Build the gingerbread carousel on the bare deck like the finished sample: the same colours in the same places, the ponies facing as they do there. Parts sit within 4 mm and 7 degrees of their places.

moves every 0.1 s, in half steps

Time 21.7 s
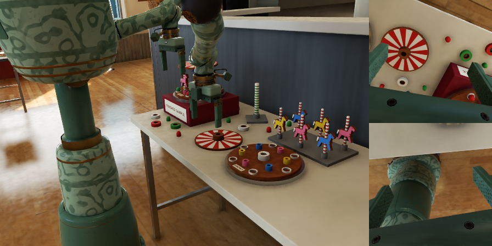C521 R512595498499600500560500420110e510501438 L487563560500600500439500580110e415519549

hold
L485502508
L463506521
L438512533
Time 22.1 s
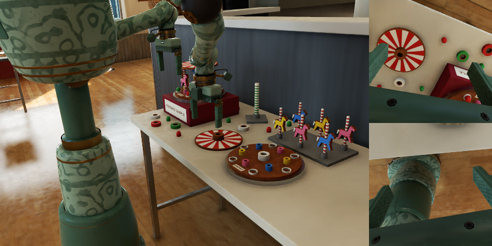C521 R512596498499600500560500420110e510501438 L482564563500600500440500580110e412520549

R497498500 L418518544
L407520551
L403520555
L403520555e412514526
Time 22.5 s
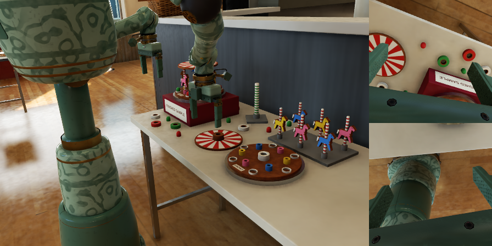C521 R512595498499600500560500420110e510501438 L462569574501600500439500580110e395526552

L404520554e412508529
L401520554e411502528
L401522551
L402522549
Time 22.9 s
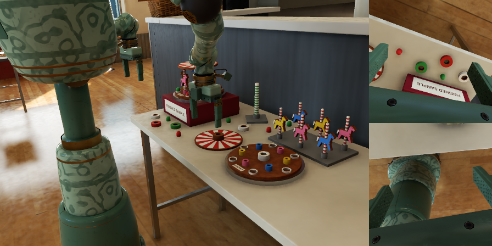C521 R512595498499600500560500420110e510501438 L441573586501600500439500580110e375526558

L402522549
L401522545499500501500
L398524543
L396526539
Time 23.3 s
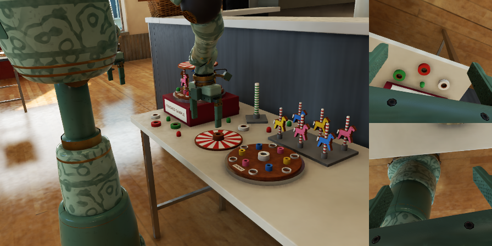C521 R512595498499600500560500420110e510501438 L419578596500600500439500580110e356522562

L397530531
L396532520
L394536507
L397540489e433470467
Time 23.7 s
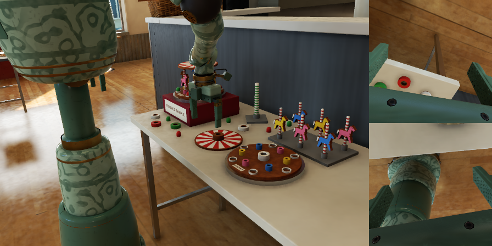C521 R512595498499600500560500420110e510501438 L396586600500600500439500580110e339515561

L402544472e441472455
L408546456e448472451
L416546444e454472446
L424546432
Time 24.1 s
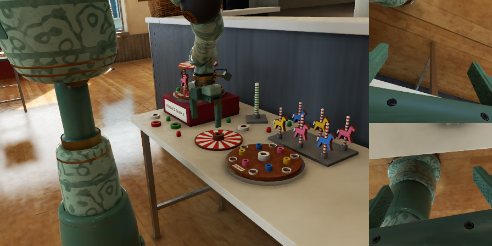C521 R512595498499600500560500420110e510501438 L377596589500600500440500580110e327508551

L429546426
L437542430
L444538437
L456530450
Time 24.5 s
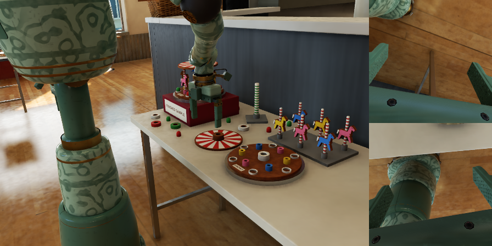C521 R512595498499600500560500420110e510501438 L364605575500600500440500580110e321504540

L470520465
L483510480
hold
hold
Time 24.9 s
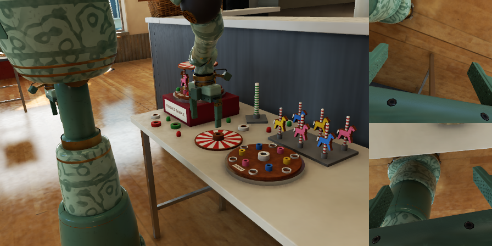C521 R512595498499600500560500420110e510501438 L361607571500600500440500580110e320502537

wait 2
R501500499
R508498488 L500500500
R522498466497504500500e515482484
R544494435494508500500e525464472
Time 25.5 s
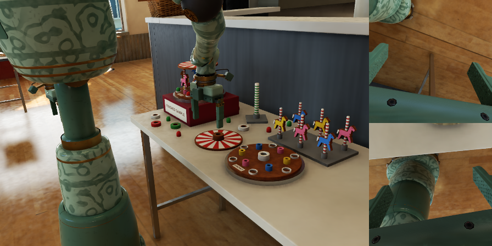C521 R514595495499600499559499419110e512499436 L361607571500600500440500580110e320502537

R567488401492512500500e531446456
R580482368492518500500e533430439
R584474339492526500500e528418423
R582462318492536500500e516410413
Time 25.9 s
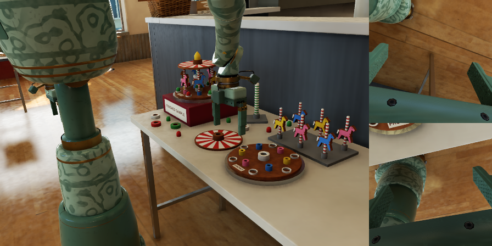C521 R530592468499600493548494412110e518485423 L361607571500600500440500580110e320502537

R567454308496544499500e502410408
R547450306500550497500e486412404
R523452315503554497500e469422405
R505458333505554497500e457438410
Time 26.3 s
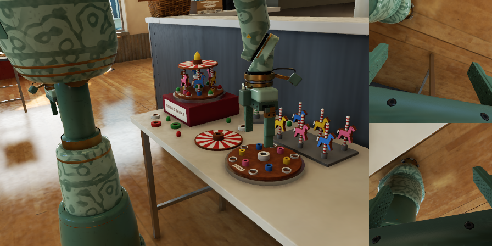C521 R541581427497600493513493401110e515466403 L361607571500600500440500580110e320502537

R488468360507550495500e452456422
R477478391507544495500e454468437
R477484421507534495500e461478454
R483492453504522498500
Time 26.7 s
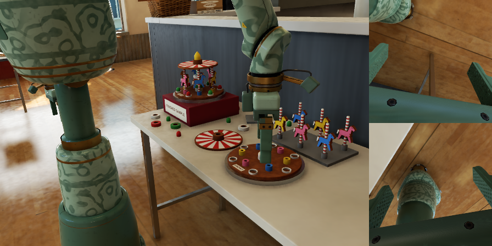C521 R537576403500600500480500402110e505458388 L361607571500600500440500580110e320502537

R492498479501510499500
hold
R500500500
R500500500499500501500
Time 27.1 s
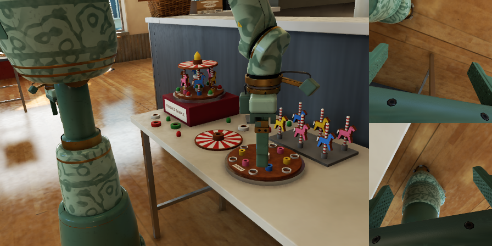C521 R536576400500600500475500403110e503457387 L361607571500600500440500580110e320502537

hold
R500498500
L500502500
L500506500
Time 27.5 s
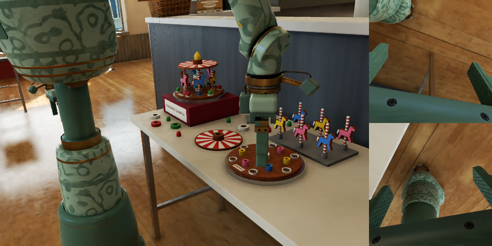C521 R536576400500600500475500403110e504457387 L361607571500600500440500580110e320502537

Re490506491 L500510500e499510504
L500512500e496512504
Re484510485 L500512500e496514504
Re484510485 L500514500e499514504
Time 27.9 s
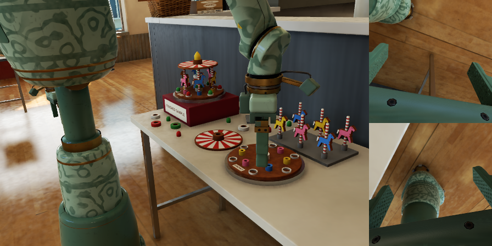C521 R536576400500600500475500403110e501459385 L361610571500600500440500580110e320505538

R500498500e482514484 L500520500e499518504
Re479516484 L499522501e499520504
Re478518483 L499524501e499522504
Re476522482 L500526500e499526504
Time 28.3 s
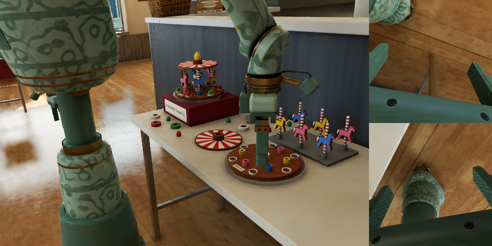C521 R536576400500600500475500403110e497463381 L361615571500600500440500580110e320509539

Re473524482 L500528500e499528504
Re473526482 L500530500e497530503
R500498500e472528483 L499534499e497532503
Re472530483 L500536500e499536504
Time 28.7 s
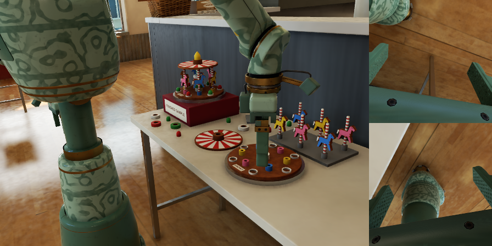C521 R536575400500600500476500403110e491468378 L361622571500600500440500580110e319516539

Re472532483 L500536500e499536504
Re472534486 L500538500e499538504
R500500500e472536486 L500540500e499540504
Re474536487 L500542500e499542504
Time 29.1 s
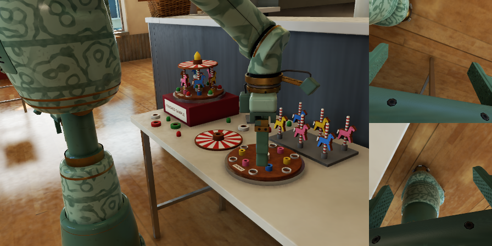C521 R536575400500600500476500403110e485476374 L361630571500600500440500580110e319524540

Re475536489 L500542500e499542504
Re477538490 L500544500e500542506
Re478536491 L499546501e502542504
Re480534493 L499546501e502542504
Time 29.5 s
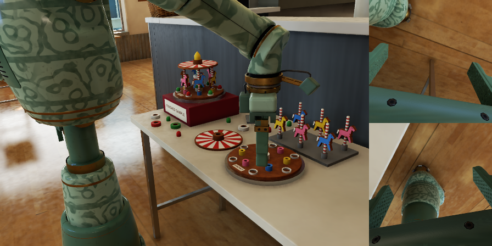C521 R536575400500600500476500403110e480484372 L361640571500600500440500580110e319533541

R499500501e481534494 L500546500e502542504
R499500499e481534494 L500546500e503542505
Re484532497 L500546500e504542504
Re487532496 L500542500e502540504
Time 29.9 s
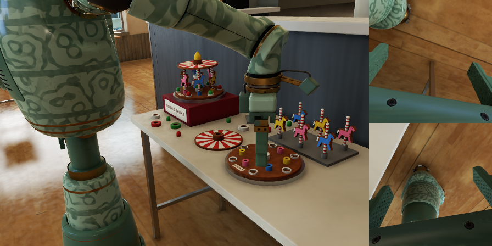C521 R536575400500600500476500403110e477491371 L361650572500600500440500580110e320542542

Re487534496 L499540499e500540503
Re486534498 L499542499e502540504
Re489532498 L500542500e502538504
Re490530499 L500540500e502538504
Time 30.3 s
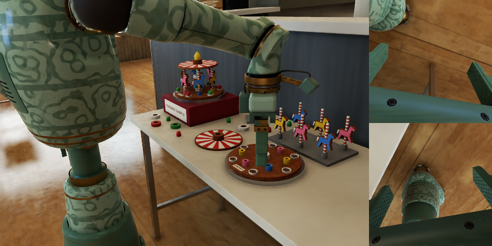C521 R536575400500600500476500403110e474498371 L361659571500600500440500580110e320551543

Re490532499 L500538500e500538506
R500500500e490532499 L500540500e500538506
Re492532500 L500542500e503540505
Re492530500 L500540500e502538504
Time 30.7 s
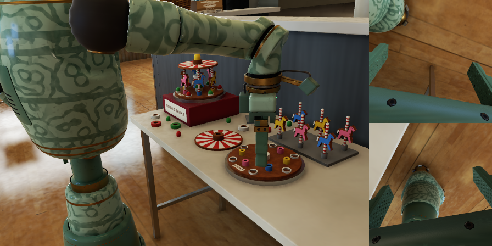C521 R536575400500600500476500403110e472505371 L361668571500600500440500580110e320559544

Re493530502 L500538500e502536504
Re493528502 L500538500e502536504
Re493528502 L500536500e502534504
Re495528503 L500534500e500534506
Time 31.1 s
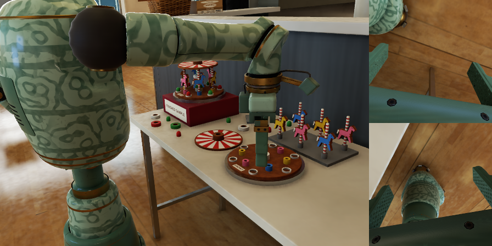C521 R536575400500600500476500403110e471512371 L361677571500600500440500580110e321567545

Re495528503 L500532500e499532504
R499502499e495526503 L500530500e499530504
Re496522504 L500528500e500526506
Re497516503 L500526500e502524504
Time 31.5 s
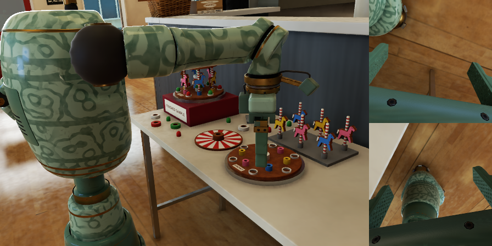C521 R536575400500600500476500403110e470517372 L361683571500600500440500580110e320573546

Re497514503 L500524500e502522504
Re497512503 L500522500e502518504
Re499512501 L500518500e502516504
L500516500e502514504
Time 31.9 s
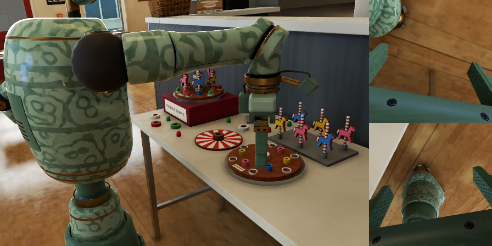C521 R536575400500600500476500403110e469520372 L361688571500600501440499580110e321577547

L500514500e502512504
L500510500e502508504
R499502501 L500506500e501506501
L500504500
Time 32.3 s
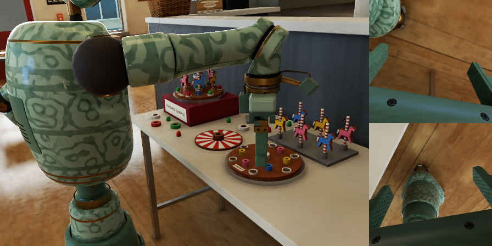C521 R536576400500600500476500403110e469521373 L361690571500600501440499580110e321579547

hold
hold
hold
B502501502
B506504507
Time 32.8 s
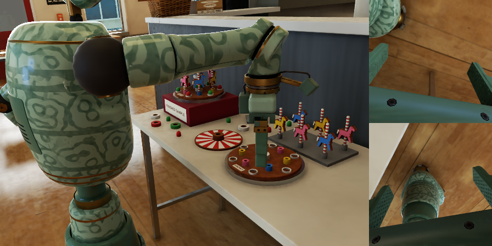C521 R536576401500600500476500403110e469521373 L361690572500600501439499579110e321579547

B512508514
B517512520
R502498504 B522516525
B526519530
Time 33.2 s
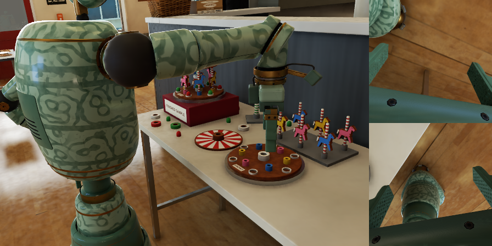C521 R545576419500600500482500402110e478521385 L359690578500600501434499575110e320579550

B530522534
B533524538
B536526542
B538528545
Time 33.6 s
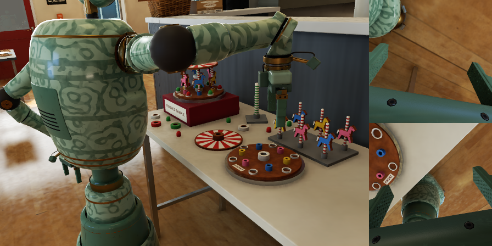C521 R557576453500600500494500400110e494521410 L353690588500600501426499567110e319579557

B540530546
B541530547
B541530547
B540530547
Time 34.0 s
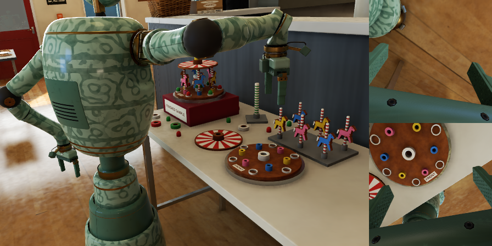C521 R567576495500600500508500400110e511521443 L346690601500600500417499556110e316579564

B539529546
B537527543
B535525539
B532523537
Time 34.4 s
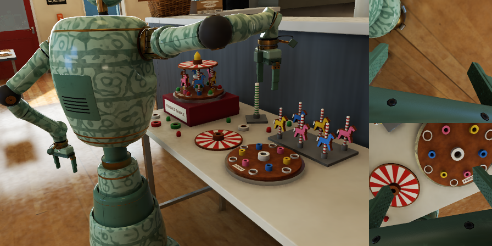C521 R570576534500600500521500402110e521521476 L337690610500600500411500545110e312579570

B528520533
B523517527
B519513521
B514510516
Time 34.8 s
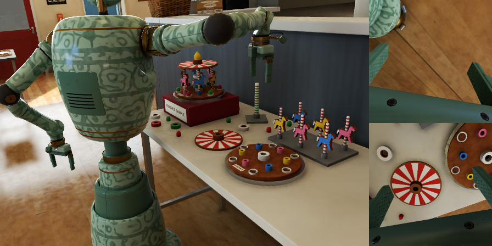C521 R569575557500600500528500404110e525521498 L332690615500600500408500538110e310579574

B509506510
hold
hold
hold
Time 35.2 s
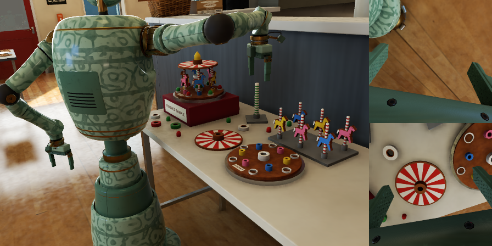C521 R569576560500600500530500404110e526521503 L331690616500600500407500537110e309579575

E492497
E468487
E435474
E403461
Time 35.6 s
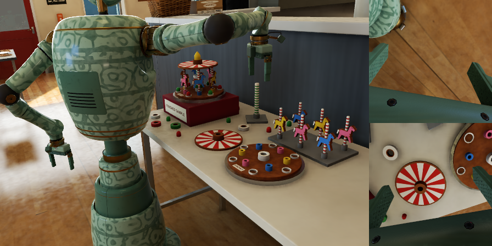C521 R569576560500600500530500404110e526521502 L331690616500600500407500537110e309579575

E382453
E379452
E395458
E427471
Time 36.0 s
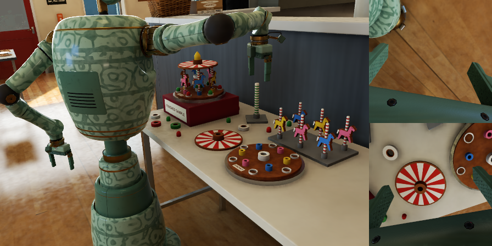C521 R569576560500600500530500404110e526521502 L331690616500600500407500537110e309579575

hold
hold
hold
hold
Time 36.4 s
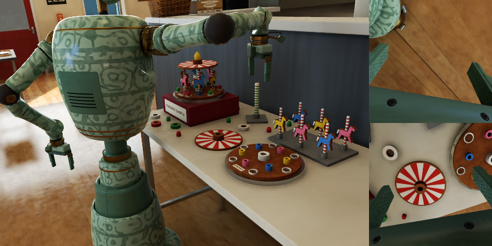C521 R569576560500600500530500404110e526521502 L331690616500600500407500537110e309579575

hold
hold
R503502502500502500460
R515516514501506498460
R530532527500512496460
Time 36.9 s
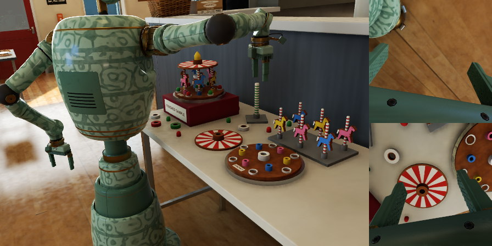C521 R572578562501600500527500404065e527522503 L331690616500600500407500537110e309579575

R547550542502520492474
R560562552503526490500
R565568555502528489500e552530554
R567570556500528488500
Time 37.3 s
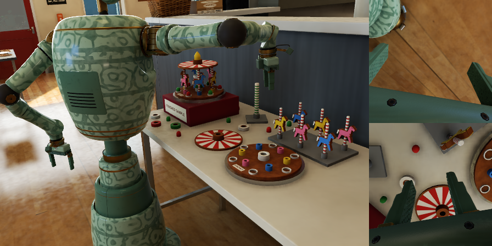C521 R584592573507600500508500400044e537526513 L331690616500600500407500537110e309579575

R569570557501528487500
R569570557501528487500
R569570557501528487500
R569570557501530487500
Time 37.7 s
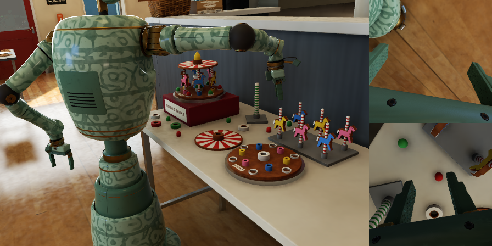C521 R599607585515599498487499401044e547532529 L331690616500600500407500537110e309579575

R567570556498530487500
R564570554498528487500
R554568543499524490500
R538562530499518490500
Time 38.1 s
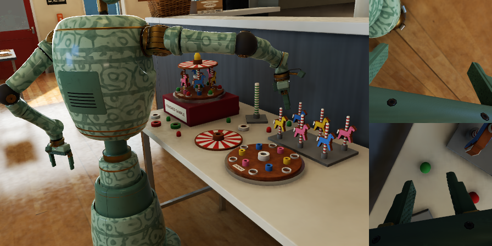C521 R611622595521598492468499405044e553540549 L331690616500600500407500537110e309579575

R520550517500512493500
R507538504
R501520498
R500506500
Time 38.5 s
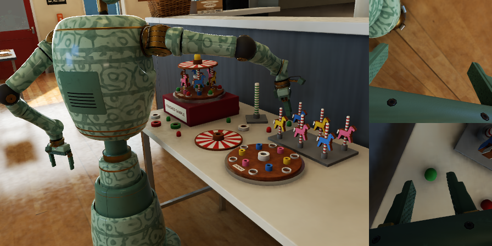C521 R613629596523597491465500406044e554544555 L331690616500600500407500537110e309579575

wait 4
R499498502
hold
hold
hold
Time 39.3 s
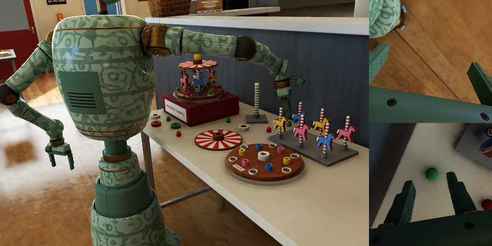C521 R613629596523597491465500406044e554544555 L331690616500600500407500537110e309579575

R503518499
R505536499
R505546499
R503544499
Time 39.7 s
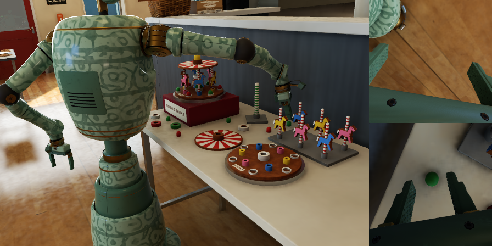C521 R614635596523597491465500406044e553548559 L331690616500600500407500537110e309579575

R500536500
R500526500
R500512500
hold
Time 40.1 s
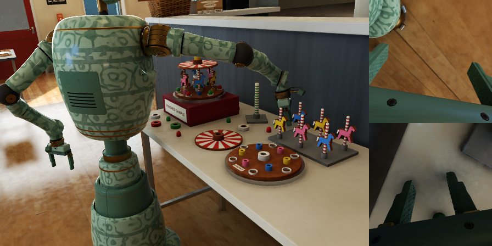C521 R614641596523597491465500406044e553551562 L331690616500600500407500537110e309579575

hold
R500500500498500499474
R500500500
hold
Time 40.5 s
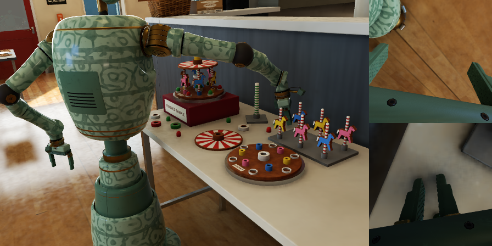C521 R614641596523597491465500406018e553551562 L331690616500600500407500537110e309579575

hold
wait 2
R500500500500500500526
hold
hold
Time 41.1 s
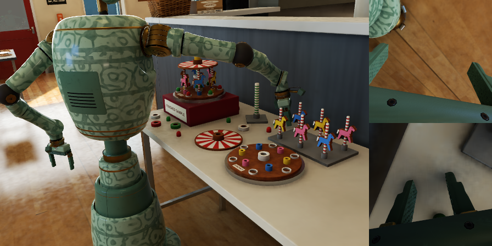C521 R614641596523597491465500406044e553551562 L331690616500600500407500537110e309579575

hold
R498488499
R500470500502500501500
R500460500
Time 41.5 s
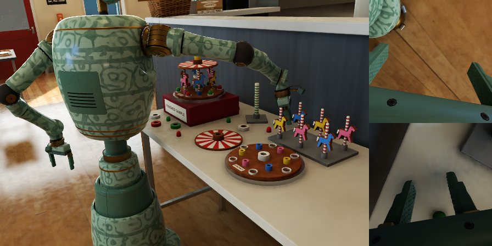C521 R614638596523597491465500406044e553550560 L331690616500600500407500537110e309579575

R500462500
R500476500
R501488498
hold
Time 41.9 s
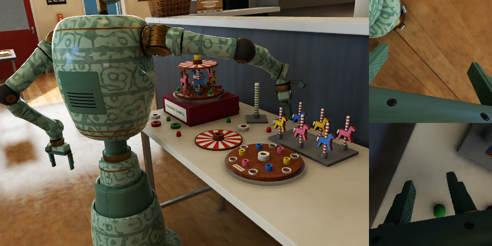C521 R614633596523597491465500406044e553547558 L331690616500600500407500537110e309579575

hold
hold
R494484503501494503500
R487470506502488508500
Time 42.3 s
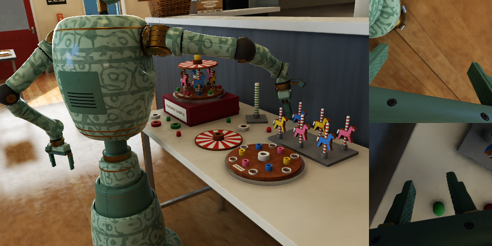C521 R613631596522597493467500405044e554546557 L331690616500600500407500537110e309579575

R473472510504480514500
R458486517506474517500
R448494521505474519500
R448498521503474518500
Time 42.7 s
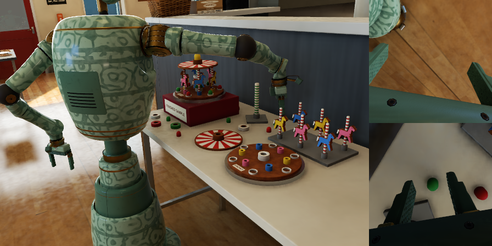C521 R604628600510600499485500401044e554544553 L331690616500600500407500537110e309579575

R460506516502478517500e500494504
R473518510501482514500
R487526506501488510500
R493528500500492507500
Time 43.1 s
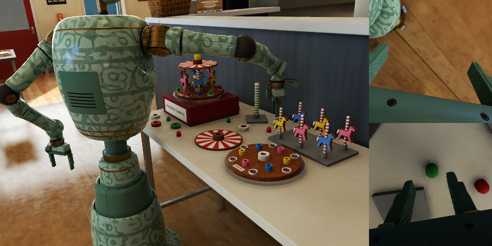C521 R599632602501600500497500400044e554544555 L331690616500600500407500537110e309579575

R497518501
hold
hold
hold
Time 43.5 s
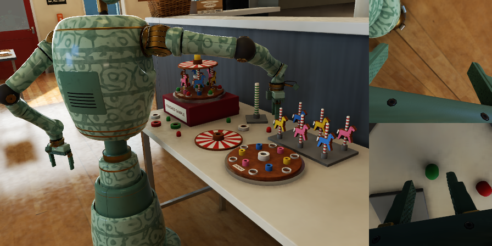C521 R599634602500600500498500400044e554546556 L331690616500600500407500537110e309579575

R502512497
R501524494
R500530496
R501528498
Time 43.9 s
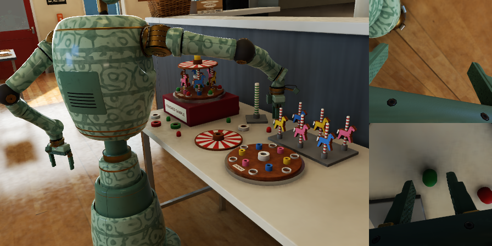C521 R599639601500600500498500400044e553548558 L331690616500600500407500537110e309579575

R500522500
R500516500
R500508500
R500502500
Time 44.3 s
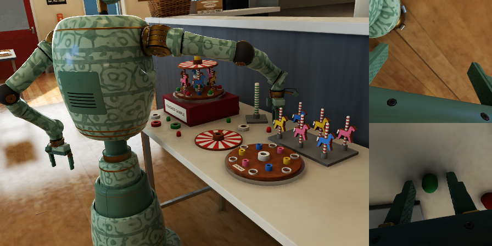C521 R599642601500600500498500400044e553550560 L331690616500600500407500537110e309579575

hold
R500500500498500499474
hold
hold
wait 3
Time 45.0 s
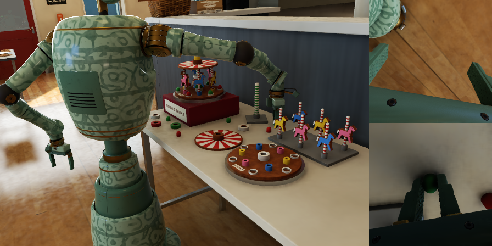C521 R599642601500600500498500400020e553550560 L331690616500600500407500537110e309579575

R500472500502502501500
R498448496503504499500
R486440485501508498500
R472444469500512500500
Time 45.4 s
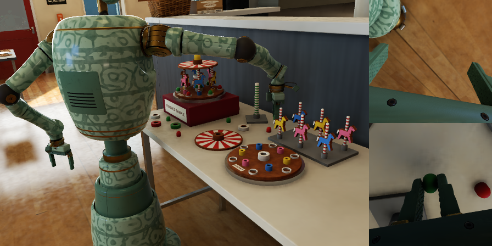C521 R598633600501600501495501400020e554545553 L331690616500600500407500537110e309579575

R453460449499514502500
R437474430501516503500
R428484418501518503500
R428486413500520500500
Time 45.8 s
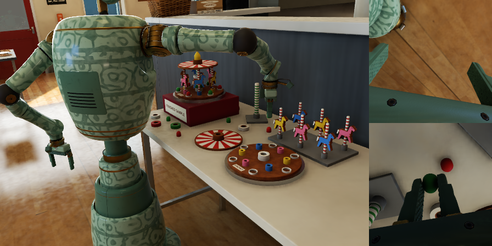C521 R586627587501600501483501401020e550535535 L331690616500600500407499537110e309579575

R435488409499520502500
R446488403501520503500e459460425
R464490395501520503500e453466426
R482490389499520502500
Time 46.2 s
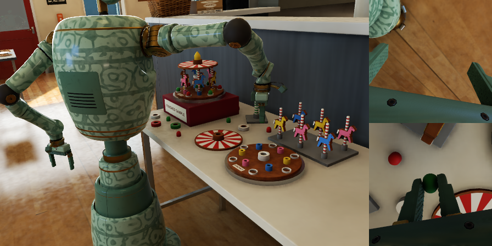C521 R575624566501600501469501405020e541526518 L331690616500600500407500537110e309579575

R496488389499518502500
R503488388499518502500
R509490394499518502500
R514494406500516500500e466494466
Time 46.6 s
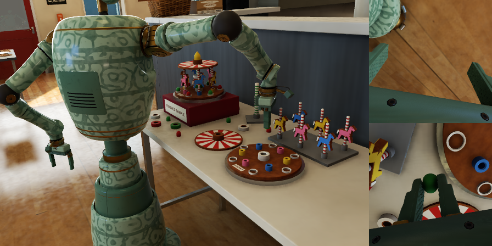C521 R575621543500600500456500410020e532519508 L331690616500600500407500537110e309579575

R512508428500514500500
R506520450500510500500
R503528476498506499500
R502530492
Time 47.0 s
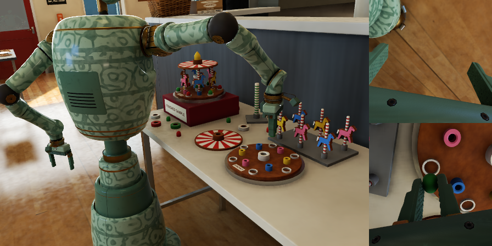C521 R577625531501600501449501414020e530521506 L331690616500600500407500537110e309579575

R500520500
hold
hold
R500498500
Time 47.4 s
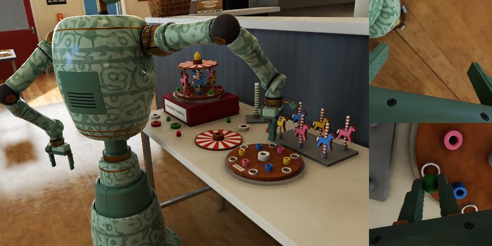C521 R577628531501600500449501414020e531522507 L331690616500600500407500537110e309579575

hold
R503502499
R504504498
R501506498
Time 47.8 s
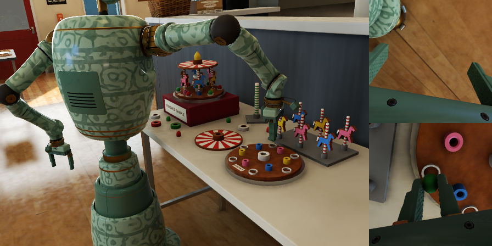C521 R577628531501600500449500414020e531523507 L331690616500600500407500537110e309579575

R500510500
R500510500
R500510500
R500510500
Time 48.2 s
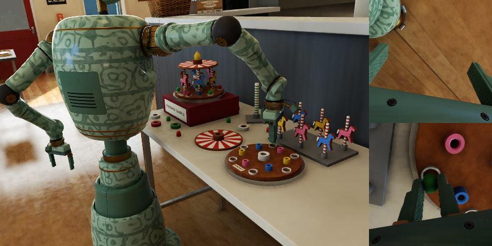C521 R577631531501600500449500414020e532524508 L331690616500600500407500537110e309579575

R500512500
R500512500
R500510500
R500510500
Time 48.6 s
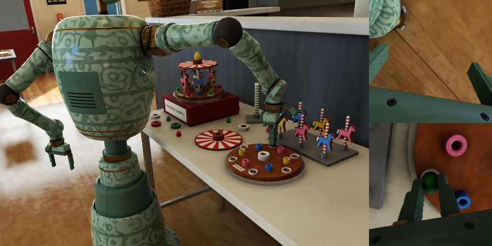C521 R577633531501600500449500414020e533525509 L331690616500600500407500537110e309579575

R499510502
R499510502
R500510500
hold
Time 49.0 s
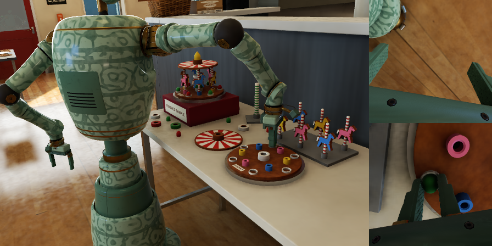C521 R577635531501600500449500414020e535526510 L331690616500600500407500537110e309579575

R500498500
hold
R500500500
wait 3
R499500502500500500516
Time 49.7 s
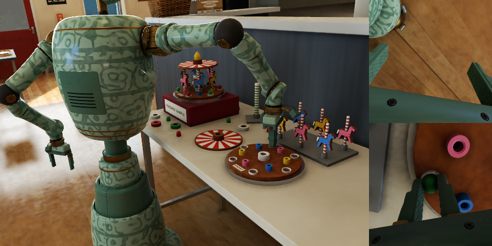C521 R577635531501600500449500414020e535526510 L331690616500600500407500537110e309579575

hold
hold
R500498500
R500496500
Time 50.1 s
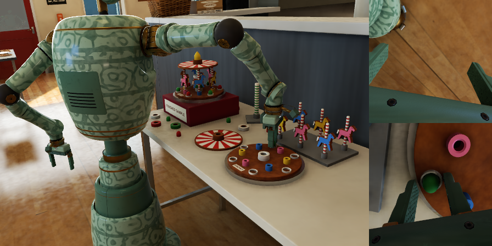C521 R577635531501600500449500414036e535526510 L331690616500600500407500537110e309579575

R500478500
R500452500499500502500
R500426500499496502500
R499410502500492500540
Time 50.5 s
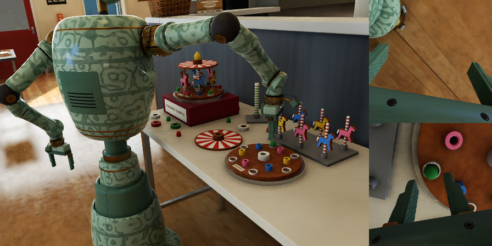C521 R577623532500600500450500413036e531521507 L331690616500600500407499537110e309579575

R495408509500488500540e463462476
R491418523502486501540e471468483
R484438546502484501523e486474496
R476460569500482500500e502482508
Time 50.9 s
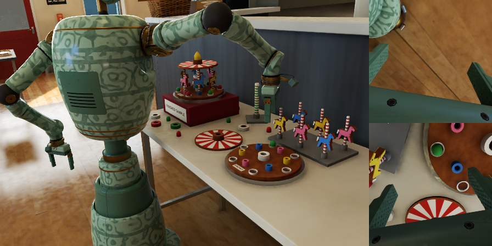C521 R575608539501600500460500408098e525513504 L331690616500600500407500537110e309579575

R469480588499480502500e516494516
R465494598499478502500
R463504601502478501500
R465506602502478501500
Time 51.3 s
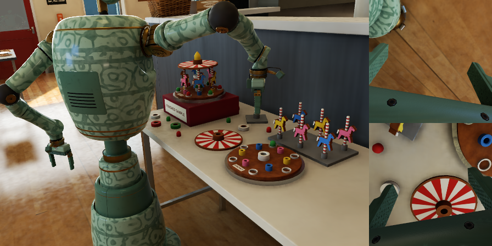C521 R567607559500600500475500403098e531513509 L331690616500600500407500537110e309579575

R467506604502478501500
R469506605500478500500e546536544
R471506604501480498500
R476506604503480499500
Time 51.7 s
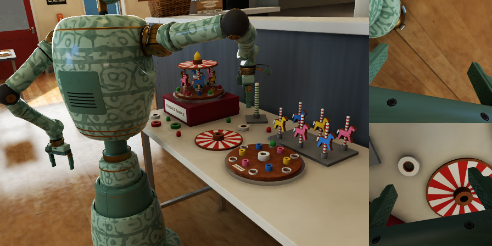C521 R561608582500600500491500400098e540520519 L331690616500600500407500537110e309579575

R482506605502478501500
R490506608500478500500
R497506607500480500500
R502506608502480501500
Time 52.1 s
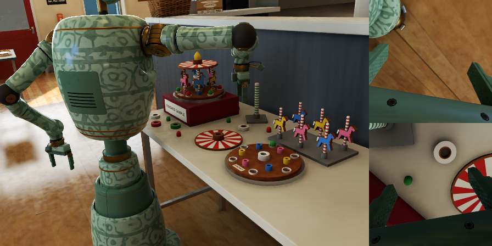C521 R559610605499600500507500400098e550532534 L331690616500600500407500537110e309579575

R507504606502480501500
R512504605501478498500
R514506606501478498500
R517506605501478498500e503542602
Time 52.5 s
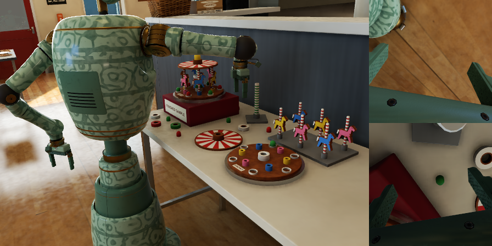C521 R562611628499600500523500403098e554544554 L331690616500600500407500537110e309579575

R520506604501480498500e496532602
R521508603501480498500
R518514592501480498500
R518520580501482498500
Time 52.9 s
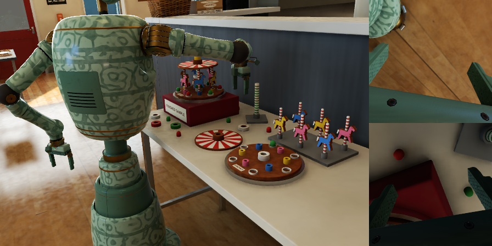C521 R566614649499600500537500407098e551551576 L331690616500600500407500537110e309579575

R516534563501484498500
R510550546501486498500
R508564526501488498500
R506568510501490498500
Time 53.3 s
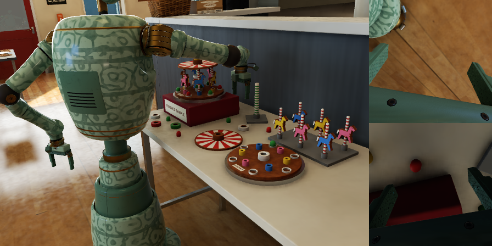C521 R567625658498600500546500411098e545557590 L331690616500600500407500537110e309579575

R503558502
R504542498501496498500
R504520498
R501506498
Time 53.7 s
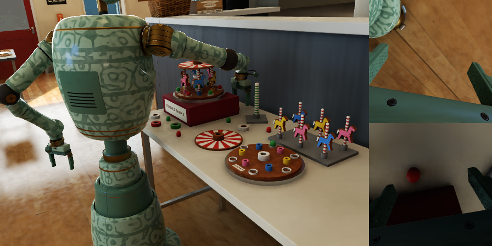C521 R568633658499600500549501413098e543561592 L331690616500600500407500537110e309579575

hold
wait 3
R499500497
hold
hold
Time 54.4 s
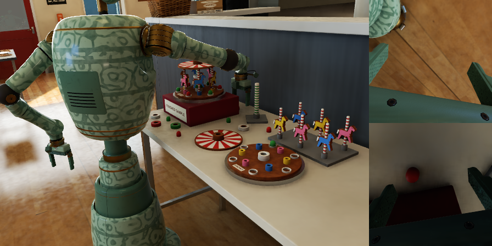C521 R568633658499600500549501413098e543561592 L331690616500600500407500537110e309579575

hold
R501508498
R502516497
R501524498501500498500
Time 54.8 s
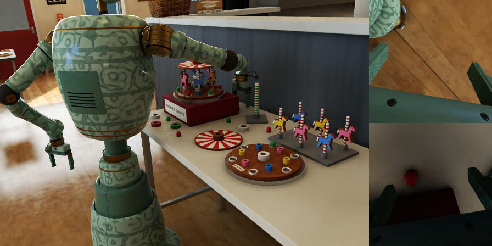C521 R568635657499600500549501413098e543562592 L331690616500600500407500537110e309579575

R501526498
R501526498
R500520500
R500514500
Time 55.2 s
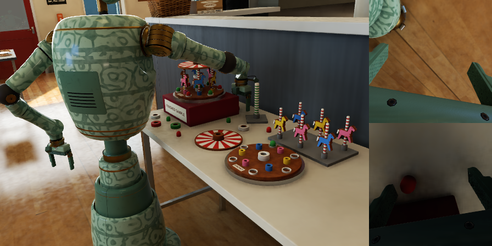C521 R568640657500600501549501413098e541564593 L331690616500600500407500537110e309579575

R498510499
hold
R500502500
R500500500500500500460
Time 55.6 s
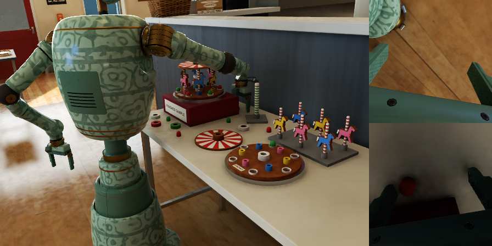C521 R568641657500600501549500413095e541565593 L331690616500600500407500537110e309579575

R500498500500500500460
R500498500500500500460
R500500500500500500460
R500500500
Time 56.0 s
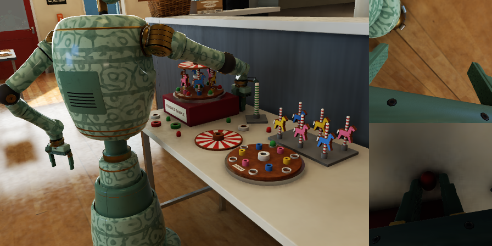C521 R568641657500600500549500413020e541565594 L331690616500600500407500537110e309579575

hold
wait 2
R500494500
R500492500
hold
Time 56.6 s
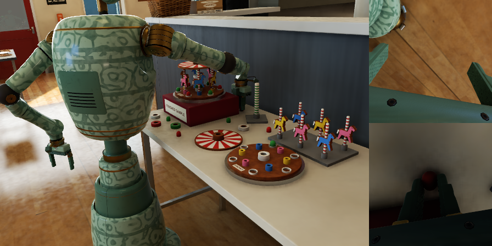C521 R568641657500600501549500413020e541564593 L331690616500600500407500537110e309579575

hold
hold
R498498499e506492501
Re510480503
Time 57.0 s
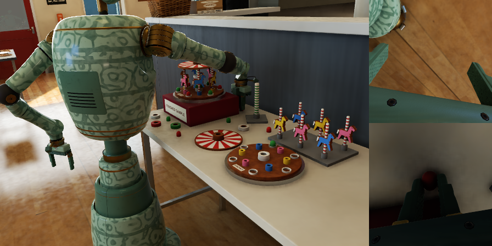C521 R568640657500600500549500413020e541564593 L331690616500600500407500537110e309579575

R500498500e509476508
Re507472509
Re507472511
Re506472510
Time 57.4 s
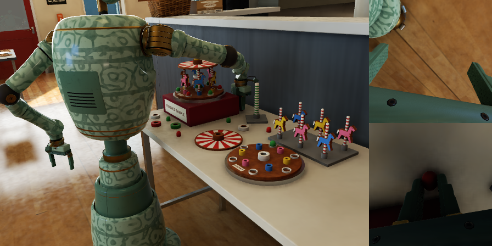C521 R568640657500600500549500413020e543558595 L331690616500600500407500537110e309579575

Re506474510
R500498500e504476514
Re501476514
hold
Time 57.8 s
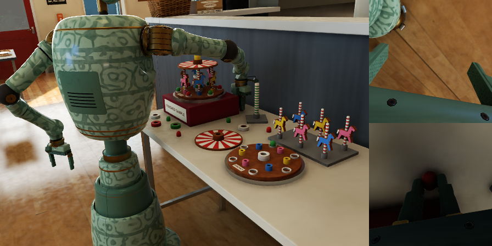C521 R568640657500600500549500413020e543552597 L331690616500600500407500537110e309579575

hold
hold
R506478490500504500500
R514452476499506497500
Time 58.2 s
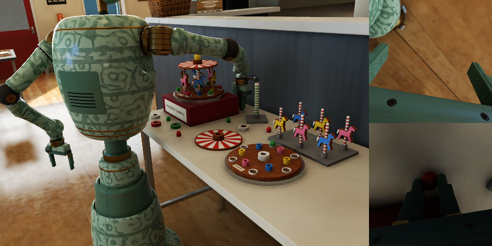C521 R569637656500600500547500412020e544551596 L331690616500600500407500537110e309579575

R519430460501510494500
R519422448503512495500
R509424441503512495500
R499430439503512495500
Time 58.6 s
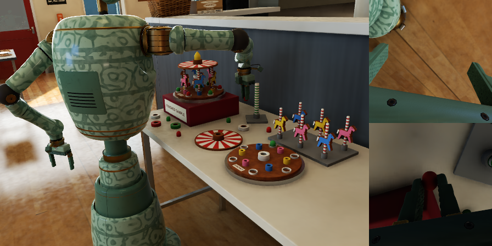C521 R572621645505600502539500408020e552540581 L331690616500600500407500537110e309579575

R486440429500512496500e518460411
R483450415499512497500
R486470401500510500500
R494488392499510502500
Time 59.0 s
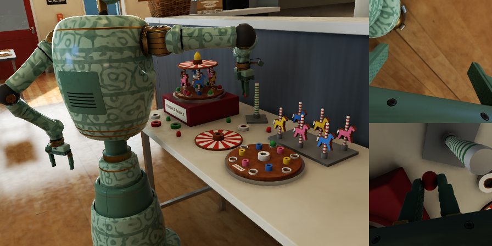C521 R569613626507600503532500405020e555534560 L331690616500600500407500537110e309579575

R503502388499510502500
R508510388498510503500
R513512387498508503500
R517512389498508503500
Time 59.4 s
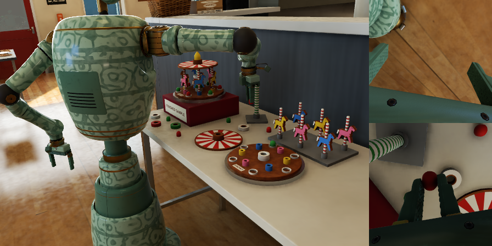C521 R571614602506600502525501403020e551536538 L331690616500600500407500537110e309579575

R518512390498508503500
R518512390497508501500e463506420
R518514390497510501500e458510422
R518514390498510503500e457510431
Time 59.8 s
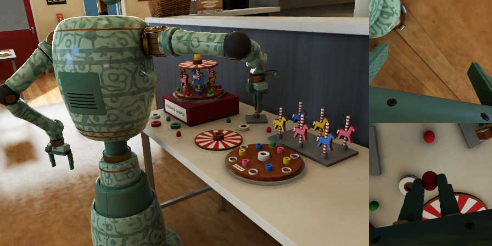C521 R575617579504600501519500402020e543537520 L331690616500600500407499537110e309579575

R518512390498508503500e452506435
R518514390499508502500e453504442
R520514391499510502500e455506450
R524514393499510502500e462508462
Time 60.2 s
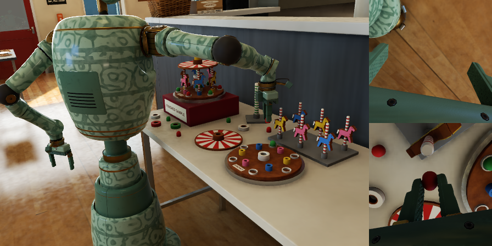C521 R579620555502600500512500401020e532538507 L331690616500600500407500537110e309579575

R525514394499508502500e467506469
R526514392499508502500e468508472
R525514391499510502500e474514478
R525514394499510502500e480512486
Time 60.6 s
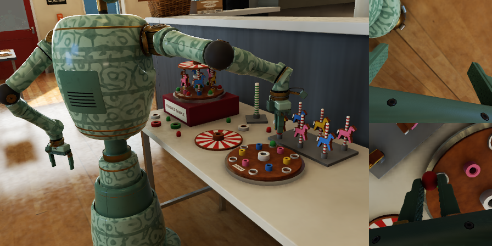C521 R584623532501600500506500400020e525541501 L331690616500600500407500537110e309579575

R525514394499508502500e486516489
R526512397498508499500
R522514408498508499500
R516516426500506500500
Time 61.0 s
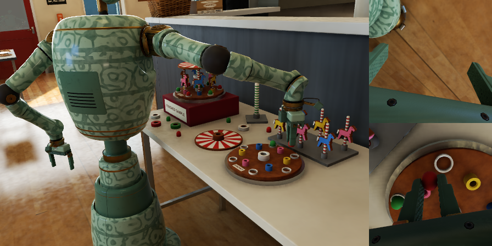C521 R589627511500600500500500400020e523544500 L331690616500600500407500537110e309579575

R511520453499504502500
R507524481
R503516495498502499500
hold
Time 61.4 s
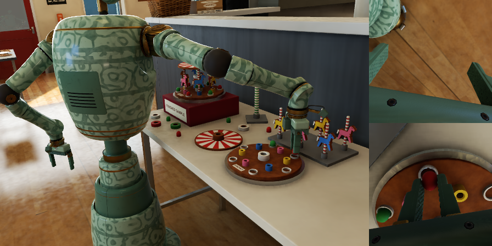C521 R590630506500600500498500400020e524547501 L331690616500600500407500537110e309579575

hold
hold
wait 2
R501500503
R501502505
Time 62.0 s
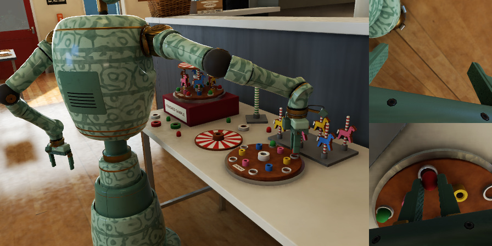C521 R590630507500600500498500400020e524547501 L331690616500600500407500537110e309579575

R500506507
R500508504
R500510500
R500510500
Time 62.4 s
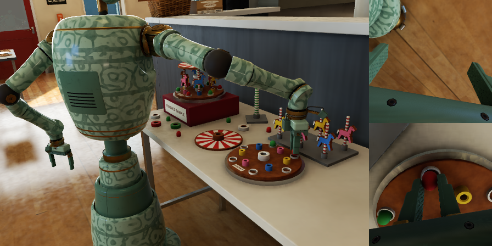C521 R591632507500600500498500400020e525548502 L331690616500600500407500537110e309579575

R500510500
R500510500
R500512500
R500514500
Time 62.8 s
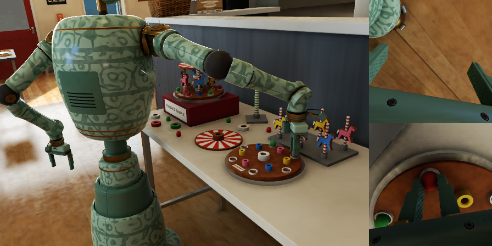C521 R590635507500600500498500400021e525549503 L331690616500600500407500537110e309579575

R500500500500500500497
hold
hold
hold
hold
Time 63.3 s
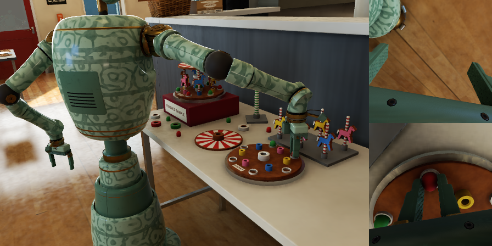C521 R590635507500600500498500400020e525549503 L331690616500600500407500537110e309579575

hold
R500500500500500500516
hold
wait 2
R500498500
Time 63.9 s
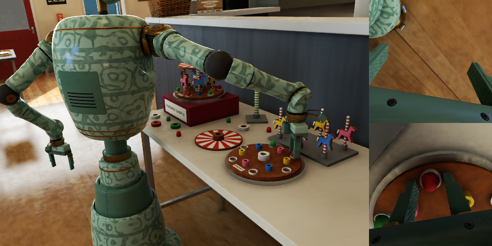C521 R590635507500600500498500400036e525549503 L331690616500600500407500537110e309579575

R500484500
R500464500
R494452503
R483454509
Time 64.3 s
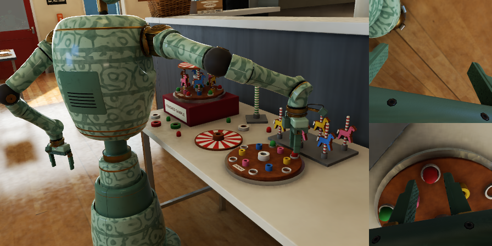C521 R590628508500600500498500400036e524545501 L331690616500600500407499537110e309579575

R466462515
R449470523
R447482527e462480473
R455492522e466492480
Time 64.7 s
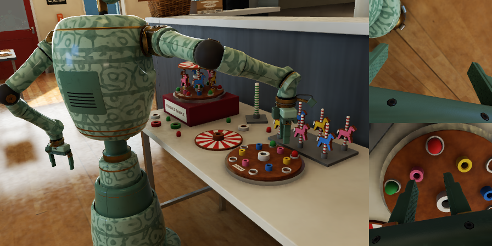C521 R581622512500600499498499400036e517539495 L331690616500600500407500537110e309579575

R471508513e483500490
R487520506
R496520502
hold
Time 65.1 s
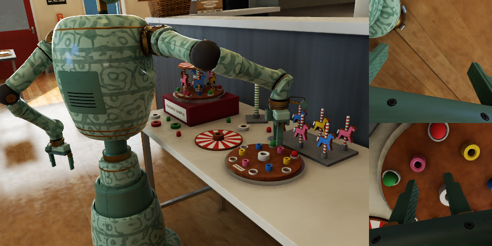C521 R577625514500600500498500400036e515539494 L331690616500600500407500537110e309579575

R500502500
hold
hold
B499498495
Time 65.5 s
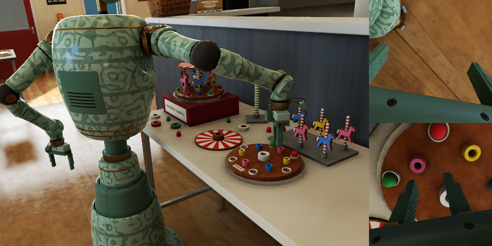C521 R577625514500600500498500400036e515540494 L331690616500600500407500537110e309579575

B495494482
B490488464
B486483449
B483480439
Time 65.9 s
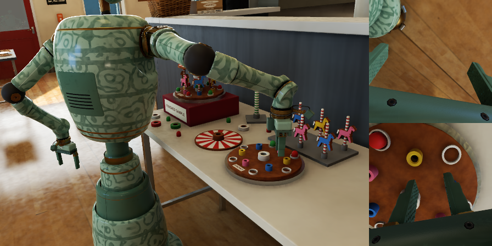C521 R572625489500600500486500401036e510539479 L340690619500600500412500548110e313579580

B481478435
B482479436
B484481443
B488486456
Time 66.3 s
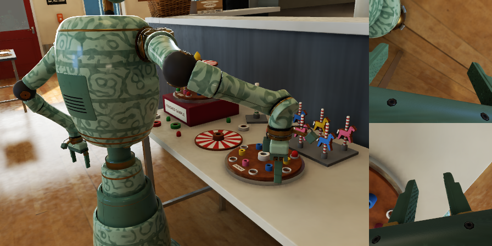C521 R560625451500600500468500405036e496540453 L355690622500600501422499563110e321579588

B493491473
hold
hold
hold
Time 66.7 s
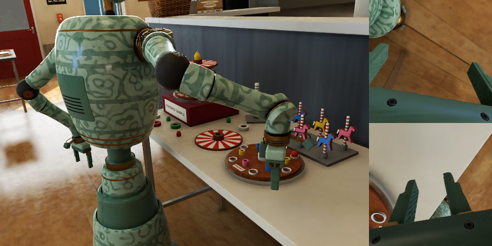C521 R557625446500600500466500406036e492540447 L357690622500600500424500565110e323579590

hold
hold
R498482510500496500536
R495466525500492498500
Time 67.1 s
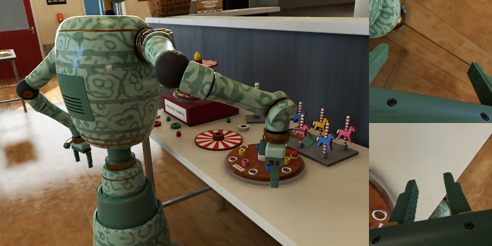C521 R557623447500600500468500405051e491539447 L357690622500600500424499565110e323579590

R489466553499488496500
R486476577499482496500e486482497
R487482595500478498500e494488499
R486484605500478498500e508492502
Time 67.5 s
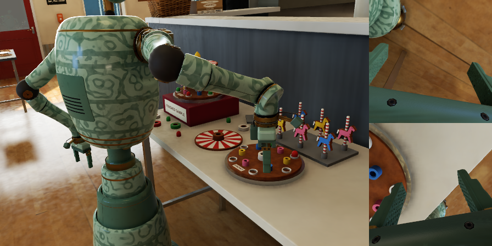C521 R554618465503600500481500402072e489534446 L357690622500600500424500565110e323579590

R492484611499476496500e518488502
R497484612501476496500e532490505
R505486613501476496500e549498510
R512488613501476496500e564502517
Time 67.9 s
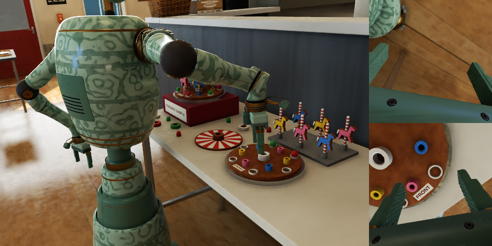C521 R554614489506600500499500400072e496533447 L357690622500600500424500565110e323579590

R518486612501476496500e575502524
R518488612501478496500e576506526
R515488613503480496500e581510535
R514488611503480496500
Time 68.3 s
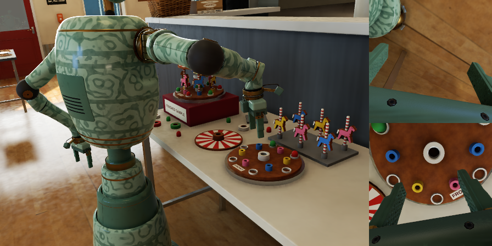C521 R557612513509600501515500401072e512534454 L357690622500600500424500565110e323579590

R508488612501482496500
R501490613501484496500
R493490613503484496500
R485490611502484498500
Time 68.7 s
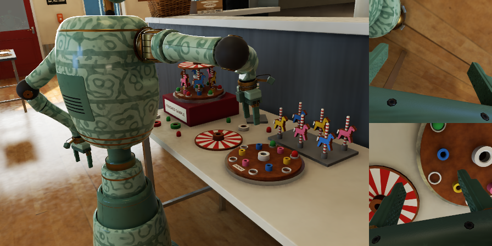C521 R557610537511599503527500404072e531534466 L357690622500600500424500565110e323579590

R477490610502484498500
R472492608501486496500
R464492607501486496500
R456490603502486498500e554498597
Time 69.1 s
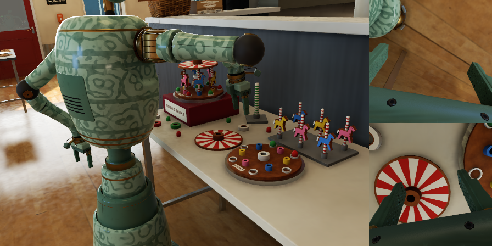C521 R550609560512599504537499407072e545536485 L357690622500600500424499565110e323579590

R449490600502486498500e546496601
R443490597502486498500
R434492591502486498500
R429492587502486498500
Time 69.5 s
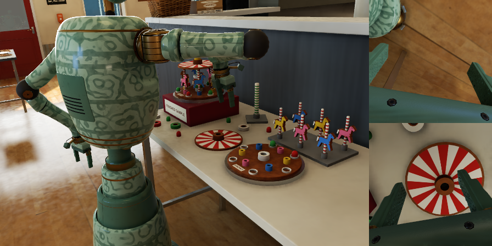C521 R537607580513599507546500411072e554535508 L357690622500600500424499565110e323579590

R424492582502486498500
R421490578502484498500
R413490574502484498500
R411490567502484498500
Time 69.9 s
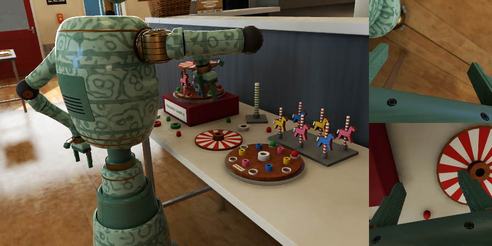C521 R520605597514599509556499417072e555535533 L357690622500600500424499565110e323579590

R407490563502482498500
R404488558504482499500
R403488556504480499500
R404492552503478496500
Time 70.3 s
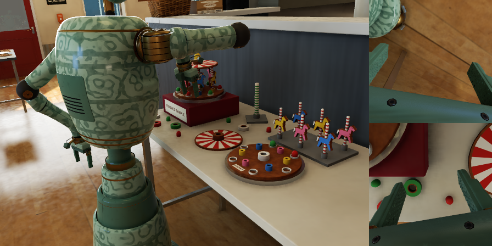C521 R499603609515598513567500426072e549533556 L357690622500600500424499565110e323579590

R406502550503476496500
R413516547504474499500
R434536535504476499500
R455556519504480499500e469560530
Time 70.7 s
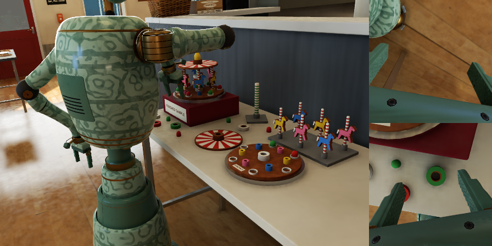C521 R483608618514597518579499439072e537535574 L357690622500600500424500565110e323579590

R474580499504484499500
R489594483504488499500
R499590477502490500500
R502578480502492500500
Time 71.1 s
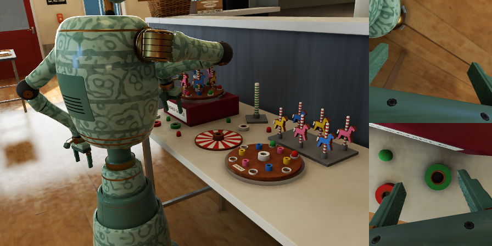C521 R480625616513597520584500446072e535551573 L357690622500600500424500565110e323579590

R502560488502494500500
R501542496
R502522498500498500500
hold
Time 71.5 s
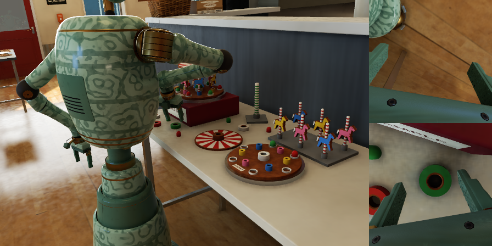C521 R480634614512597521586500448072e534558571 L357690622500600500424500565110e323579590

hold
hold
R501510496
R502524492
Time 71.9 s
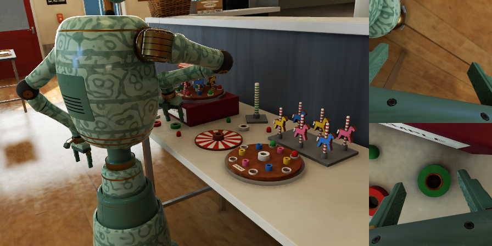C521 R481636614512597521586500448072e535559570 L357690622500600500424500565110e323579590

R502530492
R501528496
R500524498
R500518500
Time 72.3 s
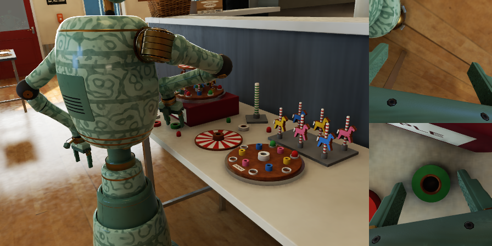C521 R481642613512597521586500448072e534563569 L357690622500600500424500565110e323579590

R500508500
hold
hold
R500500500500500498473
hold
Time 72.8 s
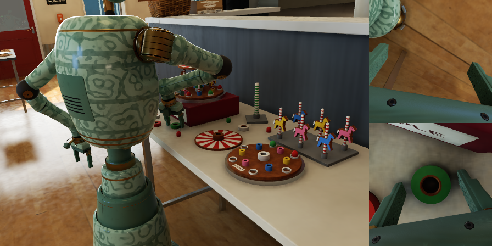C521 R481642613513597521586500448064e533564569 L357690622500600500424500565110e323579590

R500500498500500500500
hold
hold
hold
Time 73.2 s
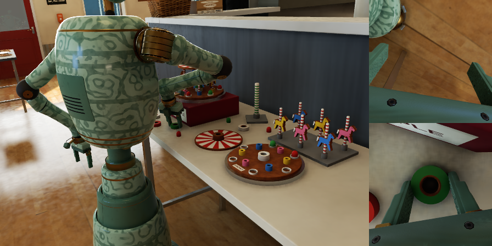C521 R481642613513597522586500448048e533564569 L357690622500600500424500565110e323579590

R500474502500502500500
R499446504
R500422512500504500500
R500408520500506500500
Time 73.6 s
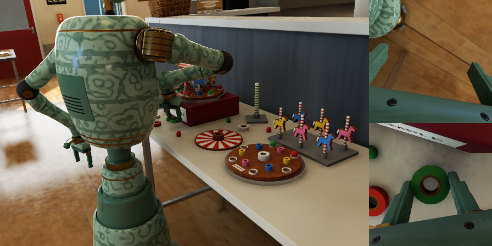C521 R481633614513597522585500447048e535558571 L357690622500600500424500565110e323579590

R501398525498508500500
R503396523498508500500
R514404513500510500500
R526420501500510500500
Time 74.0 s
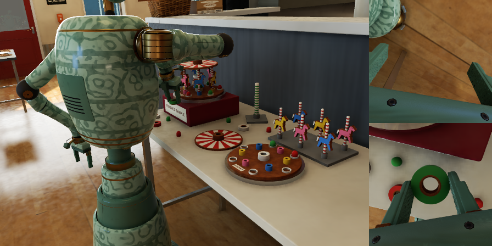C521 R482611619514597520581500442048e536541574 L357690622500600500424500565110e323579590

R548442487500512500500
R564466474500514500500
R581490464500516500500
R592508458498516500500
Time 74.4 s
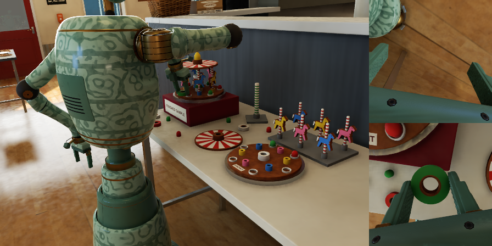C521 R495603614516597519575500434048e545534564 L357690622500600500424500565110e323579590

R600514453498514500500
R598514449500512500500
R597514446500512500500
R596514442500512498500
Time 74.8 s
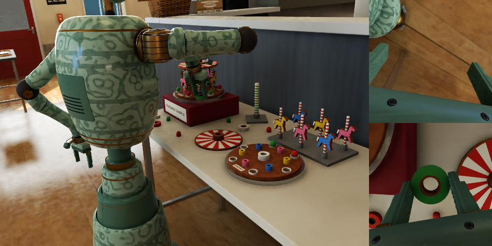C521 R516606603517597517568501427048e553536542 L357690622500600500424500565110e323579590

R591512437498510498500
R587512432498510500500
R584510429500510500500
R579510424500510500500
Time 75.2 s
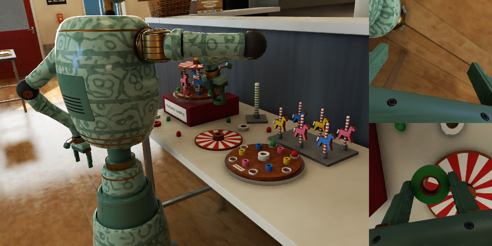C521 R535609589519597516563501422048e555537517 L357690622500600500424500565110e323579590

R572510419498508498500
R569510414498508498500
R564510409500510500500
R556510405500510500500
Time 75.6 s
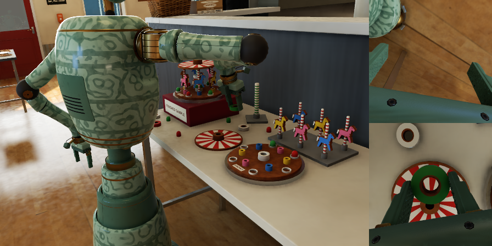C521 R550611571520597514557500418048e550537494 L357690622500600500424500565110e323579590

R551510402500510498500
R545510401498510500500
R539510398498510500500
R534512397498510500500
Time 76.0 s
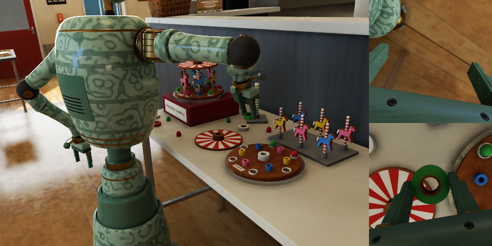C521 R559613552521597513552500415048e539535475 L357690622500600500424500565110e323579590

R528512393500512500500
R524514393500512500500e434492435
R519514396498512500500
R514516403498512500500
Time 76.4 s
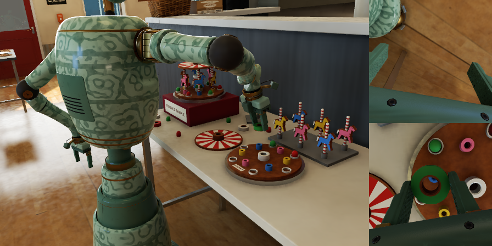C521 R565616527522597511544500410048e525533461 L357690622500600500424500565110e323579590

R499516414500514500500
R486518428500514500500
R483528443500512500500e464502478
R488536459498508500500
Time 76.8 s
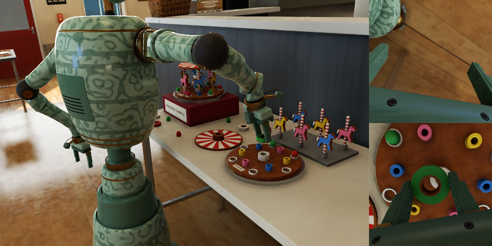C521 R564621511523597509535500406048e515531455 L357690622500600500424500565110e323579590

R492536478498506500500
R498532491
R500518500
hold
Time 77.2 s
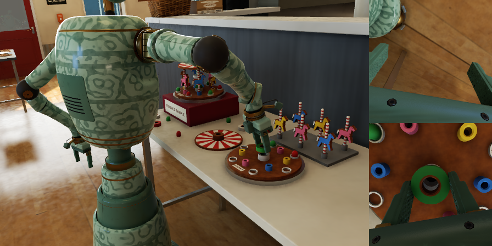C521 R563627508523597507533499405048e516532455 L357690622500600500424500565110e323579590

R498500500
hold
hold
R502500500
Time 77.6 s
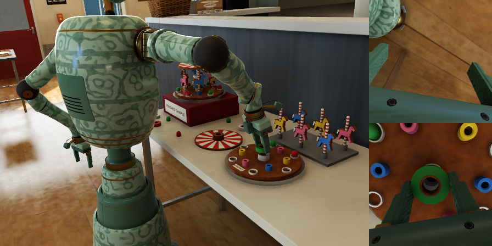C521 R563628508523597507532499405048e516532455 L357690622500600500424500565110e323579590

R504502501
R504506501502500500500
R502510500
R500512500
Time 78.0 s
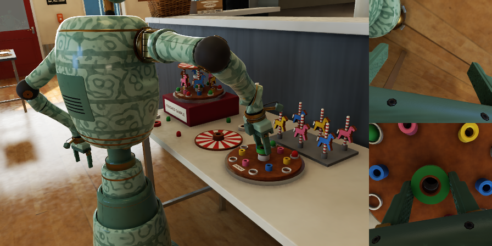C521 R563629508523597508532500405048e517533456 L357690622500600500424500565110e323579590

R500510502
R500508502
R498506500
hold
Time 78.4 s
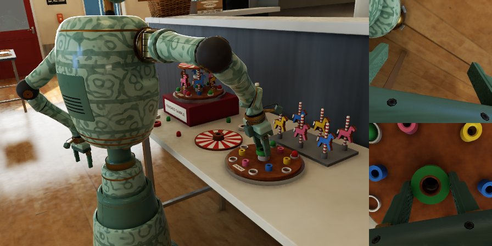C521 R563631508523597508532500405048e518533457 L357690622500600500424500565110e323579590

R500500498
hold
R500500500500500500518
R500500500
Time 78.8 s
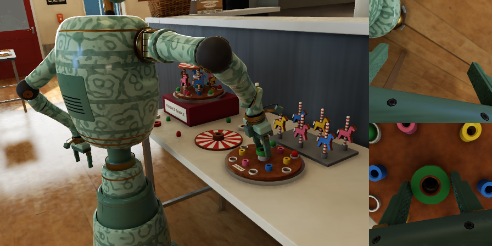C521 R563631508523597508532500405066e518533457 L357690622500600500424500565110e323579590

hold
hold
R500494500
R500474500
R499458504
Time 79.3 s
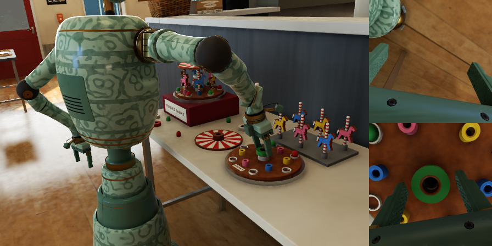C521 R563629508523597508532500405066e517532456 L357690622500600500424499565110e323579590

R498458518500500502500e493498496
R499470536497500504506
R499486565497500505500
R497500585498500508500
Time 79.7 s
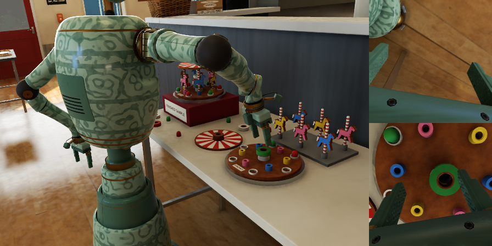C521 R563622516521598507532500405072e520532458 L357690622500600500424500565110e323579590

R496506599498500508500
R497506604498500508500
R494508607496500507500
R494508607496500507500
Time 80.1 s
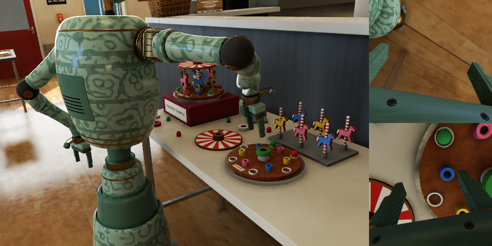C521 R562624537515599505532500405072e537536473 L357690622500600500424500565110e323579590

R494508607498500508500
R497508605498500508500
R497508604498500508500e548510602
R495506605498498508500
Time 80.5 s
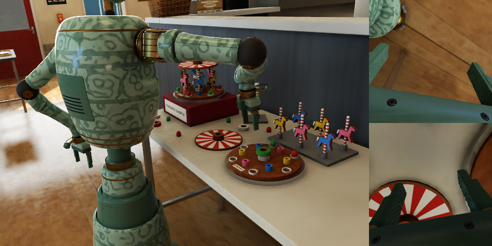C521 R561626557510599503532499405072e550539494 L357690622500600500424500565110e323579590

R497504605498500508500
R495508605498500508500
R494510599498500508500
R496512591499500506500
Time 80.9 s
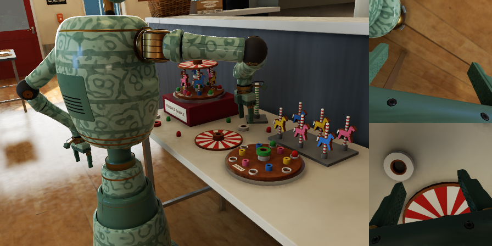C521 R560628583503600500532499405072e555542517 L357690622500600500424500565110e323579590

R498518571499500504500
R499526547501500504500
R499530522
R499528506
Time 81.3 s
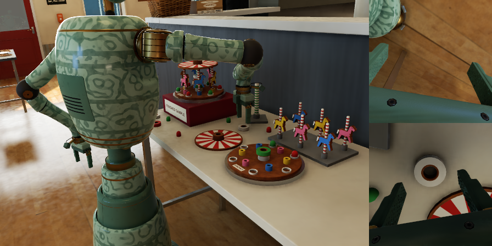C521 R560633594500600500532500405072e554546529 L357690622500600500424500565110e323579590

R500518500500498500500
hold
hold
R498502498
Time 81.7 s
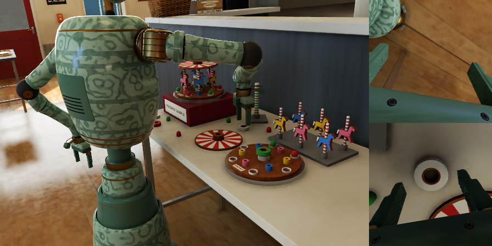C521 R560636594500600500533500406072e554547530 L357690622500600500424500565110e323579590

R500512498
R501522496
R500528498
R500526500
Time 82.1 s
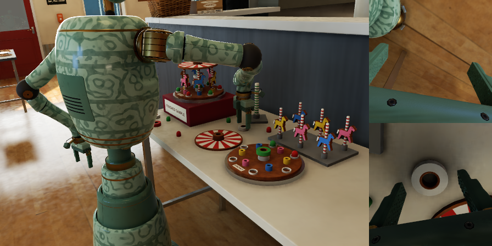C521 R560640593500600500533500406072e554549531 L357690622500600500424500565110e323579590

R500522500
R500514500
R500508500
hold
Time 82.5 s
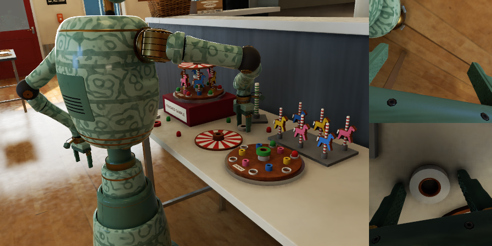C521 R560643594500600500533500406072e553551532 L357690622500600500424500565110e323579590

hold
R498498500500500498473
hold
hold
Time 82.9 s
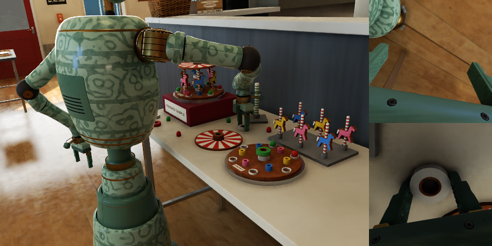C521 R560643594501600500533500406048e553551532 L357690622500600500424500565110e323579590

hold
hold
hold
R501480496
R500460488502500500500e508472479
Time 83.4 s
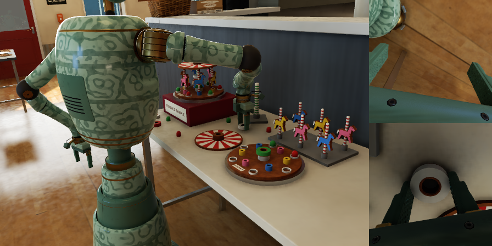C521 R560641593501600500533500406047e553550531 L357690622500600500424500565110e323579590

R501458464
R502466439
R503474417
R503474405
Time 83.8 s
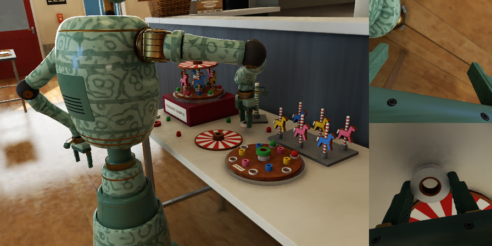C521 R560634579501600501533501406047e555544518 L357690622500600500424500565110e323579590

R503476398
R503478398498500502500
R503478396
R503476398
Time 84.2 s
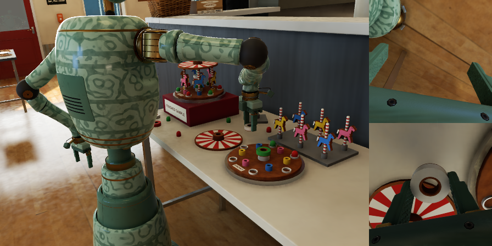C521 R561628557500600501533501406047e550540496 L357690622500600500424500565110e323579590

R505476397
R505478399
R503478398
R503478396
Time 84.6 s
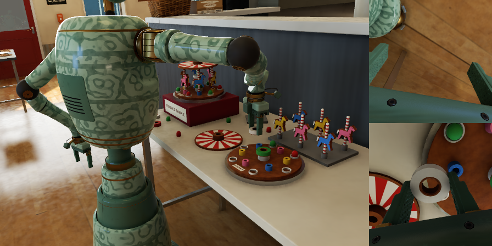C521 R562623535500600501533501406047e540536477 L357690622500600500424500565110e323579590

R503478396
R502478400
R502482409498502502500e440490445
R502488421e446498456
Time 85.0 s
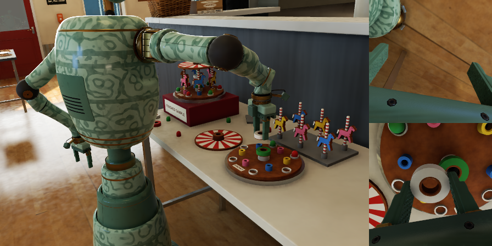C521 R562619515500600501532501405047e526533462 L357690622500600500424500565110e323579590

R502504441
R502518460
R502526480
R501528494
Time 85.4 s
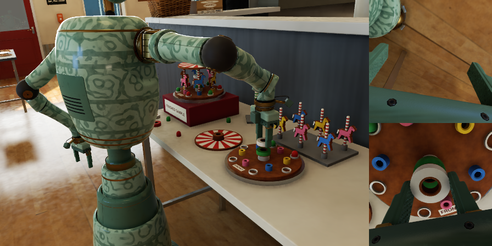C521 R563623507499600500532500405047e522533459 L357690622500600500424500565110e323579590

R500518500
hold
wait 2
R500500502
R499502504
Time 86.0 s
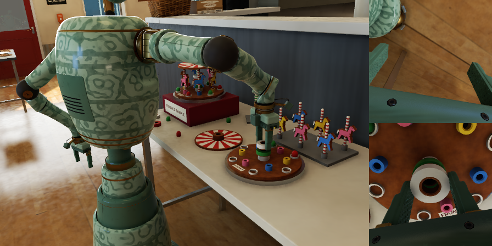C521 R563625507499600500532500405047e523533460 L357690622500600500424500565110e323579590

R500506502
R500508500
R500510500
R500510502
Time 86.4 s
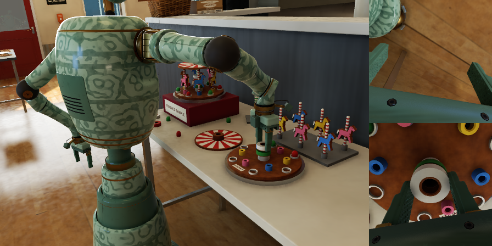C521 R563627508499600500532500405047e524533461 L357690622500600500424500565110e323579590

R500508500
hold
hold
R500502500
hold
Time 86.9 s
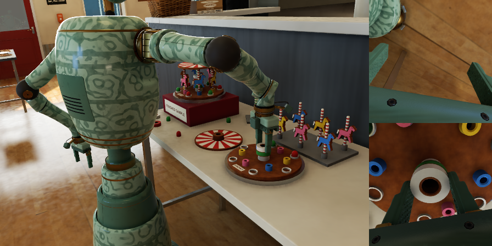C521 R563628508499600500532500405047e524534461 L357690622500600500424500565110e323579590

R500502500500500500519
hold
hold
hold
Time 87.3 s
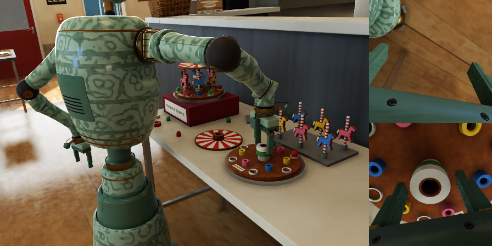C521 R563628508499600500532500405066e524534461 L357690622500600500424500565110e323579590

R500490500
R500468500
R497454504500498498500
R493458515502494498500
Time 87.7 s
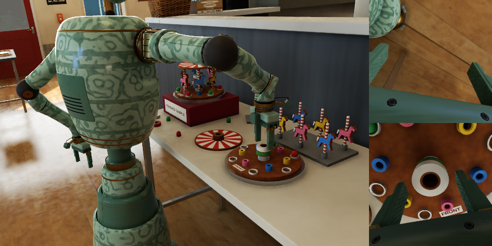C521 R562622508500600500533500405066e522532459 L357690622500600500424499565110e323579590

R487472526503492496478e491504494
R481490541501490496500
R478502559501490496500
R473506582503488495500
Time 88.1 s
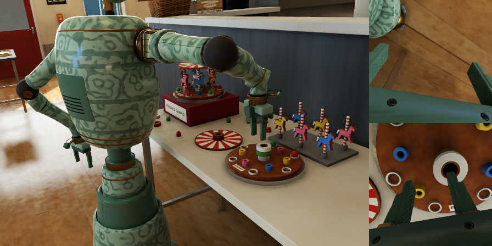C521 R559619517503600501539500408044e523533460 L357690622500600500424500565110e323579590

R469504600503488495500
R468504608503490496500
R470504608503492496500
R464502605503492496500
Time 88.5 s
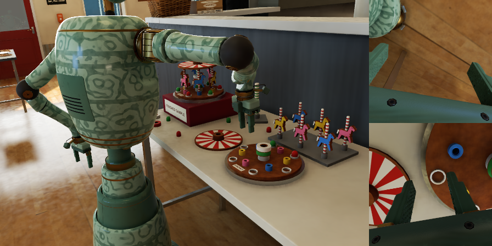C521 R552620539506600503546500411044e536535472 L357690622500600500424500565110e323579590

R458502604502494498500
R451502600502494498500e557512591
R445502597502494498500e550512596
R442500594503494496500e543512601
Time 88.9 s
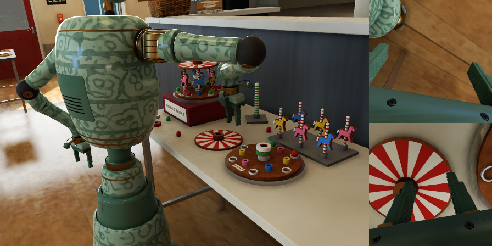C521 R542621560508600505550500413044e549538492 L357690622500600500424499565110e323579590

R433502588502496498500e535514607
R427500585502496498500
R422500582502496498500
R419500575502494498500
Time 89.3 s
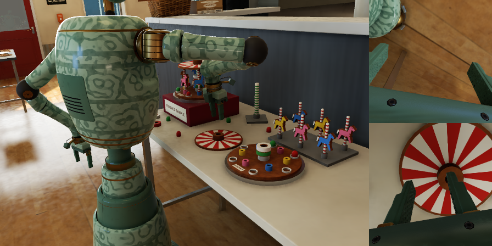C521 R527621579510599506553500415044e555542516 L357690622500600500424500565110e323579590

R414502568
R409502563502496500500
R406502560502494498500
R403502556502492498500
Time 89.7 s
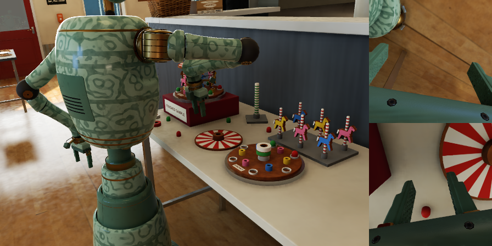C521 R508622593511599507556500417044e552545542 L357690622500600500424499565110e323579590

R400504551502492498500
R399504546505492497500
R402504549505490497500
R409506557505486497500
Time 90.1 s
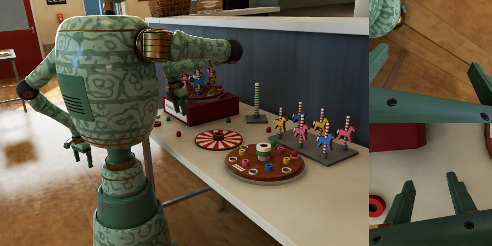C521 R487623604513599510561500421044e541548566 L357690622500600500424499565110e323579590

R420508569505484495500
R438508585505482495500
R457506597505484495500
R475506601507486495500
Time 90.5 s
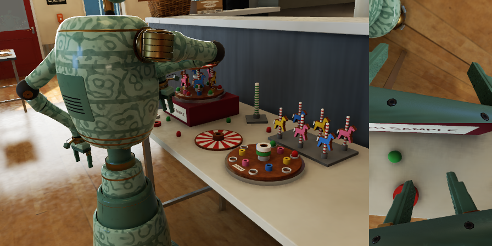C521 R473625622515598514570499429044e526551582 L357690622500600500424500565110e323579590

R487510591507488497500
R495518573504490499500
R500524549502494498500
R501532525502496498500
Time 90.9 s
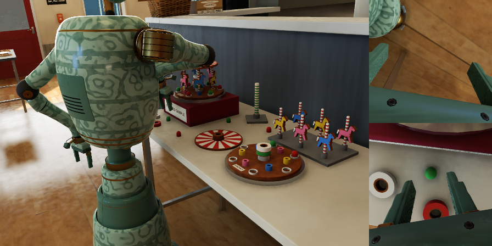C521 R470629637516597518575500434044e518555587 L357690622500600500424500565110e323579590

R503528507
R502516500
R504504501
hold
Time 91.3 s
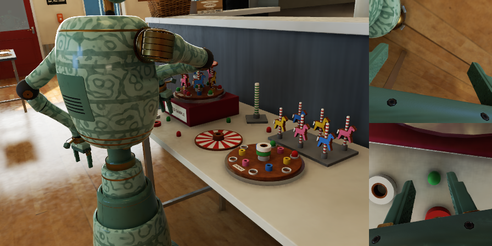C521 R470633638516597519576500435044e517558587 L357690622500600500424500565110e323579590

hold
R503512496
R505526495
R503532496
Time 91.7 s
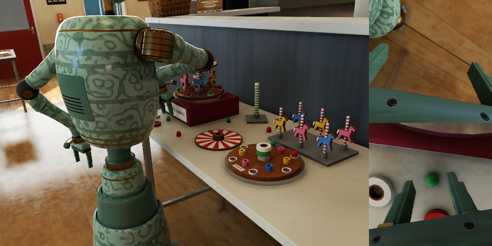C521 R471635638516597519576500434044e517559586 L357690622500600500424500565110e323579590

R502530498
R500526498
R500518498
R500508500
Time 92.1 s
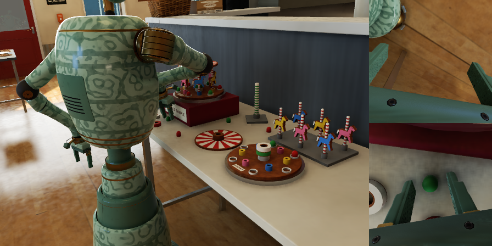C521 R471641638516597519576500434044e516563585 L357690622500600500424500565110e323579590

hold
hold
R500500500500500502473
hold
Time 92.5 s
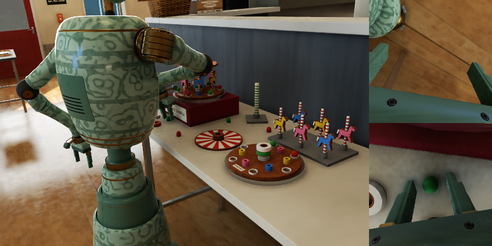C521 R471641638516597519576500435027e516563585 L357690622500600500424500565110e323579590

R500498500500500500500
hold
hold
hold
R500474498
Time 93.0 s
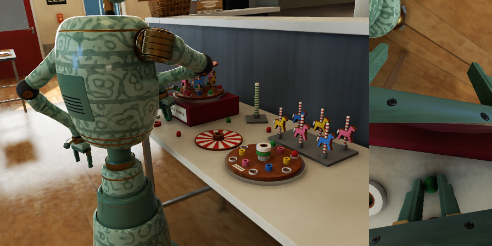C521 R471641638516597519576500434020e516563585 L357690622500600500424500565110e323579590

R500444498500502500500
R500418500
R503402496500502500500
R509402487500504500500
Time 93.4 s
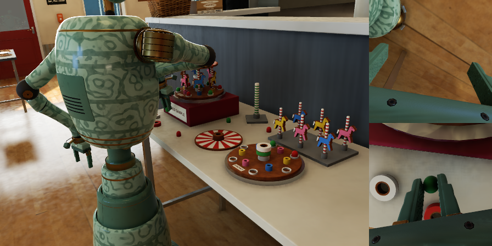C521 R471625638516597519575501434020e520553586 L357690622500600500424500565110e323579590

R519412477
R538432457498504500500
R554452438498506500500
R568474426498508500500
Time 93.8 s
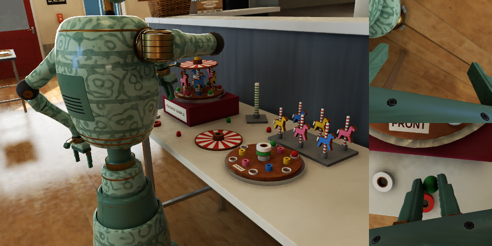C521 R479610629517597519573501431020e529541581 L357690622500600500424500565110e323579590

R581492423498508500500
R591502427498508500500
R596506432500508500500
R597508436500506500500e559510394
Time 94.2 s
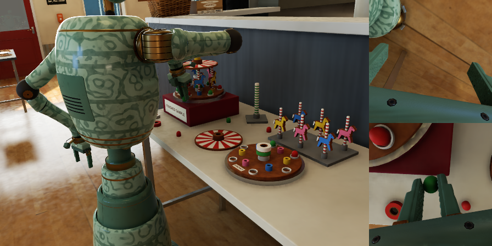C521 R497609614517597518569501427020e545539563 L357690622500600500424500565110e323579590

R598508441498506500500e549512390
R600508441498506498500
R598506439498506498500
R595506436
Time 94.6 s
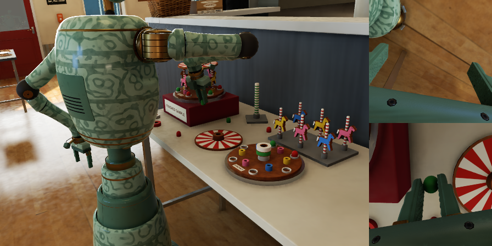C521 R518611601518597517566500425020e554540538 L357690622500600500424500565110e323579590

R591504433500504500500
R586504428500506500500
R583504423
R579504416498504500500
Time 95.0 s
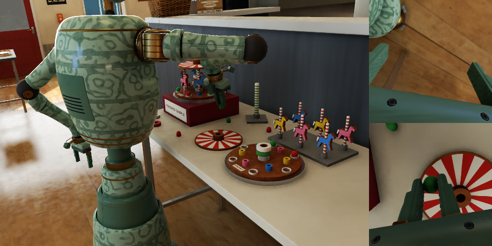C521 R537612586518597516563501423020e554540512 L357690622500600500424500565110e323579590

R571504413498504498500
R566504407500504498500
R561504404500504500500
R554504399498504500500
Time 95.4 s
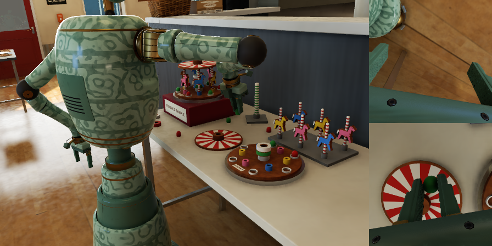C521 R552613566519597516561501421020e547538489 L357690622500600500424500565110e323579590

R548504398498504500500
R540504394500504500500
R535504391500504500500e433484419
R529504390498504500500e430488424
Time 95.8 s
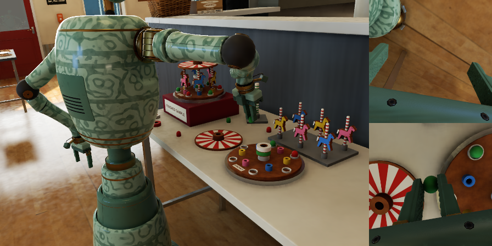C521 R561614543519597515559501419020e534534470 L357690622500600500424500565110e323579590

R523506388498506500500e426492434
R519506388
R516506385498506500500
R517506387500506500500
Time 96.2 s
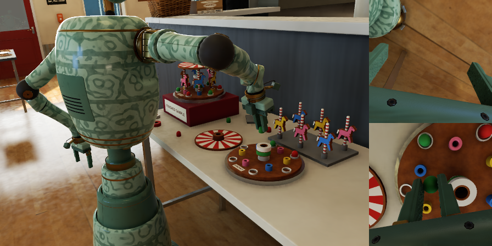C521 R565615519520597514556500417020e518531457 L357690622500600500424500565110e323579590

R521508390500506500500e441494469
R530510392498506500500e452500476
R536512397498506500500e468504485
R538518406498506500500
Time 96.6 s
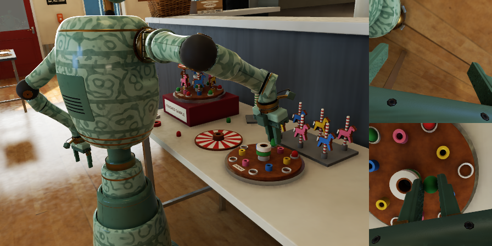C521 R571617496521597513552500415020e508530451 L357690622500600500424500565110e323579590

R534528423500506500500
R527542450500504500500
R513554474500504500500
R506550489e517520508
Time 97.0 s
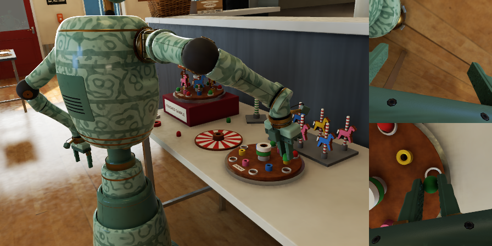C521 R577626484521597513549501413020e510533452 L357690622500600500424500565110e323579590

R501536496
R500520502
hold
hold
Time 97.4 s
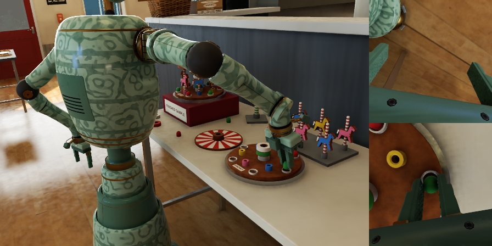C521 R577631484521597513548501413020e512535453 L357690622500600500424500565110e323579590

hold
hold
hold
R502502502
R502504502
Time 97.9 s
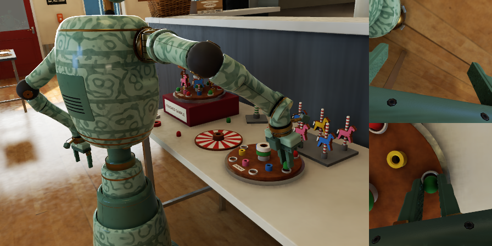C521 R577632484521597512548501413020e512535453 L357690622500600500424500565110e323579590

R502506502
R502508502
R500510502
R500512500
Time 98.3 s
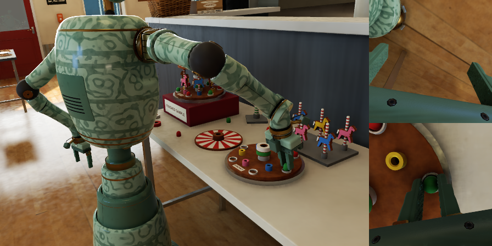C521 R577634484521597512548501413020e513536454 L357690622500600500424500565110e323579590

R500512500
R500508500
R500500500
R500498500
hold
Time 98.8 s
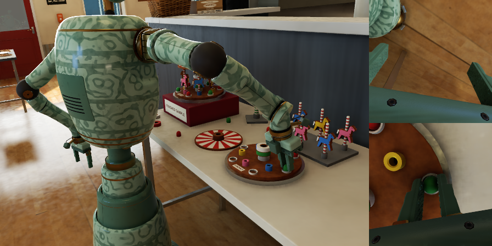C521 R577635484521597513548501413020e514536455 L357690622500600500424499565110e323579590

hold
hold
hold
R500500500500500500516
hold
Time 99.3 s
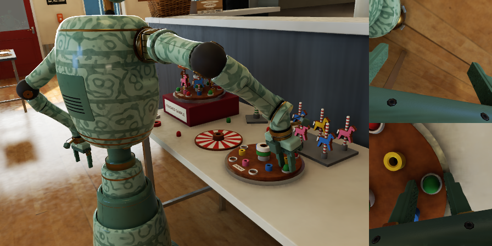C521 R577635484521597512548501413036e514536455 L357690622500600500424500565110e323579590

hold
R500482500498500500500
R500456500498502500500
R497440504498504502500
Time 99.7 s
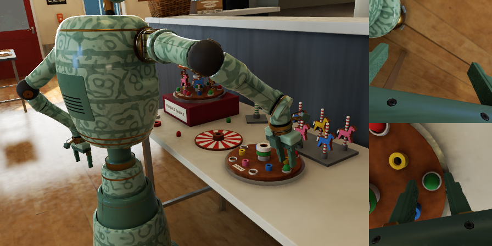C521 R577629484521597511547500412036e512534454 L357690622500600500424499565110e323579590

R496434509497508504508
R491446533499512506500e493482496
R485466562498516508500e515490507
R482484586496520507500e539494520
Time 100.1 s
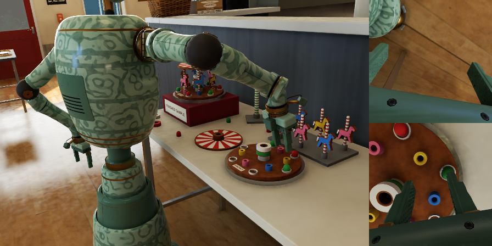C521 R575619494518598508538500408044e512530453 L357690622500600500424500565110e324579590

R477494599496522509500e553498529
R474500605498522510500e560504537
R474502607498522510500e564510544
R474502607498522510500
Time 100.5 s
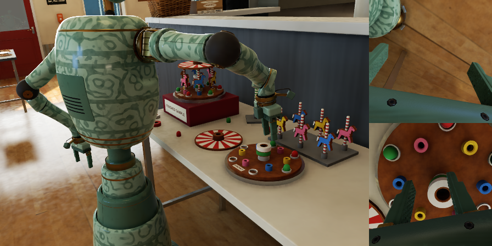C521 R569619516512599502523499403044e524531461 L357690622500600500424500565110e323579590

R474500607500522512500
R474502607500522512500
R474502607500522510500
R474500607500522510500
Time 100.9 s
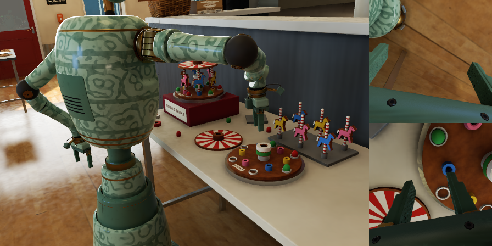C521 R564619539504600500507500400044e538535474 L357690622500600500424500565110e323579590

R474500607500522510500
R476500607502522511500
R474500607502522511500e543514589
R474500607502522511500e538508594
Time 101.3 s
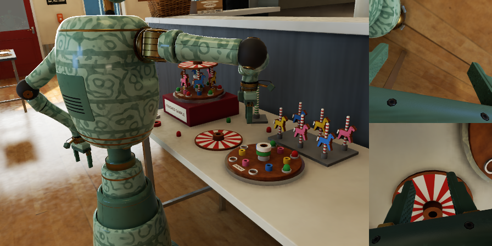C521 R558620562496600500491499400044e549539492 L357690622500600500424499565110e323579590

R473500609502522511500
R474500607504522511500
R474500607504522511500
R474500607504522509500
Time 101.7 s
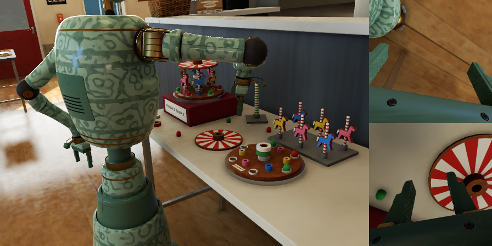C521 R553620585488599502474499403044e554542513 L357690622500600500424500565110e324579590

R474500607504522509500
R475500609504522509500
R476500607506522509500
R478508598506520509500
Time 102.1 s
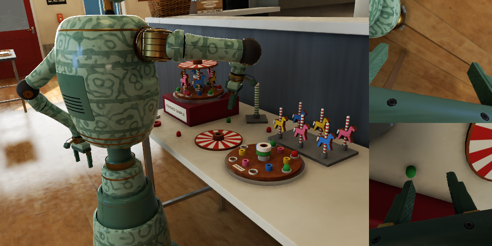C521 R547620609482598507459499409044e554545533 L357690622500600500424500565110e324579590

R481518582505518507500
R486534556505514505500
R494550531505512503500
R500554510504508503500
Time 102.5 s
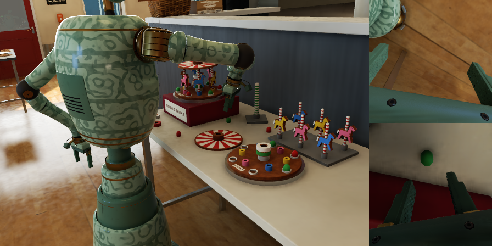C521 R545629620479597511449499414044e550550545 L357690622500600500424500565110e324579590

R500544500
R500526498
hold
hold
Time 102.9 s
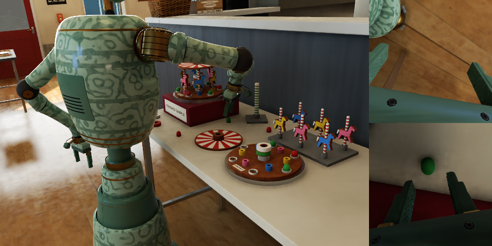C521 R545633620479597512449500414044e549554546 L357690622500600500424500565110e324579590

R502512498502500500500
R504526499
R502530498
R500528500
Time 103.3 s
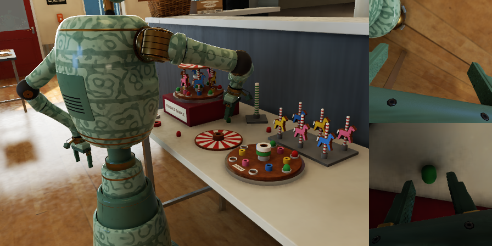C521 R545639619478597513449500414044e548557546 L357690622500600500424500565110e324579590

R500522500
R500516500
hold
hold
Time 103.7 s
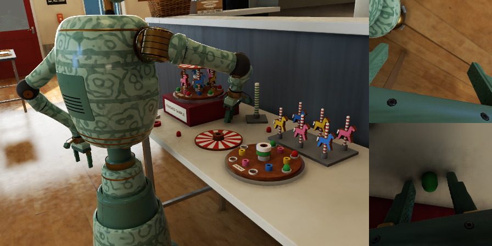C521 R545642620478597513449500414044e547559547 L357690622500600500424500565110e324579590

hold
R500498500500500500473
hold
R500500500
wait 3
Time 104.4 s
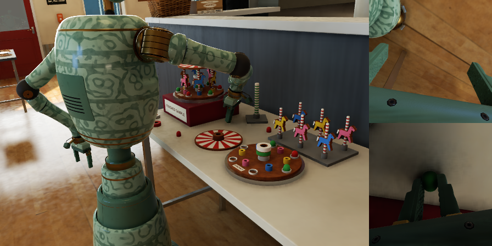C521 R545641620478597513449500414020e547559547 L357690622500600500424500565110e324579590

R499480496
R499462487500498500500
R497462465500494500500e521470459
R494474440500490500500e523472439
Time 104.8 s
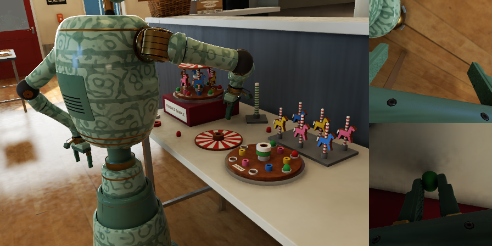C521 R545636616478597513451500413020e550555543 L357690622500600500424500565110e324579590

R493482417500488500500
R492486402500488500500
R489490394500488500500
R489490394498486500500
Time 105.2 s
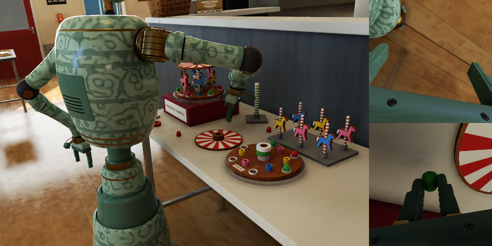C521 R543632597478597511458501409020e554550524 L357690622500600500424500565110e323579590

R489490394498486502500
R489490394498486502500
R490490392500486502500
R489490394500486500500
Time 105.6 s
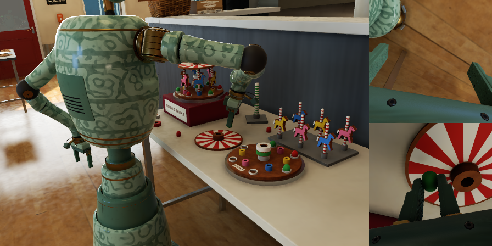C521 R541630574477597509468501405020e552546504 L357690622500600500424500565110e323579590

R489490394498486500500
R490490392498486502500
R491490394498486502500
R492490392498486500500
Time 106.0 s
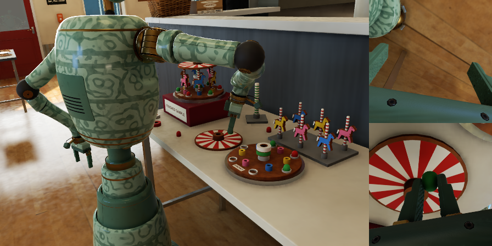C521 R539628551476597506478501403020e545540485 L357690622500600500424500565110e323579590

R489490394498486500500
R489488394500486502500
R489490394500486502500
R491490396498488500500e437468438
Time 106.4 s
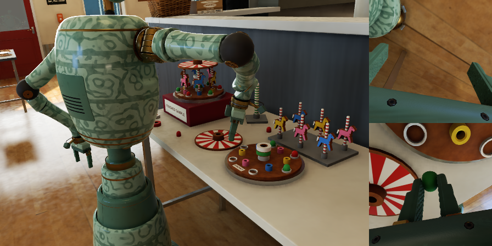C521 R537625529476597504488501401020e533532469 L357690622500600500424500565110e323579590

R491492404498488500500
R491496416498488500500
R493510435498490502500
R496522458500494502500
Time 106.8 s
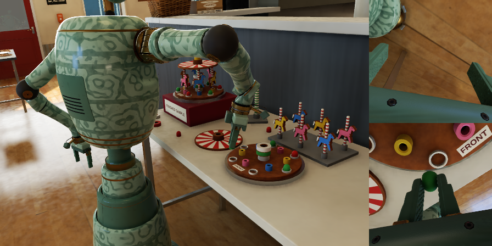C521 R535625511476597501496501400020e523526460 L357690622500600500424500565110e323579590

R500530480500496500500
R502530492
R500518500
hold
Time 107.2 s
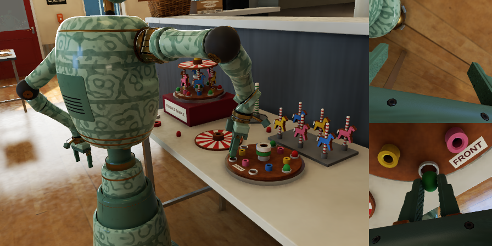C521 R535631508475597501498501400020e524527461 L357690622500600500424500565110e323579590

hold
hold
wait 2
R502502500
R502504500
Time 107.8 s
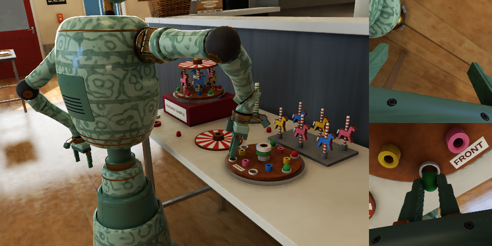C521 R535631508476597501498501400020e524527461 L357690622500600500424500565110e323579590

R502506500
R500510500
R500512498
R500510498
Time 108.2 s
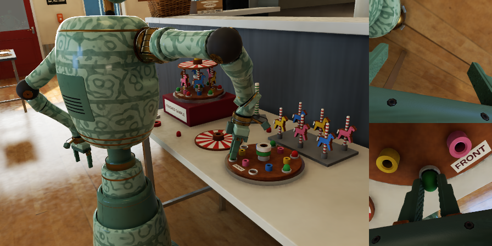C521 R535633508476597501498501400020e526528462 L357690622500600500424500565110e323579590

R500510500
R500510502
hold
R500498500
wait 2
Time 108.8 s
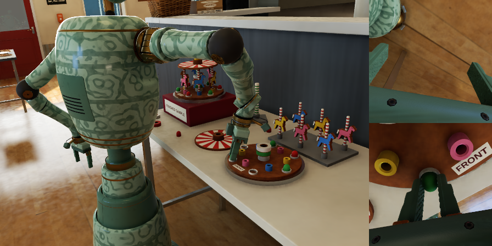C521 R535634508476597501498501400020e526529463 L357690622500600500424500565110e323579590

R500500500
hold
hold
R500500500500500500516
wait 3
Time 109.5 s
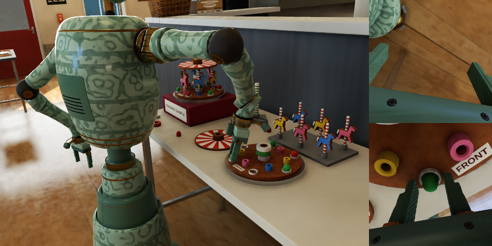C521 R535635508476597501498501400036e526529463 L357690622500600500424500565110e323579590

R500496500
R500476500
R502456502498498500500
R505454513498492498500
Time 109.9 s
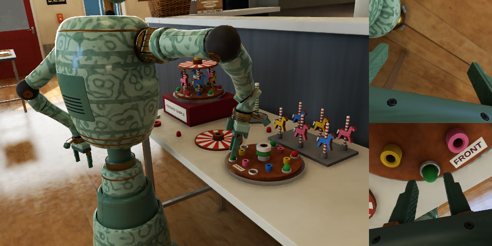C521 R535628509476597500499500400036e524527461 L357690622500600500424500565110e323579590

R512462531499484496508
R518480553501480496500
R522494574501478494500
R510500590501476494500
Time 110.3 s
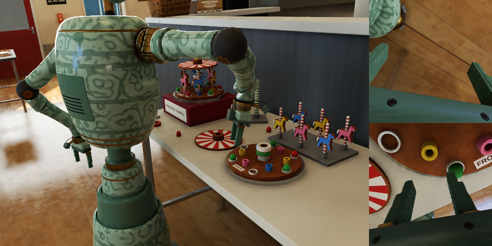C521 R539625521480598497514500401044e529529465 L357690622500600500424500565110e323579590

R490500600501476494500
R476500605502476492500
R470500608502478492500
R464502607503480495500
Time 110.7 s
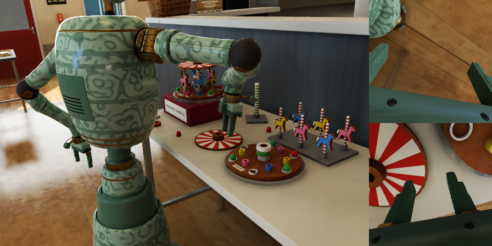C521 R534625544486599495531499405044e542538479 L357690622500600500424500565110e323579590

R458502604503480495500e548540592
R448500602503480495500
R443498597503480495500
R434500591503480495500
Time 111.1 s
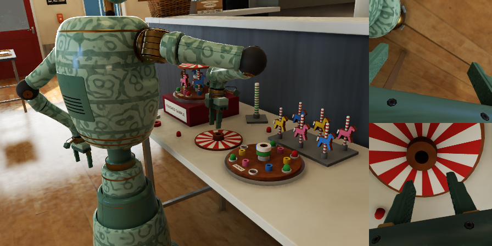C521 R523625565490599495545500411044e551547501 L357690622500600500424500565110e323579590

R429502587503480495500
R424502582505480497500
R419500577505480497500
R421500567505478495500
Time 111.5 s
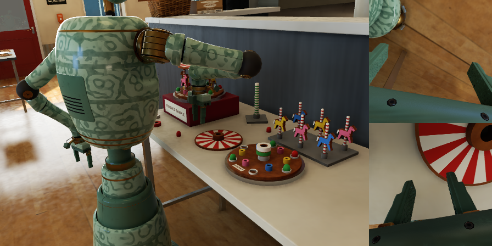C521 R506626583495600496558500419044e553554526 L357690622500600500424499565110e323579590

R421500557505478495500
R422502533505480497500
R425504507505480497500
R437512491505482497500
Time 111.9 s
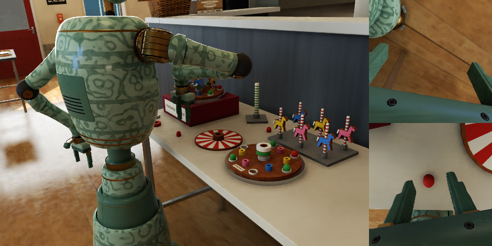C521 R490627588498600498570500429044e548559545 L357690622500600500424500565110e323579590

R449522488503482496500
R469530490502488498500
R489532494502494500500
R499522496
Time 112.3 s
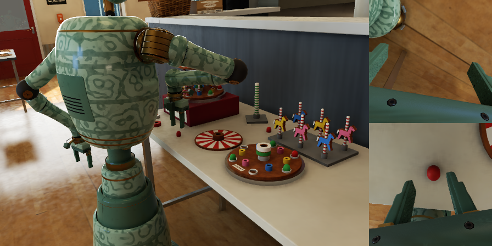C521 R485633586500600500575500434044e545565548 L357690622500600500424500565110e323579590

hold
hold
hold
R501512496
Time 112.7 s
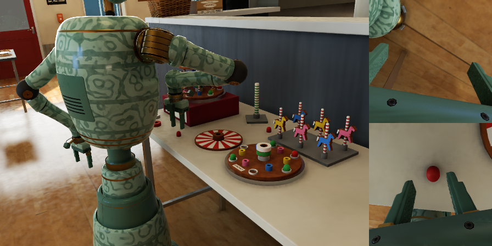C521 R485634586499600500575500434044e545565548 L357690622500600500424500565110e323579590

R502524492500500498500
R501530494
R500528498
R500524500
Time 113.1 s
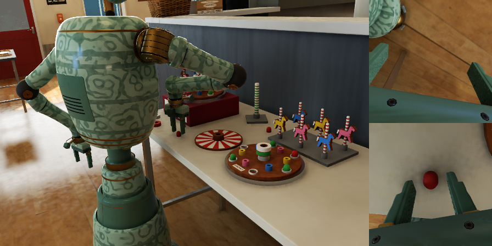C521 R485640585500600500575500434044e544569546 L357690622500600500424500565110e323579590

R500518498
hold
hold
hold
R500500500500500500474
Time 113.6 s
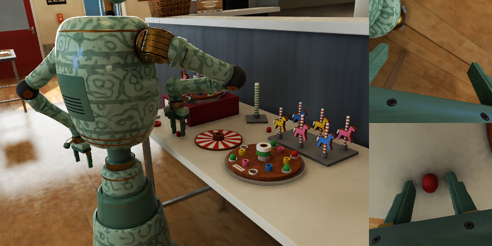C521 R485642585500600500575500434044e543570545 L357690622500600500424500565110e323579590

hold
hold
hold
hold
hold
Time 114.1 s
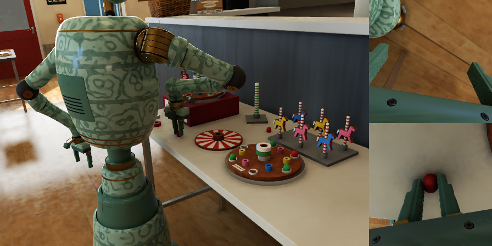C521 R485642585500600500575500434020e543570545 L357690622500600500424500565110e323579590

R501476506
R503454513500502500500
R516444522500504500500
R534448525500506500500
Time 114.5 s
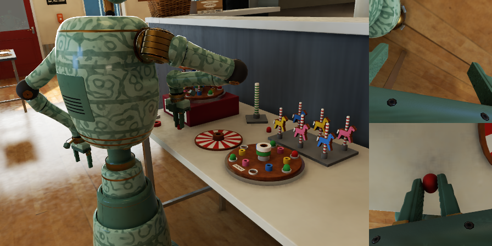C521 R487632589500600500574500433020e545565548 L357690622500600500424500565110e323579590

R554460515500508502500
R572476498500508500500
R584488477500508500500
R590492459500510500500
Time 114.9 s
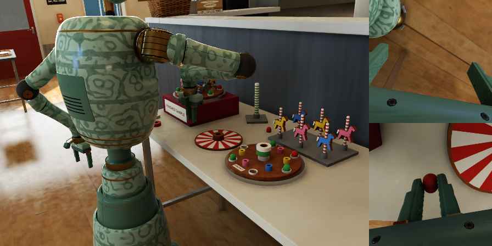C521 R503628587500600500570500428020e551557537 L357690622500600500424500565110e323579590

R591494447500510500500
R590494441500508500500
R587496436498508500500
R581496433498510498500
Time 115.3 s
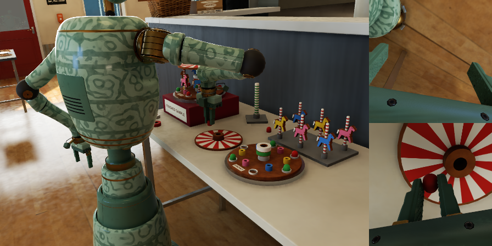C521 R522627574499600500565500424020e553551514 L357690622500600500424500565110e323579590

R578496428500510498500
R575494424500508500500
R572494419498510500500
R566494416498510500500
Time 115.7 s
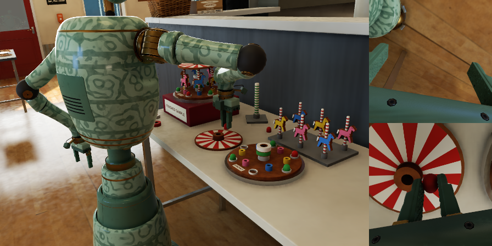C521 R538626557499600500559500419020e549544493 L357690622500600500424500565110e323579590

R562494415500510500500
R556494416500510500500
R539496418498510498500
R522500423498510500500
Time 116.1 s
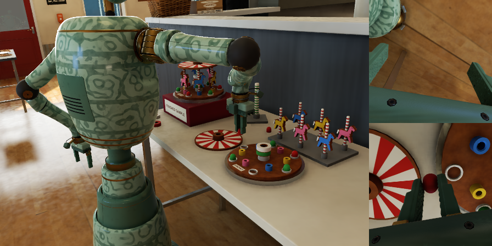C521 R548625539500600500553500415020e540537477 L357690622500600500424500565110e323579590

R513510439500508500500
R508522459500508500500
R506530479
R501530494
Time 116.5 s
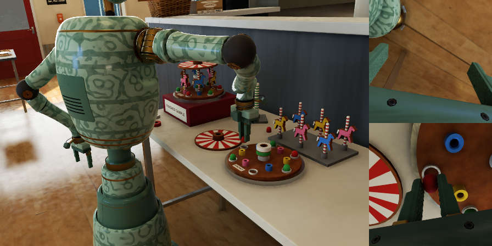C521 R550630532500600500549501413020e537534472 L357690622500600500424500565110e323579590

R498520500
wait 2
R500498500
hold
R500500500
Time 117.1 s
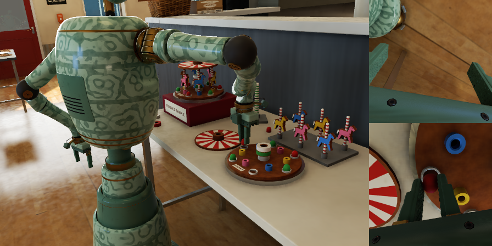C521 R550631532500600500549500413020e537535473 L357690622500600500424500565110e323579590

R500504500
R500508500
R500510500
R500510500
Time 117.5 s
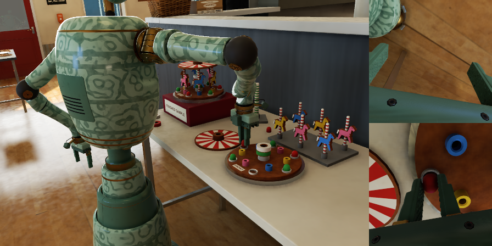C521 R550633532500600500549500413020e538536474 L357690622500600500424500565110e323579590

R500510500
R500512498
R500512498
R500508500
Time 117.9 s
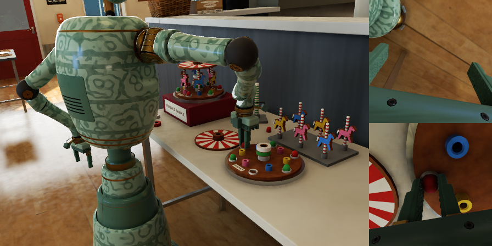C521 R550635531500600500549500413020e539537475 L357690622500600500424500565110e323579590

R500500500
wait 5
R500500502500500500516
hold
hold
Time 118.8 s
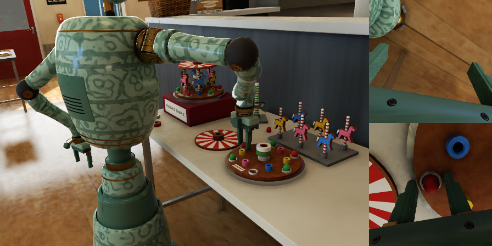C521 R550635532500600500549500413036e539537475 L357690622500600500424500565110e323579590

hold
R500496500
R500480500
R500458500
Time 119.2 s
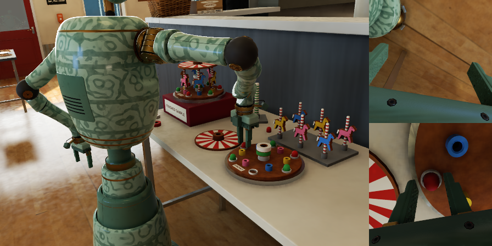C521 R550632532500600500549500413036e538536474 L357690622500600500424500565110e323579590

R501452513500496500500
R502460531500490500508
R506476560500486500500
R510490588500482500500
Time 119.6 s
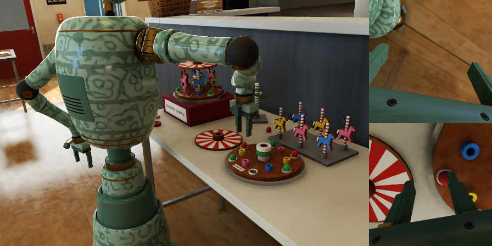C521 R551625541500600500556501417044e539536476 L357690622500600500424500565110e323579590

R515500603498478500500
R521500606500478500500
R536500603500478500500
R552500594500476498500
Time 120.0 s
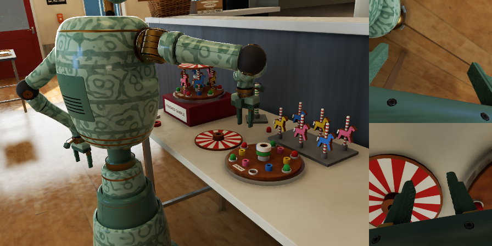C521 R557626563499600499569500428044e549545494 L357690622500600500424500565110e323579590

R573500582500476498500e524516581
R586502567500478500500
R593502552500478500500
R593504544502480498500
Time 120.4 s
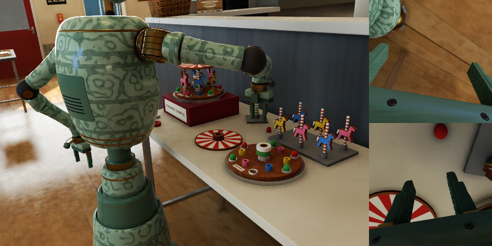C521 R575626577499600499580501440044e553548511 L357690622500600500424500565110e323579590

R579512533502482498500
R558520524500486498500
R534530511501490496500
R514534503
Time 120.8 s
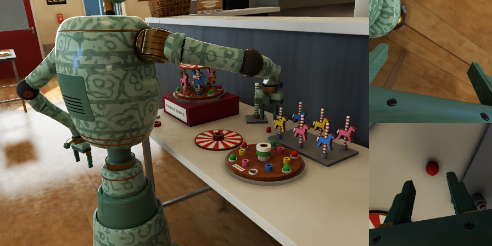C521 R586631582499600500585501448044e553552522 L357690622500600500424500565110e323579590

R505524497500498498500
hold
R500500498
hold
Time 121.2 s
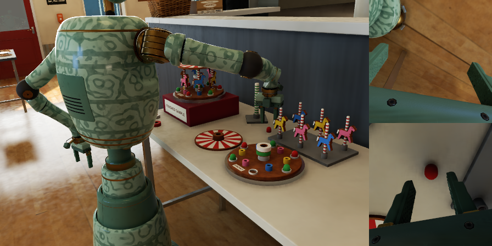C521 R586633582500600500586500449044e553554523 L357690622500600500424500565110e323579590

R500500498
R502510498
R502524500
R502530500
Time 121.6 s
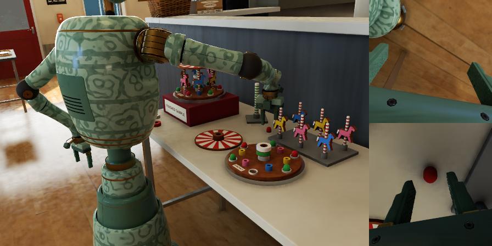C521 R586637582500600500586500448044e553555523 L357690622500600500424500565110e323579590

R500530500
R500526500
R500520500
R498510500
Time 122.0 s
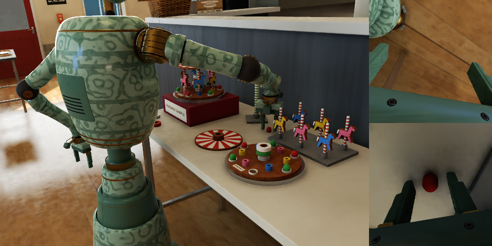C521 R586642582500600500586500448044e552558525 L357690622500600500424500565110e323579590

hold
hold
R500500500498500500473
hold
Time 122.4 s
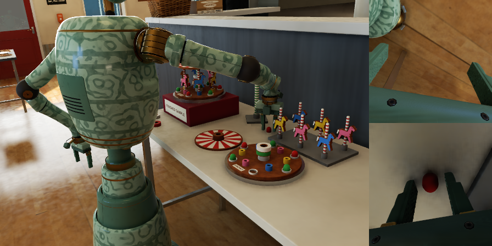C521 R586642582500600499586500448024e551558526 L357690622500600500424500565110e323579590

hold
hold
R500498498
hold
hold
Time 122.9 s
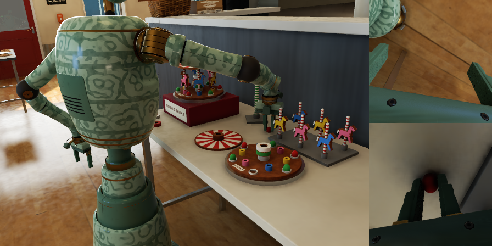C521 R586642582500600499586500448020e552558526 L357690622500600500424500565110e323579590

R500474500502500500500
R498448500
R493430494
R487424485
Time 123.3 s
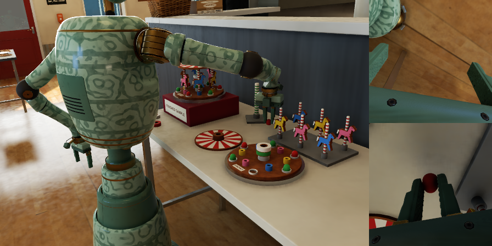C521 R586631581500600500586500448020e553554522 L357690622500600500424500565110e323579590

R473434464
R456452446e499462424
R441470429e490466410
R433480419e482472409
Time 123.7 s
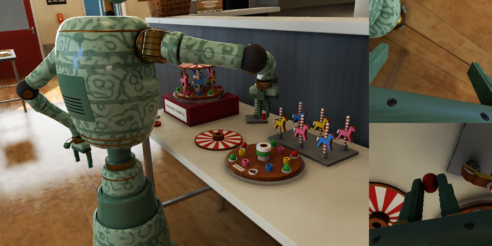C521 R576621569501600501586500448020e553546506 L357690622500600500424500565110e323579590

R430486412
R432490413
R435490409
R437490407
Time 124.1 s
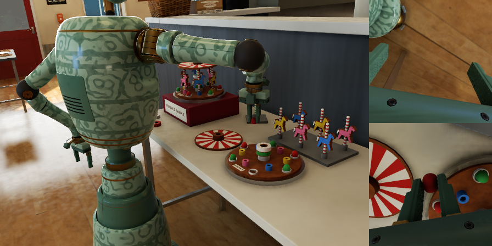C521 R562618550500600500586500448020e546540486 L357690622500600500424500565110e323579590

R444490403
R454490399
R465490395
R473490392e424454425
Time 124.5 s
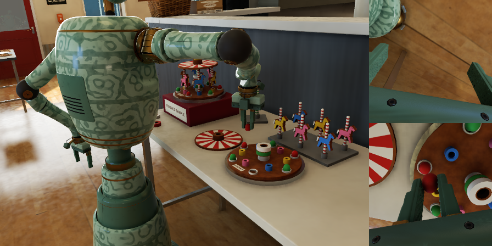C521 R553616528500600500586500448020e533530469 L357690622500600500424500565110e323579590

R479488392500500500500e418460434
R484488390e416460444
R488488389e414464452
R494490391e418470461
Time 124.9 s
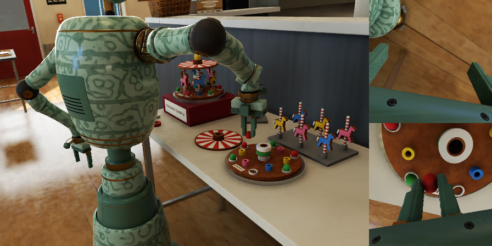C521 R549613505500600501586501448020e514522456 L357690622500600500424500565110e323579590

R495496395e428478471
R495506403e441486480
R497526424e464502486
R498544449e491516494
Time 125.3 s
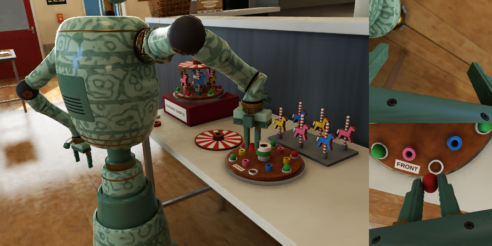C521 R549617486500600501585501448020e502519451 L357690622500600500424500565110e323579590

R499560473e514524501
R500568490e527528506
R500558498e529526508
R500538500e521518506
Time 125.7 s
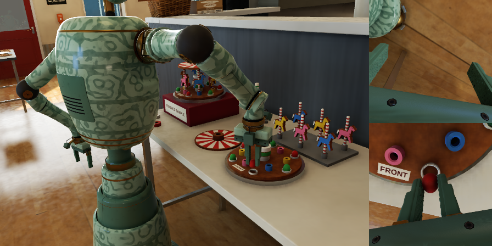C521 R548630484500600501586501448020e506525451 L357690622500600500424500565110e323579590

R500518502
hold
R500500500
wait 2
R502500500
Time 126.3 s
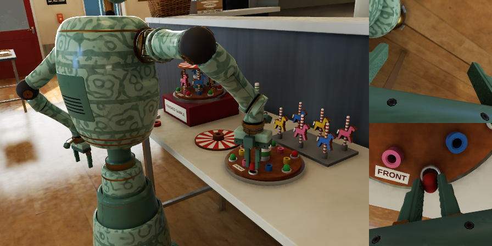C521 R548631484500600501586500448020e508526452 L357690622500600500424500565110e323579590

R502504502
R502508502
R500510500
R500510500
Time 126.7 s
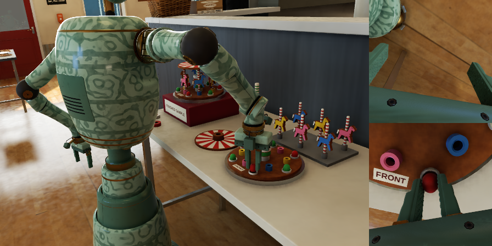C521 R549633484500600501586500448020e509526452 L357690622500600500424500565110e323579590

R500510500
R500510500
R500510500
R500508500
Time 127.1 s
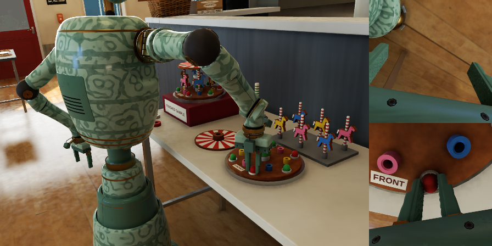C521 R549635484500600501586500448021e510527453 L357690622500600500424500565110e323579590

R500498500
R500498500
hold
hold
hold
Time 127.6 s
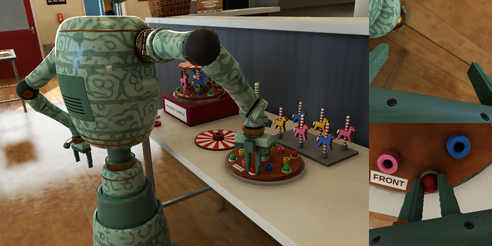C521 R549635484500600501586500448020e510527453 L357690622500600500424500565110e323579590

hold
R500500500500500500516
hold
hold
hold
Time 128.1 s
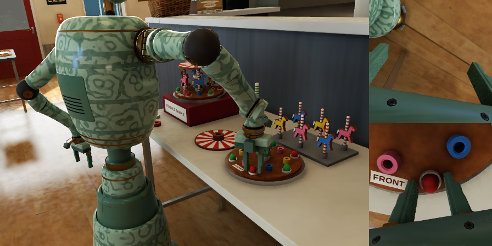C521 R549635484500600501586500448036e510527453 L357690622500600500424500565110e323579590

R500496500
R500476500
R500452498
R509430494e466472489
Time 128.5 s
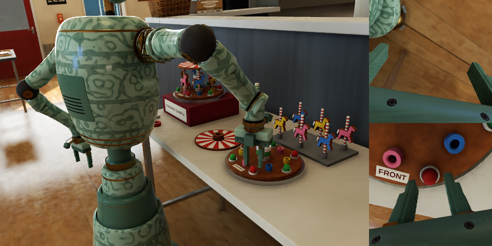C521 R549628484500600501586500448036e508525452 L357690622500600500424499565110e323579590

R520422494498500500536e469474492
R522432504
R516448522
R504470550
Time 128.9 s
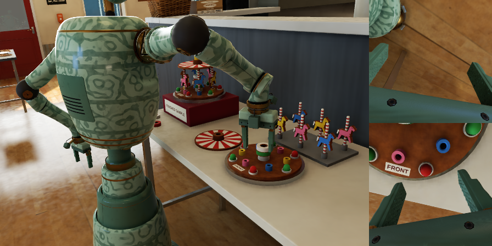C521 R553615486501600500585500448072e504520451 L357690622500600500424499565110e323579590

R494488578
R494502597e555516522
R496510607e568528528
R497510612
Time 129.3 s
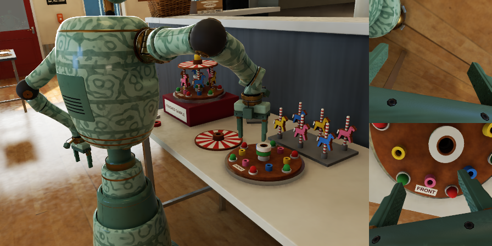C521 R552616508500600500586500448072e515522456 L357690622500600500424499565110e323579590

R495510613
R489508612502500500500
R485506611
R477506610
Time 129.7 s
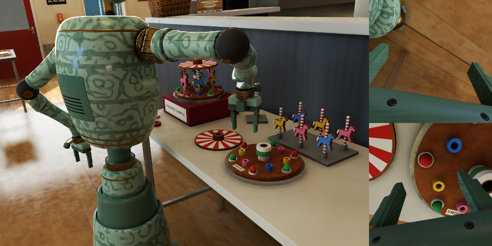C521 R549618531500600500586500448072e531530467 L357690622500600500424500565110e323579590

R472506608
R464506607
R456506603
R449506600
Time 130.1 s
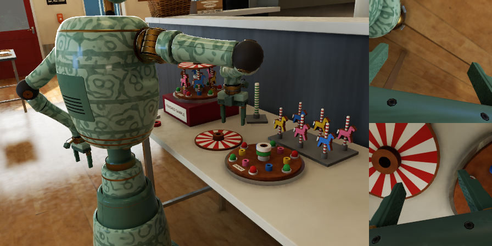C521 R541619554500600500586500448072e544540484 L357690622500600500424499565110e323579590

R443504597e542538594
R436504593e536532601
R431504588
R424506582
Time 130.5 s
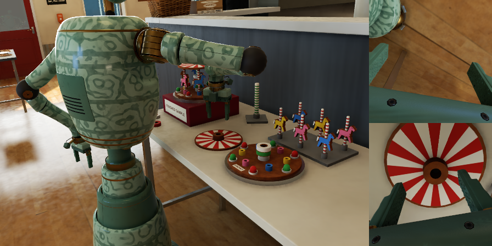C521 R527620574500600500586499448072e552548506 L357690622500600500424500565110e323579590

R417506577
R412506570
R409504565
R404506558
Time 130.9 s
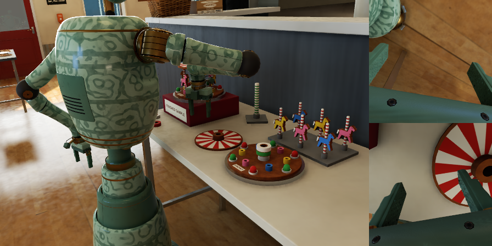C521 R508622589501600499586499448072e552555530 L357690622500600500424499565110e323579590

R401508553
R400508549502500502500
R397508544
R397510542
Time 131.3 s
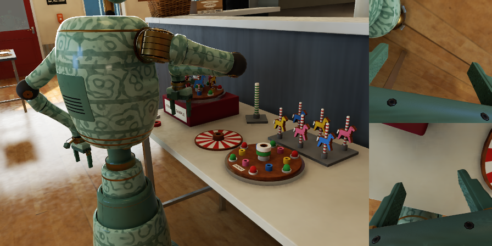C521 R486624599500600500586500448072e545559553 L357690622500600500424499565110e323579590

R399512546
R405512556
R411512563e425522578
R420514569
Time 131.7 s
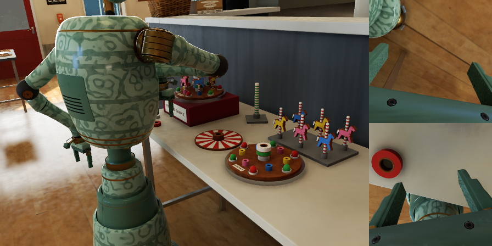C521 R466627611500600499586499448072e530563573 L357690622500600500424499565110e323579590

R431514569
R447520560
R462528547
R482532527
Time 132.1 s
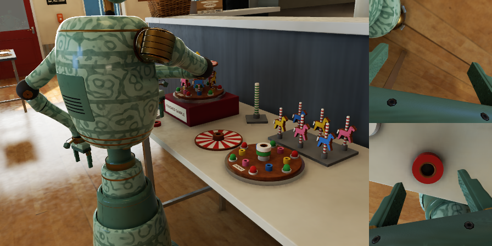C521 R455632623500600499586499448072e516567583 L357690622500600500424500565110e323579590

R496532511
R502522502
hold
hold
hold
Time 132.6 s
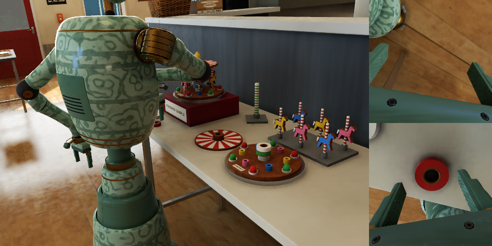C521 R455635624500600500586500449072e514569583 L357690622500600500424500565110e323579590

R502512498
R505526497
R505530497
R502526498
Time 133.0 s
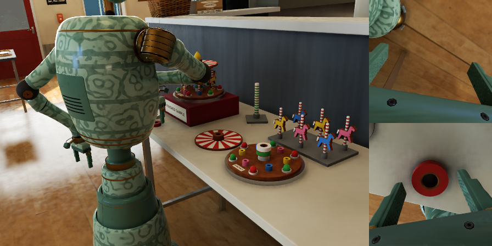C521 R456640624500600500586500449072e513572581 L357690622500600500424500565110e323579590

R500520500
R498516500
hold
hold
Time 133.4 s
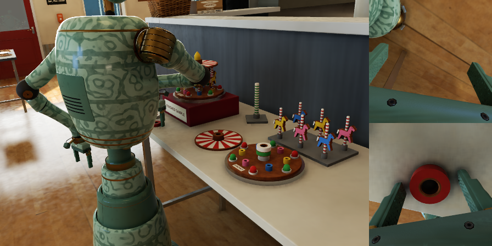C521 R456643624500600500586500449072e512574581 L357690622500600500424500565110e323579590

hold
R502500500500500500473
hold
hold
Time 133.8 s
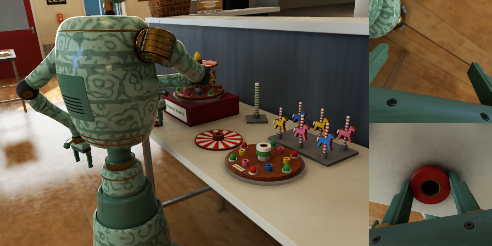C521 R456643624500600500586500449049e512574581 L357690622500600500424500565110e323579590

hold
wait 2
R503478495
R511460488
R528460471
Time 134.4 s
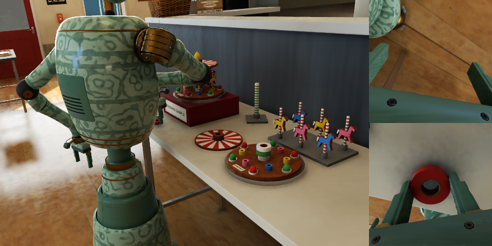C521 R457639622500600500586500449048e515572581 L357690622500600500424500565110e323579590

R546470454e558488467
R564478440
R575482432
R580482429
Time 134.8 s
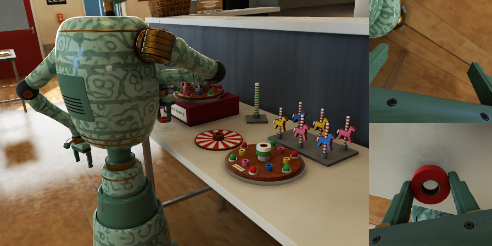C521 R470634611500600501586501449048e529568571 L357690622500600500424500565110e323579590

R584482431
R589484437
R594484442
R595484446
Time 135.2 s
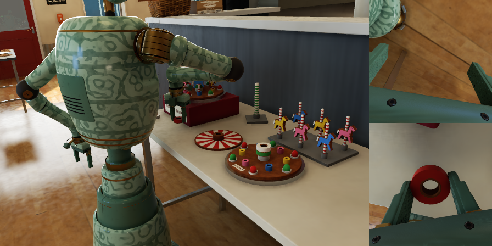C521 R488630597499600500586501449048e544563552 L357690622500600500424500565110e323579590

R594484448
R595486446
R593486444
R592486441
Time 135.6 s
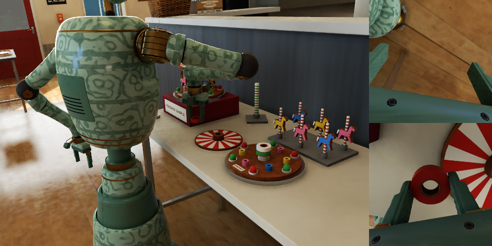C521 R508627585499600500586501449048e552556530 L357690622500600500424500565110e323579590

R588486439
R586488432
R582488429
R575488424
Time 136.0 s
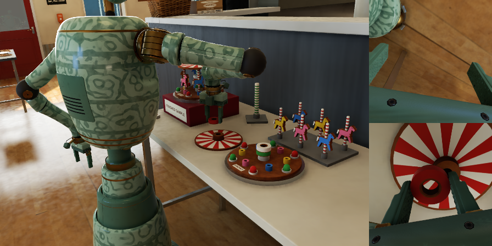C521 R527624571499600500586501448048e552549506 L357690622500600500424500565110e323579590

R572488419
R566488416
R561486411
R555486409
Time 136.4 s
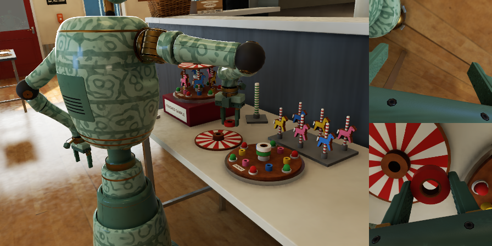C521 R541621553499600501586501448048e545541485 L357690622500600500424500565110e323579590

R554486407
R550486404
R544486403498498500500
R544484403
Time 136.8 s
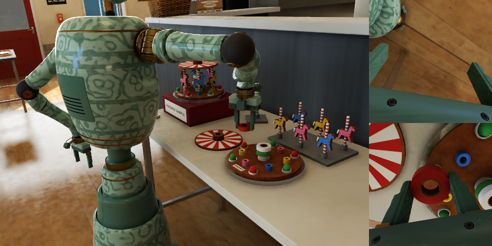C521 R552618533499600500586501449048e534532470 L357690622500600500424500565110e323579590

R544482405
R539484410e451478459
R533488419
R527502438
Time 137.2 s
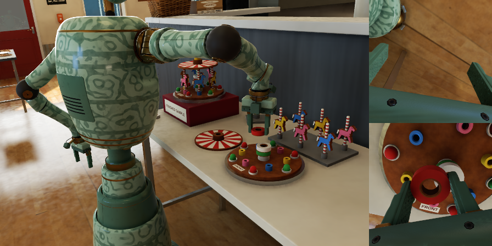C521 R561615514499600501586501449048e524527461 L357690622500600500424500565110e323579590

R521518459
R512528480
R504530493
R498518500
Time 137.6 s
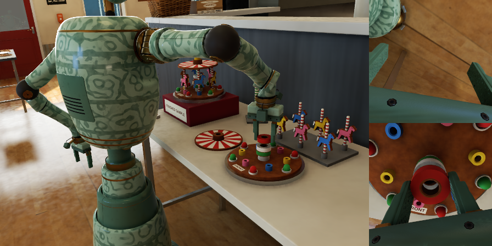C521 R563620508499600500586501449048e524527461 L357690622500600500424500565110e323579590

R498506500
hold
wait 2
R500500500
R500502500
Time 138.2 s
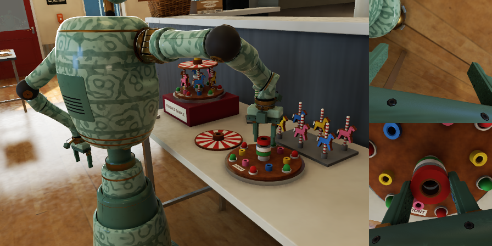C521 R563621508499600500586501449048e524527461 L357690622500600500424500565110e323579590

R500508500
R500510500
R500510500
R500510500
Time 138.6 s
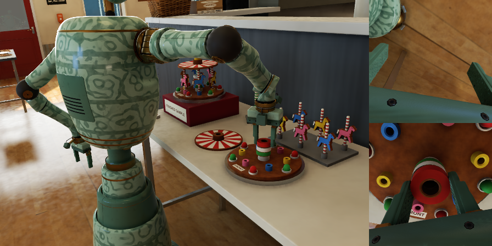C521 R563623508499600500586501449048e525527462 L357690622500600500424500565110e323579590

hold
hold
hold
R500500500
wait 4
R500500500500500500518
hold
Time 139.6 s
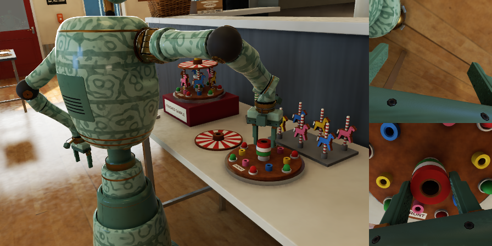C521 R563624508499600500586501449065e525528462 L357690622500600500424500565110e323579590

hold
hold
R500486500
R500462500
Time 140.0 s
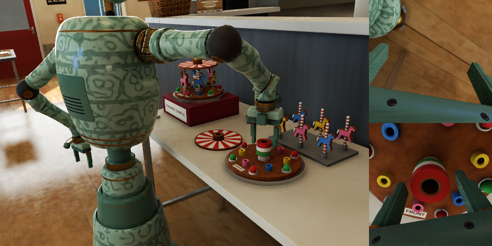C521 R563622508499600500586501449066e525527462 L357690622500600500424499565110e323579590

R495454505500498498500
R489462516500494498500
R483478531502490498506
R476494546505488497500
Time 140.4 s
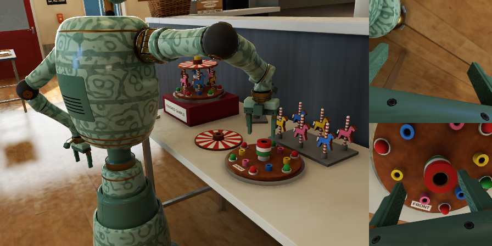C521 R561615512501600501588500453072e523525460 L357690622500600500424500565110e323579590

R470506565505486497500
R468510587504486499500
R467510599504486499500
R468508606504488499500
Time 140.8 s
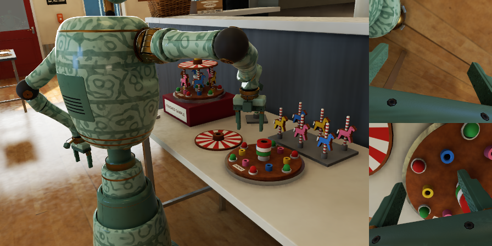C521 R554617531502600505593500463072e530529466 L357690622500600500424500565110e323579590

R468506608504490499500
R464506607504490499500
R458506604504492499500
R453504601502494498500
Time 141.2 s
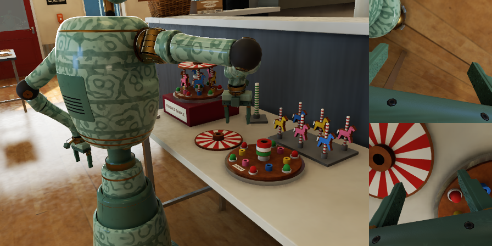C521 R545619554503600507595500469072e542538480 L357690622500600500424500565110e323579590

R447504597502494498500e546534585
R440504594504494501500e539532590
R434502591504494501500
R427504585502494500500
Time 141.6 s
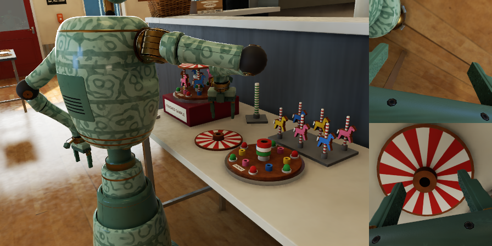C521 R532620574503600509596500473072e551546499 L357690622500600500424499565110e323579590

R424502580502494498500
R419502575502494498500
R414504570504494501500
R409504565504494501500
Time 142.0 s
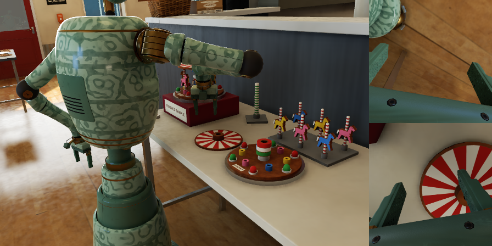C521 R515621590503599510597500477072e553553522 L357690622500600500424499565110e323579590

R406504560502494500500
R403504556502494500500
R400504549504492501500
R395504544504492501500
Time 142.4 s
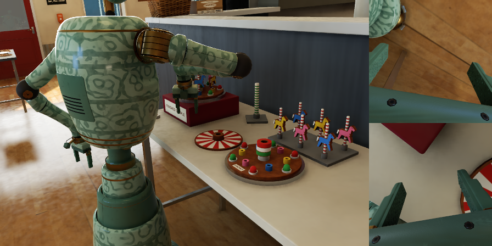C521 R494622601503599512598500482072e548559545 L357690622500600500424499565110e323579590

R396506540504490501500
R396508538506488501500
R399510543506484499500
R407512556506482499500
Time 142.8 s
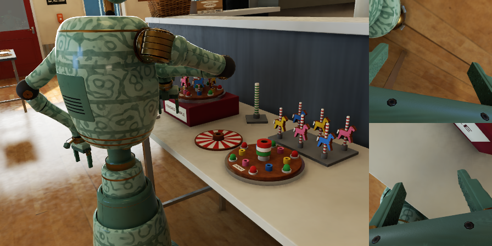C521 R472624611502599516600499492072e536563566 L357690622500600500424499565110e323579590

R420512571508482502500
R433512586508482502500
R450510596506484501500
R461508602506484501500
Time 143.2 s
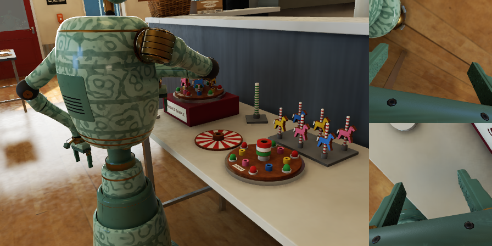C521 R458626630499598520600500505072e521567579 L357690622500600500424499565110e323579590

R468508604506486501500
R477508601506488501500
R486514589506490501500
R492522568506492501500
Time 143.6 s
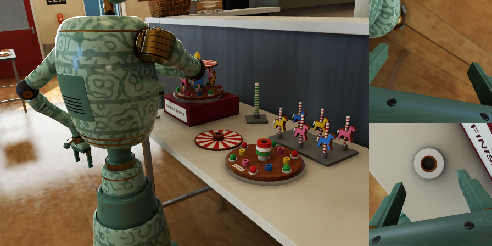C521 R453629650497597523599500513072e508568587 L357690622500600500424500565110e323579590

R497528542504494501500
R502532521
R505526507502498500500
R504514499
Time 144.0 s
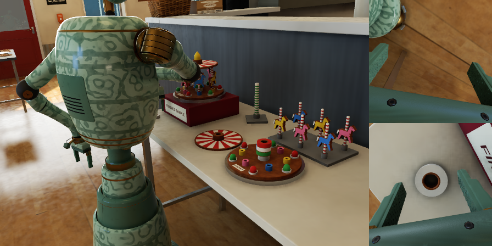C521 R453635654496597524599500516072e503570588 L357690622500600500424500565110e323579590

hold
hold
hold
R498512500
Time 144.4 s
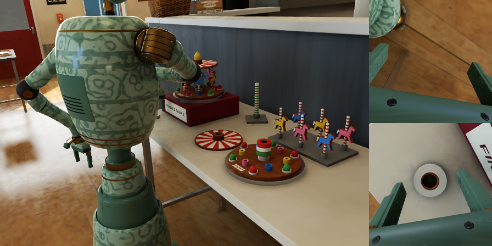C521 R453635654496597524599500516072e503571588 L357690622500600500424500565110e323579590

R496524497502500500500
R496528497
R500524498
R500520500
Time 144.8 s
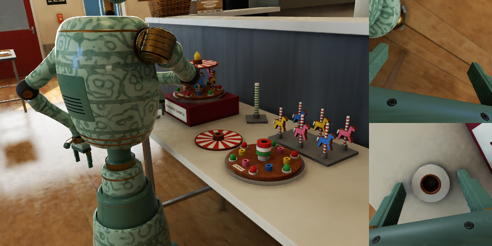C521 R452641653496597525599500516072e501573586 L357690622500600500424500565110e323579590

R500516500
hold
hold
hold
R500500500500500500473
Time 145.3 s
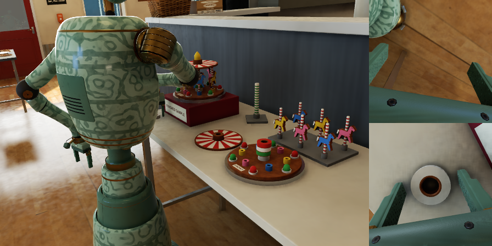C521 R452643653496597525599500516072e501574586 L357690622500600500424500565110e323579590

hold
hold
hold
hold
hold
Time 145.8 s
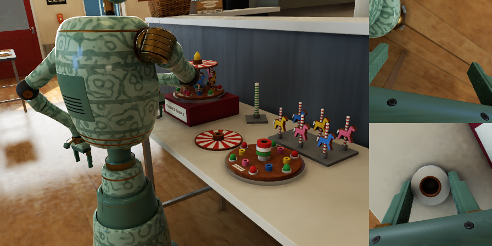C521 R452643653496597525599500516048e501574586 L357690622500600500424500565110e323579590

R500472498500502500500
R502444498500506500500
R505420497500508500500
R508408489500512500500
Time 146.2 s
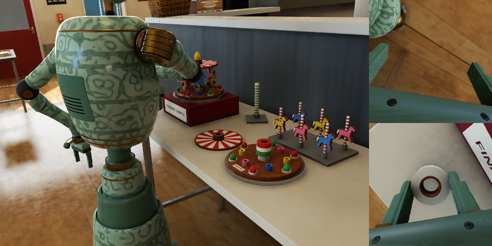C521 R453630653497597525599500511048e504570587 L357690622500600500424500565110e323579590

R520412471500516500500
R536428452498518500500
R555448434498522500500
R567464422498524500500
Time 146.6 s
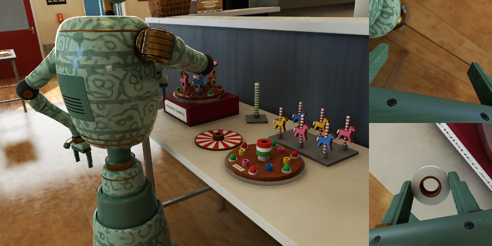C521 R462616642501597526600500496048e517563585 L357690622500600500424500565110e323579590

R573480415498526500500
R579486414498526500500
R584490419498528500500
R589492426498528500500
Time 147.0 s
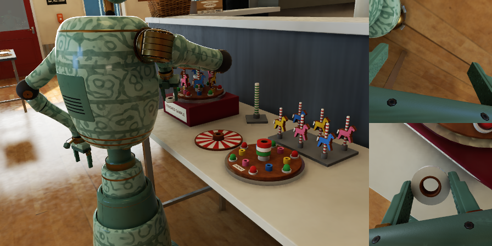C521 R479613624506597525597500477048e534559572 L357690622500600500424500565110e323579590

R595492434498528500500
R600490441498528500500
R603490446498526500500
R605492448500524500500
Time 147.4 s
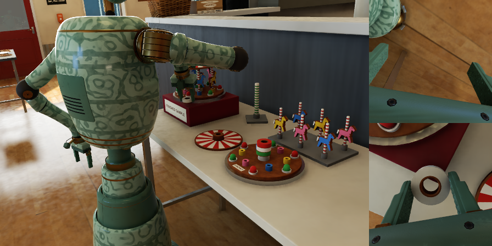C521 R500611612510597523591500459048e547554554 L357690622500600500424500565110e323579590

R603492446500524500500
R603492444498522500500
R600492443498520500500
R594494438500518500500
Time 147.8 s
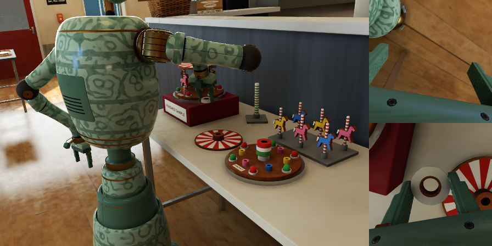C521 R522609600513597521583500445048e554550531 L357690622500600500424500565110e323579590

R591494433500516500500
R588494428500516498500
R584494421498516498500
R578494418498514500500
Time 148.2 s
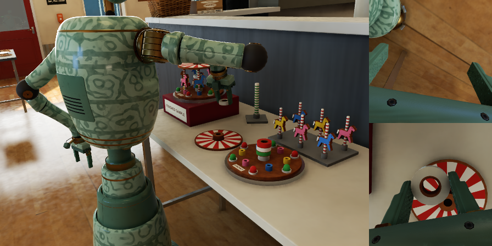C521 R540608584516597519576500436048e553545508 L357690622500600500424500565110e323579590

R573494413500514500500
R568494408500514500500
R561494402498516500500
R555494401498516500500
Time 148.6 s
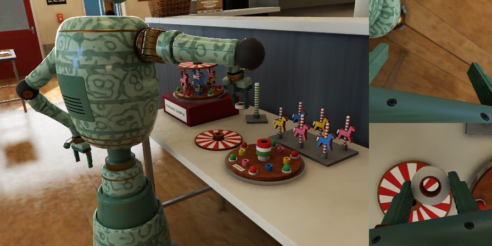C521 R554607564518597517569500427048e546539486 L357690622500600500424500565110e323579590

R550494398500516500500
R544492395500516500500
R538492394498516500500
R533494390498518500500
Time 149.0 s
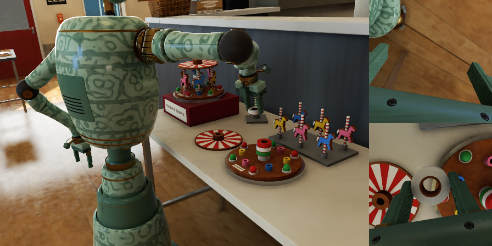C521 R564605542520597515560500420048e534531469 L357690622500600500424500565110e323579590

R527494389500520500500e431468441
R523492390500522500500e429472447
R519494396500522500500e437476458
R516498403498520500500e445478468
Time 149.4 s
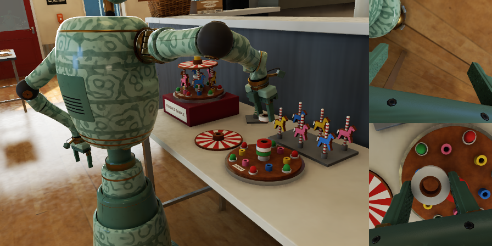C521 R568604519522597512546500411048e519524458 L357690622500600500424500565110e323579590

R500506420498520500500e454482476
R482516439500520500500e459488481
R473534464500516500500e478496489
R475548485500512500500e498506498
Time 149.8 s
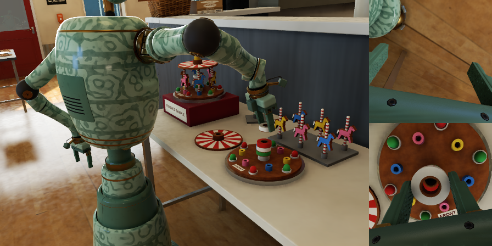C521 R565609507524597509534500406048e511522454 L357690622500600500424500565110e323579590

R484548497e511512504
R494538501
R498520502
R498506502
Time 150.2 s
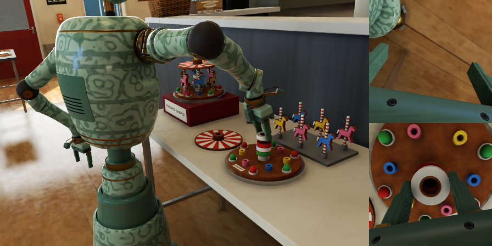C521 R563616507524597508533500406048e513524455 L357690622500600500424500565110e323579590

hold
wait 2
R502502502500502500500
R503504505
R504506503
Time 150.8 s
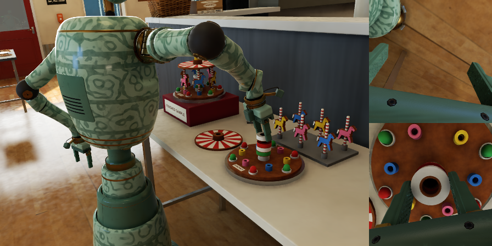C521 R563617508524597508532500405048e514524455 L357690622500600500424500565110e323579590

R502508500
R498510500
R498512500
R500510500
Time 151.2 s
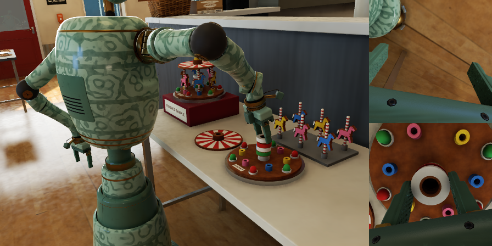C521 R563619508524597508532500405048e515524456 L357690622500600500424500565110e323579590

hold
hold
R500500500500500502518
hold
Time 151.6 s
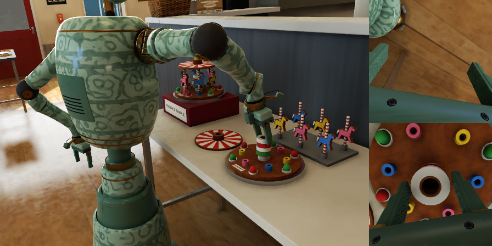C521 R564619508523597508532500405067e515525456 L357690622500600500424500565110e323579590

hold
hold
hold
R500478500
R500454502
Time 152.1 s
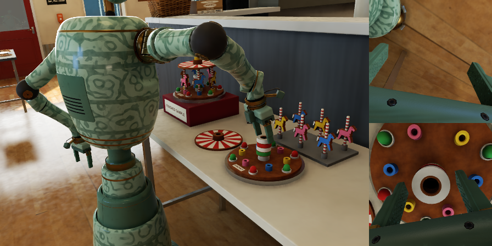C521 R564616508523597508532500405066e515524456 L357690622500600500424499565110e323579590

R500450518
R504458540500500502478
R510466569499500506500e544514523
R514472593498500508500e566528538
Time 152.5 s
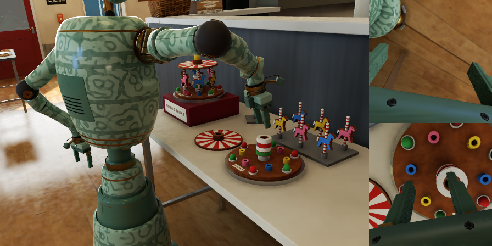C521 R565607519521598507532500405044e518523457 L357690622500600500424500565110e323579590

R515474605499500506500e577532551
R515476607499500506500e578536559
R517476608499500506500
R517478608497500505500
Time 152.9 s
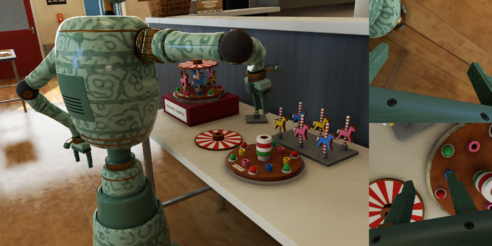C521 R568602542516599506532500405044e534531470 L357690622500600500424500565110e323579590

R514476609497500505500
R514476609499500506500
R513476607499500506500
R513476605499498506500
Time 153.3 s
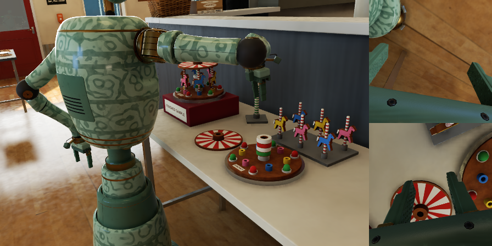C521 R572597565511599504532500405044e548538490 L357690622500600500424500565110e323579590

R515476605499498506500
R515476607499500506500
R513476607499500506500
R515476607499500506500
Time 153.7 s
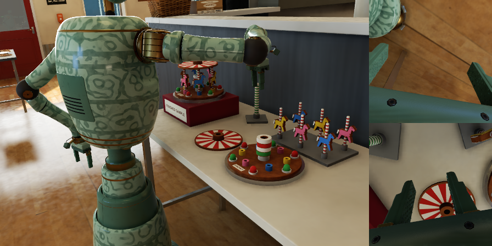C521 R575592588506600502533500406044e555541514 L357690622500600500424499565110e323579590

R515478605499500504500
R515478605499500504500
R514480599499500504500
R514482593499500504500
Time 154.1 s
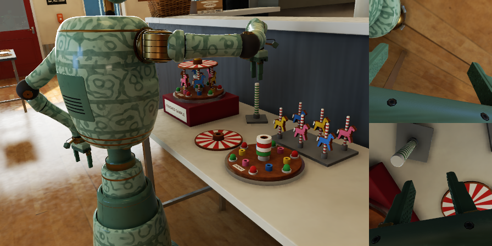C521 R578588611501600501533500405044e554540539 L357690622500600500424499565110e323579590

R511496576499500504500
R509510555500500502500
R507524528500500500500
R504530509
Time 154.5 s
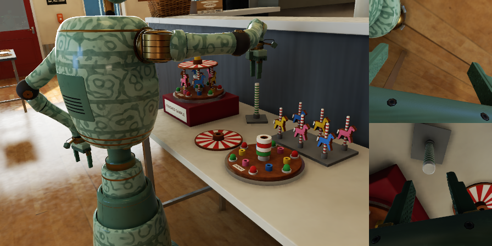C521 R579591621499600500533500405044e549539556 L357690622500600500424500565110e323579590

R502522498
hold
hold
hold
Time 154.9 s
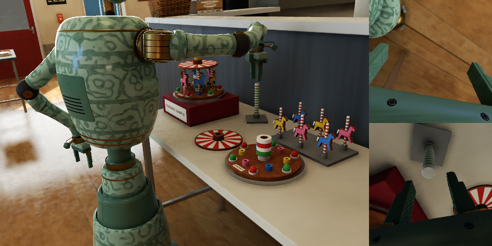C521 R579593621500600500533500405044e549541555 L357690622500600500424500565110e323579590

R504512503
R509528506
R507538504
R504542501
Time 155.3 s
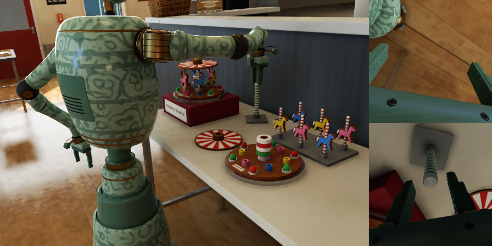C521 R581599621500600500533500405044e547543557 L357690622500600500424500565110e323579590

R500538500
R500532500
R500524500
R500518500
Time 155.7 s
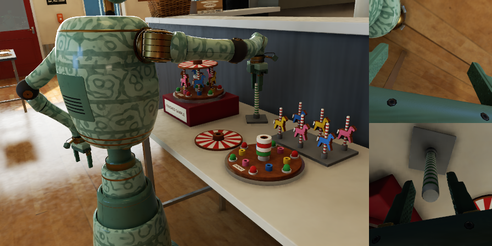C521 R581605622500600500533500405044e546547558 L357690622500600500424500565110e323579590

hold
hold
hold
R500500500500500500472
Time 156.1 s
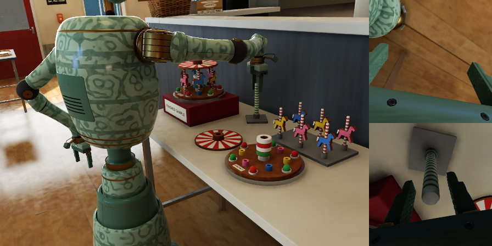C521 R581606622500600500533500405042e546547558 L357690622500600500424500565110e323579590

hold
hold
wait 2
R498498500500500500496
hold
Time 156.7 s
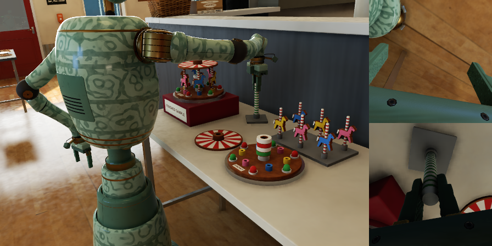C521 R581606622500600500533500405019e546547558 L357690622500600500424500565110e323579590

R500500498
hold
R500486500
R500462500
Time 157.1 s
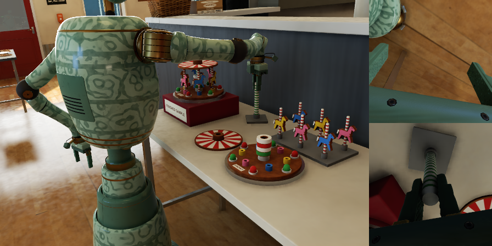C521 R581604622500600500533500405019e546547558 L357690622500600500424500565110e323579590

R499444496
R498438489
R495446473e520470461
R493460445
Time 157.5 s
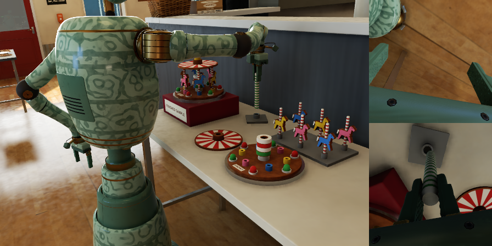C521 R580593618500600500533500406019e549541553 L357690622500600500424500565110e323579590

R488472418
R486476401
R483480394
R483482392
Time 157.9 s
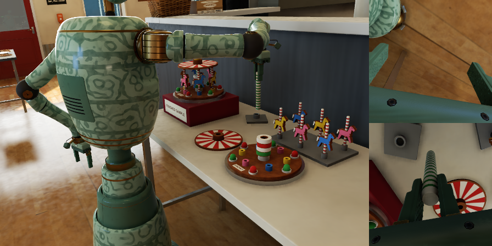C521 R577588597500600501533500406019e555539531 L357690622500600500424500565110e323579590

R483482392
R483480392
R483480392
R483482392
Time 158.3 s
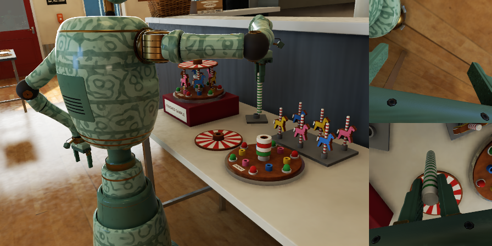C521 R573583574500600501533500406019e554536508 L357690622500600500424500565110e323579590

R483482392
R483480394
R483480394
R483480392500500500500
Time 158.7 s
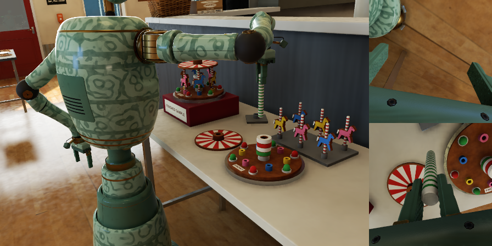C521 R570579552500600501533501405019e546534487 L357690622500600500424500565110e323579590

R485480393
R483480392
R483480392
R483480392
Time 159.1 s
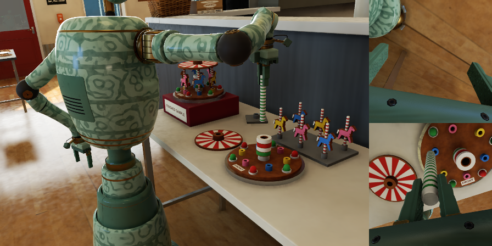C521 R566575529500600501533501405019e533531468 L357690622500600500424500565110e323579590

R484482399
R487486405e433498449
R489496422e445508462
R491510443
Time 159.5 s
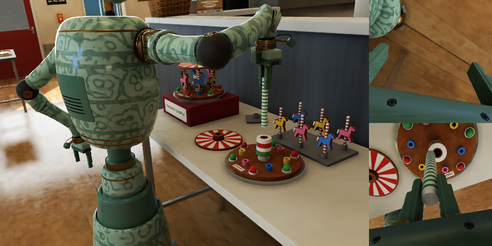C521 R564573511500600501533501406019e518531457 L357690622500600500424500565110e323579590

R497522467
R499530487
R500524498
R500510500
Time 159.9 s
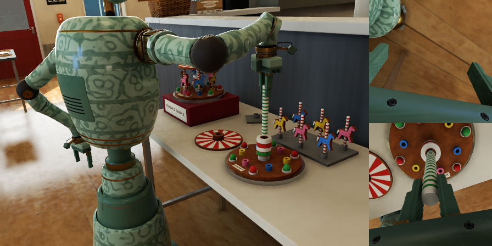C521 R563579508500600501533501406019e515532455 L357690622500600500424500565110e323579590

hold
hold
R500500500
R500502500498500502500
R498506500
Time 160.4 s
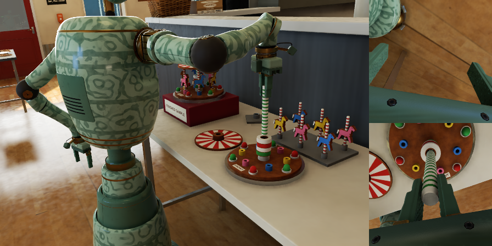C521 R563579508499600500533500405019e515532455 L357690622500600500424500565110e323579590

R498508502
R500510500
R500510500
R500510500
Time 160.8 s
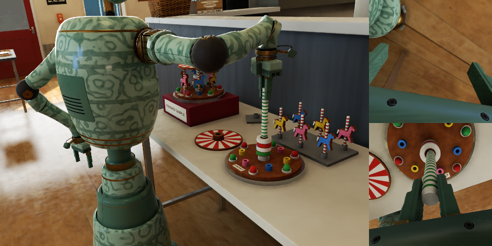C521 R563581508499600500533500406019e515532455 L357690622500600500424500565110e323579590

R500510500
R500510500
R500510500
R500510500e500510500
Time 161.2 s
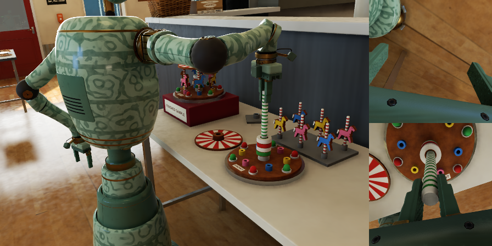C521 R563584508499600500533500405019e515533455 L357690622500600500424500565110e323579590

R500510500
R498510500
R498510500
R500510500
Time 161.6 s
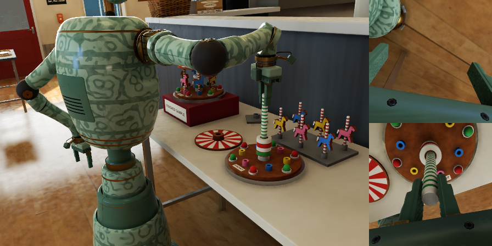C521 R563586508499600500533500406019e515534455 L357690622500600500424500565110e323579590

R500512500
R500512500
R500510500
R500510500
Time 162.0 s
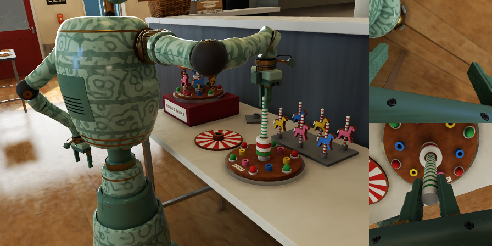C521 R563589508499600500533500405019e515534455 L357690622500600500424500565110e323579590

R500510500
R500510500
R500510500
R500510500
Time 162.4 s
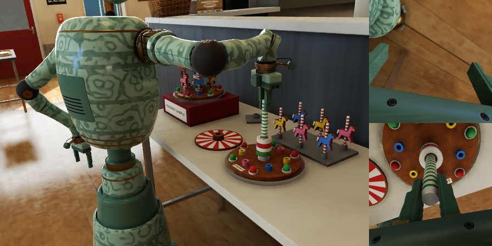C521 R563591508499600500533500405019e515535455 L357690622500600500424500565110e323579590

R500510500
R500510500
R500510500
R498510500
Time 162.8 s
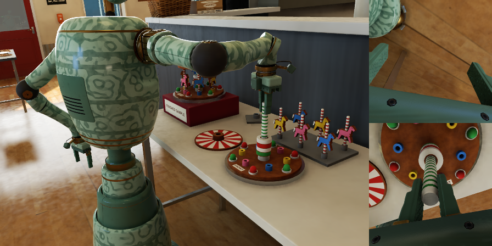C521 R563594508499600500533500406019e515535455 L357690622500600500424500565110e323579590

R500510500e500512500
R500510500e500510500
R500512500
R498512500
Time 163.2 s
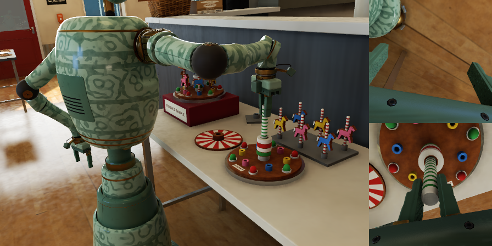C521 R563596508499600500533500405019e515536455 L357690622500600500424500565110e323579590

R500510500
R500510500
R500510500
R500510500
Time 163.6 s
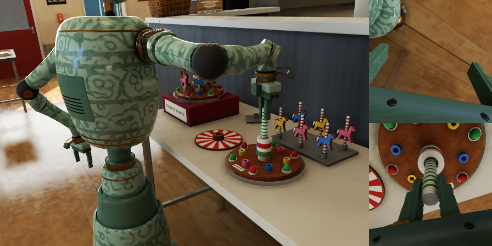C521 R563599508499600500533500406019e515537455 L357690622500600500424500565110e323579590

R500510500
R498510500
R498510500
R500510500
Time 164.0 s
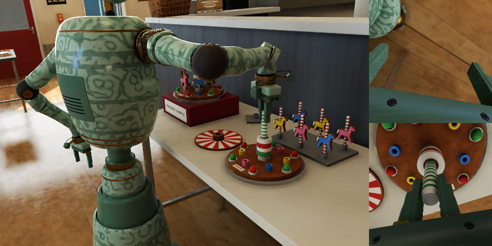C521 R563601508499600500533500405019e515537455 L357690622500600500424500565110e323579590

R500510500
R500508500
hold
hold
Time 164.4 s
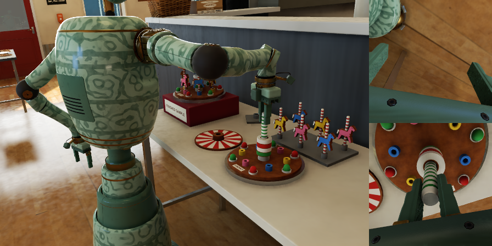C521 R563603508499600500533500405019e515537455 L357690622500600500424500565110e323579590

hold
R500502500500500500519
hold
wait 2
R500498500
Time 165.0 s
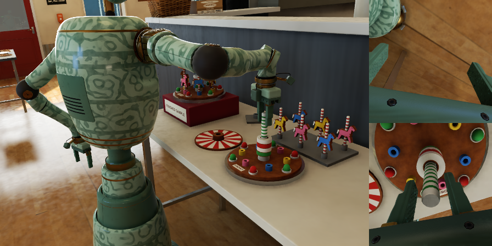C521 R563603508499600500533500405038e515537455 L357690622500600500424500565110e323579590

R500480500
R500456500e498498500
R500440500e498494500
R504436503500500500492e502488500
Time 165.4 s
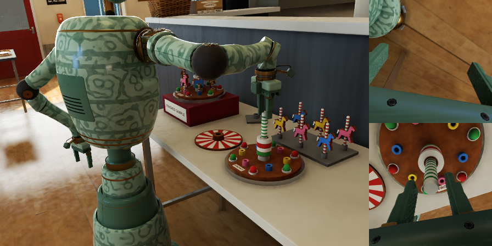C521 R563595508499600500533500406038e515536455 L357690622500600500424500565110e323579590

R520454512500502502500e520490510
R542478525
R563502540500504500500
R581514551
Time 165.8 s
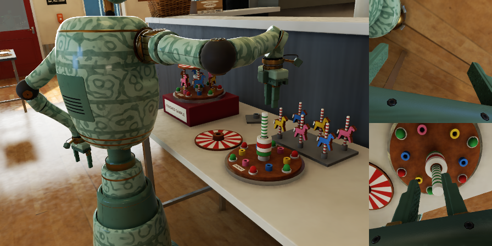C521 R571589513499600500531500405030e523534460 L357690622500600500424500565110e323579590

R590518557500504498500
R594520560500504498500
R590520557500504498500
R589518555500504498500
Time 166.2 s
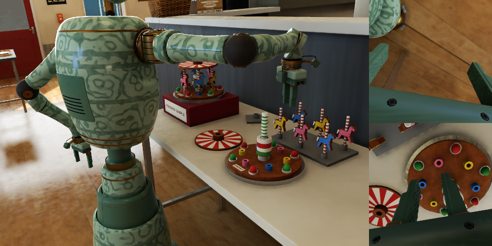C521 R591594525498600500528501404030e539534476 L357690622500600500424500565110e323579590

R574524546500504498500
R554532534500504498500
R533536519
R513536507
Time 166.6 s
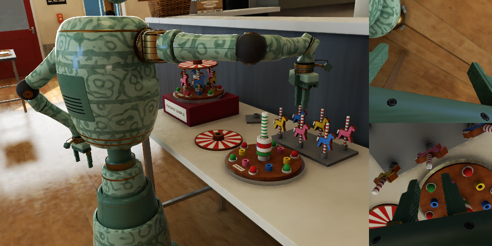C521 R603600533498600500526501403030e547535489 L357690622500600500424500565110e323579590

R502524500
R500510498
hold
hold
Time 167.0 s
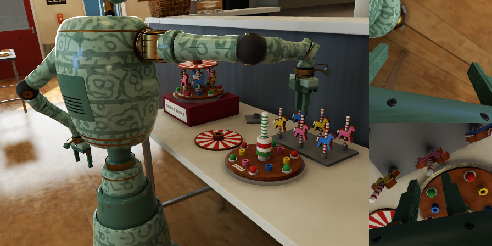C521 R603603533499600500526501403030e548536489 L357690622500600500424500565110e323579590

R504512501498500498500
R508526502
R508534502
R504532499e504500509
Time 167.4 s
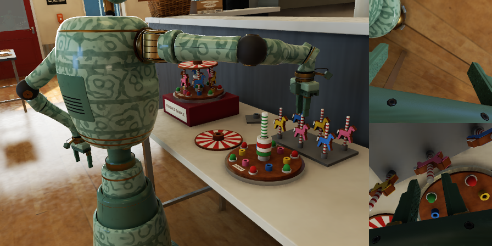C521 R605608533500600500526500403030e548537491 L357690622500600500424500565110e323579590

R500526498
R500516500
R498510500
hold
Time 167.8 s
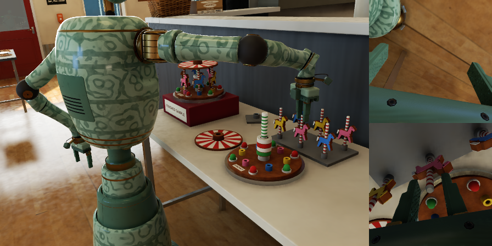C521 R605612533500600500526500403030e549537492 L357690622500600500424500565110e323579590

hold
R500498500500500500478
hold
hold
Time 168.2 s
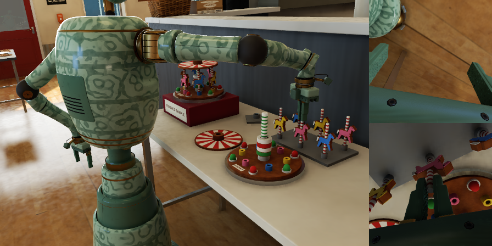C521 R605612533500600500526500403009e549537492 L357690622500600500424500565110e323579590

hold
hold
R500500500500500500497
R500500500500500500506
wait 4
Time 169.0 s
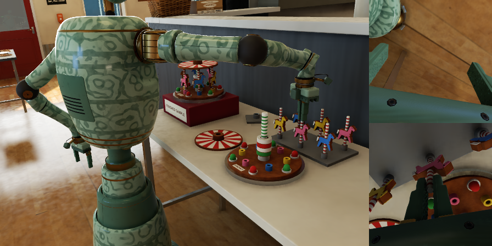C521 R605612533500600500526500403009e549537492 L357690622500600500424500565110e323579590

R500476500
R498450498
R497440493
R495444485
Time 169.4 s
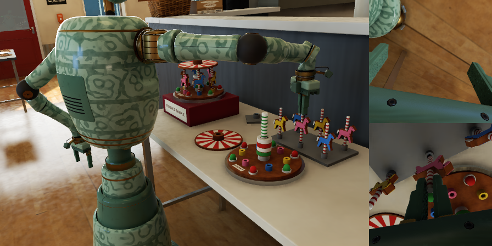C521 R605604532500600500526500403009e548535490 L357690622500600500424500565110e323579590

R489458463502500500500
R484472438
R479482414
R474484401
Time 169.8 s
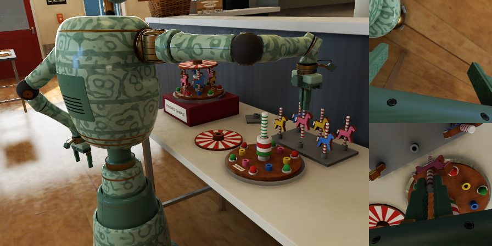C521 R602597520500600501526501403009e542534479 L357690622500600500424500565110e323579590

R468486397
R464488399
R456488405e439504438
R446486417e432510441
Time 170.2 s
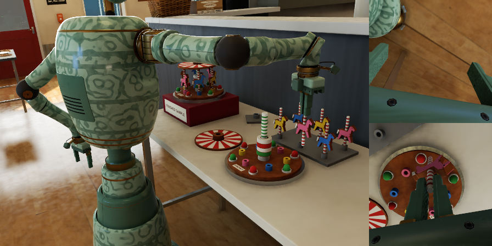C521 R594594499501600501526501403009e529534465 L357690622500600500424500565110e323579590

R428484442
R413484468
R402484492
R396484509e426494462
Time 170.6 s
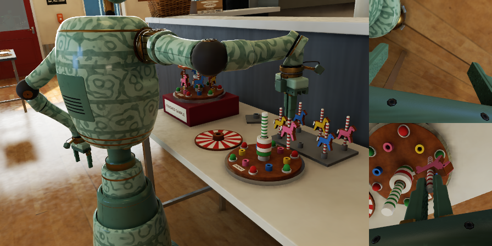C521 R576591490501600501526500403009e513534454 L357690622500600500424499565110e323579590

R394488521500500502500e431494469
R397492526e437490477
R405502527e444492482
R417516526e452500486
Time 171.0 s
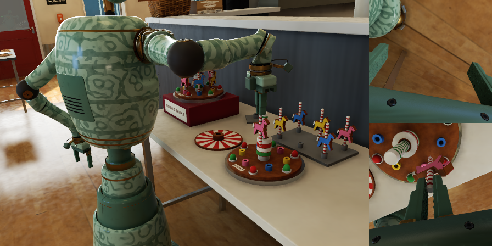C521 R554589495501600500526500403009e499533448 L357690622500600500424500565110e323579590

R441536520e469510492
R462552515e484518497
R482550509e494520499
R495536503e498518500
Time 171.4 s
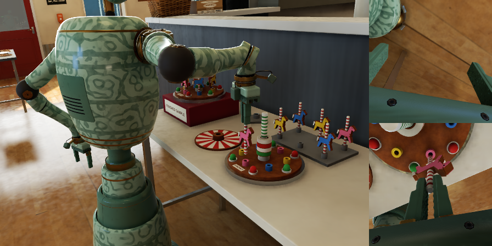C521 R545599498500600500526500403009e494536447 L357690622500600500424500565110e323579590

R500518500
hold
hold
hold
R500500500
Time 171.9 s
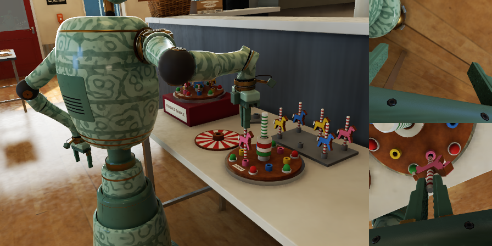C521 R545601498500600501526500403009e494537447 L357690622500600500424500565110e323579590

R502502500498500500500
R502504500
R500508500
R500510500
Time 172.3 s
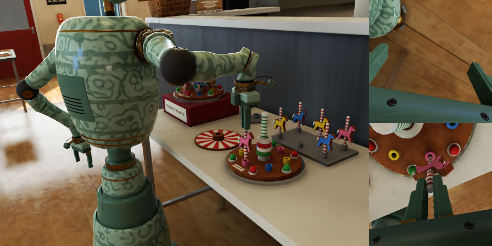C521 R545603498500600500526500403009e495537447 L357690622500600500424500565110e323579590

R500512500
R500512502
R500510502
R500510500
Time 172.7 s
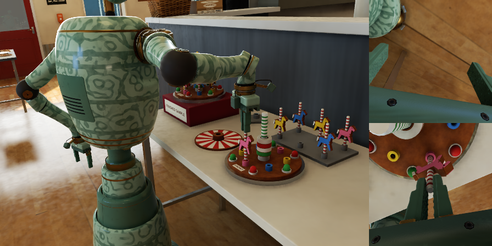C521 R545605498500600500526500403009e495538447 L357690622500600500424500565110e323579590

R500510500
R500510500
R500510500
R500510500
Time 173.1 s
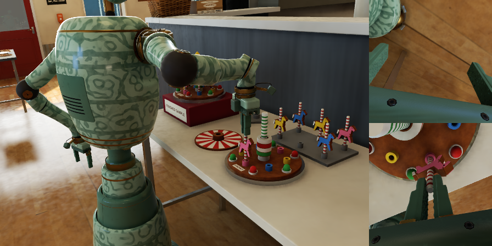C521 R545608498500600500526500403009e495538448 L357690622500600500424500565110e323579590

R500508500
hold
hold
R500500500500500500510
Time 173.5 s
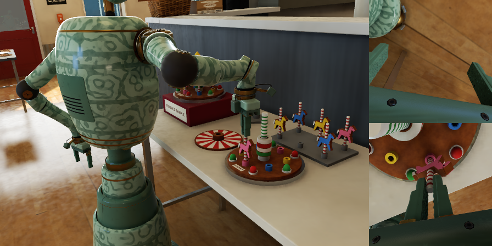C521 R545608498500600500526500403010e496539448 L357690622500600500424500565110e323579590

R500500500500500500503
Re498506500
hold
hold
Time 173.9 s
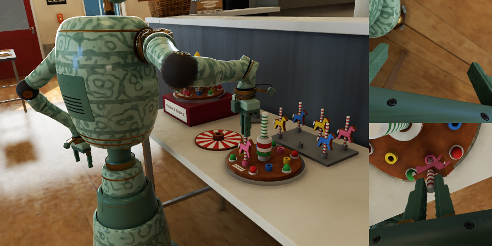C521 R545609498500600500526500403012e495540448 L357690622500600500424500565110e323579590

hold
R500498500500500500514
hold
hold
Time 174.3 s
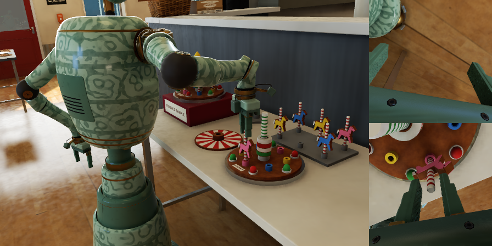C521 R545608498500600500526500403026e495539448 L357690622500600500424500565110e323579590

hold
hold
hold
R500476500
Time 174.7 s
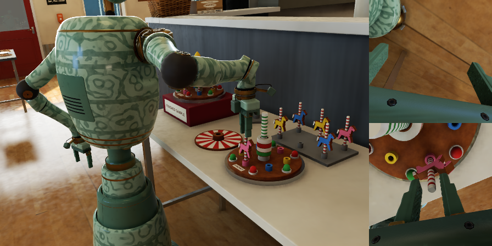C521 R545608498500600500526500403026e495539448 L357690622500600500424500565110e323579590

R502454500e500482500
R513450497e506482501
R533458490500500500504e516488503
R561472480e533494509
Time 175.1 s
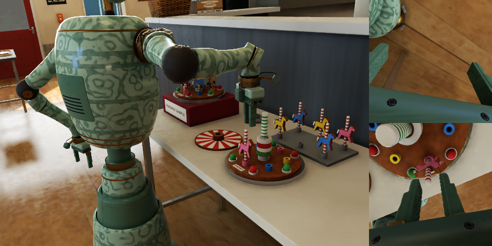C521 R550598497500600500526500403030e496536448 L357690622500600500424500565110e323579590

R585486473e546502514
R598494471e559504520
R603496474500500500500e566504526
R608496481e575504534
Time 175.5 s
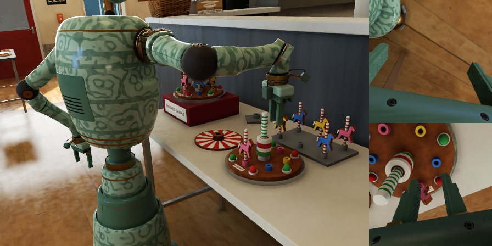C521 R571597491499600500526501403030e508536452 L357690622500600500424500565110e323579590

R609498494e577502540
R608498512e584498550
R604498530e588494561
R599498547e587492571
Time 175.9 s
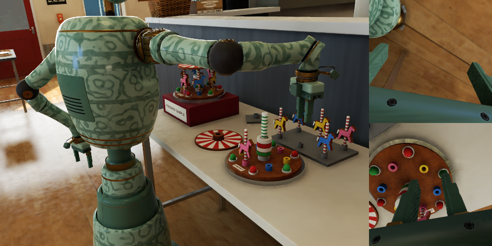C521 R594596494499600500526501403030e526536463 L357690622500600500424500565110e323579590

R595498556
R588498557
R579502555
R560512545
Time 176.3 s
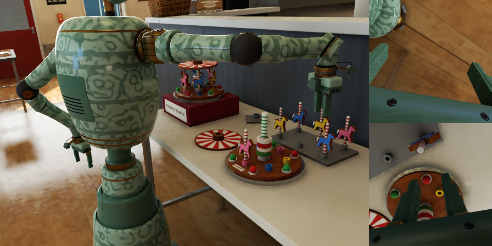C521 R612597506499600500526500403030e543534481 L357690622500600500424500565110e323579590

R545522532
R525530515
R509532504
R502520500500500500500
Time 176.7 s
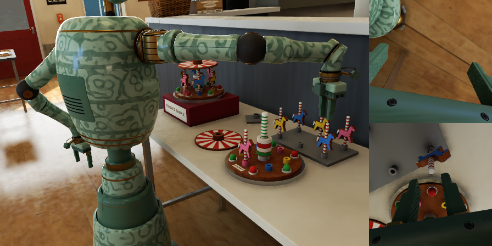C521 R616603509500600500526500403030e548536489 L357690622500600500424500565110e323579590

hold
hold
hold
R507512497
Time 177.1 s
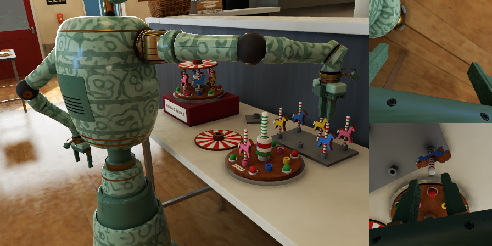C521 R617603509500600500526500403030e548536490 L357690622500600500424500565110e323579590

R511526496
R509534498
R504534499
R502526500500500498500
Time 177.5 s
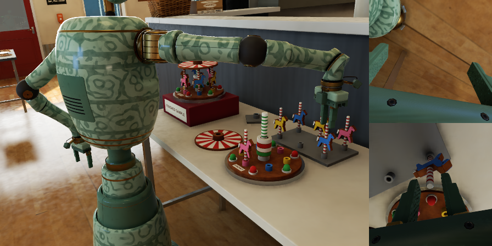C521 R618610509499600500526500403030e550538494 L357690622500600500424500565110e323579590

R500518500
R500510500
hold
hold
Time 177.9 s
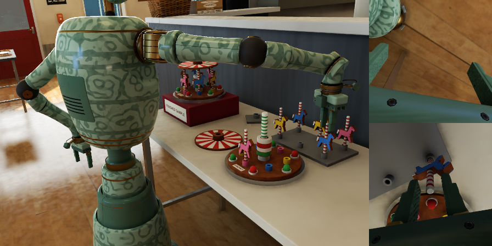C521 R618612509500600500526500403030e550539494 L357690622500600500424500565110e323579590

R498498500500500500478
hold
hold
hold
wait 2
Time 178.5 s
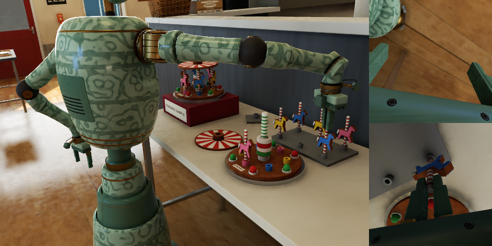C521 R618612509500600500526500403009e550539494 L357690622500600500424500565110e323579590

R500474500e499484496
R500448500
R495438497500498500500
R485444495500492500500
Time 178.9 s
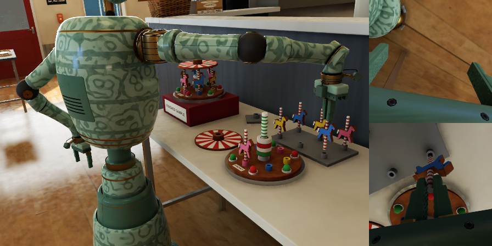C521 R617602509500600500527500404009e549535491 L357690622500600500424500565110e323579590

R468458487500484500500
R451476480500474500500
R438488475500466500500
R430492473500462502500
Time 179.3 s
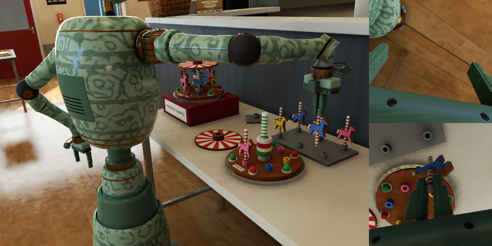C521 R606597504501600500546500411009e541534478 L357690622500600500424499565110e323579590

R428494473500462502500
R428494473500462502500
R428494473500460502500
R428494471500460502500e441512447
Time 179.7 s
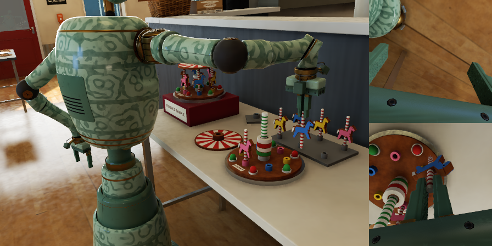C521 R591596499500600500570500428009e529535465 L357690622500600500424499565110e323579590

R428494473500462500500
R428494473500462502500
R428494473500460502500
R428494473500460502500e436510464
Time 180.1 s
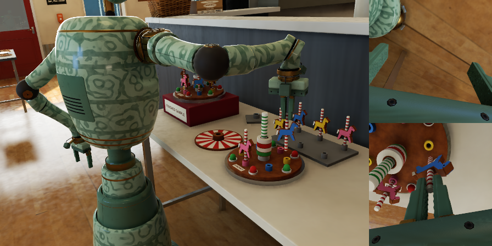C521 R576594493501600500587499451009e516538456 L357690622500600500424499565110e323579590

R432496474500464502500e435514468
R438500475500468502500e442514476
R451512482500474502500e453512482
R466524489500480502500e468516489
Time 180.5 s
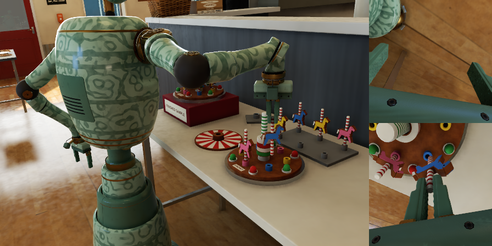C521 R564596488501600500596499471009e503541450 L357690622500600500424500565110e323579590

R481530492e483518494
R495532497
R500520500
hold
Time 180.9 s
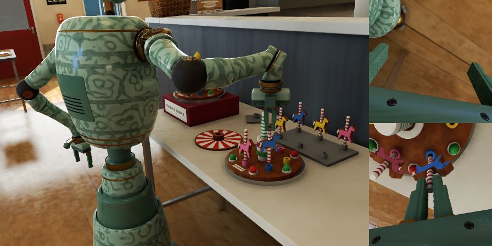C521 R563601488500600500596500474009e501544450 L357690622500600500424500565110e323579590

hold
hold
R500502498502498500500
R503504496504498503500
R503506496
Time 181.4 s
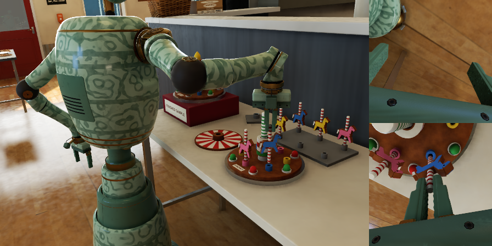C521 R563602487499600501597501474009e501544450 L357690622500600500424500565110e323579590

R500508500
R498510500
R498512500
R500512500
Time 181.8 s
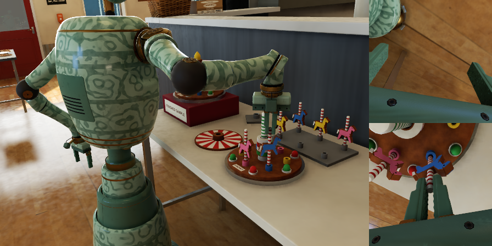C521 R563604487499600501597501474009e501545450 L357690622500600500424500565110e323579590

R500510500
R500510500
R500510500
R500510500
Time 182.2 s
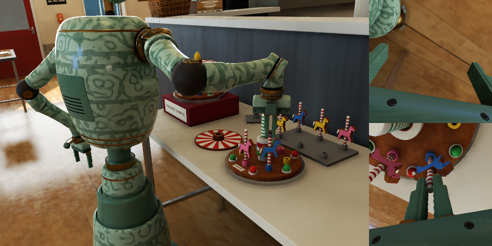C521 R563606487499600501597501474009e501545450 L357690622500600500424500565110e323579590

R500512500
R500512500e500512502
R500508500
hold
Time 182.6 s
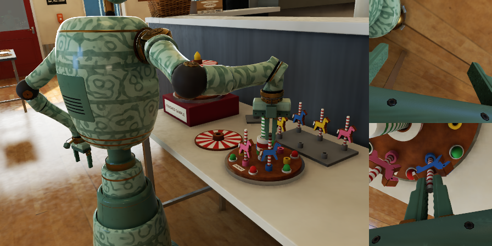C521 R563609487499600501597501474009e501547450 L357690622500600500424500565110e323579590

hold
R500500502500500500503
hold
hold
hold
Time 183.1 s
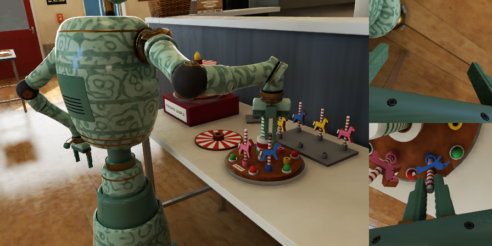C521 R563609487499600501597501474012e502547450 L357690622500600500424500565110e323579590

R498498500500500500514
hold
hold
hold
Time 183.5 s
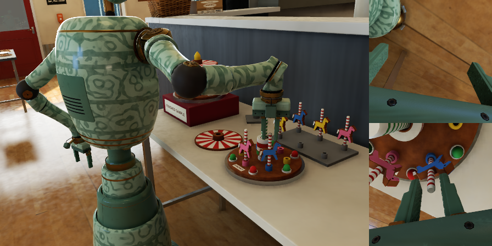C521 R563608487499600501597501474026e501547450 L357690622500600500424500565110e323579590

R502476500498500498500
R504452501
R510446510500506498500
R522456523500510500504e529482508
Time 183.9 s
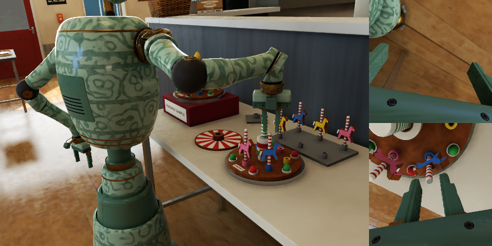C521 R564601488500600501596500473026e502543450 L357690622500600500424500565110e323579590

R546474542500514500500e559486522
R567488561500518500500e583484535
R575496573500522500500e592482548
R575496581500524500500e592482558
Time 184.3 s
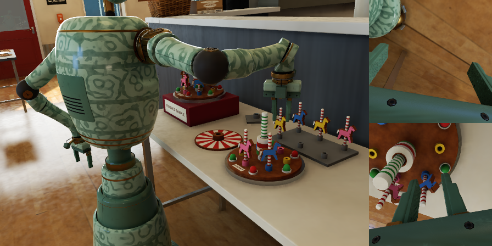C521 R576597500500600501592500461030e518539457 L357690622500600500424500565110e323579590

R572494588500524500500e591480566
R565494593500522498500e582480570
R547498600500522498500e571484570
R531498606500524498500
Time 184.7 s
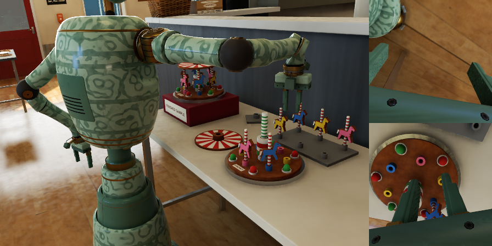C521 R590597520500600500584500445030e536535472 L357690622500600500424500565110e323579591

R516496611500524498500
R506496611500522500500
R498498608500522500500
R495500601500522498500
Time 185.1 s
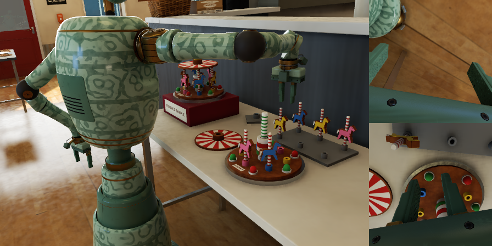C521 R592596543500600499573500432030e547533488 L357690622500600500424500565110e323579590

R493510582502518498500
R496520560502514500500
R497528532
R500530508500504500500
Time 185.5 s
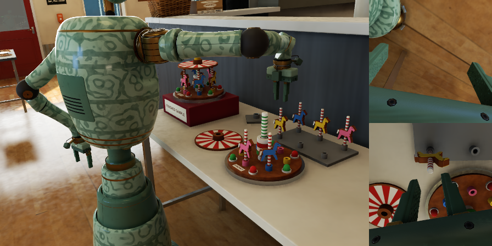C521 R591600557500600499565500424030e551533498 L357690622500600500424500565110e323579590

R498520498
hold
R500498500
hold
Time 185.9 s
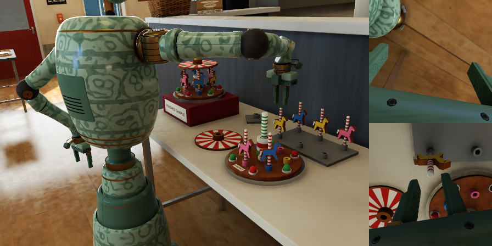C521 R591603557500600499565500424030e551534498 L357690622500600500424500565110e323579590

R500502500
R502514500
R506526501502500498500
R504532503
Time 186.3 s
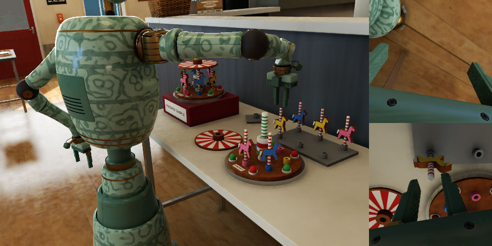C521 R591606557500600500565500424030e552534499 L357690622500600500424500565110e323579590

R502532500
R500526500
R500518500
R500510500
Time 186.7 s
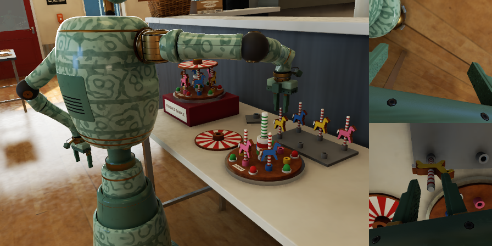C521 R592612557500600500565500424030e552536500 L357690622500600500424500565110e323579590

hold
hold
R500498500500500500478
hold
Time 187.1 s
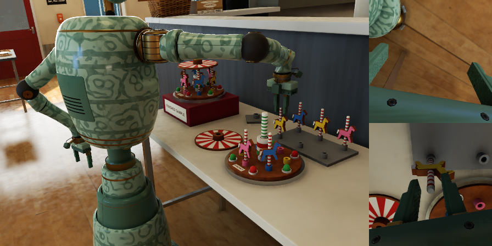C521 R592612557500600500565500424016e552536500 L357690622500600500424500565110e323579590

hold
hold
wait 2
R498474500
R498450500
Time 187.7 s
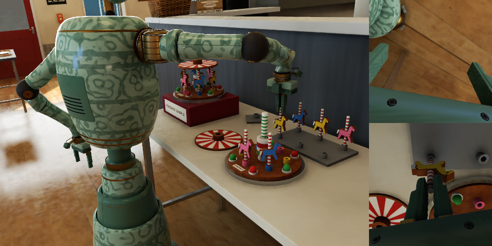C521 R592610557500600500565500424009e552536500 L357690622500600500424500565110e323579590

R495440495500502500500e495478485
R488444489500508500500
R476458479500518500500
R464476466500526502500
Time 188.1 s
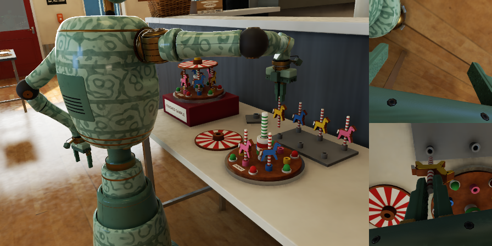C521 R590600556501600501561500421009e550532494 L357690622500600500424500565110e323579590

R454488458500532502500
R448492453500536500500
R449494451500538500500
R451494451500538502500
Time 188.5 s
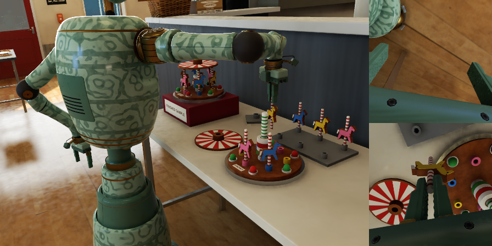C521 R579597545501600500537500407009e544533482 L357690622500600500424500565110e323579590

R453494451500538502500
R455494452500538502500
R457494450500538502500
R457494450500538502500e452516453
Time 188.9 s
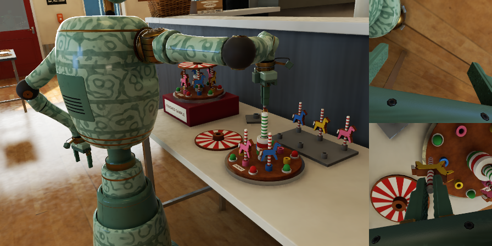C521 R569595535501600500509500400009e535535471 L357690622500600500424500565110e323579590

R455494450500538502500
R451494449500538502500
R437496450500536502500
R424500454500532500500e432510451
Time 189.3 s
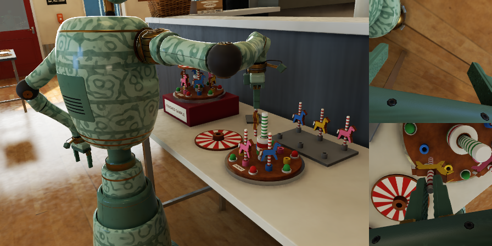C521 R558594524500600500481500402009e523538460 L357690622500600500424499565110e323579590

R432510465500526500500e439512461
R448522477500520502500
R472532488500510502500
R491530496
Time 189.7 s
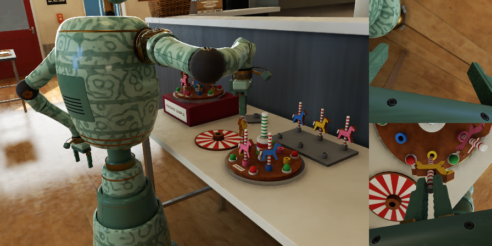C521 R546598519500600500467500406009e513539454 L357690622500600500424500565110e323579590

R496520499
R498506500
hold
hold
hold
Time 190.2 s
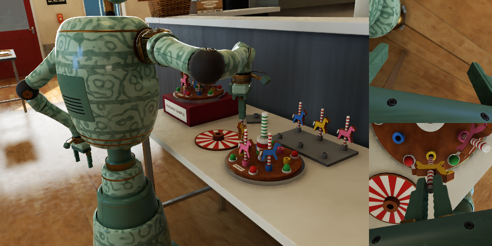C521 R546601518500600500467500406009e513540454 L357690622500600500424500565110e323579590

R500502498500502500500
R500504498498502500500
R500506498
R500510500
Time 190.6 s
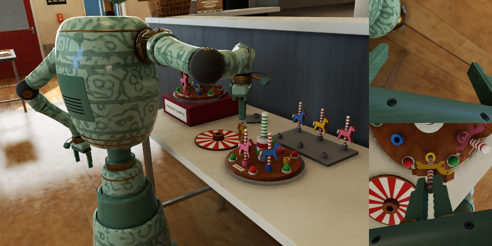C521 R546602518500600499466499406009e513539454 L357690622500600500424500565110e323579590

R500512500
R498510500e498508498
R500510500500500498500e496508497
R500510500e498504498
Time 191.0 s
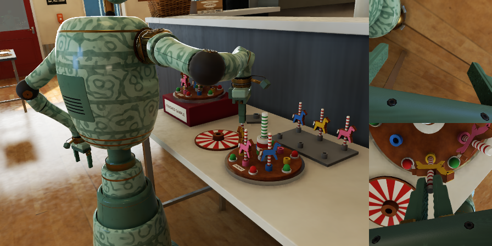C521 R546605518501600499466500406009e513541454 L357690622500600500424500565110e323579590

R500510500e502502500
R500510500e504502501
R500510500e504502501
R500510500e504502501
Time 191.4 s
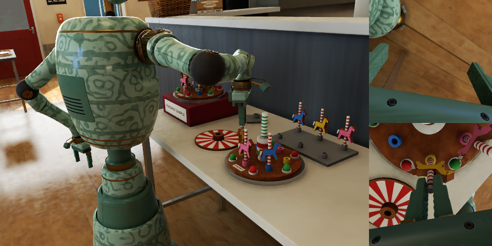C521 R546607518501600499466500406009e513541455 L357690622500600500424500565110e323579590

R500512500e502506500 Le502500500
R500510500
hold
hold
R500500500
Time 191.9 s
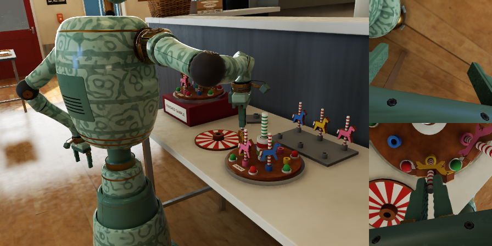C521 R546608518501600499466500406009e513542455 L357690622500600500424500565110e323579590

hold
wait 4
R500500500500500500503
hold
hold
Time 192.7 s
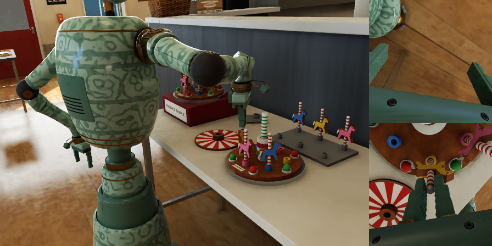C521 R546608518501600499466500406012e514542455 L357690622500600500424500565110e323579590

hold
R500500500500500500514
hold
hold
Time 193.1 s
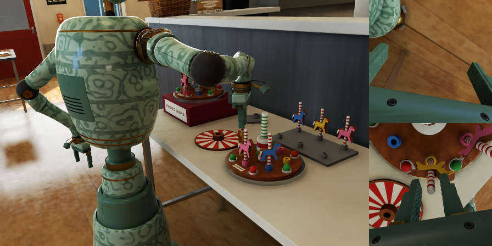C521 R546609518501600499466500406026e514542455 L357690622500600500424500565110e323579590

hold
hold
hold
hold
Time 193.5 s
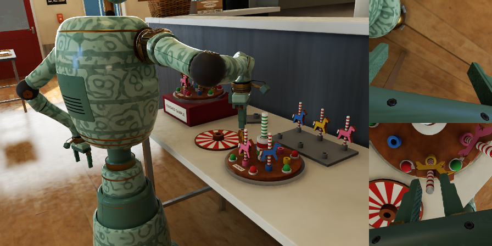C521 R546609518501600499466500406026e514542455 L357690622500600500424500565110e323579590

hold
R500494500
R500474500
R502452500
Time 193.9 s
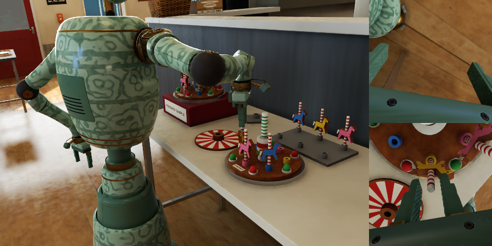C521 R546606518501600500466500406026e513541454 L357690622500600500424500565110e323579590

R514446509500494500500
R530452521500490500500
R551468541500486502500e559492533
R564480558500482500500e575492550
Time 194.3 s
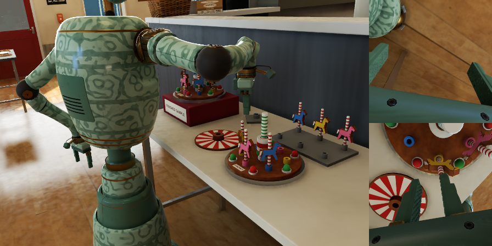C521 R552597523501600500472500404026e520538458 L357690622500600500424500565110e323579590

R554482572500478500500e577488561
R535484577500478500500e568488559
R520492570500478498500
R511502555500482498500
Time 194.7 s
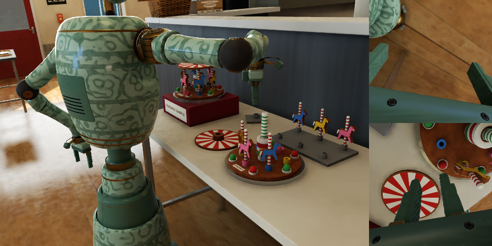C521 R561594538500600500488500401026e535536471 L357690622500600500424500565110e323579590

R505514534500486500500
R501524513502492500500
R498520502
hold
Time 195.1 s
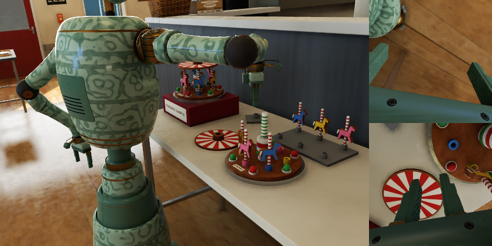C521 R562598542500600500495500400026e538535474 L357690622500600500424500565110e323579590

hold
hold
hold
B498496500
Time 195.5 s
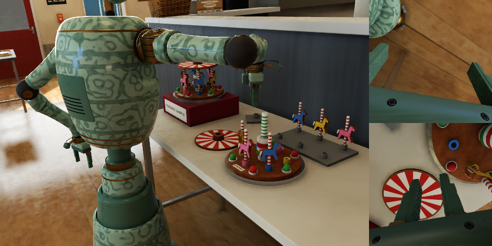C521 R561598542500600500495500400026e538535474 L357690622500600500424500565110e323579590

B496489500
B493481500
B490474500
B488468500
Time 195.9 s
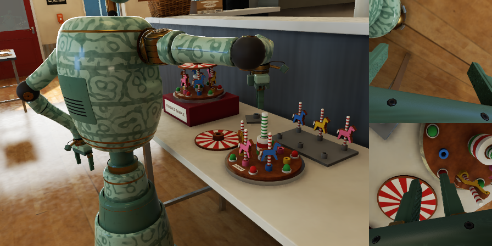C521 R566598534500600500495500400026e542535467 L362690614500600500424500565110e327579583

B487464500
B487462500
B486462500
B487464500
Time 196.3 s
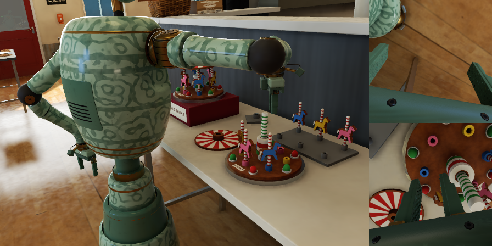C521 R575598519500600500495500400026e550535452 L370690599500600500424499565110e335579569

B488467500
R500498502 B490472500
B492479500
B495487500
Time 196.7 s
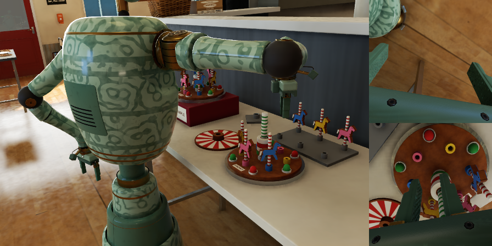C521 R581598508500600501495501400026e556535441 L376690588500600501424499565110e342579557

B498495500
hold
hold
hold
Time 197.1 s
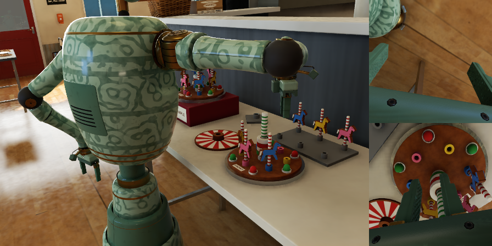C521 R581598508500600500495500400026e557535440 L376690588500600500424500565110e342579556

hold
hold
hold
R518498514500496500504
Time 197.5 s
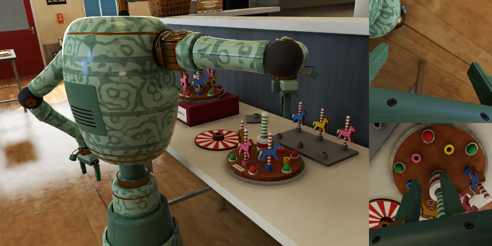C521 R581598508500600500495500400027e557535440 L376690588500600500424500565110e342579556

R537498528500494500500
R556498544500490500500
R566496555500488500500
R575494560500486500500
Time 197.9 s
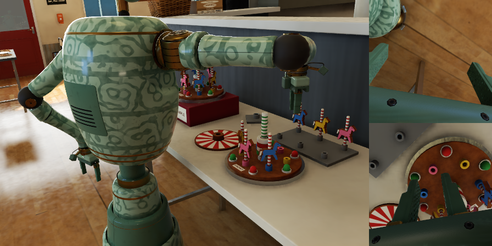C521 R594597518500600500503500400030e564533450 L376690588500600500424500565110e342579556

R577494561500486500500
R579496563500486498500
R579496563500486498500
R581494564500486498500e526492599
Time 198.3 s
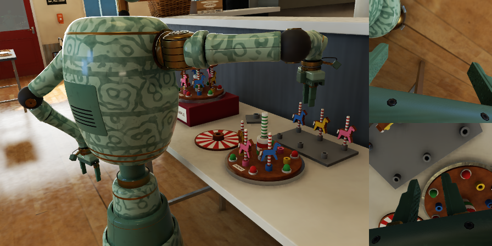C521 R611597532499600500514500401030e572532469 L376690588500600500424500565110e342579556

R579496563500486498500
R574496558500488498500
R565502550500488498500
R550512537500490498500
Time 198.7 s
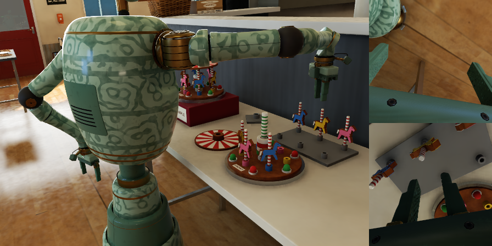C521 R625597544499600500523501403030e575533491 L376690588500600500424500565110e342579556

R534524525500492498500
R518530512
R505528503
R500516498
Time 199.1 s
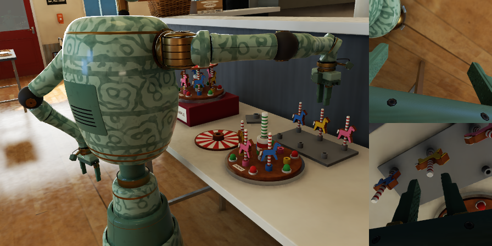C521 R629603546499600500525501403030e574537500 L376690588500600500424500565110e342579556

R500504498
R500500500
hold
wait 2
R500514500498500500500
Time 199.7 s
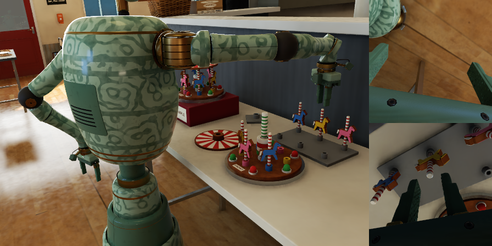C521 R629603546500600500525501403030e574537500 L376690588500600500424500565110e342579556

R502530502
R502536502
R502532500
R500526498
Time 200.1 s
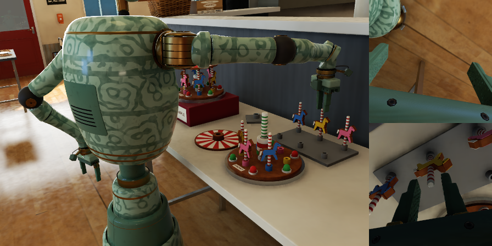C521 R629610546500600500525500403030e573541503 L376690588500600500424500565110e342579556

R498518498
R500510500
R500502500
hold
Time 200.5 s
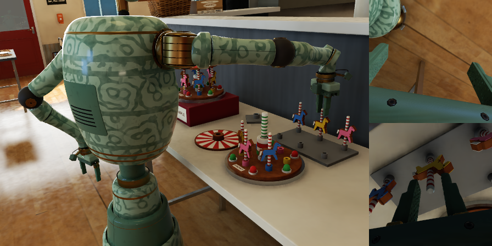C521 R629612546500600500525500403030e573542504 L376690588500600500424500565110e342579556

R500498500500500500478
hold
hold
hold
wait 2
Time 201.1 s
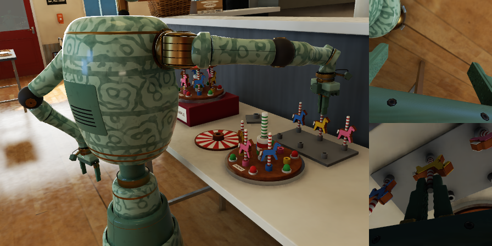C521 R629612546500600500525500403009e573542504 L376690588500600500424500565110e342579556

R498470500
R498444498502498500500
R495436493502494500500
R488446487500486500500
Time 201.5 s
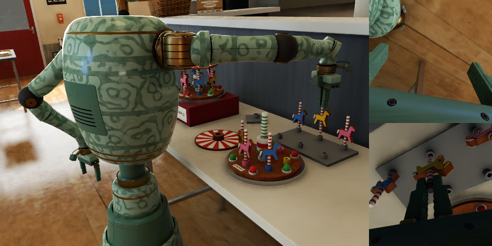C521 R629603546500600500527500404009e574538500 L376690588500600500424500565110e342579556

R476462477500470500500e506470442
R465480464500456500500e504480423
R456490454500448500500
R455494450500442500500
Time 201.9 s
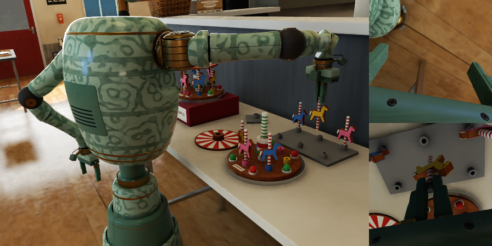C521 R622598539500600500554500416009e575534485 L376690588500600500424500565110e342579556

R453496451500440500500
R451496451500440502500
R451496451498440502500
R453496450498440500500
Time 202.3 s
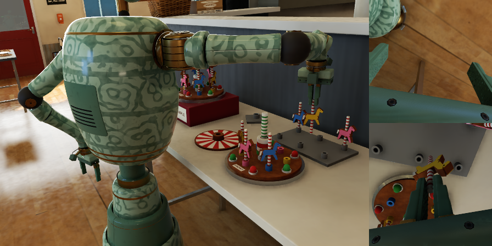C521 R612597529500600500585500447009e572534468 L376690588500600500424500565110e342579556

R453496450500440500500
R451496451500440502500
R451496451498440502500
R453496451498440502500
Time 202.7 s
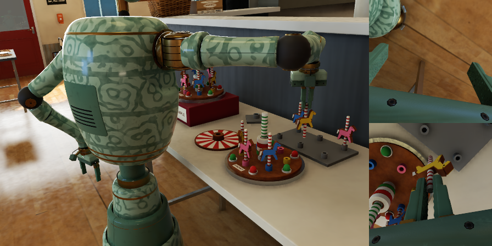C521 R601596518501600500599499488009e567534455 L376690588500600500424500565110e342579556

R453496450500442502500
R453498450500440500500
R453498451498440500500
R452496453498442500500
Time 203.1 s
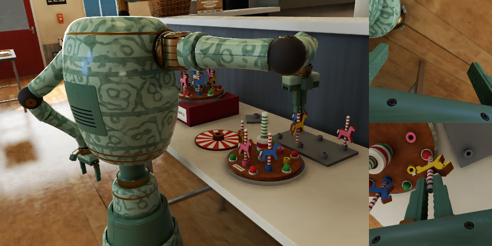C521 R591595508501600500595499532009e559534443 L376690588500600500424499565110e342579556

R454496454500446502500
R458500457500450502500
R466510465498458500500e470506467
R477520475498468500500
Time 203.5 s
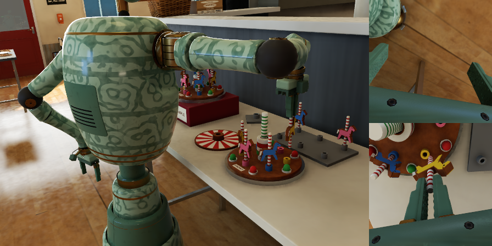C521 R582595499501600500576499565009e551534433 L376690588500600500424500565110e342579556

R486530487500482502500
R495534495
R500522498
R500508500
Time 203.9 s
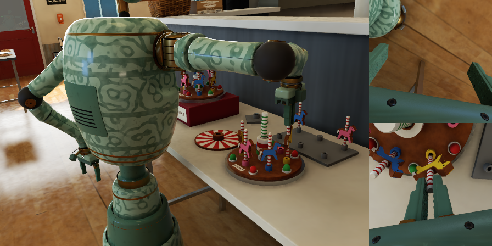C521 R581601497500600500571500571009e550534432 L376690588500600500424499565110e342579556

hold
hold
hold
R502500502500502500500
R501502504498502502500
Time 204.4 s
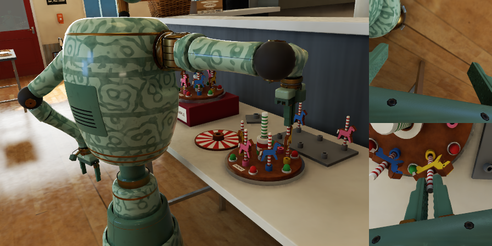C521 R581602497500600500571500570009e550534432 L376690588500600500424500565110e342579556

R502506502498502502500
R500510502
R500512500
R500510500
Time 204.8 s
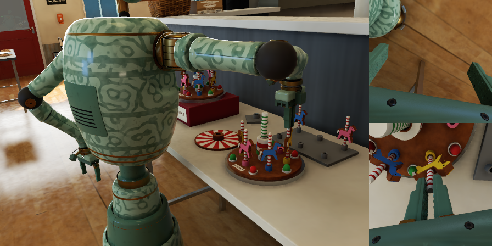C521 R581604497499600499572501570009e551535434 L376690588500600500424500565110e342579556

R500510500
R500510500
R500510500
R500512500
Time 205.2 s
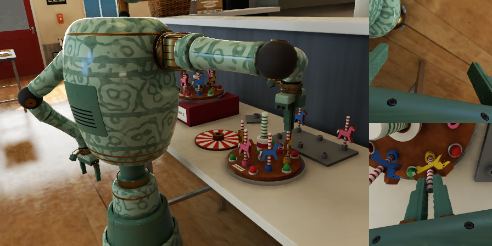C521 R581606497499600499572501570009e552535434 L376690588500600500424500565110e342579556

R500512500
R498510500
R498508500
R500506500
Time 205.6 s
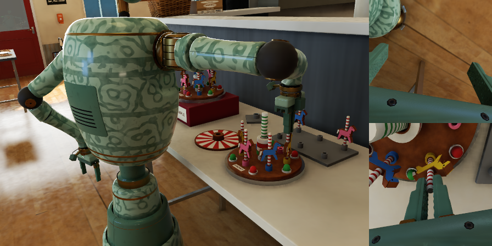C521 R581609497499600499572501570009e552535434 L376690588500600500424500565110e342579556

hold
hold
R500500500
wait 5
R500500500500500500503
hold
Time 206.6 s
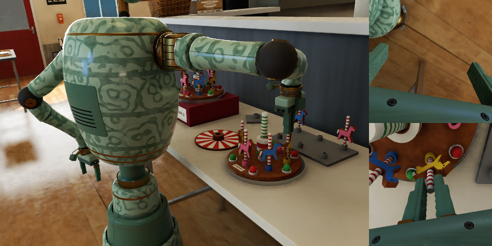C521 R581609497499600499572501570012e552535434 L376690588500600500424500565110e342579556

hold
hold
R500500500500500500514
hold
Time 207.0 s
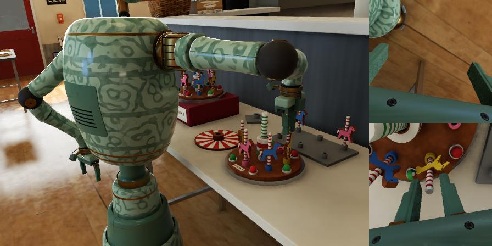C521 R581609497499600499572501570026e552535434 L376690588500600500424500565110e342579556

hold
hold
hold
hold
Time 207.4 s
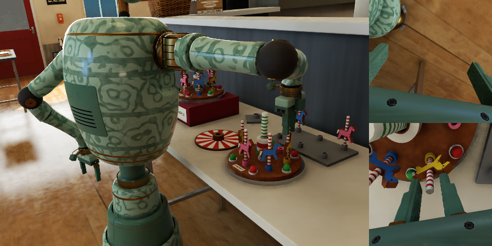C521 R581609497499600499572501570026e552535434 L376690588500600500424500565110e342579556

R500474500
R502450502502498498500
R505446513502494498500
R513456527500488500504
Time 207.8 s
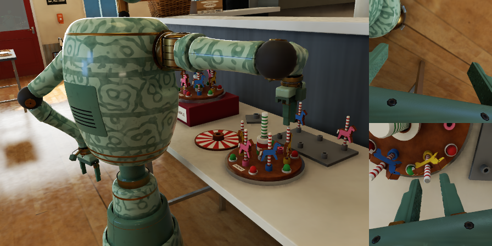C521 R582600499500600500570500572027e551534434 L376690588500600500424500565110e342579556

R527474557500480500500
R538488581500474500500
R544494595500470500500
R546494601500470500500
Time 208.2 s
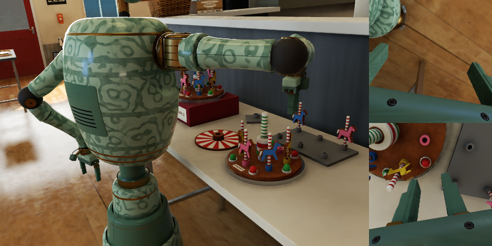C521 R590597517499600500554500584030e562535447 L376690588500600500424500565110e342579556

R548496602500470498500
R548496602500468498500e544502603
R548498602500468498500e537498608
R550496604500470498500
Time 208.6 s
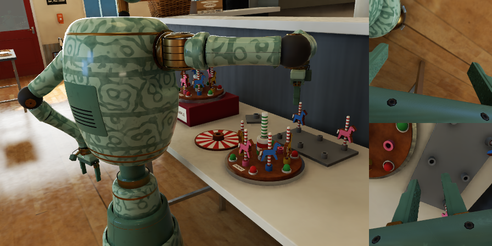C521 R601596539499600500533501594030e572536469 L376690588500600500424500565110e342579556

R550496602500470498500
R548496602502470498500
R547498598502470498500
R545502591500470498500
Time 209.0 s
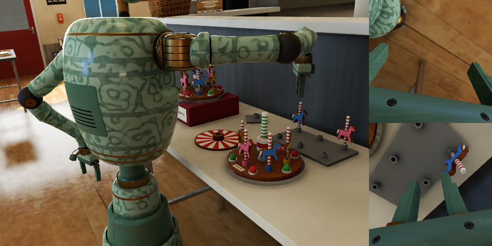C521 R611596560498600500512500599030e575537495 L376690588500600500424499565110e342579556

R536512575500476498500
R526520552501482496500
R515528526501488496500
R507532507
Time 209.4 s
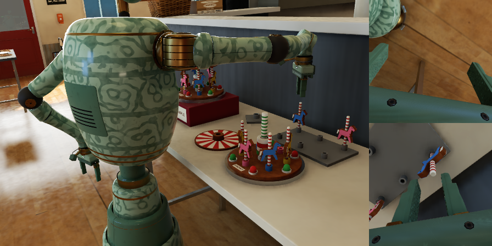C521 R615600570499600500500500600030e571540513 L376690588500600500424500565110e342579556

R504522499500498498500
hold
hold
hold
R502514502
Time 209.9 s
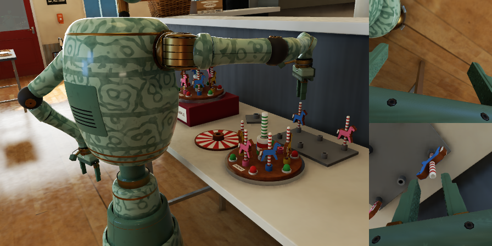C521 R616602570500600500499500600030e571542513 L376690588500600500424500565110e342579556

R501528506
R501534504
R500534502
R500528500
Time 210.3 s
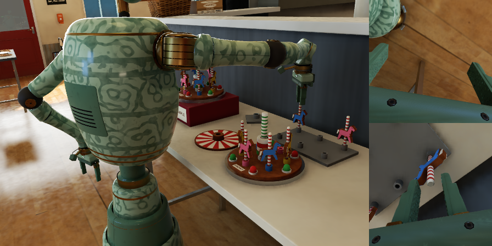C521 R616609570500600500499500600030e570545516 L376690588500600500424500565110e342579556

R500518500
R500508500
R500502500
hold
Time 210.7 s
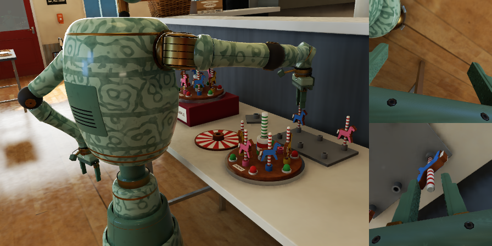C521 R616612570500600500499500600030e569546516 L376690588500600500424500565110e342579556

R500498500500500498478
hold
R500500500500500500500
hold
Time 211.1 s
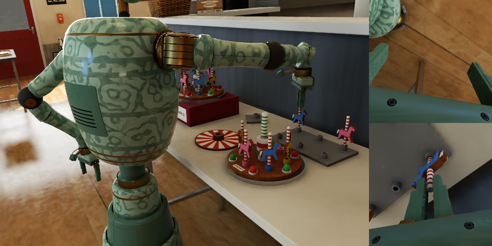C521 R616612570500600500499500600009e569546516 L376690588500600500424500565110e342579556

hold
hold
R498472500
R498444498
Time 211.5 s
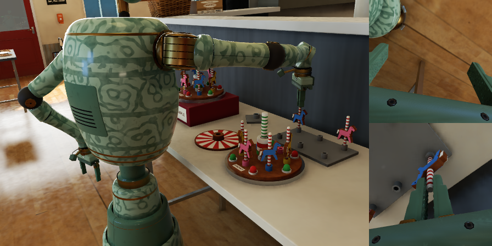C521 R616610571500600500499500600009e570546515 L376690588500600500424500565110e342579556

R495436493500506500500e511464478
R488446489500514500500e512466470
R474462478500530500500
R462478468500544502500
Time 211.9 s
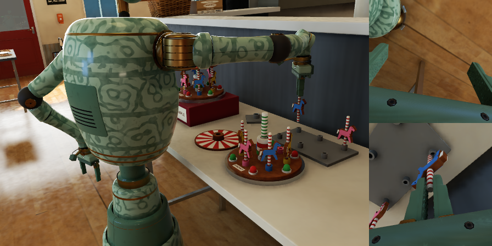C521 R613599568501600500510500599009e572539508 L376690588500600500424500565110e342579556

R453490460502552502500
R449494459502558502500
R447494459500560502500
R447496459500560502500
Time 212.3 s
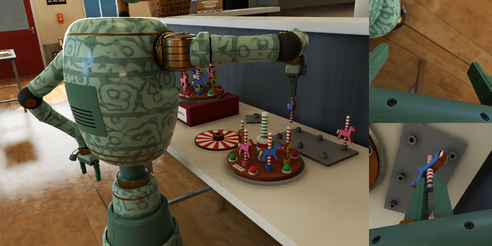C521 R603597560501600500550500587009e575536493 L376690588500600500424500565110e342579556

R448496457500560502500
R448496457500560502500
R448496457500560502500
R447496459500558502500
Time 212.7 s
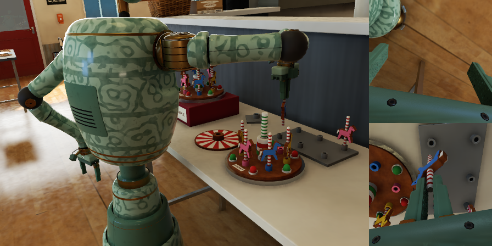C521 R591596550500600500582500557009e574534480 L376690588500600500424500565110e342579556

R447496459500558502500
R447494459502560502500
R448496457502560502500
R448496457500560502500e488488457
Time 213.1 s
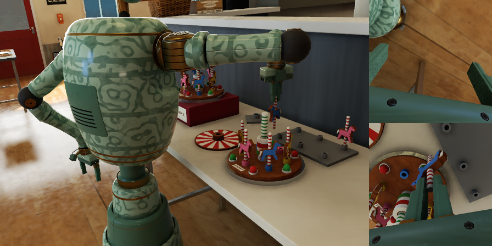C521 R580595541500600501599500517009e572533469 L376690588500600500424500565110e342579556

R448496457500560502500
R449494459500560500500
R451496461500556500500
R454502464500552502500
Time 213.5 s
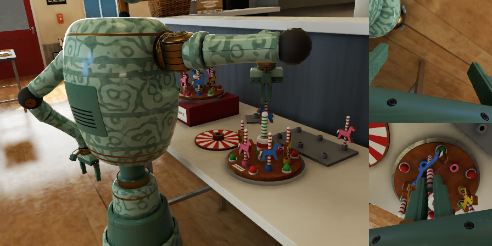C521 R569594532501600500597499474009e569532460 L376690588500600500424500565110e342579556

R463510470500542502500
R474520478500532502500
R486530489500518502500
R497534495
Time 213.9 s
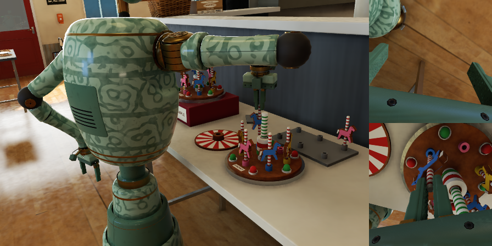C521 R563598528500600500588500452009e567533456 L376690588500600500424500565110e342579556

R498522498
R500506500
hold
hold
hold
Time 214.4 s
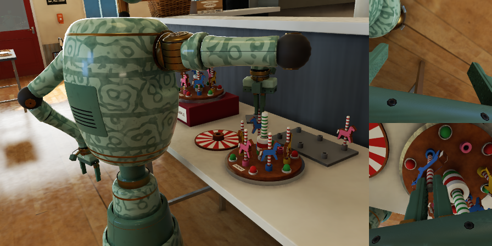C521 R563601527500600500587500452009e567534456 L376690588500600500424500565110e342579556

R502502502
R501504504498502500500
R502506502
R500508502
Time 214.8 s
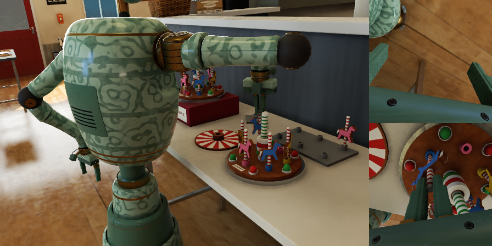C521 R563602528500600499587500451009e568534458 L376690588500600500424500565110e342579556

R500510500
R500512500
R500512500
R500510500
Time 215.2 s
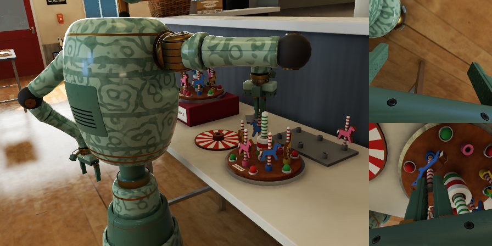C521 R563605528500600499587500451009e568535458 L376690588500600500424500565110e342579556

R500510500
R500510500
R500510500
R500512500
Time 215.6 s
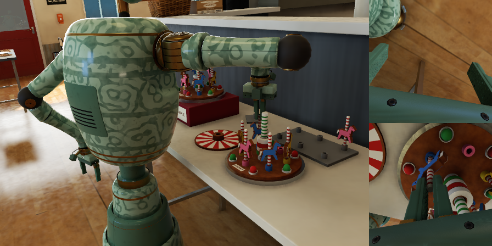C521 R563607528500600499587500451009e568535458 L376690588500600500424500565110e342579556

R500512500
R500508500
R500498500
hold
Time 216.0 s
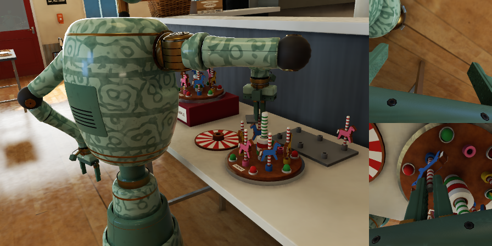C521 R563608528500600499587500451009e569536459 L376690588500600500424500565110e342579556

R500498500
hold
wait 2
R500500500500500500503
hold
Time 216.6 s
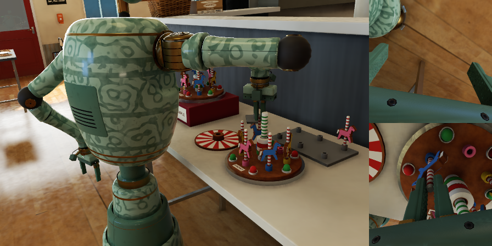C521 R563608528500600499587500451012e569536459 L376690588500600500424500565110e342579556

hold
hold
R500500500500500500514
hold
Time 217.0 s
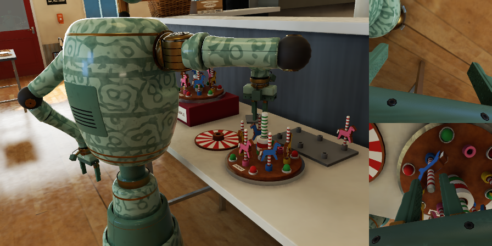C521 R563608528500600499587500451026e569536459 L376690588500600500424500565110e342579556

hold
hold
hold
hold
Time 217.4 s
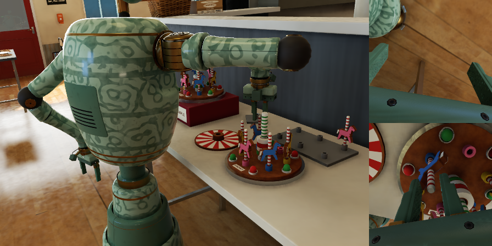C521 R563608528500600499587500451026e569536459 L376690588500600500424500565110e342579556

R498470498500498500500
R502444498500494502500
R517444497498480502500
R538460496496466501504
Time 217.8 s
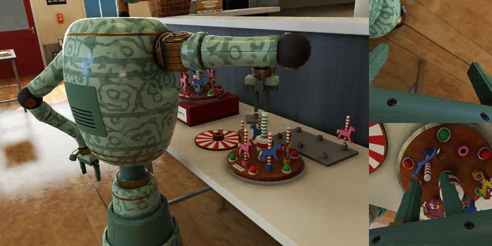C521 R566599528499600498592500460028e568534457 L376690588500600500424500565110e342579556

R562476494493452503500
R579490492491444502500
R588496490492440500500
R592498490492440498500
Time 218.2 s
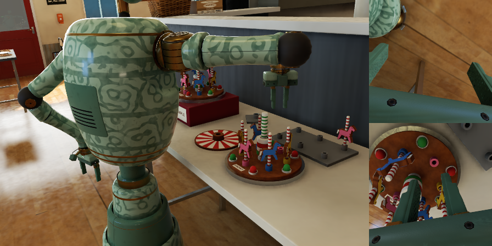C521 R583596526499600493600501500030e569533459 L376690588500600500424500565110e342579556

R592496490492440498500
R594498491491440496500
R593498493491440494500
R593498493493440494500
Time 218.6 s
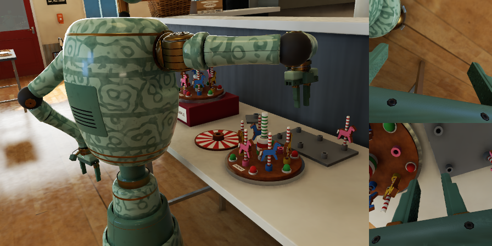C521 R603596524505599488590501544030e571534465 L376690588500600500424500565110e342579556

R594498491493440494500
R594498491493440493500e508500528
R595496493493440493500
R595496495495440493500
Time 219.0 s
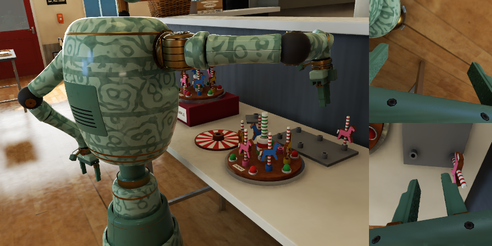C521 R623595523513598488562501578030e573534471 L376690588500600500424500565110e342579556

R591500494496440491500
R587502495498442489500
R572508497498450491500
R554516497497462493500
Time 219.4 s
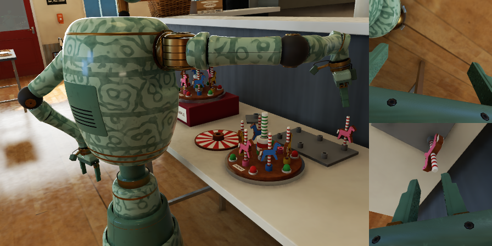C521 R640597522521598493527501596030e574537477 L376690588500600500424500565110e342579556

R529528500499474494500
R512534500501484494500
R504524499
hold
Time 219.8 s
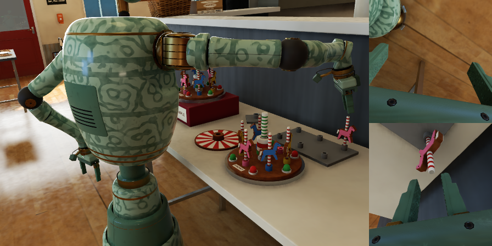C521 R643602522524597496518500598030e574540479 L376690588500600500424500565110e342579556

R500500502500500500500
hold
hold
R502514500
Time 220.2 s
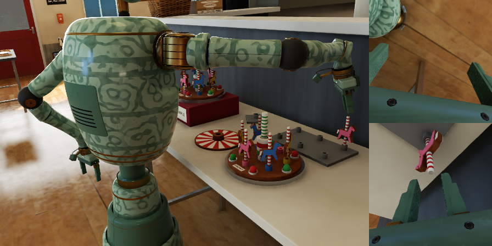C521 R643602522524597496518500598030e574540479 L376690588500600500424500565110e342579556

R504528501
R502534502
R502532502500500498500
R500526500
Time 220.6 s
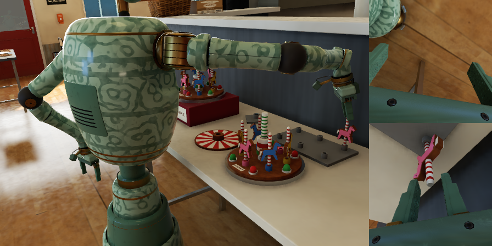C521 R643610522525597495518500598030e574542481 L376690588500600500424500565110e342579556

R500516500
R500508500
hold
hold
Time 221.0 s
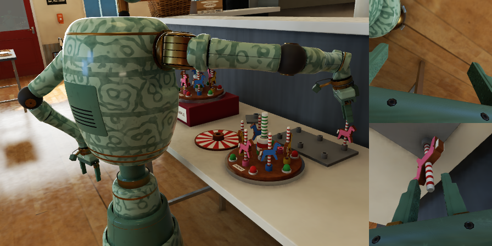C521 R643611522525597496518500598030e574543481 L376690588500600500424500565110e342579556

R498498498500500500478
hold
R500500500
hold
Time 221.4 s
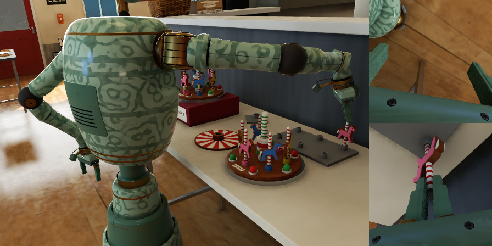C521 R643611522525597496518500598009e574543481 L376690588500600500424500565110e342579556

hold
hold
R500470500
R498442500500502500500e502472488
R492436498502510500500e503468486
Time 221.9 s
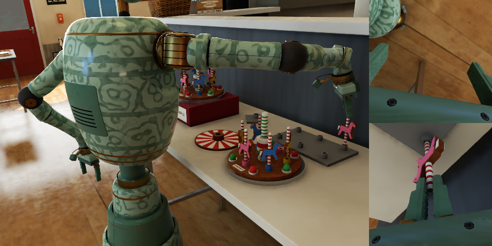C521 R643605522525597495518500598009e574541480 L376690588500600500424499565110e342579556

R484446497502522500500
R475464495500540500500
R465482493500552502500
R458492493500558502500
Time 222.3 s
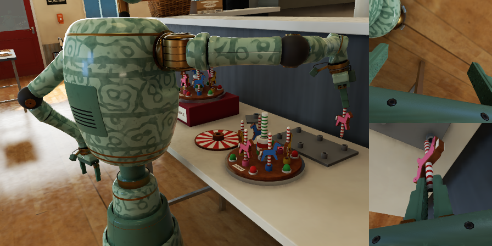C521 R638597521523597490543500590009e574537477 L376690588500600500424499565110e342579556

R457494493500560500500
R457496493500562500500
R457498493500560502500
R456498495500560502500
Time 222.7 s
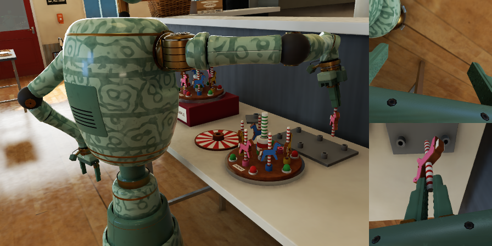C521 R629596520516597481578500562009e574535475 L376690588500600500424499565110e342579556

R456496495502560502500
R456496495502560502500
R456498495500562502500e498484498
R458498495500562502500
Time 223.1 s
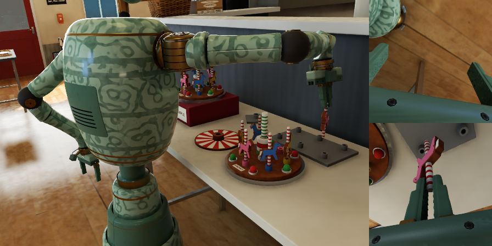C521 R619596519505597476598500522009e573533474 L376690588500600500424499565110e342579556

R456496497500560500500
R456496495500560500500
R456496497502560502500
R456496497502562502500
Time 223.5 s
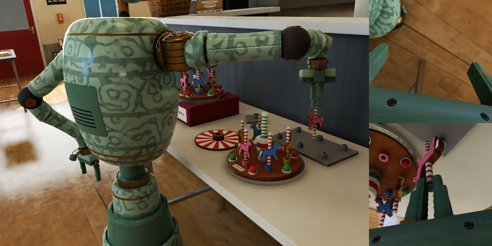C521 R610595518494597476597500477009e573531472 L376690588500600500424500565110e342579556

R458496497500562502500
R457496499500560500500
R455496499500560500500
R455496499500562502500
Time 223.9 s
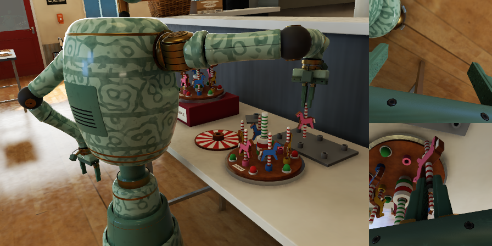C521 R600594518485597481578500437009e571530467 L376690588500600500424500565110e342579556

R457496499502560502500
R459498500502560500500
R460498498500560500500
R459496500500560502500
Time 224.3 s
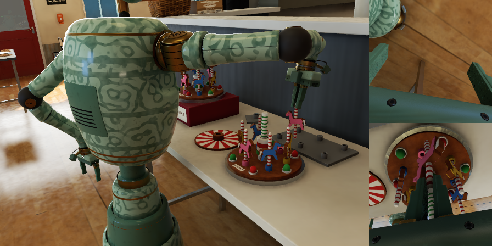C521 R591594517478597490542500409009e569531460 L376690588500600500424500565110e342579556

R459496502502560502500
R461498500502558500500
R465502499500554500500
R469510500500546502500
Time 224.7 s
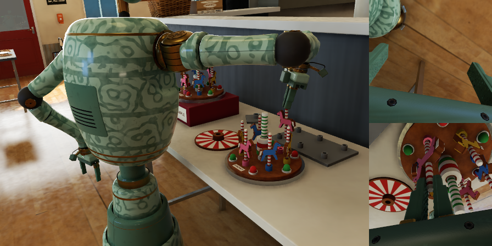C521 R583594517475597500500500400009e566532453 L376690588500600500424500565110e342579556

R478518499500534502500
R488528500500518500500
R496534499500506500500
R500522500
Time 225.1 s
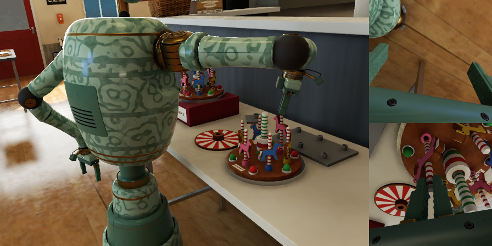C521 R580599517475597504484500401009e564534450 L376690588500600500424500565110e342579556

R500508500
hold
hold
hold
R502500500
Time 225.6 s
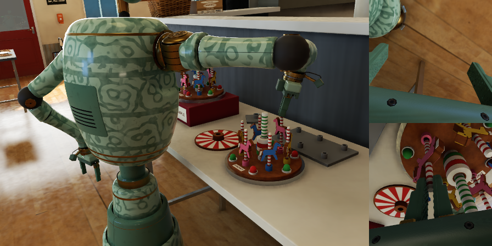C521 R580601517475597504484500401009e564534451 L376690588500600500424500565110e342579556

R502502502500500502500
R502506502
R500510500
R500512498
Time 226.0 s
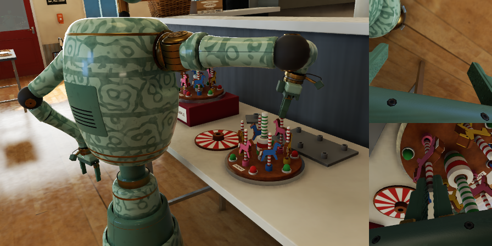C521 R580602518474597504484500401009e565534451 L376690588500600500424500565110e342579556

R500512500
R500510500
R500510500
R500510500
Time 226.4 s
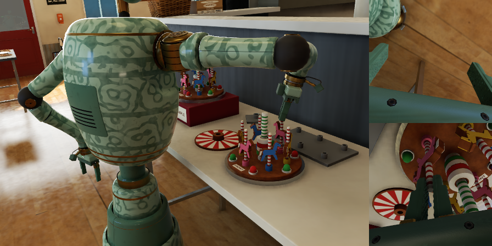C521 R580605518474597504484500401009e565534452 L376690588500600500424500565110e342579556

R500510500
R500510500
R500510500
R500510500
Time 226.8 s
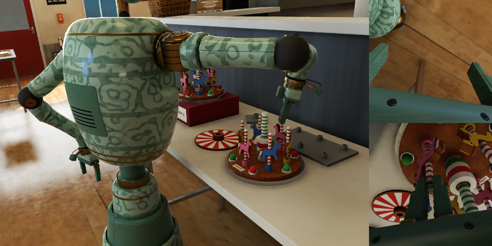C521 R580607518474597504484500401009e565535452 L376690588500600500424500565110e342579556

R500508500
hold
R500498500
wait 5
R498500500500500500503
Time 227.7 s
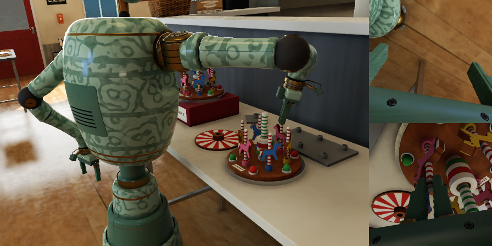C521 R580608518474597504484500401009e566535452 L376690588500600500424500565110e342579556

hold
hold
hold
R500498500500500500514
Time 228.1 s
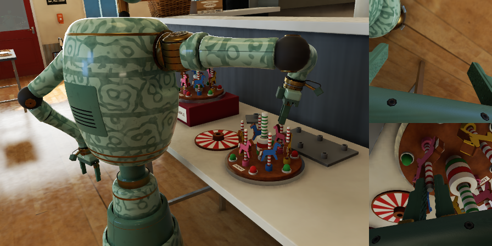C521 R580608518474597504484500401012e565535452 L376690588500600500424500565110e342579556

hold
hold
R500500500
hold
hold
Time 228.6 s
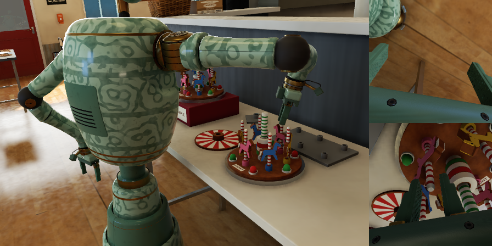C521 R580608518474597504484500401026e565535452 L376690588500600500424500565110e342579556

hold
hold
hold
R500474500
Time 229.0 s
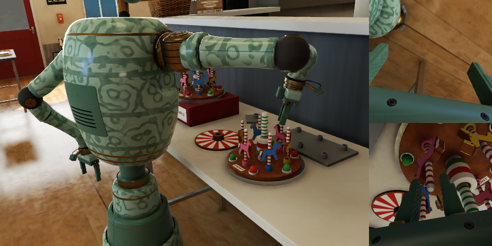C521 R580608518474597504484500401026e565535452 L376690588500600500424500565110e342579556

R500452502
R496450511500496498500
R488464526499492496540
R481486553499490494540
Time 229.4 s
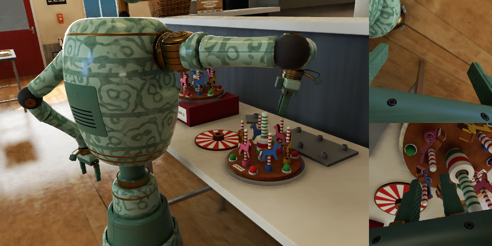C521 R579598521476597503487500401026e566533453 L376690588500600500424499565110e342579556

R472506576499486494540
R463516592500484492514
R457518599500484490500
R450520596502482490500
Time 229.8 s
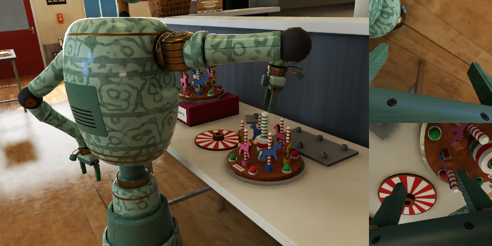C521 R572601539482598500498499400070e572532469 L376690588500600500424499565110e342579556

R440522592502482492500e517494593
R428524581502482492500e512494592
R416524569502482490500
R407524554502484490500
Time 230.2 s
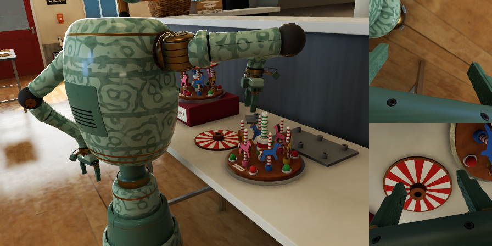C521 R557606556488599498512499401070e575531489 L376690588500600500424500565110e342579556

R401520545504484491500
R401524537504482491500
R404530531502482492500
R423544525501486494500
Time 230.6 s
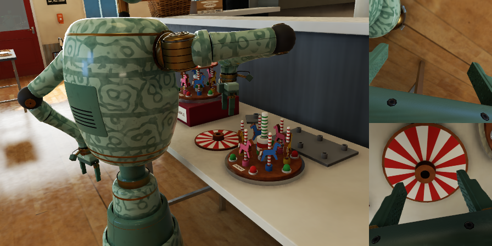C521 R536612565496600498524499403070e573532507 L376690588500600500424499565110e342579556

R445558517503488495500
R472570508503490495500
R489574504503492496500
R498562502
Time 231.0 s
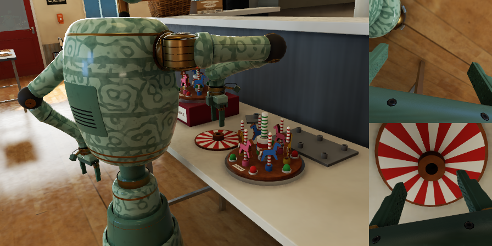C521 R528626567500600499532499405070e570542516 L376690588500600500424500565110e342579556

R502542500502498500500
R502520498
hold
hold
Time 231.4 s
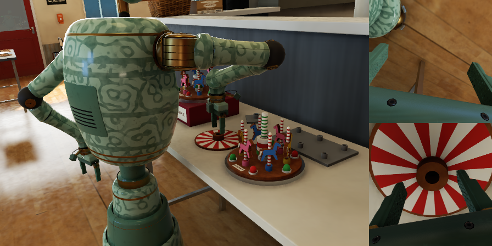C521 R529632567499600500532500405070e569546516 L376690588500600500424500565110e342579556

hold
R498514498500500498500
R499528496
R499534496
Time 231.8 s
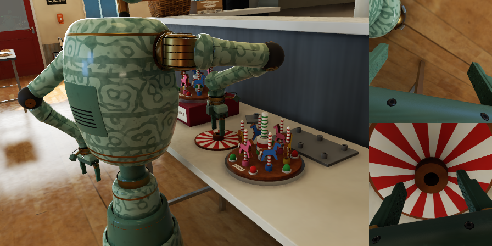C521 R528635567500600500533500405070e569548517 L376690588500600500424500565110e342579556

R500532498
R500528498
R500520500
hold
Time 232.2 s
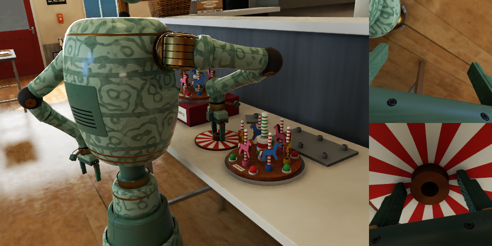C521 R528641567500600500532500405070e568552517 L376690588500600500424500565110e342579556

hold
R500498500500498500473
R500500498
R500500498500500500500
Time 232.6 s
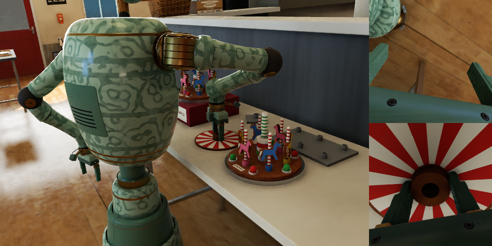C521 R528641567500600500533500406047e568552517 L376690588500600500424500565110e342579556

hold
hold
hold
R498474500500502500500
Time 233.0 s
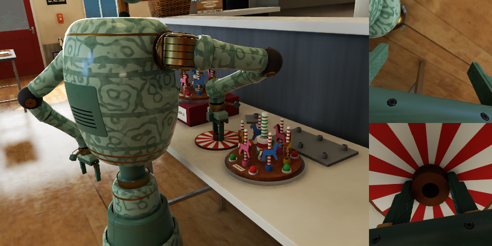C521 R528641566500600500533500406045e568552517 L376690588500600500424500565110e342579556

R500446500500504500500
R502418502502506500500
R500400502502508500500
R502390502500508500500
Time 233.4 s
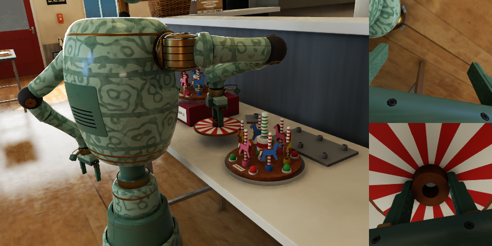C521 R528622567500600501528501404045e570541515 L376690588500600500424500565110e342579556

R504388503498508500500
R505388503500508500500
R508388502500510500500
R515394495500512500500
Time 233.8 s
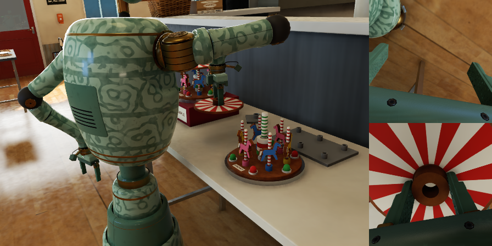C521 R530599567500600501521500402045e571525512 L376690588500600500424500565110e342579556

R523404486500512500500
R535428468500512502500
R549454453498514500500
R562474435498516500500
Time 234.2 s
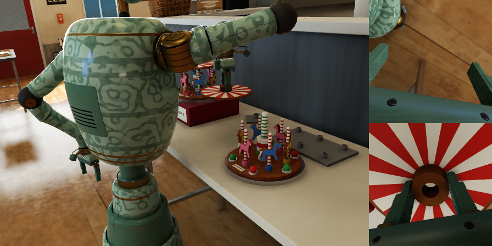C521 R539586560500600500512500401045e572516500 L376690588500600500424500565110e342579556

R571482423500516500500
R572486417500516500500
R571488413498516500500
R568488410498516500500
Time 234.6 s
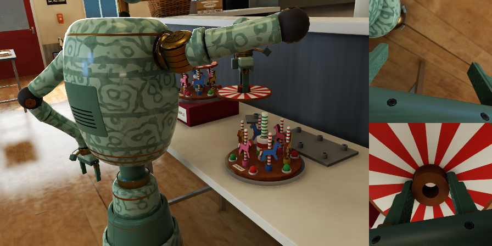C521 R554583542500600500500500400045e572519475 L376690588500600500424500565110e342579556

R566488409498516500500
R558490406500516500500
R548490404500514500500
R526492405498514500500
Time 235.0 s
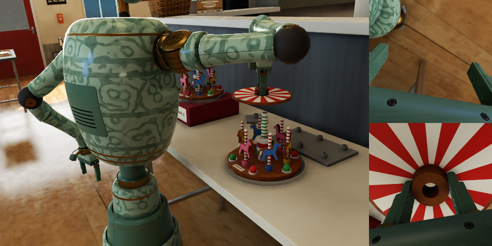C521 R565581522499600501489501401045e565529451 L376690588500600500424500565110e342579556

R502496411498512500500
R493508427498512500500
R491520447498510500500
R493528472
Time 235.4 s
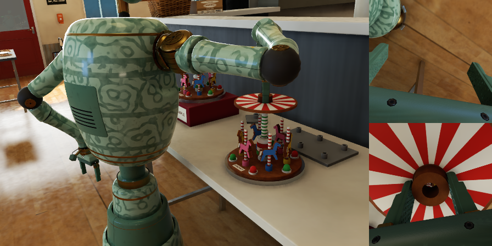C521 R563583509499600501482501402045e555539438 L376690588500600500424500565110e342579556

R496530489498502500500
R498520498
hold
hold
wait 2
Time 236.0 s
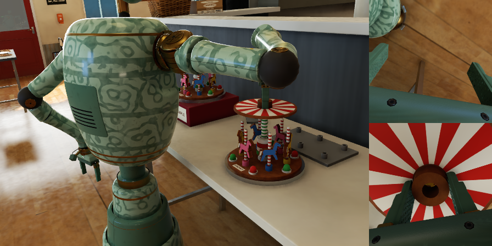C521 R563587507500600500481500402045e554540436 L376690588500600500424500565110e342579556

R500500502
R500504502
R500508500
R500510500
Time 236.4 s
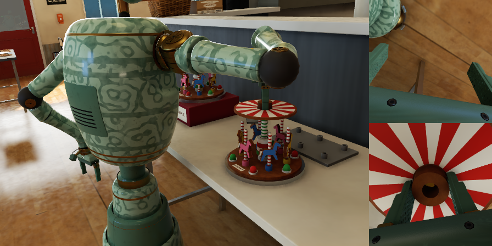C521 R563589508500600500481500402045e554540436 L376690588500600500424500565110e342579556

R500510500
R500510500
R500510500
R500510500
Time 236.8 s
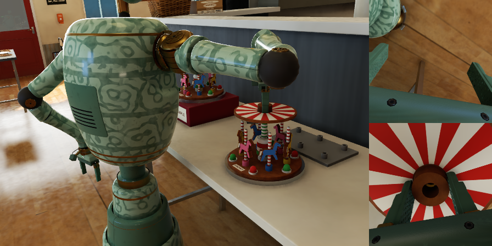C521 R563591508500600500481500402045e554540436 L376690588500600500424500565110e342579556

R500510500
R500510500
R498508500
R500508500
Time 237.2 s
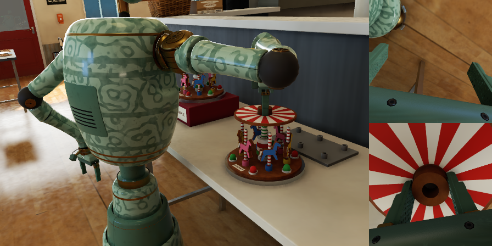C521 R563594508500600500481500402045e554540436 L376690588500600500424500565110e342579556

R500510500
R500510500
R498510500
R498510500
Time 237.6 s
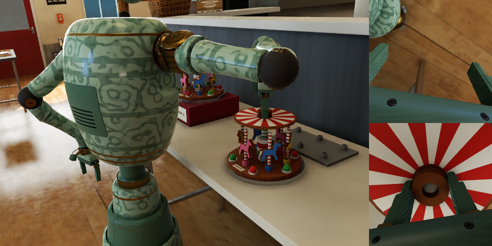C521 R563596508499600500481500402045e554540436 L376690588500600500424500565110e342579556

R500510500
R500508500
R500508500
R500510500
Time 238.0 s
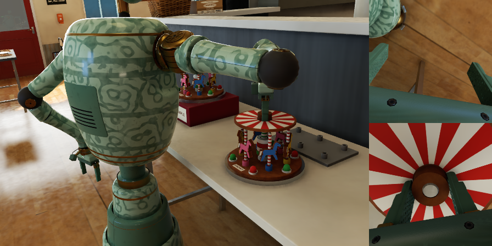C521 R563599508500600500481500402045e554540436 L376690588500600500424500565110e342579556

R500510500
R500510500
R500508500
R498504500
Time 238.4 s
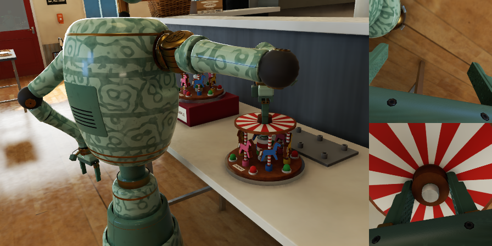C521 R563601508500600500481500402045e554540436 L376690588500600500424500565110e342579556

hold
R500502500
hold
hold
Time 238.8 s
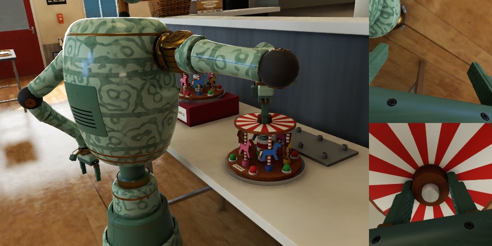C521 R563601508500600500481500402045e554540437 L376690588500600500424500565110e342579556

R500498500
hold
hold
hold
R500500500500500500503
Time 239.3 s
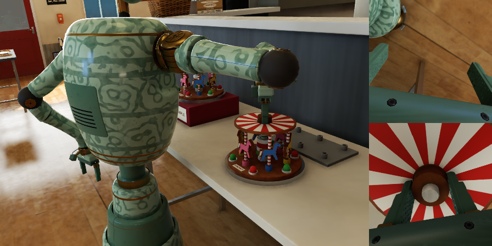C521 R563601508500600500481500402045e554540436 L376690588500600500424500565110e342579556

R500500500
hold
hold
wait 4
R500500500500500500518
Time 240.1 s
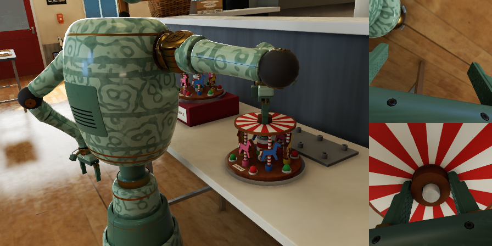C521 R563601508500600500481500402053e554540436 L376690588500600500424500565110e342579556

hold
hold
hold
R500496500
R500476500
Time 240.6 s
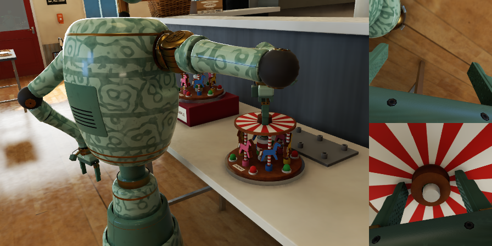C521 R563600508499600500481500402066e554540437 L376690588500600500424500565110e342579556

R502456498502502498500
R515442495502504498500
R533438490500508500500
R553438478500512502500
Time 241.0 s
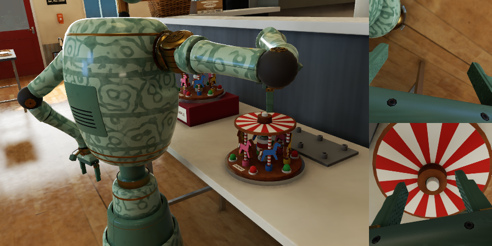C521 R568588506500600501477501403066e553540435 L376690588500600500424500565110e342579556

R565440464500514502500
R555436450500518500500
R541432441498520500500e485504485
R528434443498518500500e485502485
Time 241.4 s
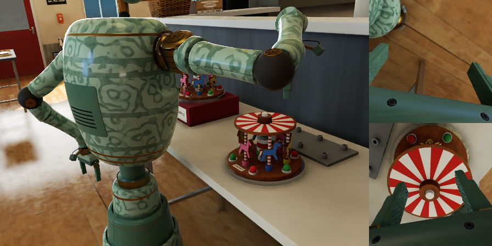C521 R579574495500600501464501407066e550540433 L376690588500600500424500565110e342579556

R521440447498518500500e485488485 Le500500498
R518454455498516500500e487482483
R514474464498514500500e490488490
R510498482500510500500e491494492
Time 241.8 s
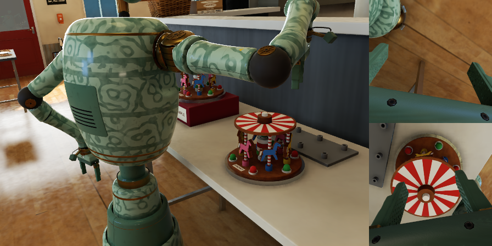C521 R583565487500600501454501411066e547538430 L376690588500600500424500565110e342579556

R504518493500506500500e493498493
R500518498e497502495
Re500502498
hold
hold
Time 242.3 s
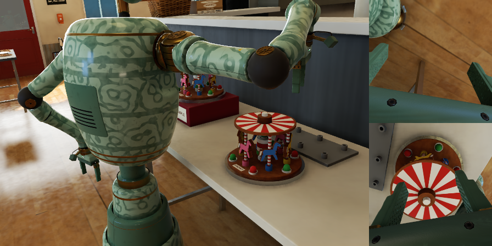C521 R583568487500600501453501412066e546538429 L376690588500600500424500565110e342579556

B500501501
B504507510
B510519526
B517532543
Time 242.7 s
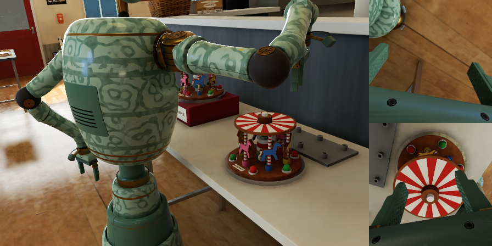C521 R583569494500600502456501410066e547538436 L373690589499600501422499562110e339579556

B521542555
B524547562
B524547563
B522543558
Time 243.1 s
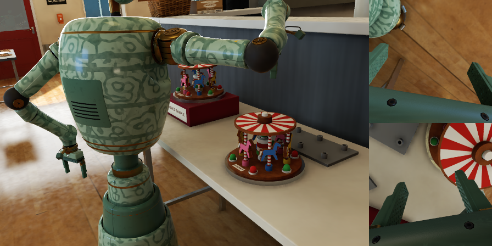C521 R576568540500600501472501404066e552538476 L352690596500600500412500548110e326579557

B517535547
B512523532
B506510515
B505506510
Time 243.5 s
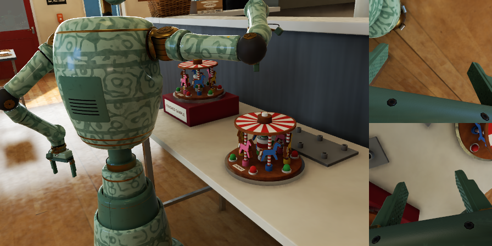C521 R567568565500600500482500402066e551538498 L340691598500600500408500538110e318579556

B511511518
B520519533
B527527545
B532532552
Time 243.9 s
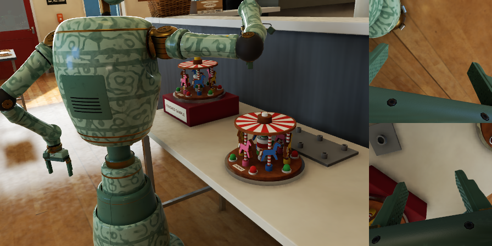C521 R562568587500600501491501400066e551538519 L332690599500600500405499530110e314579556

B534534555
B533533555
B530530551
B524525542
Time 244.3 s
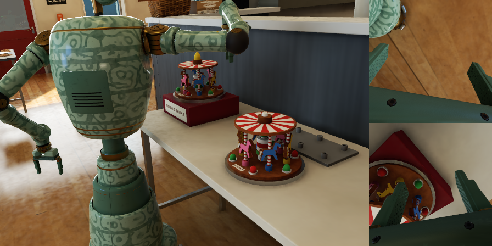C521 R549568623500600501506501400066e546538559 L319690602500600500401500516110e306579557

B517518529
B509509516
hold
hold
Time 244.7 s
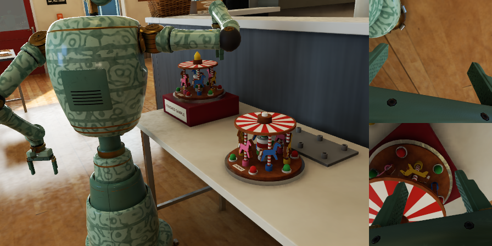C521 R539568640500600500513500401066e543538572 L312690602500600500400500509110e303579556

hold
hold
hold
hold
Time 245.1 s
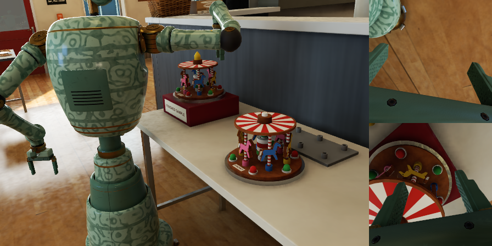C521 R540568640500600501513501401066e543538571 L313690602500600500400500509110e304579556

hold
hold
hold
R508510509500508503488
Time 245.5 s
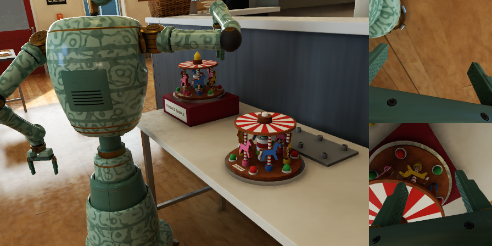C521 R540568640500600501513501401066e543538571 L313690602500600500400500509110e304579556

R518522519498516507500
R523534531498524510500
R525542539500530511500
R524550546502534511500
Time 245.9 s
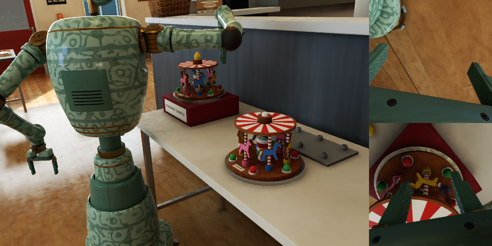C521 R544575646493600500496500400054e544537576 L313690602500600500400500509110e304579556

R521554549504534513500
R519556550504534513500
R518556552504534513500
R516556553505534514500
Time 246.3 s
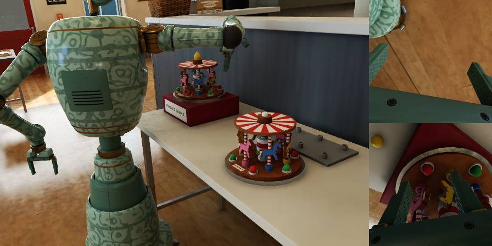C521 R548587657483599504471499404054e546536583 L313690602500600500400500509110e304579556

R516556553507534513500
R518558552508536512500
R518558552509536513500
R518556554511534512500
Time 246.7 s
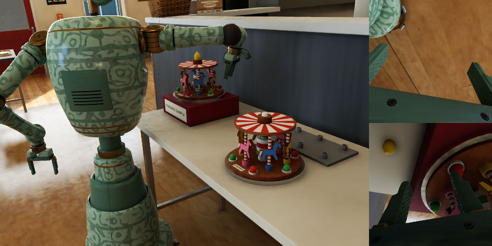C521 R552600668476596514447499415054e546536591 L313690602500600500400500509110e304579556

R518554554511534512500
R518556554511534512500
R519556553512534510500
R519556553512534508500
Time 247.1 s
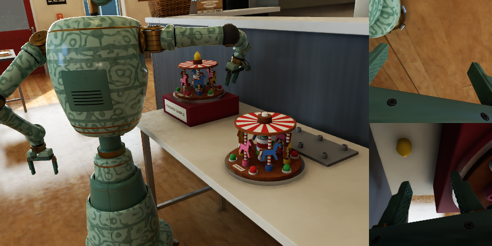C521 R556612679473592527428499430054e546537601 L313690602500600500400500509110e304579556

R518558552512534508500
R514554547512532508500
R510548537511526506500
R506540521506516503500
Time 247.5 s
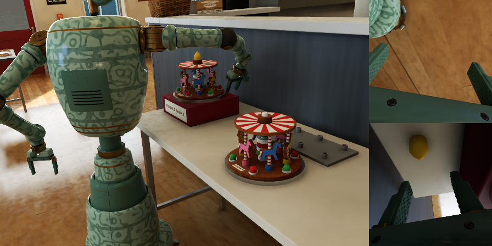C521 R559624689475588540415500448054e544541610 L313690602500600500400500509110e304579556

R504532510504508502500
R501518504
hold
hold
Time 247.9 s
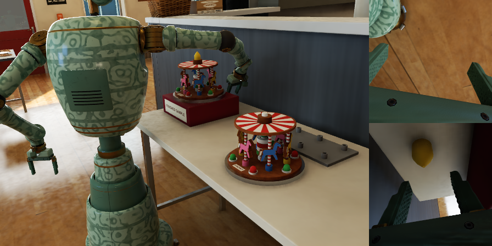C521 R560628690476588542413500451054e543544612 L313690602500600500400500509110e304579556

hold
R504512499
R510528499
R507538499e491530514
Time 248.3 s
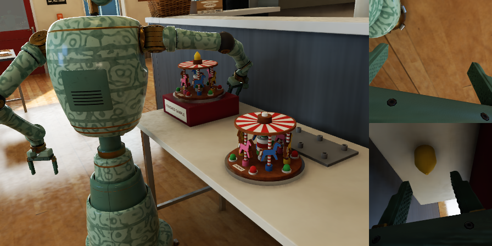C521 R561632690476588542413500451054e542546614 L313690602500600500400500509110e304579556

R503542500e490536512
R501540499e490534510
R500532500e491528508
R500524500e493522507
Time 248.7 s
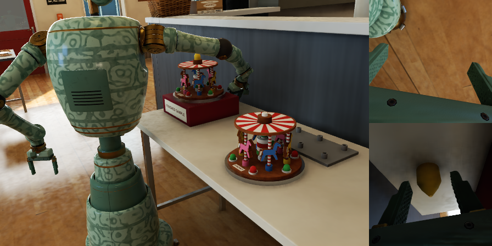C521 R561639690476588542413500451054e540553616 L313690602500600500400500509110e304579556

R500518500e493516504
hold
hold
hold
R500500500500500500474
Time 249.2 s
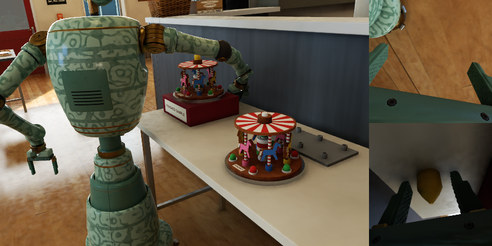C521 R561642690476588542413500451054e539555617 L313690602500600500400500509110e304579556

hold
hold
hold
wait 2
R502476493
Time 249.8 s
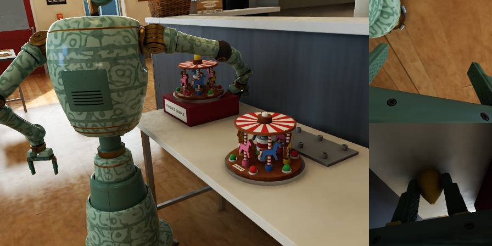C521 R561642690476588542413500451031e539555617 L313690602500600500400500509110e304579556

R506450480499496499500
R516438455499490499500
R521442431499484501500
R527444415499480501500
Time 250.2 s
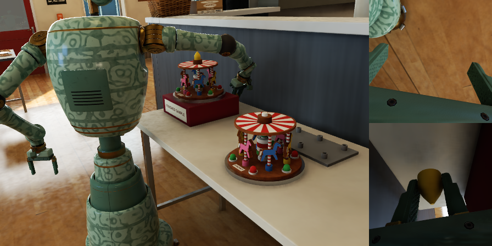C521 R564631681475588540416501445031e544547607 L313690602500600500400500509110e304579556

R528448406499478501500
R526446402500478500500
R522448403500478500500
R515454407499480501500
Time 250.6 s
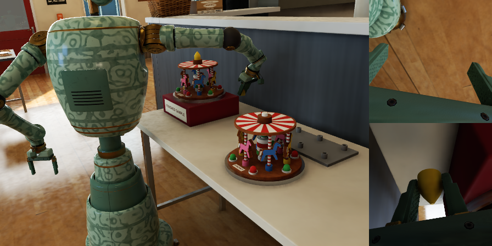C521 R570619661469588535426501433031e546538592 L313690602500600500400499509110e304579556

R508464408499482501500
R501470401499480501500
R497472391499478501500
R494474388499478501500
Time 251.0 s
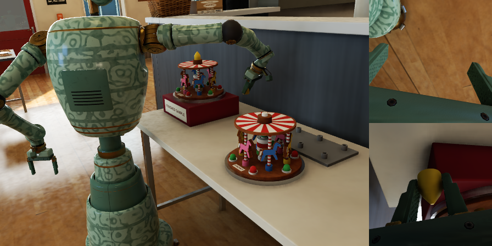C521 R571612640464589530436500423031e545530578 L313690602500600500400499509110e304579556

R493476387500478500500
R493476384499478499500e477478428
R492476385497478500500e472496422
R492478385499478501500e470504427
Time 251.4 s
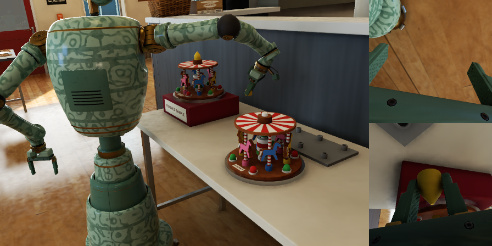C521 R569607616461589524449500414031e540525563 L313690602500600500400500509110e304579556

R492478385499478501500e469494436
R492476385499478501500e468488445
R492476385499478501500
R492476385500478500500
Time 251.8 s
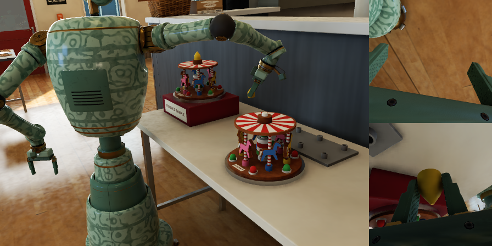C521 R568602592458589517463500407031e533524550 L313690602500600500400500509110e304579556

R493476384499478499500
R493476384497478500500e469490461
R493476387499478501500
R493478387500478500500
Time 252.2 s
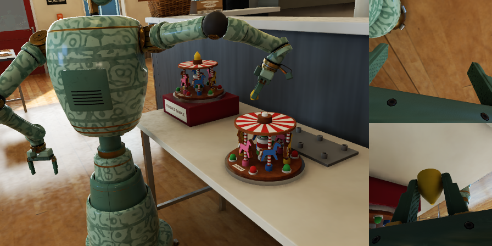C521 R566597567456589510478500402031e526521541 L313690602500600500400499509110e304579556

R493478387499478499500
R493476387499478501500e475500476
R493474387498478504500e485506484
R496474387498480504500e489508488
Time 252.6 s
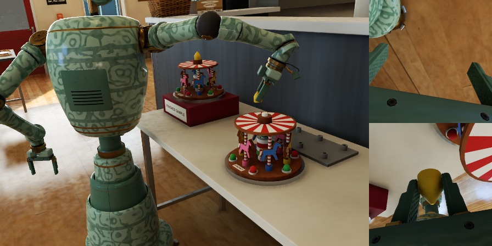C521 R564592543454589503494500400031e521521536 L313690602500600500400500509110e304579556

R494474388498480504500
R492474391498480504500
R490474395499480501500
R488480410497484500500
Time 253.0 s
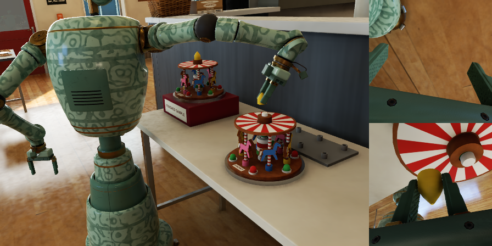C521 R563586519452588496509501400031e520523534 L313690602500600500400500509110e304579556

R487488427497486500500
R492502453
R498516477500496500500
R502514493
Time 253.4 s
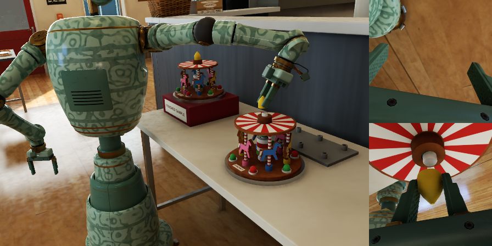C521 R561587508452588493515500401031e519526533 L313690602500600500400500509110e304579556

hold
hold
hold
R500500500
hold
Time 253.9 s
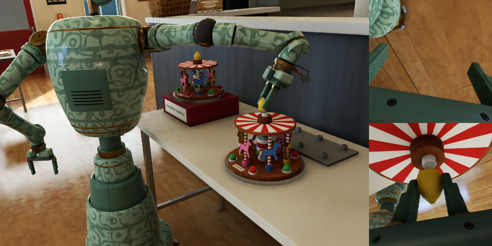C521 R561587508453588493516500401031e519526533 L313690602500600500400500509110e304579556

R504502499
R509504498
R507506499
R503510500
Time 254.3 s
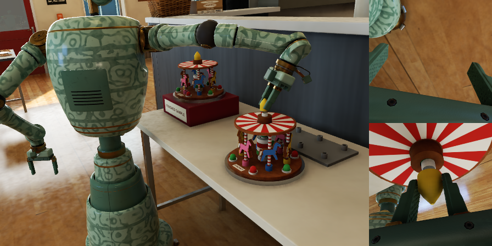C521 R562588508453588493515500401031e521528535 L313690602500600500400500509110e304579556

R500510500
R500510500
R500510500
R500512500
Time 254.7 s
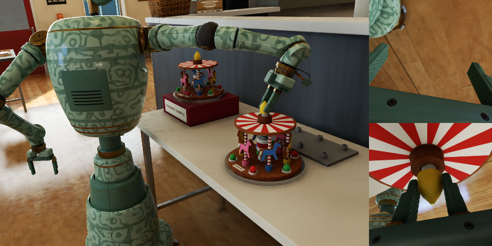C521 R562591508453588493515500401031e521529535 L313690602500600500400500509110e304579556

R500512500
R500510500
R500510503
R500508503
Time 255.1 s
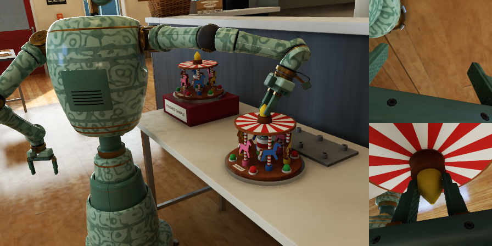C521 R562593508453588493515500401031e521531535 L313690602500600500400500509110e304579556

hold
R500498500
hold
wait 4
R499500499500500500517
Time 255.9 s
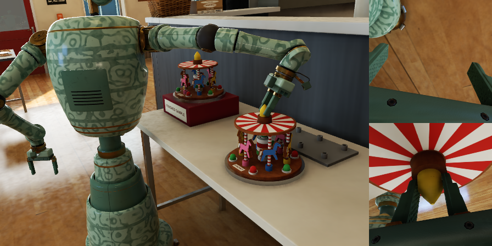C521 R562593508453588493515500401031e521531535 L313690602500600500400500509110e304579556

hold
hold
hold
R501490501
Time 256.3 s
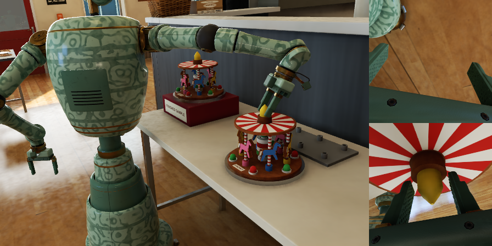C521 R562593508453588493515500401048e521531535 L313690602500600500400500509110e304579556

R500472500
R500452500
R500438500
R500434500500500500512
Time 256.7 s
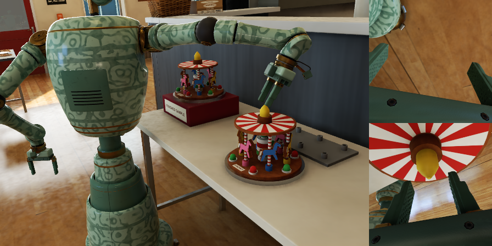C521 R562582508453588492516500401048e521525535 L313690602500600500400500509110e304579556

R500440500
R500454500
R497472500
R497486500
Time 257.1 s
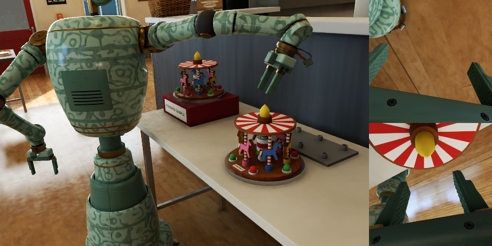C521 R562574508453588492516500401060e520519536 L313690602500600500400500509110e304579556

hold
hold
R501500501
hold
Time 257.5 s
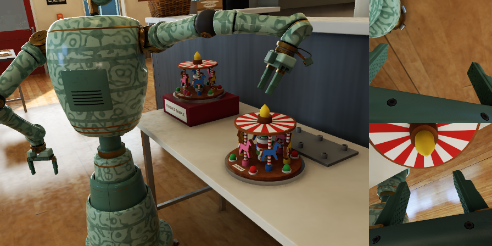C521 R562574508453588492516500401060e520519536 L313690602500600500400500509110e304579556

R500496500 L500496500
R499486499e501482499 L500486500e494486503
R499472499e502460496 L499472501e491470502
R500458497e500448494 L499458501e490458501
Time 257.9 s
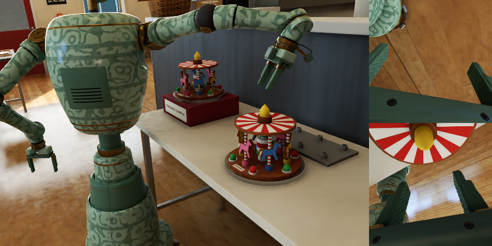C521 R562570508453588492515500401060e521515536 L313687602500600500400500509110e303576556

R500448500e499446493 L500446500e487452498
R500448500e498450491 L500448500e489452497
R500456500e498454491 L500456500e493458498
R500460500e498456491 L500460500e493460501
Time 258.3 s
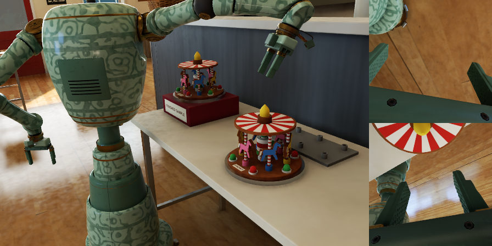C521 R562559507453588492515500401060e520504534 L313675602500600500400500509110e300566556

R500458500e498456491 L500460500e493460501
R500456503e499454493 L499458499e493458501
R500458503e499456493 L499460499e493460501
R500466500e498462491 L501468499e496464504
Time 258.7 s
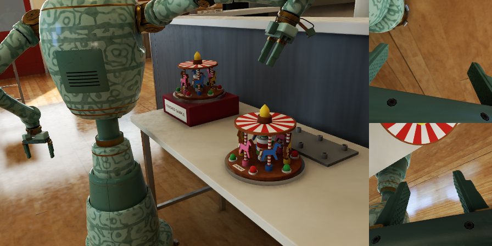C521 R562550508453588492515500401060e520494533 L313667602500600500400500509110e299558556

R500482500e499474493 L500482500e498478507
Le498492504
hold
hold
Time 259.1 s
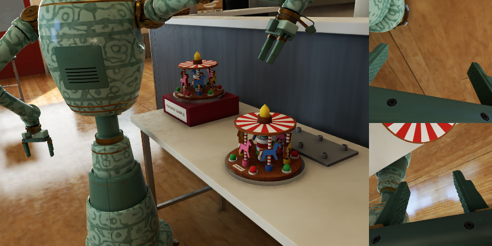C521 R562549508453588492515500401060e520491532 L313665602500600500400500509110e299555557

L500498500
hold
hold
hold
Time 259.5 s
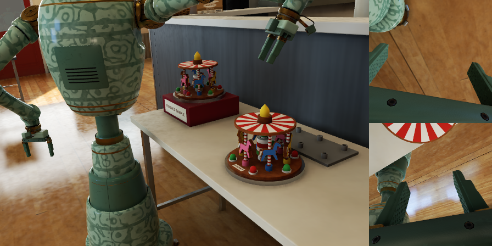C521 R562549508453588492515500401060e520491532 L313665602500600500400500509110e299555557

hold
hold
hold
hold
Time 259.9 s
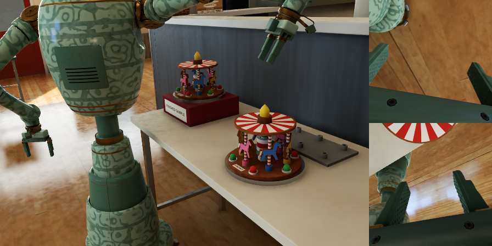C521 R562549508453588492515500401060e520491532 L313665602500600500400500509110e299555557

done
